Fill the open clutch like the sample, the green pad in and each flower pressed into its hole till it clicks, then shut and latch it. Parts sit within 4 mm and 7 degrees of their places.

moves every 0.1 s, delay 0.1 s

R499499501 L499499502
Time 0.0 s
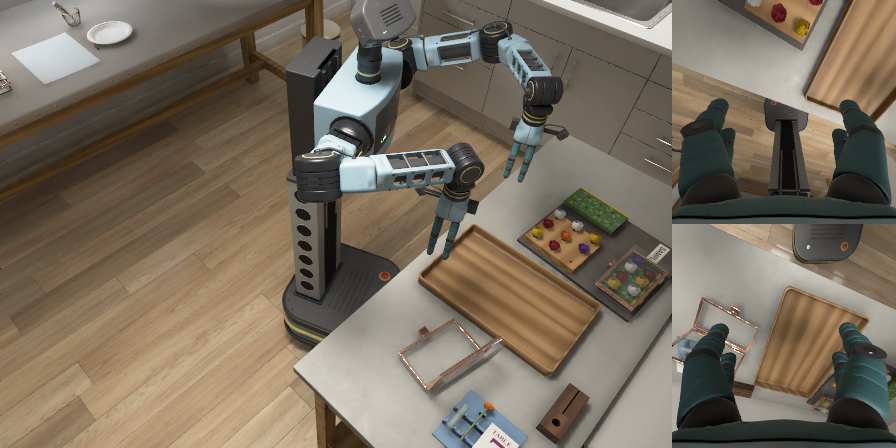C549 R567742452500600500540500592111t519434631i519566631m481566631r481434631e491682438 L624740514500600500460500408112t519566631i519434631m481434631r481566631e613697590

B502496496
B507487484
L499500499 B514475470
R499502495 B520463456
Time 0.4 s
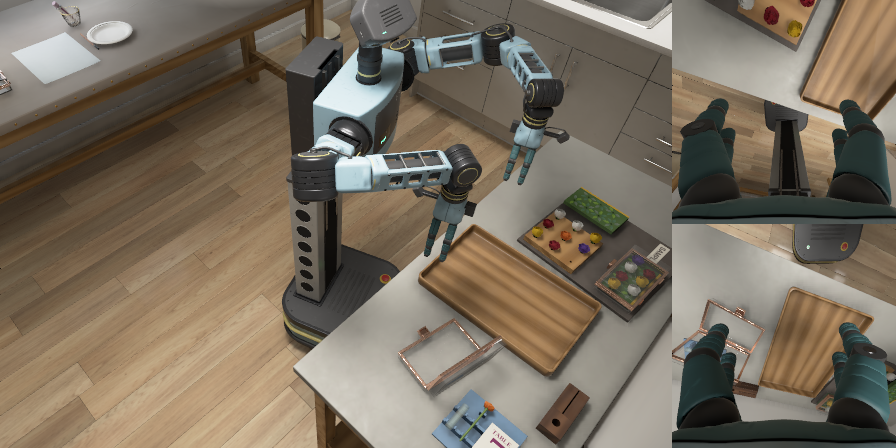C549 R564741448500600499543501590111t519434631i519566631m481566631r481434631e489682436 L623740509500600499457499410112t519566631i519434631m481434631r481566631e614697585

B524454446
B527449440
B528447438
B526449440
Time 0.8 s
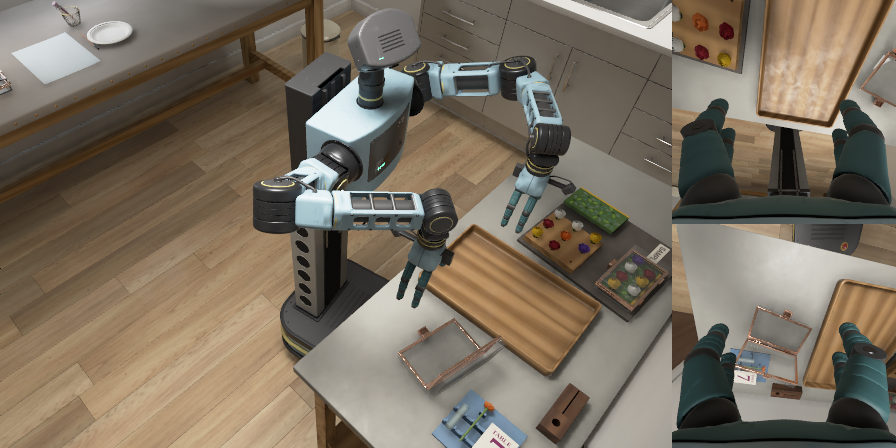C549 R546743415500600500557500582111t519434631i519566631m481566631r481434631e472683419 L614740464500600500442500418112t519566631i519434631m481434631r481566631e618697546

B523454445
B519463455
B514474468
B508486483
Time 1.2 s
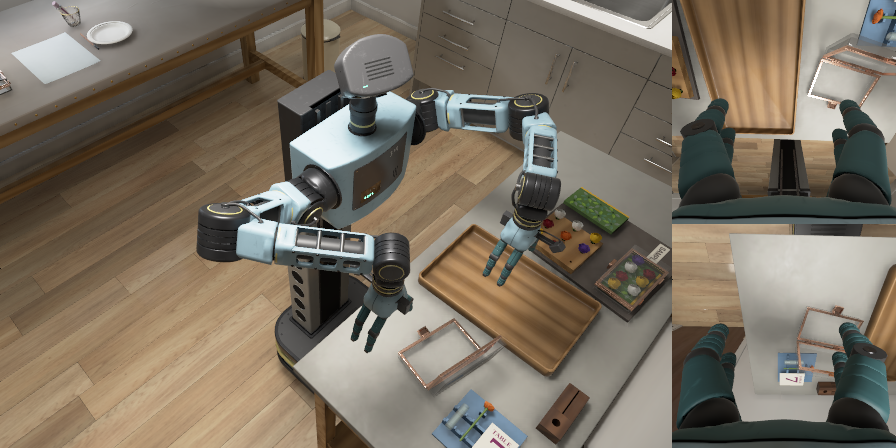C549 R523743390500600500569499572111t519434631i519566631m481566631r481434631e450682405 L598740428500600501430501428112t519566631i519434631m481434631r481566631e616697506

hold
hold
hold
hold
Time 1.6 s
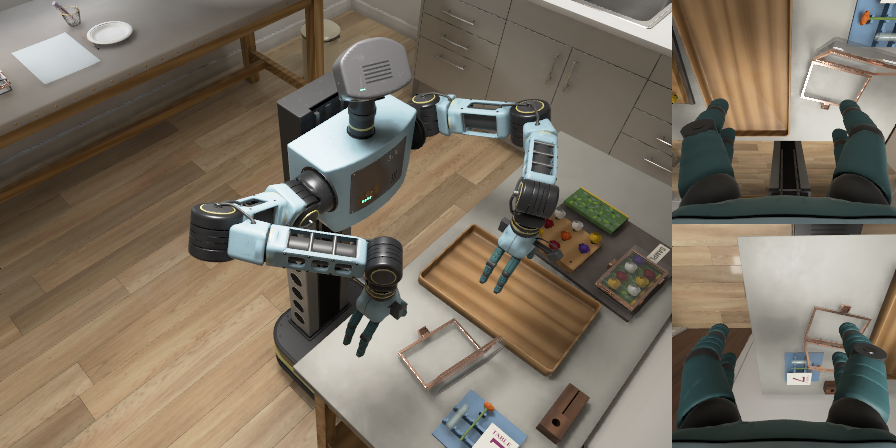C549 R522742389500600500571500571111t519434631i519566631m481566631r481434631e446682402 L597740426500600500429500429112t519566631i519434631m481434631r481566631e615697500

hold
hold
hold
hold
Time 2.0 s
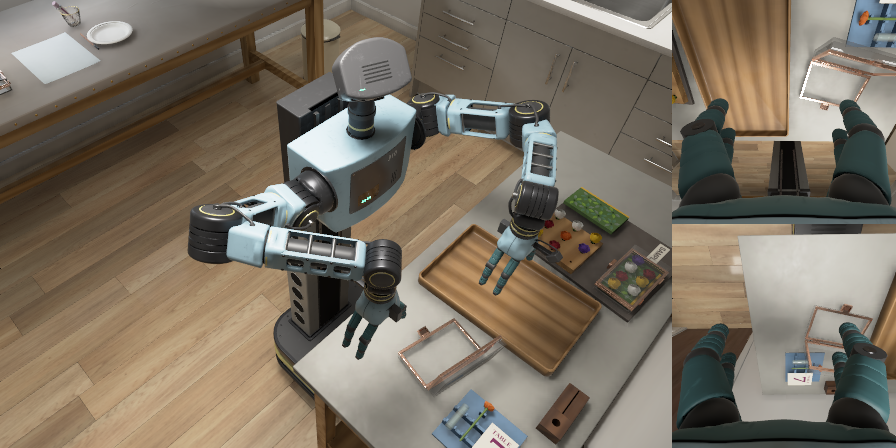C549 R521743388500600500571500571111t519434631i519566631m481566631r481434631e446682402 L597740425500600500429500429112t519566631i519434631m481434631r481566631e614697499

hold
hold
hold
hold
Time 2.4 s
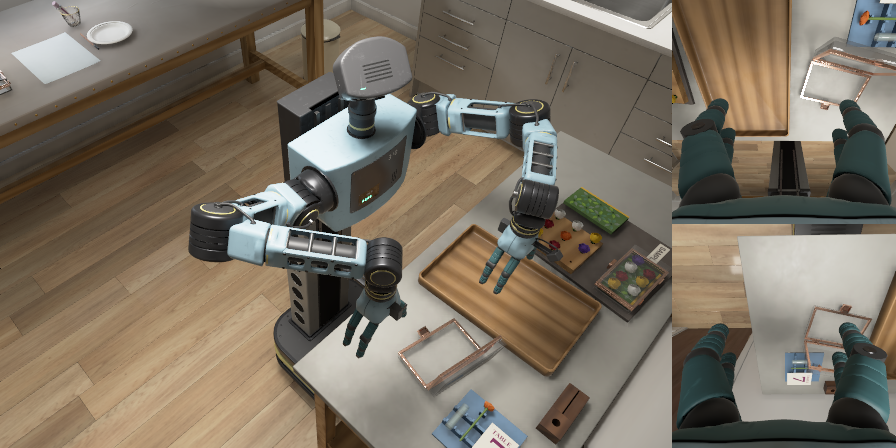C549 R521742388500600500571500571111t519434631i519566631m481566631r481434631e446682402 L597740425500600500429500429112t519566631i519434631m481434631r481566631e614697499

R498499500500499500500
R495497497499496499500
R489495492499492499500e491504503
R483494487499486498500e485507505
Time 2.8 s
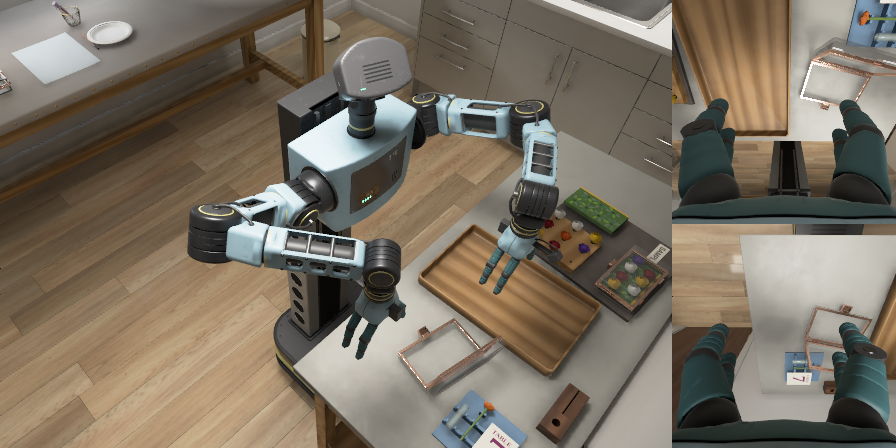C549 R520742387501600500569500573111t519434631i519566631m481566631r481434631e445683402 L597740425500600500429500429112t519566631i519434631m481434631r481566631e614697499

R477493482498480497500e480511507
R472493480498474497500e476517507
R469495479498468496500e474523507
R468498480499461496500e474529505
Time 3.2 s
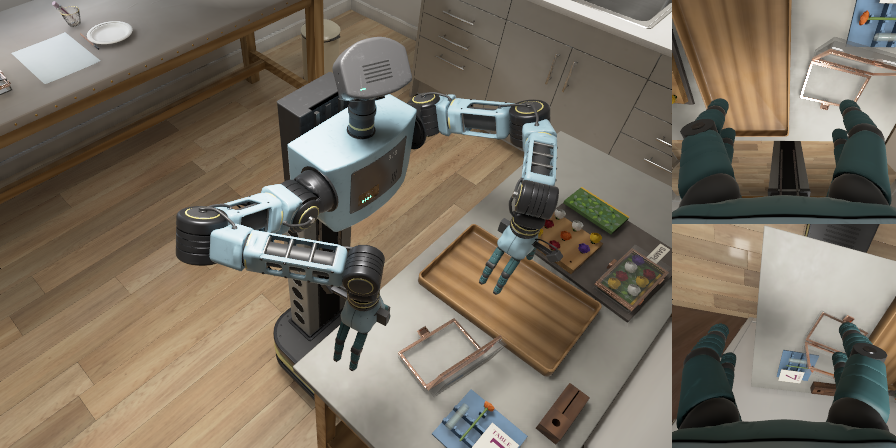C549 R513740381504600499551499586111t519434631i519566631m481566631r481434631e439687404 L597740425500600500429500429112t519566631i519434631m481434631r481566631e614697499

R470502482499454495500e476534503
R474507486499447495500e480539500
R481511490498441494500e487542496
R490513494497435494500e495543491
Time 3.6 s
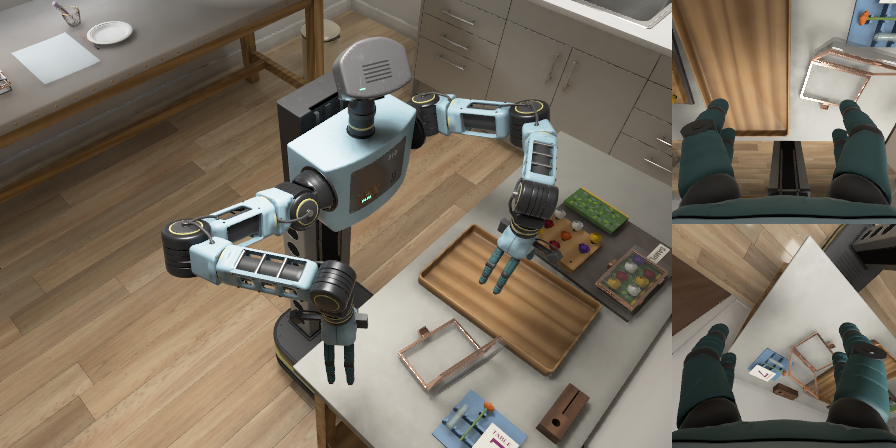C549 R504741375511599502502498600111t519434631i519566631m481566631r481434631e430698406 L597740425500600500429500429112t519566631i519434631m481434631r481566631e614697499

R499514497496431494500e503544485
R508513500495427495500e513541479
R516510502493426496500e521536477
R521506503492426497500e527528476 Le499500500
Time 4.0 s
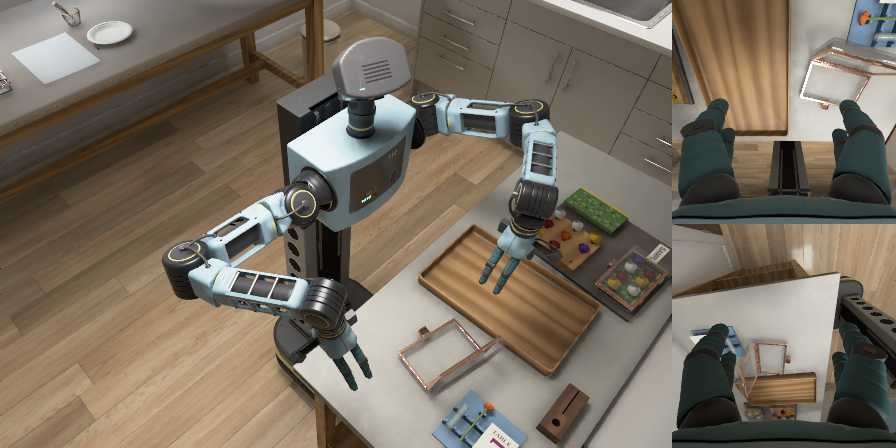C549 R503745373514599508432504573111t519434631i519566631m481566631r481434631e429711402 L597740425500600500429500429112t519566631i519434631m481434631r481566631e614697499

R524502504491429499500e529519477 Le499500498
R524497504491433501500e531511477
R522494503490439502500e530503481 Le499499499
R519492503491446503500e527498484
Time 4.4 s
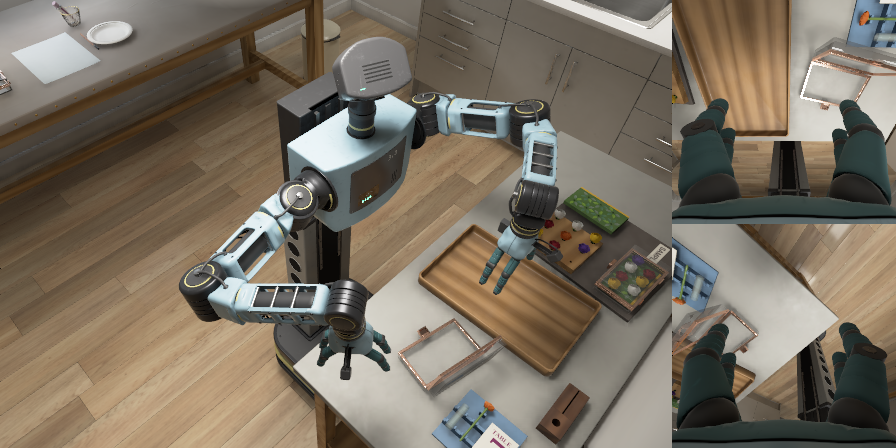C549 R511746374508599508400508502111t519434631i519566631m481566631r481434631e438719395 L597740425500600500429500429112t519566631i519434631m481434631r481566631e614697499

R516491502492455504500e523495488 Le499498499
R512492502494464504500e519495491
R508493501495475503500e514496494
R505495502497485502500e507497497
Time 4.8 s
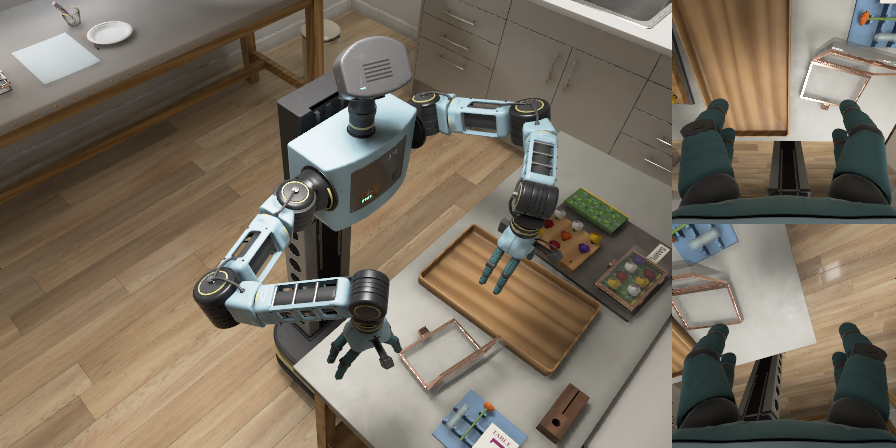C549 R516744374501600502411502454111t519434631i519566631m481566631r481434631e446718390 L597740425500600500429500429112t519566631i519434631m481434631r481566631e614696499

hold
hold
hold
hold
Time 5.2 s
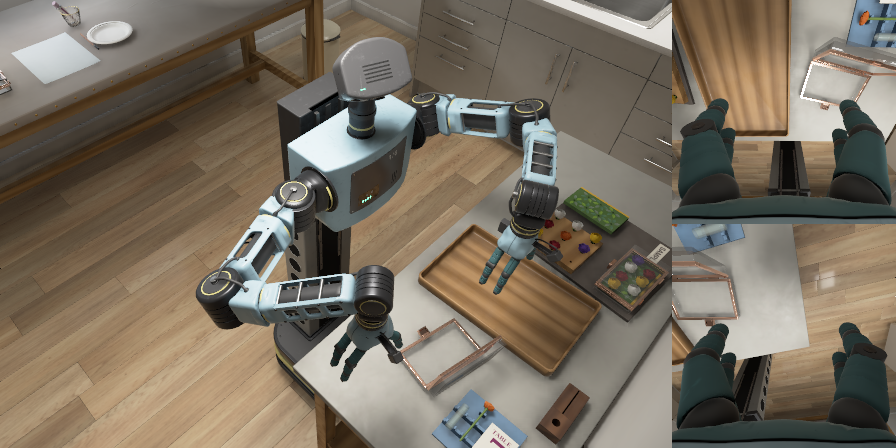C549 R516743374500600500416500446111t519434631i519566631m481566631r481434631e447717390 L597740425500600500429500429112t519566631i519434631m481434631r481566631e614696499

hold
hold
hold
R500499503
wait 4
L505499503499496500500
L520497505498486501500e508509508
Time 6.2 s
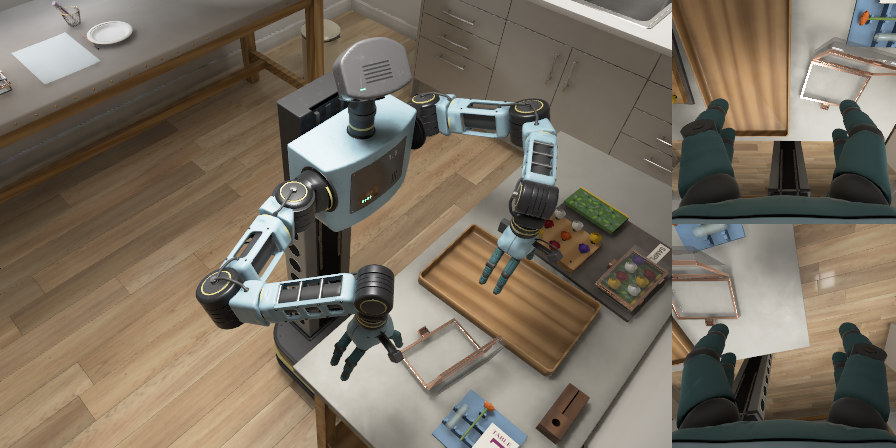C549 R516743374500600500416500446111t519434631i519566631m481566631r481434631e447717390 L597740425500600500429500429112t519566631i519434631m481434631r481566631e614696499

L544495511496470503500e516515518
L574496522495451506500e524522531
L602499539495431507500e528526546
L625505562496414509500e529530560
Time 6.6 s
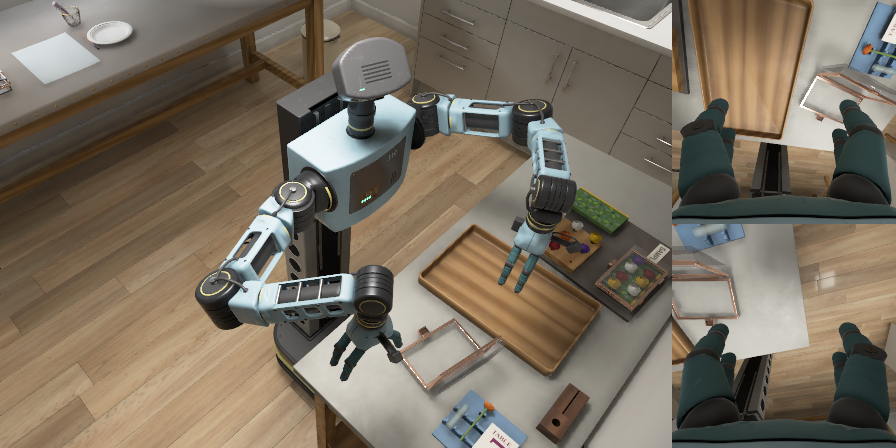C549 R516743374500600500416500446111t519434631i519566631m481566631r481434631e447717390 L608739427497600496451496413112t519566631i519434631m481434631r481566631e619700504

R500498502 L638512591499399509500e526535571
L641520621502390509500e519534581
L632525649505385508500e510532586
L613526667508387507500e500528584
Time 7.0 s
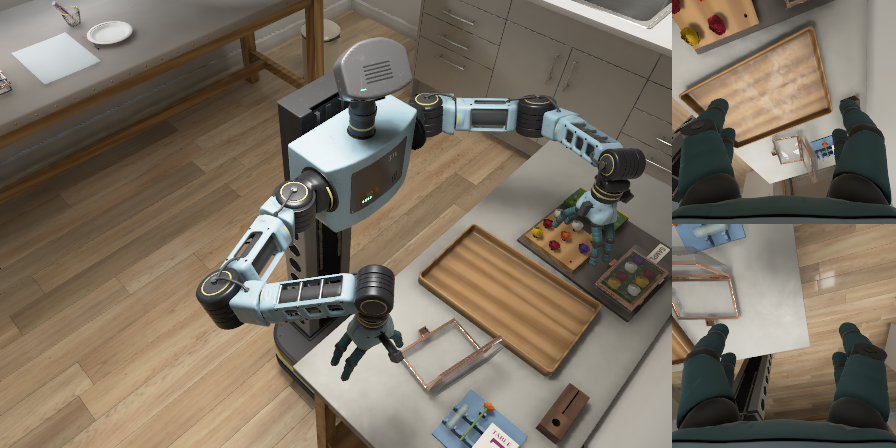C549 R516743374500600500416500446111t519434631i519566631m481566631r481434631e447717390 L651742451494599488551493414112t519566631i519434631m481434631r481566631e628710526

L587523673510393505500e492521579
L560517664511405503500e486513569
L537510641510422501500e484505557
L519505606508443500500e486501541
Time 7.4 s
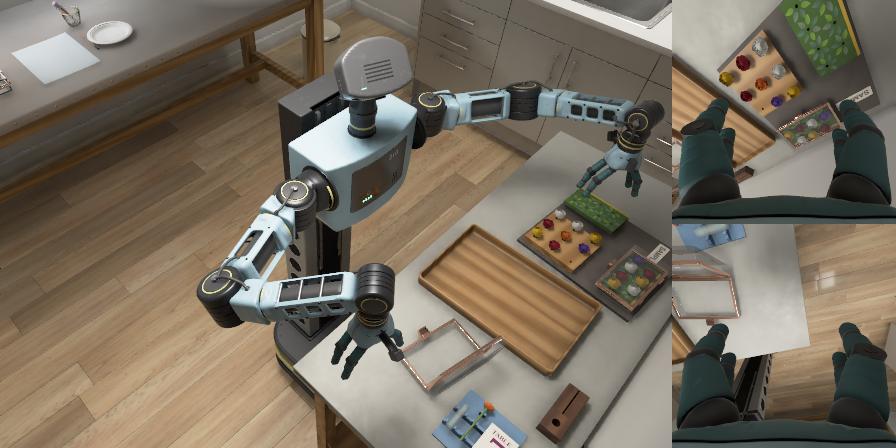C549 R517743375500600500416500446111t519434631i519566631m481566631r481434631e447717390 L683750503498600493599503517112t519566631i519434631m481434631r481566631e627718552

L508502566506465500500e492501524
L502500533504482500500
hold
hold
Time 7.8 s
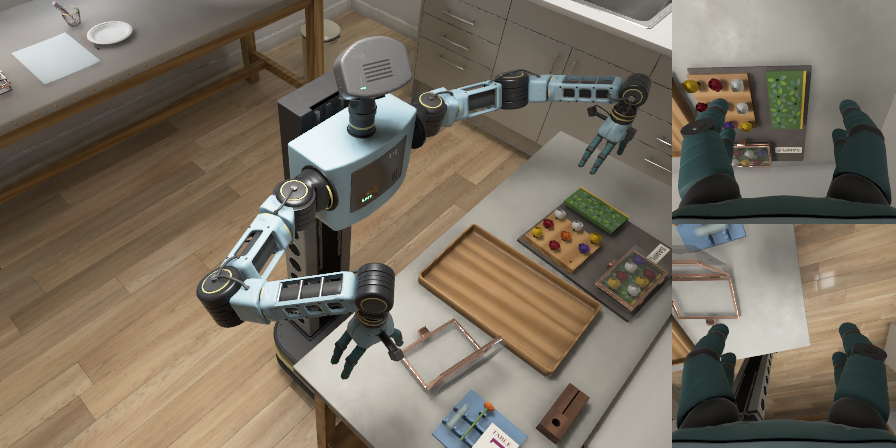C549 R517743375500600500416500446111t519434631i519566631m481566631r481434631e447717390 L689751531500600499578501563112t519566631i519434631m481434631r481566631e623718563

hold
hold
hold
hold
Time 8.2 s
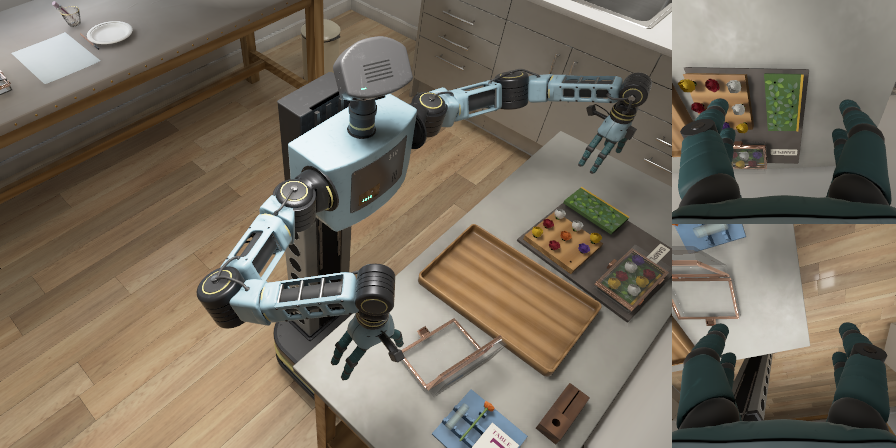C549 R517743374500600500416500446111t519434631i519566631m481566631r481434631e447717390 L689751532500600500576500565112t519566631i519434631m481434631r481566631e623718563

hold
L498499500
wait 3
L498506501t500497501i500505502m500505502r500495502
L498515501t500485504i500523505m500523505r500477505
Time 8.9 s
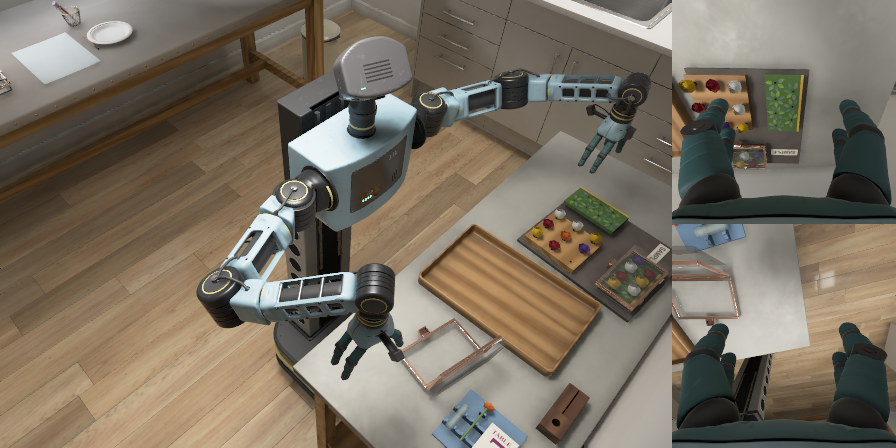C549 R517743375500600500416500446111t519434631i519566631m481566631r481434631e447717390 L689751532500600500576500564112t519566631i519434631m481434631r481566631e623718563

L498528501t500495502i500508503m500508503r500492503
L498538501t500483503i500526503m500526503r500474503
L498544501t500501499i500499499m500499499r500500499
L498545501t500488501i500518501m500518501r500481501
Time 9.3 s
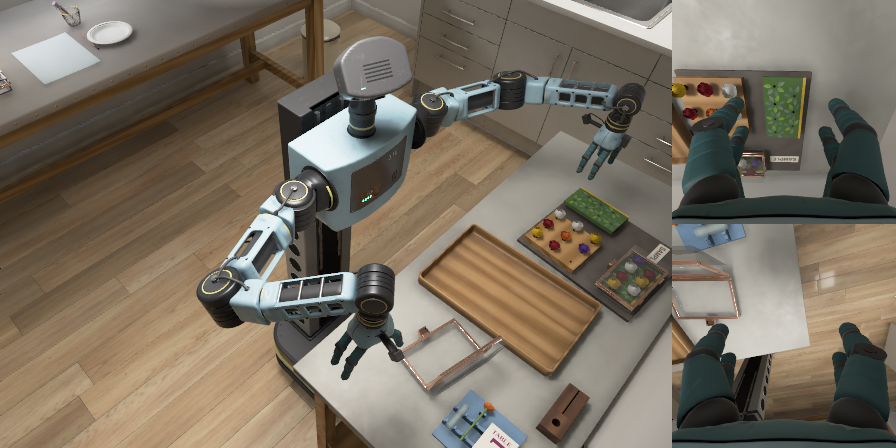C549 R517743375500600500416500446111t519434631i519566631m481566631r481434631e447717390 L688760532500600500576500564082t519552635i519454636m481454636r481546636e622720565

L498538501t500511496i500483495m500483495r500517495
L498529501
L498520501
L499513501
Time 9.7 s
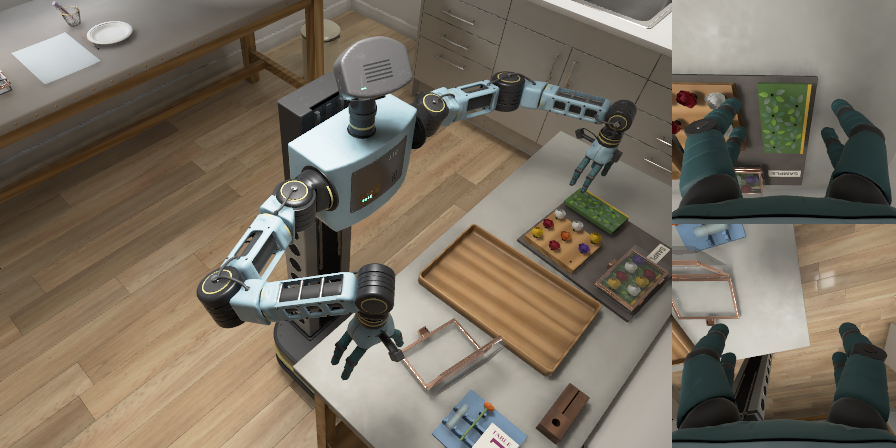C549 R517743375500600500416500446111t519434631i519566631m481566631r481434631e447717390 L688773532500600500576500564101t519560632i519443633m481443633r481557633e621722567

L499507501
L499504500
L499502500
L499501500
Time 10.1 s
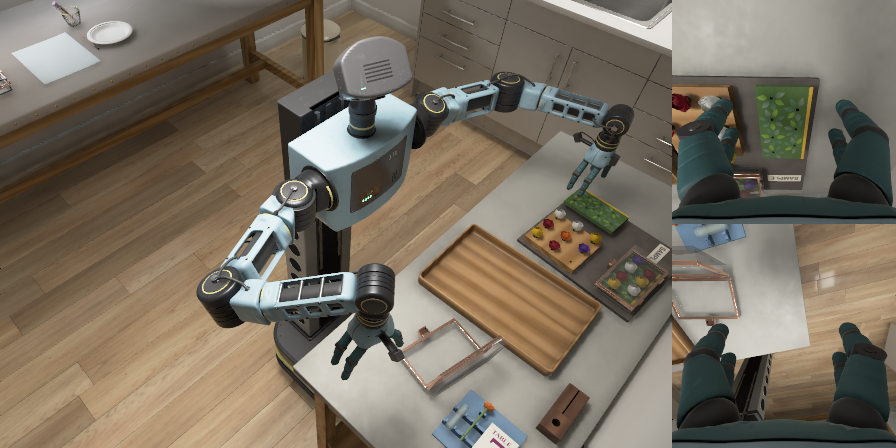C549 R517743375500600500416500446111t519434631i519566631m481566631r481434631e447717390 L688775532500600500576500564108t519562631i519438631m481438631r481561631e621723568

hold
hold
hold
L499507500
L500515500
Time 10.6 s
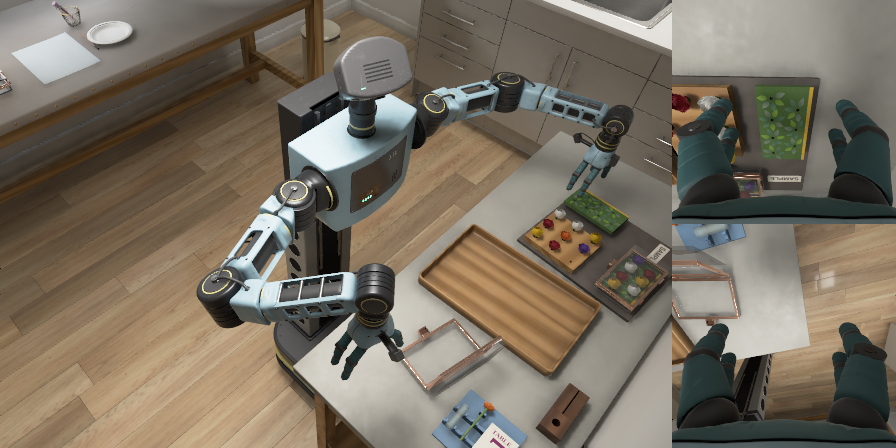C549 R517743375500600500416500446111t519434631i519566631m481566631r481434631e447717390 L688776532500600500576500564108t519562631i519438631m481438631r481562631e621723568

L500525499
L500531499
L500532499500501499500
L500529499
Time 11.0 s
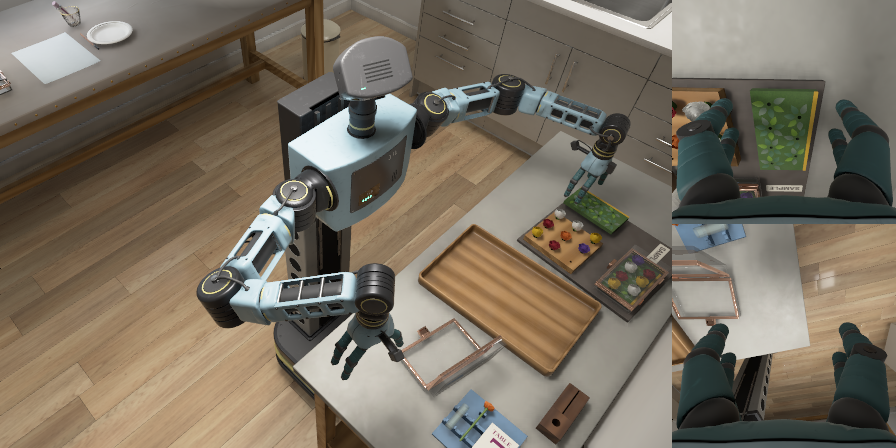C549 R517743375500600500416500446111t519434631i519566631m481566631r481434631e447717390 L689784531500600500576500564108t519562631i519438631m481438631r481562631e621725567

L499525500
L499521500
L498514500
hold
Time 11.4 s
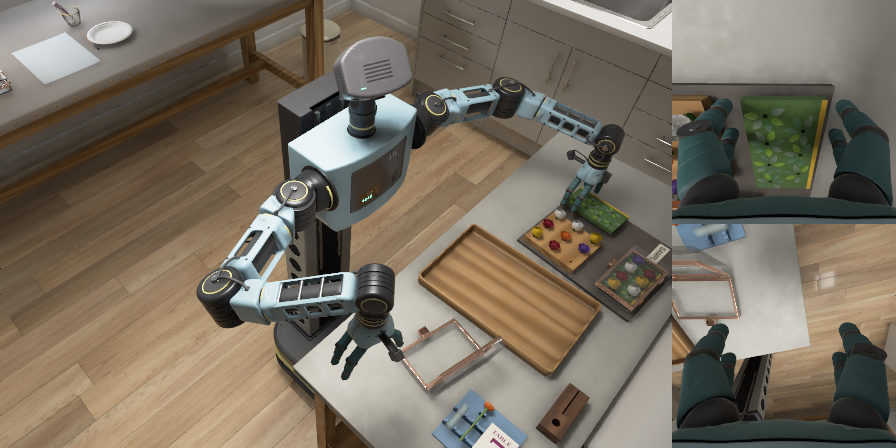C549 R517743375500600500416500446111t519434631i519566631m481566631r481434631e447717390 L689792531500600500577500564108t519562631i519438631m481438631r481562631e621727566

hold
L499500501
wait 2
Lt500488500i500512500m500512500r500488500
hold
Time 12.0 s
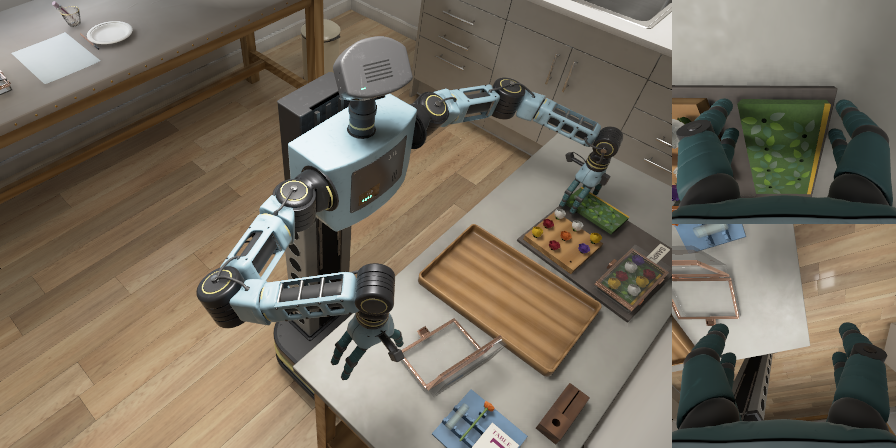C549 R517743375500600500416500446111t519434631i519566631m481566631r481434631e447717390 L689794531500600500577500564108t519562631i519438631m481438631r481562631e621727566

L499499500i500508500m500508500r500492500
Lt500497501i500505501m500505501r500495501
Lt500492502i500514502m500513502r500487502
Lt500487501i500522501m500522501r500479501
Lt500487501r500479501
hold
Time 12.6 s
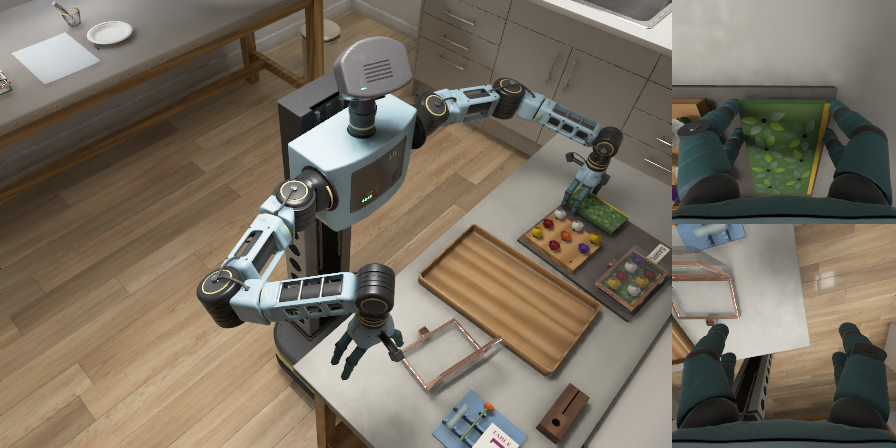C549 R517743375500600500416500446111t519434631i519566631m481566631r481434631e447717390 L689794531500600500577500564086t519551632i519448632m481449632r481551632e621727566

hold
L499491500
L499482500
L498471499500501500500
L494466497501503500500
L482468485501508501500
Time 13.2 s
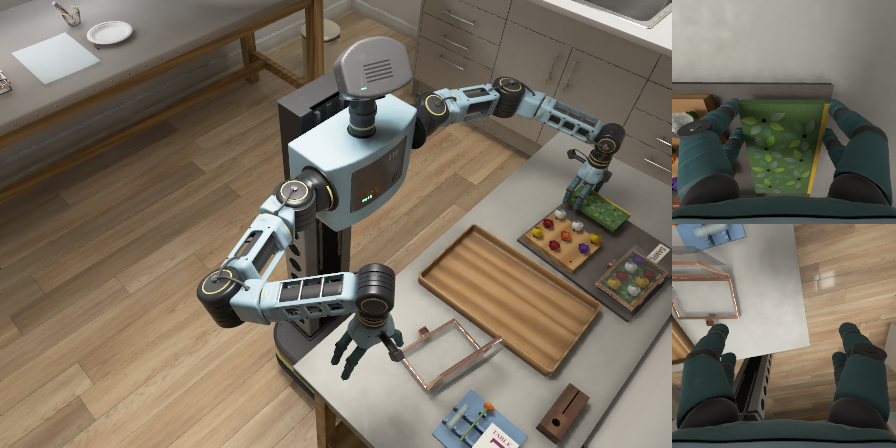C549 R517743375500600500416500446111t519434631i519566631m481566631r481434631e447717390 L689789531500600500577500564086t519551632i519448632m481449632r481551632e621726566

L469474471502514501500
L458480460503518502500
L453483455503520502500
L450485452503521502500
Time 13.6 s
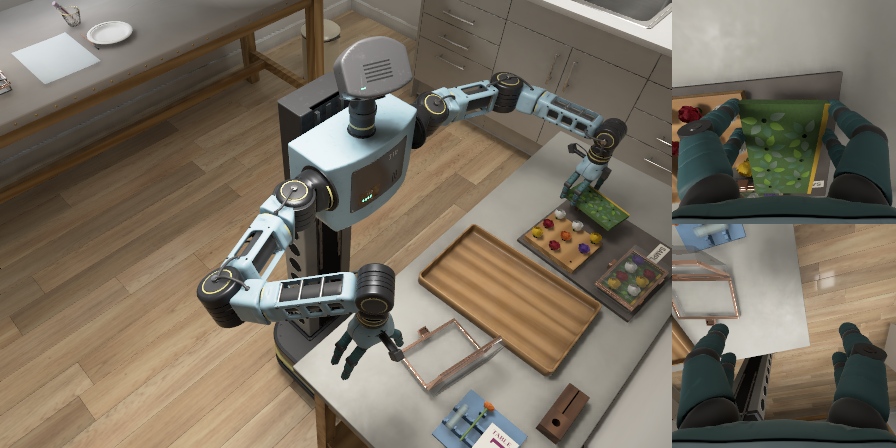C549 R517743375500600500416500446111t519434631i519566631m481566631r481434631e447717390 L681780524500600502584499554086t519551632i519448632m481449632r481551632e620724569

L449486452503522502500
L448488451503522502500
L448489451503522503500
L448491451503522502500e511504476
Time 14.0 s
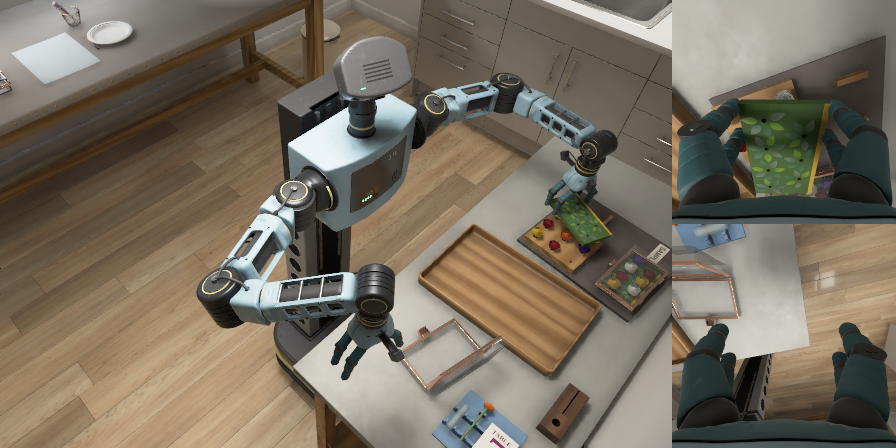C549 R517743374500600500416500446111t519434631i519566631m481566631r481434631e448717390 L665776508500600506595498532086t519551632i519448632m481449632r481551632e621724567

L448492451503522501500
L447495451503521500500
L447496450503521500500
L447498450503521500500
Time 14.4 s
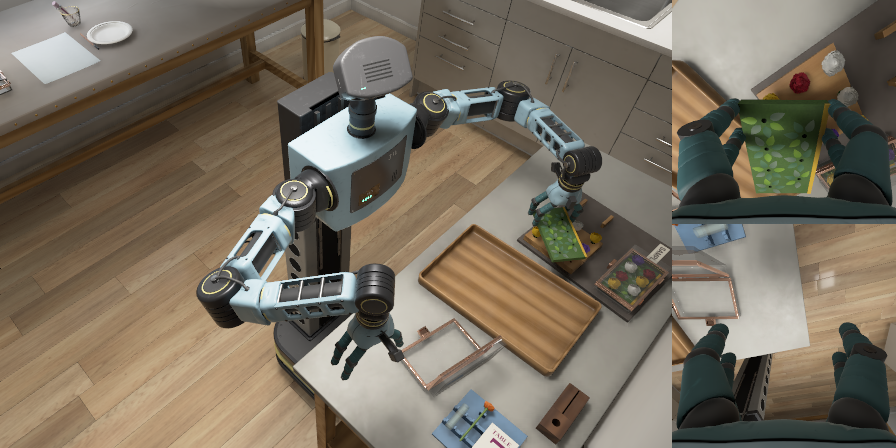C549 R517743374500600500416500446111t519434631i519566631m481566631r481434631e447717390 L649773493501599510600498508086t519551632i519448632m481449632r481551632e624726559

L448499450503521499500
L448500451503521499500e508505448
L447501452503521499500e507493448
L448501452503521499500e505482445
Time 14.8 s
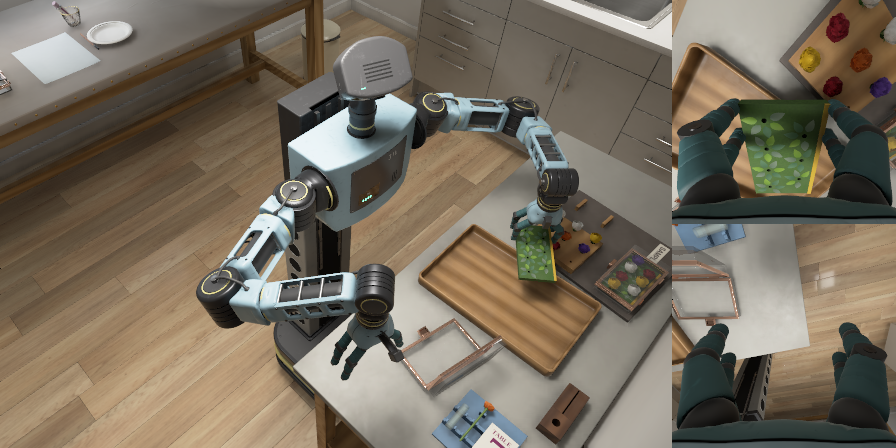C549 R517743374500600500416500446111t519434631i519566631m481566631r481434631e447717390 L632773476505599514599497485086t519551632i519448632m481449632r481551632e627729545

L448501452503521499500e501480442
L449500452503520499500e496478439
L449500452503520499500e490481436
L449501452503521499500e485480435
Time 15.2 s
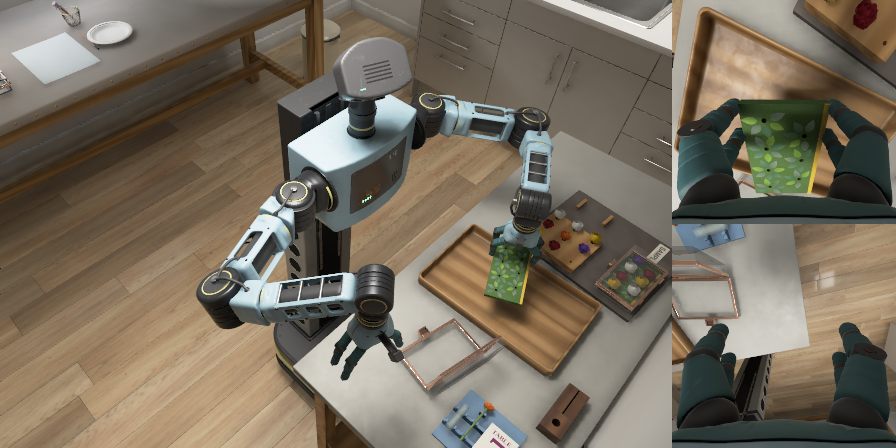C549 R516743374500600500416500446111t519434631i519566631m481566631r481434631e447717390 L615773460510598516592497462086t519551632i519448632m481449632r481551632e628724526

L448501452503521499500e478485436
L448501452502521499500
L448501452502521499500
L448501452502521499500
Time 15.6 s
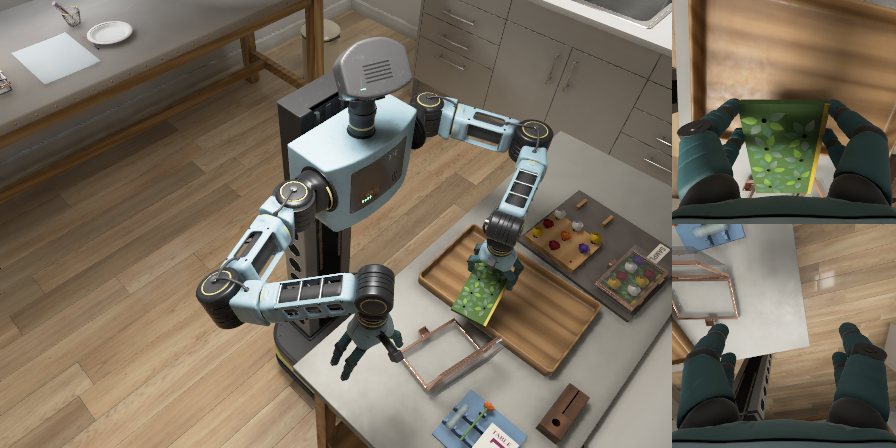C549 R516743374500600500416500446111t519434631i519566631m481566631r481434631e447717390 L599774444515597518581498441086t519551632i519448632m481449632r481551632e622718505

L449501453502520499500
L452500456502519499500
L456500460502518499500
L465500468501514499500
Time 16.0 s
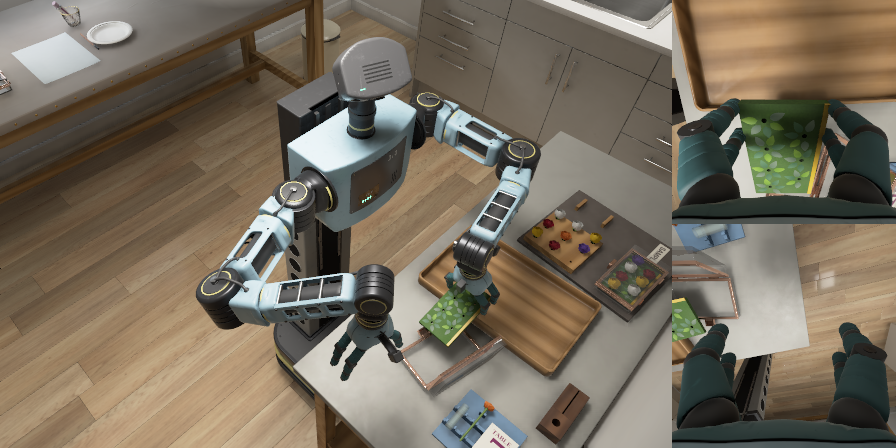C549 R516743374500600500416500446111t519434631i519566631m481566631r481434631e447717390 L583774429521596517566499425086t519551632i519448632m481449632r481551632e609718486

L474501477500511500500
L485502487
L493504494
L498504499
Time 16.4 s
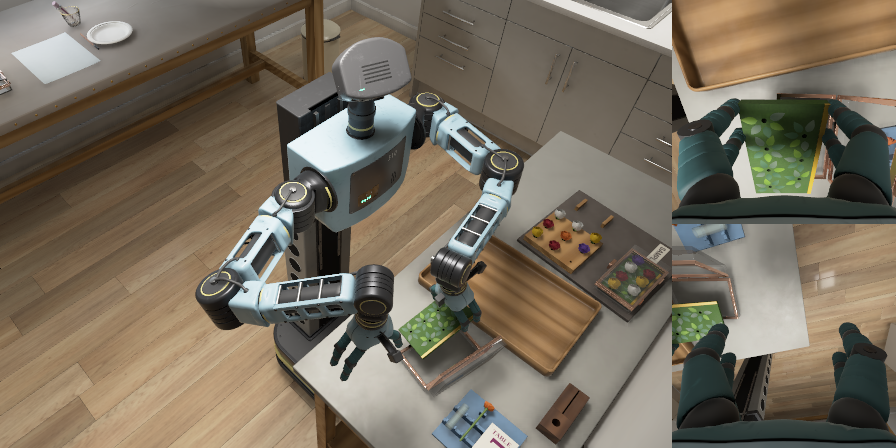C549 R516743374500600500416500446111t519434631i519566631m481566631r481434631e448717390 L573775420524596516555500416086t519551632i519448632m481449632r481551632e598718478

L500504501
L500503501
hold
hold
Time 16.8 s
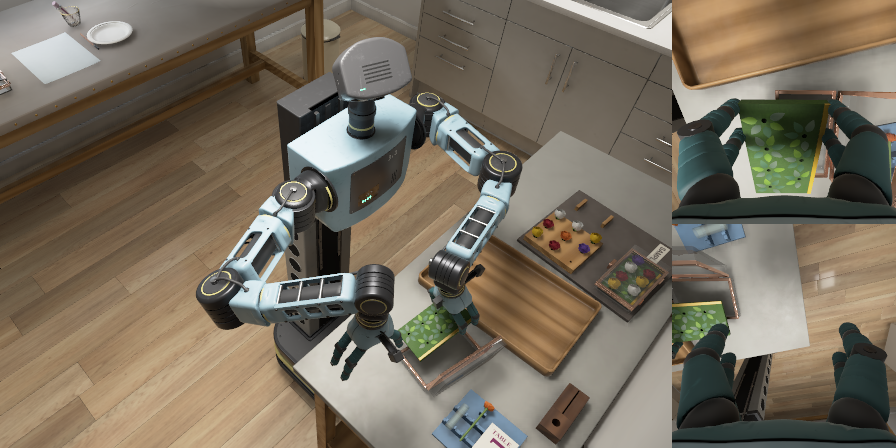C549 R516743374500600500416500446111t519434631i519566631m481566631r481434631e448717390 L572776419524596515554500416086t519551632i519448632m481449632r481551632e597719477

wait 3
L500500503
L501500503
hold
L501499503
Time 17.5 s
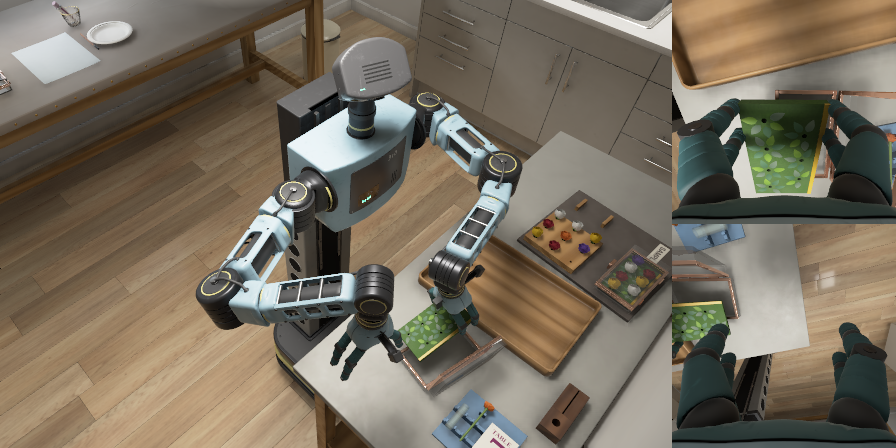C549 R516743374500600500416500446111t519434631i519566631m481566631r481434631e447717390 L572776419524596515554500416086t519551632i519448632m481449632r481551632e597719478

hold
L500499502
hold
L500500501
L504503496
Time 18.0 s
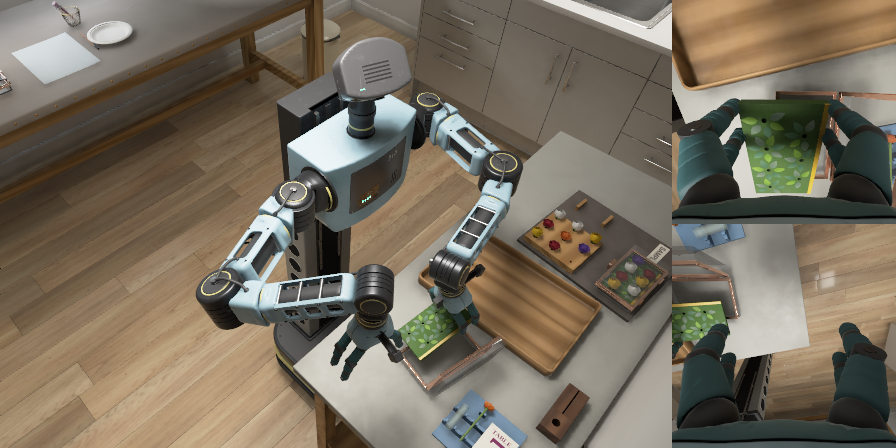C549 R516743374500600500416500446111t519434631i519566631m481566631r481434631e447717390 L573776419524596515554500416086t519551632i519448632m481449632r481551632e598719478

L508507490
L513512483
L516516479500501500500
L513519482
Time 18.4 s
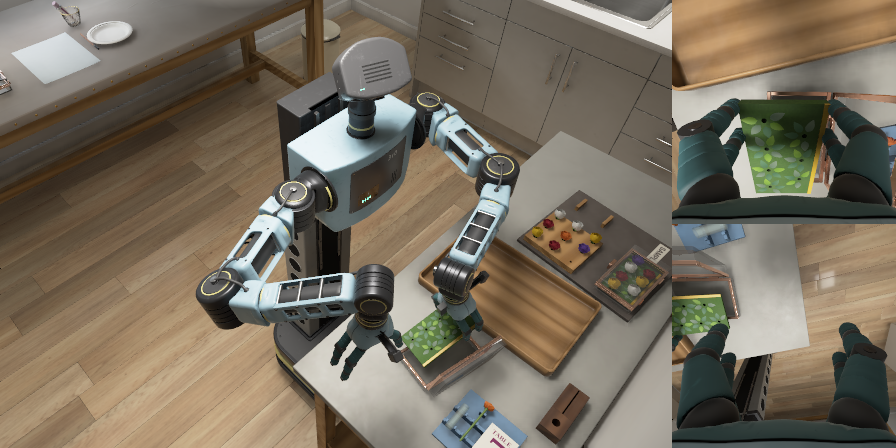C549 R516743374500600500416500446111t519434631i519566631m481566631r481434631e448717390 L575779415523596515554500416086t519551632i519448632m481449632r481551632e596720477

L509522488
L504523494
L500521498
L497517499
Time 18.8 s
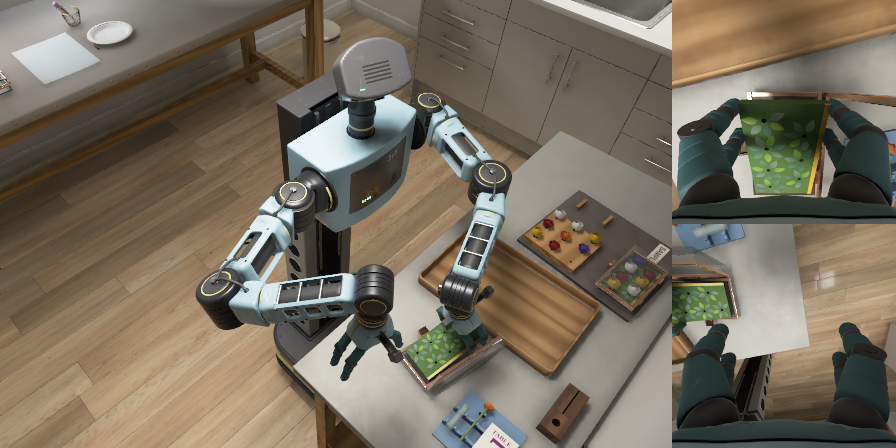C549 R516743374500600500416500446111t519434631i519566631m481566631r481434631e448717390 L578786411524596515553501415086t519551632i519448632m481449632r481551632e592723474

L495511498
L495506498
hold
hold
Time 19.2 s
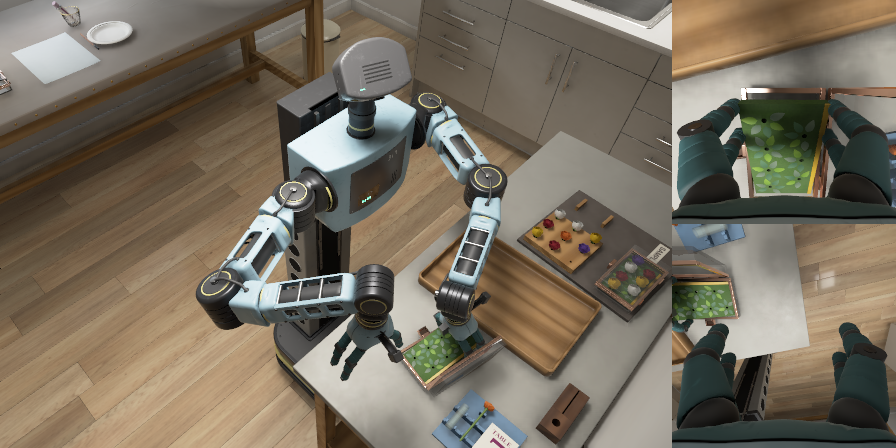C549 R516743374500600500416500446111t519434631i519566631m481566631r481434631e447717390 L577790410524596515553500415086t519551632i519448632m481449632r481551632e589725473

hold
Lt500490501i500517501m500517501r500484501
Lt500496501i500506501m500506501r500494501
Lt500501500i500499500m500499500r500501500
Lt500503500i500497500m500497500r500503500
Lt500503500i500497500m500497500r500503500
hold
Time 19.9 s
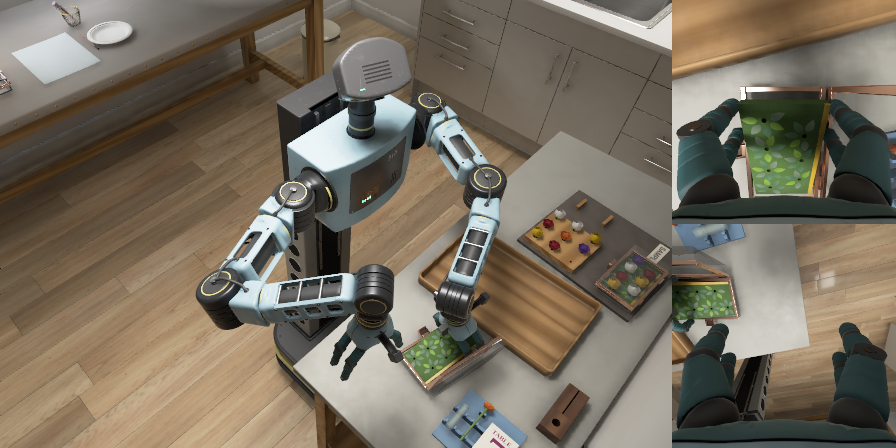C549 R516743374500600500416500446111t519434631i519566631m481566631r481434631e448717390 L577790410524596515553500415092t519554632i519446632m481446632r481554632e589726473

Lt500502500
Li500499500m500499500r500501500
Lt500501500m500499500r500501500
Lt500501500i500499500
Lr500501500
hold
Lr500501499
L500496502t500491499i500509499m500509499r500491499
L500488502t500489500i500511500m500511500r500489500
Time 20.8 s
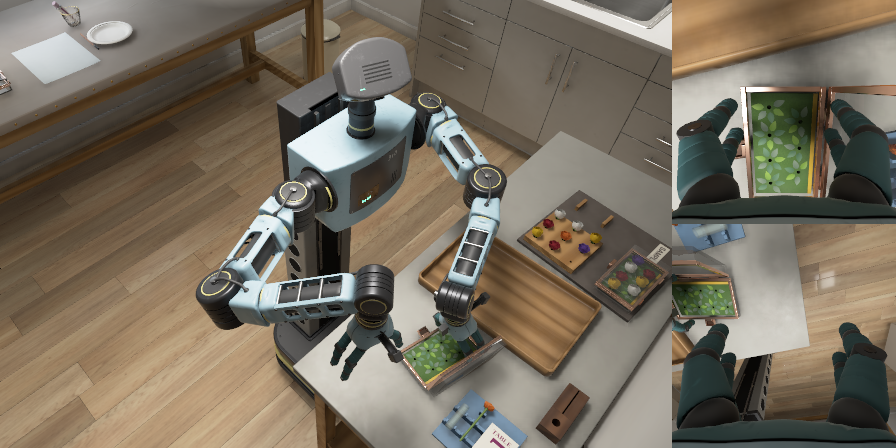C549 R516743374500600500416500446111t519434631i519566631m481566631r481434631e448717390 L577790410524596515553500415097t519556632i519444632m481444632r481556631e589726473

L498481505499498500500t500489500i500511500m500510500r500488500
L495477510499495501500t500488500i500511500m500511500r500488500
L496478517497490503500t500489500i500511500m500511500r500489500
L502482524495486504500t500489500i500511500m500511500r500489500
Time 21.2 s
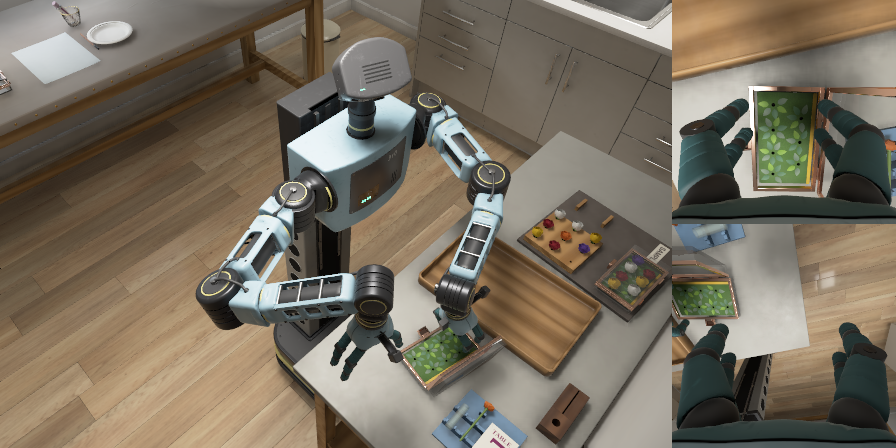C549 R516743374500600500416500446111t519434631i519566631m481566631r481434631e448717390 L576785411523596515556499417068t519541631i519457631m481457632r481542631e591723474

L513486530492482504500t500488500i500511500m500511500r500488500
L525491534490480503500t500495500i500511500m500511500r500489500
L534494535489478502500t500494500i500505500m500505500r500495500
L539496535489478502500t500499500r500499500
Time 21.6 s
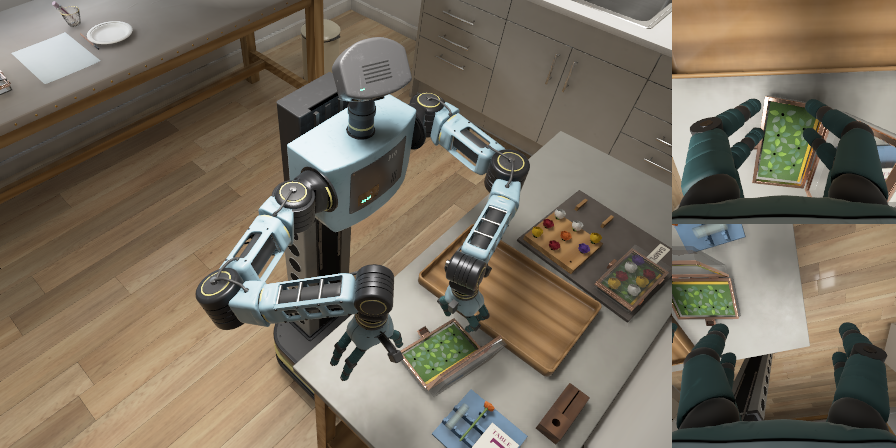C549 R516743374500600500416500446111t519434631i519566631m481566631r481434631e448717390 L580781420517598509571494429044t519530631i519470632m481470632r481529631e603721482

L541497535489478502500t500494499i500506499m500506499r500494499
L541498535489478501500t500498500i500503500m500503500r500498500
L541498535489478501500t500495498i500508498m500508498r500492498
L541498535489478501500t500501500i500500499m500500499r500501500
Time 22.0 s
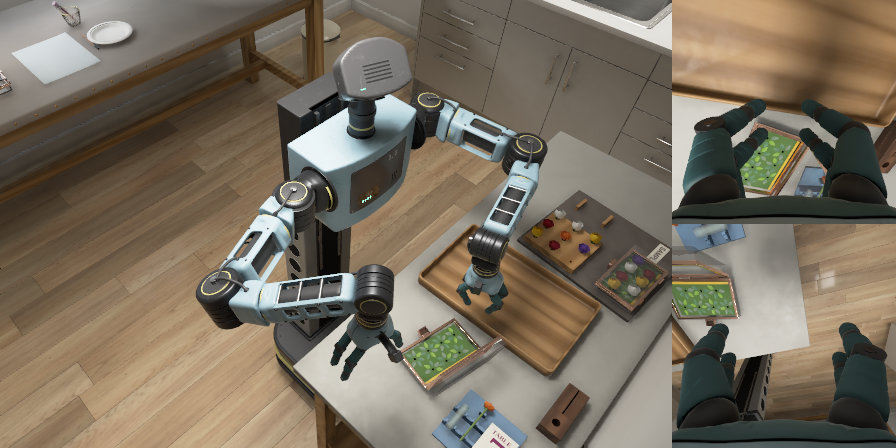C549 R516743374500600500416500446111t519434631i519566631m481566631r481434631e447717390 L593780430514599500586488450036t519526631i519474631m481474631r481526631e617721497

L541498535488478501500i500499500m500499500
L541498535488478501500r500503501
L541498534488479501500
L540498534489479501500
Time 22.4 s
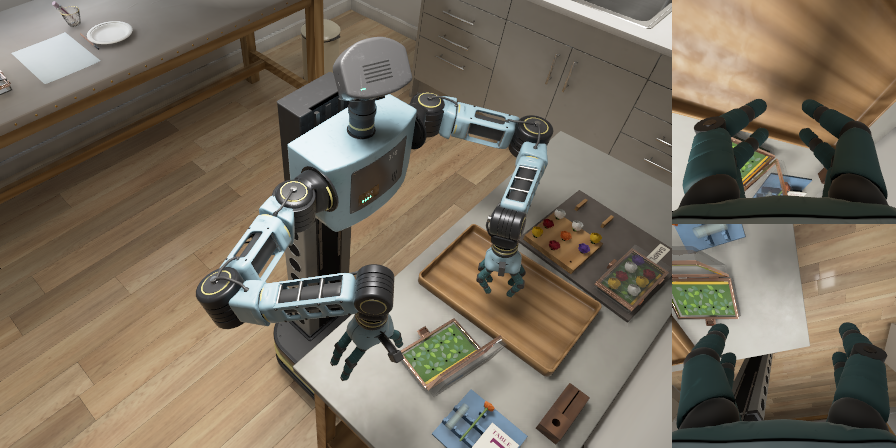C549 R516743374500600500416500446111t519434631i519566631m481566631r481434631e447717390 L607779441514598489595484474036t519526631i519474631m481474631r481526631e626722516

L540498534489479501500
L540498534489478501500
L540498534489478501500
L540498534489478501500
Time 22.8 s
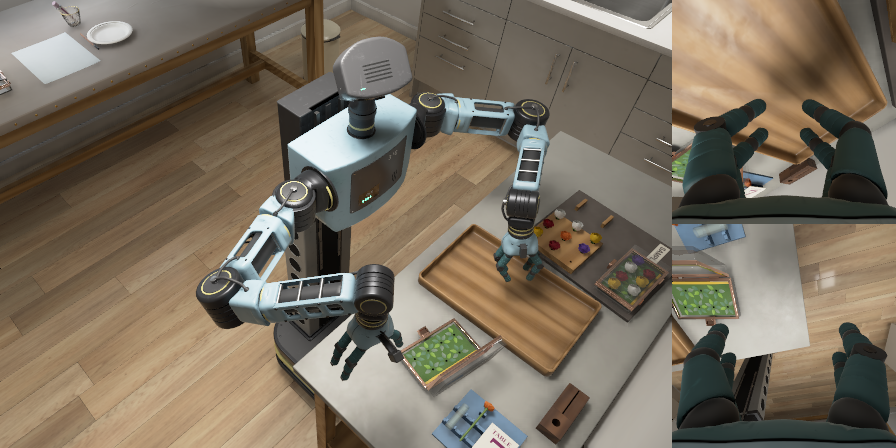C549 R516743374500600500416500446111t519434631i519566631m481566631r481434631e447717390 L620779451516597480599484500037t519526631i519474631m481474631r481527631e629723534

L541498534488479500500
L540498534488479500500
L540498534488479500500
L540498534488478501500
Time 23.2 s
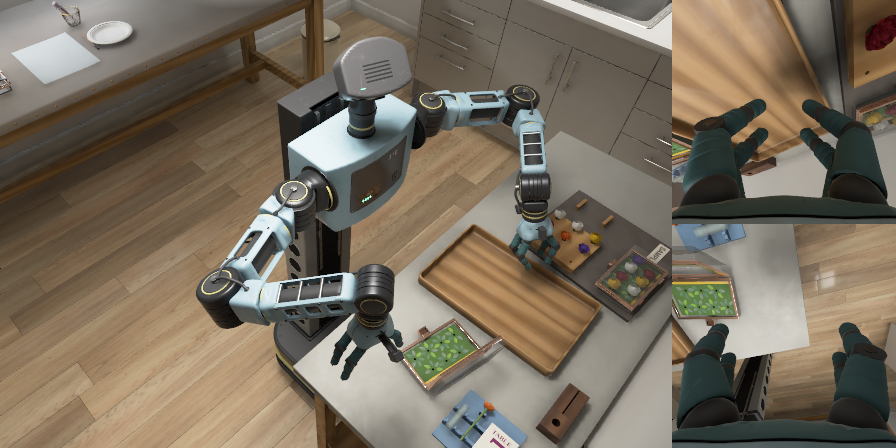C549 R516743374500600500416500446111t519434631i519566631m481566631r481434631e447717390 L633778461521594472596486525037t519526631i519474631m481474631r481527631e627723552

L540498534489478501500
L540497533488478501500
L538498532489479500500
L535498530489481500500
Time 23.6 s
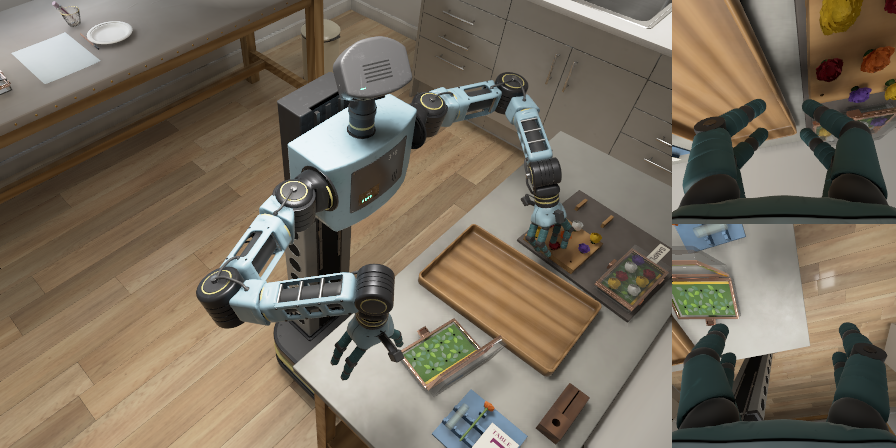C549 R516743374500600500416500446111t519434631i519566631m481566631r481434631e447717390 L647778472527590466587493549037t519526631i519474631m481474631r481527631e622723565

L530498526491484500500
L524498521493487500500
L516500514495491500500
L509503508
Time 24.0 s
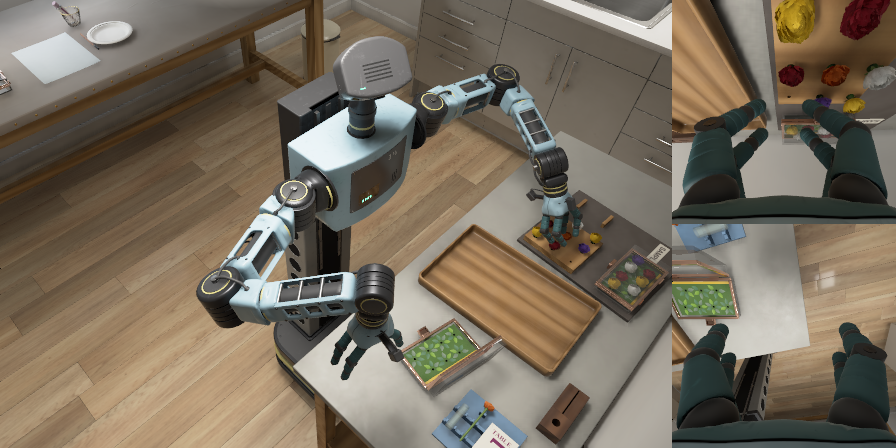C549 R516743375500600500416500446111t519434631i519566631m481566631r481434631e447717390 L657777480533586462576499564037t519526631i519474631m481474631r481527631e617721573

L503505504
L501504502500499500500
L500503501
hold
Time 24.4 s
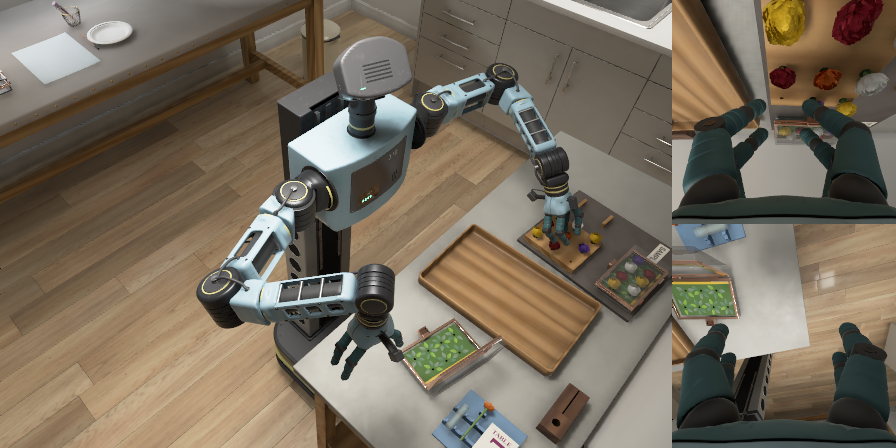C549 R517743374500600500416500446111t519434631i519566631m481566631r481434631e448717390 L658778481534586462575500567037t519526631i519474631m481474631r481527631e616721574

L499501501
hold
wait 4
L499499499
hold
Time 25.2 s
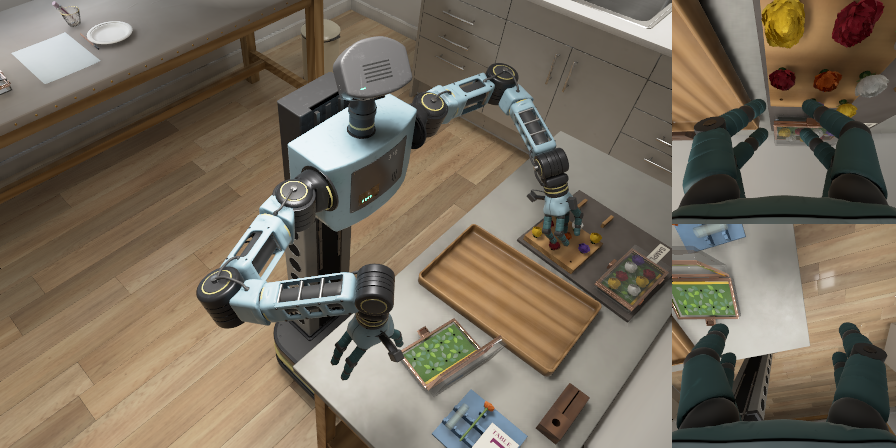C549 R517743374500600500416500446111t519434631i519566631m481566631r481434631e447717390 L658779481534586462574500567037t519526631i519474631m481474631r481527631e617721574

hold
hold
L499505499
L499511498
L499517498
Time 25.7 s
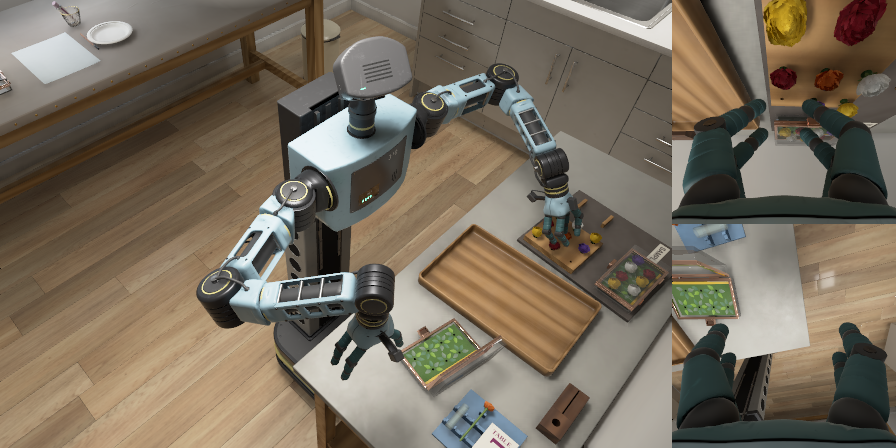C549 R516743374500600500416500446111t519434631i519566631m481566631r481434631e447717390 L658779480534586462574500567037t519526631i519474631m481474631r481527631e617721574

L499519499
L498519500
L499517500
L499512501
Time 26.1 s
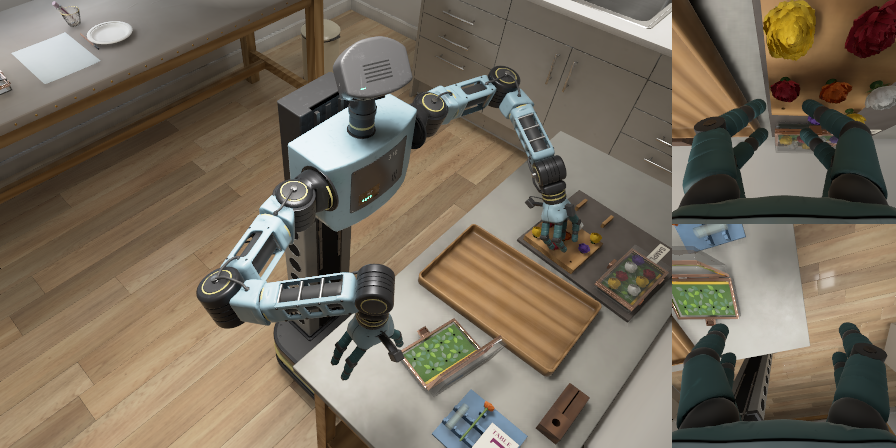C549 R517743374500600500416500446111t519434631i519566631m481566631r481434631e447717390 L658785480534586462574500567037t519526631i519474631m481474631r481527631e618723573

hold
hold
hold
hold
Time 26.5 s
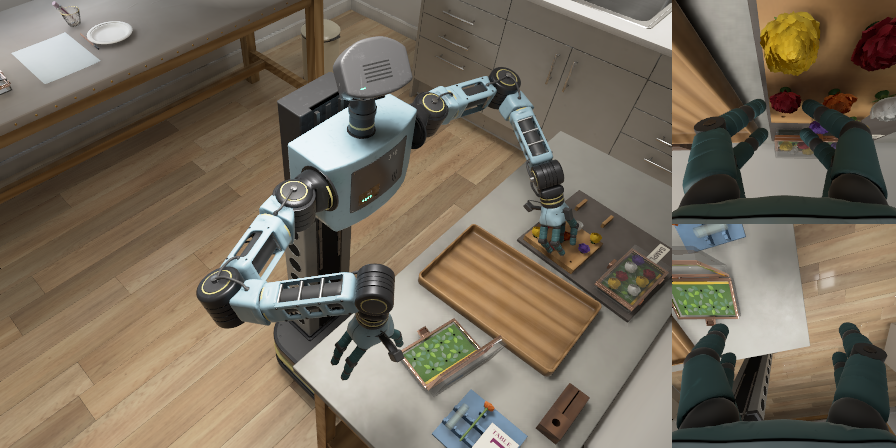C549 R517743374500600500416500446111t519434631i519566631m481566631r481434631e447717390 L658788480534586462574500567037t519526631i519474631m481474631r481527631e618723572

Lt500488500i500512500m500512500r500488500
hold
Lt500491500i500512500m500512500r500487500
Lt500498498i500504498m500501499r500498498
Lt500495497i500509496m500503498r500496497
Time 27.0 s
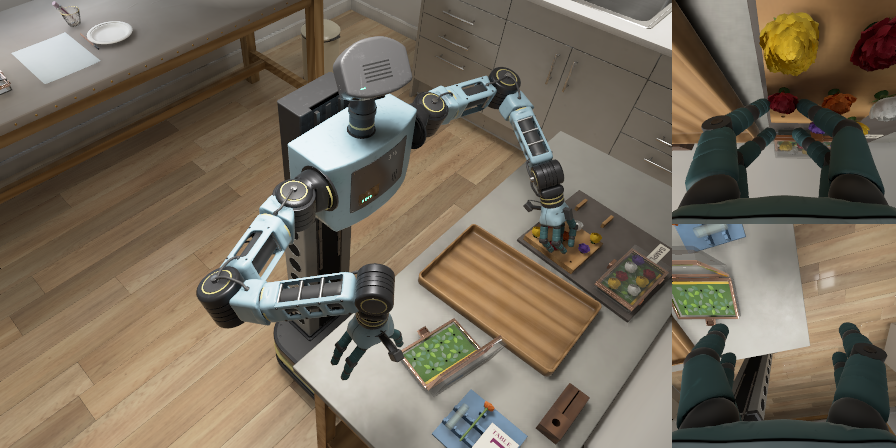C549 R517743374500600500416500446111t519434631i519566631m481566631r481434631e447717390 L658788480534586462574500567026t518520632i519478632m481484631r481516632e618723572

Lt500491496i500514494m500507496r500493496
hold
Lt500490497i500514495m500507497r500493497
Lr500496499
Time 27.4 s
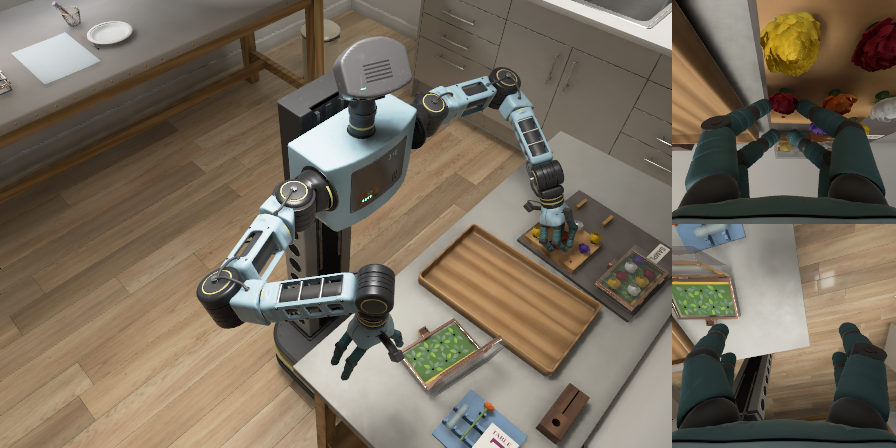C549 R517743374500600500416500446111t519434631i519566631m481566631r481434631e448717390 L658788480534586462574500567024t519520630i519480631m481490628r481510628e618723572

Lm500502500
Lt500492498r500499500
hold
L499498500t500494498i500512496m500499500r500501500
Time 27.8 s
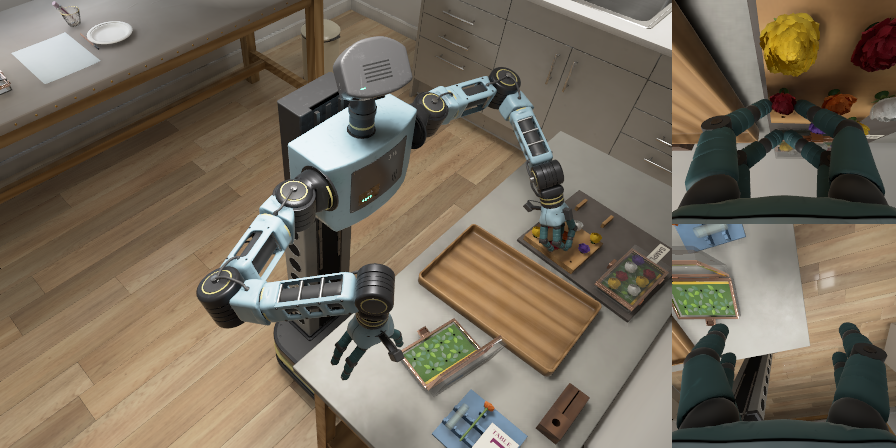C549 R517743374500600500416500446111t519434631i519566631m481566631r481434631e447717390 L658788480534586462574500567021t518518630i519481631m481492627r481507627e618723572

L499492500t500495499i500510497m500498501r500502501
L499484500t500496499i500508498m500496501r500504501
L499479500i500507498m500496501
L499478501t500496499i500506498m500496501r500504501
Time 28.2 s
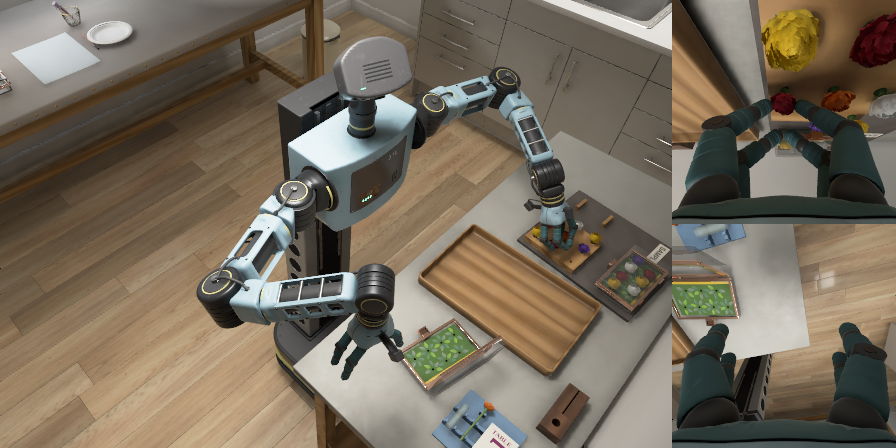C549 R517743374500600500416500446111t519434631i519566631m481566631r481434631e447717390 L658786480534586462574500567022t518519631i519481631m481491628r481509628e618723572

L499485501t500497499r500503501
Lm500498501
Li500506499m500498501r500502501
hold
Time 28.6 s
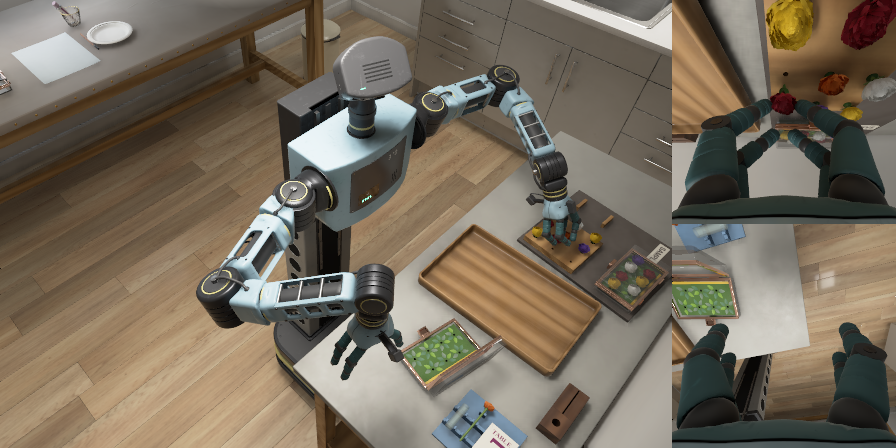C549 R516743374500600500416500446111t519434631i519566631m481566631r481434631e447717390 L658781480534586462574500567023t518519631i519480631m481487629r481512629e617722573

hold
L497492499499501500500i500506498
L493486496499502500500
L481486487500505500500t500497500
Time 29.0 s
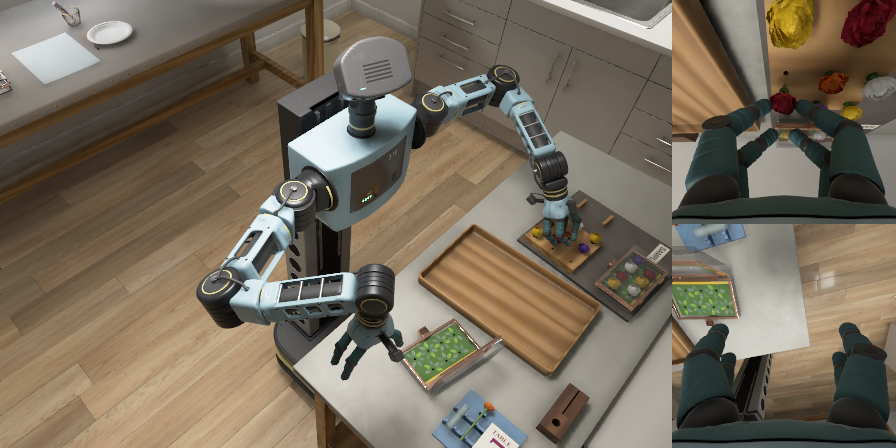C549 R517743374500600500416500446111t519434631i519566631m481566631r481434631e447717390 L658780480534586462575500567023t518519631i519480631m481486630r481513629e617722573

L469491477500508500500m500499500r500501500e508500488
L457495467500512500500e511502483
L450497461500514500500i500505499e514502476
L446498459500515500500e515504472
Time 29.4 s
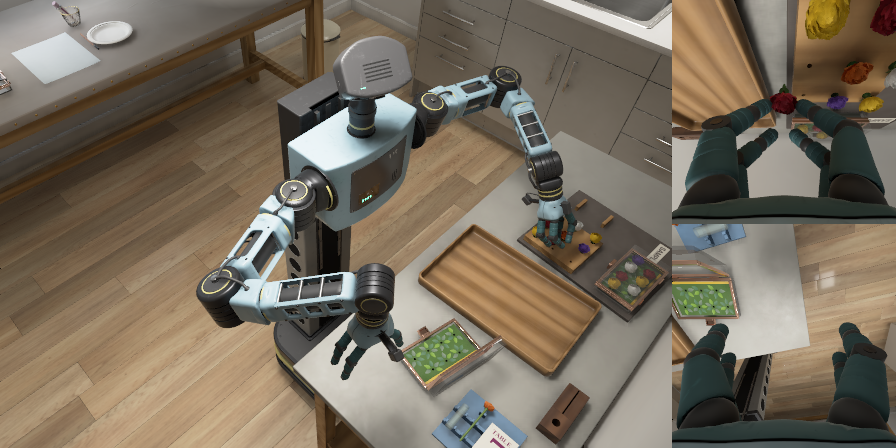C549 R517743375500600500416500446111t519434631i519566631m481566631r481434631e447717390 L650777473531586459579500561023t518520631i519480631m481485630r481514630e619722571

L444498458500515500500e516505467
L444497458499515500500e515506463
L443497458499515500500e515505459
L443497458499515500500
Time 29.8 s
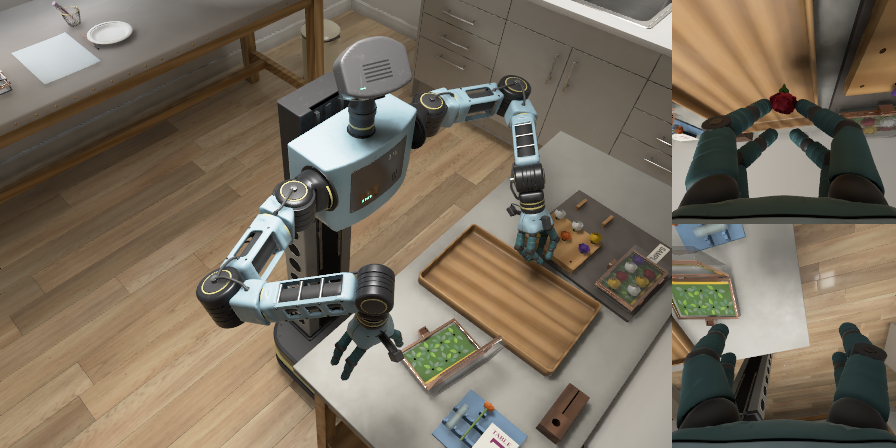C549 R516743374500600500416500446111t519434631i519566631m481566631r481434631e447717390 L632776459524586455588500547024t518519631i519480631m481485630r481514630e624723561

R499500501 L444498458500515500500
L444497457500515501500
L444498458500515501500
L444499458499516501500e502503444
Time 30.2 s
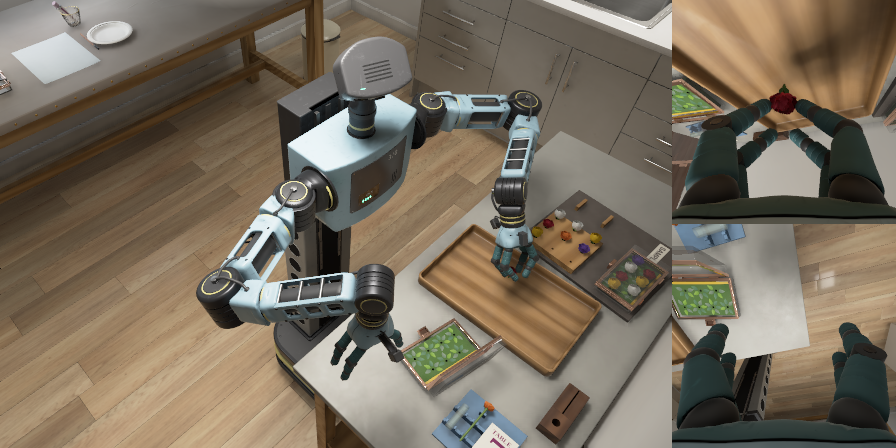C549 R516743374500600500416500446111t519434631i519566631m481566631r481434631e447717390 L614776445517586451595500532024t518519631i519480631m481485630r481514630e628725545

L444500458499516500500
L444501458499516500500
L444504458499516500500
L444507458499516500500
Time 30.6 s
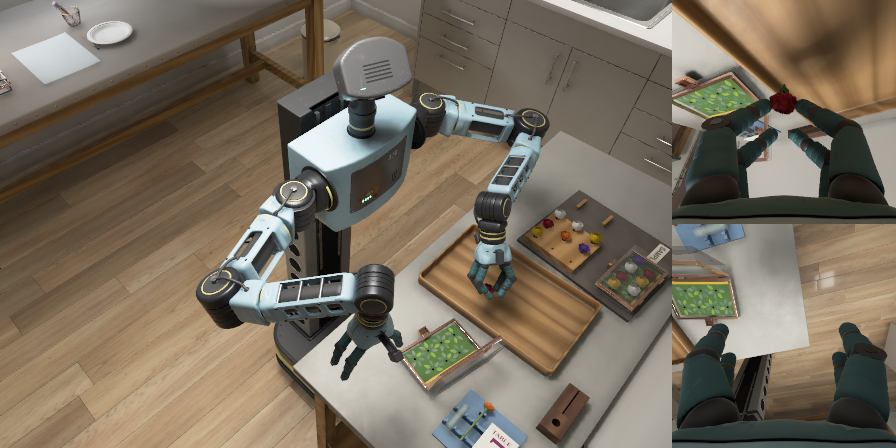C549 R516743374500600500416500446111t519434631i519566631m481566631r481434631e447717390 L596776431508586449599500515024t518519631i519480631m481485630r481514630e628727526

L445510459499516500500
L445512459499515501500e478509447
L446513460499515501500e475506449
L450514462499515500500
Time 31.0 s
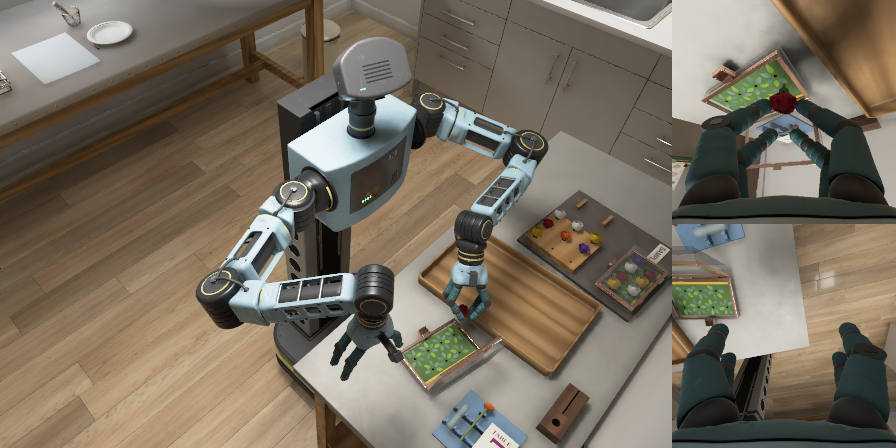C549 R516743374500600500416500446111t519434631i519566631m481566631r481434631e447717390 L577779417499586449600500497024t518519631i519480631m481485630r481514630e622730508

L455514466499513500500
L464511473499511500500
L473509480499508500500
L484507488
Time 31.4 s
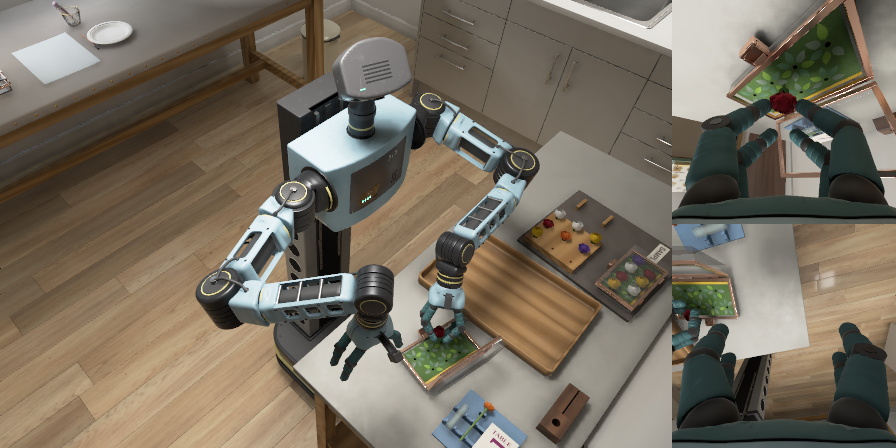C549 R516743374500600500416500446111t519434631i519566631m481566631r481434631e447717390 L562783405491586449598500482024t518519631i519480631m481485630r481514630e614732494

L493506494
L498505498
L500505500
hold
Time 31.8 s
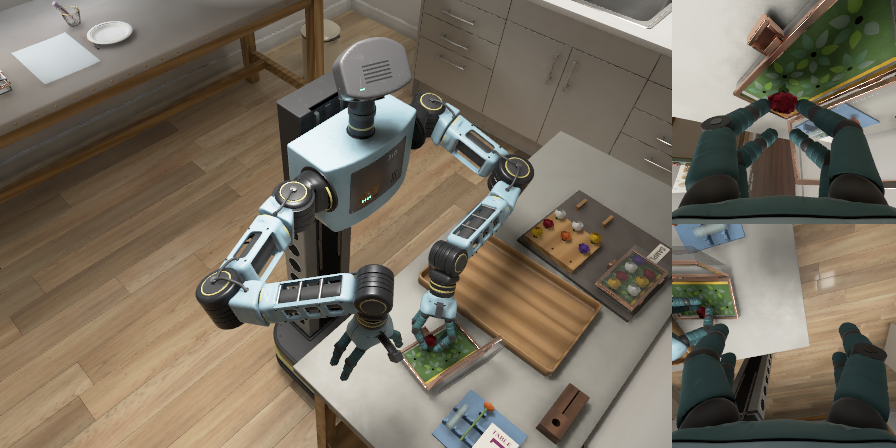C549 R516743374500600500416500446111t519434631i519566631m481566631r481434631e447717390 L558785402489586449598500478025t518520632i519479632m481485630r481514630e610733491

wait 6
L500499502
hold
hold
hold
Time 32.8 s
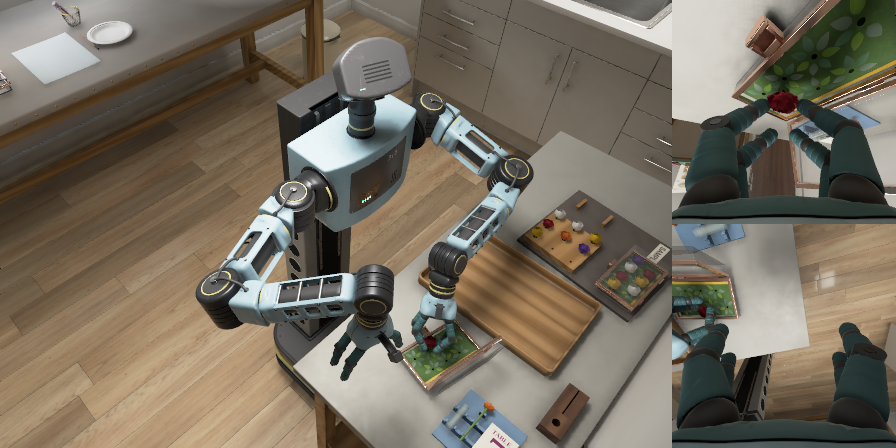C549 R516743374500600500416500446111t519434631i519566631m481566631r481434631e447717390 L558786402489585449598500478027t518521632i519478632m481485630r481514630e610734491

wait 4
L500503502
L500506501
L500508500
L500506499
L499505498
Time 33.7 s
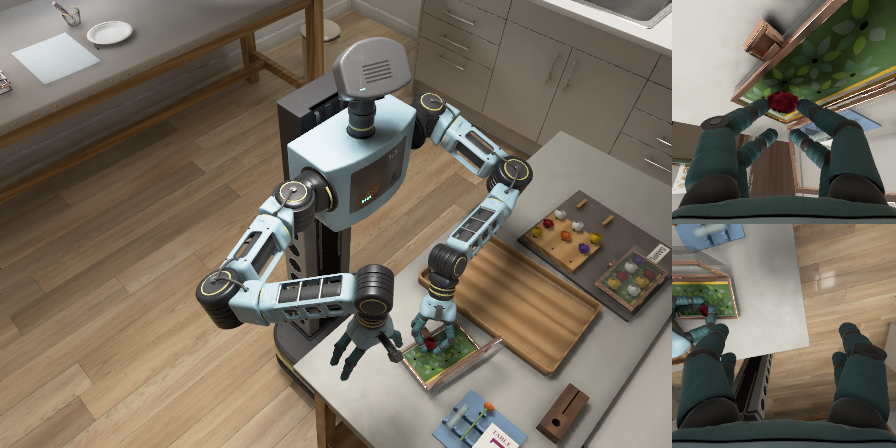C549 R516743374500600500416500446111t519434631i519566631m481566631r481434631e447717390 L558788402489585449598500478027t518521632i519478632m481485630r481514630e610734491

L499504498
L499505499
L500505501
L500504502
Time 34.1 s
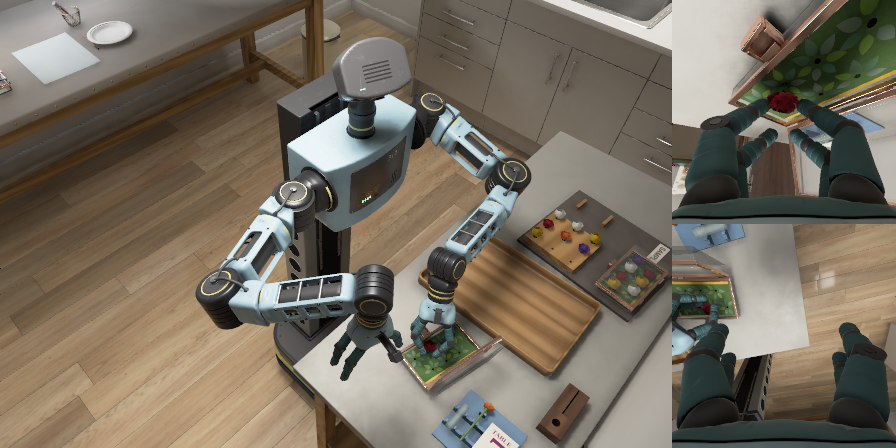C549 R516743374500600500416500446111t519434631i519566631m481566631r481434631e447717390 L558790401489585449598500478027t518521632i519478632m481485630r481514630e609735490

hold
hold
hold
hold
L501500501501500502500t500492497i499514495m500505498r500495498
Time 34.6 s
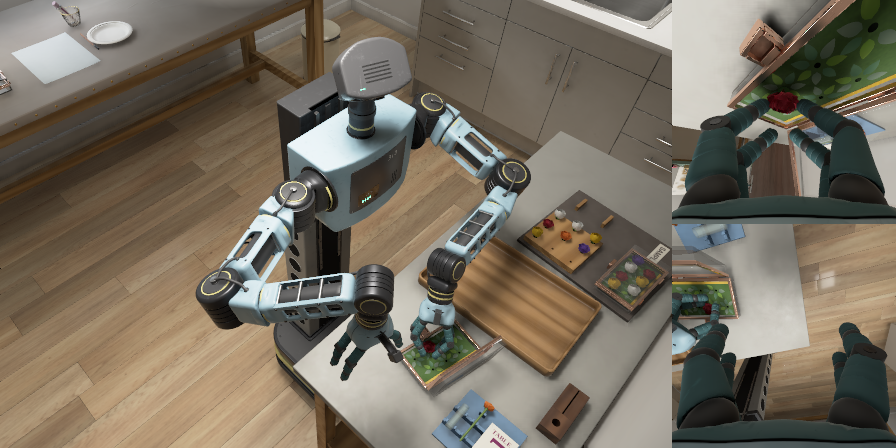C549 R516743374500600500416500446111t519434631i519566631m481566631r481434631e447717390 L558791401489585449598500478027t518521632i519478632m481485630r481514630e609736490

L502502501501500504500t500487495i499521492m500513495r500487495
L502503501t500484494i499526489m500517493r500483493
L501505502t500484494i499526489m500513494r500487494
L501505502i499526489m500508496r500492496
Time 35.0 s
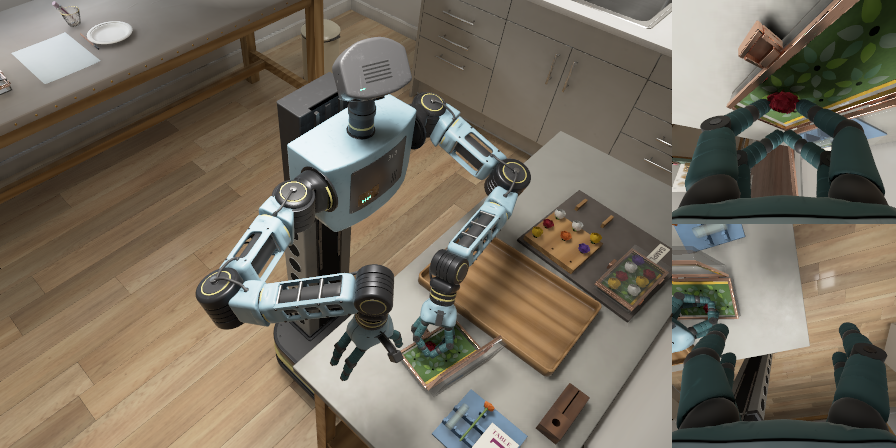C549 R516743374500600500416500446111t519434631i519566631m481566631r481434631e447717390 L558792401486586450598503478025t518520631i519479631m481494627r481506626e609737491

L500507502i499525490
hold
L500506501
hold
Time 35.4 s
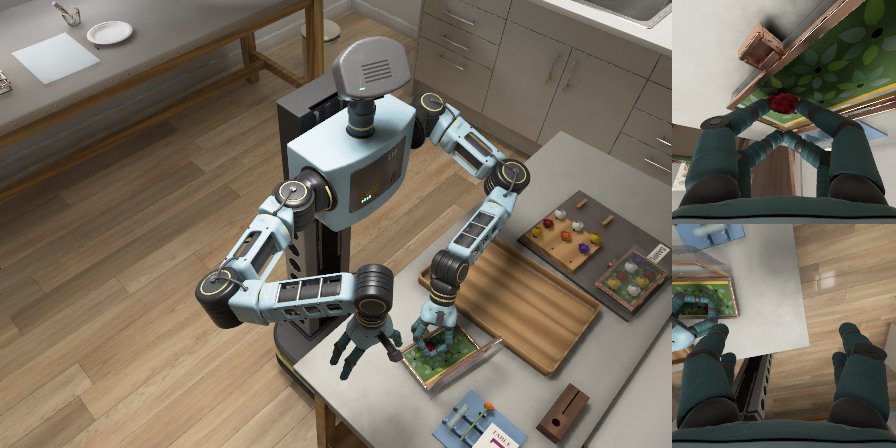C549 R516743374500600500416500446111t519434631i519566631m481566631r481434631e447717390 L558792401486585450598504478025t518520631i519479631m481494627r481506626e609737491

L501506501
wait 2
L500500501
L500495502
L500494502
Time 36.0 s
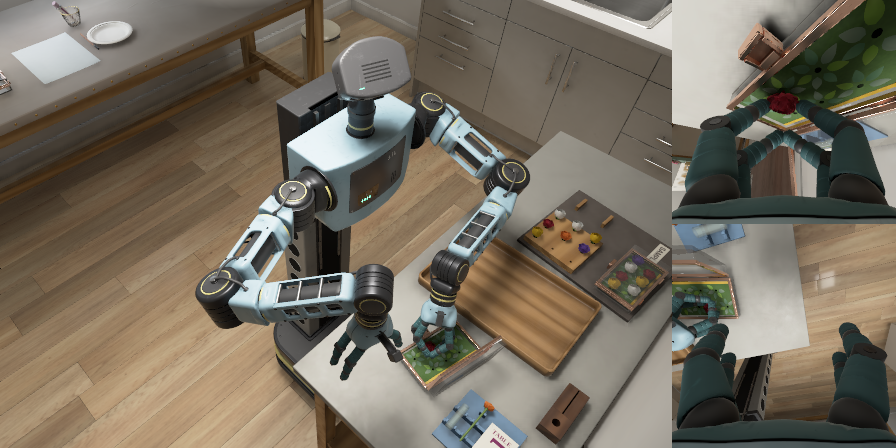C549 R516743374500600500416500446111t519434631i519566631m481566631r481434631e448717390 L558792401486586450598504478025t518520631i519479631m481494627r481506626e609737491

hold
hold
Li499525489
L500499501
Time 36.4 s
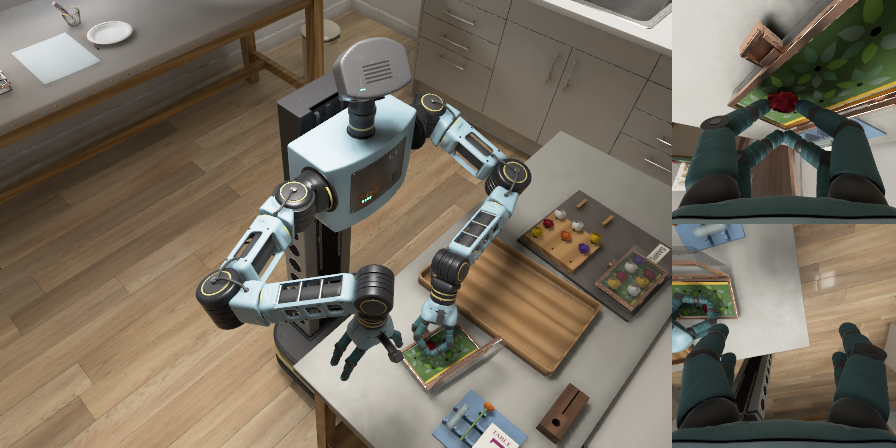C549 R516743374500600500416500446111t519434631i519566631m481566631r481434631e447717390 L558791401486586450598503478025t518520631i519479631m481494627r481506626e610737491

hold
hold
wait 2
L500501501t500492498i499513496m500504498r500496498
L500503501t499500500i500500501m500501500r500501500
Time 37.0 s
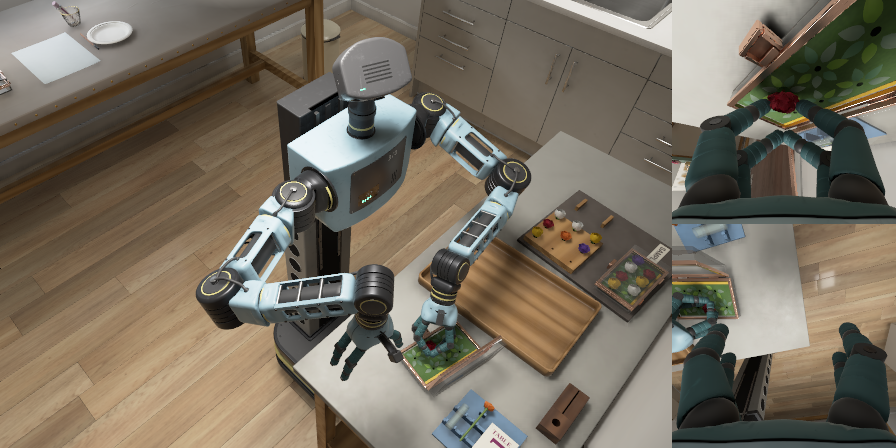C549 R516743374500600500416500446111t519434631i519566631m481566631r481434631e447717390 L558791401486585450598503478025t518520631i519479631m481494627r481506626e610737491

Lt500502500i500498500m500498500r500502500
Lt500504499i500496499m500496500r500504500
Lt500504500i500496499m500495500r500504500
Lt500503500
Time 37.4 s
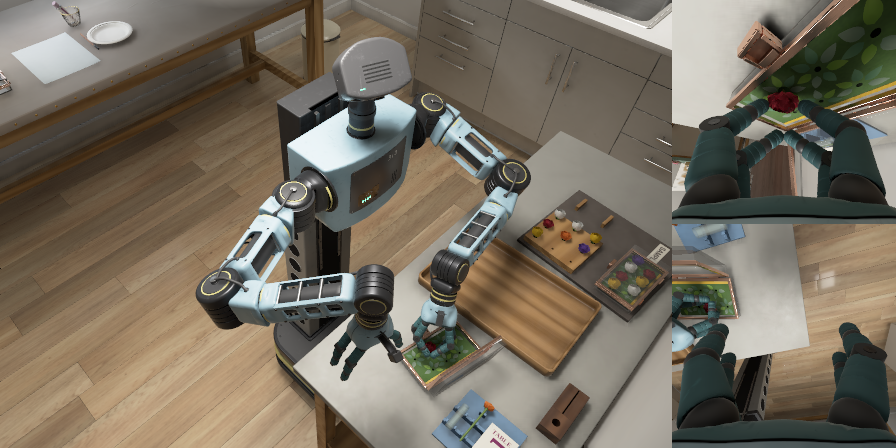C549 R516743374500600500416500446111t519434631i519566631m481566631r481434631e447717390 L558792401486585450598503478030t518523631i519476631m481492627r481508627e609737491

Lt501500500i500501500m500491502r500509502
Lt500499500m500490503r500511503
Lt500499500m500490503r500510503
Lm500493502r500507502
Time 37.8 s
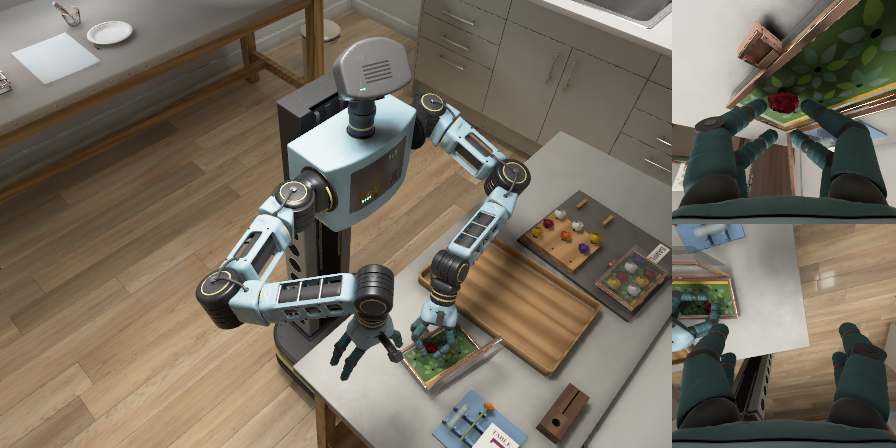C549 R516743374500600500416500446111t519434631i519566631m481566631r481434631e447717390 L558792401486585450598503478034t519525631i519475631m481484629r481516628e609737491

hold
Lm500497501r500503501
hold
hold
L500491502
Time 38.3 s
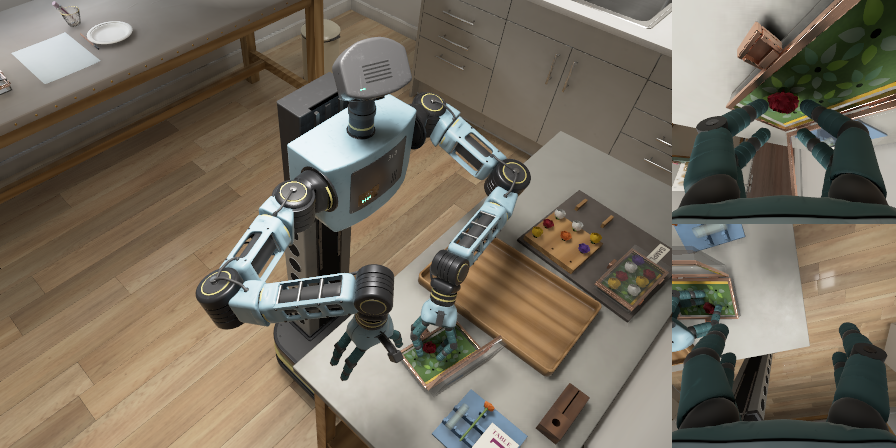C549 R516743374500600500416500446111t519434631i519566631m481566631r481434631e447717390 L558792401486586450598503478032t518524631i519476631m481476631r481523631e609737491

L500482502
L502472504499500499500e505484500
L506468508499500497500
L519474521
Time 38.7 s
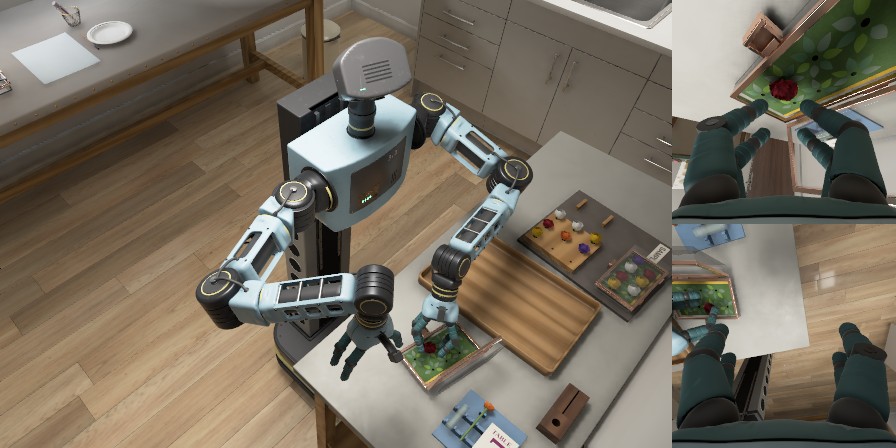C549 R516743374500600500416500446111t519434631i519566631m481566631r481434631e447717390 L558786401486585450598503478032t518524631i519476631m481476631r481524631e610735491

L533483534500499498500
L544491545
L549496550500498500500
L550498552e528494561
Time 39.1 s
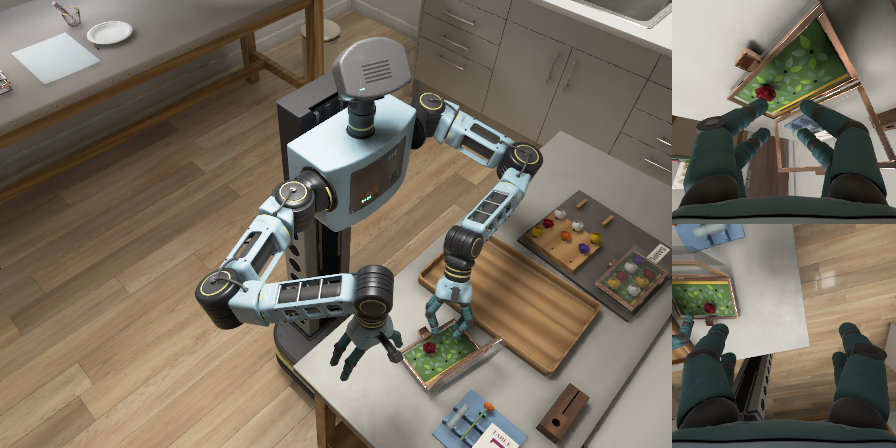C549 R516743374500600500416500446111t519434631i519566631m481566631r481434631e447717390 L569781411489585449598500479032t518524631i519476631m481476631r481524631e618731500

L549498552501498500500
L549498552
L550498552501498500500
L551498553
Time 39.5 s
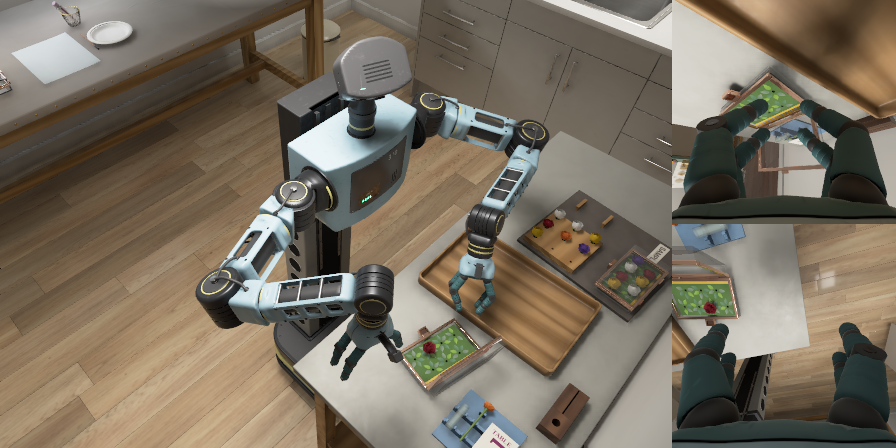C549 R516743374500600500416500446111t519434631i519566631m481566631r481434631e447717390 L585780427490585449598501481032t518524631i519476631m481476631r481524631e626729520

L551498553501498500500
L551498553
L550499552501498500500
L550499552
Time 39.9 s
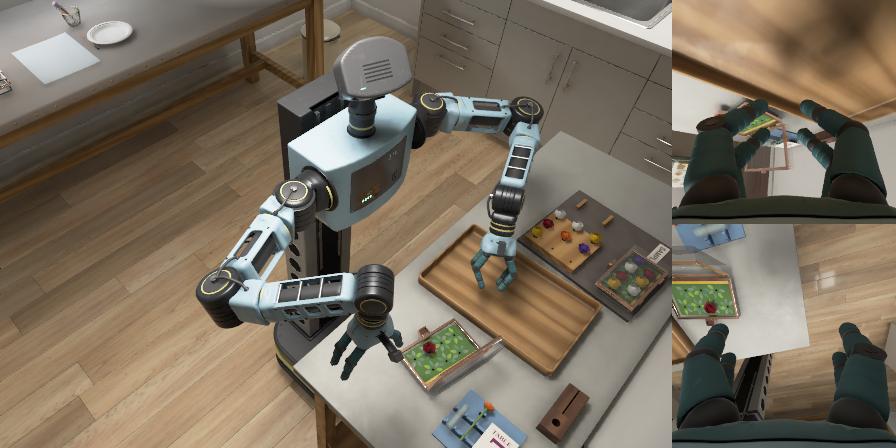C549 R516743374500600500416500446111t519434631i519566631m481566631r481434631e447717390 L602779444491586449599501483032t518524631i519476631m481476631r481524631e628727543

L550498552500498500500
L550498552
L550498552500498500500
L550498552
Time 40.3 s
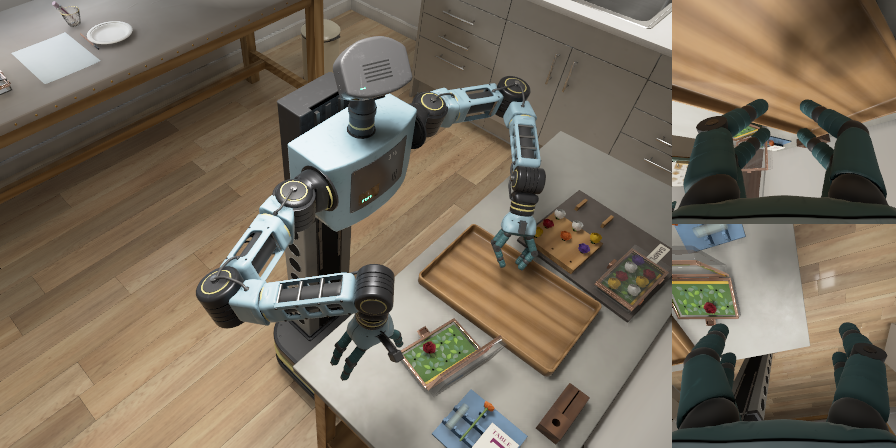C549 R516743374500600500416500446111t519434631i519566631m481566631r481434631e447717390 L618779460491585449599501485032t518524631i519476631m481476631r481524631e623724563

L550498552501498500500
L550497551501498499500
L550497551
L550497551500498499500
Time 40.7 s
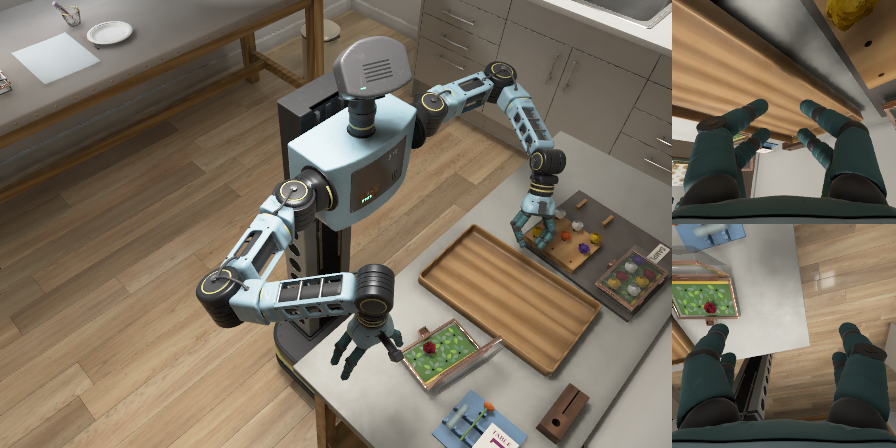C549 R516743374500600500416500446111t519434631i519566631m481566631r481434631e447717390 L635778476492586449599501487032t518524631i519476631m481476631r481524631e616721576

L549497551500498500500
L550497551500498500500
L549497551
L546498548501498499500
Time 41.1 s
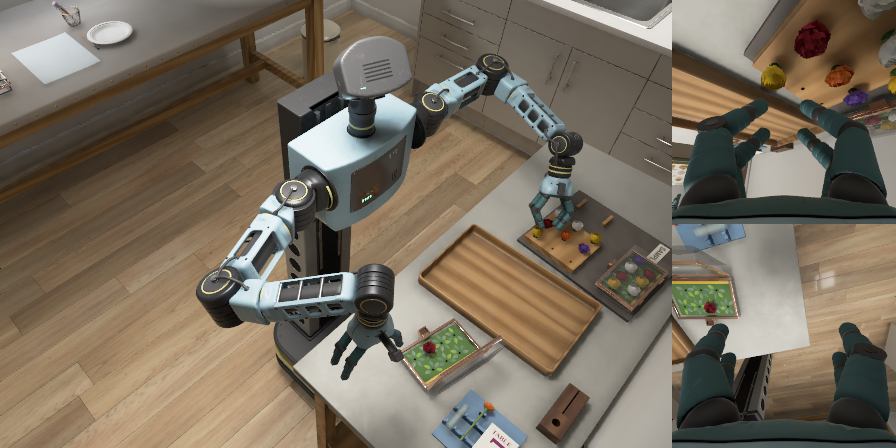C549 R516743375500600500416500446111t519434631i519566631m481566631r481434631e447717390 L651777493493586449599501489032t518524631i519476631m481476631r481524631e611718582

L541498544
L533498535
L524499526500499500500
L514501515
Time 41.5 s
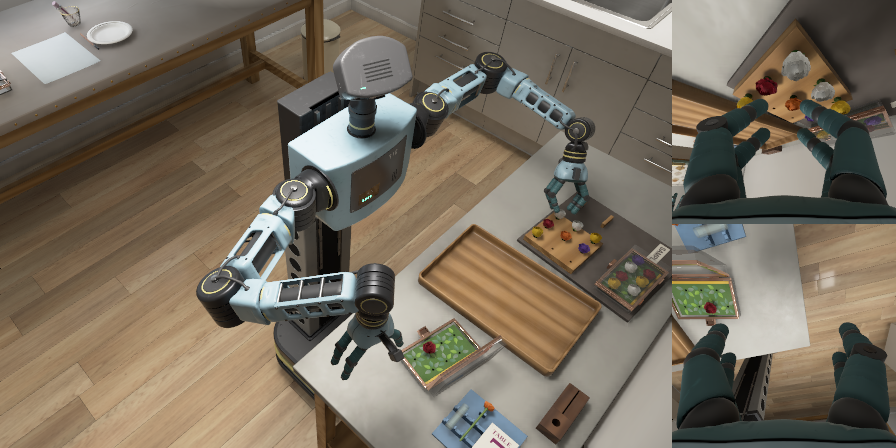C549 R517743375500600500416500446111t519434631i519566631m481566631r481434631e447717390 L665777506494586449599501490032t518524631i519476631m481476631r481524631e609718583

L507503507
L502504503
L499504501
hold
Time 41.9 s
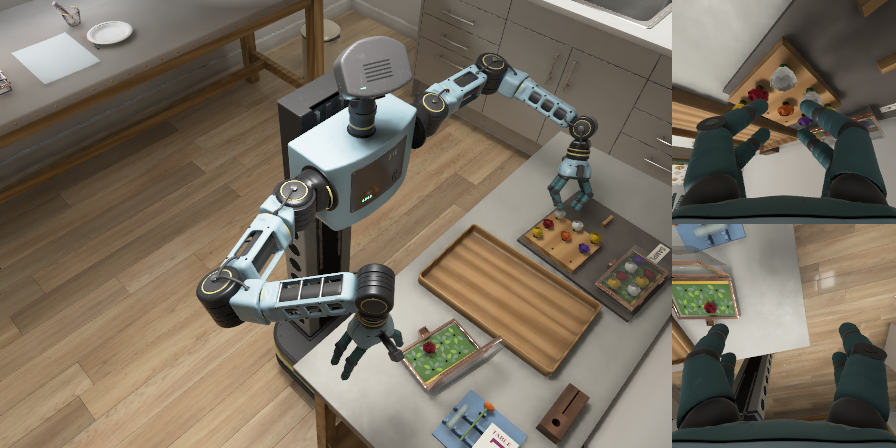C549 R517743375500600500416500446111t519434631i519566631m481566631r481434631e447717390 L667778509494586449600501490032t518524631i519476631m481476631r481524631e610718582

hold
hold
L499500500
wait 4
L498499500
hold
hold
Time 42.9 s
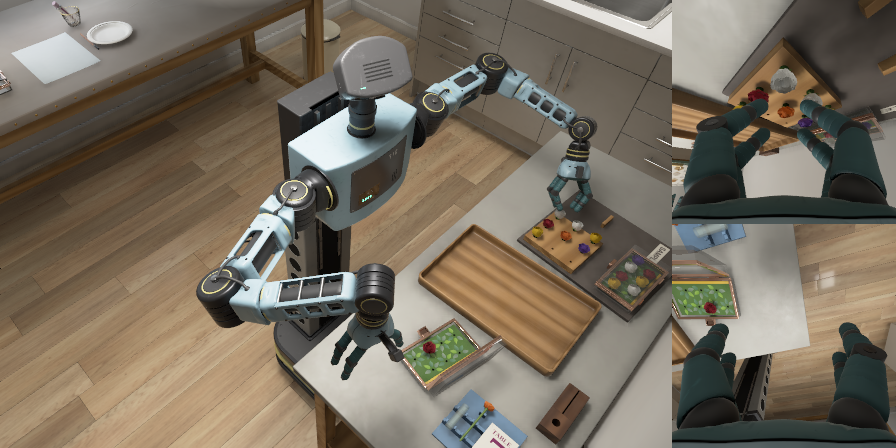C549 R517743375500600500416500446111t519434631i519566631m481566631r481434631e447717390 L667778509494586449600501490032t518524631i519476631m481476631r481524631e610718582

hold
L498505500500500499500t500503500i500497500m500497500r500503500
L498511500500499499500
L498516500t500502500i500498500
L498518501
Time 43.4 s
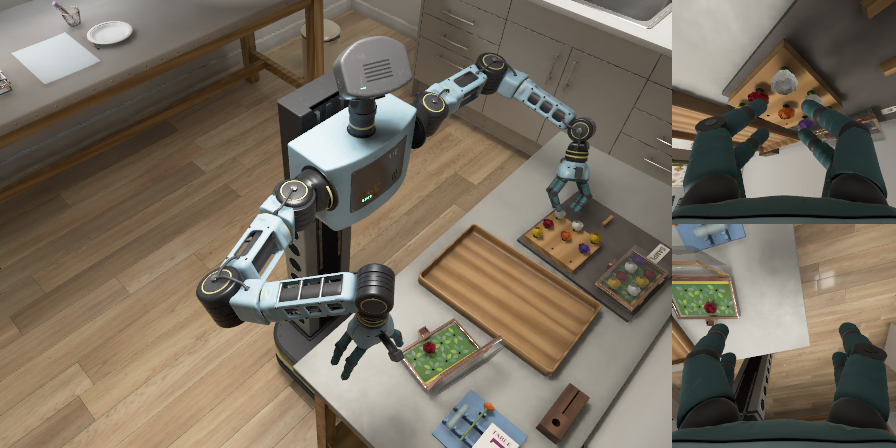C549 R517743375500600500416500446111t519434631i519566631m481566631r481434631e447717390 L667780509495586449600500491036t518526631i519474631m481474631r481526631e610718583

L499518501
L499516501
L499511500
L499506500
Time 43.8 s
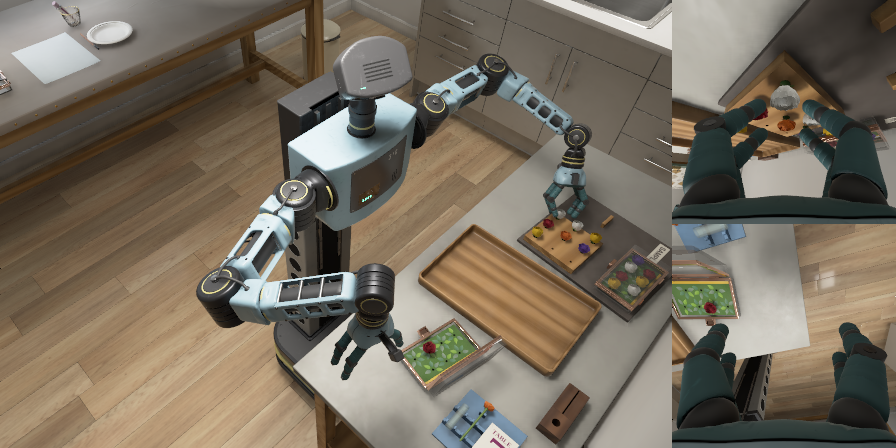C549 R517743375500600500416500446111t519434631i519566631m481566631r481434631e447717390 L667786509495586449600500491037t518527631i519474631m481473631r481527631e611719582

hold
hold
hold
Lt500494500i500506500m500506500r500495500
Lt500488500i500512500m500512500r500488500
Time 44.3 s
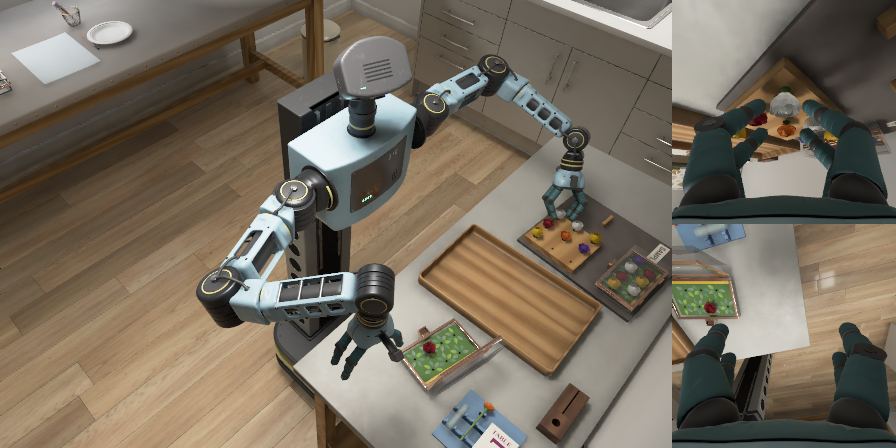C549 R517743375500600500416500446111t519434631i519566631m481566631r481434631e447717390 L667787509495586449600500491037t518527631i519474631m481473631r481527631e611719582

Lt500488500i500512500m500512500
Lt500499500i500499500m500511500r500489500
Lt500497499i500506498m500502499r500499499
Lt500494497i500512495m500504497r500497497
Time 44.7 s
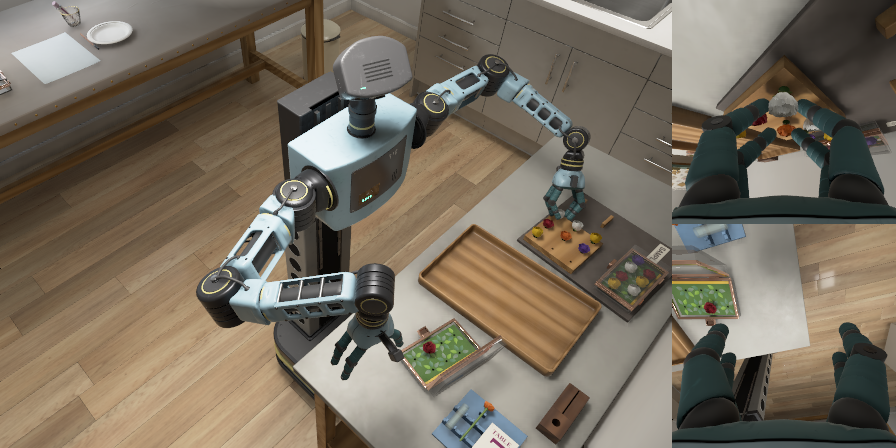C549 R517743375500600500416500446111t519434631i519566631m481566631r481434631e447717390 L667787509496586449600500491026t518520632i519478632m481485631r481515631e611719582

Lt500491496i500516494m500506495r500494496
Lm500506497
Lt500490497i500516495m500506498r500494498
hold
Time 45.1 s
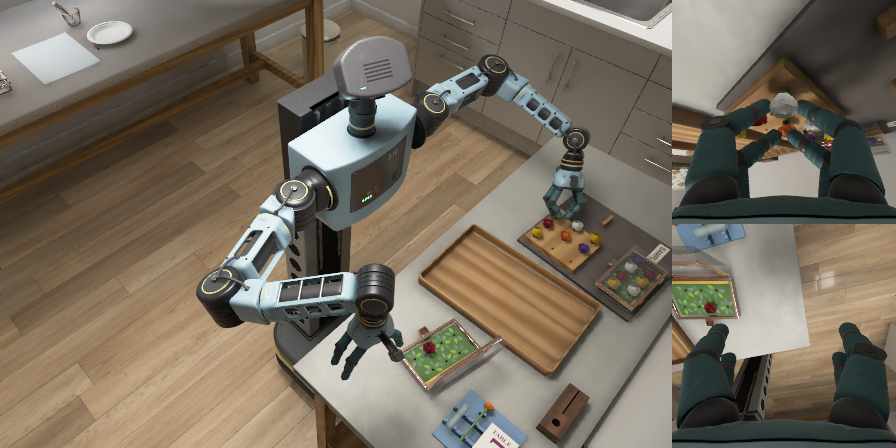C549 R517743375500600500416500446111t519434631i519566631m481566631r481434631e447717390 L667788509495586449600500491023t518519630i519480631m481491627r481510628e611719582

hold
hold
hold
L499491500t500493499i500511497m500499501r500501501
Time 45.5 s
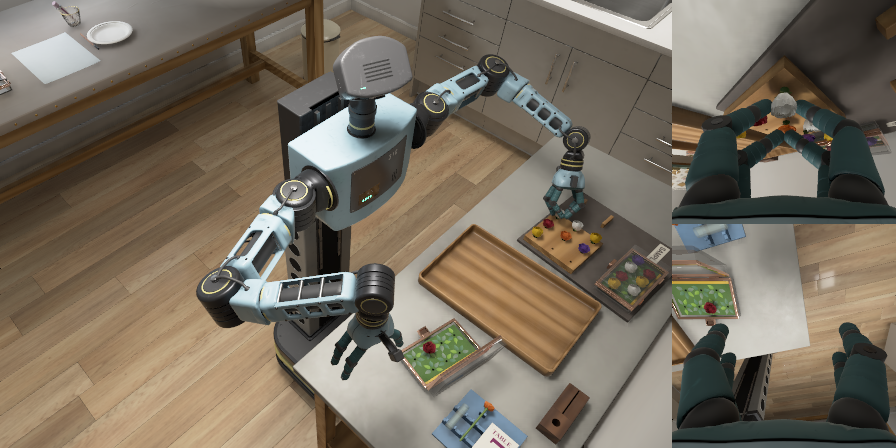C549 R517743375500600500416500446111t519434631i519566631m481566631r481434631e447717390 L667787509495586449600500491020t518518630i519481631m481493627r481508627e611719582

L499484500t500494498i500509497m500497501r500503501
L499478501t500495499i500508498m500496502r500504502
L499478501t500496499i500508498m500496501
L499484500i500507498m500497501r500503501
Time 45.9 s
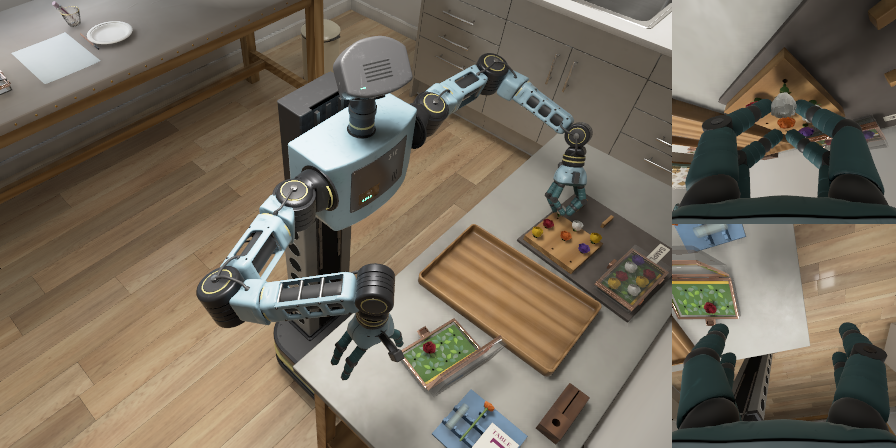C549 R517743375500600500416500446111t519434631i519566631m481566631r481434631e447717390 L667783509496586449600500491021t518518631i519481631m481491628r481511628e610718582

L499491500t500496499m500497501
Li500506498r500502500
Lt500497499
hold
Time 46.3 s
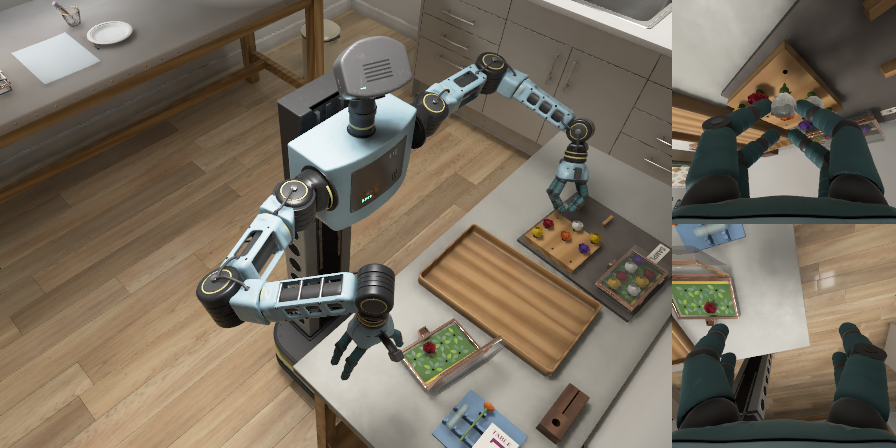C549 R517743375500600500416500446111t519434631i519566631m481566631r481434631e447717390 L667780509495586449600500491022t518518631i519480631m481487629r481513629e610718583

Lm500499500
L498495500
L496488498r500501501
L490483490
L479481478500501500500
L469480466500502500500
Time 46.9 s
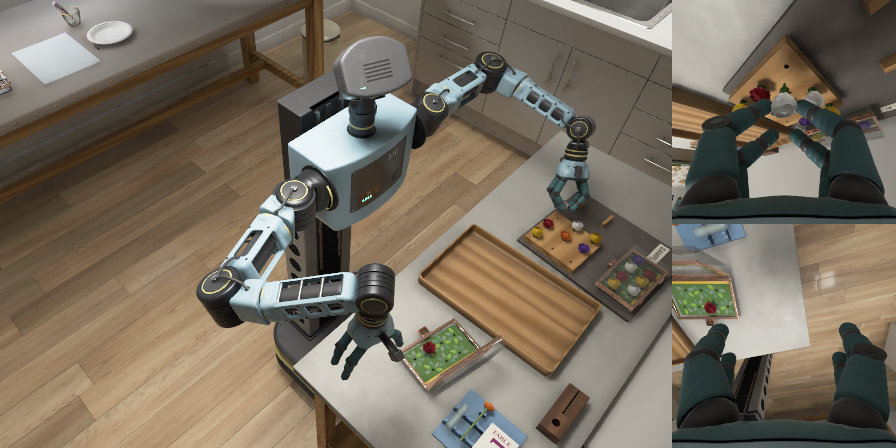C549 R517743375500600500416500446111t519434631i519566631m481566631r481434631e447717390 L666777508496586449600500491022t518519631i519481631m481487629r481514630e609717583

L461479457
L456479453500502500500
L454478451
L453480450500502500500
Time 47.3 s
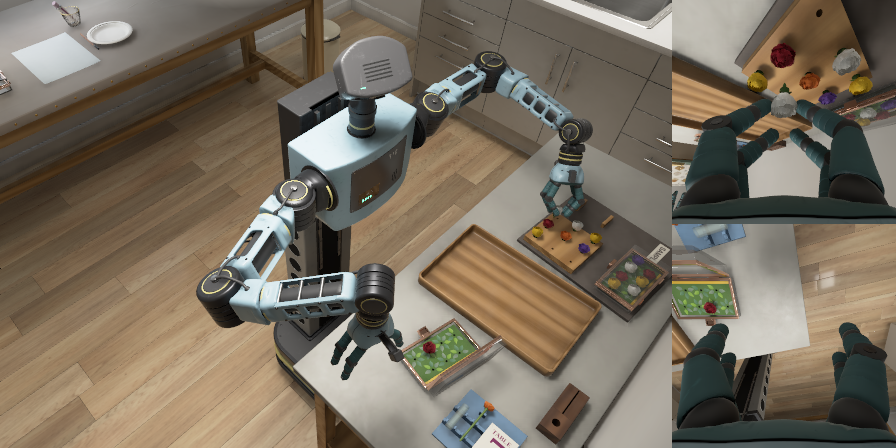C549 R517743374500600500416500446111t519434631i519566631m481566631r481434631e447717390 L655771495495586449599500490022t518519631i519481631m481487629r481515630e610717583

L452483449499502500500
L452487448499502500500
L452491448499502500500
L451496448e524508466
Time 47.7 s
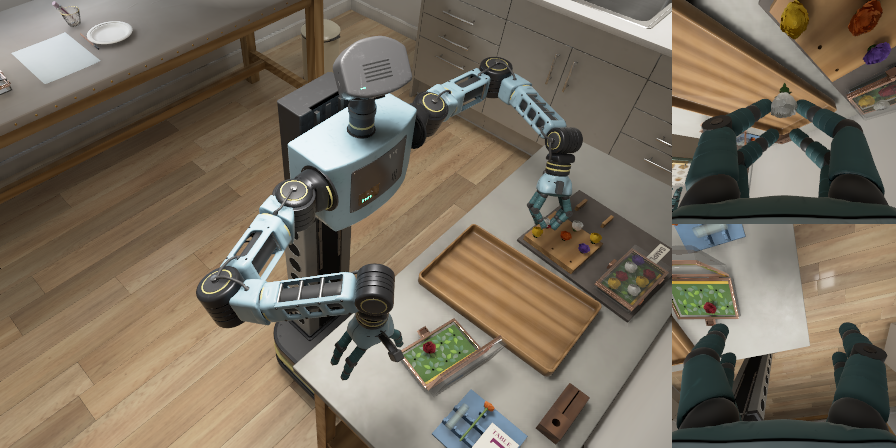C549 R516743374500600500416500446111t519434631i519566631m481566631r481434631e447717390 L640765479494586450599499488022t518519631i519480631m481487629r481515630e614719578

L451500448499502501500e523510461
L452505448499502500500e523510455
L452509449500502500500
L452511449500502500500
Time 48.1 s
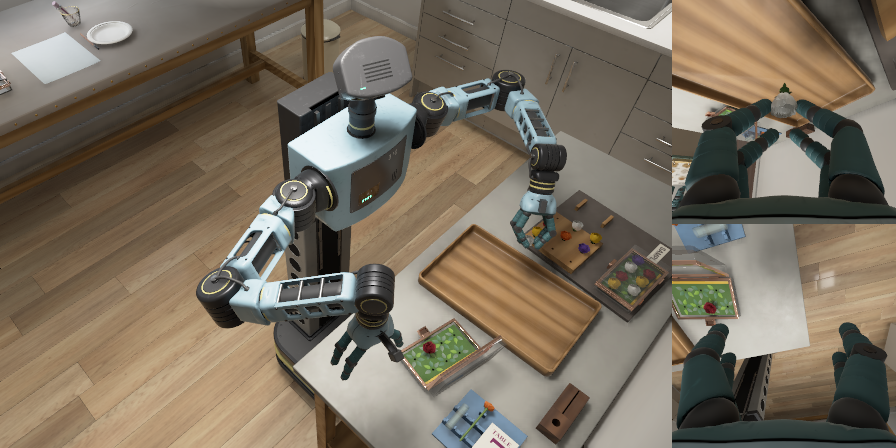C549 R516743374500600500416500446111t519434631i519566631m481566631r481434631e447717390 L624765461493586450599500486022t518519631i519480631m481487629r481515630e622722566

L452512449499502500500
L452513449499502500500
L452514449
L452514449499502500500
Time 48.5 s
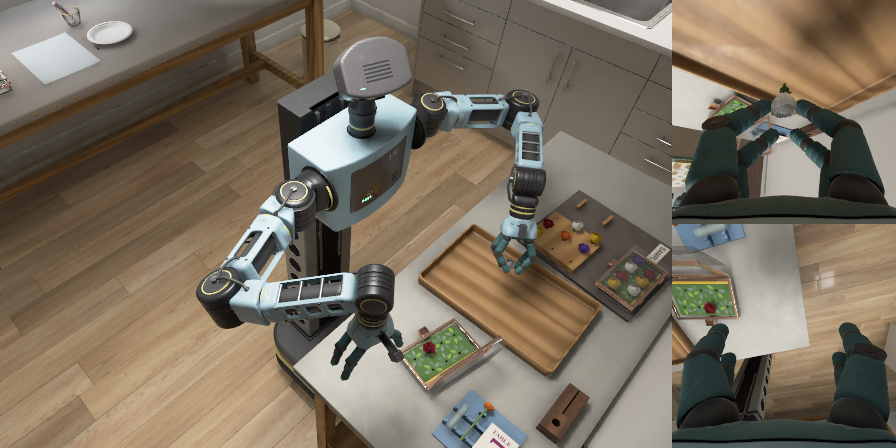C549 R516743374500600500416500446111t519434631i519566631m481566631r481434631e447717390 L609769445492586450599500484022t518519631i519480631m481487629r481515630e627727547

L452514449e497512434
L452514449499502500500e492509434
L452514449
L453514449499502500500
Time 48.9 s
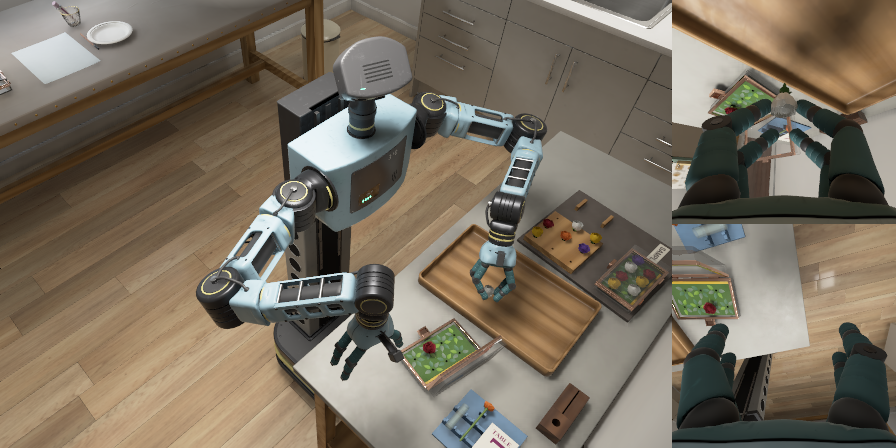C549 R516743374500600500416500446111t519434631i519566631m481566631r481434631e447717390 L593774428491586450598500482022t518519631i519480631m481487629r481515630e627731526

L453514449
L453514450
L453514450499502500500
L455513452
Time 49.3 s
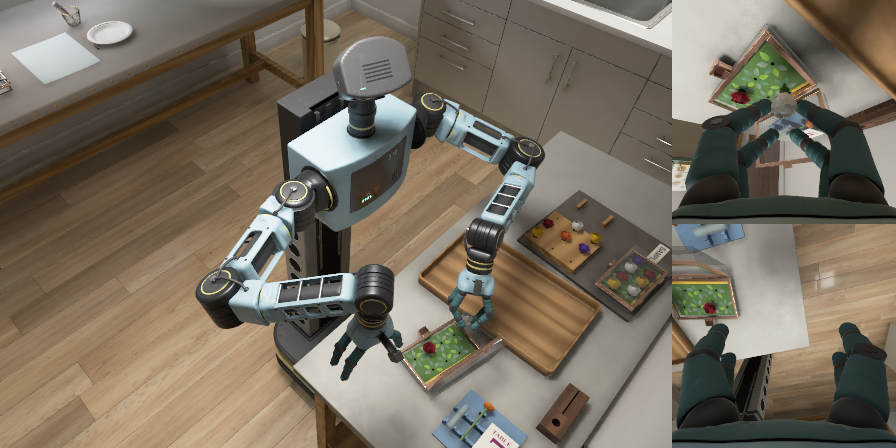C549 R516743374500600500416500446111t519434631i519566631m481566631r481434631e447717390 L578778411490586450598500480022t518519631i519480631m481487629r481515630e620734505

L458512455
L464511462499501500500e465502460
L473509470
L482507480
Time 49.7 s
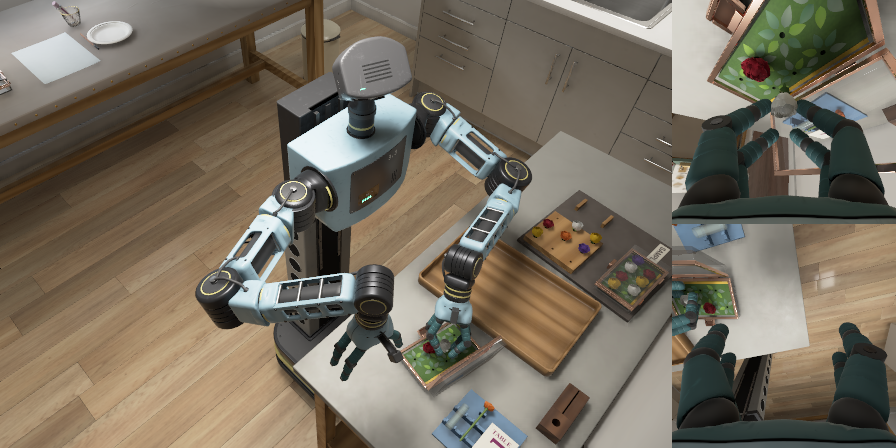C549 R516743374500600500416500446111t519434631i519566631m481566631r481434631e447717390 L564783395489586450598500479022t518519631i519480631m481487629r481515630e608736489

L491506489
L497506495500500500500
L499505499
L500503500
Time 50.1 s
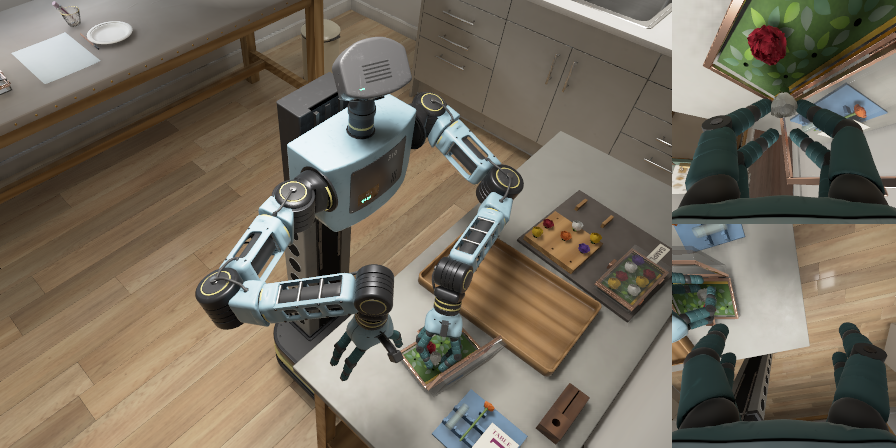C549 R516743374500600500416500446111t519434631i519566631m481566631r481434631e447717390 L559785390489586450598500478022t518519631i519480631m481487629r481515630e603736484

hold
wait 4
L501500502
hold
L501500503
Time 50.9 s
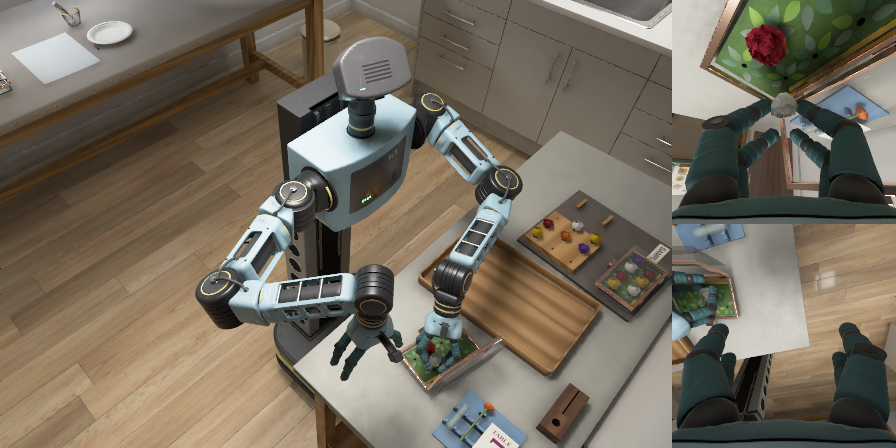C549 R516743374500600500416500446111t519434631i519566631m481566631r481434631e447717390 L559786389489586450598500478022t518519631i519480631m481487629r481515630e602736484

L501499502
hold
hold
hold
hold
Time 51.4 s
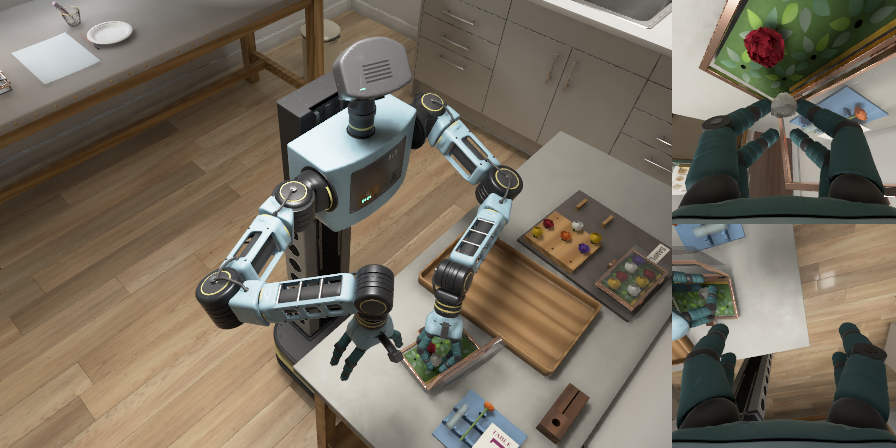C549 R516743374500600500416500446111t519434631i519566631m481566631r481434631e447717390 L559786390489586450598500478022t518519631i519480631m481487629r481515630e603737484

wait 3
L500503502
L500507502
L499508500
L499507499
L499505498
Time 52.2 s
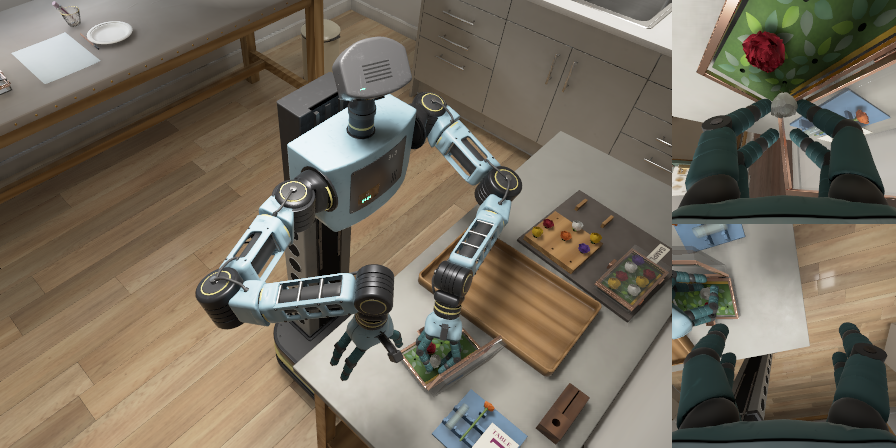C549 R516743374500600500416500446111t519434631i519566631m481566631r481434631e447717390 L559788389489586450598500478022t518519631i519480631m481487629r481515630e602737484

L499504498
L499504499
L500505501
hold
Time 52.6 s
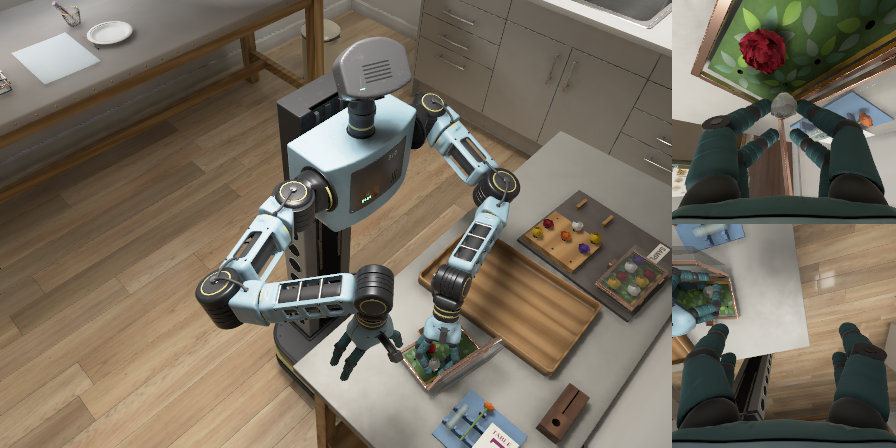C549 R516743374500600500416500446111t519434631i519566631m481566631r481434631e447717390 L559790389489586450598500478022t518519631i519480631m481487629r481515630e601738484

hold
hold
hold
L501501501500500502500t500494499i500509498m500502500r500498499
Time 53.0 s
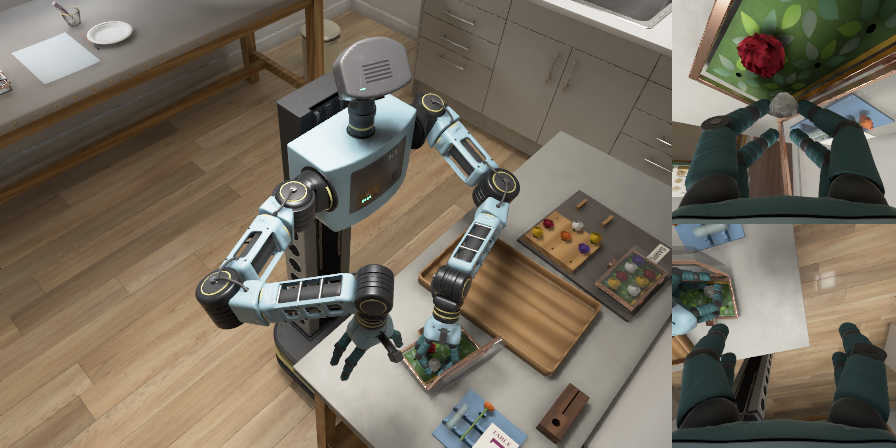C549 R516743374500600500416500446111t519434631i519566631m481566631r481434631e447717390 L559791389489586450598500478024t518519631i519479631m481487629r481515630e601739484

L502502501500500503500t500489497i500516495m500509497r500491497
L502504501500500503500t500484494i500524491m500516493r500484493
L501505502t500484494i500526490m500515493r500485493
L500505502t500483494i500527489r500489495
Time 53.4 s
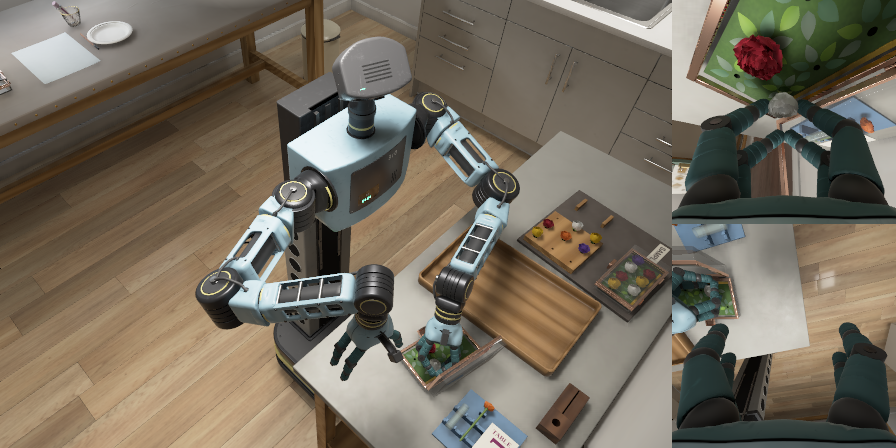C549 R516743374500600500416500446111t519434631i519566631m481566631r481434631e447717390 L560791388487586450598502478024t518519631i519479631m481495627r481507627e601739484

L500506502
L500507502
hold
hold
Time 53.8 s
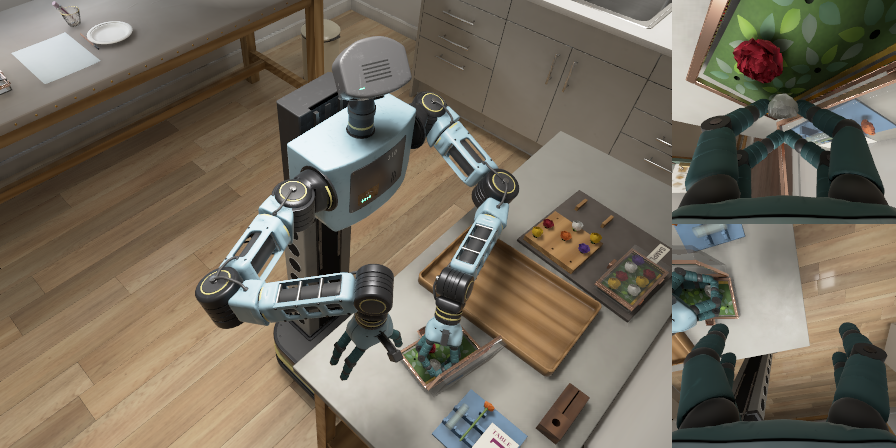C549 R516743374500600500416500446111t519434631i519566631m481566631r481434631e447717390 L560792389487586450598503478023t518518631i519479631m481495627r481506627e601740485

L500500501
L500495501
L500494501
hold
hold
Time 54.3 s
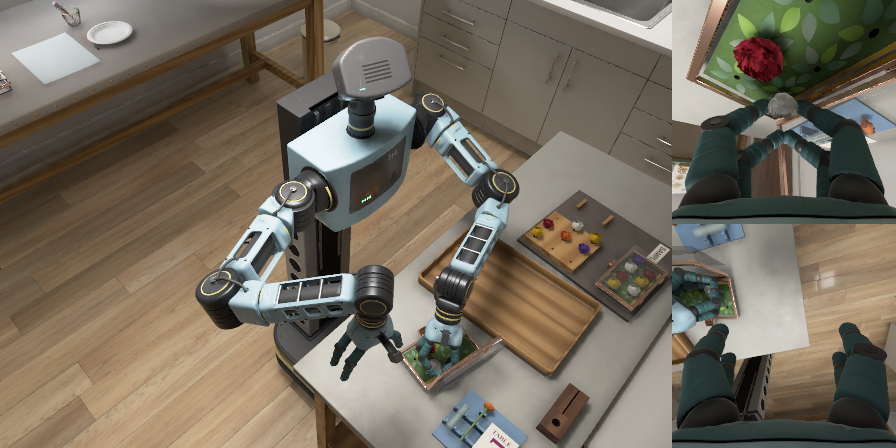C549 R516743374500600500416500446111t519434631i519566631m481566631r481434631e447717390 L560792388487586451598503478024t518519631i519479631m481495627r481506627e601740484

hold
hold
L500499502
hold
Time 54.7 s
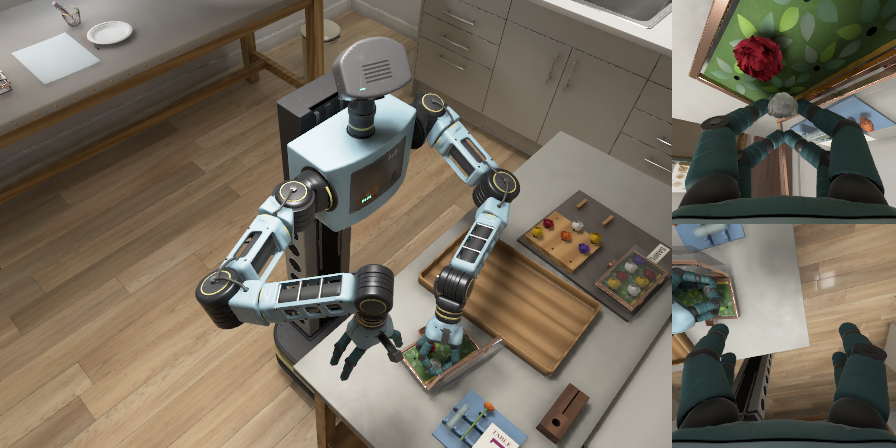C549 R516743374500600500416500446111t519434631i519566631m481566631r481434631e447717390 L560791389486586450598503478024t518519631i519479631m481495627r481506627e602739484

hold
L500502502t500487496i500521493m500507497r500493497
L500504501t500496499i500507498m500502499r500497499
L500504501t500501500i500499500m500499500r500501500
Lt500503500i500497500m500497500r500503500
Lt500505500i500496500m500495500r500505500
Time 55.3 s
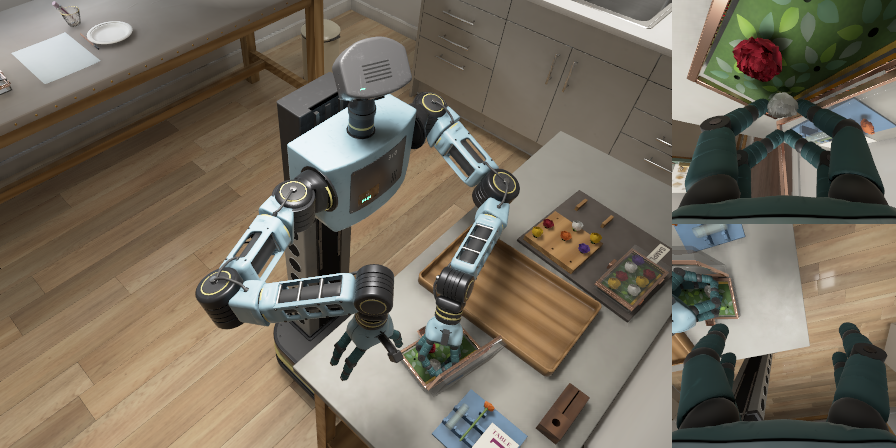C549 R516743374500600500416500446111t519434631i519566631m481566631r481434631e447717390 L560792389487586450598503478026t518520631i519477632m481494627r481507628e601740485

Lt500506500i500495499m500488502r500511502
Lt500502500i500498499m500487503r500512503
Li500502500m500489503r500511503
Li500503500m500493502
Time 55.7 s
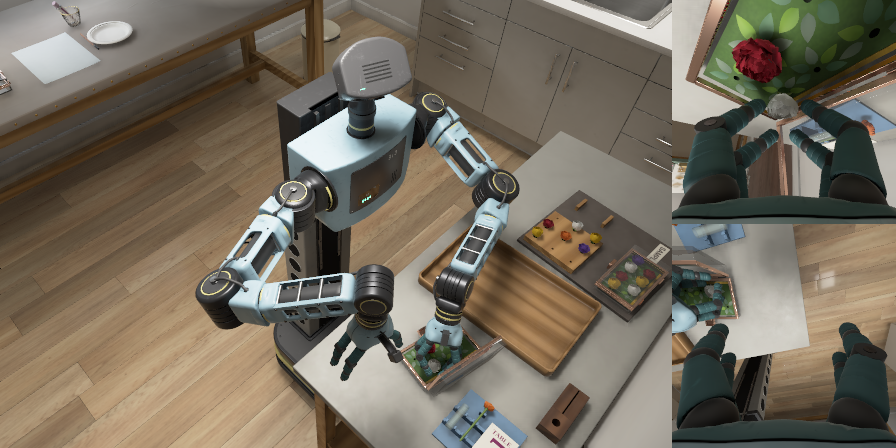C549 R516743374500600500416500446111t519434631i519566631m481566631r481434631e447717390 L560792389486586450598503478036t518525631i519473631m481484629r481516629e601740485

Lm500496501r500504501
Lm500497501
hold
Lr500501500
Lr500501500
L500495502
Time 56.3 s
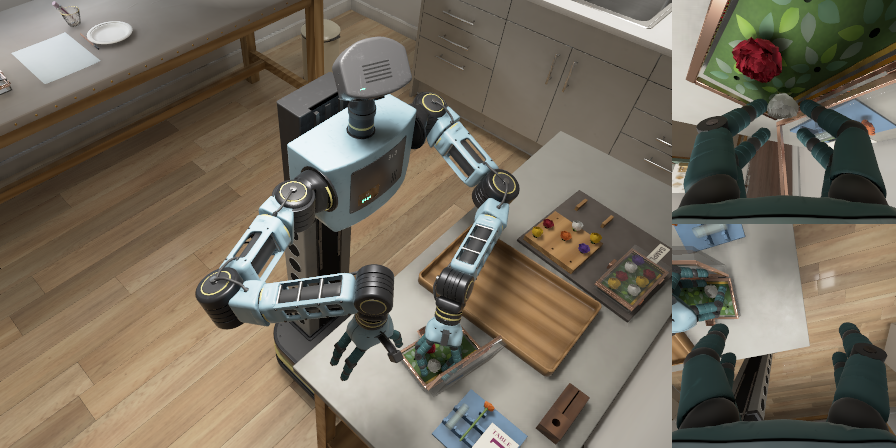C549 R516743374500600500416500446111t519434631i519566631m481566631r481434631e447717390 L560792389486586450598503478033t518524631i519475631m481476631r481523631e601740485

L500487502
L503481508
L509479519
L517480533500499500500
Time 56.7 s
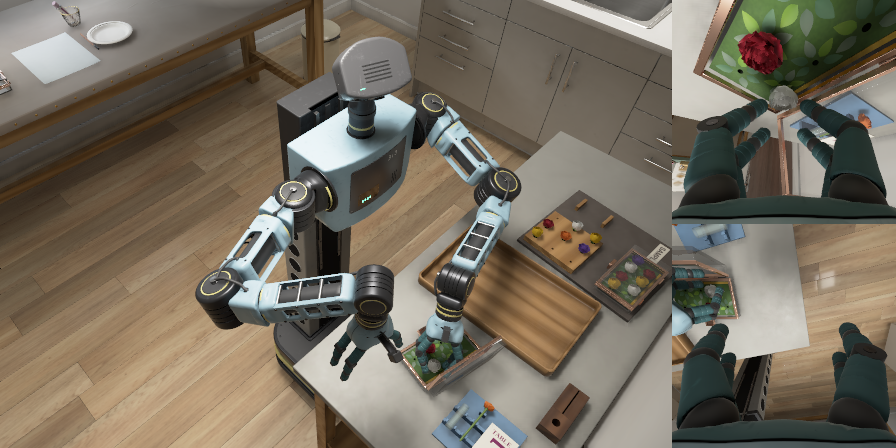C549 R516743374500600500416500446111t519434631i519566631m481566631r481434631e447717390 L560788390487586450598503478033t518524631i519475631m481476631r481524631e602739485

L523481546500499499500
L528482556500498499500
L531483561e538491551
L533485562500498499500e535490555
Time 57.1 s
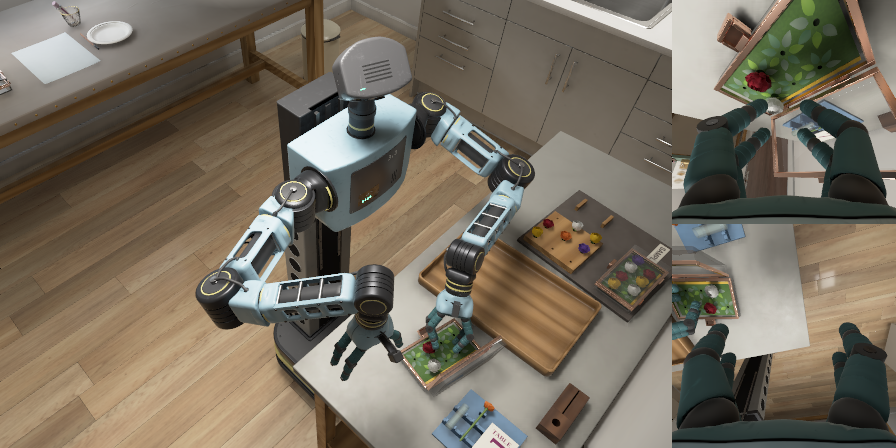C549 R516743374500600500416500446111t519434631i519566631m481566631r481434631e447717390 L568782404488585449598502480033t518524631i519475631m481476631r481524631e613737495

L535487563
L537488562501498499500
L540490561501498499500
L542492559501498499500
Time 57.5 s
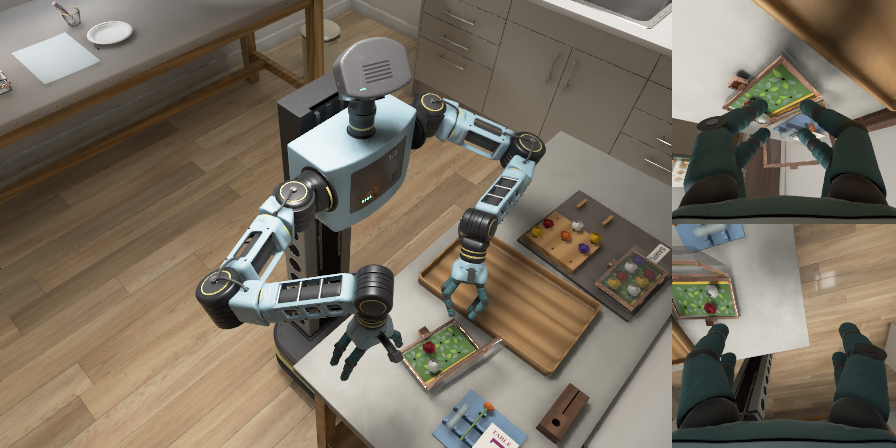C549 R516743374500600500416500446111t519434631i519566631m481566631r481434631e447717390 L579778423490585449598501482033t518524631i519475631m481476631r481524631e624734514

L545495557
L547497555501498500500e503487571
L549499554e497485571
L550500553500498500500e491483570
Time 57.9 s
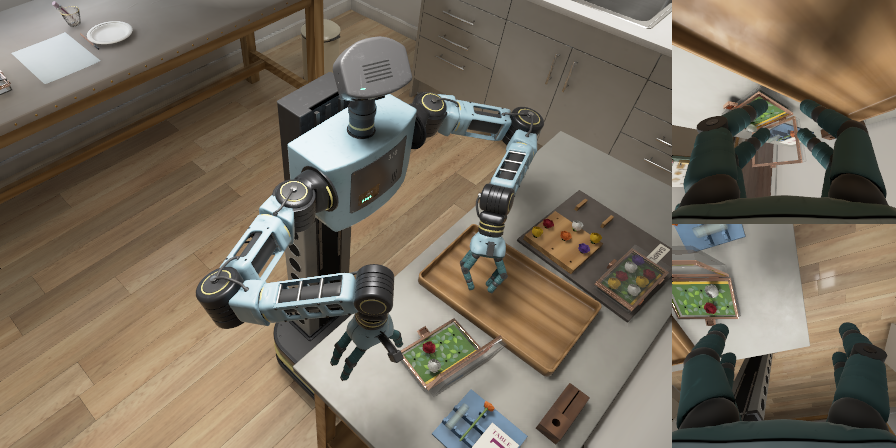C549 R516743374500600500416500446111t519434631i519566631m481566631r481434631e447717390 L594776441491586449599500484033t518524631i519475631m481476631r481524631e628731537

L551500552
L551500552500498500500
L551500552501498500500
L551500552501498500500
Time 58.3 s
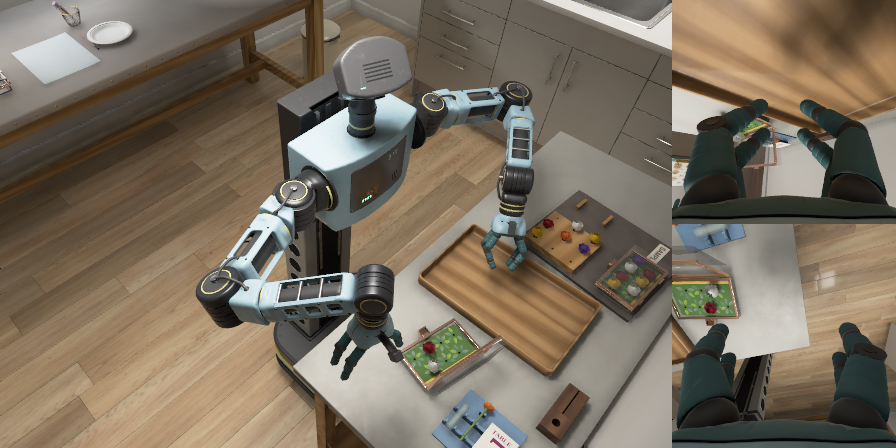C549 R516743374500600500416500446111t519434631i519566631m481566631r481434631e447717390 L610776457492585448599500486033t518524631i519475631m481476631r481524631e624726559

L551500551501498499500
L551500551500498499500
L551500551500498499500
L549500549500498500500
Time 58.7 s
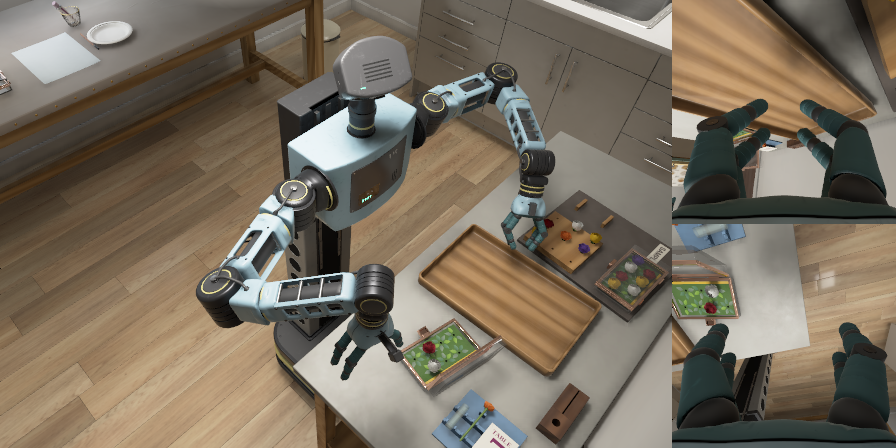C549 R516743374500600500416500446111t519434631i519566631m481566631r481434631e447717390 L627776473494586449599500488033t518524631i519475631m481476631r481524631e616721575

L546500546500498500500
L539500539
L530500531
L519501521
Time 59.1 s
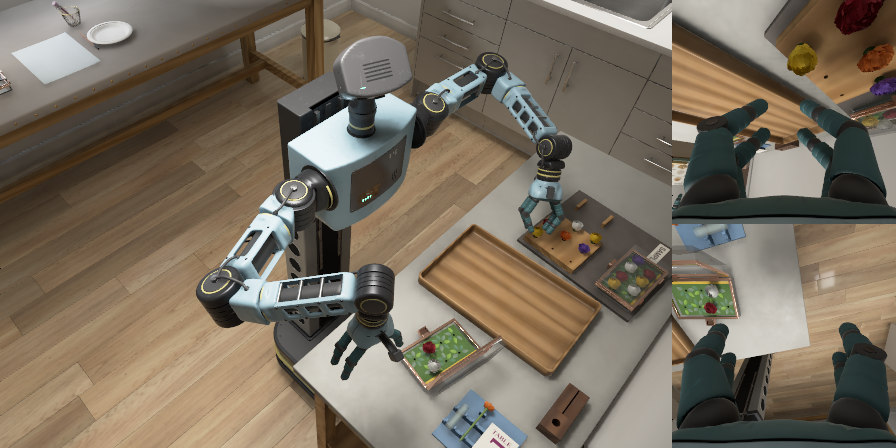C549 R516743375500600500416500446111t519434631i519566631m481566631r481434631e447717390 L642776487494585448599501490033t518524631i519475631m481476631r481524631e610718582

L510503512501499499500
L504505505
L501504502
L500503501
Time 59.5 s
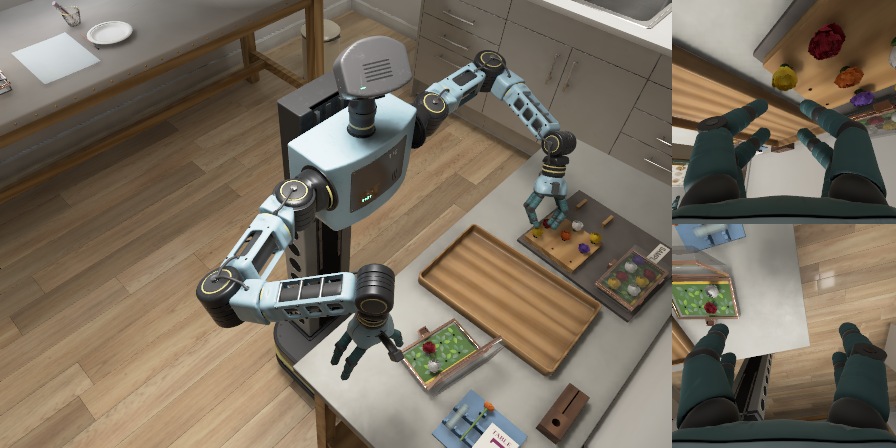C549 R516743374500600500416500446111t519434631i519566631m481566631r481434631e447717390 L646777491495586449600500490033t518524631i519475631m481476631r481524631e609717584

hold
L499501500
hold
hold
hold
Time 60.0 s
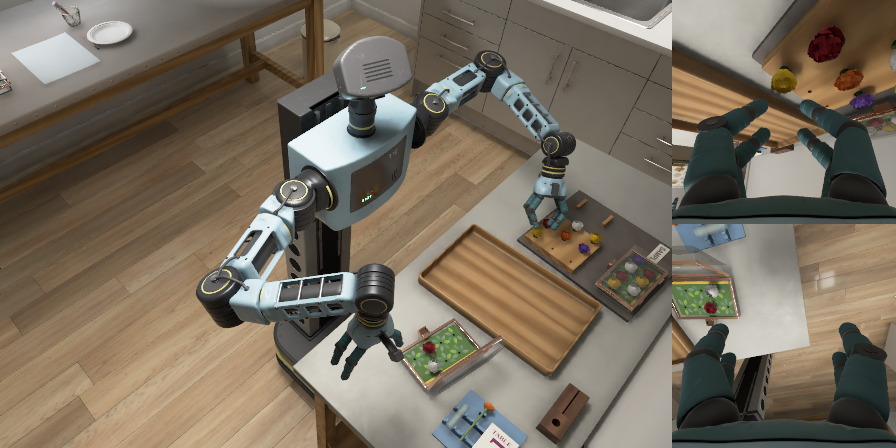C549 R516743374500600500416500446111t519434631i519566631m481566631r481434631e447717390 L646778491495586449600500491033t518524631i519475631m481476631r481524631e609717584

hold
hold
hold
L498499500
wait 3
L499506501t500502500i500498500m500497500r500503500
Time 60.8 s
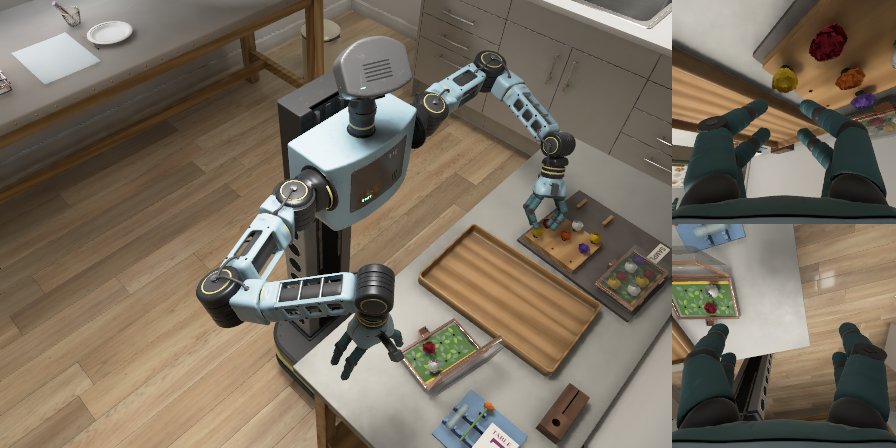C549 R516743374500600500416500446111t519434631i519566631m481566631r481434631e447717390 L646778491495586449600500490033t518524631i519475631m481476631r481524631e609717584

L499512501499500501500
L499517501
L499518500
L499518500
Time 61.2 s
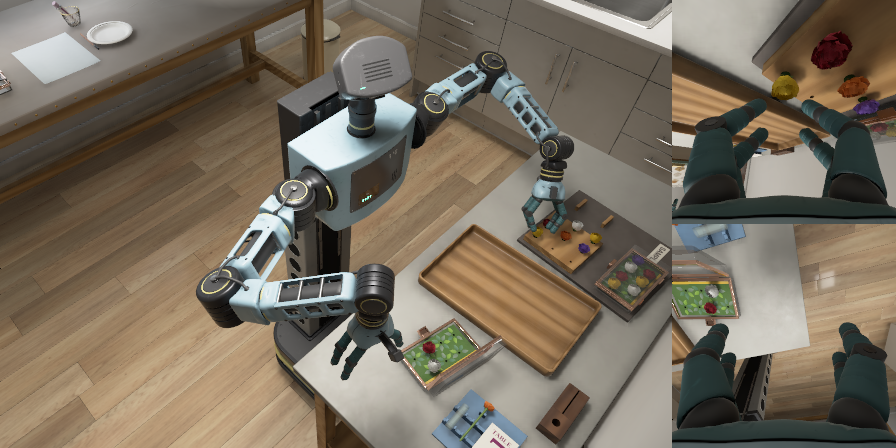C549 R516743374500600500416500446111t519434631i519566631m481566631r481434631e447717390 L646782491494585448600501491036t518526631i519474631m481474631r481526631e609717583

L499516501
L499511501
L499506501
hold
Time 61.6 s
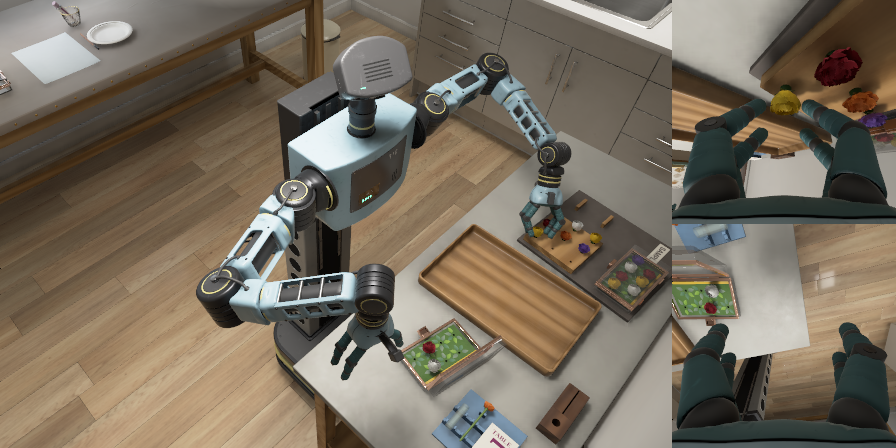C549 R517743374500600500416500446111t519434631i519566631m481566631r481434631e447717390 L646787491494585448600501490036t518526631i519474631m481473631r481527631e610718582

hold
hold
Lt500493500i500507500m500506500r500494500
Lt500487500i500513500m500512500r500488500
Lt500487500i500513500m500512500r500488500
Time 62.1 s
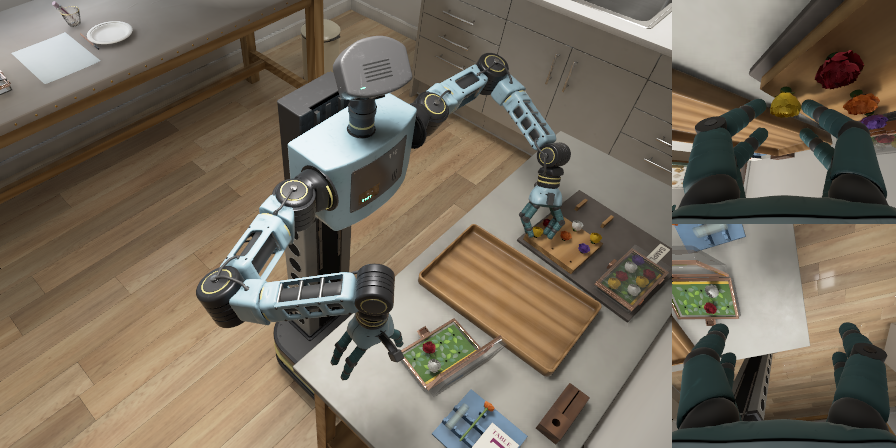C549 R516743374500600500416500446111t519434631i519566631m481566631r481434631e447717390 L646787491494585448600501490034t518525631i519475631m481474631r481526631e610718582

Lt500498499i500503499m500506500r500494500
Lt500496497i500508496m500502498r500498498
Lt500493496i500514494m500505497r500495497
Lt500490496i500516494m500508496r500493496
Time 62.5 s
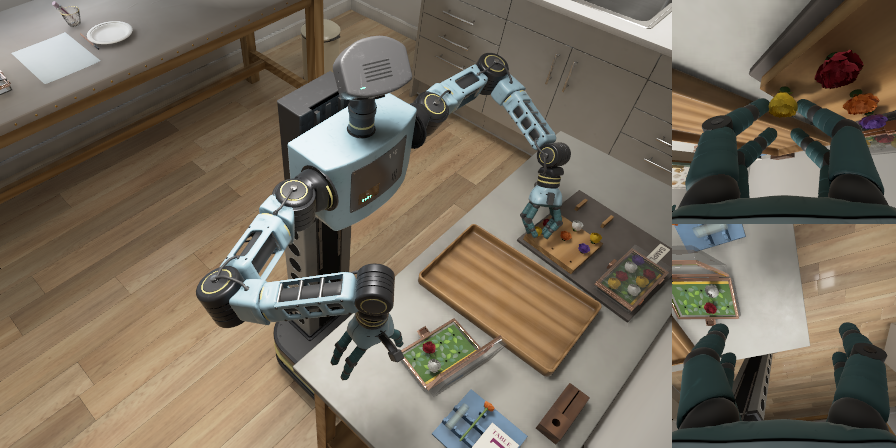C549 R516743374500600500416500446111t519434631i519566631m481566631r481434631e447717390 L646787491494585448600501490026t518520632i519478632m481484631r481516631e610718582

Li500514495
Lm500504498
Lt500492498
hold
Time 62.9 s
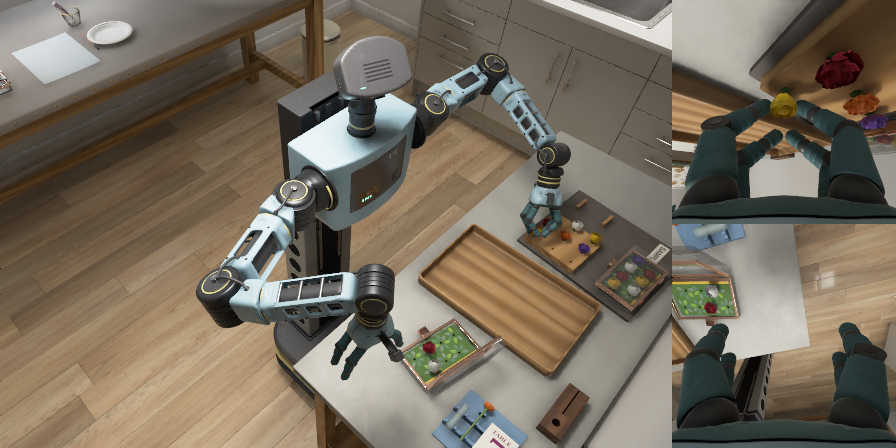C549 R516743374500600500416500446111t519434631i519566631m481566631r481434631e447717390 L646787491494585448600501490022t518518630i519480631m481491627r481509627e610718582

hold
L500492501t500494498i500510497m500497501r500502501
L500484501t500496499i500508498m500496502r500504502
L499478500i500507498m500495502r500505502
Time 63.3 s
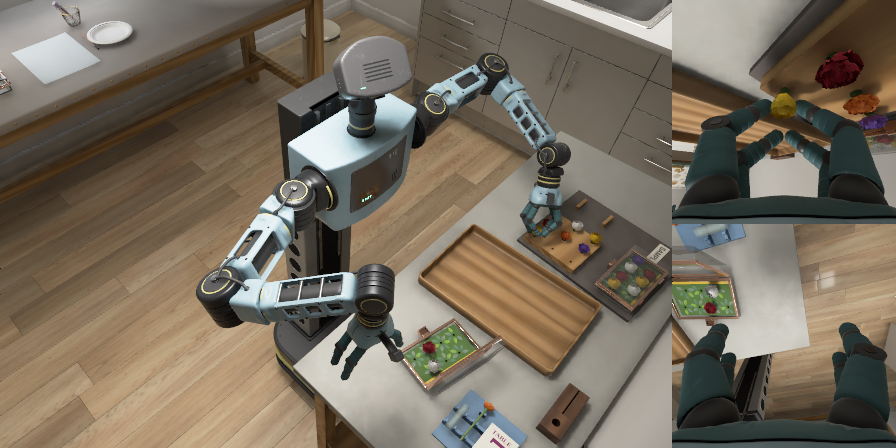C549 R517743374500600500416500446111t519434631i519566631m481566631r481434631e447717390 L646787491494585448600501490021t518518630i519481631m481492627r481509627e610718582

L499478500t500497499i500506498m500496501
L499484500m500496501r500504501
Li500505499
Lt500497500
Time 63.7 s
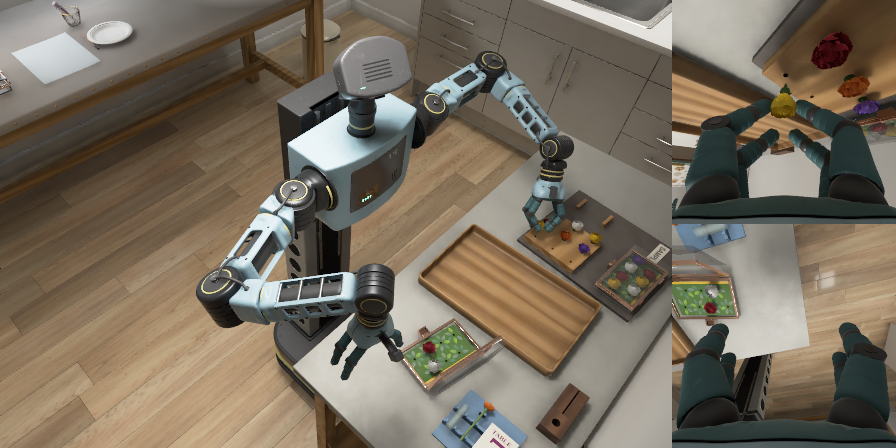C549 R516743374500600500416500446111t519434631i519566631m481566631r481434631e447717390 L646781491495585448600501491022t518518631i519480631m481487629r481514629e609717583

hold
Lt500498499m500499500
Lr500501501
L498496500
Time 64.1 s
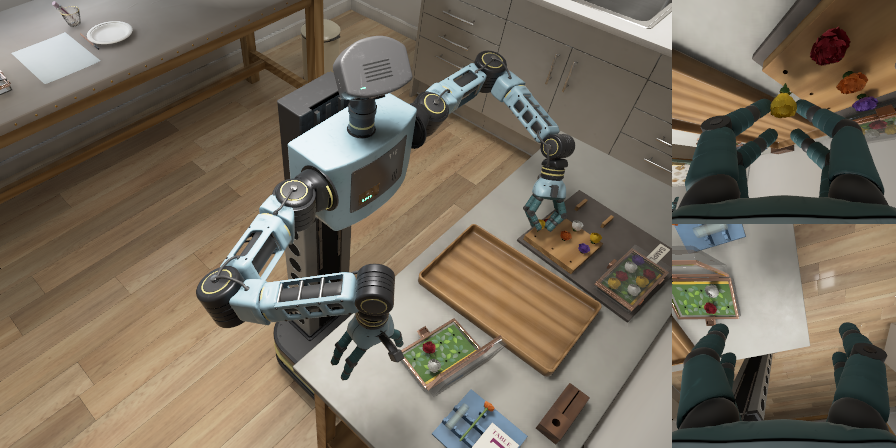C549 R517743374500600500416500446111t519434631i519566631m481566631r481434631e447717390 L646780491494585448600501490023t518519631i519480631m481485629r481515629e609717583

L496489498
L488486490i500505499
L477488478m500499501
L465492467500501500500
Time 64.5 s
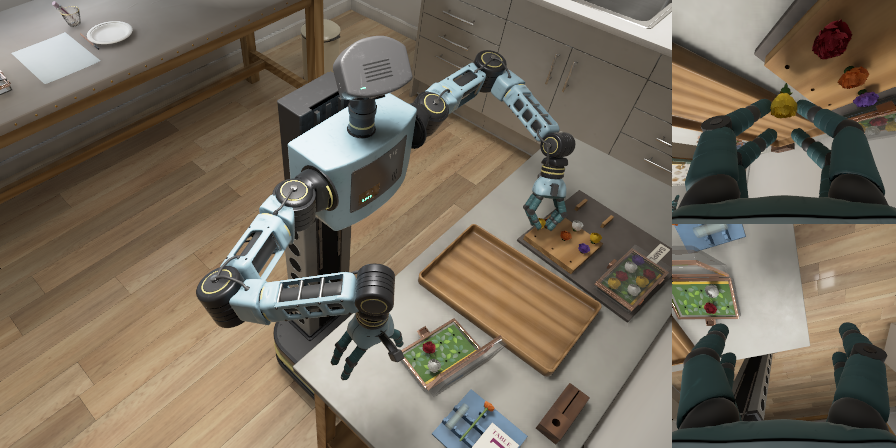C549 R517743375500600500416500446111t519434631i519566631m481566631r481434631e447717390 L645777490495585448600501491023t518519631i519480631m481484629r481516630e609717584

L456494458500502500500
L452495454
L449495452500502500500
L448495451e525514465
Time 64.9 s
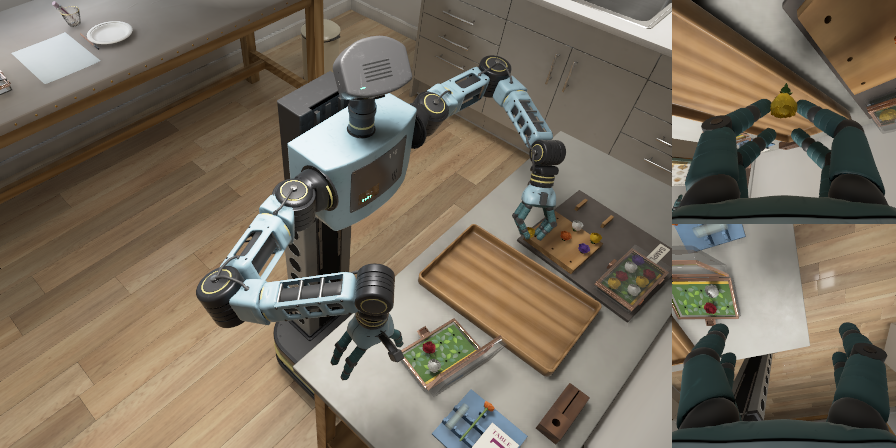C549 R516743374500600500416500446111t519434631i519566631m481566631r481434631e447717390 L632775478494586449599501489023t518519631i519480631m481483630r481516630e613719579

L448495451499502500500e525513460
L448495451499502499500e525513453
L448495452e524511448
L448495452500502500500e522511442
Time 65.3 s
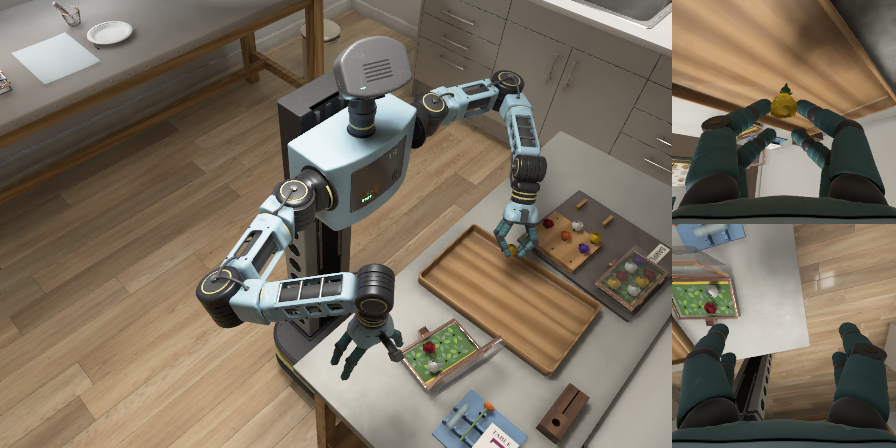C549 R516743374500600500416500446111t519434631i519566631m481566631r481434631e447717390 L616774462493586449599500487023t518519631i519480631m481483630r481516630e621724567

L449494452500502500500e518512437
L449495451500502500500e513512431
L448495451499502500500e507509428
L448496451499502500500
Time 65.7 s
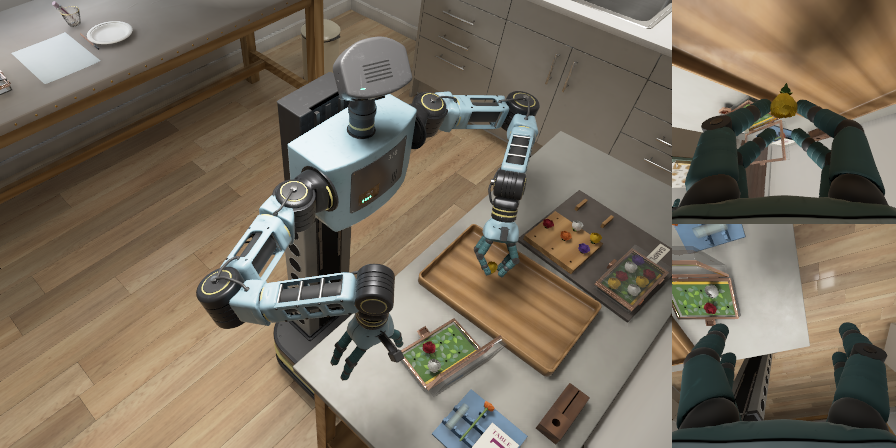C549 R516743374500600500416500446111t519434631i519566631m481566631r481434631e447717390 L599773446493586450599500485023t518519631i519480631m481483630r481516630e627728546

L448498452499502500500
L448500452499502500500
L449503452499502500500
L449505452499502500500
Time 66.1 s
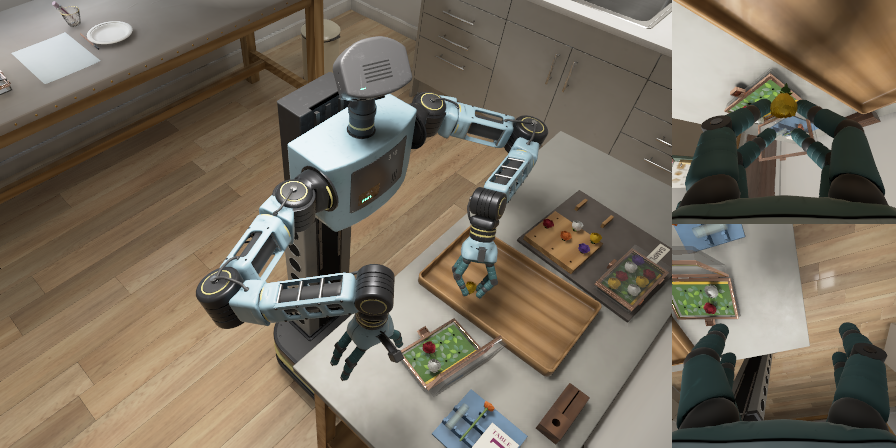C549 R516743374500600500416500446111t519434631i519566631m481566631r481434631e447717390 L582772430492586450599500483023t518519631i519480631m481483630r481516630e627730523

L449508452499502500500
L449510453499502500500e467505439
L450512453500502500500e463504443
L453513455e461504449
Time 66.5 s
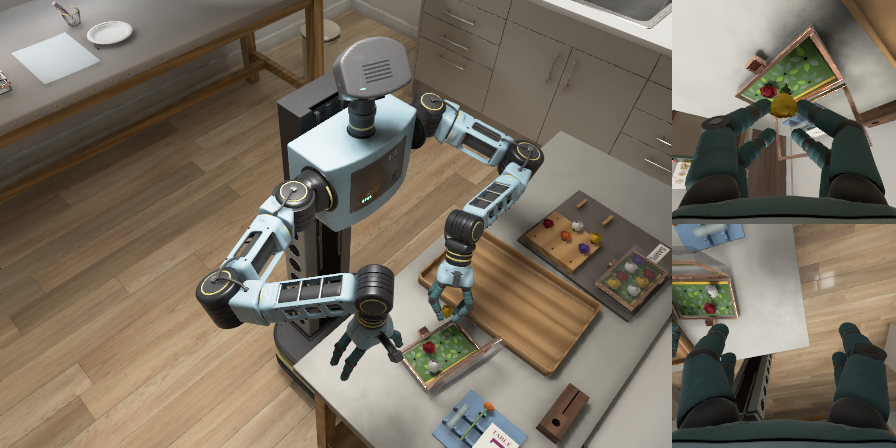C549 R516743374500600500416500446111t519434631i519566631m481566631r481434631e447717390 L566774414491586450598500481023t518519631i519480631m481483630r481516630e618733501

L457516459499502500500e461506457
L466518468
L478520480
L489519490
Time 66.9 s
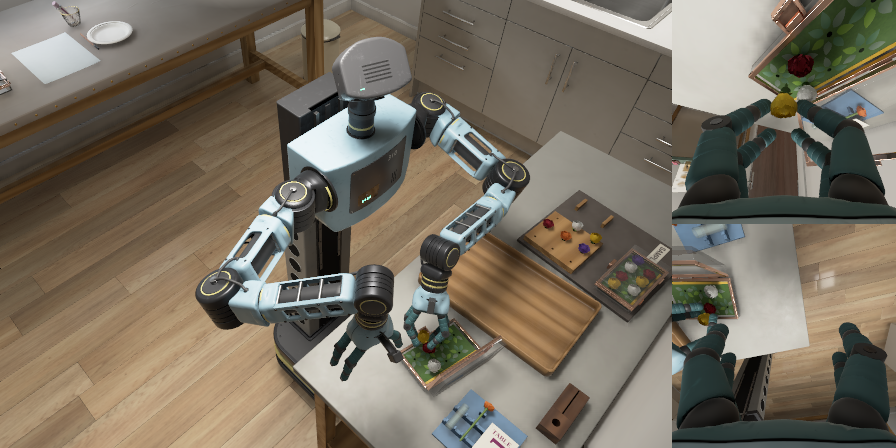C549 R516743374500600500416500446111t519434631i519566631m481566631r481434631e447717390 L551779400490586450598500479023t518519631i519480631m481483630r481516630e606734486

L496516496
L499511499
L500507499
L500504500
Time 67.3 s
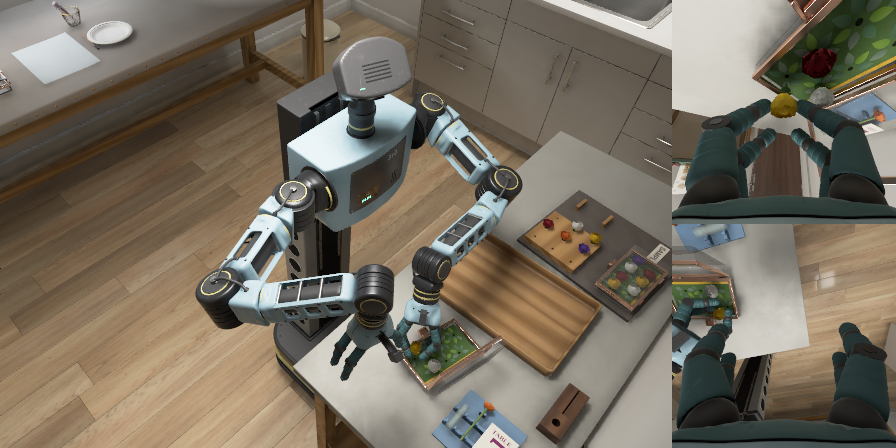C549 R516743374500600500416500446111t519434631i519566631m481566631r481434631e447717390 L548785397490586450598499479023t518519631i519480631m481483630r481516630e602737484

hold
hold
hold
hold
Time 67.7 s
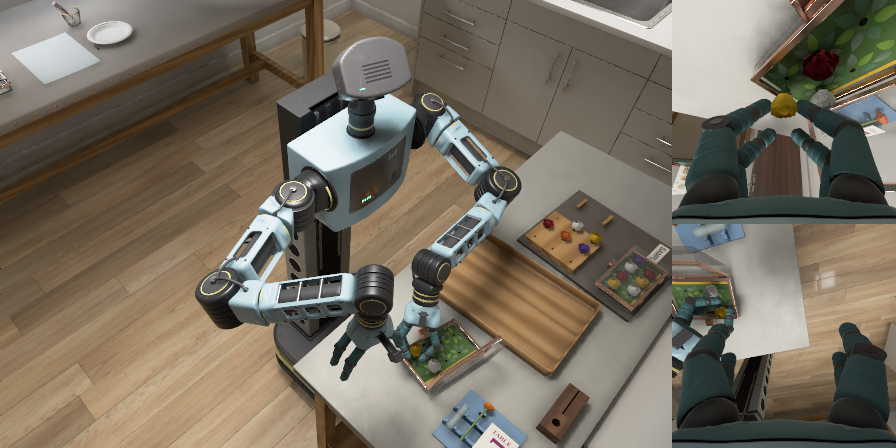C549 R516743374500600500416500446111t519434631i519566631m481566631r481434631e447717390 L548786396489586450598499479023t518519631i519480631m481483630r481516630e602737484

hold
hold
L501499502
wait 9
L500503502
L499507502
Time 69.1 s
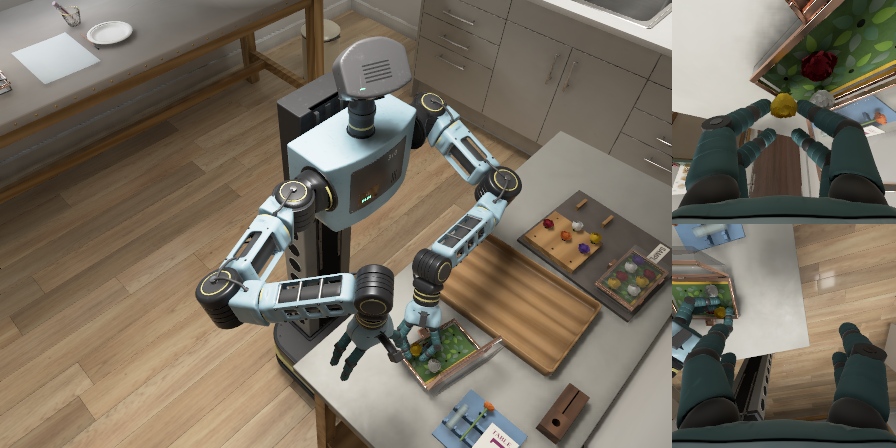C549 R516743374500600500416500446111t519434631i519566631m481566631r481434631e447717390 L548786396489586450598499479023t518519631i519480631m481483630r481516630e602737484

L499508501
L499507500
L499505498
L499504498
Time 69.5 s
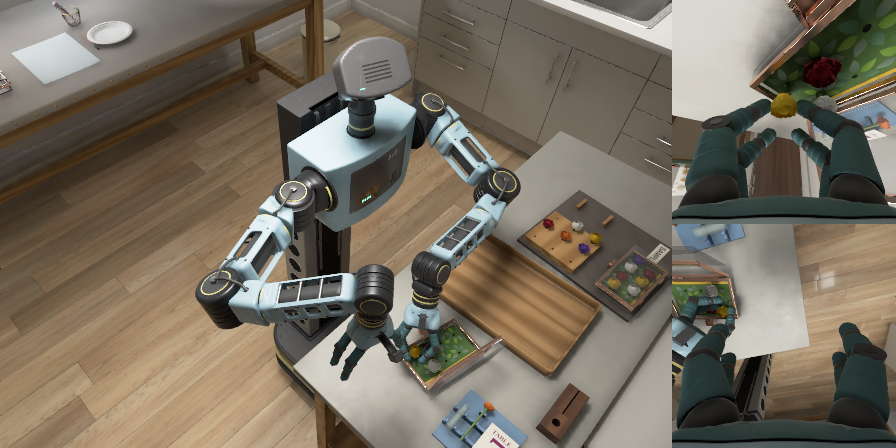C549 R516743374500600500416500446111t519434631i519566631m481566631r481434631e447717390 L548789396489586450598500479023t518519631i519480631m481483630r481516630e602738484

L500505499
L500505501
hold
hold
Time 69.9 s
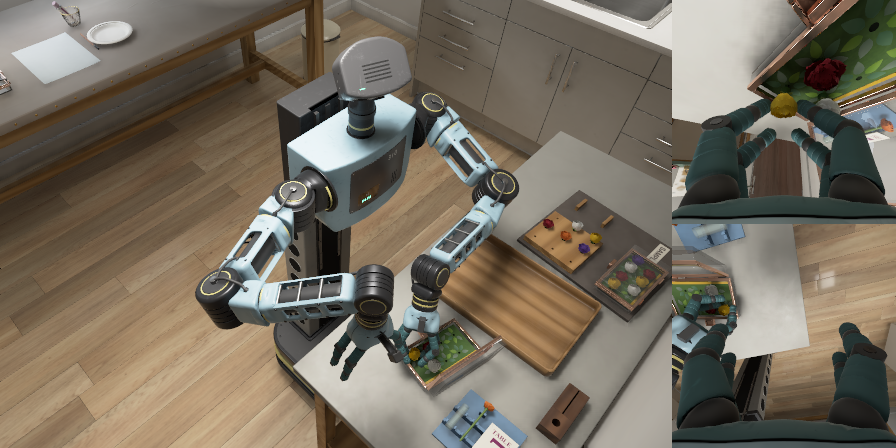C549 R516743374500600500416500446111t519434631i519566631m481566631r481434631e447717390 L548790396489586450598499479023t518519631i519480631m481483630r481516630e601739484

hold
L500500502
hold
hold
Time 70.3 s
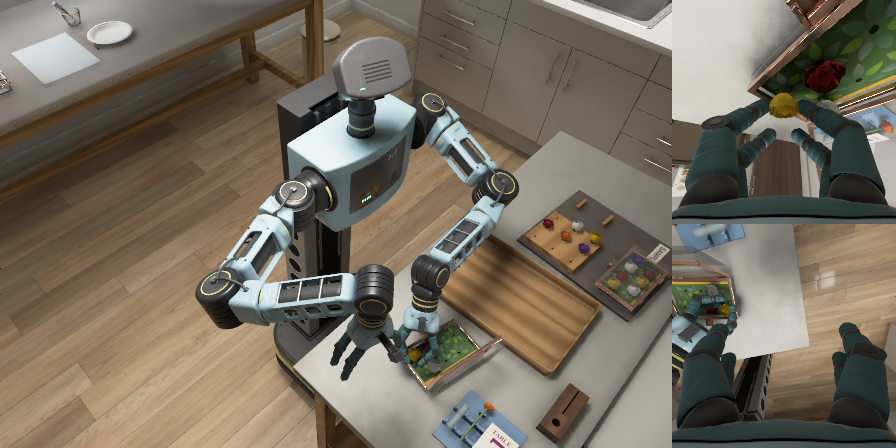C549 R516743374500600500416500446111t519434631i519566631m481566631r481434631e447717390 L548791396490586450598499479025t518520631i519479632m481483630r481516630e601739484

L502500501501500503500t500493499i500512496m500506498r500495498
L503501501501500506500t500488496i500520492m500513494r500487494
L503503501t500484494i500525489m500517492r500483492
L502505501r500488494
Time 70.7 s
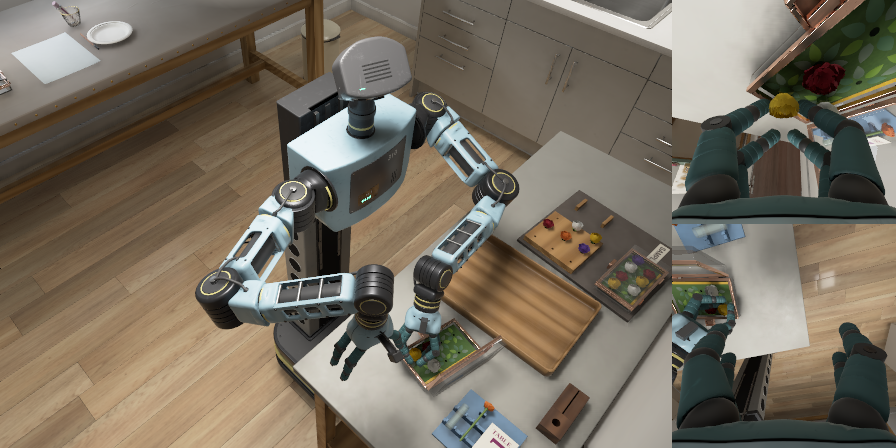C549 R516743374500600500416500446111t519434631i519566631m481566631r481434631e447717390 L549791396486586450598503479024t518520631i519479631m481491627r481509627e601740485

L501506501t500484495m500508497r500492497
L501506501i500525489r500493497
L500506501
L500506501
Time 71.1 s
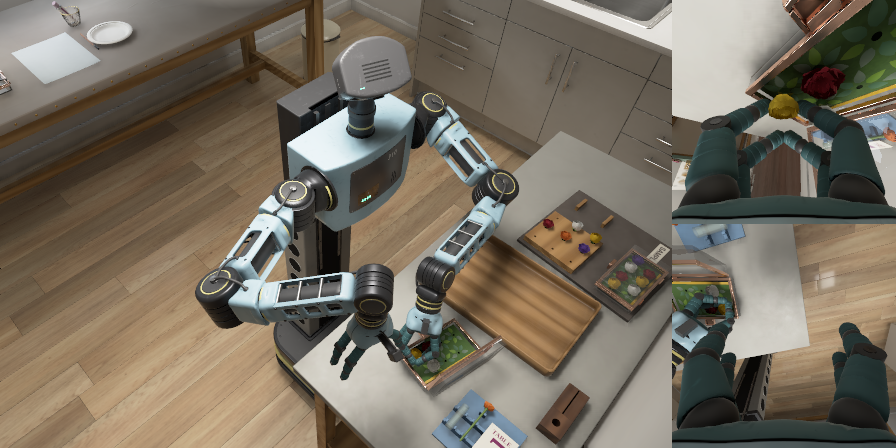C549 R516743374500600500416500446111t519434631i519566631m481566631r481434631e447717390 L549792396485586450598505479024t518519631i519480631m481494626r481506626e602741485

hold
L501505501
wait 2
L501500501
L501495501
L501494501500500500500
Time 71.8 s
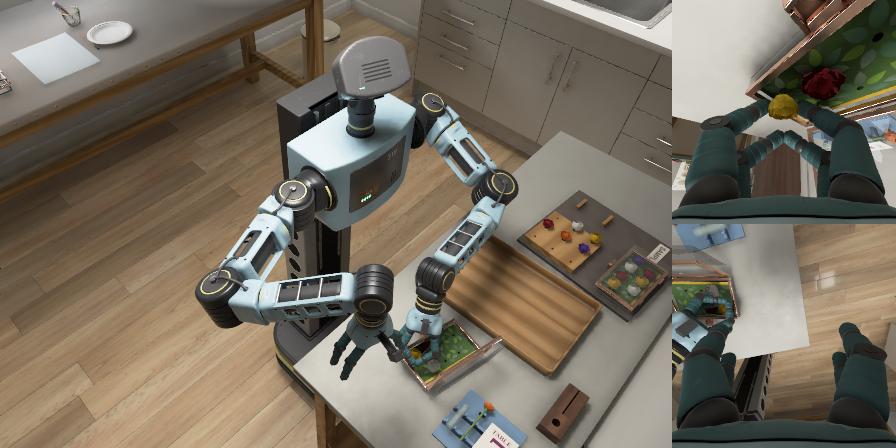C549 R516743374500600500416500446111t519434631i519566631m481566631r481434631e447717390 L549792396485586451598505479024t518519631i519479631m481494626r481506626e602741485

hold
hold
hold
hold
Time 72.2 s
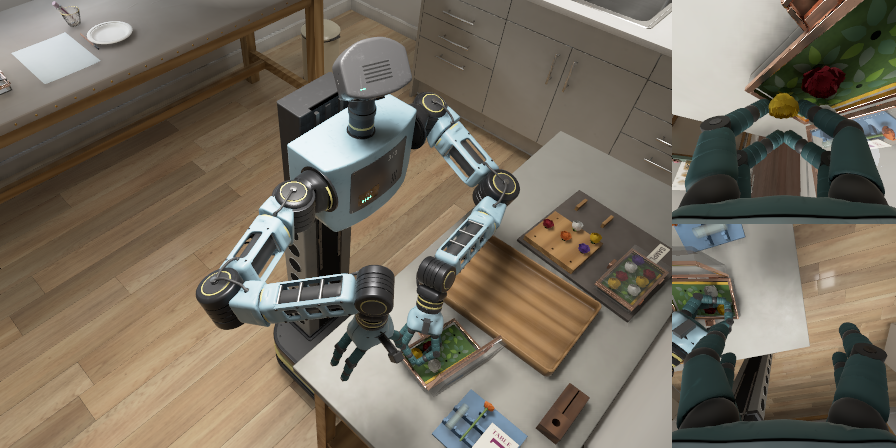C549 R516743374500600500416500446111t519434631i519566631m481566631r481434631e447717390 L549791396485586451598505479024t518519631i519479631m481494626r481506626e602740485

hold
hold
L500502502t500491497i500514495m500504498r500496498
L500504502t500499500i500501500m500501500r500499500
Lt500502500i500498500m500498500r500502500
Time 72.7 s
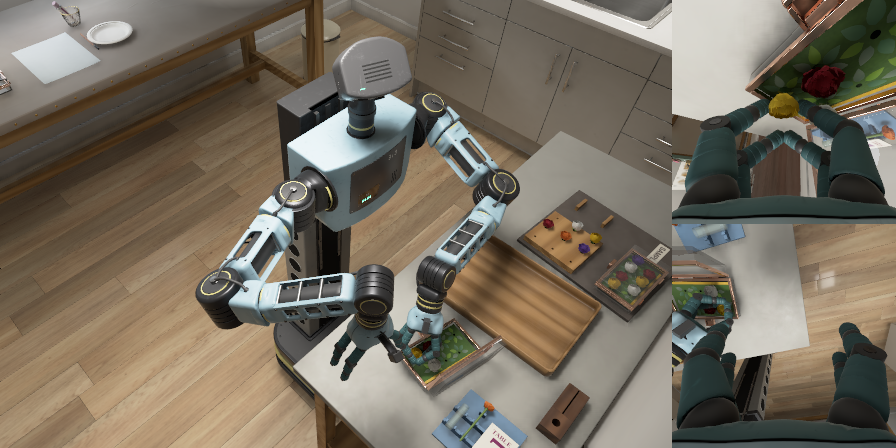C549 R516743374500600500416500446111t519434631i519566631m481566631r481434631e447717390 L549791396485586451598505479024t518520631i519479631m481494626r481506626e602740485

L500502501t500504500i500497500m500496500r500504500
Lt500504500i500497500m500496500r500504500
hold
Lt500501500i500500499m500492502r500508502
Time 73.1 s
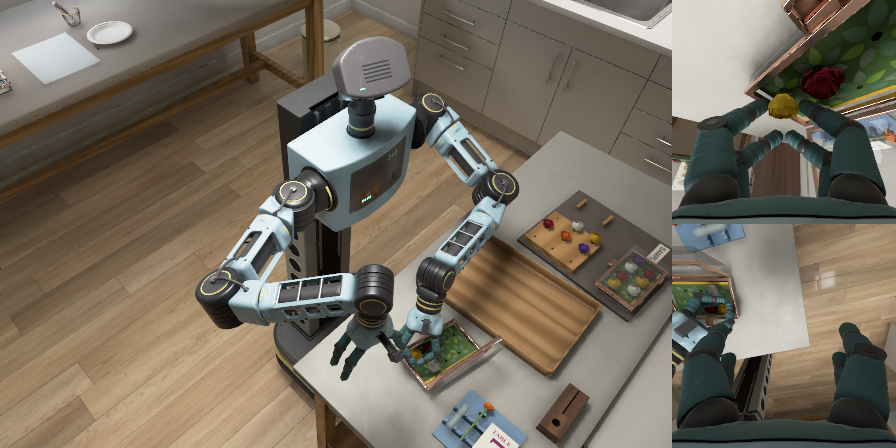C549 R516743374500600500416500446111t519434631i519566631m481566631r481434631e447717390 L549792396485586451598505479032t518523631i519476631m481491627r481510626e602741485

Li500501500m500490503r500510503
Lm500489504r500510504
Lr500507503
Lm500495502r500505502
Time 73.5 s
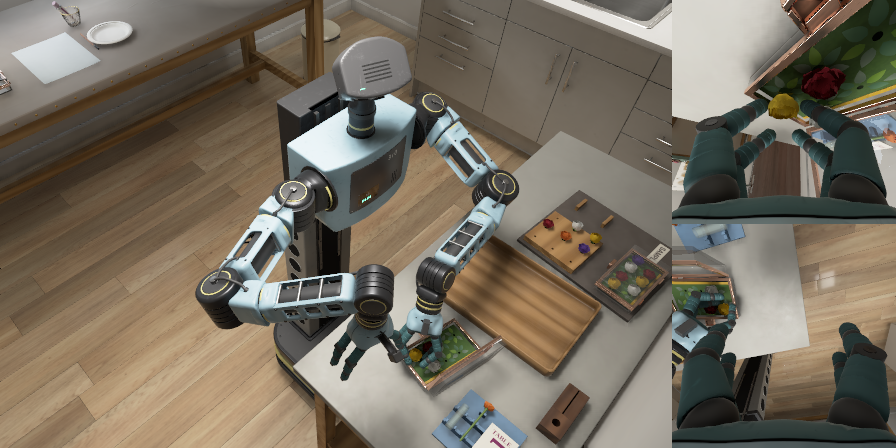C549 R516743374500600500416500446111t519434631i519566631m481566631r481434631e447717390 L549792396485586451598505479033t518524631i519476631m481482629r481519629e602741485

hold
Lm500498500
hold
L500495502
L500487502
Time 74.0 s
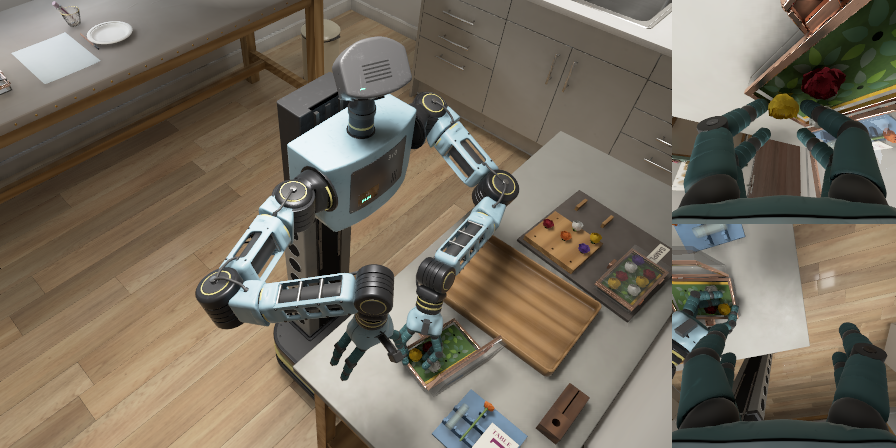C549 R516743374500600500416500446111t519434631i519566631m481566631r481434631e447717390 L549792396485586451598505479032t518524631i519476631m481477631r481523631e602741485

L501477503500500499500
L503469504499499496500
L512470513499496495500
L525479527499493496500e524487518
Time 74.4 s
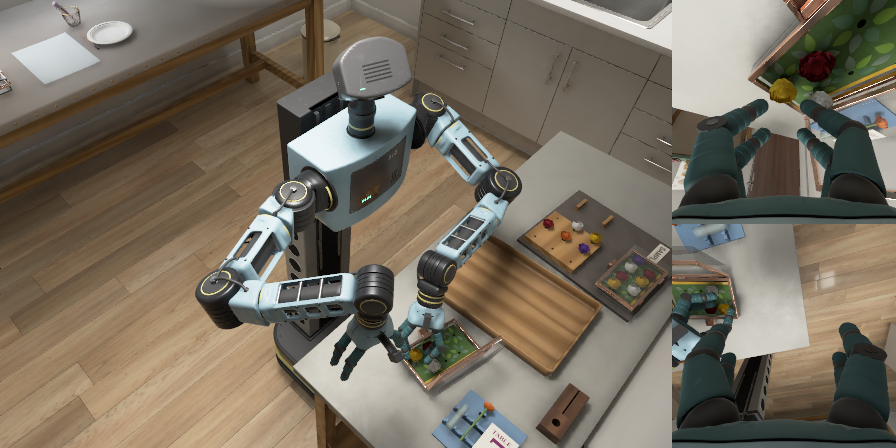C549 R516743374500600500416500446111t519434631i519566631m481566631r481434631e447717390 L550785396487586450598503479032t518524631i519476631m481476631r481523631e603738485

L538488539500490498500e533491531
L546494547500488500500
L549496550500488500500
L550498551501487500500
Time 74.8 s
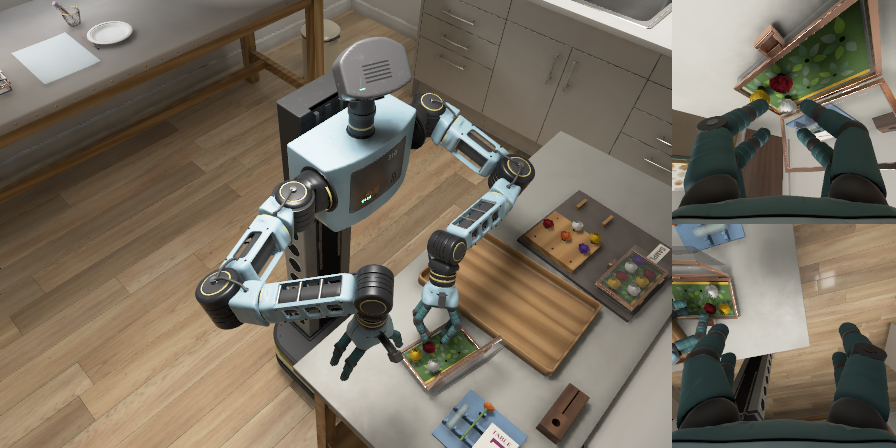C549 R516743374500600500416500446111t519434631i519566631m481566631r481434631e447717390 L562781408495586448599500490032t518524631i519476631m481476631r481523631e612735493

L550498551501487500500
L550498551501487500500e526494557
L551498551501487500500
L551498552501488500500
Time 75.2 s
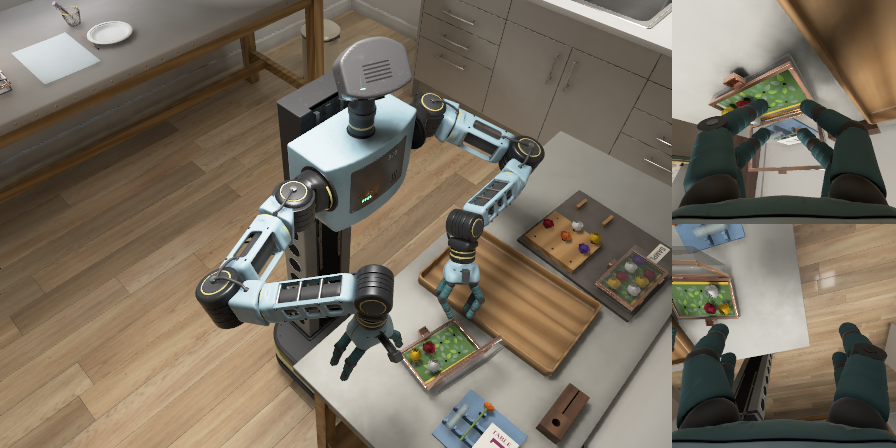C549 R516743374500600500416500446111t519434631i519566631m481566631r481434631e447717390 L578780423502586448600500504032t518524631i519476631m481476631r481523631e622735511

L551499552501488500500
L550499552500487500500
L550499551500487500500
L550498551501487500500e498486566
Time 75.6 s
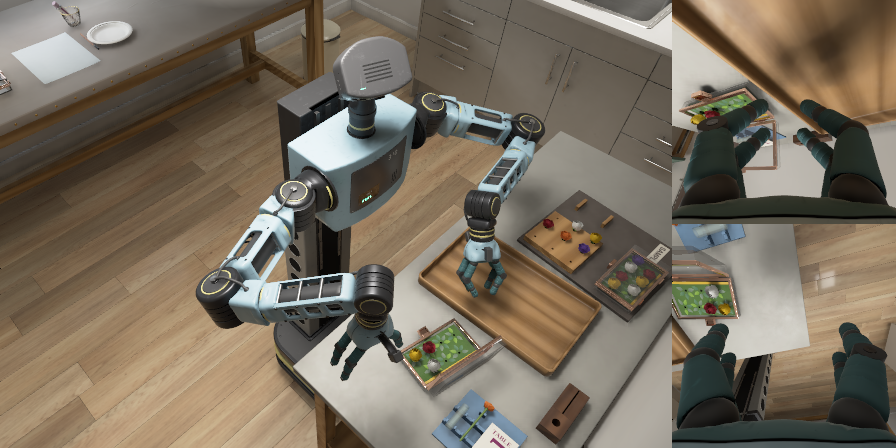C549 R516743374500600500416500446111t519434631i519566631m481566631r481434631e447717390 L595779439509586449598501518032t518524631i519476631m481476631r481523631e627732532

L550498551501487500500e493483564
L551498551501487500500
L550498551500487500500
L551498551500487500500
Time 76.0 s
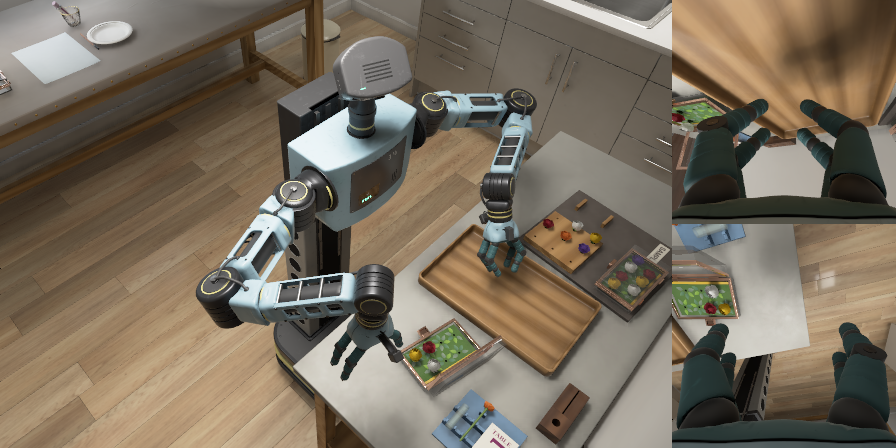C549 R516743374500600500416500446111t519434631i519566631m481566631r481434631e447717390 L611779455516586451595501532032t518524631i519476631m481476631r481523631e626728553

L550498551501487500500
L550498550501487499500
L550498550501487499500
L550497550500488499500
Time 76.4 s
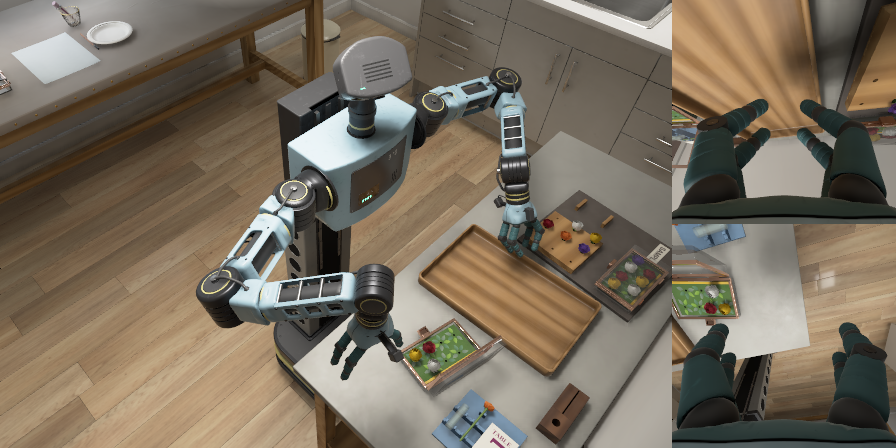C549 R516743374500600500416500446111t519434631i519566631m481566631r481434631e447717390 L628778472522586454589501545032t518524631i519476631m481476631r481523631e618723571

L550497550500488500500
L550497550500487500500
L548498548500487500500
L544498545501488499500
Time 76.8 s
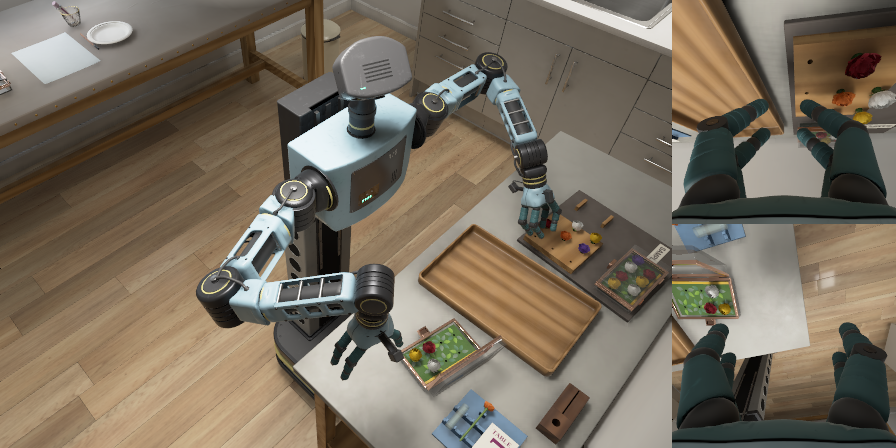C549 R516743374500600500416500446111t519434631i519566631m481566631r481434631e447717390 L645778487528586457582501557032t518524631i519476631m481476631r481523631e610718583

L538498539501490499500
L529498530500492499500
L519500520500495500500
L510502511
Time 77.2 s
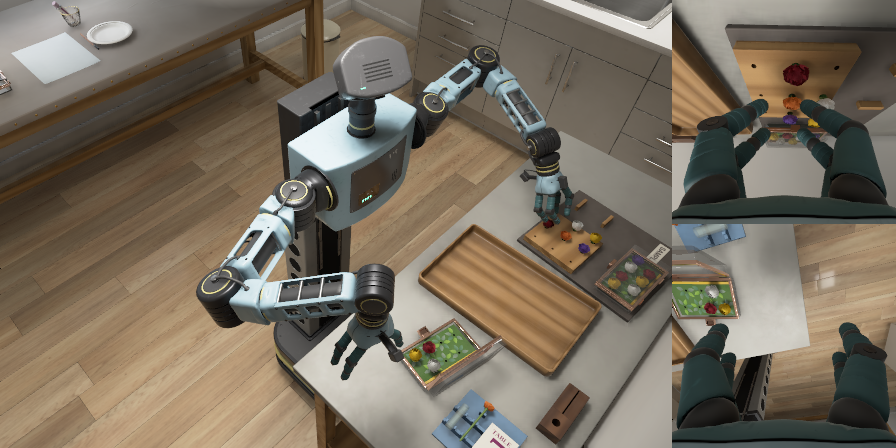C549 R516743374500600500416500446111t519434631i519566631m481566631r481434631e447717390 L657777499533586461576501565032t518524631i519476631m481476631r481523631e605715587

L504504506
L501504502
L500503501
L499502500
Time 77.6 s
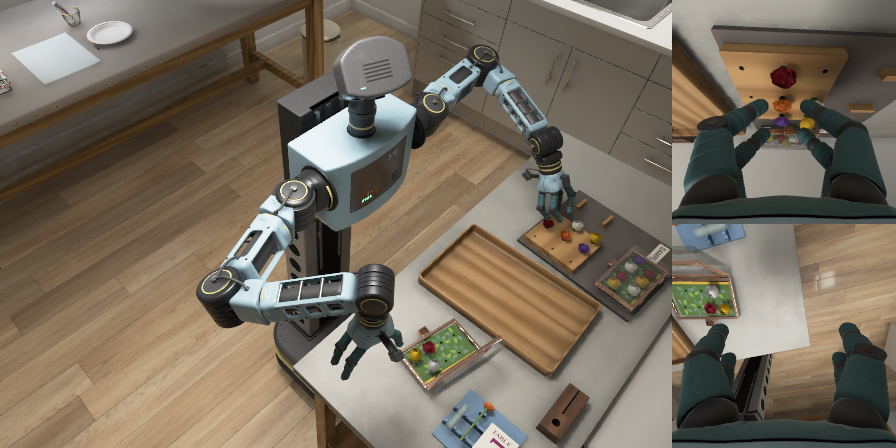C549 R517743374500600500416500446111t519434631i519566631m481566631r481434631e447717390 L659778501533586461575501566032t518524631i519476631m481476631r481523631e604715588

hold
hold
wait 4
L498499500
hold
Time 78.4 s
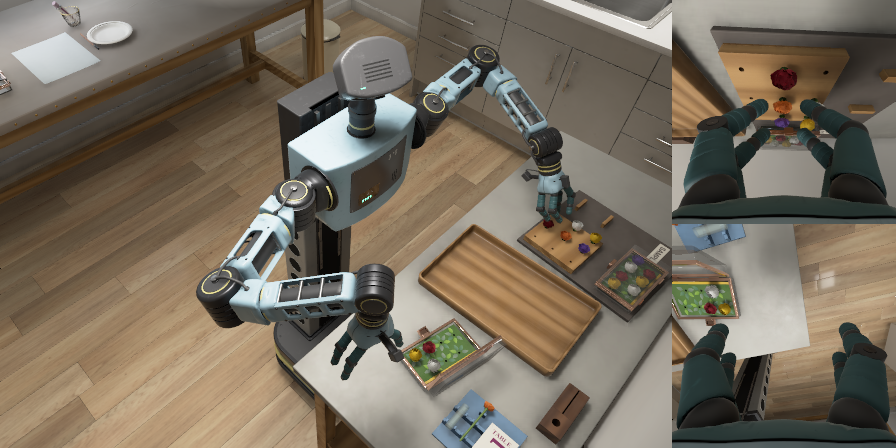C549 R516743374500600500416500446111t519434631i519566631m481566631r481434631e447717390 L659779501533586461575501566032t518524631i519476631m481476631r481523631e604715588

hold
hold
L499506500500500499500t500502500i500497500m500497500r500503500
L499512500
L499517500i500498500
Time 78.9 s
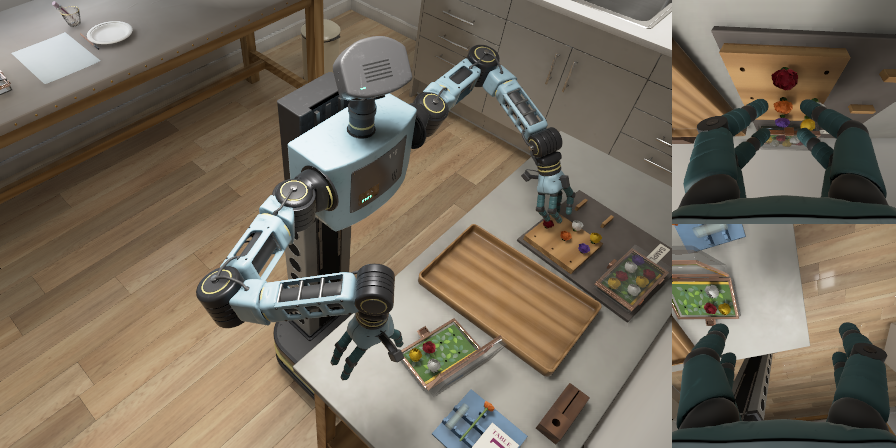C549 R516743374500600500416500446111t519434631i519566631m481566631r481434631e447717390 L659779501534586461575501566033t518525631i519476631m481476631r481524631e604715588

L499519500
L499519500
L499516501
L499511501
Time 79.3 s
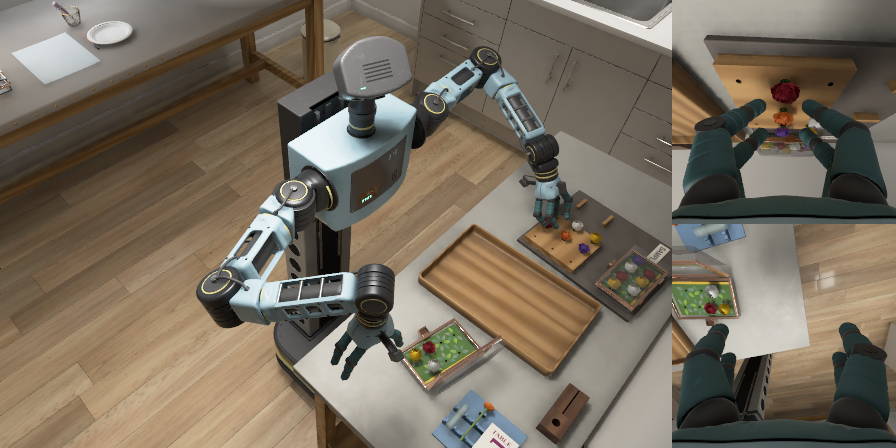C549 R517743374500600500416500446111t519434631i519566631m481566631r481434631e447717390 L659785501534586461575500566037t518526631i519474631m481473631r481526631e606716587

hold
hold
hold
hold
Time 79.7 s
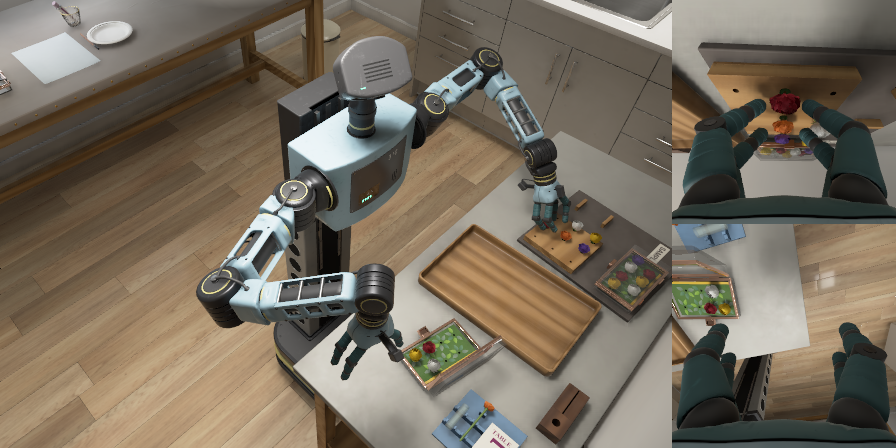C549 R516743374500600500416500446111t519434631i519566631m481566631r481434631e447717390 L659788501534586461575500566037t518526631i519474631m481473631r481526631e606716586

Lt500488500i500512500m500512500r500488500
Lt500487500
Lt500487500i500512500m500512500r500487500
Lt500497498i500505498m500501499r500498499
Lt500494497i500510496m500503498r500497498
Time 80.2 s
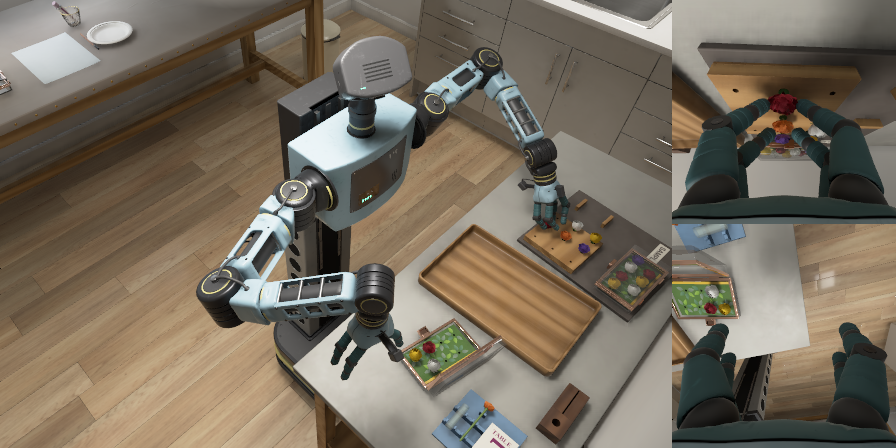C549 R516743375500600500416500446111t519434631i519566631m481566631r481434631e447717390 L659788501534586462575500566026t518520633i519478633m481484631r481516631e606716586

Lt500491495i500515493m500507496r500493495
Li500515494r500492496
hold
Lr500498499
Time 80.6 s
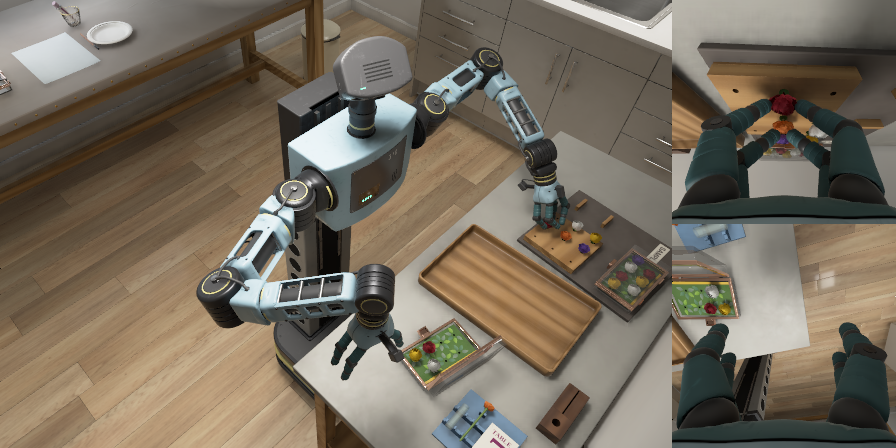C549 R517743374500600500416500446111t519434631i519566631m481566631r481434631e447717390 L659788501534586462575500566023t518519631i519480631m481490628r481509628e606716586

hold
hold
L499492501t500494499i500510497m500498501r500502501
L499484501t500495499i500508498m500496502r500504502e498503503
L499479501t500496499i500507498m500495502r500505502e495501504
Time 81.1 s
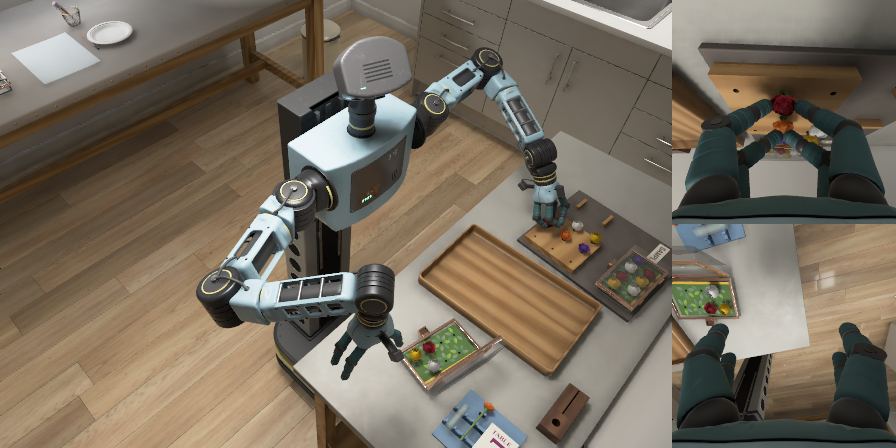C549 R517743374500600500416500446111t519434631i519566631m481566631r481434631e447717390 L659788501534586461575500566021t518518630i519481631m481491627r481508627e606716586

L500478500i500506498
L499485500t500497499m500497501r500503501
L499491500i500505499r500503501
Lm500498500
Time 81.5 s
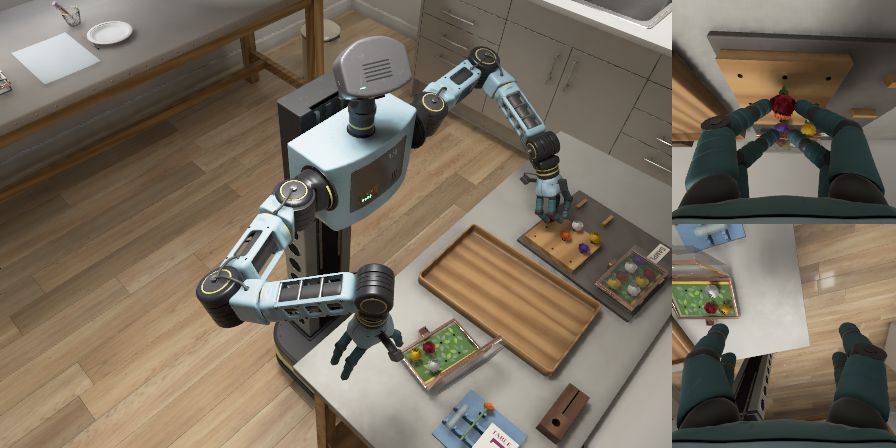C549 R516743375500600500416500446111t519434631i519566631m481566631r481434631e447717390 L659781501534586462575500566022t518519631i519480631m481487629r481512629e605716588

Lm500498500
Lt500497499
hold
L498496499r500501500
L497490497
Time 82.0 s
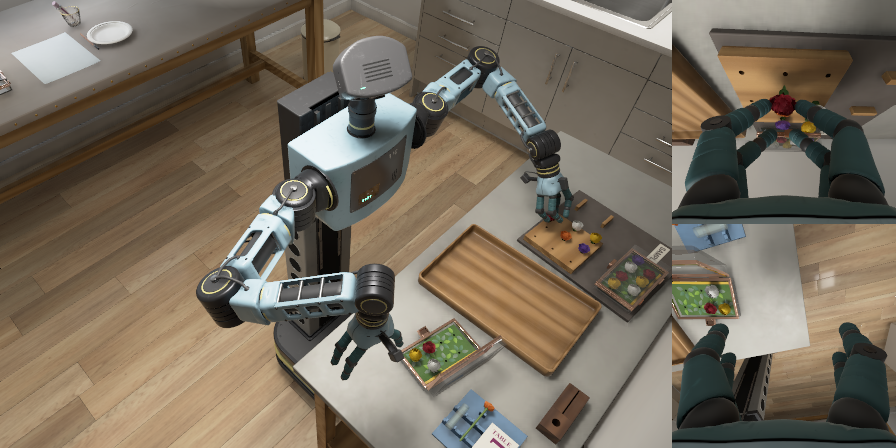C549 R516743374500600500416500446111t519434631i519566631m481566631r481434631e447717390 L659780501534586461575500566023t518519631i519479631m481485629r481514629e604716588

L490487488500503500500
L480489476500506500500
L469493463500510500500
L461496454500513500500
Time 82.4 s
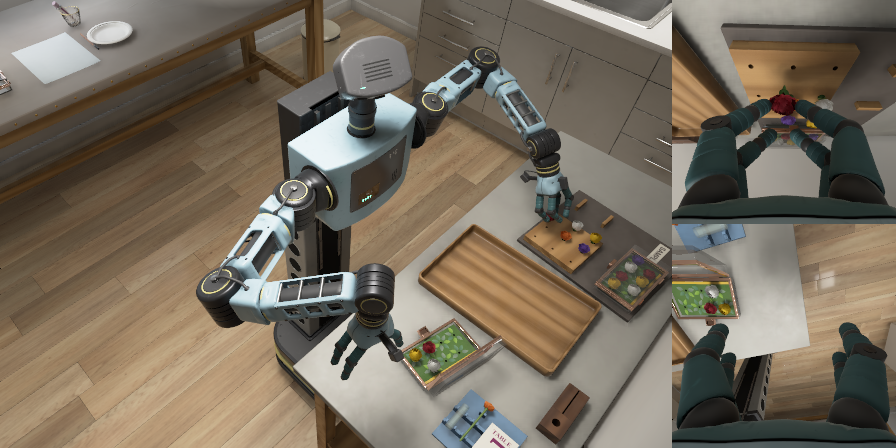C549 R516743375500600500416500446111t519434631i519566631m481566631r481434631e447717390 L656777497533586461577500564024t518519631i519479631m481484629r481515630e605716587

L457498449500514500500
L455498446499515500500
L454498446499515500500
L454497446499515500500
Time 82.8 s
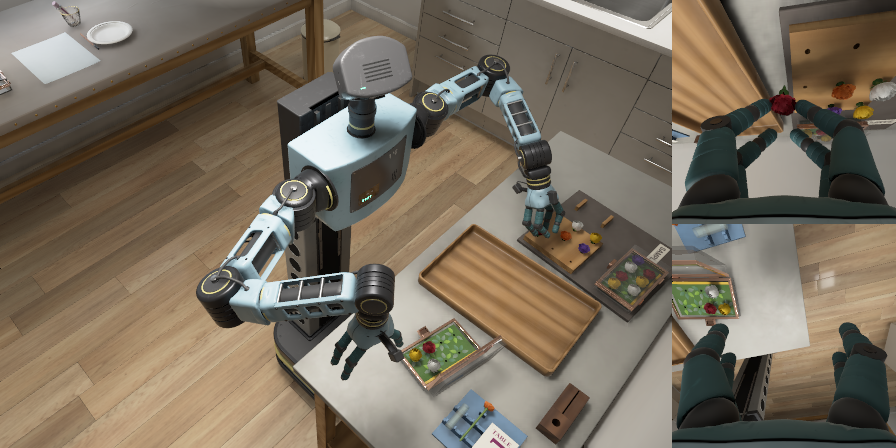C549 R516743374500600500416500446111t519434631i519566631m481566631r481434631e447717390 L643777481527586457585500553024t518519631i519479631m481484629r481515630e613719580

L454497445499515500500
L454497445500515500500e527512450
L454498445500515500500
L455497446500515500500
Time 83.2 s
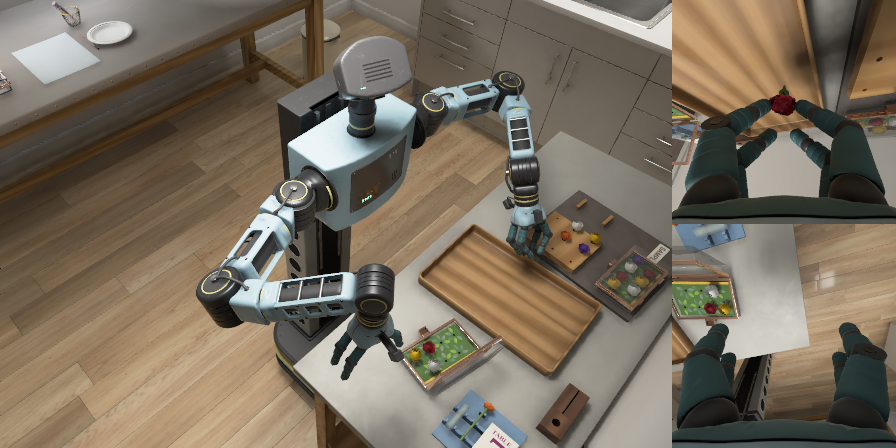C549 R516743374500600500416500446111t519434631i519566631m481566631r481434631e447717390 L628776463519586452593500538024t518519631i519479631m481484629r481515630e621724566

L454498446499515500500
L454499446499515500500
L454501446499515500500
L455503446499516500500
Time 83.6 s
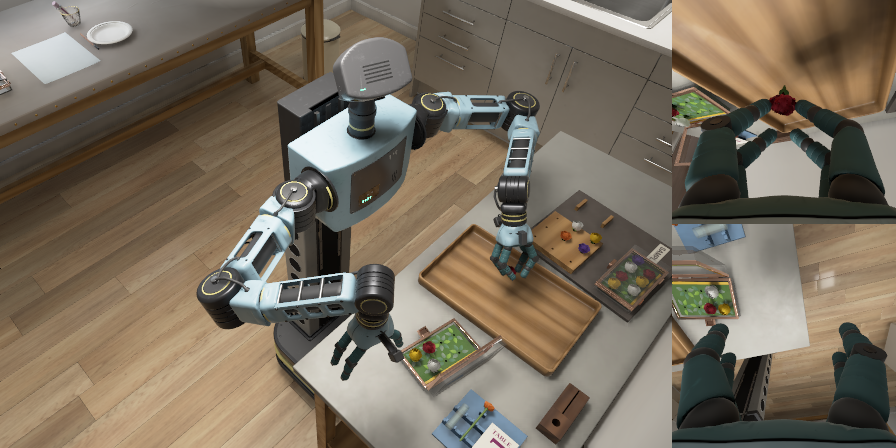C549 R516743374500600500416500446111t519434631i519566631m481566631r481434631e448717390 L613776445511586450598500522024t518519631i519479631m481484629r481515630e627727547

L455506446499516500500e497509437
L455508446499516500500e492508437
L455510446499515500500e488508439
L455513447499515500500e483509440
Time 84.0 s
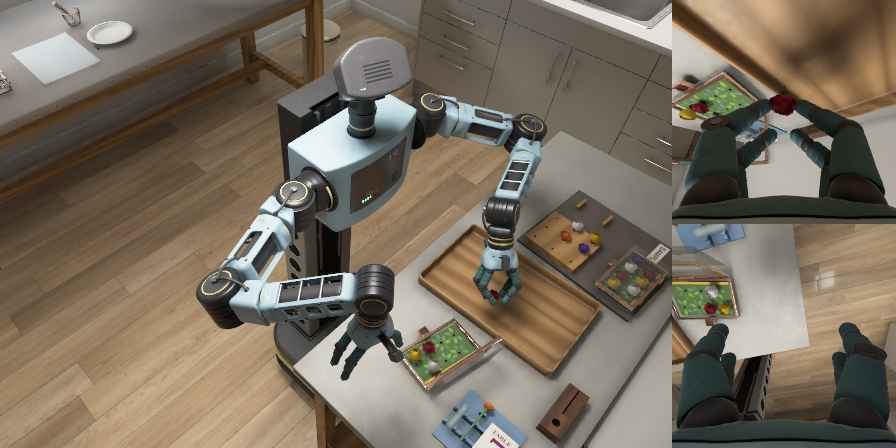C549 R516743374500600500416500446111t519434631i519566631m481566631r481434631e447717390 L599777427503586449600500504024t518519631i519479631m481484629r481515630e627731526

L457514449499515500500t500498499
L461514453499514500500
L467512460499512500500
L474510470499509500500
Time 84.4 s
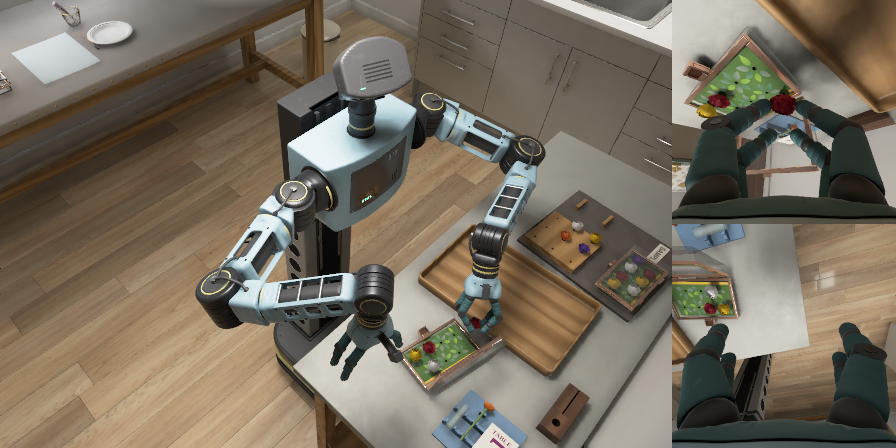C549 R516743374500600500416500446111t519434631i519566631m481566631r481434631e447717390 L584782410494586449599500488024t518520631i519480631m481484629r481515630e621733507

L483508480499506500500
L491507489
L497507495
L499506498
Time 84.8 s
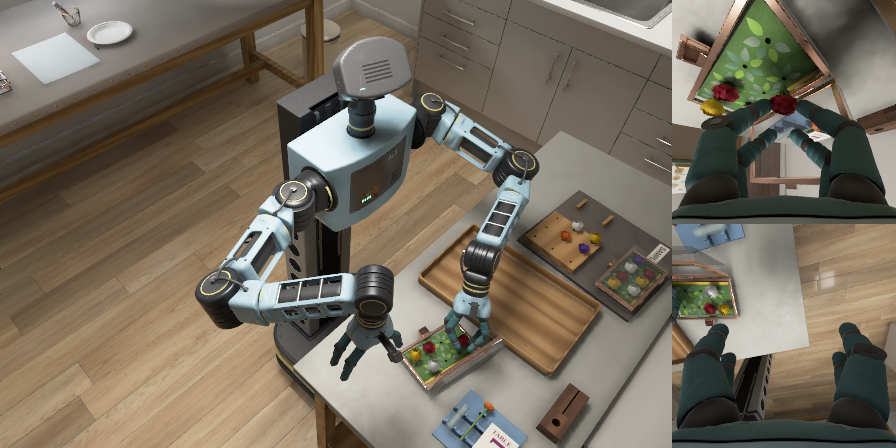C549 R516743374500600500416500446111t519434631i519566631m481566631r481434631e447717390 L577785402490586450598500479025t518520631i519480631m481484629r481515630e616735499

hold
hold
hold
hold
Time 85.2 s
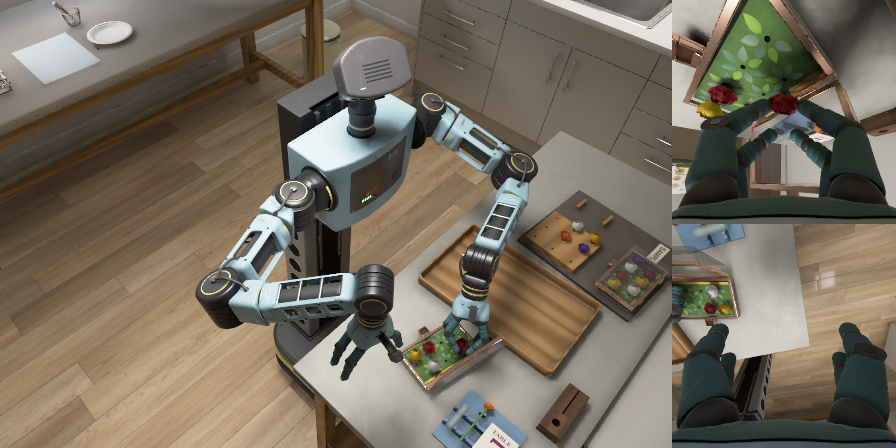C549 R516743374500600500416500446111t519434631i519566631m481566631r481434631e447717390 L577787401490586449598499479027t518521631i519479631m481484629r481515630e615736498

hold
hold
hold
L501499502
hold
hold
L500500502
L500500502
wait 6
L500503502
L499506502
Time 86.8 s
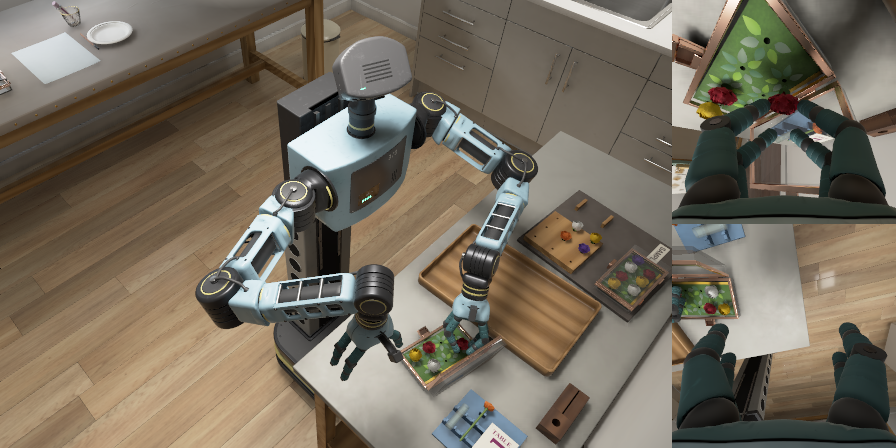C549 R516743374500600500416500446111t519434631i519566631m481566631r481434631e447717390 L577787401490586449598499479027t518521631i519478632m481484629r481515630e615736498

L499507501
L499506499
L499505498
L499504498
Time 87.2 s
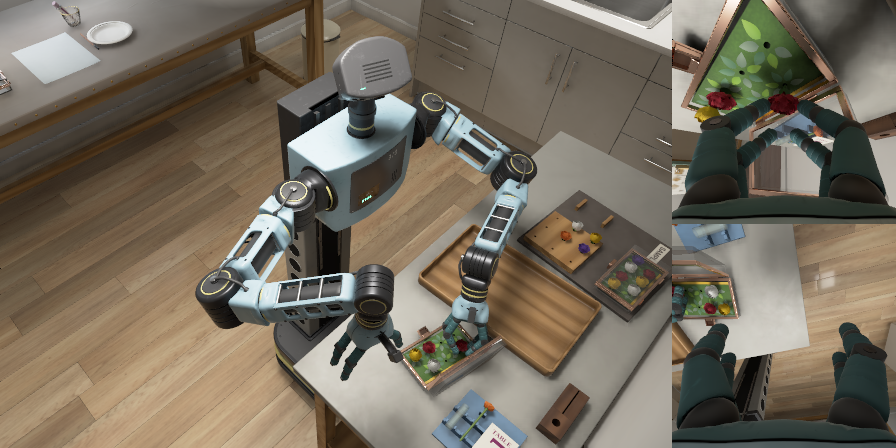C549 R516743374500600500416500446111t519434631i519566631m481566631r481434631e447717390 L577789401490586449598500479027t518521631i519478632m481484629r481515630e615737498

L499505499
L500505501
hold
hold
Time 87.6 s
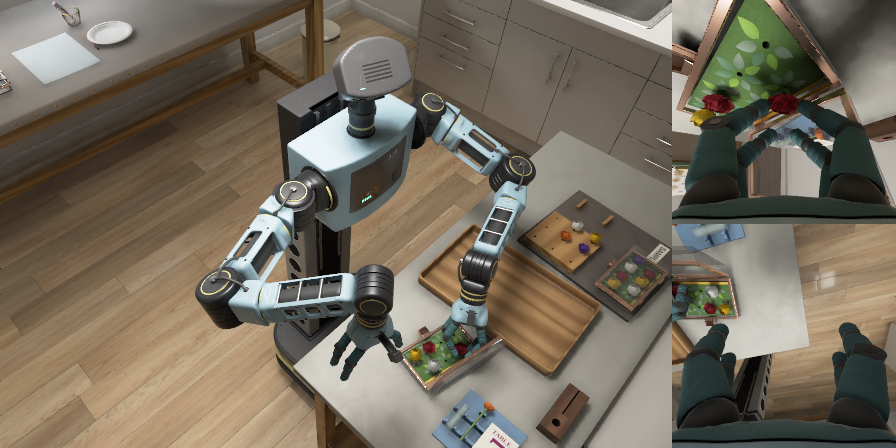C549 R516743374500600500416500446111t519434631i519566631m481566631r481434631e447717390 L577791400490586450598500479027t518521631i519478632m481484629r481515630e614738498

hold
hold
L501501501501500503500t500492499i500512496m500505499r500495499
L502502501501500505500t500486496i500520492m500512495r500487495
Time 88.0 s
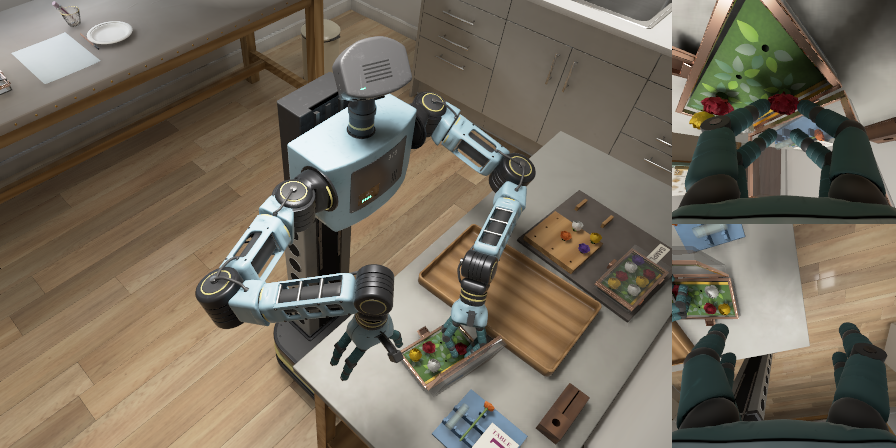C549 R516743374500600500416500446111t519434631i519566631m481566631r481434631e447717390 L577791400489586449598500479027t518521631i519478632m481485629r481515630e614738498

L502503501t500483494i500525489m500516493r500483492
L502505501r500487494
L501506502t501483494i500525489
L501507502
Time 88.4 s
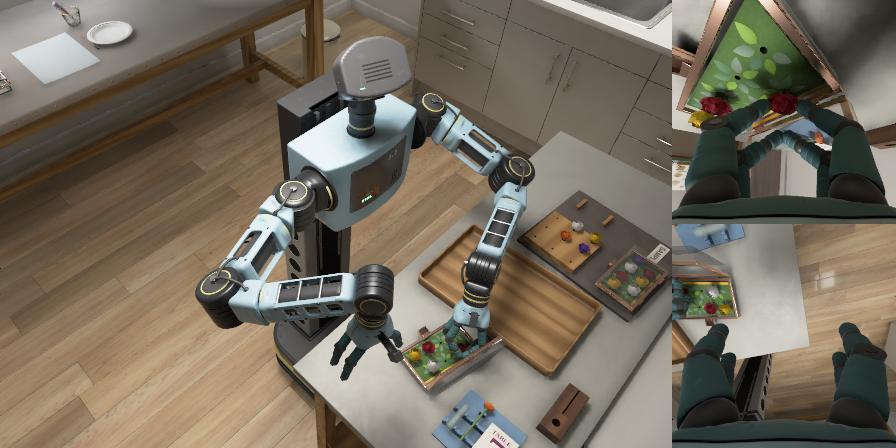C549 R516743374500600500416500446111t519434631i519566631m481566631r481434631e447717390 L577792400486586450598504479025t518520631i519479631m481493626r481505626e614739498

L500508501
hold
hold
hold
L500500502
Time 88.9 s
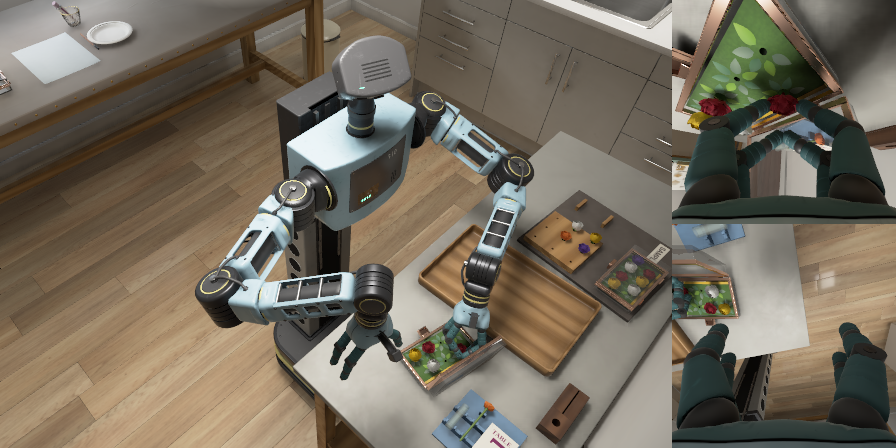C549 R516743374500600500416500446111t519434631i519566631m481566631r481434631e447717390 L577792400486586450598504479025t518520631i519479631m481493626r481505626e614739498

L500495502
L500494502
hold
L500496502
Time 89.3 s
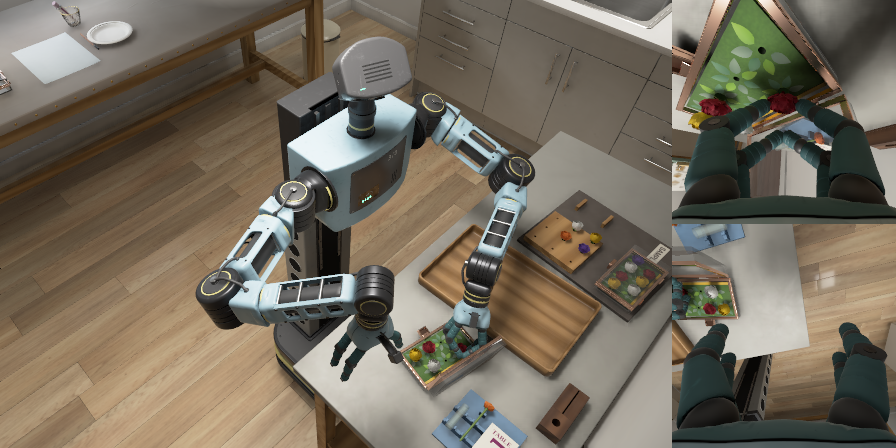C549 R516743374500600500416500446111t519434631i519566631m481566631r481434631e447717390 L577792400486586451598504479025t519519631i519479631m481493626r481505626e614739498

hold
hold
hold
L500502501t500488496i500520493m500506497r500494497
L500503501t500496499i500507498m500502499r500498499
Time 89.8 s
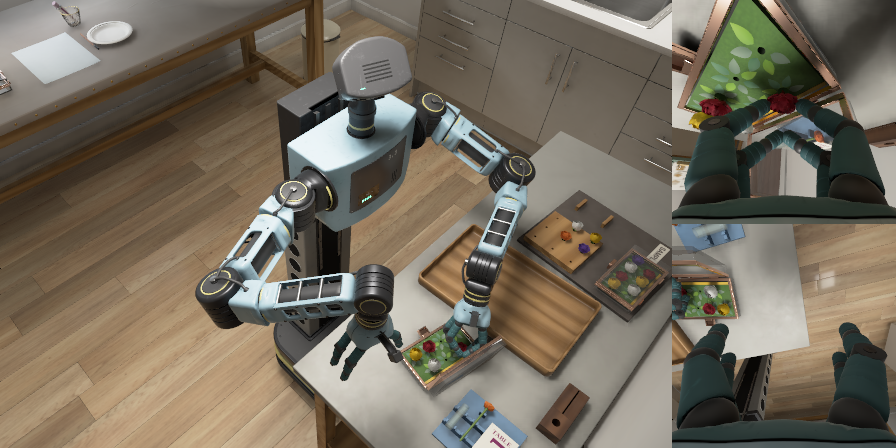C549 R516743374500600500416500446111t519434631i519566631m481566631r481434631e447717390 L577791400486586450598504479025t519520631i519479631m481493626r481505626e614739498

L500503502t500501500i500499500m500499500r500501500
Lt500503500i500497500m500497500r500503500
Lt500504500i500496500m500496500r500504500
hold
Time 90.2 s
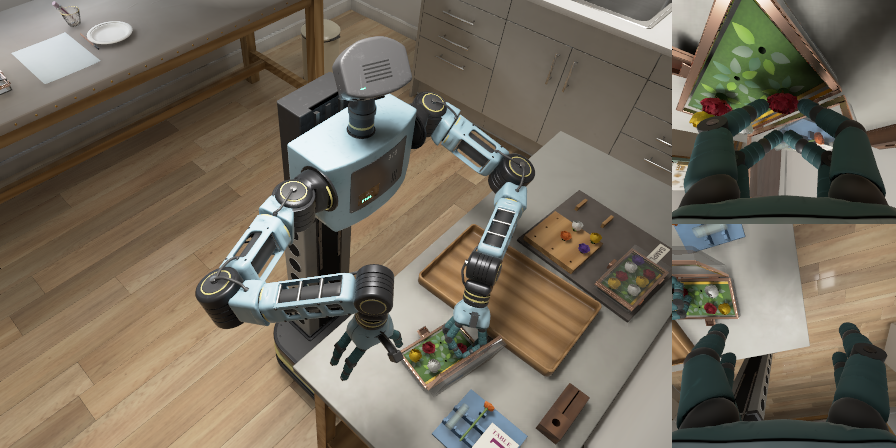C549 R516743374500600500416500446111t519434631i519566631m481566631r481434631e447717390 L577792400486586450598504479030t519522631i519476631m481491626r481507626e614739498

L500500501t500501500i500499500m500494502r500507502
Li500502500m500491503r500510503
Lm500490504r500511504
Lm500492503r500509503
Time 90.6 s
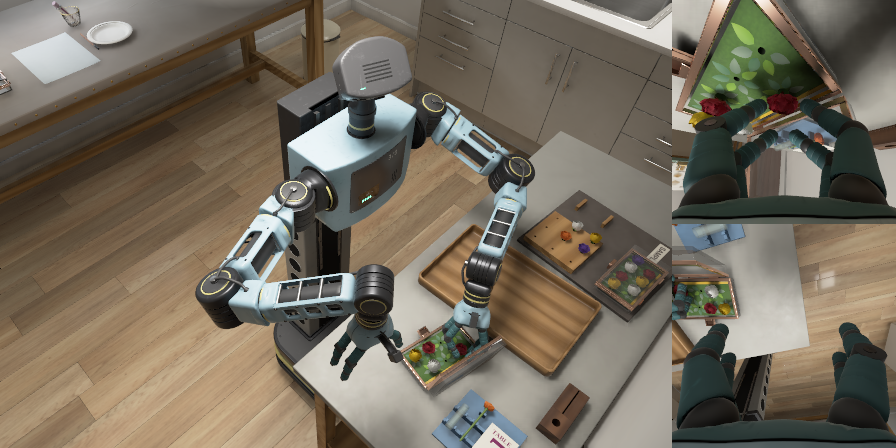C549 R516743374500600500416500446111t519434631i519566631m481566631r481434631e447717390 L577792400486586450598504479033t519524631i519475631m481484628r481515628e614739498

Lm500495502r500506502
Lm500497501
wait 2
L500491502
L499483503
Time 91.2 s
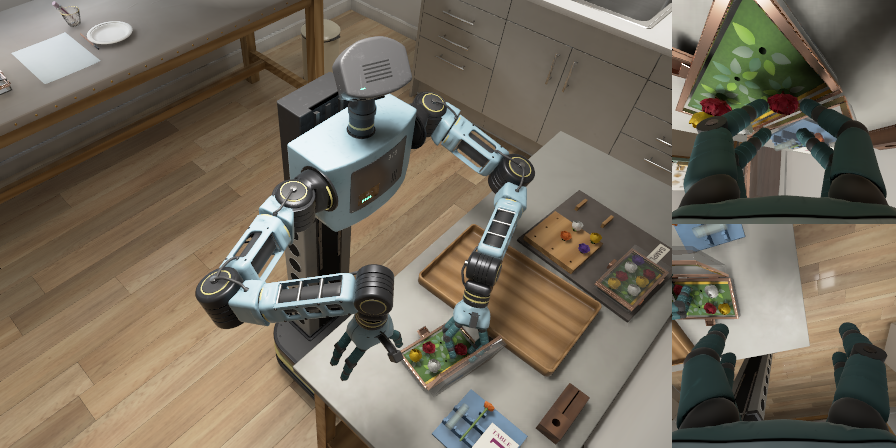C549 R516743374500600500416500446111t519434631i519566631m481566631r481434631e447717390 L577792400486586450598504479032t519524631i519476631m481477631r481523631e614739498

L495476511500500498500e507486503
L494474520499500497500m500499500r500501500
L508478530499499497500
L526485538
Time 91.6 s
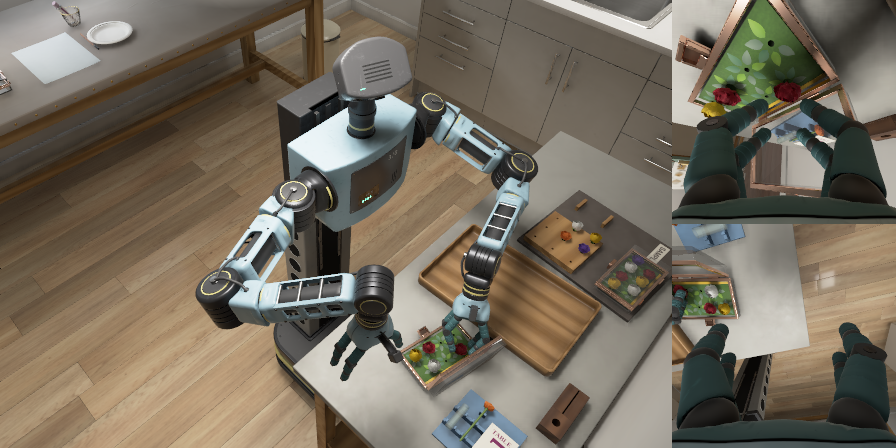C549 R516743374500600500416500446111t519434631i519566631m481566631r481434631e447717390 L576786402487586450598502479032t519524631i519476631m481477631r481523631e616736500

L542490542500499499500
L551494544
L555496544501498500500
L557497543e514491553
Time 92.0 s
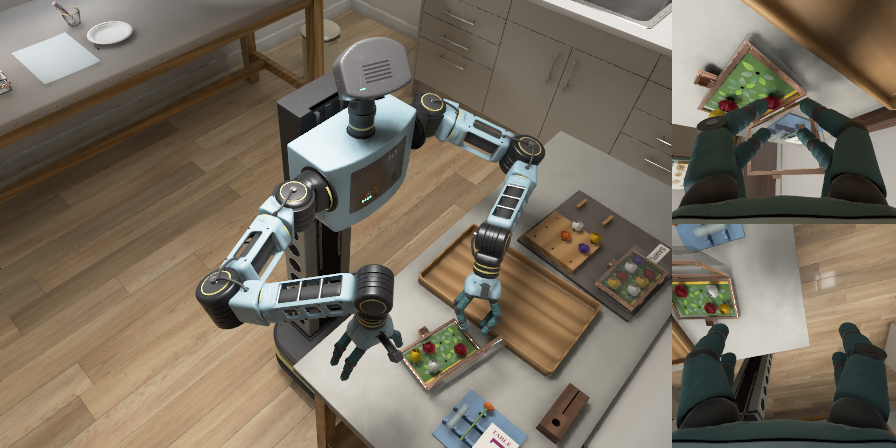C549 R516743374500600500416500446111t519434631i519566631m481566631r481434631e447717390 L587782415489585449598500480032t519524631i519476631m481477631r481523631e623734513

L557497543501498500500
L557496543500498500500
L557496543
L557496543500498500500
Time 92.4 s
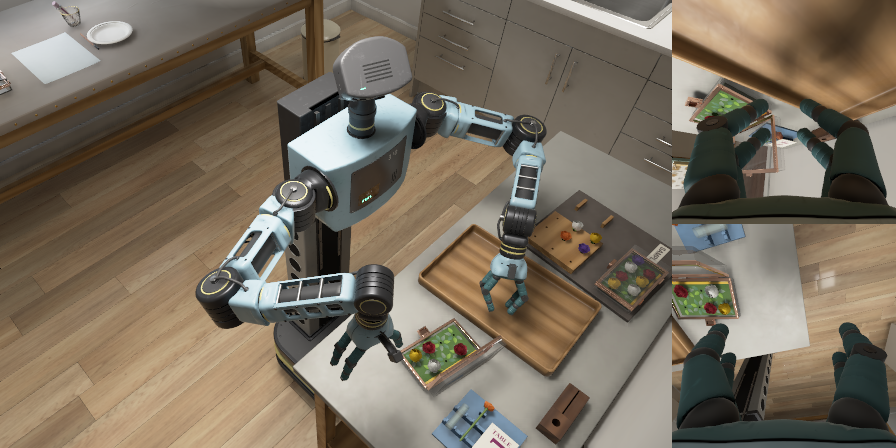C549 R516743374500600500416500446111t519434631i519566631m481566631r481434631e447717390 L605781428490586449598501482032t519524631i519476631m481476631r481523631e628731531

L557497543
L557497543
L556497543500498500500
L556496542
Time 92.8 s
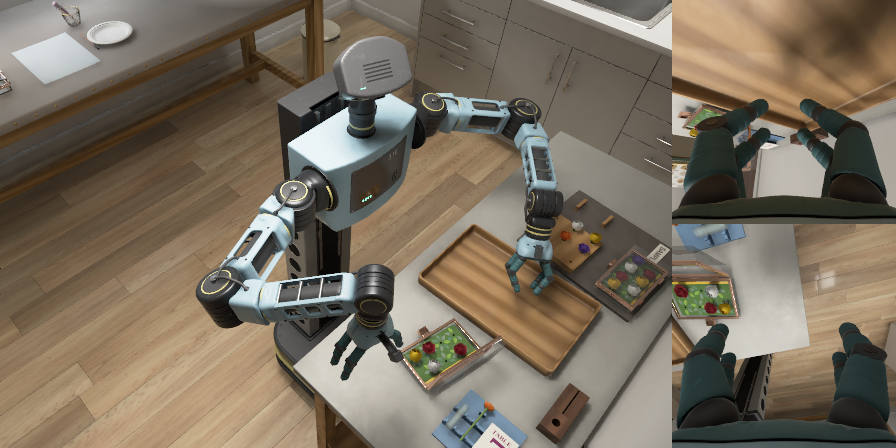C549 R516743374500600500416500446111t519434631i519566631m481566631r481434631e447717390 L624780441491586449599501484032t519524631i519476631m481476631r481524631e627729546

L556496542500498499500
L556496542501498499500
L556496542
L556496542500498500500
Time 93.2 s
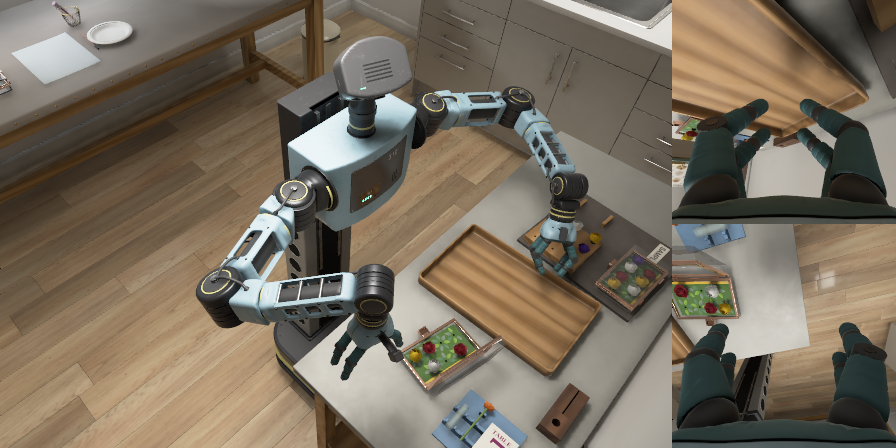C549 R516743374500600500416500446111t519434631i519566631m481566631r481434631e447717390 L643779455492586449599501486032t519524631i519476631m481476631r481524631e625727556

L556496542
L556497542500498500500
L556497542
L555497542500498499500e502496497
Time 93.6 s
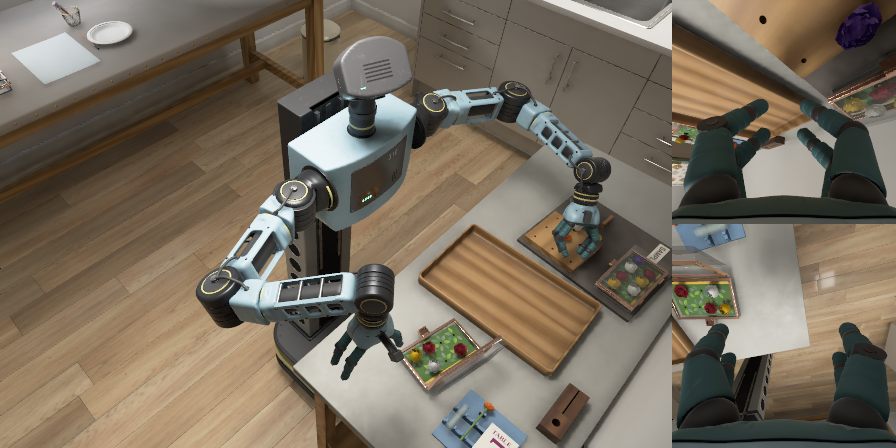C549 R516743374500600500416500446111t519434631i519566631m481566631r481434631e447717390 L661778468493586449599501487032t519524631i519476631m481476631r481524631e624726560

L552496539500498499500
L547496536
L537497528501498499500
L527498521
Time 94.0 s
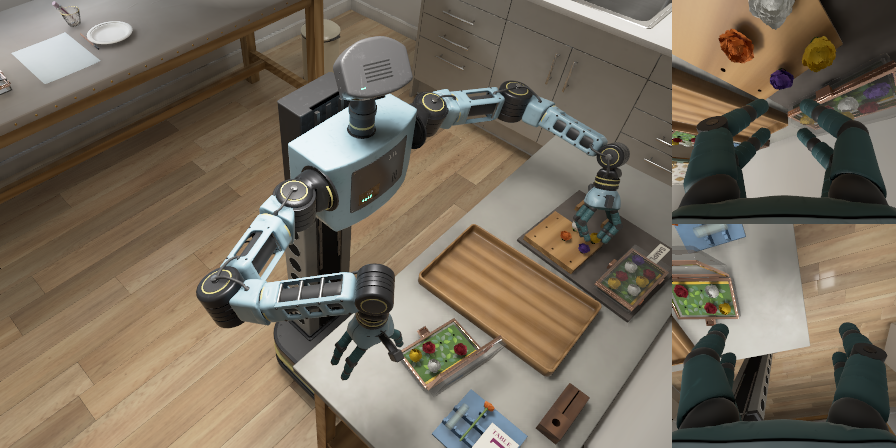C549 R517743374500600500416500446111t519434631i519566631m481566631r481434631e447717390 L679777481493585448599501489032t519524631i519476631m481476631r481524631e624725559

L515501512
L507503506
L502504502
L500503501
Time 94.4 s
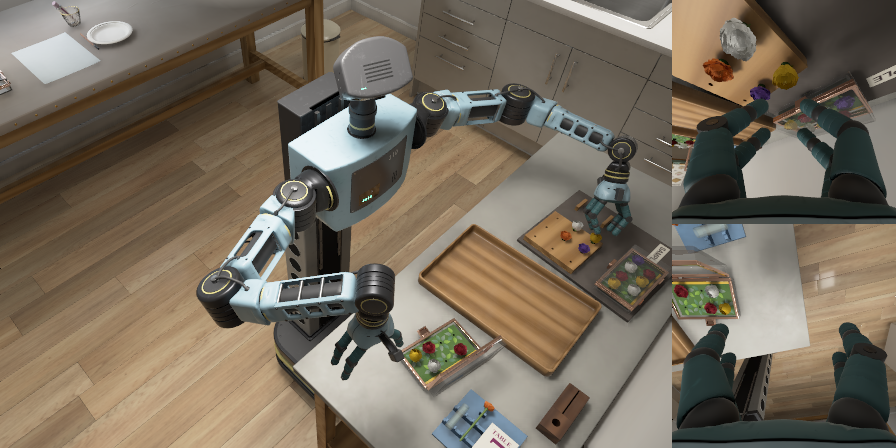C549 R517743374500600500416500446111t519434631i519566631m481566631r481434631e447717390 L686777486494586449600501490032t519524631i519476631m481476631r481524631e625726556

L499502501
L499501500
hold
L499500500
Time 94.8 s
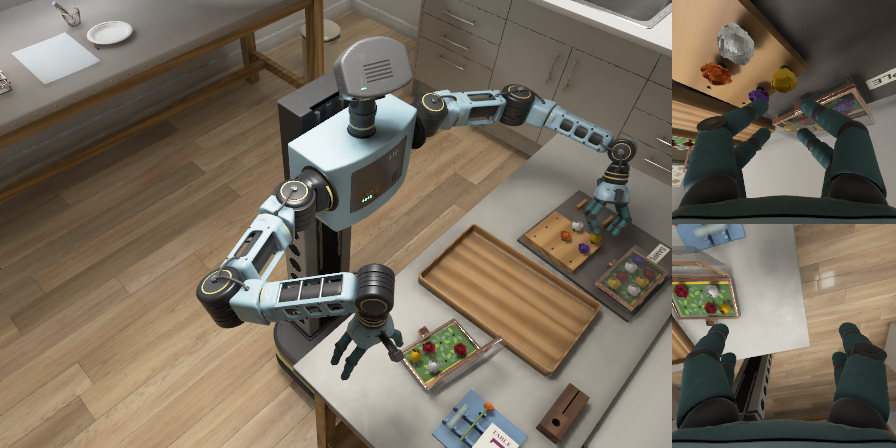C549 R517743374500600500416500446111t519434631i519566631m481566631r481434631e447717390 L686778486495586449600500490032t519524631i519476631m481476631r481524631e625726556

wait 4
L498499500
hold
L498499500
hold
hold
L499505500t499503500i500497500m500497500r500503500
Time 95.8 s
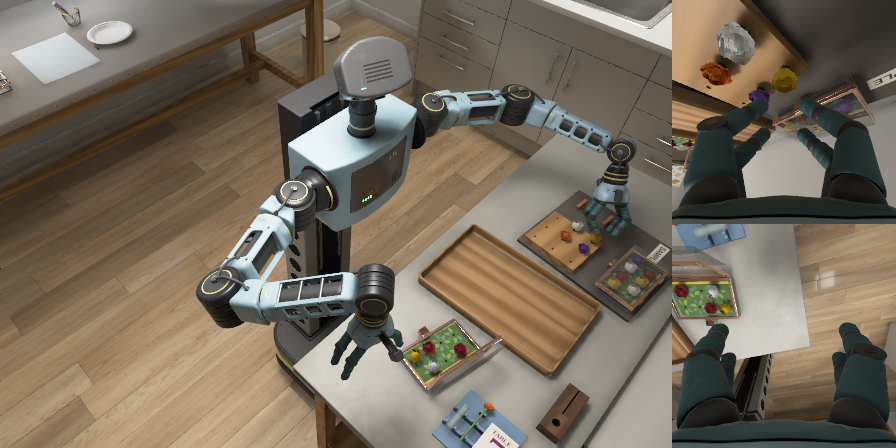C549 R517743374500600500416500446111t519434631i519566631m481566631r481434631e447717390 L686778486495586449600500490032t519524631i519476631m481476631r481524631e625726556

L498511500499500500500
L498516500
L499519500i500499500
L499518501
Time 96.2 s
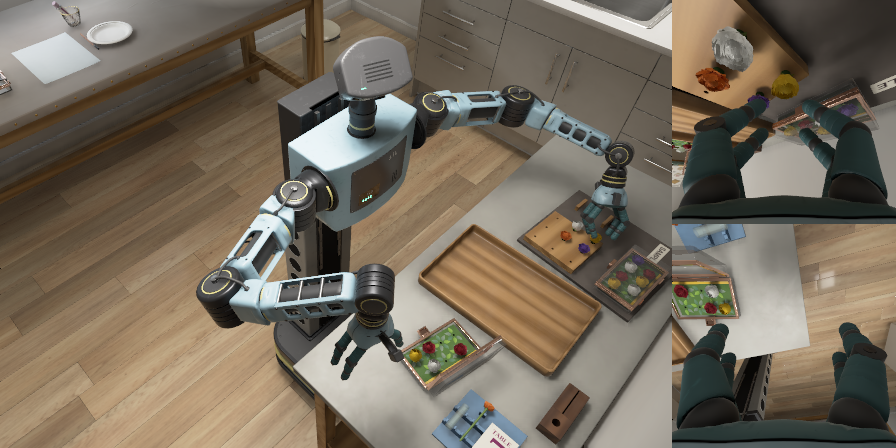C549 R517743374500600500416500446111t519434631i519566631m481566631r481434631e447717390 L686782485495586449600501490037t518527631i519473631m481474631r481526631e625727556

L499516501
L498511501
hold
L499502500
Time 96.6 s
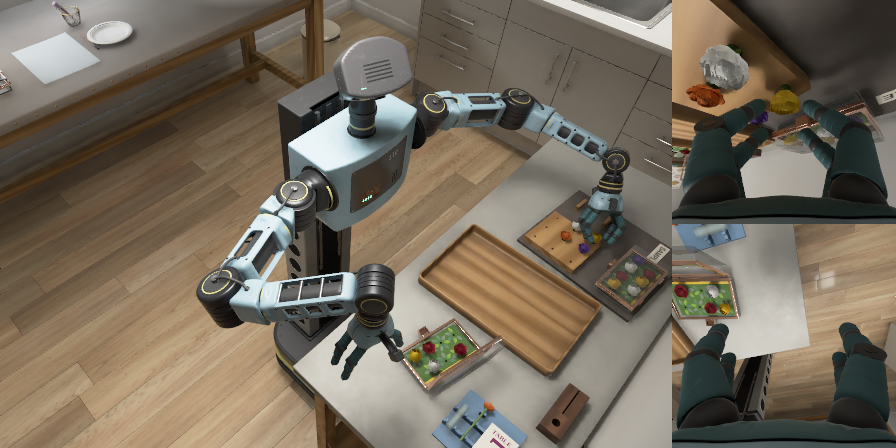C549 R517743374500600500416500446111t519434631i519566631m481566631r481434631e447717390 L686787486495586448600500490037t518527631i519473631m481474631r481526631e625729555

hold
hold
hold
Lt500488500i500512500m500512500r500488500
hold
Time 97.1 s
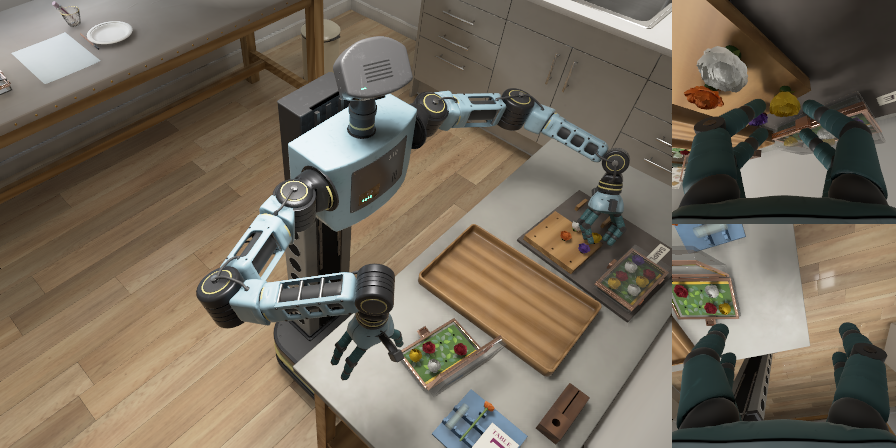C549 R517743374500600500416500446111t519434631i519566631m481566631r481434631e447717390 L686787485495586448600500490037t518526631i519474631m481474631r481526631e625729555

Lt500488500i500512500m500512500r500488500
Lt500498499i500504498m500501499r500499499
Lt500496498i500510496m500503498r500497498
Lt500493496i500515494m500507496r500493496
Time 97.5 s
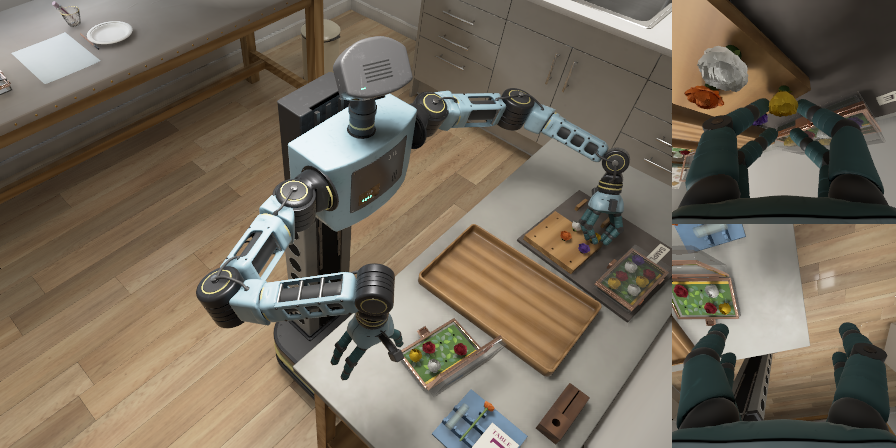C549 R516743374500600500416500446111t519434631i519566631m481566631r481434631e447717390 L686787486495586449600500490026t518520632i519478632m481485631r481515631e625729555

hold
Lt500489497i500515495m500508497r500492497
hold
hold
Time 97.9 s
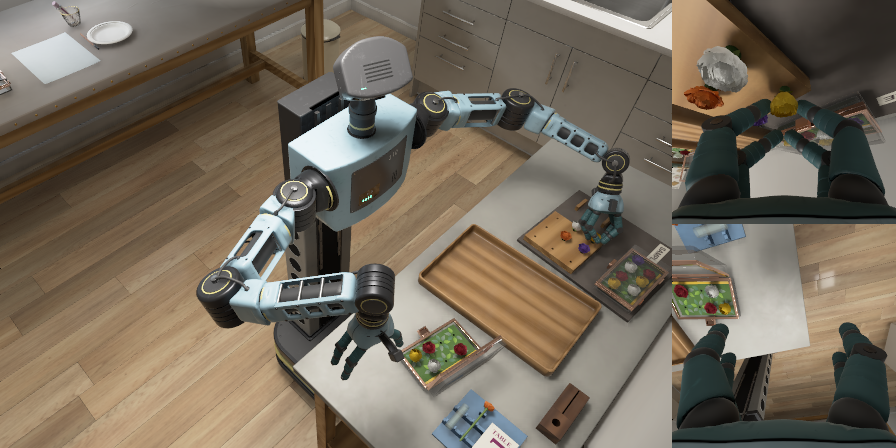C549 R517743374500600500416500446111t519434631i519566631m481566631r481434631e447717390 L686787485495586448600500490022t518518631i519480631m481492627r481508627e625729555

Lt500492497i500515495
hold
L499498501t500493498i500513496m500500501r500499500
L499491501t500494499i500511497m500498501r500502501
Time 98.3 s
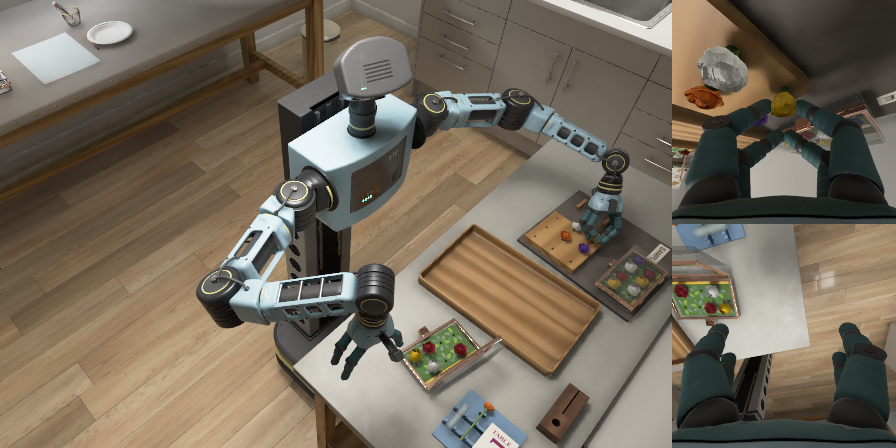C549 R517743374500600500416500446111t519434631i519566631m481566631r481434631e447717390 L686787485495586448600500490020t518517630i519481631m481493627r481507627e625729555

L499484500t500495499i500509497m500497501r500503501
L499479500t500496499i500508498m500497501r500504502
L499478500i500507498m500497501
L499484501m500497501r500503501
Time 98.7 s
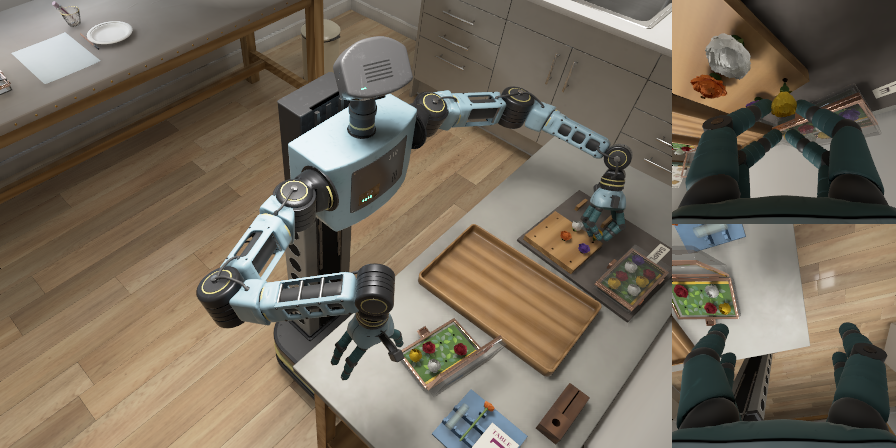C549 R517743374500600500416500446111t519434631i519566631m481566631r481434631e447717390 L686783485495586448600500490021t518518631i519481631m481490628r481510629e625728556

Lt500496499i500507498
Li500506498
Lt500497499r500501500
Lm500499500
hold
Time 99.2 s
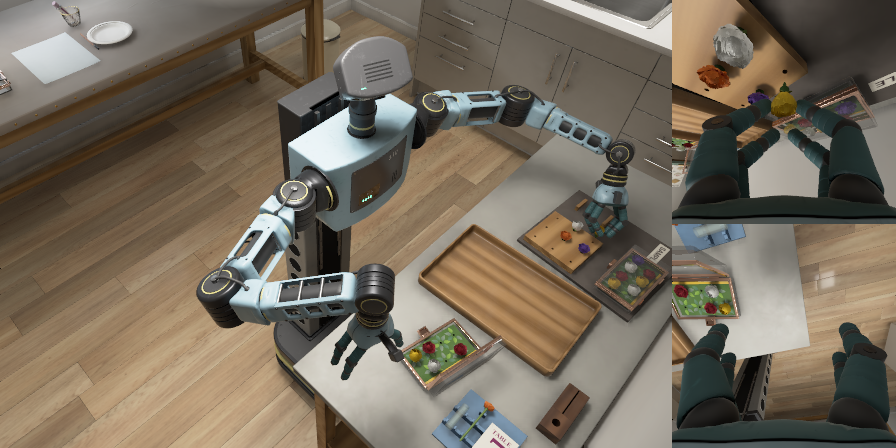C549 R517743374500600500416500446111t519434631i519566631m481566631r481434631e447717390 L686780486495586448600500490022t518518631i519481631m481488629r481512629e625727556

L497495500
L495487499
L485481494
L471478487
L456477481500501500500
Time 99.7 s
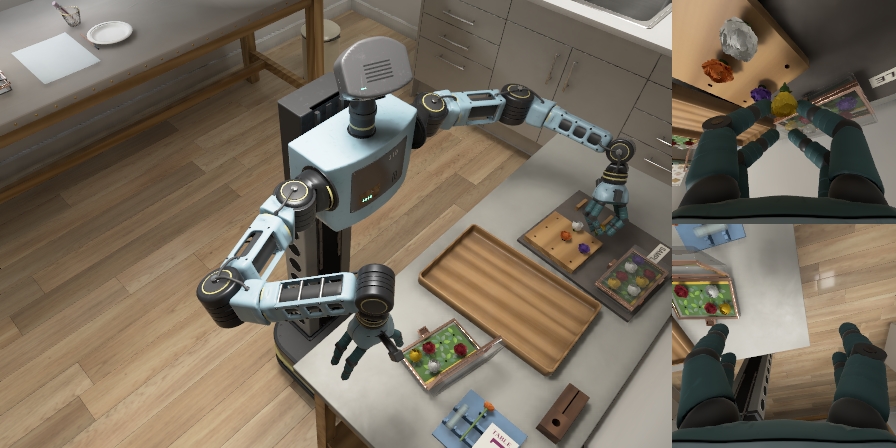C549 R517743374500600500416500446111t519434631i519566631m481566631r481434631e447717390 L685777485495586448600500490022t518519631i519481631m481487629r481513629e625726558

L445475476500502500500
L439475473
L437476471500502500500
L436478469500502500500
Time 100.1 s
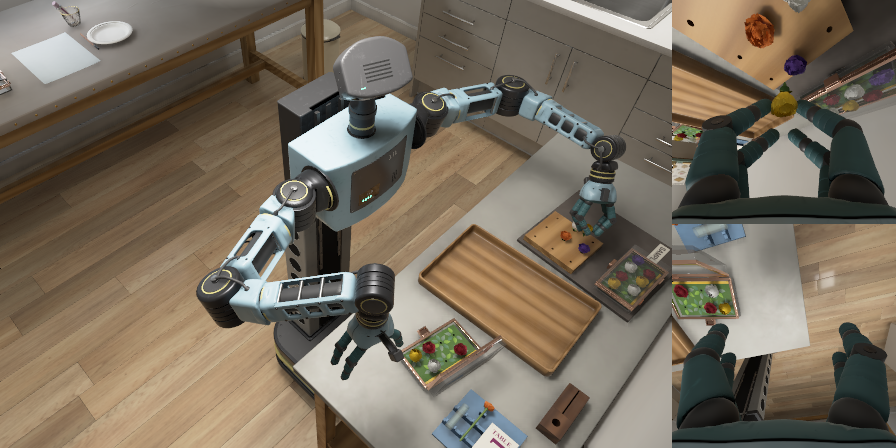C549 R516743375500600500416500446111t519434631i519566631m481566631r481434631e447717390 L669769478495586449599500490022t518519631i519481631m481487629r481513629e622723564

L436481466
L437486463499503501500
L437492460e508499483
L439498457500503501500
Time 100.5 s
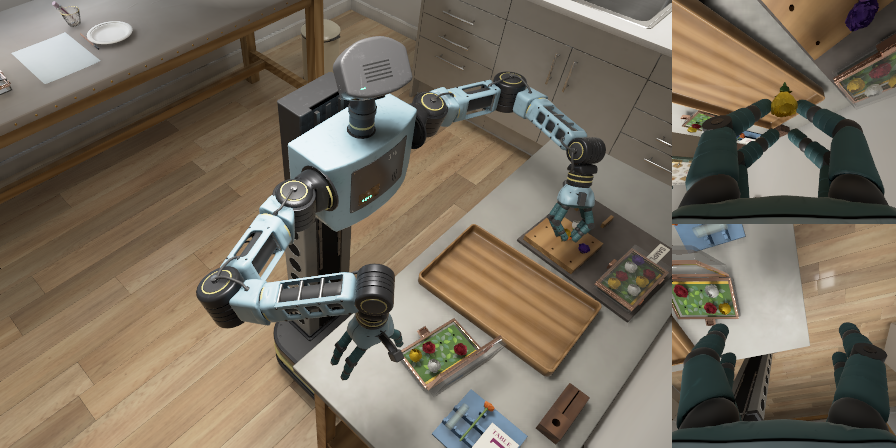C549 R516743374500600500416500446111t519434631i519566631m481566631r481434631e447717390 L649763467495586449599499488022t518519631i519481631m481487629r481513629e622722565

L441503455
L443507453
L445509452499502501500
L446511452499502500500
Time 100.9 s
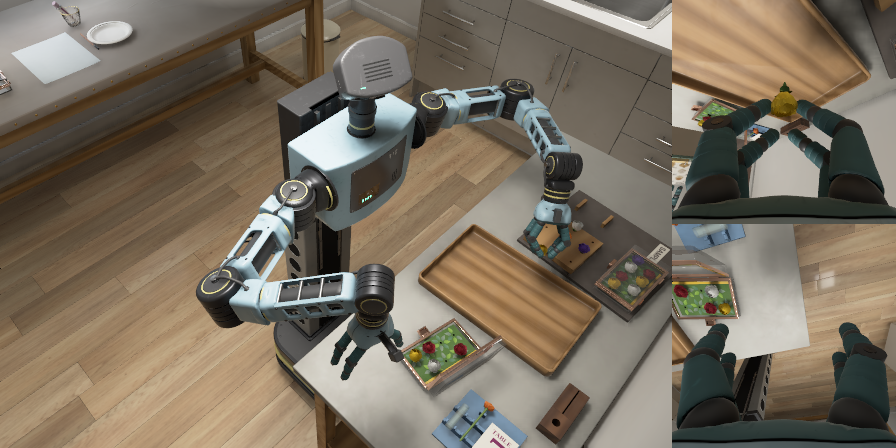C549 R516743374500600500416500446111t519434631i519566631m481566631r481434631e447717390 L630764453493586450599500486022t518519631i519481631m481487629r481513629e625723556

L446512452499502500500e508508447
L446512452499502500500e505508444
L446512452499502500500e502506443
L446512452499502500500
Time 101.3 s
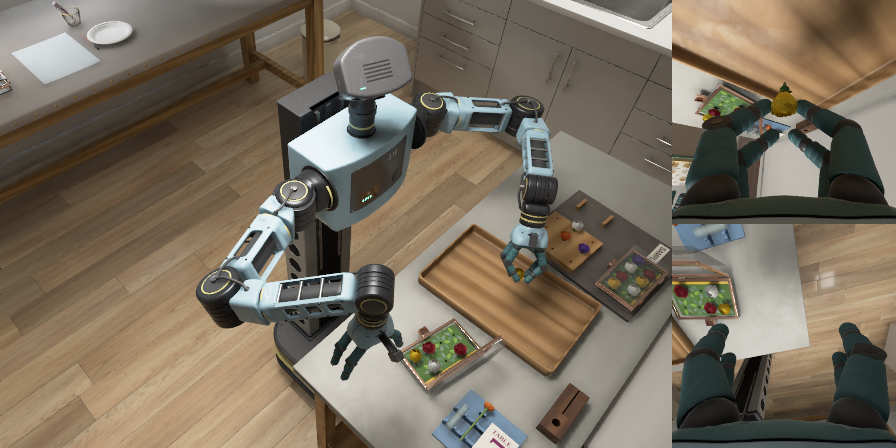C549 R516743374500600500416500446111t519434631i519566631m481566631r481434631e447717390 L613768437492586450599500484022t518519631i519481631m481487629r481513629e628726540

L446513452500502500500
L446513452500502500500
L446512452
L447513452499502500500
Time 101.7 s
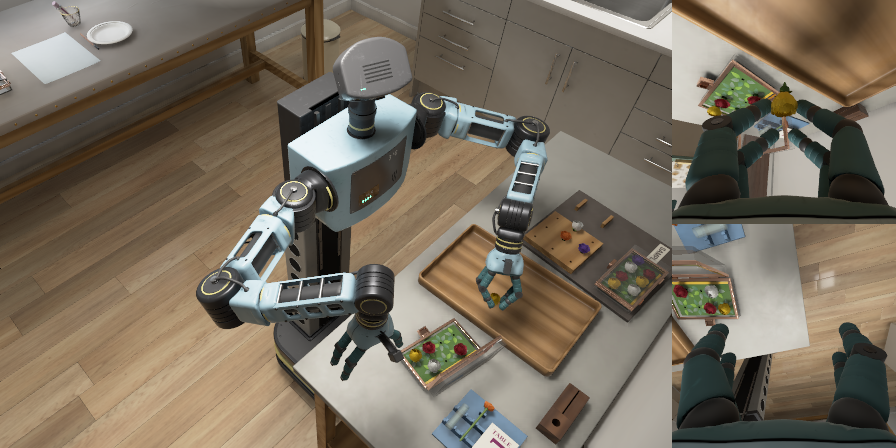C549 R516743374500600500416500446111t519434631i519566631m481566631r481434631e447717390 L595772421491586450598500481022t518519631i519481631m481487629r481513629e627728520

L447513452
L449513454499502500500
L453515457
L462517466e470506460
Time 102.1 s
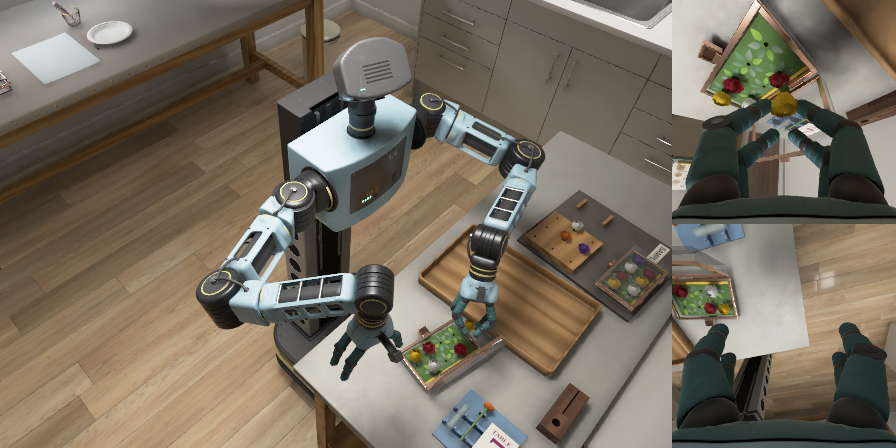C549 R516743374500600500416500446111t519434631i519566631m481566631r481434631e447717390 L578777405490586450598500479022t518519631i519481631m481487629r481513629e618731501

L475520478e479505475
L487519489e487507487
L495515496
L499510499
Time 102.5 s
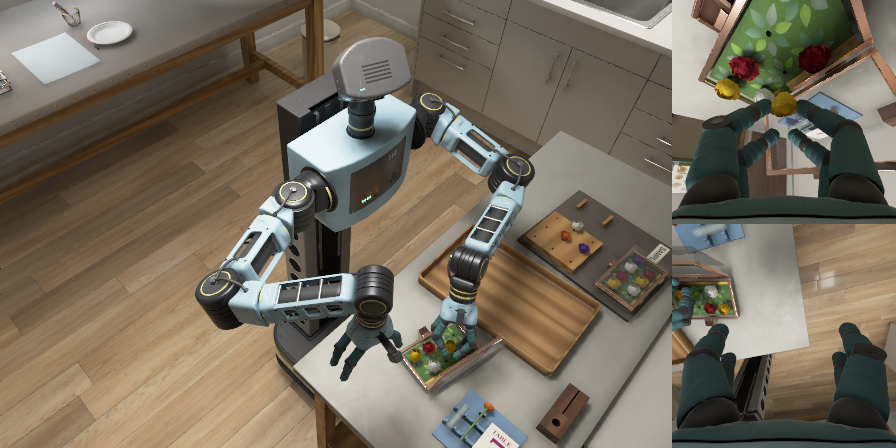C549 R516743374500600500416500446111t519434631i519566631m481566631r481434631e447717390 L568783396489586450598500479022t518519631i519481631m481487629r481513629e610733491

L500507500
L500504500
hold
hold
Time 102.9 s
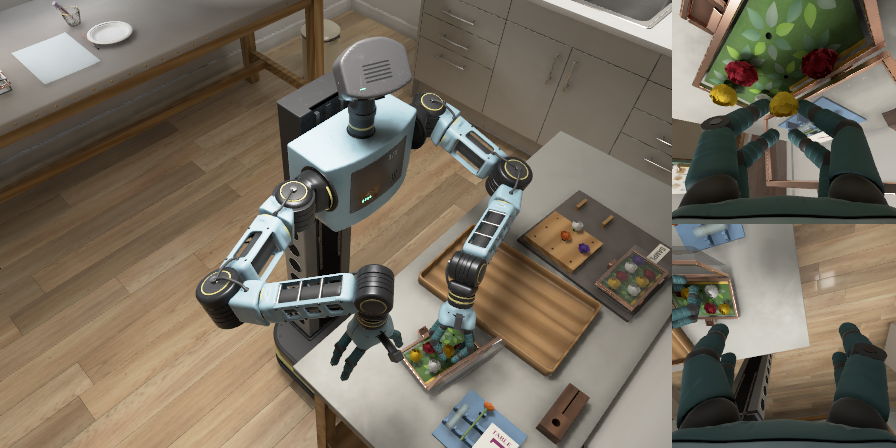C549 R516743374500600500416500446111t519434631i519566631m481566631r481434631e447717390 L568786395489586450598500479025t518520631i519479631m481487629r481513629e609735490

hold
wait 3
L501500502
hold
hold
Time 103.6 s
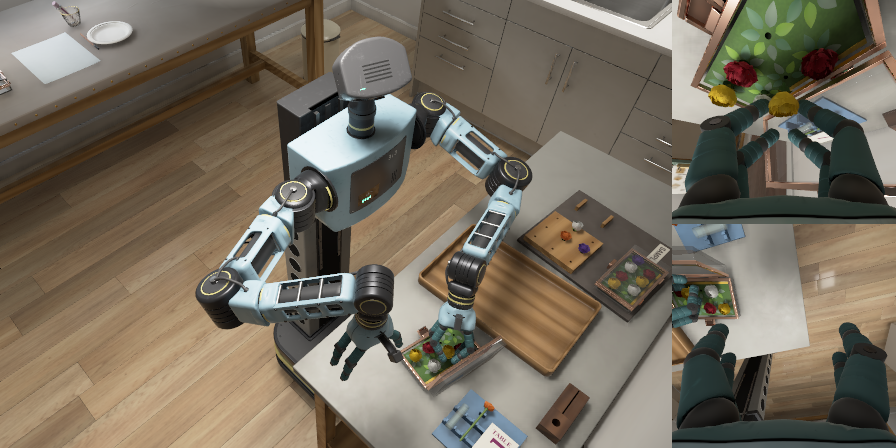C549 R516743374500600500416500446111t519434631i519566631m481566631r481434631e447717390 L568786395489586450598500479026t518520631i519478631m481487629r481513629e609735490

hold
L500499502
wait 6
L500503501
L501506501
L501507500
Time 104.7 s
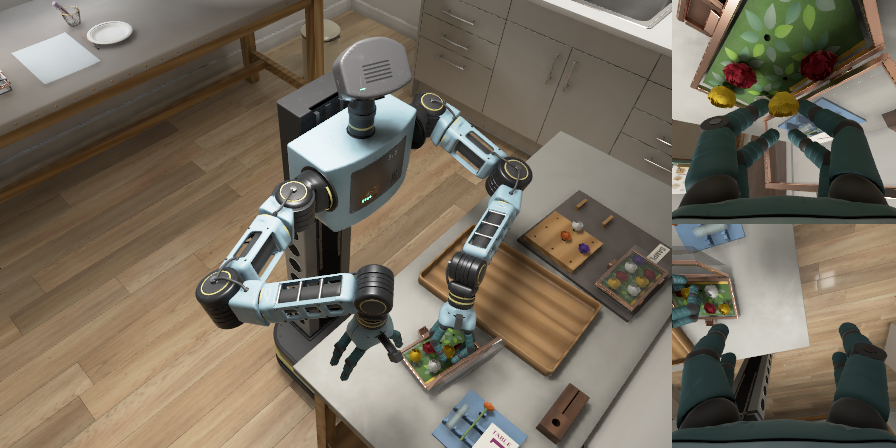C549 R516743374500600500416500446111t519434631i519566631m481566631r481434631e447717390 L568786395489586450598500479026t518520631i519478631m481487629r481513629e610735490

L500506499
L499505498
L499505497
L500505499
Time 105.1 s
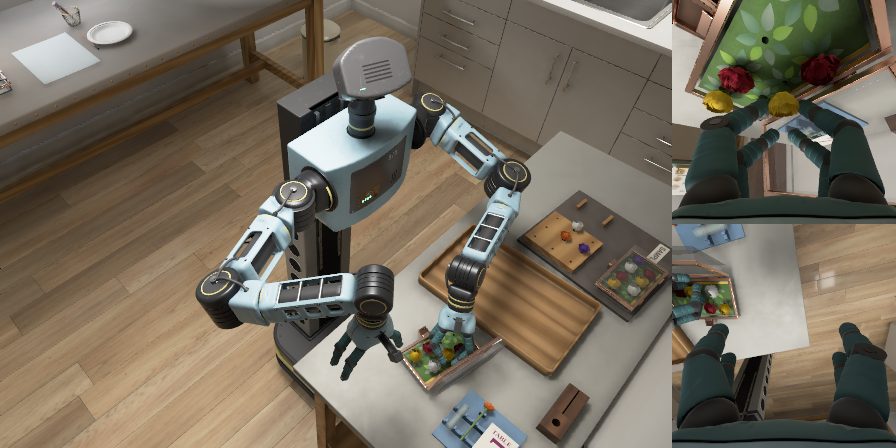C549 R516743374500600500416500446111t519434631i519566631m481566631r481434631e447717390 L568789394489586450598500479026t518520631i519478631m481487629r481513629e609736490

L500505501
hold
hold
hold
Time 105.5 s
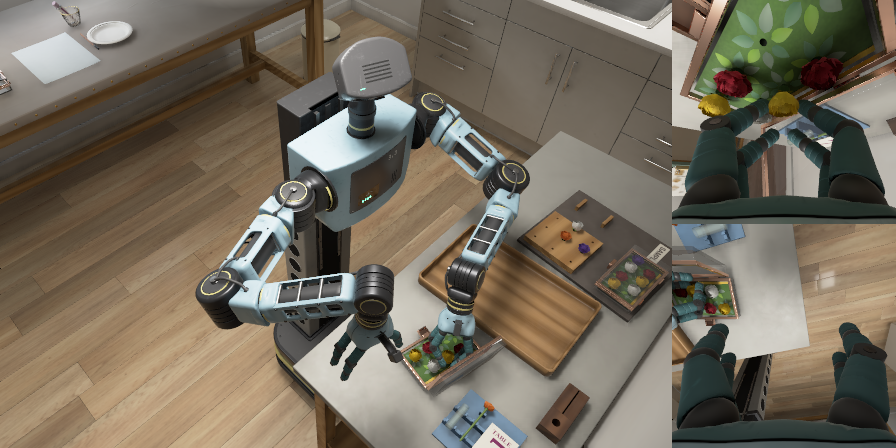C549 R516743374500600500416500446111t519434631i519566631m481566631r481434631e447717390 L568790394489586450598500479026t518520631i519478631m481487629r481513629e608737490

hold
L501501501500501502500t500491497i500514496m500505498r500496498
L502502501500501503500t500486495i500521492m500512495r500488495
L502503502500500503500t500483494i500526490m500516493r500484493
L501505502i500526489
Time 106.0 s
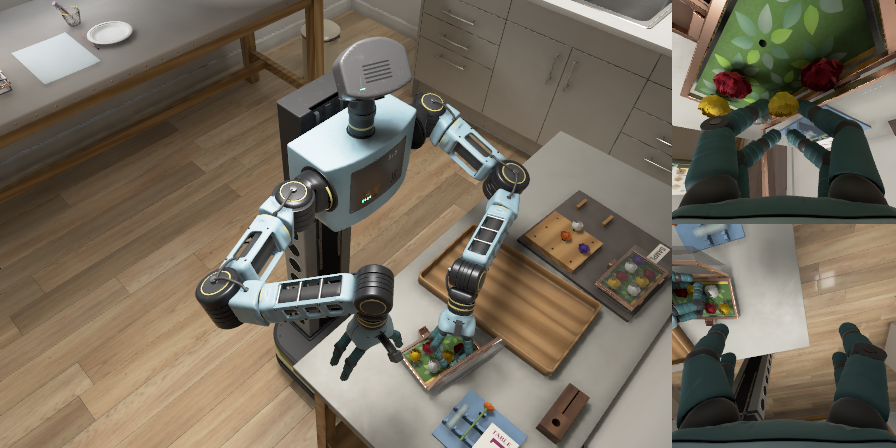C549 R516743374500600500416500446111t519434631i519566631m481566631r481434631e447717390 L568791394488586450598501478025t518519631i519479631m481492627r481509628e608737490

L501506502m500509496r500491496
L500506501
L500506501
hold
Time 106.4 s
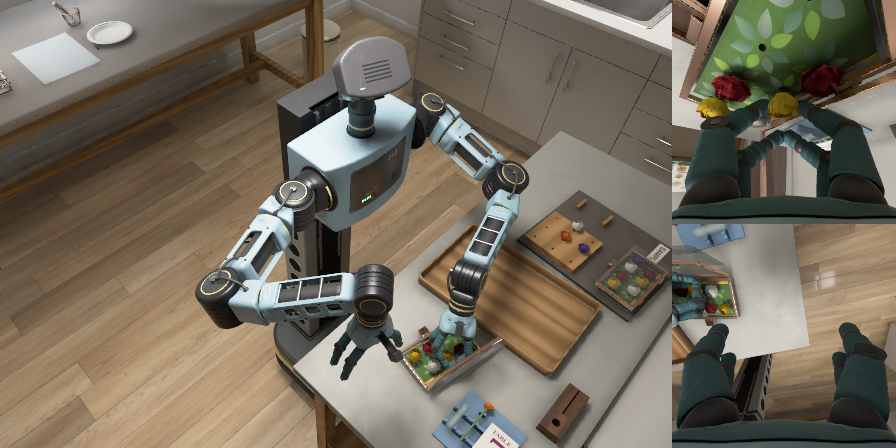C549 R516743374500600500416500446111t519434631i519566631m481566631r481434631e447717390 L568792394486586450598503479024t518519631i519479631m481494627r481506627e608738490

L501505501
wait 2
L501500501
L500495501
L500494501
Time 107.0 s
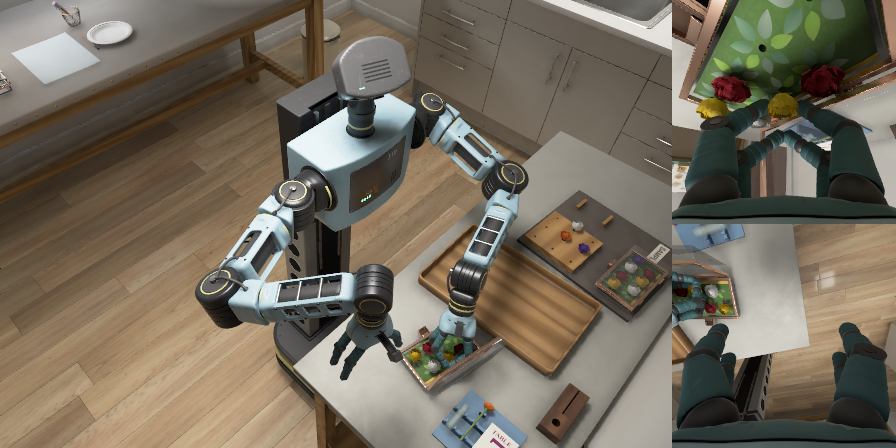C549 R516743374500600500416500446111t519434631i519566631m481566631r481434631e447717390 L568792394487586450598503479024t518518631i519479631m481494627r481506627e608738490

hold
L500496502
hold
hold
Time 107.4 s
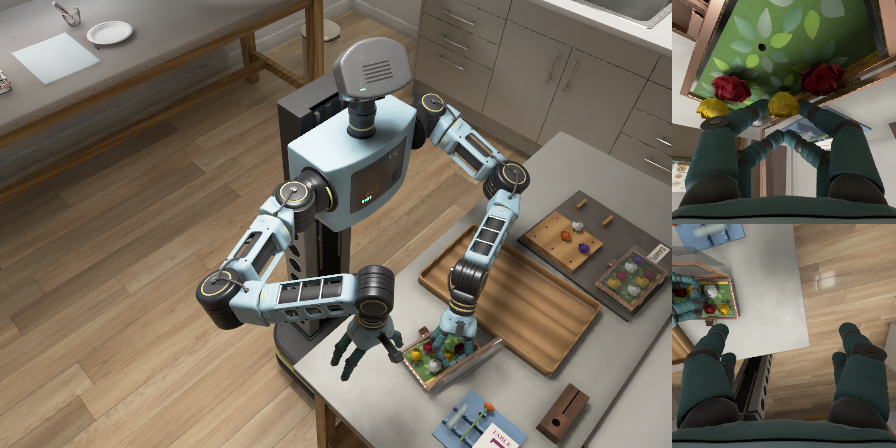C549 R516743374500600500416500446111t519434631i519566631m481566631r481434631e447717390 L568791394487586450598503479024t518519631i519479631m481494627r481506627e609738490

hold
hold
L500502501t500492498i500514496m500505498r500495498
L500504502t500499500i500500501m500499500r500499500
L500504502t500502500i500498500m500498500r500502500
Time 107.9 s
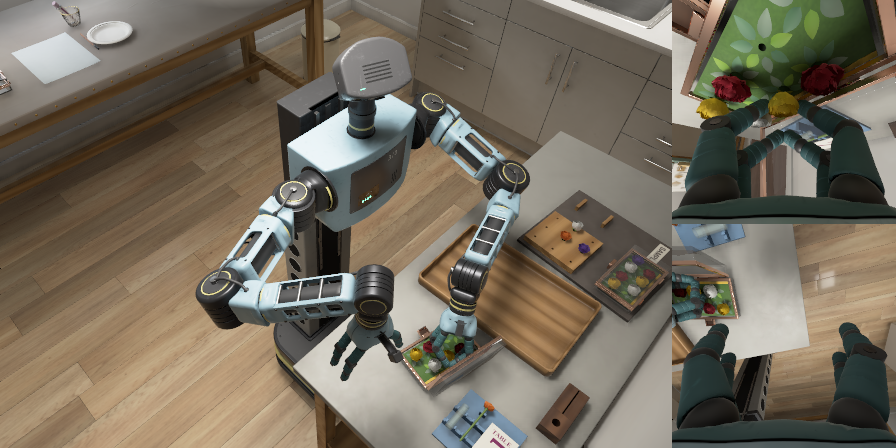C549 R516743374500600500416500446111t519434631i519566631m481566631r481434631e447717390 L568791394487586450598503479024t518519631i519479631m481494627r481506627e609738490

Lt500504499i500496499m500496500r500504500
Lt500505500i500496499m500490502r500511502
L500500501m500488503r500513503
Lt500501500i500501500m500489503r500512503
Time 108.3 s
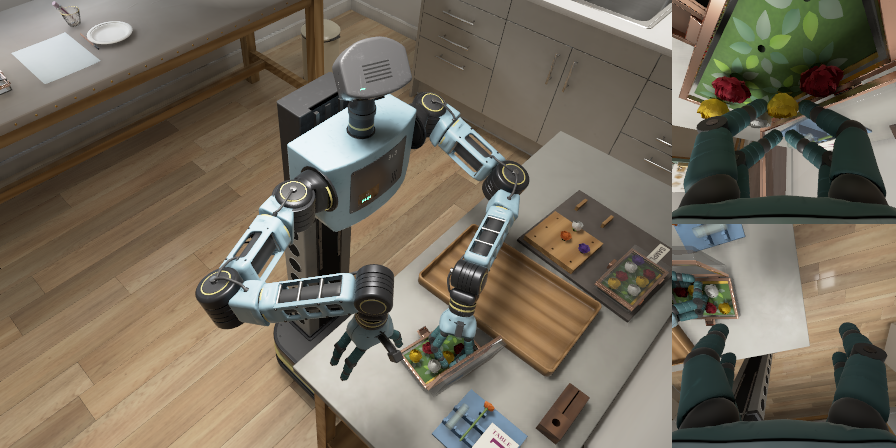C549 R516743374500600500416500446111t519434631i519566631m481566631r481434631e447717390 L568792394487586450598503479032t518523631i519475631m481489628r481511628e609738491

Lm500492502r500508502
Lm500495501r500505501
Lm500496501
Li500501500
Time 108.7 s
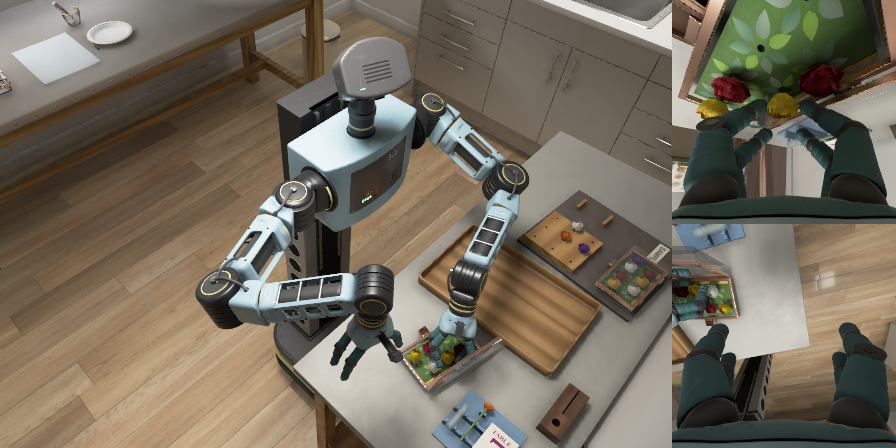C549 R516743374500600500416500446111t519434631i519566631m481566631r481434631e447717390 L568792394487586450598503479032t518524631i519475631m481478631r481523631e608738491

Lm500497501
Lm500497501
Lm500497501
L500495502m500496501
L500487502
L505480507500499500500m500498500
L513478517500496500500m500501499
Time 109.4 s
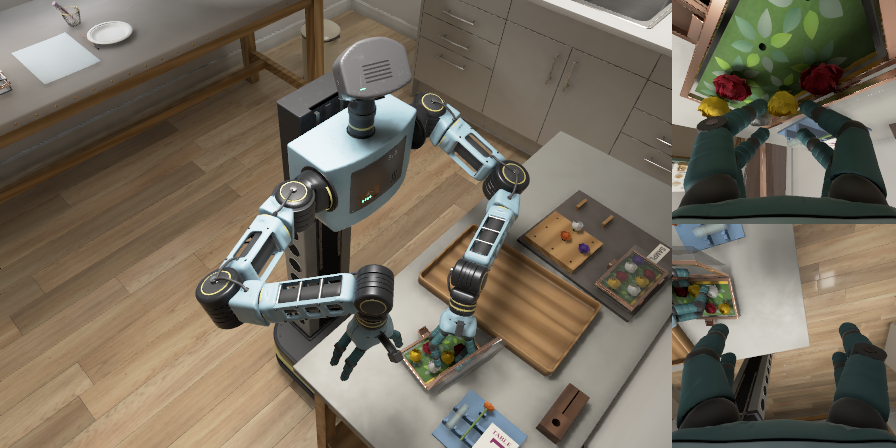C549 R516743374500600500416500446111t519434631i519566631m481566631r481434631e447717390 L568791394486586450598503479032t518524631i519476631m481475632r481523631e609738491

L523480531500493500500
L533481543500489499500
L539482550500487499500m500501500e531488545
L543483554501486498500
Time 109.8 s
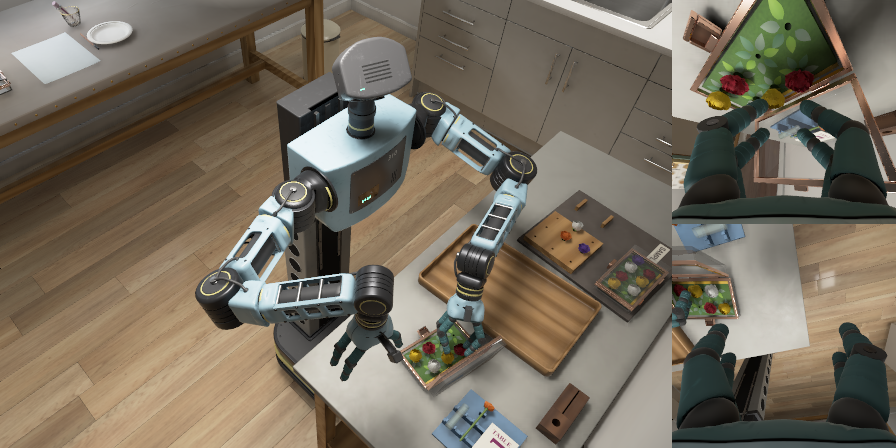C549 R516743374500600500416500446111t519434631i519566631m481566631r481434631e447717390 L575784401490586449599503485032t518524631i519476631m481476631r481523631e615735498

L545485555501486499500
L548486555501485498500
L550489553500485499500
L553491551501485499500e513490559
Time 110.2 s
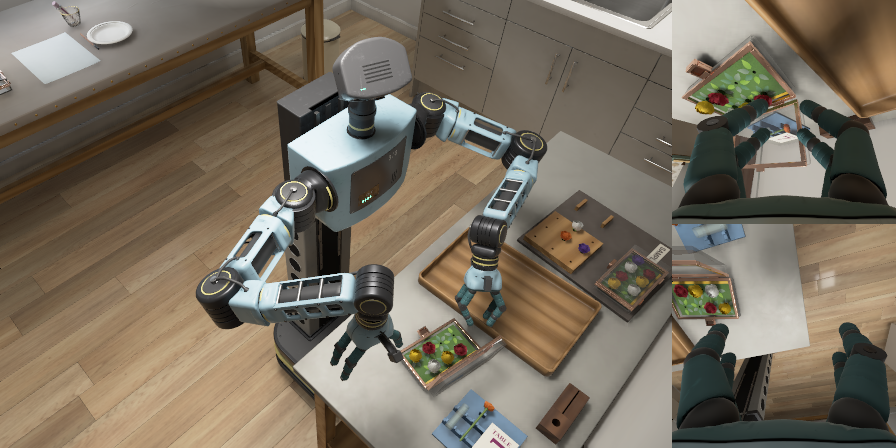C549 R516743374500600500416500446111t519434631i519566631m481566631r481434631e447717390 L589779418500586448600501501032t518524631i519476631m481476631r481523631e625731515

L556493549501486500500e508490557
L558495546501486500500e504490555
L560498544500486500500e500492553
L561500542500486500500e497492549
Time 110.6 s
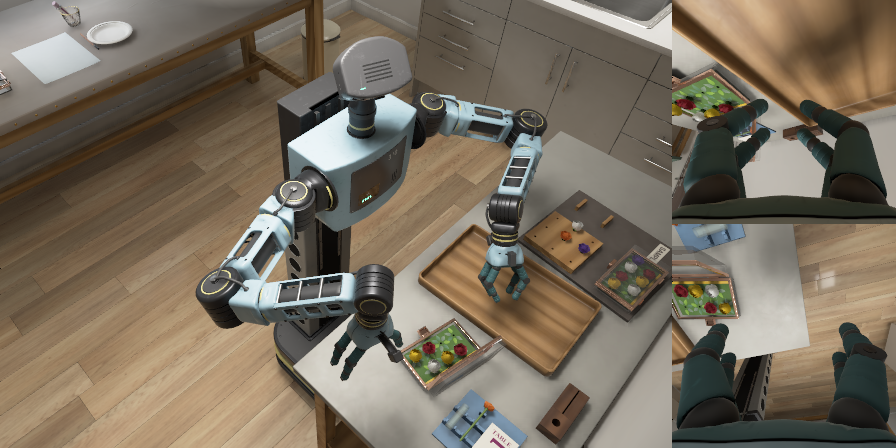C549 R516743374500600500416500446111t519434631i519566631m481566631r481434631e447717390 L607776434508586449599500517032t518524631i519476631m481476631r481523631e628728534

L561501541500485500500
L561500540500485499500
L561500540501486499500
L562500540501486499500
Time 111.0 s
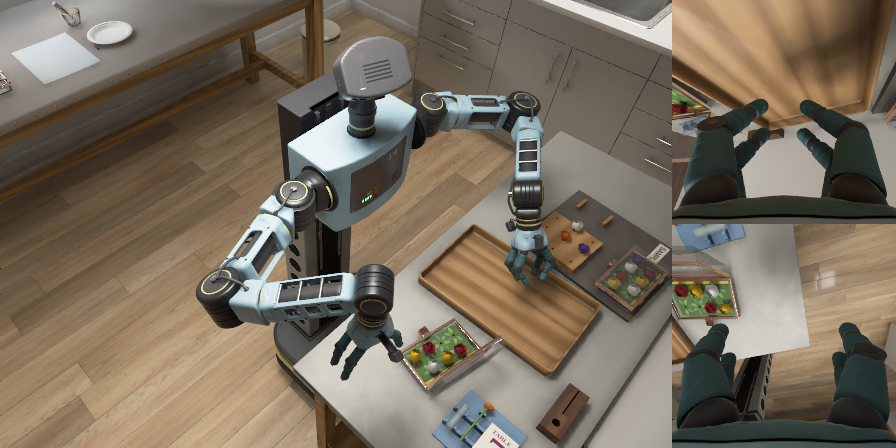C549 R516743374500600500416500446111t519434631i519566631m481566631r481434631e447717390 L627776447516586451595501532032t518524631i519476631m481476631r481523631e627726550

L562500540501486500500
L561501540500486500500
L561501540500485500500
L561501540500485499500
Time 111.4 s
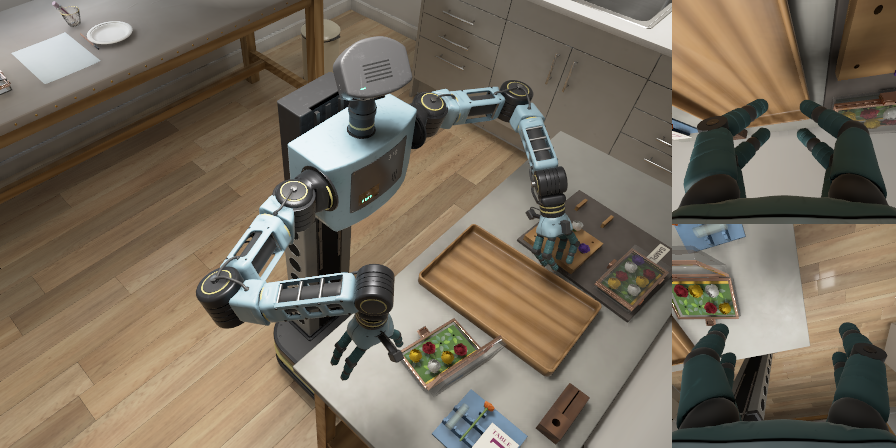C549 R516743374500600500416500446111t519434631i519566631m481566631r481434631e447717390 L648777459523586454589501546032t518524631i519476631m481476631r481523631e624725560

L559500538500486499500
L556500536500487499500
L548500531500489499500
L537500525500491499500
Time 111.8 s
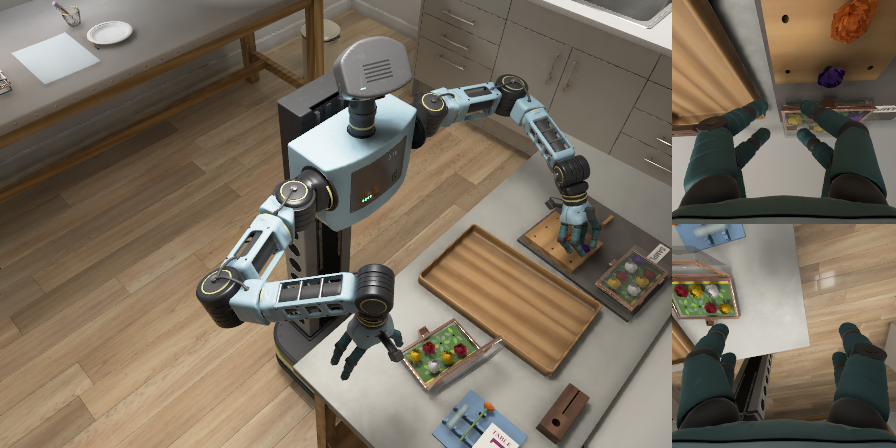C549 R516743374500600500416500446111t519434631i519566631m481566631r481434631e447717390 L668777471530586458580501560032t518524631i519476631m481476631r481523631e622724565

L524501517
L513502509
L505504504500498500500
L501504501
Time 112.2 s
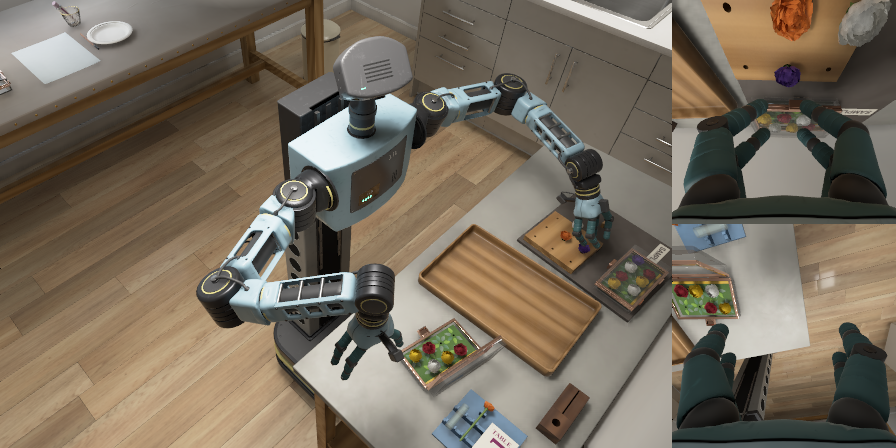C549 R517743374500600500416500446111t519434631i519566631m481566631r481434631e447717390 L678778478534586461576500566032t518524631i519476631m481476631r481523631e621724566

L499503501
L499502501
hold
hold
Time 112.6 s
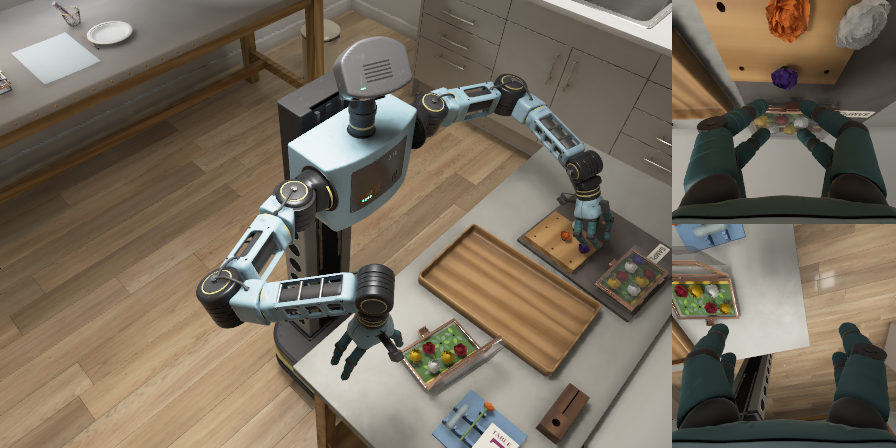C549 R516743374500600500416500446111t519434631i519566631m481566631r481434631e447717390 L678779478534586461575501566032t518524631i519476631m481476631r481523631e622724566

hold
hold
hold
L499499500
L498499499
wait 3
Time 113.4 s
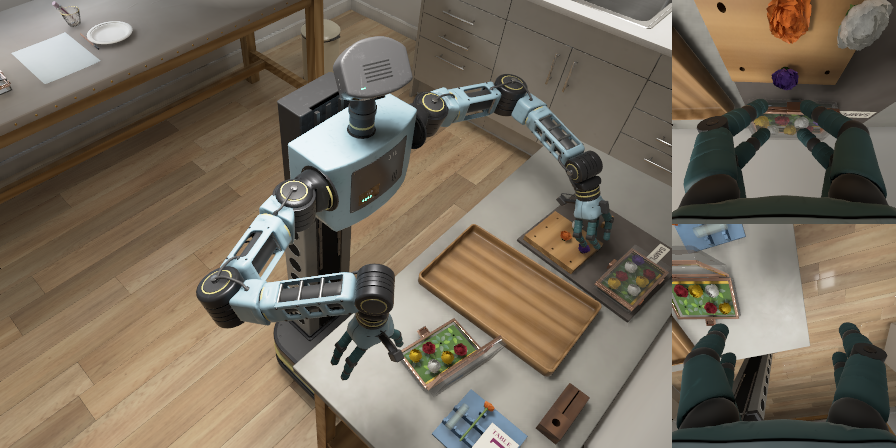C549 R516743374500600500416500446111t519434631i519566631m481566631r481434631e447717390 L678779478534586461575501566032t518524631i519476631m481476631r481523631e622724565

hold
L499505501t500503500i500498500m500497500r500503500e501497499
L499511501501500499500
L500516501i500498500
L500518501
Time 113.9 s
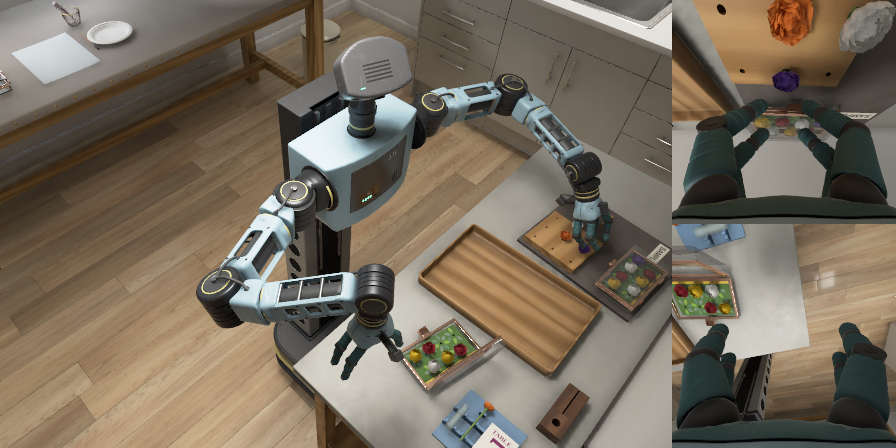C549 R516743374500600500416500446111t519434631i519566631m481566631r481434631e447717390 L678780478534586461575500566035t518526631i519475631m481474631r481525631e622724565

L499518500
L499516500
L499512501
L499506501
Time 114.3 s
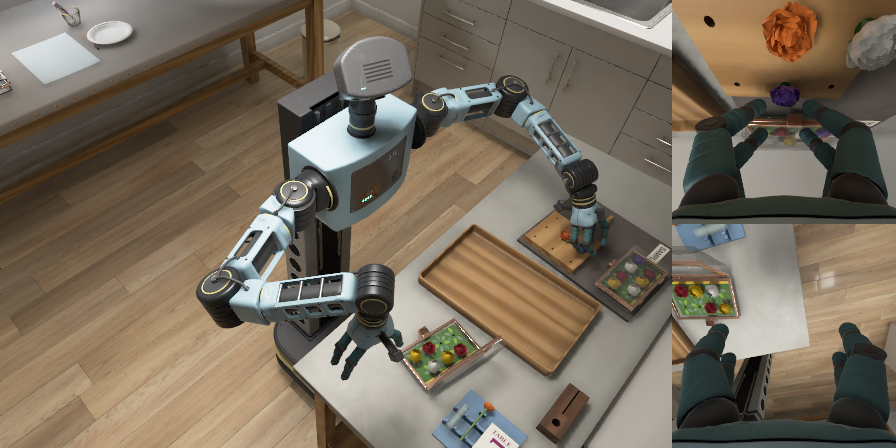C549 R517743374500600500416500446111t519434631i519566631m481566631r481434631e447717390 L678786477534586462575499566037t518527631i519474631m481473631r481526631e622725564

hold
hold
hold
Lt500489500i500512500m500512500r500489500
hold
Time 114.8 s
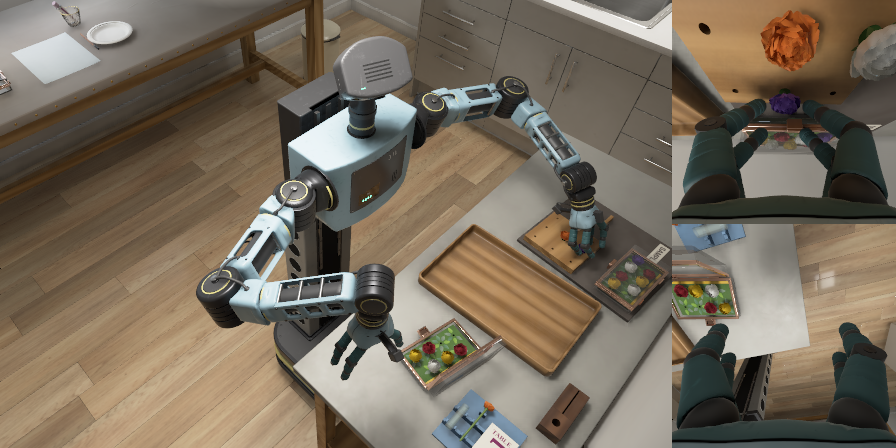C549 R516743374500600500416500446111t519434631i519566631m481566631r481434631e447717390 L678788478534586462575499566037t518527631i519474631m481473631r481526631e622725564

Lt500488500i500513500m500512500r500488500
Lt501498499i500504498m500501499r500499499
Lt501496498i500510496m500503498r500497498
Lt500493496i500515493m500507496r500494496
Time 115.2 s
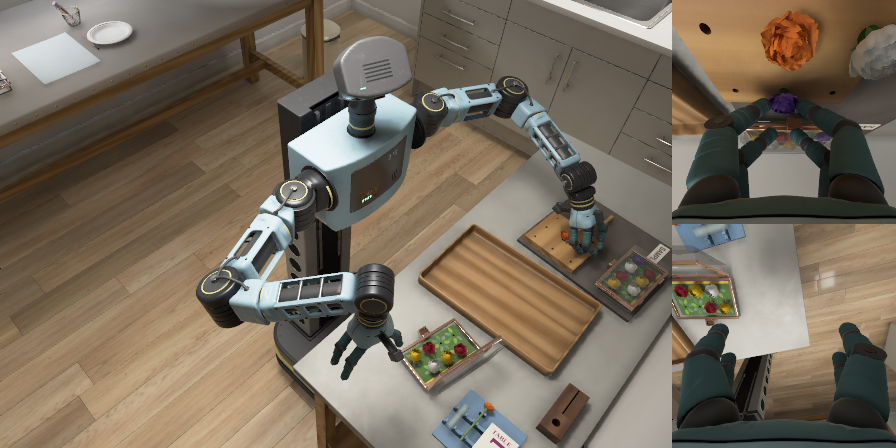C549 R516743375500600500416500446111t519434631i519566631m481566631r481434631e447717390 L678788478535586462575499566026t518520632i519479633m481485631r481515631e622725564

Lt500491496r500492496
Lt500489497i500515495m500508497r500492497
Li500514496
Lr500498500
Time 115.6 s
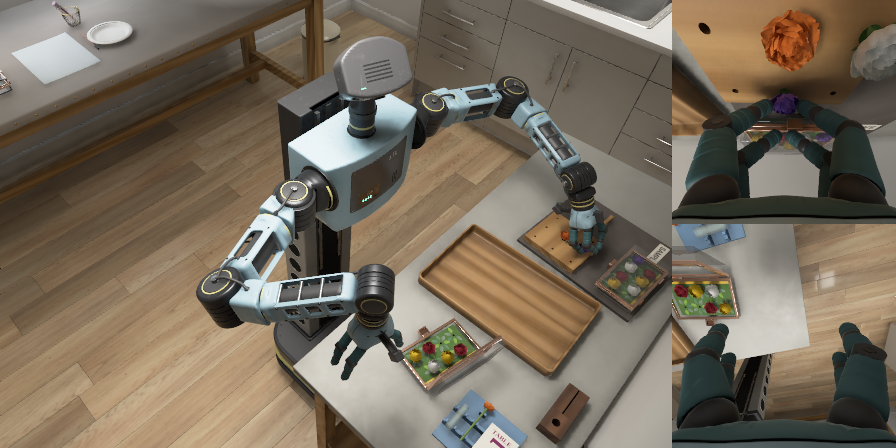C549 R517743374500600500416500446111t519434631i519566631m481566631r481434631e447717390 L678788478534586462575499566023t519520630i519481631m481491627r481509627e622725564

Li500514495m500501500
hold
L499498500t500493498i500513496m500499501r500500501
L499492500t500494498i500511496m500498501r500502501
L499484501t500495498i501509497m500497501r500503501
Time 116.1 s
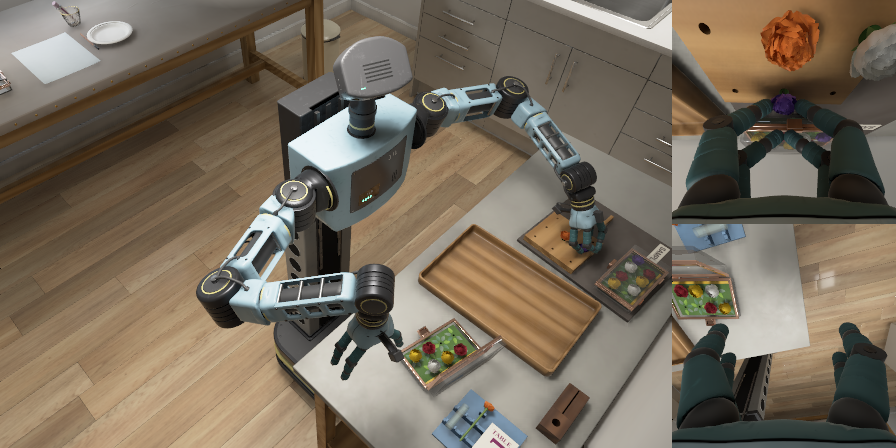C549 R516743374500600500416500446111t519434631i519566631m481566631r481434631e447717390 L678788478534586462575499566021t519519631i519482631m481493627r481508627e622725564

L499479501t500496499i501508498m500496501r500504501
L499478501i501507498m500496501r500504501
L500484500t500496499i501507498r500503501
L500491500i501506498m500498501
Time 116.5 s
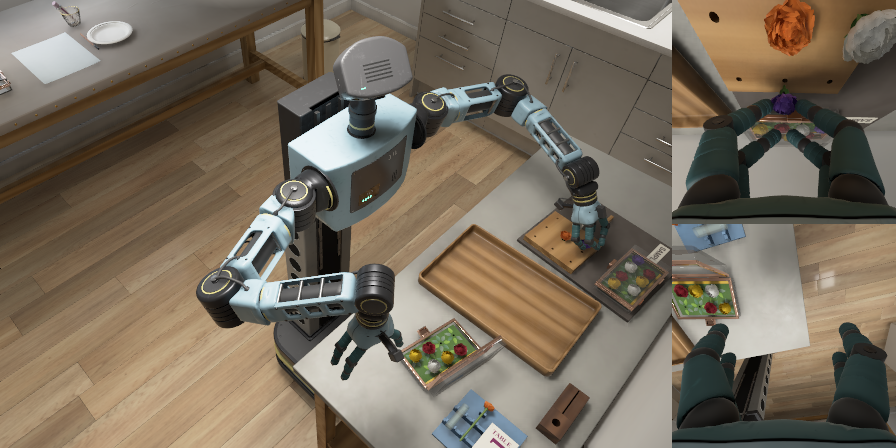C549 R516743374500600500416500446111t519434631i519566631m481566631r481434631e447717390 L678783478535586462575499566022t519519631i519481631m481489628r481511628e622724565

Lt500496499i501506498m500498501r500502501
Li501506498
Li501506498
Li501506498
L498496500
L495489499500501500500i501506498
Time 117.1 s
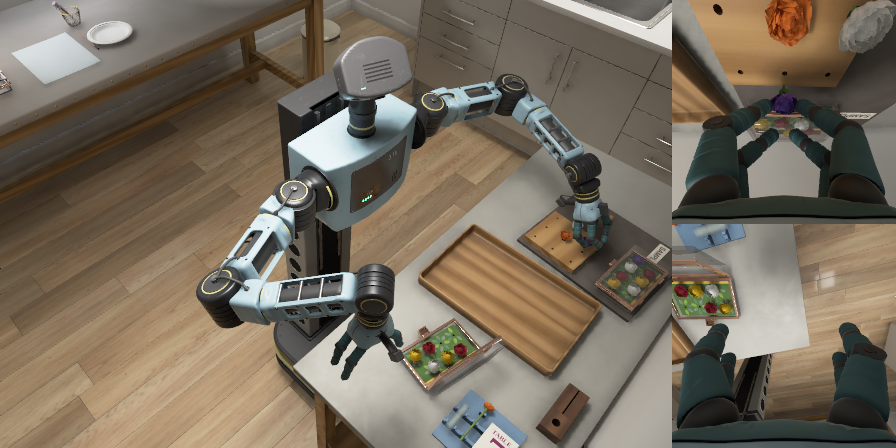C549 R516743374500600500416500446111t519434631i519566631m481566631r481434631e447717390 L678780477534586462575499566023t519519631i519481631m481487630r481514630e622724565

L487487493500504500500t500497499i501506498
L474490485500508500500i501506498
L461496477500512500500i501506498
L451499470500515500500i501506499m500499500r500501500
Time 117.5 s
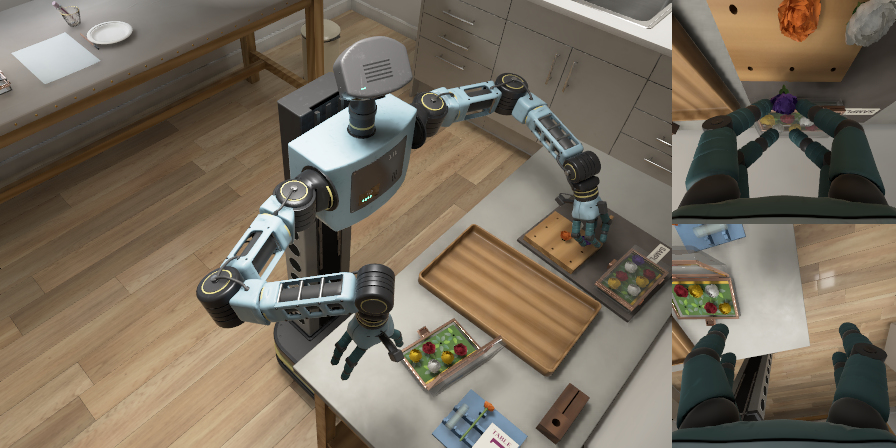C549 R517743374500600500416500446111t519434631i519566631m481566631r481434631e447717390 L675777475533586461577499564023t519520631i519481631m481487630r481514630e622723565

L445500466500517501500i501506499
L442501464499518501500t500496499i502506499
L441501464499518501500i502506498
L441501465499518500500i502506498e507503482
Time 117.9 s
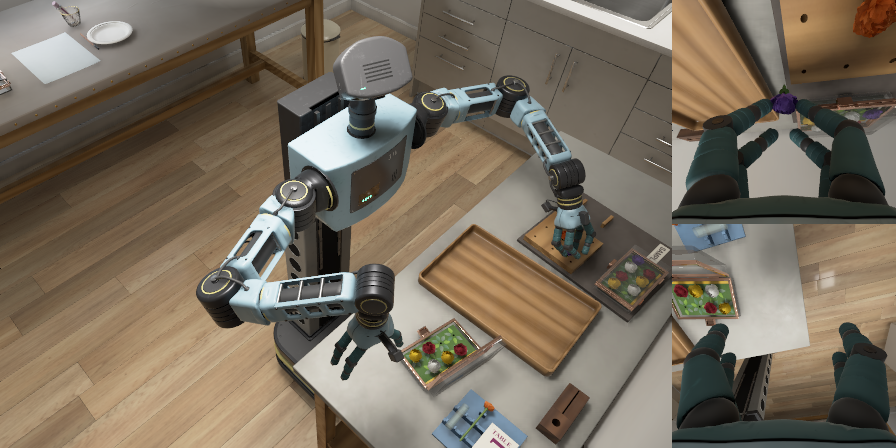C549 R516743374500600500416500446111t519434631i519566631m481566631r481434631e447717390 L658777465526586456587499549023t519520631i519481631m481486630r481514630e623724563

L441501465500518500500i502506498e508504478
L441501464500518500500i502506498e509503473
L441501464500518501500i502506498
L441501464500518501500i502506498
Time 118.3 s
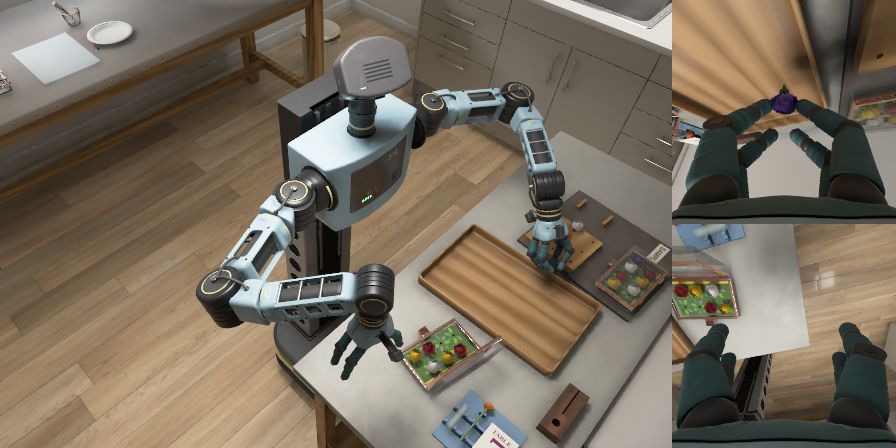C549 R516743374500600500416500446111t519434631i519566631m481566631r481434631e447717390 L639778453517586451595499531023t519520631i519481631m481486630r481515630e625725556

L441500464500518501500i502506498
L441500464499519500500i502506498
L441501465499519500500i502506498
L441501465499518501500i502506498e502506456
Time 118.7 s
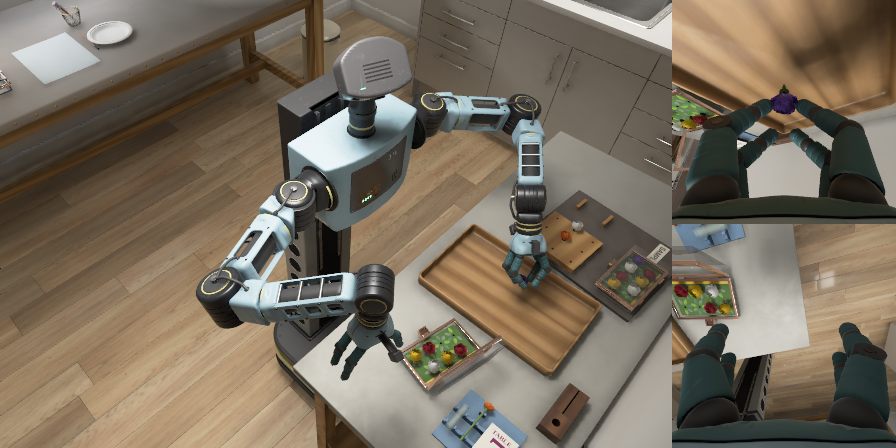C549 R516743374500600500416500446111t519434631i519566631m481566631r481434631e447717390 L620778441506586449599500511023t519520631i519481631m481486630r481515630e628728545

L441501465500518501500i502506499
L441501464500518501500i502506499
L441501464500518500500i502506498
L441500464499518500500i502506498
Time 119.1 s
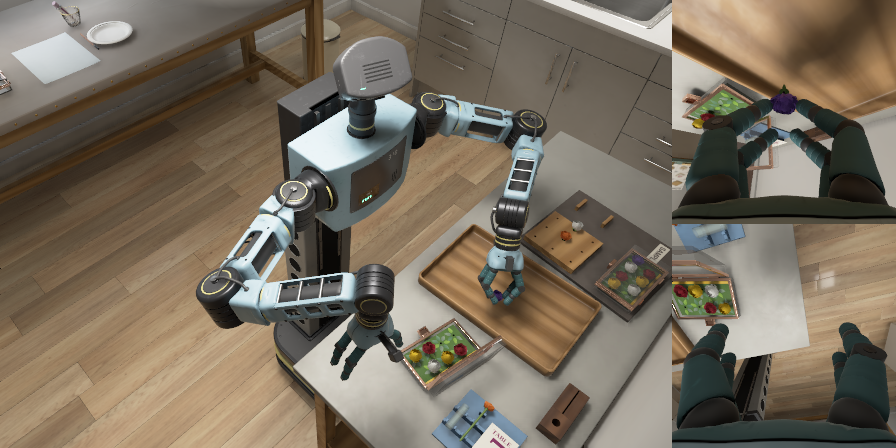C549 R516743374500600500416500446111t519434631i519566631m481566631r481434631e447717390 L600779429495586449600500491023t519520631i519480631m481486630r481515630e628730530

L444502466499518500500i503506498
L449504469499517501500i503506498e486504456
L460509476499514501500i503506498
L474514485499509500500i503506498
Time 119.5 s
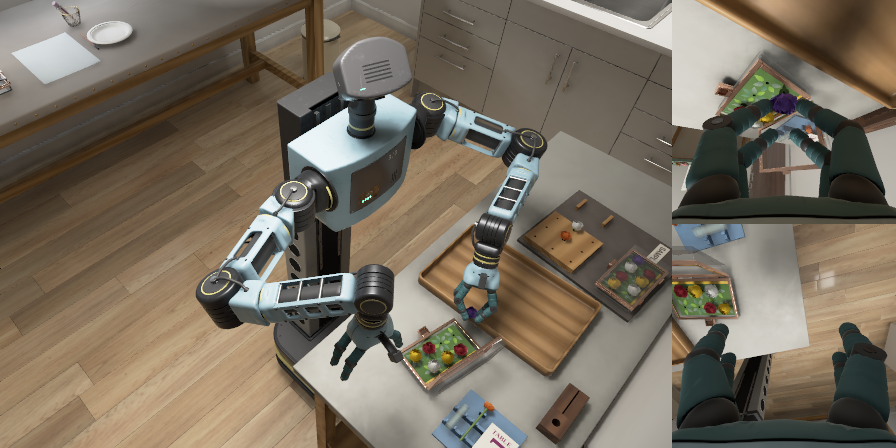C549 R516743374500600500416500446111t519434631i519566631m481566631r481434631e447717390 L582780418485586451596500471023t519520631i519481631m481486630r481515630e624732513

L486516493i503506498
L494513497499502500500i503506498
L498509499i503506499
L499506500i503506498
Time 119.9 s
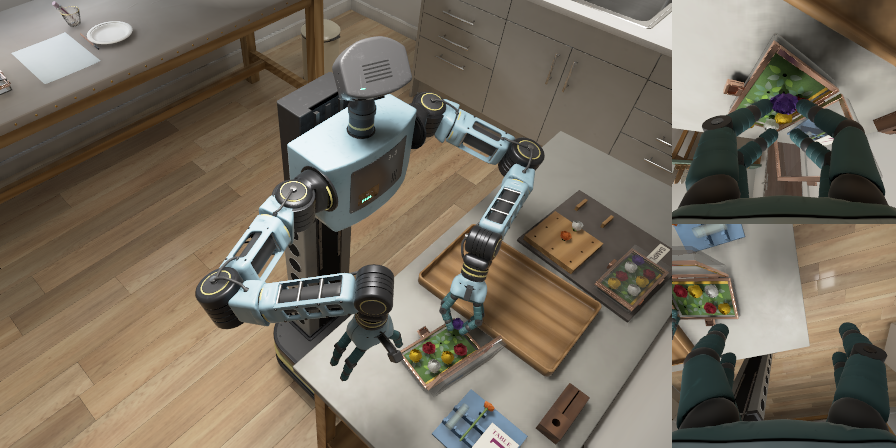C549 R516743374500600500416500446111t519434631i519566631m481566631r481434631e447717390 L575785413481586452593500464024t519520631i519480631m481486630r481515630e621734507

L500504500i503507498
L500502501i503507498
Li503508498
Li503508498
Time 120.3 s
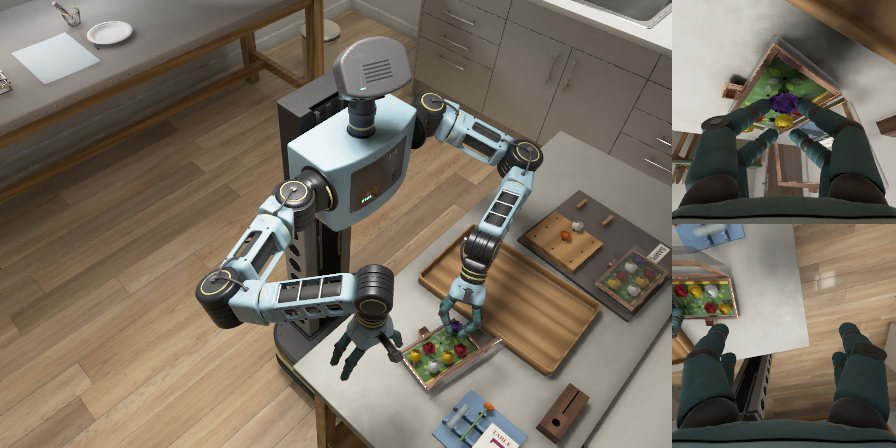C549 R516743374500600500416500446111t519434631i519566631m481566631r481434631e447717390 L575786413481586452593500463026t519521631i519479632m481486630r481515630e621735507

Li503508498
Li503508498
Li503508498
Li503508498
Li503508498
L501499502i503508498
Li503508498
Li503509498
L500500502i503509498
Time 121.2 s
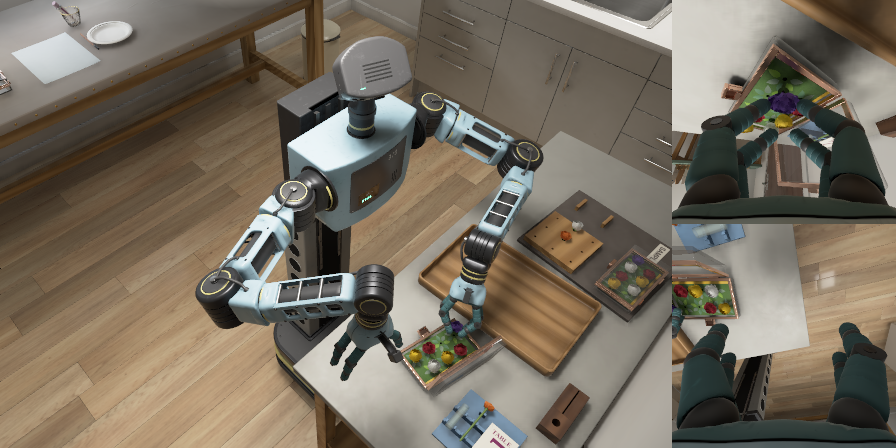C549 R516743374500600500416500446111t519434631i519566631m481566631r481434631e447717390 L575786413481586452593500463026t519521631i519478632m481486630r481515630e621735507

Li503509498
Li503509498
Li503509497
Li503509497
Li503509497
Li503508498
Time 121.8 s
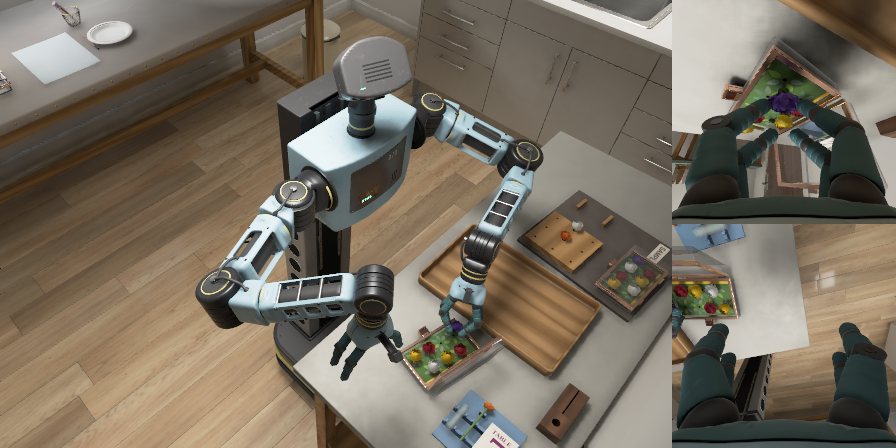C549 R516743374500600500416500446111t519434631i519566631m481566631r481434631e447717390 L575787413481586452593500463026t519521631i519479632m481486630r481515630e621735508

Li503508498
Li503508498
L500502501i503508498
L501506501i503509498
L500507500i503509498
L500506499i503509498
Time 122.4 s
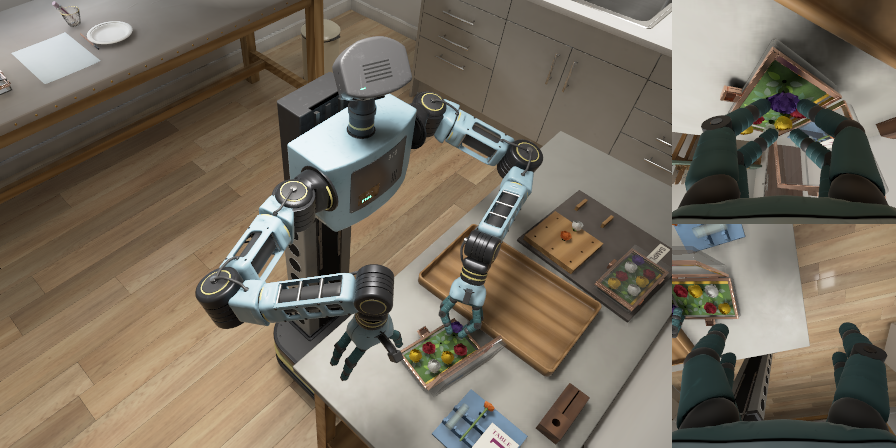C549 R516743374500600500416500446111t519434631i519566631m481566631r481434631e447717390 L575788413481586452593500463026t519521631i519479632m481486630r481515630e621735508

L499505498i503509497
L498505498i503509497
L498505499i503509497
L499505500i503508498
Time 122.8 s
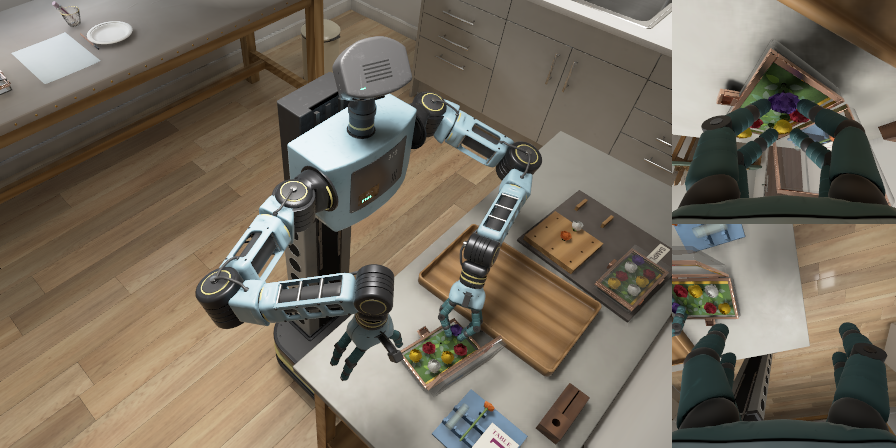C549 R516743374500600500416500446111t519434631i519566631m481566631r481434631e447717390 L575790412481586452593500463026t519521631i519479632m481486630r481515630e620736507

L500504502i503508498
Li503508498
Li503508498
Li503508498
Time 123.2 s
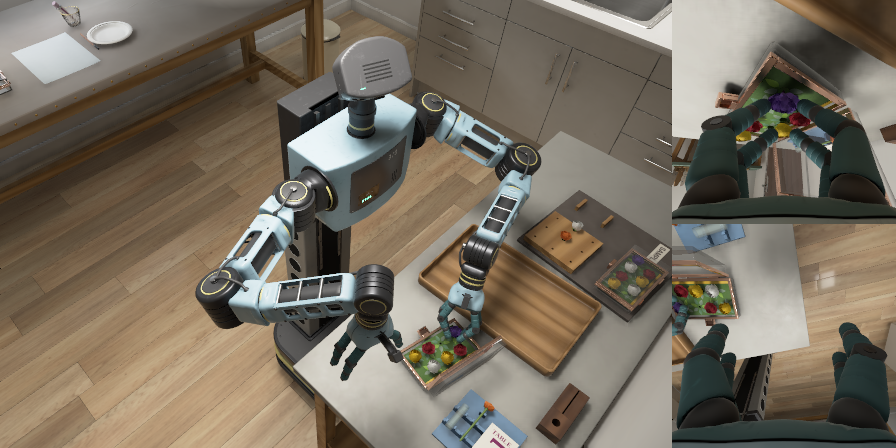C549 R516743374500600500416500446111t519434631i519566631m481566631r481434631e447717390 L575791412481586452593500463026t519521631i519479632m481486630r481515630e620737507

L500499501i503508498
Li503509498
L500500501t500492498i503514496m500505499r500495499
L500501501t500487496i503521492m500512495r500488495
L500502502t500483494i503526489m500517492r500483492
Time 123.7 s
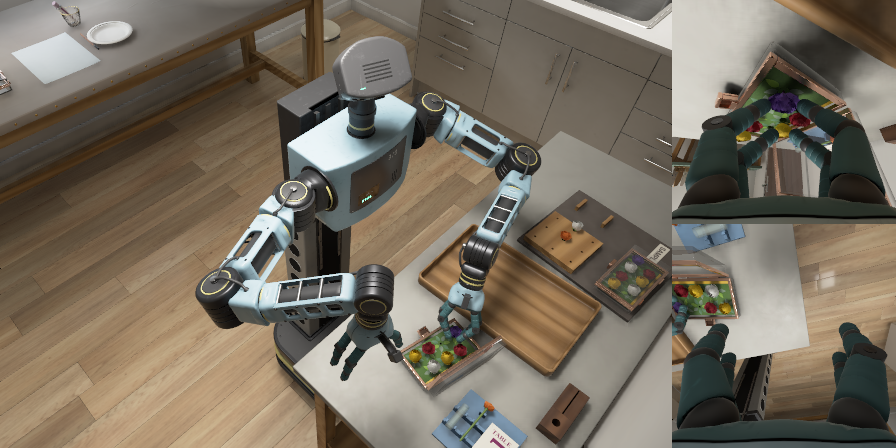C549 R516743374500600500416500446111t519434631i519566631m481566631r481434631e447717390 L575791412481586452593500463026t519521631i519479632m481488629r481512629e620737507

L500504502i503526489
L500505502t500483494i503527489m500509496r500491496
L500507502i503527489
L500508501i503527489
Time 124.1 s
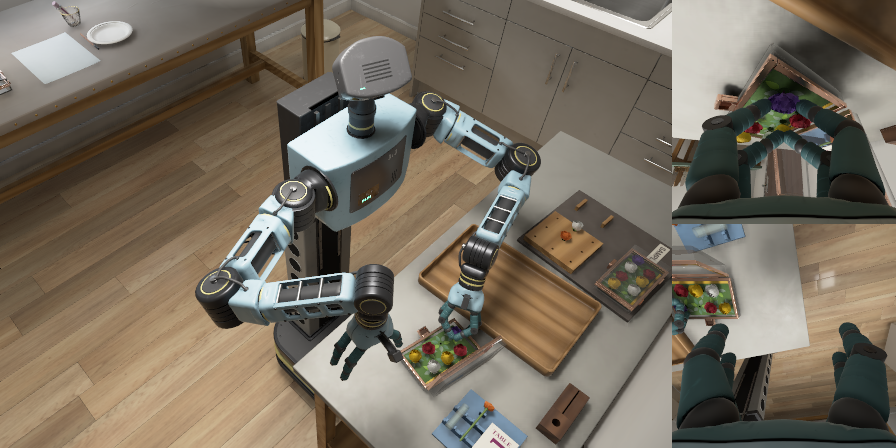C549 R516743374500600500416500446111t519434631i519566631m481566631r481434631e447717390 L575792412481585452593500463024t518520631i519480632m481494626r481506626e620737507

L500508501i503527489
Li503527489
Li503527488
Li503527488
Li503527488
Li503527488
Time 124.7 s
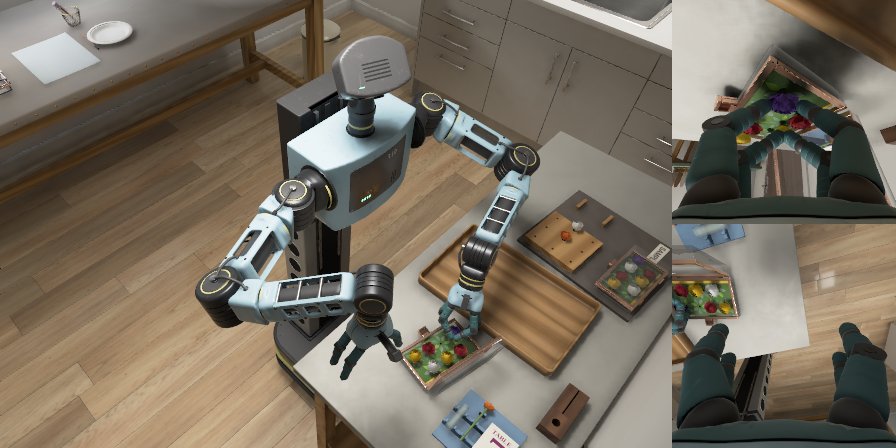C549 R516743374500600500416500446111t519434631i519566631m481566631r481434631e447717390 L575792412481586452593500463024t518520631i519479631m481494627r481506627e619738507

Li503527488
Li503527488
L500501501i503527488
L500495501i503527488
L500494501i503527488
Li503527488
Li503527488
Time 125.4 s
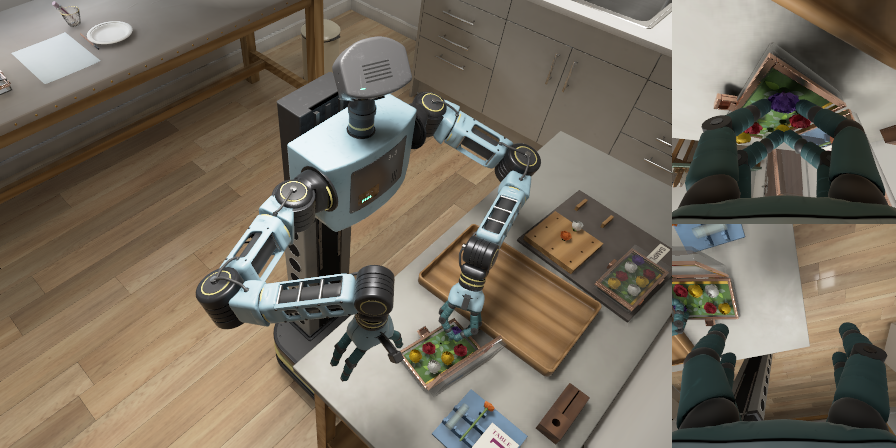C549 R516743374500600500416500446111t519434631i519566631m481566631r481434631e447717390 L575791412481586452593500463024t519520631i519480631m481494627r481506627e620737506

Li503527488
Li503527488
Li503527488
Li503527488
Li503527488
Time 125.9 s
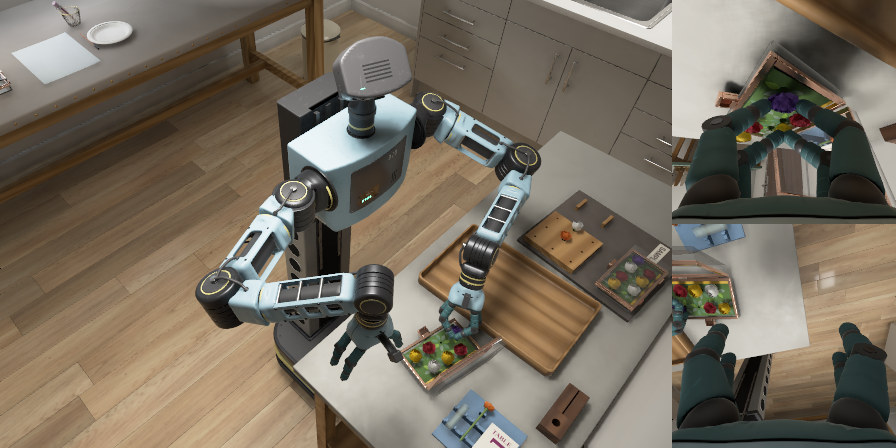C549 R516743374500600500416500446111t519434631i519566631m481566631r481434631e447717390 L575791412481586452593500463024t519520631i519480631m481494627r481506627e620737507

L500499502i503527488
Li503527488
L500500502t500491497i502516495m500505498r500495498
L501503503t500499500i500501500m500501500r500499500
L501504504t500502500i500498500m500498500r500502500
Lt500504500i500496500m500496500r500504500
L500502502t500504500i500496500m500496500r500504500
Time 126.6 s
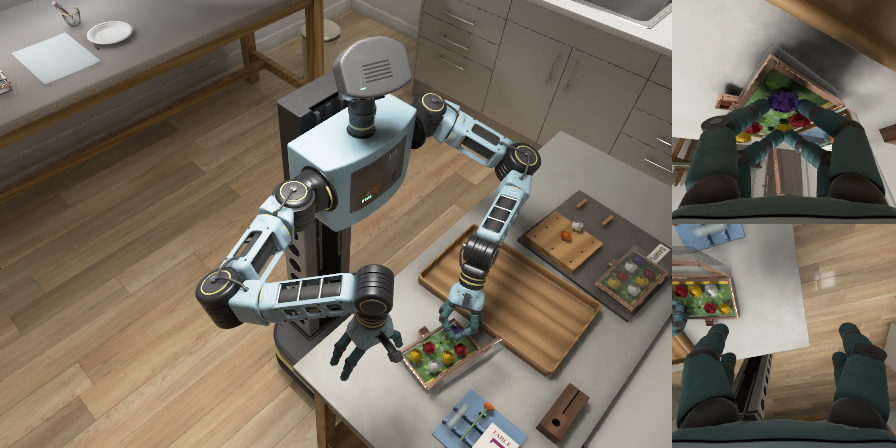C549 R516743374500600500416500446111t519434631i519566631m481566631r481434631e447717390 L575791412481586452593500463027t519521631i519478632m481493627r481507627e620737507

hold
Lt500500499i500500499m500491502r500509502
Lt500499500m500489503r500511503
Lm500489503r500510503
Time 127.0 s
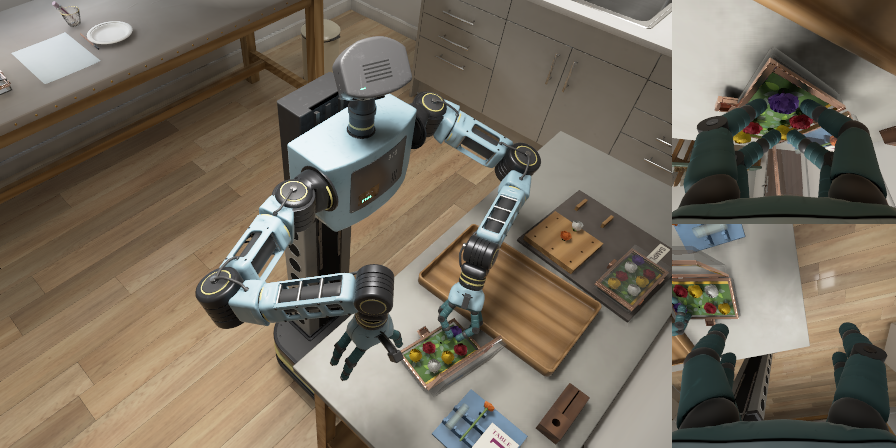C549 R516743374500600500416500446111t519434631i519566631m481566631r481434631e447717390 L575792413481586452593500463034t519524631i519474632m481488628r481512628e620738507

Li500501500r500507502
Lm500496501r500504501
Lm500497501r500503501
hold
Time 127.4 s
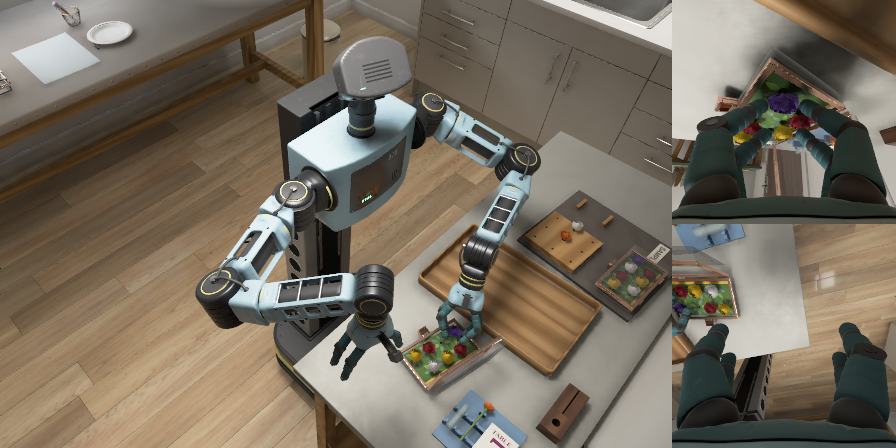C549 R516743374500600500416500446111t519434631i519566631m481566631r481434631e447717390 L575792413481586452593500463032t519524631i519476631m481477631r481523631e620738507

hold
L500491502
L500482502
L503471504500499500500
L508467508
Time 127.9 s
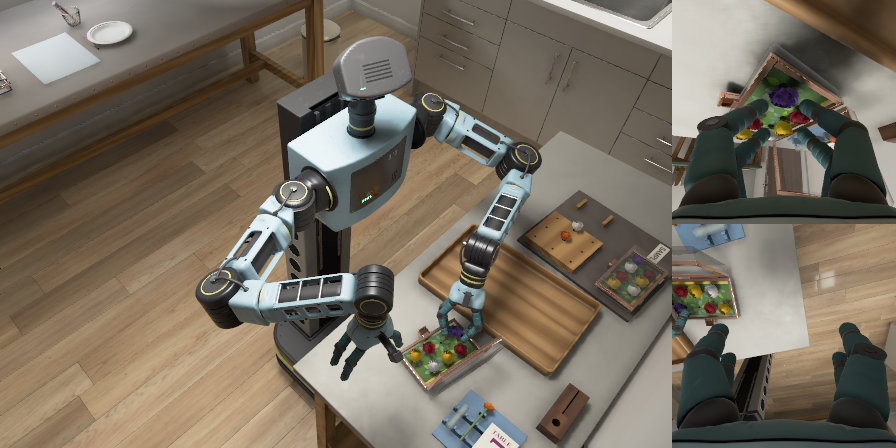C549 R516743374500600500416500446111t519434631i519566631m481566631r481434631e447717390 L575789413481586452593500463031t519524631i519476631m481476631r481524631e620737507

L522474520500498500500e513485523
L536483532500497500500e516487538
L547492542500497500500
L553495546500496500500
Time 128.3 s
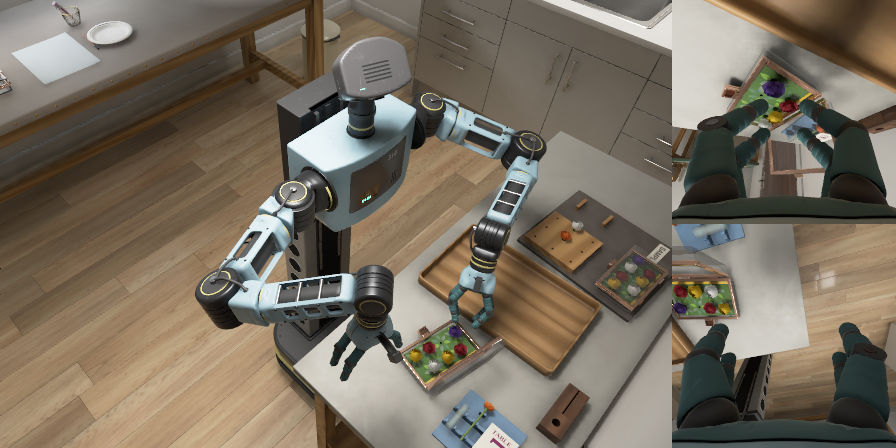C549 R516743374500600500416500446111t519434631i519566631m481566631r481434631e447717390 L583781419482586451594500466031t519524631i519476631m481476631r481524631e624732513

L554497548501496500500
L555497548501496500500
L555498548501496500500
L555498548500496500500
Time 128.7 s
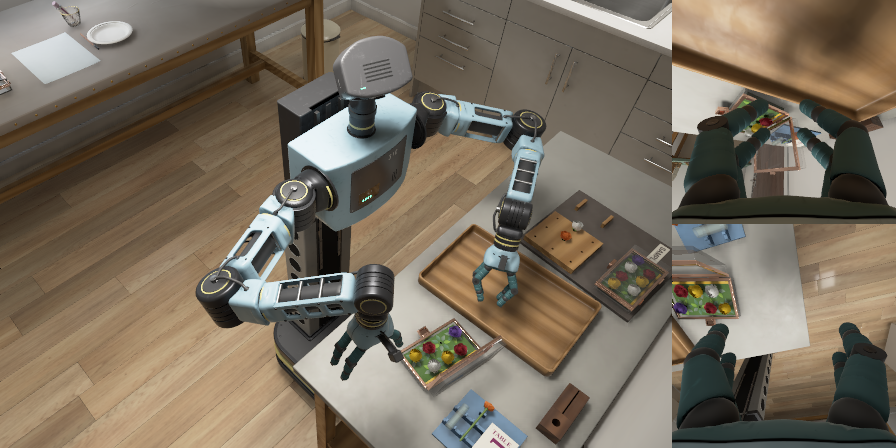C549 R516743374500600500416500446111t519434631i519566631m481566631r481434631e447716390 L600780434484586451595500470031t519524631i519476631m481476631r481524631e628730533

L555498548500496500500
L555498548500496500500
L555497548501496500500
L555497547501496499500
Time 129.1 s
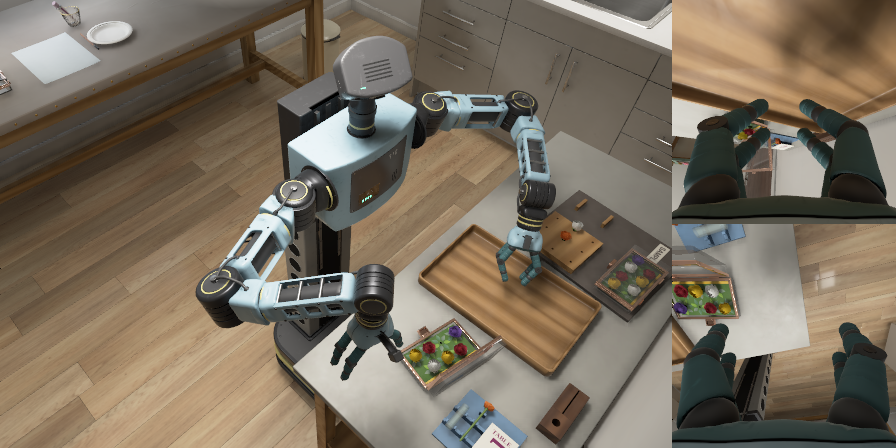C549 R516743374500600500416500446111t519434631i519566631m481566631r481434631e447716390 L618779449486585450597501474031t519524631i519476631m481476631r481524631e626728551

L554497547501496499500
L554497547500496500500
L554497548500496500500
L554497548500495500500
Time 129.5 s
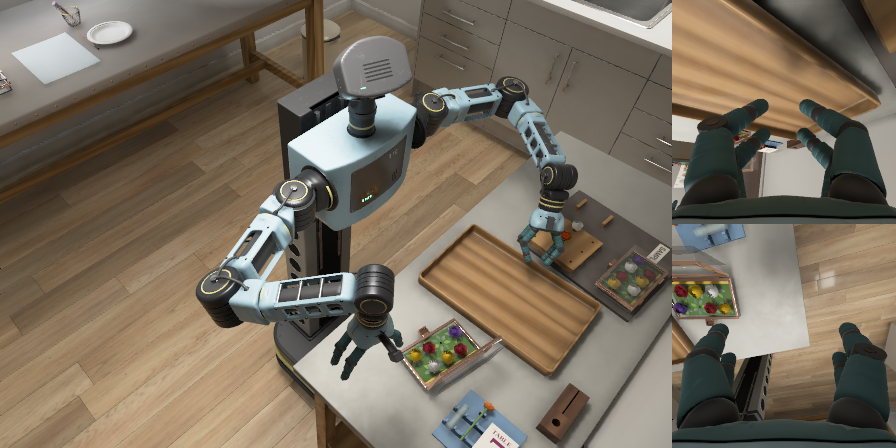C549 R516743374500600500416500446111t519434631i519566631m481566631r481434631e447716390 L636778464488586450598501478031t519524631i519476631m481476631r481524631e622725564

L554497548
L554497547500495499500
L555497547500496499500
L554497546501495499500
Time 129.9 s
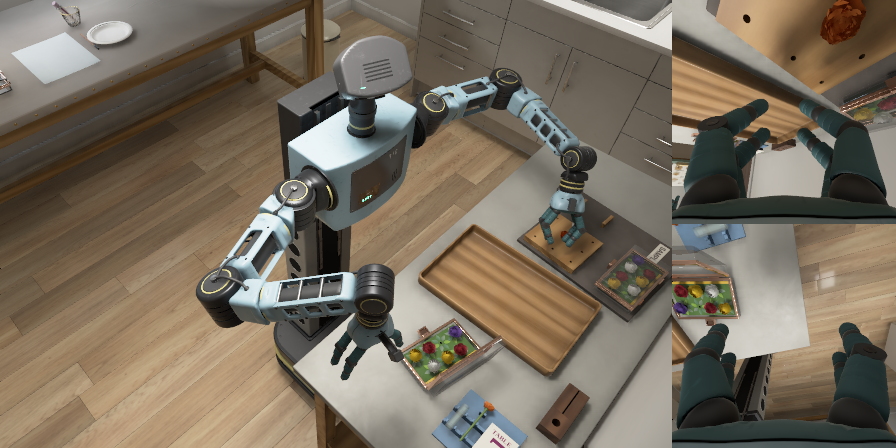C549 R516743374500600500416500446111t519434631i519566631m481566631r481434631e447716390 L654777479491586449599500483031t519524631i519476631m481476631r481524631e619723571

L551497544501496500500
L545497540500496500500
L536498532
L527498524500498499500
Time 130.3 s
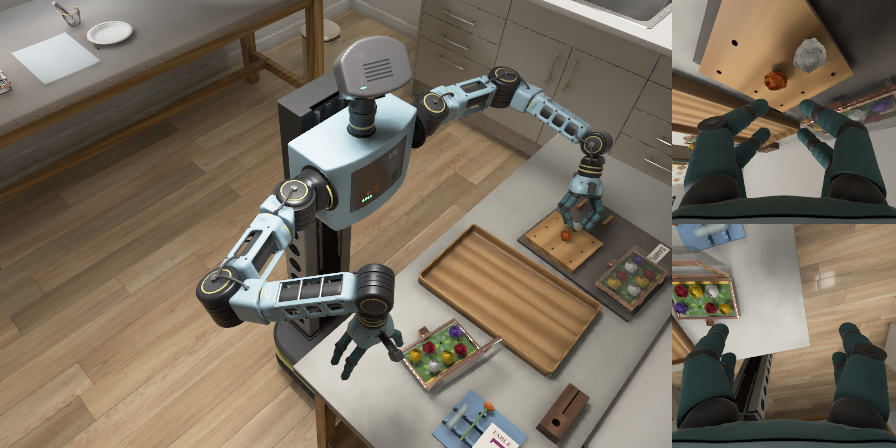C549 R517743375500600500416500446111t519434631i519566631m481566631r481434631e447716390 L671777492493586449599501487031t519524631i519476631m481476631r481524631e618722572

L516501514
L507503507501499499500
L502504503
L499504501
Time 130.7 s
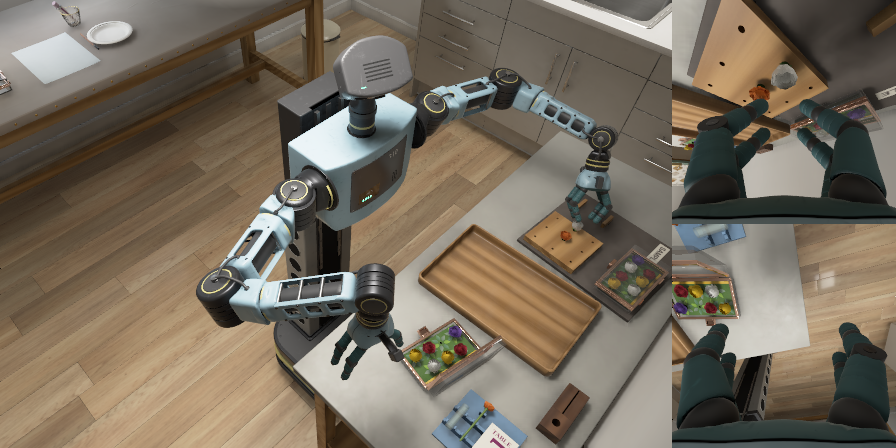C549 R517743375500600500416500446111t519434631i519566631m481566631r481434631e447716390 L677777497494586449599500489031t519524631i519476631m481476631r481524631e619723571

hold
hold
hold
hold
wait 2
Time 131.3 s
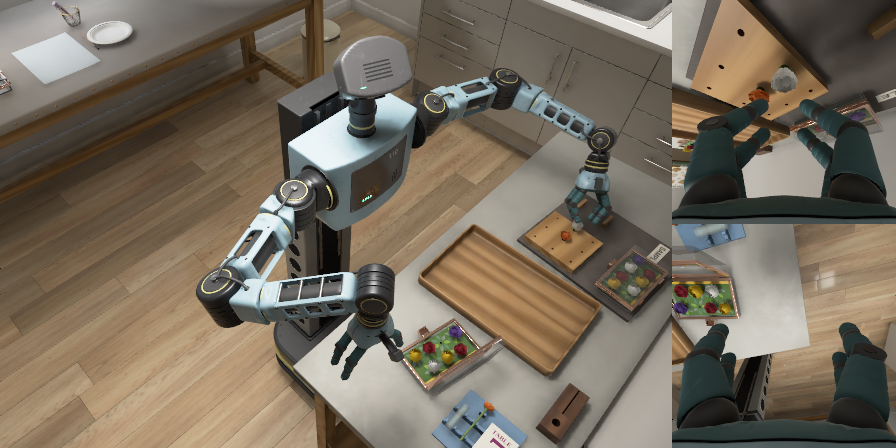C549 R517743375500600500416500446111t519434631i519566631m481566631r481434631e447716390 L677778497494586449599500489031t519524631i519476631m481476631r481524631e619723571

hold
L498500500
hold
hold
L499499500
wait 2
L499505501t500503500i500497500m500497500r500503500
L499511501
L499516501499500500500
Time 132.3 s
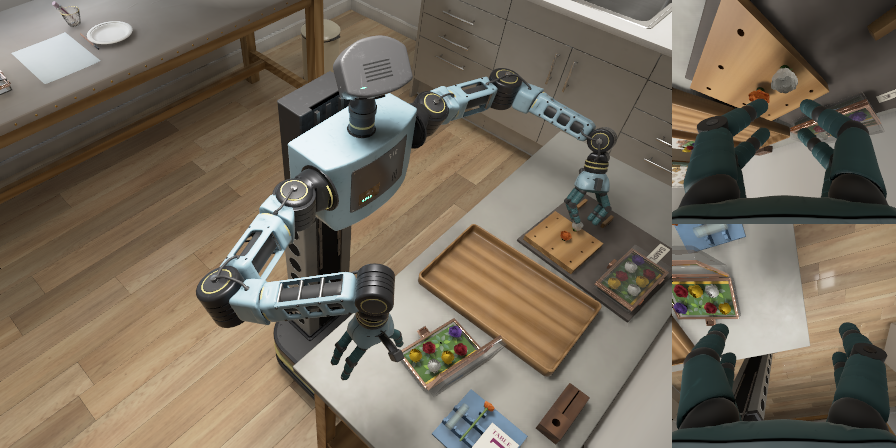C549 R517743374500600500416500446111t519434631i519566631m481566631r481434631e447716390 L676779497494586449599500489034t519525631i519475631m481475631r481525631e619723571

L499518501
L500518501
L499517501
hold
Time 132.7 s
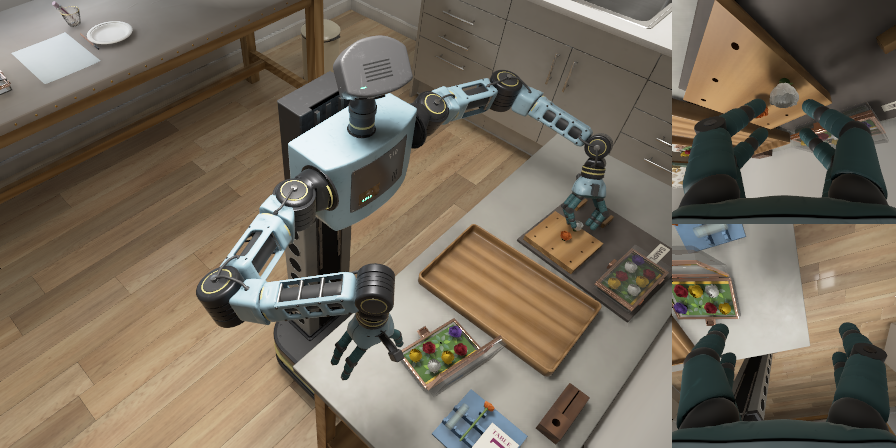C549 R517743375500600500416500446111t519434631i519566631m481566631r481434631e447716390 L677785497494586449599500489037t519526631i519473631m481473631r481526631e619724570

hold
L499502501
hold
L499500500
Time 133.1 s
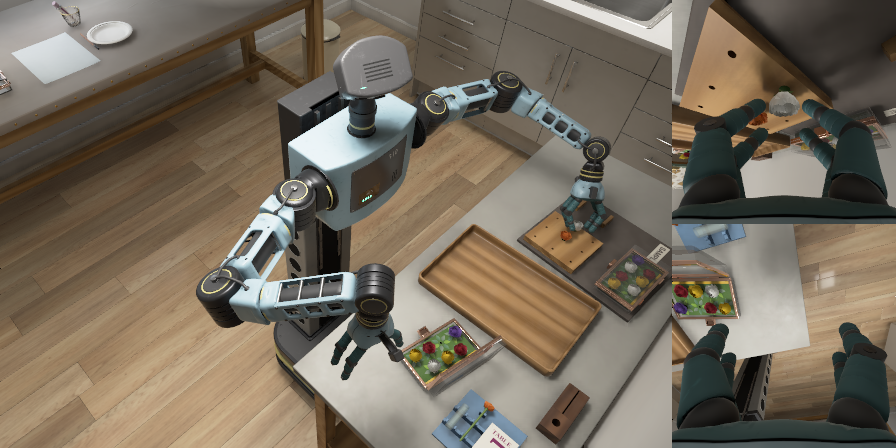C549 R517743375500600500416500446111t519434631i519566631m481566631r481434631e447716390 L677787497494586449599500489037t519526631i519473631m481473631r481527631e619725570

hold
Lt500488500i500512500m500512500r500488500
Lr500487500
Lt500488500i500513500m500513500r500487500
Lt500499499i500505498m500502499r500498499
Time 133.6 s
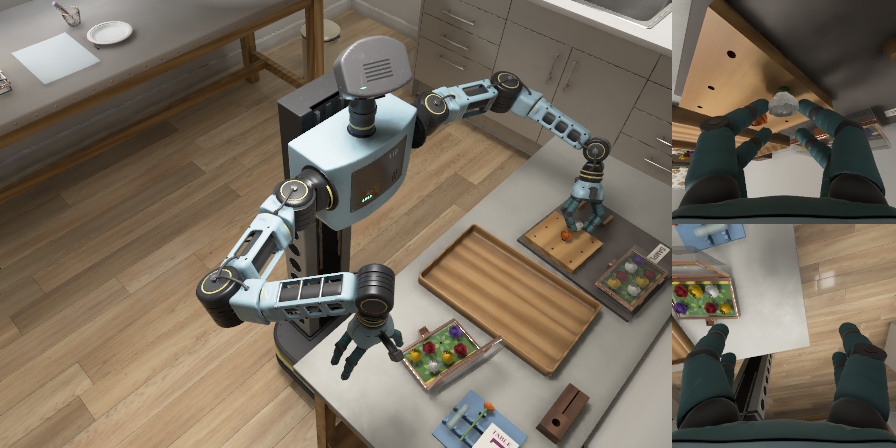C549 R517743374500600500416500446111t519434631i519566631m481566631r481434631e447716390 L677787497494586449599500489026t519520632i519478632m481481631r481519632e619725570

Lt500496497i500511495m500503497r500497497
Lt500493496i500515493m500507495r500493495
Lt500491496
Lt500490497i500514496m500507498r500493498
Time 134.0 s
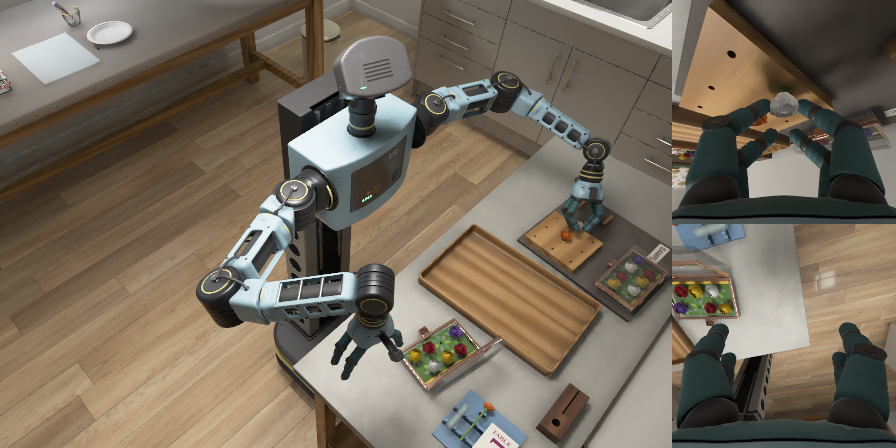C549 R517743374500600500416500446111t519434631i519566631m481566631r481434631e447717390 L677787497494586449599500489024t519520631i519480631m481487629r481512629e619725570

hold
Lm500502500r500498500
hold
hold
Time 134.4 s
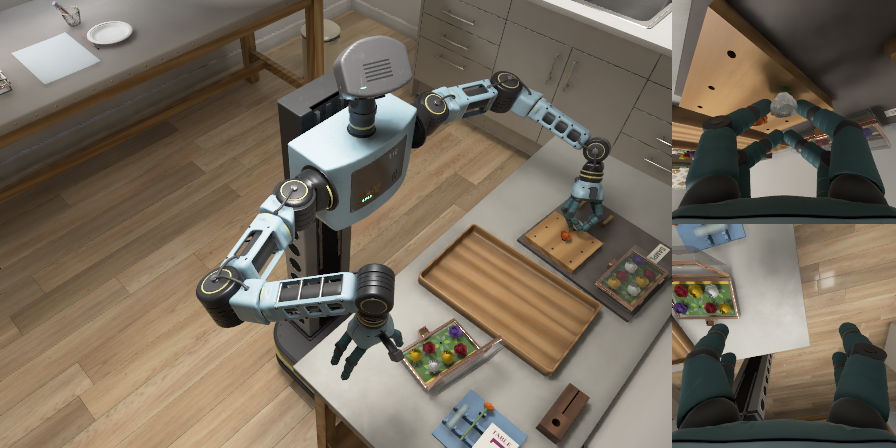C549 R517743375500600500416500446111t519434631i519566631m481566631r481434631e447716390 L677787497494586449599500489021t519518630i519481631m481493627r481507627e619725570

L499491501t500494498i500511496m500499500r500501500
L499484501t500495499i500509497m500497501r500503501
L499478501t500496499i500508497m500496501r500504501
L499478500r500504501
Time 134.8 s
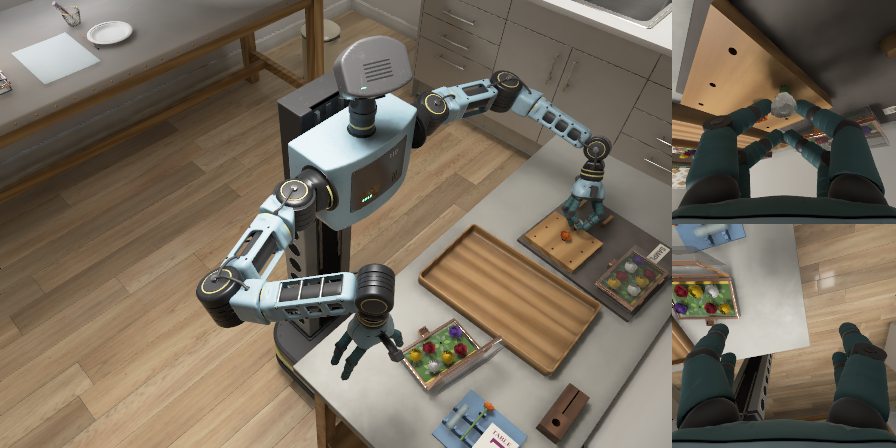C549 R517743374500600500416500446111t519434631i519566631m481566631r481434631e447716390 L677785497494586449599500489021t519518630i519481631m481492628r481508628e619724570

L499484500t500496499i500506498m500497501r500503501
L499491500t500497499r500503501
Lm500498501
hold
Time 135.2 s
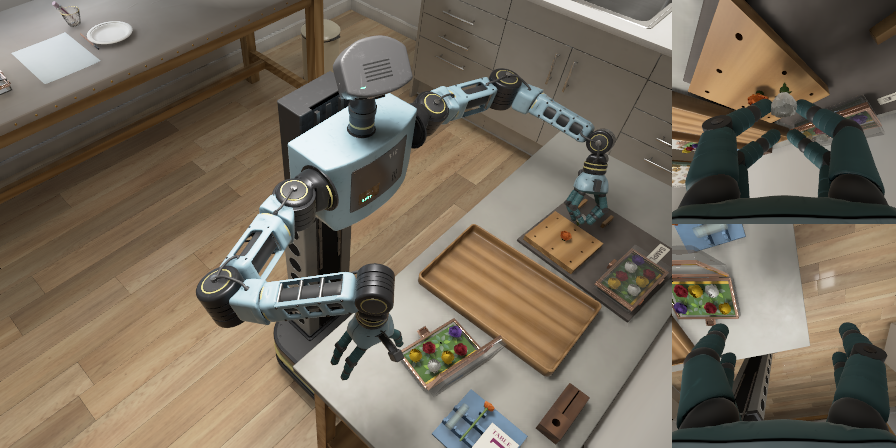C549 R516743374500600500416500446111t519434631i519566631m481566631r481434631e447716390 L677780497494586449599500489021t519518630i519481631m481488629r481512629e619723571

Li500505499
Lt500497500
L498495500m500499501
L496488498
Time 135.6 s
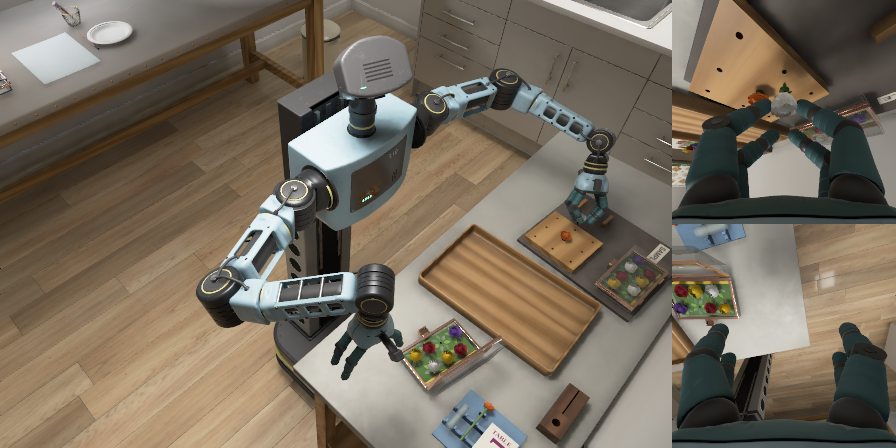C549 R517743375500600500416500446111t519434631i519566631m481566631r481434631e447716390 L677780497494586449599500489022t519519631i519480631m481487629r481513629e619723571

L489482492m500499500
L478479483
L466477473500501500500
L457475465
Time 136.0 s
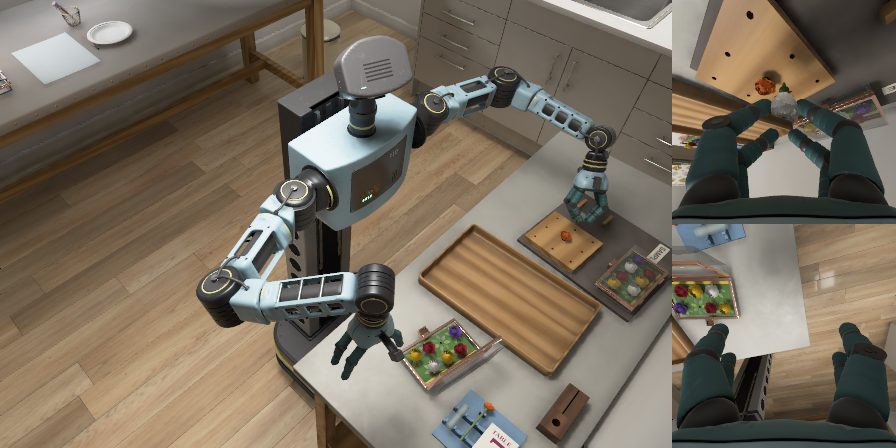C549 R517743375500600500416500446111t519434631i519566631m481566631r481434631e447716390 L673775494494586449599500489023t519519631i519480631m481486630r481513629e618722572

L452475461500502500500
L449475459500502500500
L447478458
L446482458500502501500
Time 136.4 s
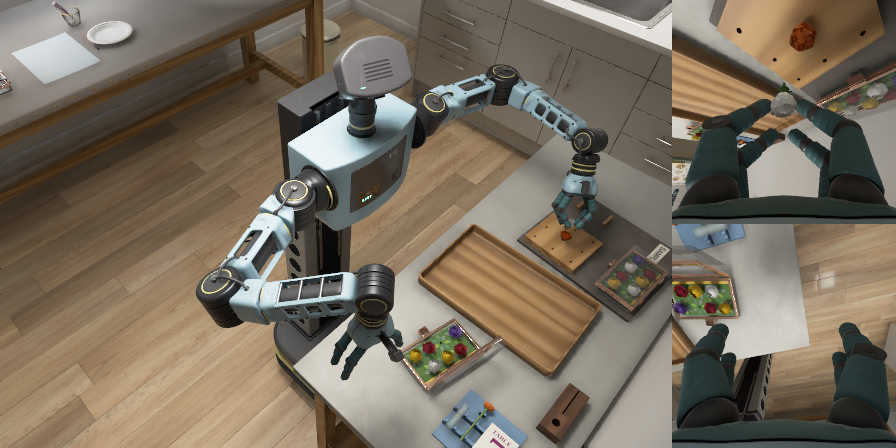C549 R516743374500600500416500446111t519434631i519566631m481566631r481434631e447716390 L658767481494586449599500487023t519519631i519480631m481486629r481513629e618721573

L445486457500502501500
L445491457499503500500
L445497456
L445502457499502500500e514505470
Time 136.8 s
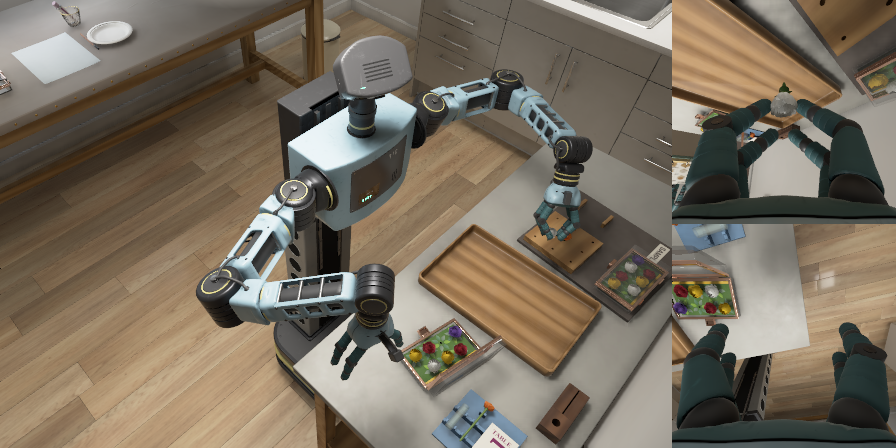C549 R516743374500600500416500446111t519434631i519566631m481566631r481434631e447716390 L640763467493586450599500485023t519519631i519480631m481486629r481513629e620722569

L445506457500502501500
L445509457500502501500
L445511457499502500500
L446512457499502500500
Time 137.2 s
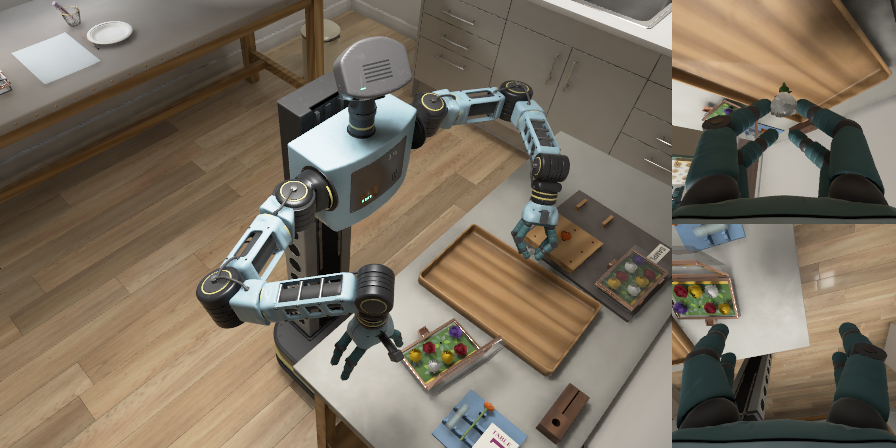C549 R516743374500600500416500446111t519434631i519566631m481566631r481434631e447717390 L622765453491586450599500483023t519519631i519480631m481486629r481513629e625724558

L446512457499502500500
L446513458
L445513458500502500500
L445513458499502500500
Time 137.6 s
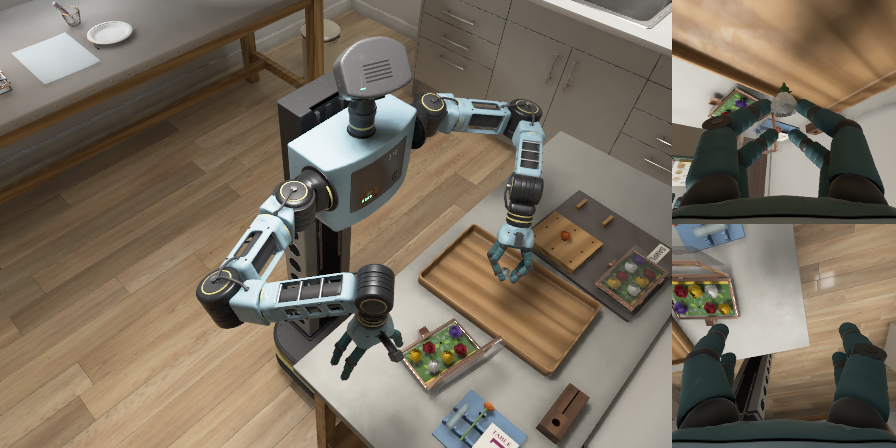C549 R516743374500600500416500446111t519434631i519566631m481566631r481434631e447717390 L605769439491586450598500482023t519519631i519480631m481486629r481513629e628728543

L446513458499502500500
L446513458499502500500e489510439
L446513458e485508439
L446512457500502500500
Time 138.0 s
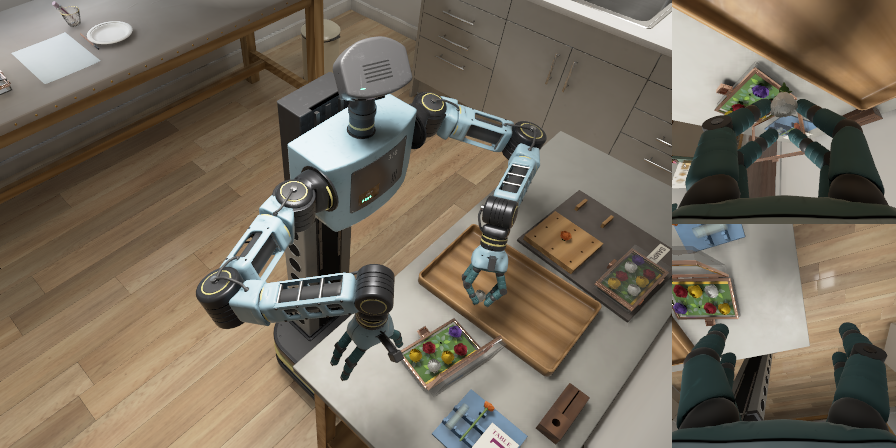C549 R516743374500600500416500446111t519434631i519566631m481566631r481434631e447717390 L587774425490586450598500479023t519519631i519480631m481486629r481513629e626733524

L449514460
L453515463499502500500
L463517472
L476520482
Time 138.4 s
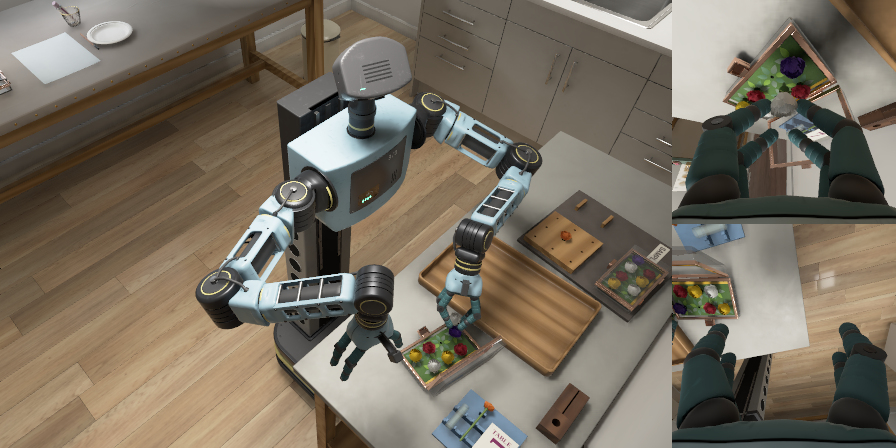C549 R516743374500600500416500446111t519434631i519566631m481566631r481434631e447717390 L571779411489586451597500478023t519519631i519480631m481486629r481513629e619735505

L488519491
L496515497
L499510499
L500507500
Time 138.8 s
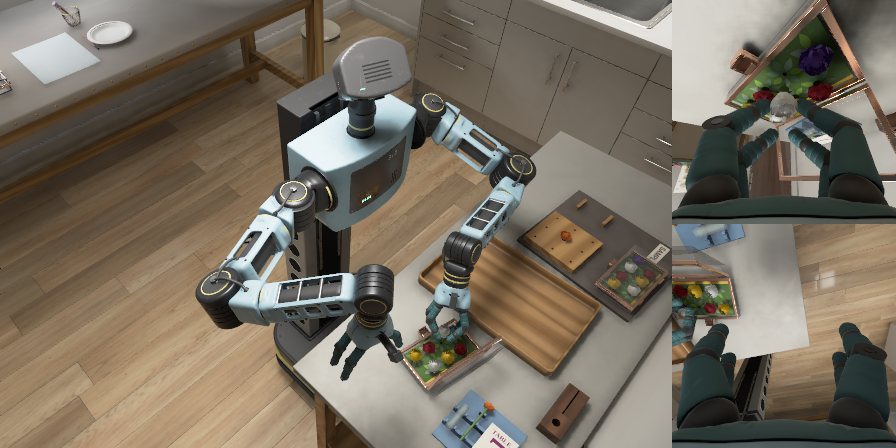C549 R516743374500600500416500446111t519434631i519566631m481566631r481434631e447717390 L566784408488586450597500477024t519519631i519480631m481486629r481513629e615739499

L500504500500500500500
hold
hold
hold
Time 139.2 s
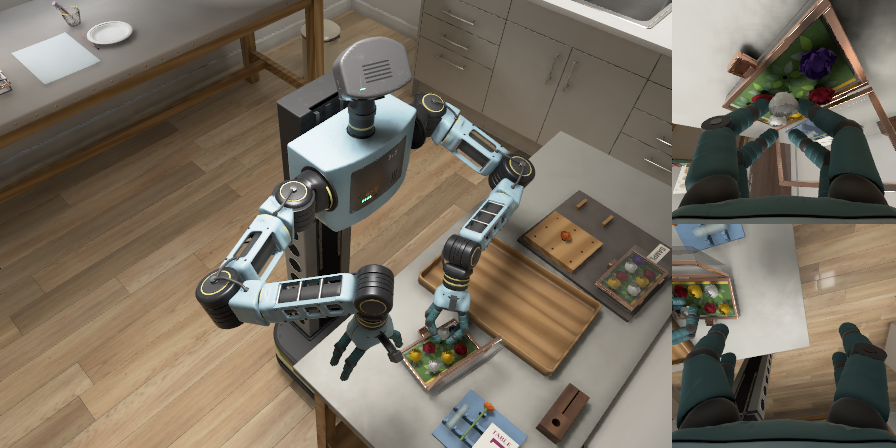C549 R516743374500600500416500446111t519434631i519566631m481566631r481434631e447717390 L566786407488586450597500477026t519520632i519478632m481486629r481513629e615739499

hold
hold
hold
L501499502
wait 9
L500503502
L500507501
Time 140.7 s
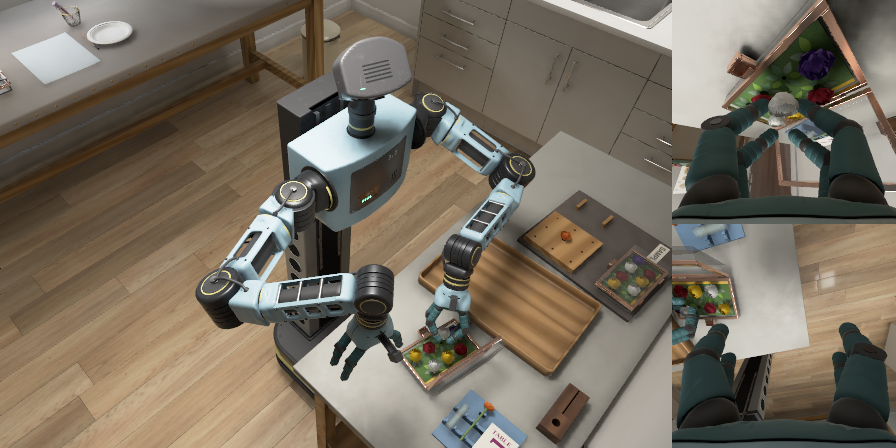C549 R516743374500600500416500446111t519434631i519566631m481566631r481434631e447717390 L567786407488586450597500477026t519520632i519478632m481486629r481513629e615739499

L500508500
L500507499
L499505498
L499505498
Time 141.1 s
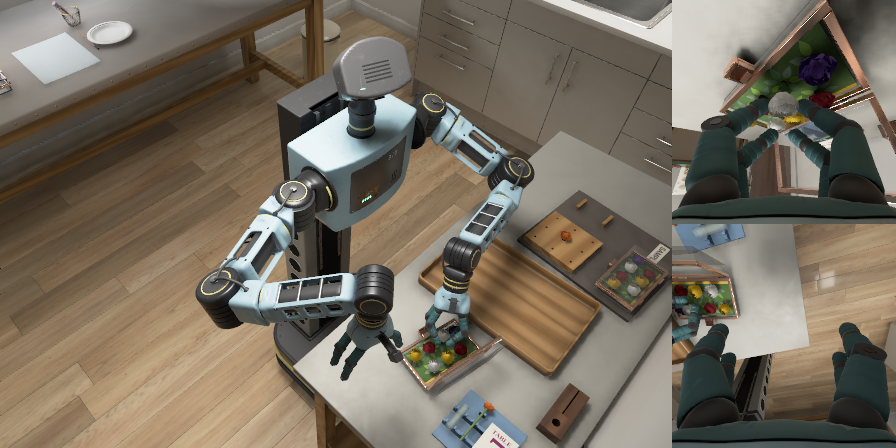C549 R516743374500600500416500446111t519434631i519566631m481566631r481434631e447717390 L567788407488586450597500477026t519520632i519478632m481486629r481513629e614740499

L499505499
L500505501
hold
hold
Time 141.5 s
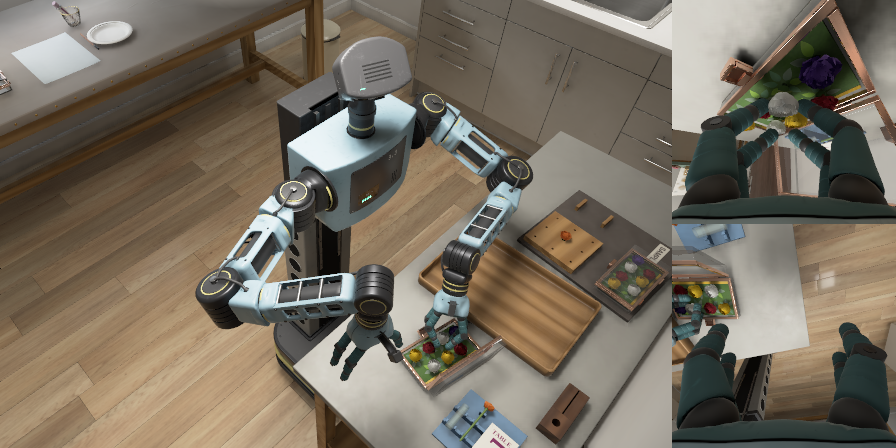C549 R516743374500600500416500446111t519434631i519566631m481566631r481434631e447717390 L566790406488586450597500477026t519520632i519478632m481486629r481513629e614741499

hold
hold
L500501501500500501500t500492497i500513496m500505498r500496499
L501502501500500502500t500487495i500521492m500513495r500488495
L501504501t500483493i500526489m500516493r500484493
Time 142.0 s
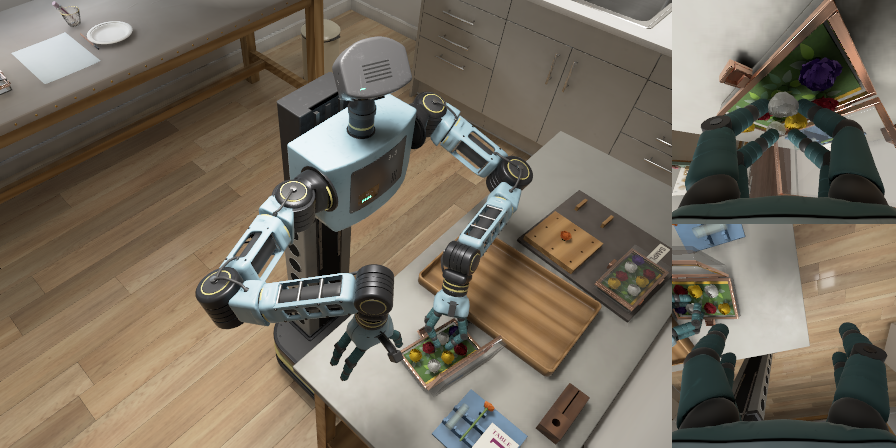C549 R516743374500600500416500446111t519434631i519566631m481566631r481434631e447717390 L567791406488586450597500477025t519519631i519478632m481488629r481511629e614742499

L501505501t500484494
L500506502500500501500t500485494r500491496
L500506502
L500507501
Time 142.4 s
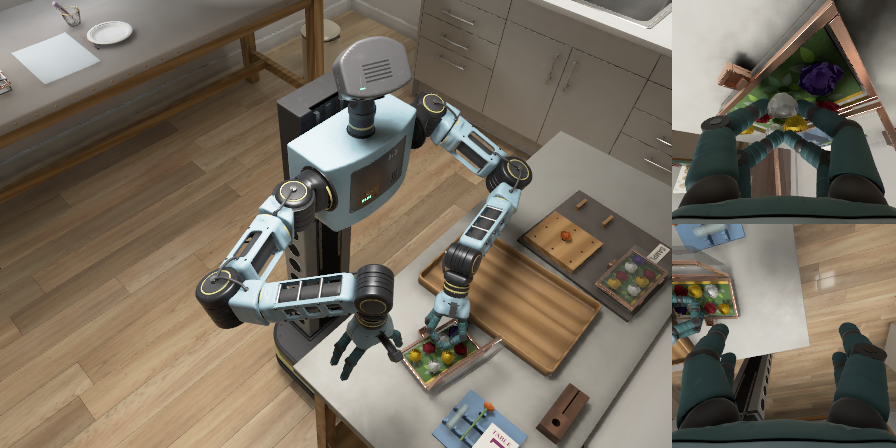C549 R516743374500600500416500446111t519434631i519566631m481566631r481434631e447717390 L567792406487586450597502477024t519518630i519479632m481494627r481506627e614742499

hold
hold
hold
L500500501
L500495501
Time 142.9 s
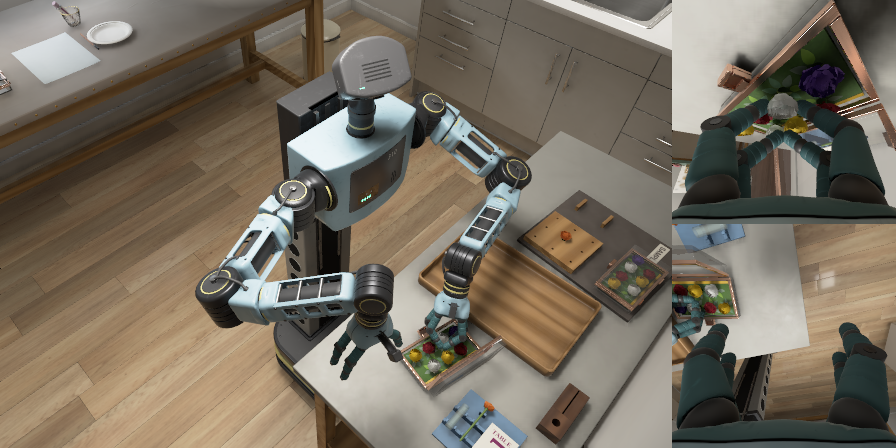C549 R516743374500600500416500446111t519434631i519566631m481566631r481434631e447717390 L567792406486586450597502477023t518518630i519479631m481494627r481506627e613743499

L500494501
hold
hold
hold
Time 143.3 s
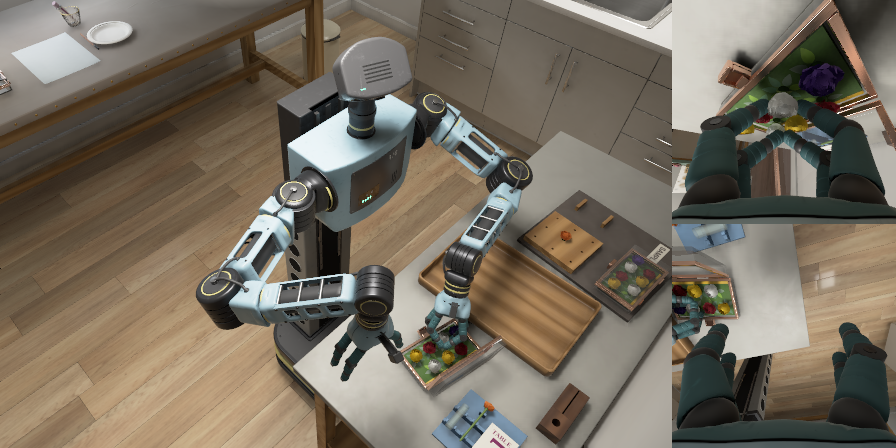C549 R516743374500600500416500446111t519434631i519566631m481566631r481434631e447717390 L567791406486586451597502477024t519518630i519479631m481494627r481506627e614742499

L500499502
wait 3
L500500502
L500501503
L500502503
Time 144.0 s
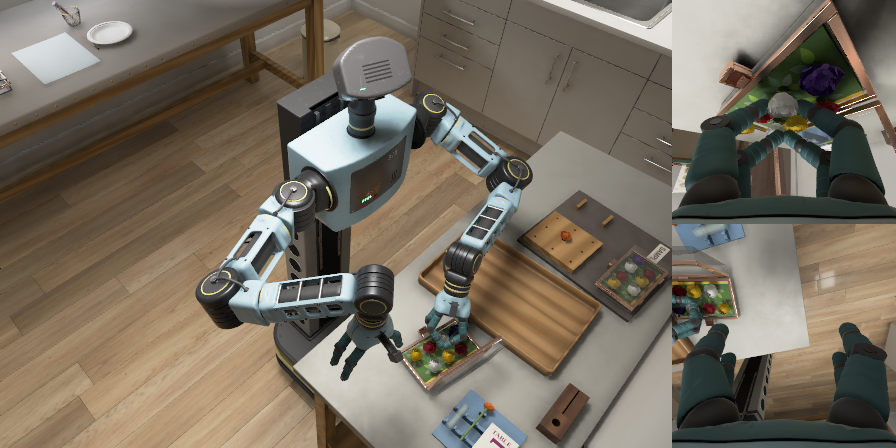C549 R516743374500600500416500446111t519434631i519566631m481566631r481434631e447717390 L567791406486586451597502477024t519518630i519479631m481494627r481506627e614742499

L500503502
hold
hold
hold
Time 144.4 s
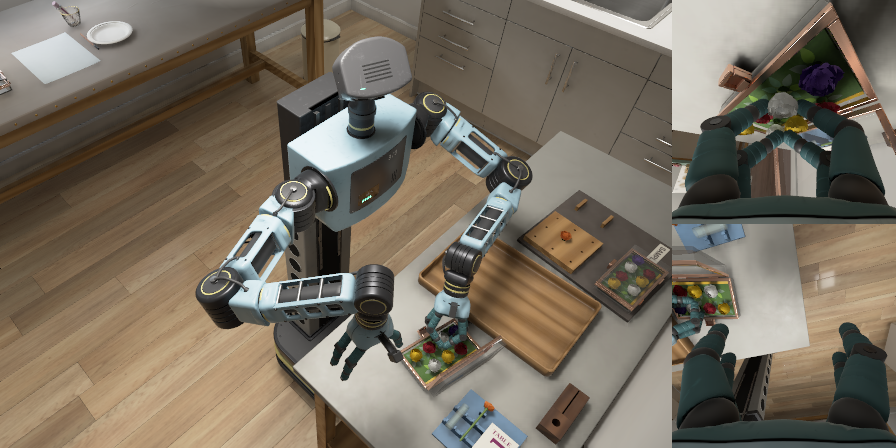C549 R516743374500600500416500446111t519434631i519566631m481566631r481434631e447717390 L567792407486586450597502477024t519518630i519479631m481494627r481506627e614743500

Lt500489497i500520493m500507497r500494497
Lt500496499i500507498m500502499r500498499
Lt500501500i500499500m500499500r500501500
Lt500503500i500497500m500497500r500503500
Lt500504500i500496500m500496500r500504500
hold
Lt500501500i500499500m500492502r500509502
Li500501500m500490503r500511503
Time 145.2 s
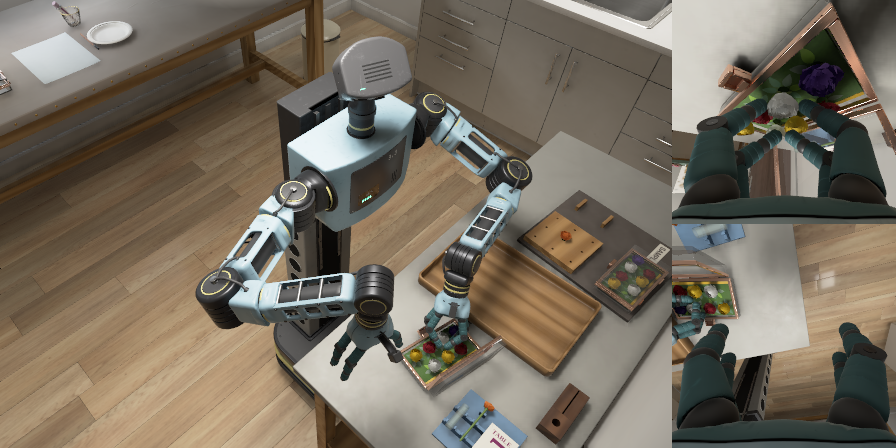C549 R516743374500600500416500446111t519434631i519566631m481566631r481434631e447717390 L567792407486586451597502477033t519523631i519474632m481490627r481510627e614743500

Lt500501500m500490503r500511503
Li500502499m500492502r500508502
hold
Lm500497501r500503501
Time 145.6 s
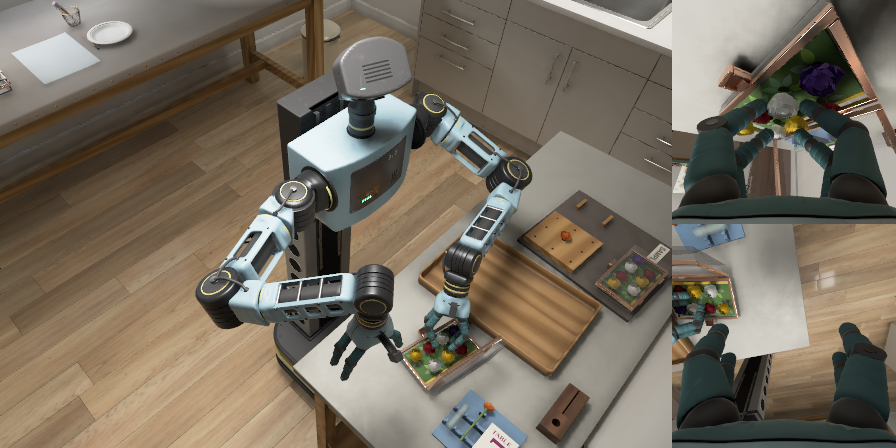C549 R516743374500600500416500446111t519434631i519566631m481566631r481434631e447717390 L567792407486586451597502477033t519524631i519475632m481480630r481521630e614743500

Lm500498501
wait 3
R509500501 L500491502e502493499
R519502501 L500482502
R534504500 L499472502500497499500
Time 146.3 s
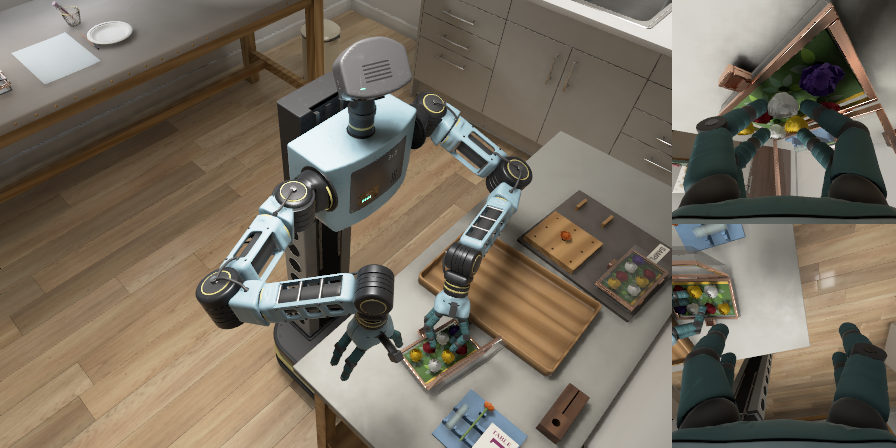C549 R517743374500600500416500446111t519434631i519566631m481566631r481434631e448717389 L567791407486586450597502477032t519524631i519476631m481476631r481523631e614742500

R547506500 L498465503501494498500
R558508500e552497486 L493461507502489498500e500488493
R565509500e557491489 L487460512503484498500e496481485
R568509500e560487493 L483463514504481499500
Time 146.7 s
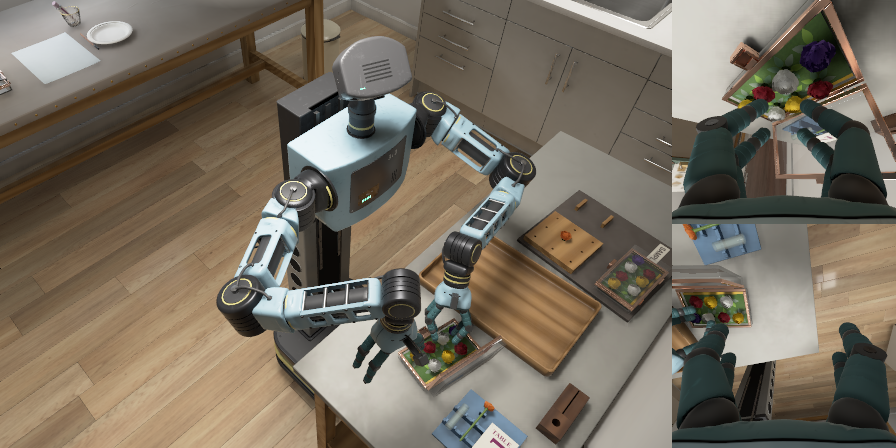C549 R530745373500600501416500446111t519434631i519566631m481566631r481434631e460717385 L566781407490586451598501483032t519524631i519476631m481476631r481523631e615738498

R569510500e564490497 L483467515504481499500
R569514500e563494502 L486473513503484500500
R569517500e566499506 L490480510503488500500
R569522499 L494490506
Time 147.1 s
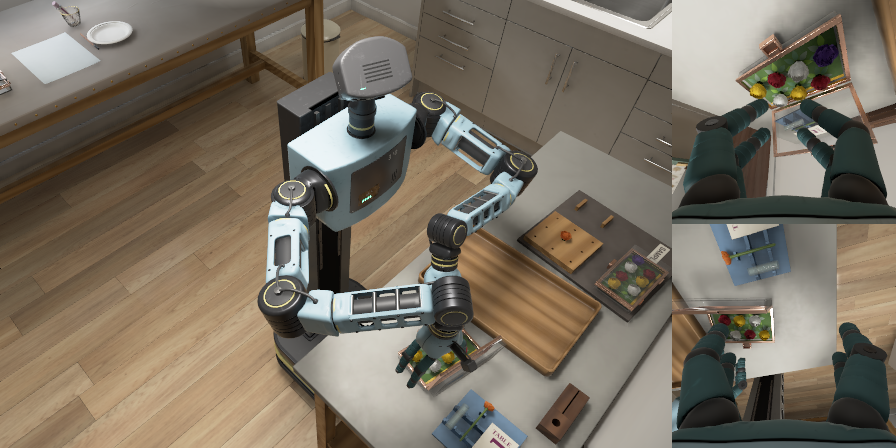C549 R552749373499600501416500446111t519434631i519566631m481566631r481434631e480714383 L561770412501588453600500503032t519524631i519476631m481476631r481523631e612732493

R567525500 L496498504501496500500
R561528500 L498503502
R554527500 L499504502
R542523501
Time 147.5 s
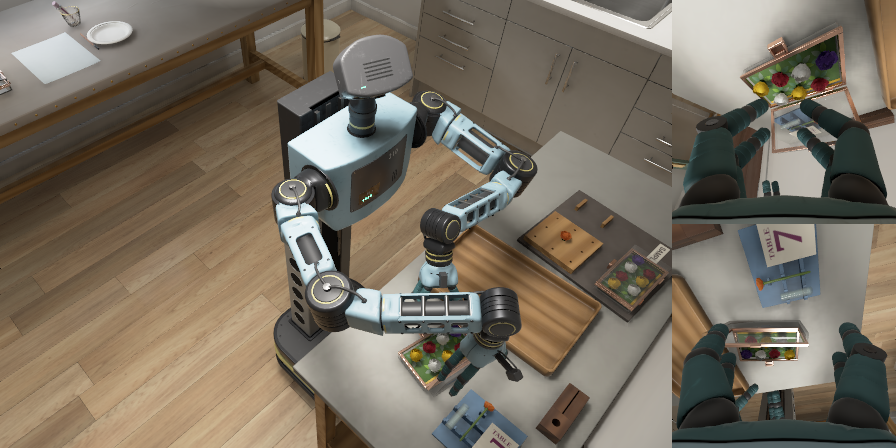C549 R574756372499600501416500446111t519434631i519566631m481566631r481434631e501715388 L560769413504589455600500509032t519524631i519476631m481476631r481523631e611730491

R531518501
R518513501
R508510501
R503507501
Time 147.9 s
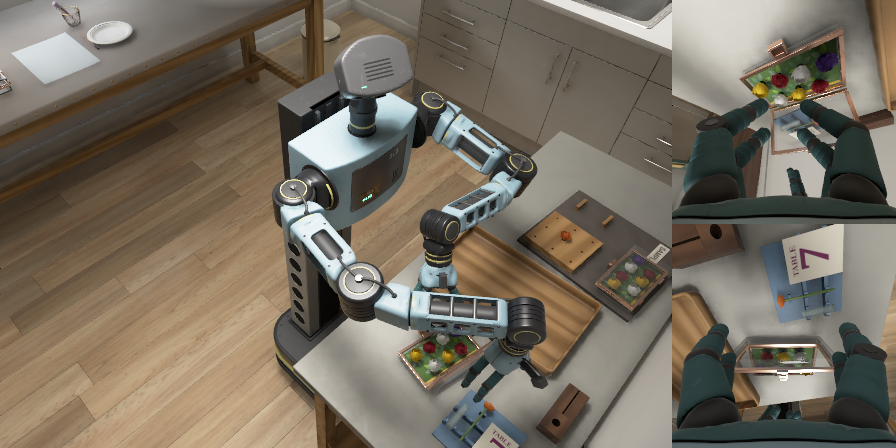C549 R585763371499600500416500446111t519434631i519566631m481566631r481434631e513716394 L560769413504589455600500510032t519524631i519476631m481476631r481523631e611731491

R500504501
R500502501 L500500501
R499501501
hold
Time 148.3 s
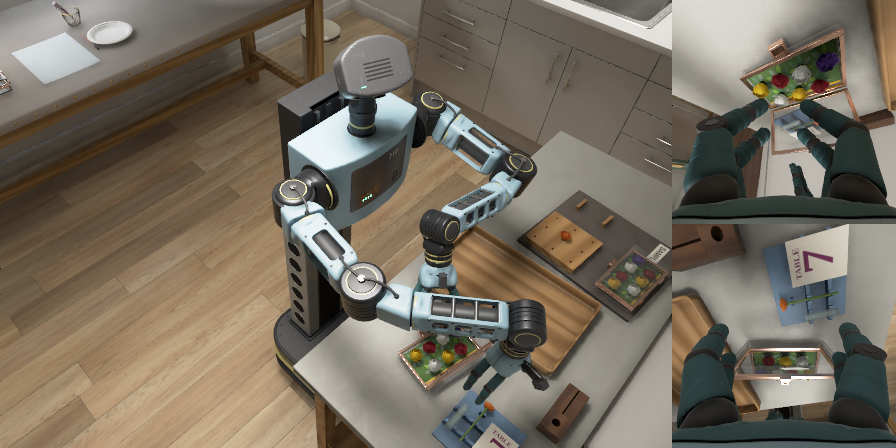C549 R586765371500600500416500446111t519434631i519566631m481566631r481434631e513717394 L560769413504589455600500510032t519524631i519476631m481476631r481523631e611731491

hold
hold
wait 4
Lt500497501i500501501m500500501r500500501
Lt500484503i500504504m500504503r500496503
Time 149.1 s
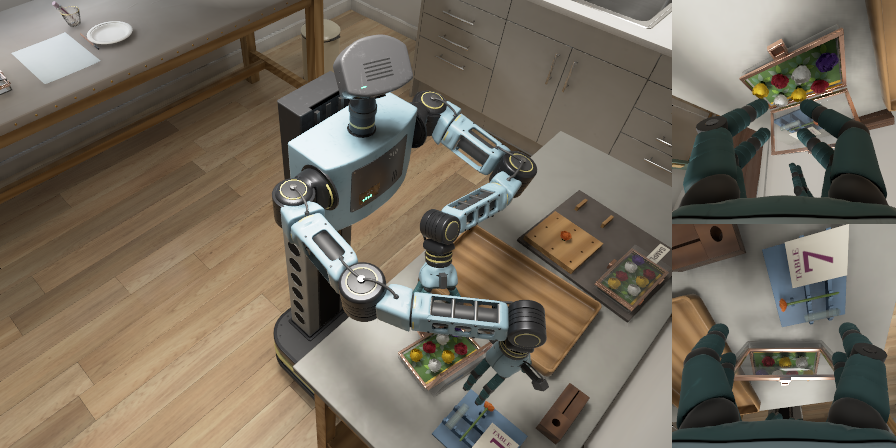C549 R586765371500600500416500446111t519434631i519566631m481566631r481434631e513717394 L560770413504589455600500510032t519524631i519476631m481476631r481523631e611731491

Lt500465499i500507507m500508507r500492507
Lt500451490i500511507m500512507r500488507
Lt500458485r500490505
Lm500507502
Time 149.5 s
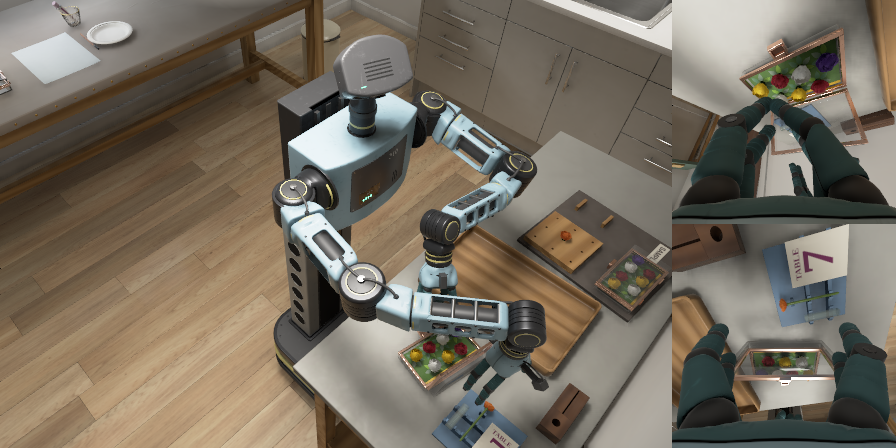C549 R586765371500600500416500446111t519434631i519566631m481566631r481434631e513717394 L560770413504589455600500510000t519488632i519478639m481484639r481516638e611731491

Lt500479486i500511500m500504500r500496501
Lt499488491i500508500r500498500
Lt495494495i500517495m500505495r500495495
Lt489508501i500518484m500502485r500498484
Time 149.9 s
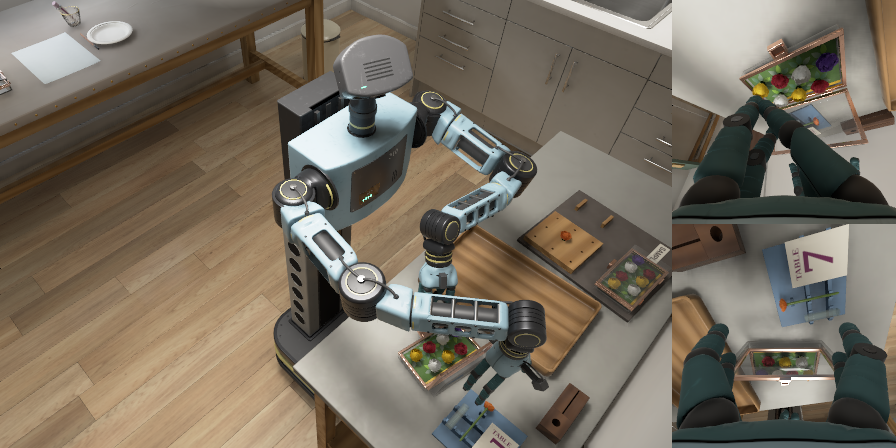C549 R586765371500600500416500446111t519434631i519566631m481566631r481434631e513717394 L560770413504589455600500510000t518480629i519469641m481489639r481511640e611731491

Lt485518502i500515470m500499472r500501471
Lt488517502i500511471m500496471r500505470
Li500506479m500495479
Lt497506500i500502488r500504489
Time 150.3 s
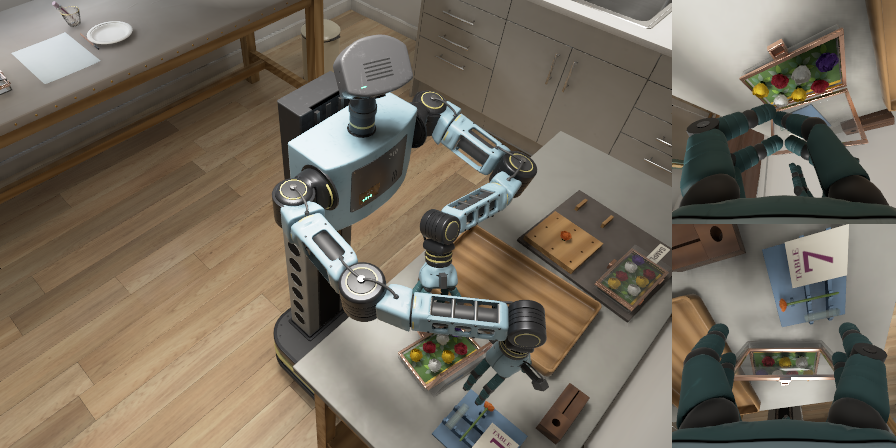C549 R586765371500600500416500446111t519434631i519566631m481566631r481434631e513717394 L560770413504589455600500510000t504497631i519485615m481491613r481510613e611731491

Lt498502500i500500494
Lt499500500m500499498
R498504502500501500500 L498502504t499500500i500500498
R497512503 L494506510499500500500t499499500
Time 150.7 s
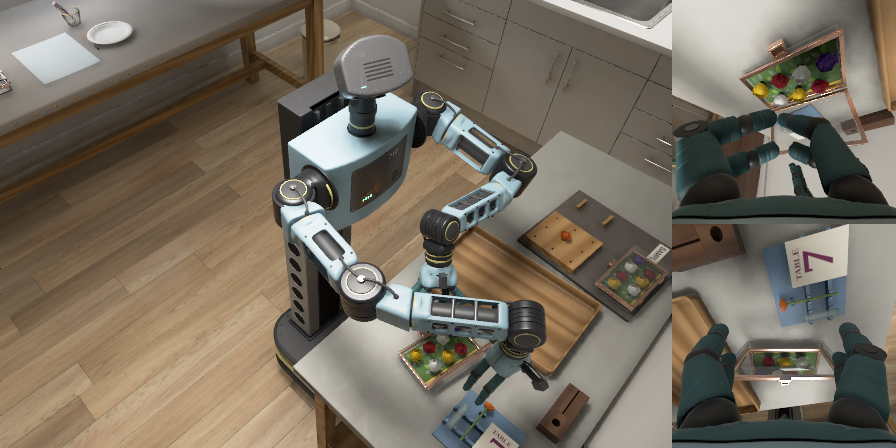C549 R586765371500600500416500446111t519434631i519566631m481566631r481434631e513717394 L560770413504589455600500510000t502500632i519486607m481488606r481512606e611731491

R496521505 L489511517i500501499
R495529507 L484516523498501499500t499499501i500501499
R493531510501500501500 L482520526497501499500
R491526514503500502500 L482523527
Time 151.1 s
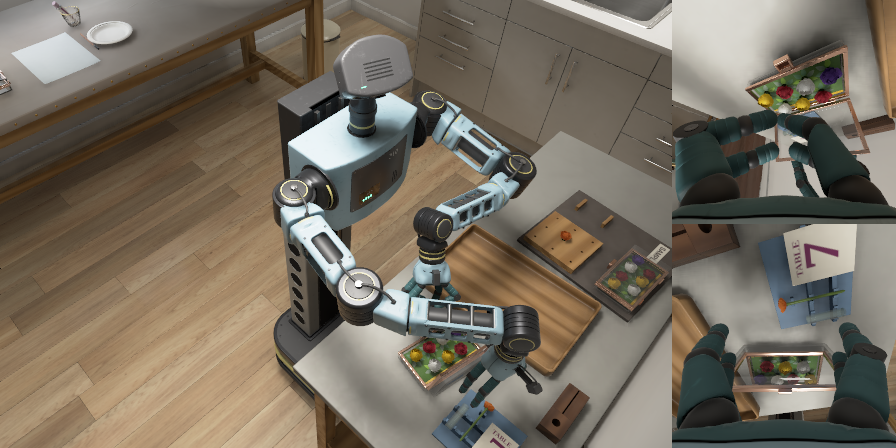C549 R585772372500600500415500447111t519434631i519566631m481566631r481434631e512720393 L556773418504588453600500509000t501500632i519487606m481488605r481513606e612733492

R489518517505500503500 L484525524497500500500
R488511519507500504500 L487526520
R487507520509500506500 L490527514
R487505520511500507500 L494528509
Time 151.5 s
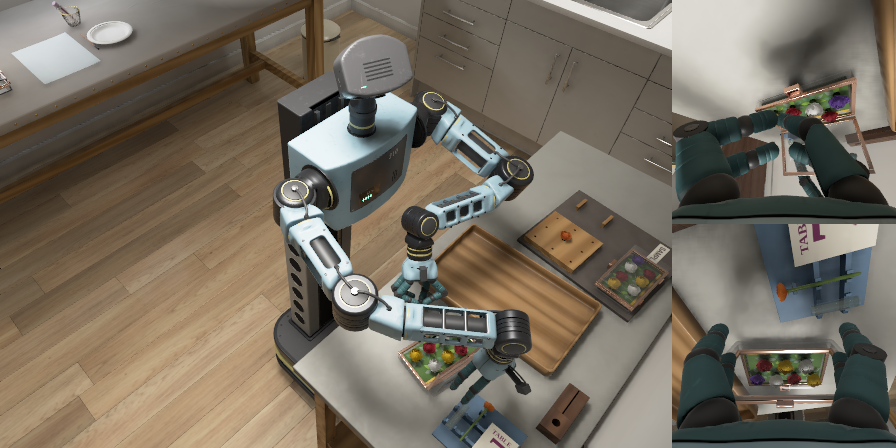C549 R582779377496600506415500447111t519434631i519566631m481566631r481434631e509724392 L552782425505587451600500509000t501499633i519487606m481488605r481513606e612738495

R487505520512500508500 L497528505
R487506521513500509500 L500528502
R488509520514500509500 L501527499
R489512518514500509500 L502525499
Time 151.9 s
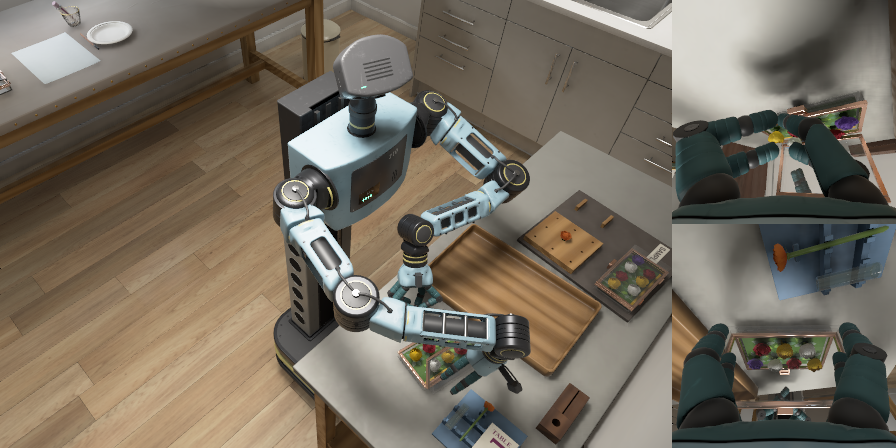C549 R578781384488597519415500447111t519434631i519566631m481566631r481434631e510726392 L551791426505587451600500509000t501499633i519487606m481488605r481513606e611742496

R490515516514501508500 L501519499
R491516514512500507500 L501511500
R492516513508500506500 L500505500
R492516512505500504500
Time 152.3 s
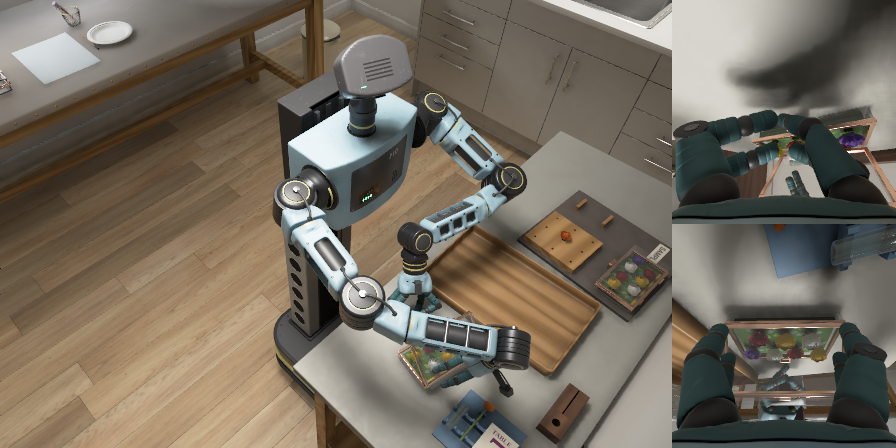C549 R575786389479592533415500447111t519434631i519566631m481566631r481434631e513729395 L551797426504587451600500509000t501499633i519487606m481488605r481513606e610745497

R493514511
R494512509
R495509507
hold
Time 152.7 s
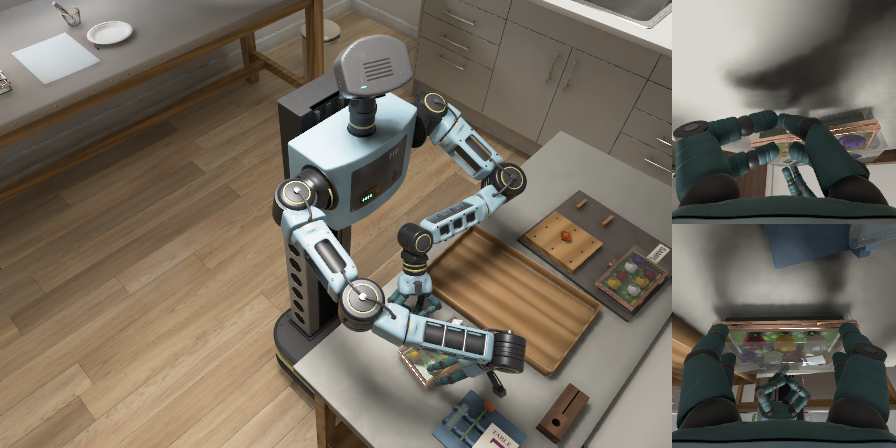C549 R573790392477590536415500447111t519434631i519566631m481566631r481434631e513732395 L551797425504587451600500509000t501499633i519487606m481488605r481513606e610746498

hold
hold
hold
L503504497e501498498
Rr500502501 L505508493
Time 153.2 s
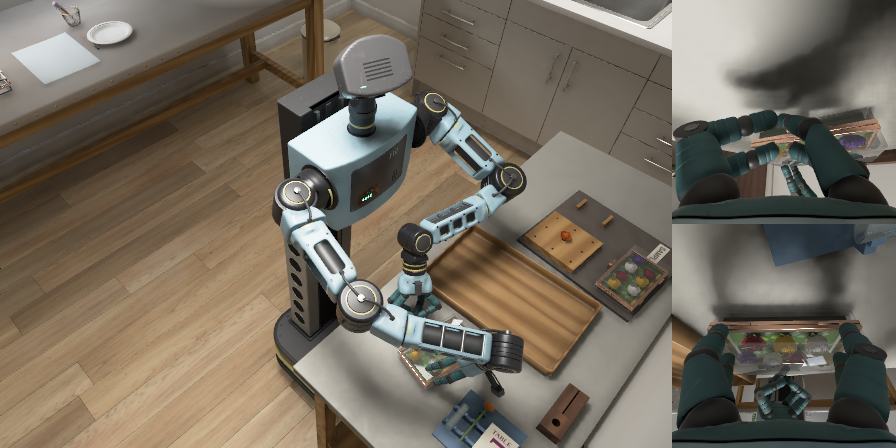C549 R572791393477590536415500447111t519434631i519566631m481567631r481433631e512733395 L551797425504587451600500509000t501499633i519487606m481488605r481513606e610746498

L508508489
L508505488
L507499489
L505494492
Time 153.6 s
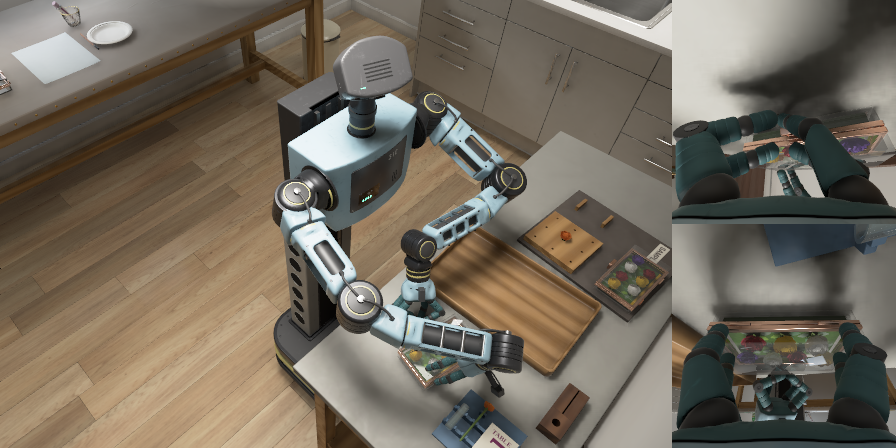C549 R572791393477590537415500447111t519434631i519566631m481567631r481433631e512733395 L554799422505587451600500509000t501499633i519487606m481488605r481513606e610745497

Rm500499501 L503489494t500501500
Rr500503501 L503488496
L503488495t500502500
Rm500498500 L504490494
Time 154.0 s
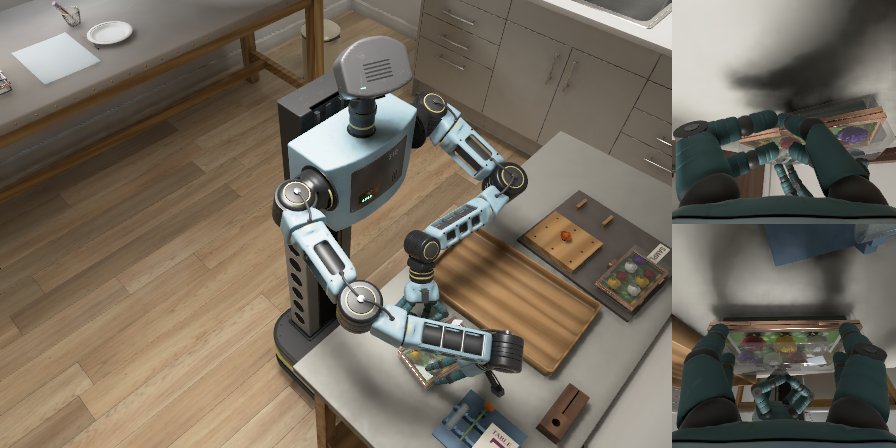C549 R572791393477590537415500447111t519434631i519566631m481567631r481433631e512733395 L555797420504587451600500509000t502499633i519487606m481488605r481513606e610744496

L505493493t499502500
Rr500503501 L505496493
L504497494
Lt497504500
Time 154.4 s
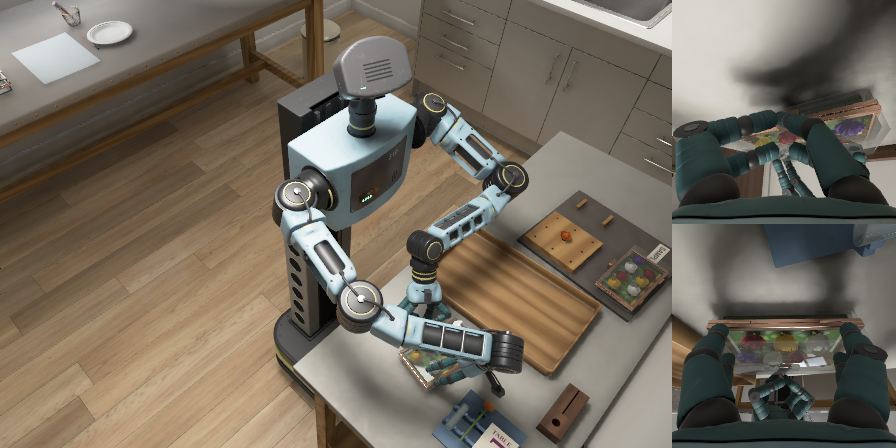C549 R572791392477590536415500447111t519434631i519567631m481567630r481433631e512733395 L556795418504587451600500509000t504497632i519487606m481488605r481513606e611743496

Rm500497501 L502498497t497505501
Rr500504502
Rm500497502 Lt496506501
Lt496507501
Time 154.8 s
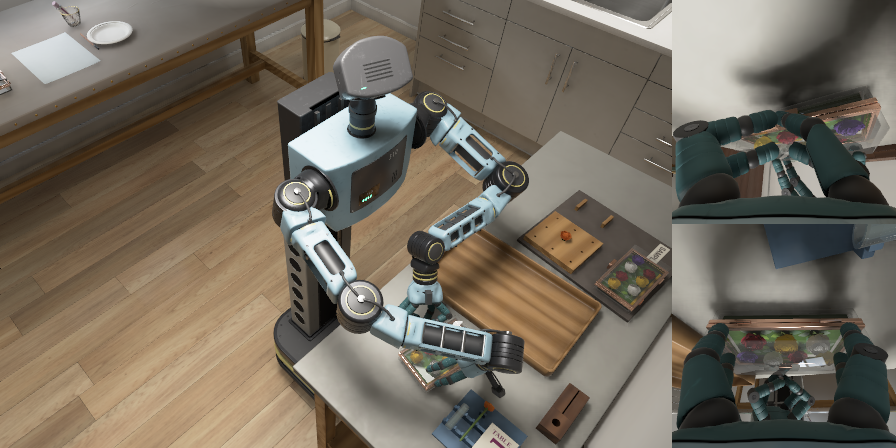C549 R572791392477590536416500446111t519434631i519567631m481567630r481433631e512733395 L556795417504587451600500509000t505496632i519487606m481488605r481513606e610743496

Ri500499501m500497502 Lt495508501
Ri500498501
Rm500496501 L499498502t495507501
L496498508t494507500
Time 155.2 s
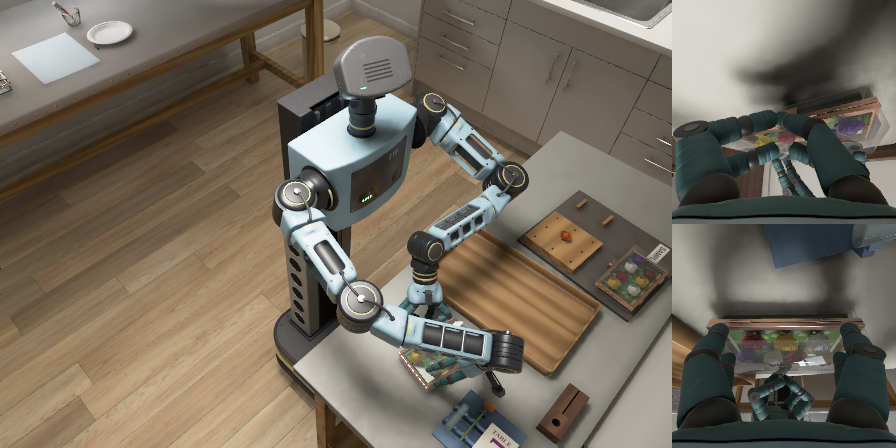C549 R572791392477590536416500446111t519434631i519567631m481567631r481434631e512733395 L556795417504587451600500509000t503497632i519487606m481488605r481513606e610743495

R500498502 L492493513t494508500
R501492500 L491483516t495507501e504494501
R503484497498500499500r500504501 L490471517t497502500e504488498
R503476496497500498500i500499500m500500501r500502500 L491458516t500496498e505482496
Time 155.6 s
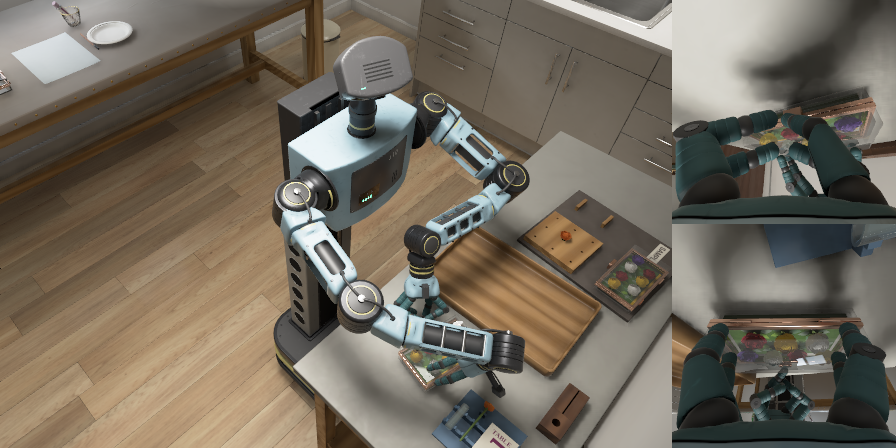C549 R573790392477590536415500447111t519434631i519566631m481564632r481436632e512733395 L554792421504587451600500509002t500505635i519487606m481488605r481513606e611743496

R502466496495500497500i500500499m500502500r500498499 L491450514t501497499e504479494
R502457496493500496500m500502499 L491446513t500497499
R502449496491500494500i500501500r500497499 L492451512t500498499
R502446497490500493500i500501500m500501499 L494461510
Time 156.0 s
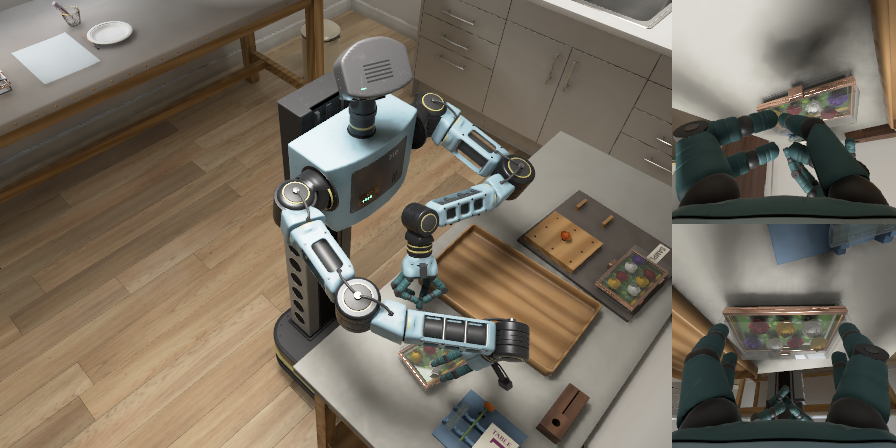C549 R574779390480593531415500447111t519434631i519565631m481565632r481435632e511728393 L551776425504587450600500509000t501501633i519487606m481488605r481513606e612736494

R501451497490500494500e492473493 L496473507
R501461498492500495500e495474495 L497484504
R501473499495500497500e497478498 L499491502e500497499
R500485500 Le501499500
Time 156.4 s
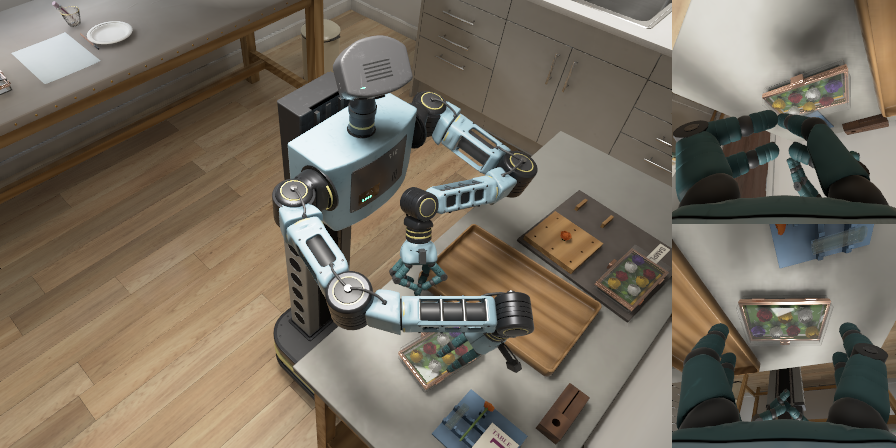C549 R575764389487597521415500447111t519434631i519566631m481566631r481434631e507720390 L550767427504587451600500509000t501499632i519487606m481488605r481513606e612732493

R500492501
hold
hold
hold
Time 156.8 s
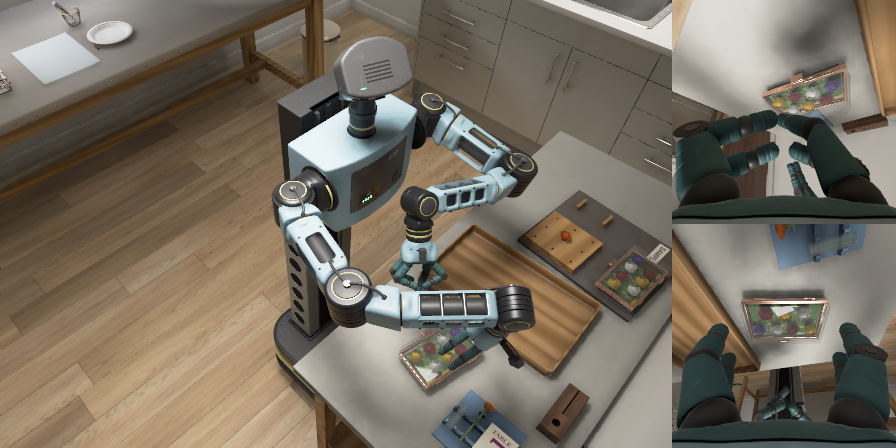C549 R575761388488597520415500447111t519434631i519566631m481566631r481434631e507717390 L550767427504587451600500509000t501499632i519487606m481488605r481513606e612732493

hold
Lt501504502i500499503m500498503r500502503
Lt505520506i500488515m500488515r500512515
Lt511542506i500469525m500468525r500532525
Lt514554499i500457522m500456522r500543522
Lt511545494i500462512m500462512r500538512
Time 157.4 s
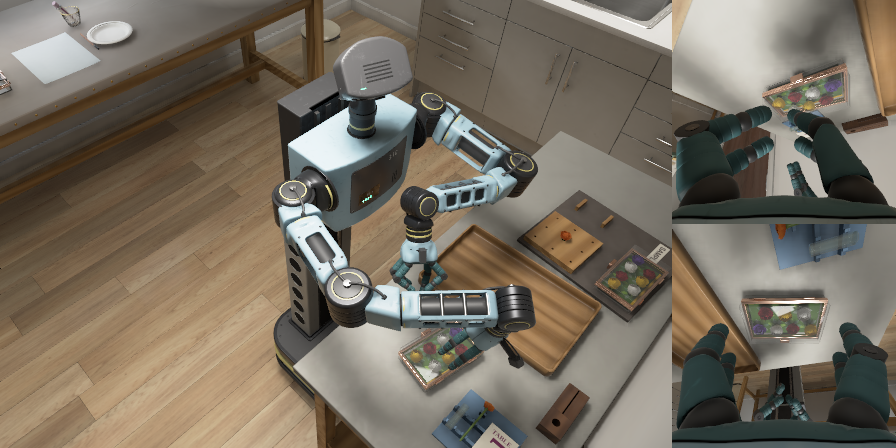C549 R575761388488597520415500447111t519434631i519566631m481566631r481434631e507717390 L550767427504587451600500509028t506519638i519476620m481476620r481524620e612732493

Lt506528492
Lt504512495i500486499m500486499r500514499
hold
hold
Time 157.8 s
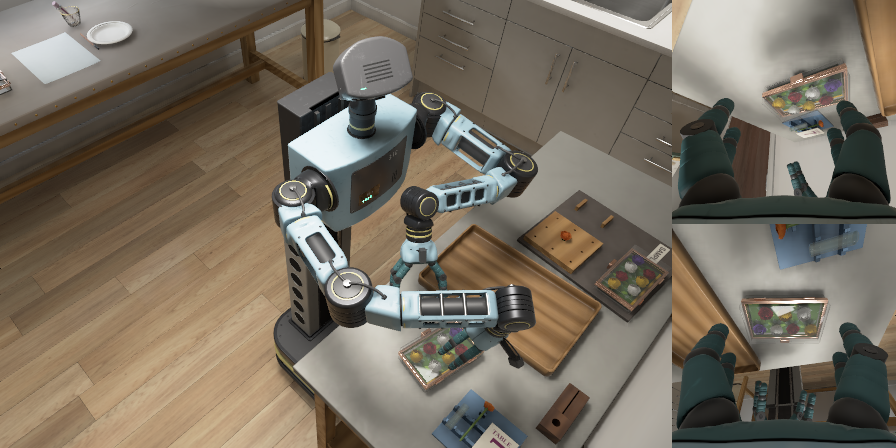C549 R575761388488597520415500447111t519434631i519566631m481566631r481434631e507717390 L550767427504587451600500509111t517565632i519438632m481438632r481562632e612732493

hold
hold
hold
hold
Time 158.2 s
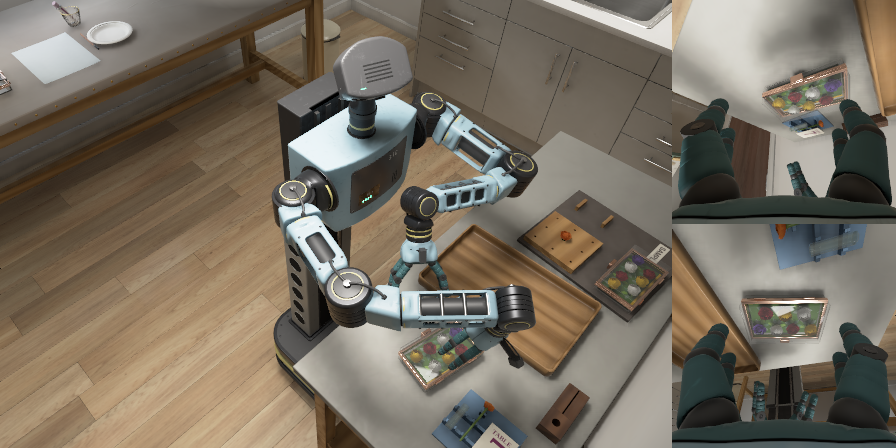C549 R575761388488597520415500447111t519434631i519566631m481566631r481434631e507717390 L550767427504587451600500509112t519566631i519434631m481434631r481566631e612732493

hold
hold
hold
hold
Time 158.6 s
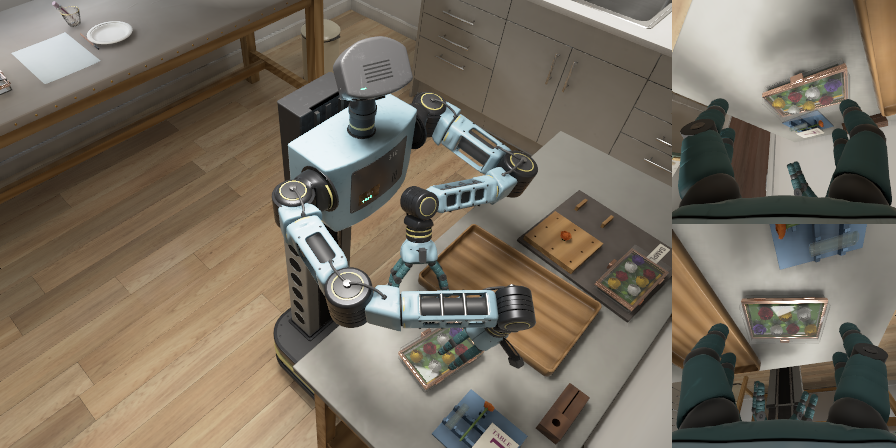C549 R575761388488597520415500447111t519434631i519566631m481566631r481434631e507717390 L550767427504587451600500509112t519566631i519434631m481434631r481566631e612732493

done
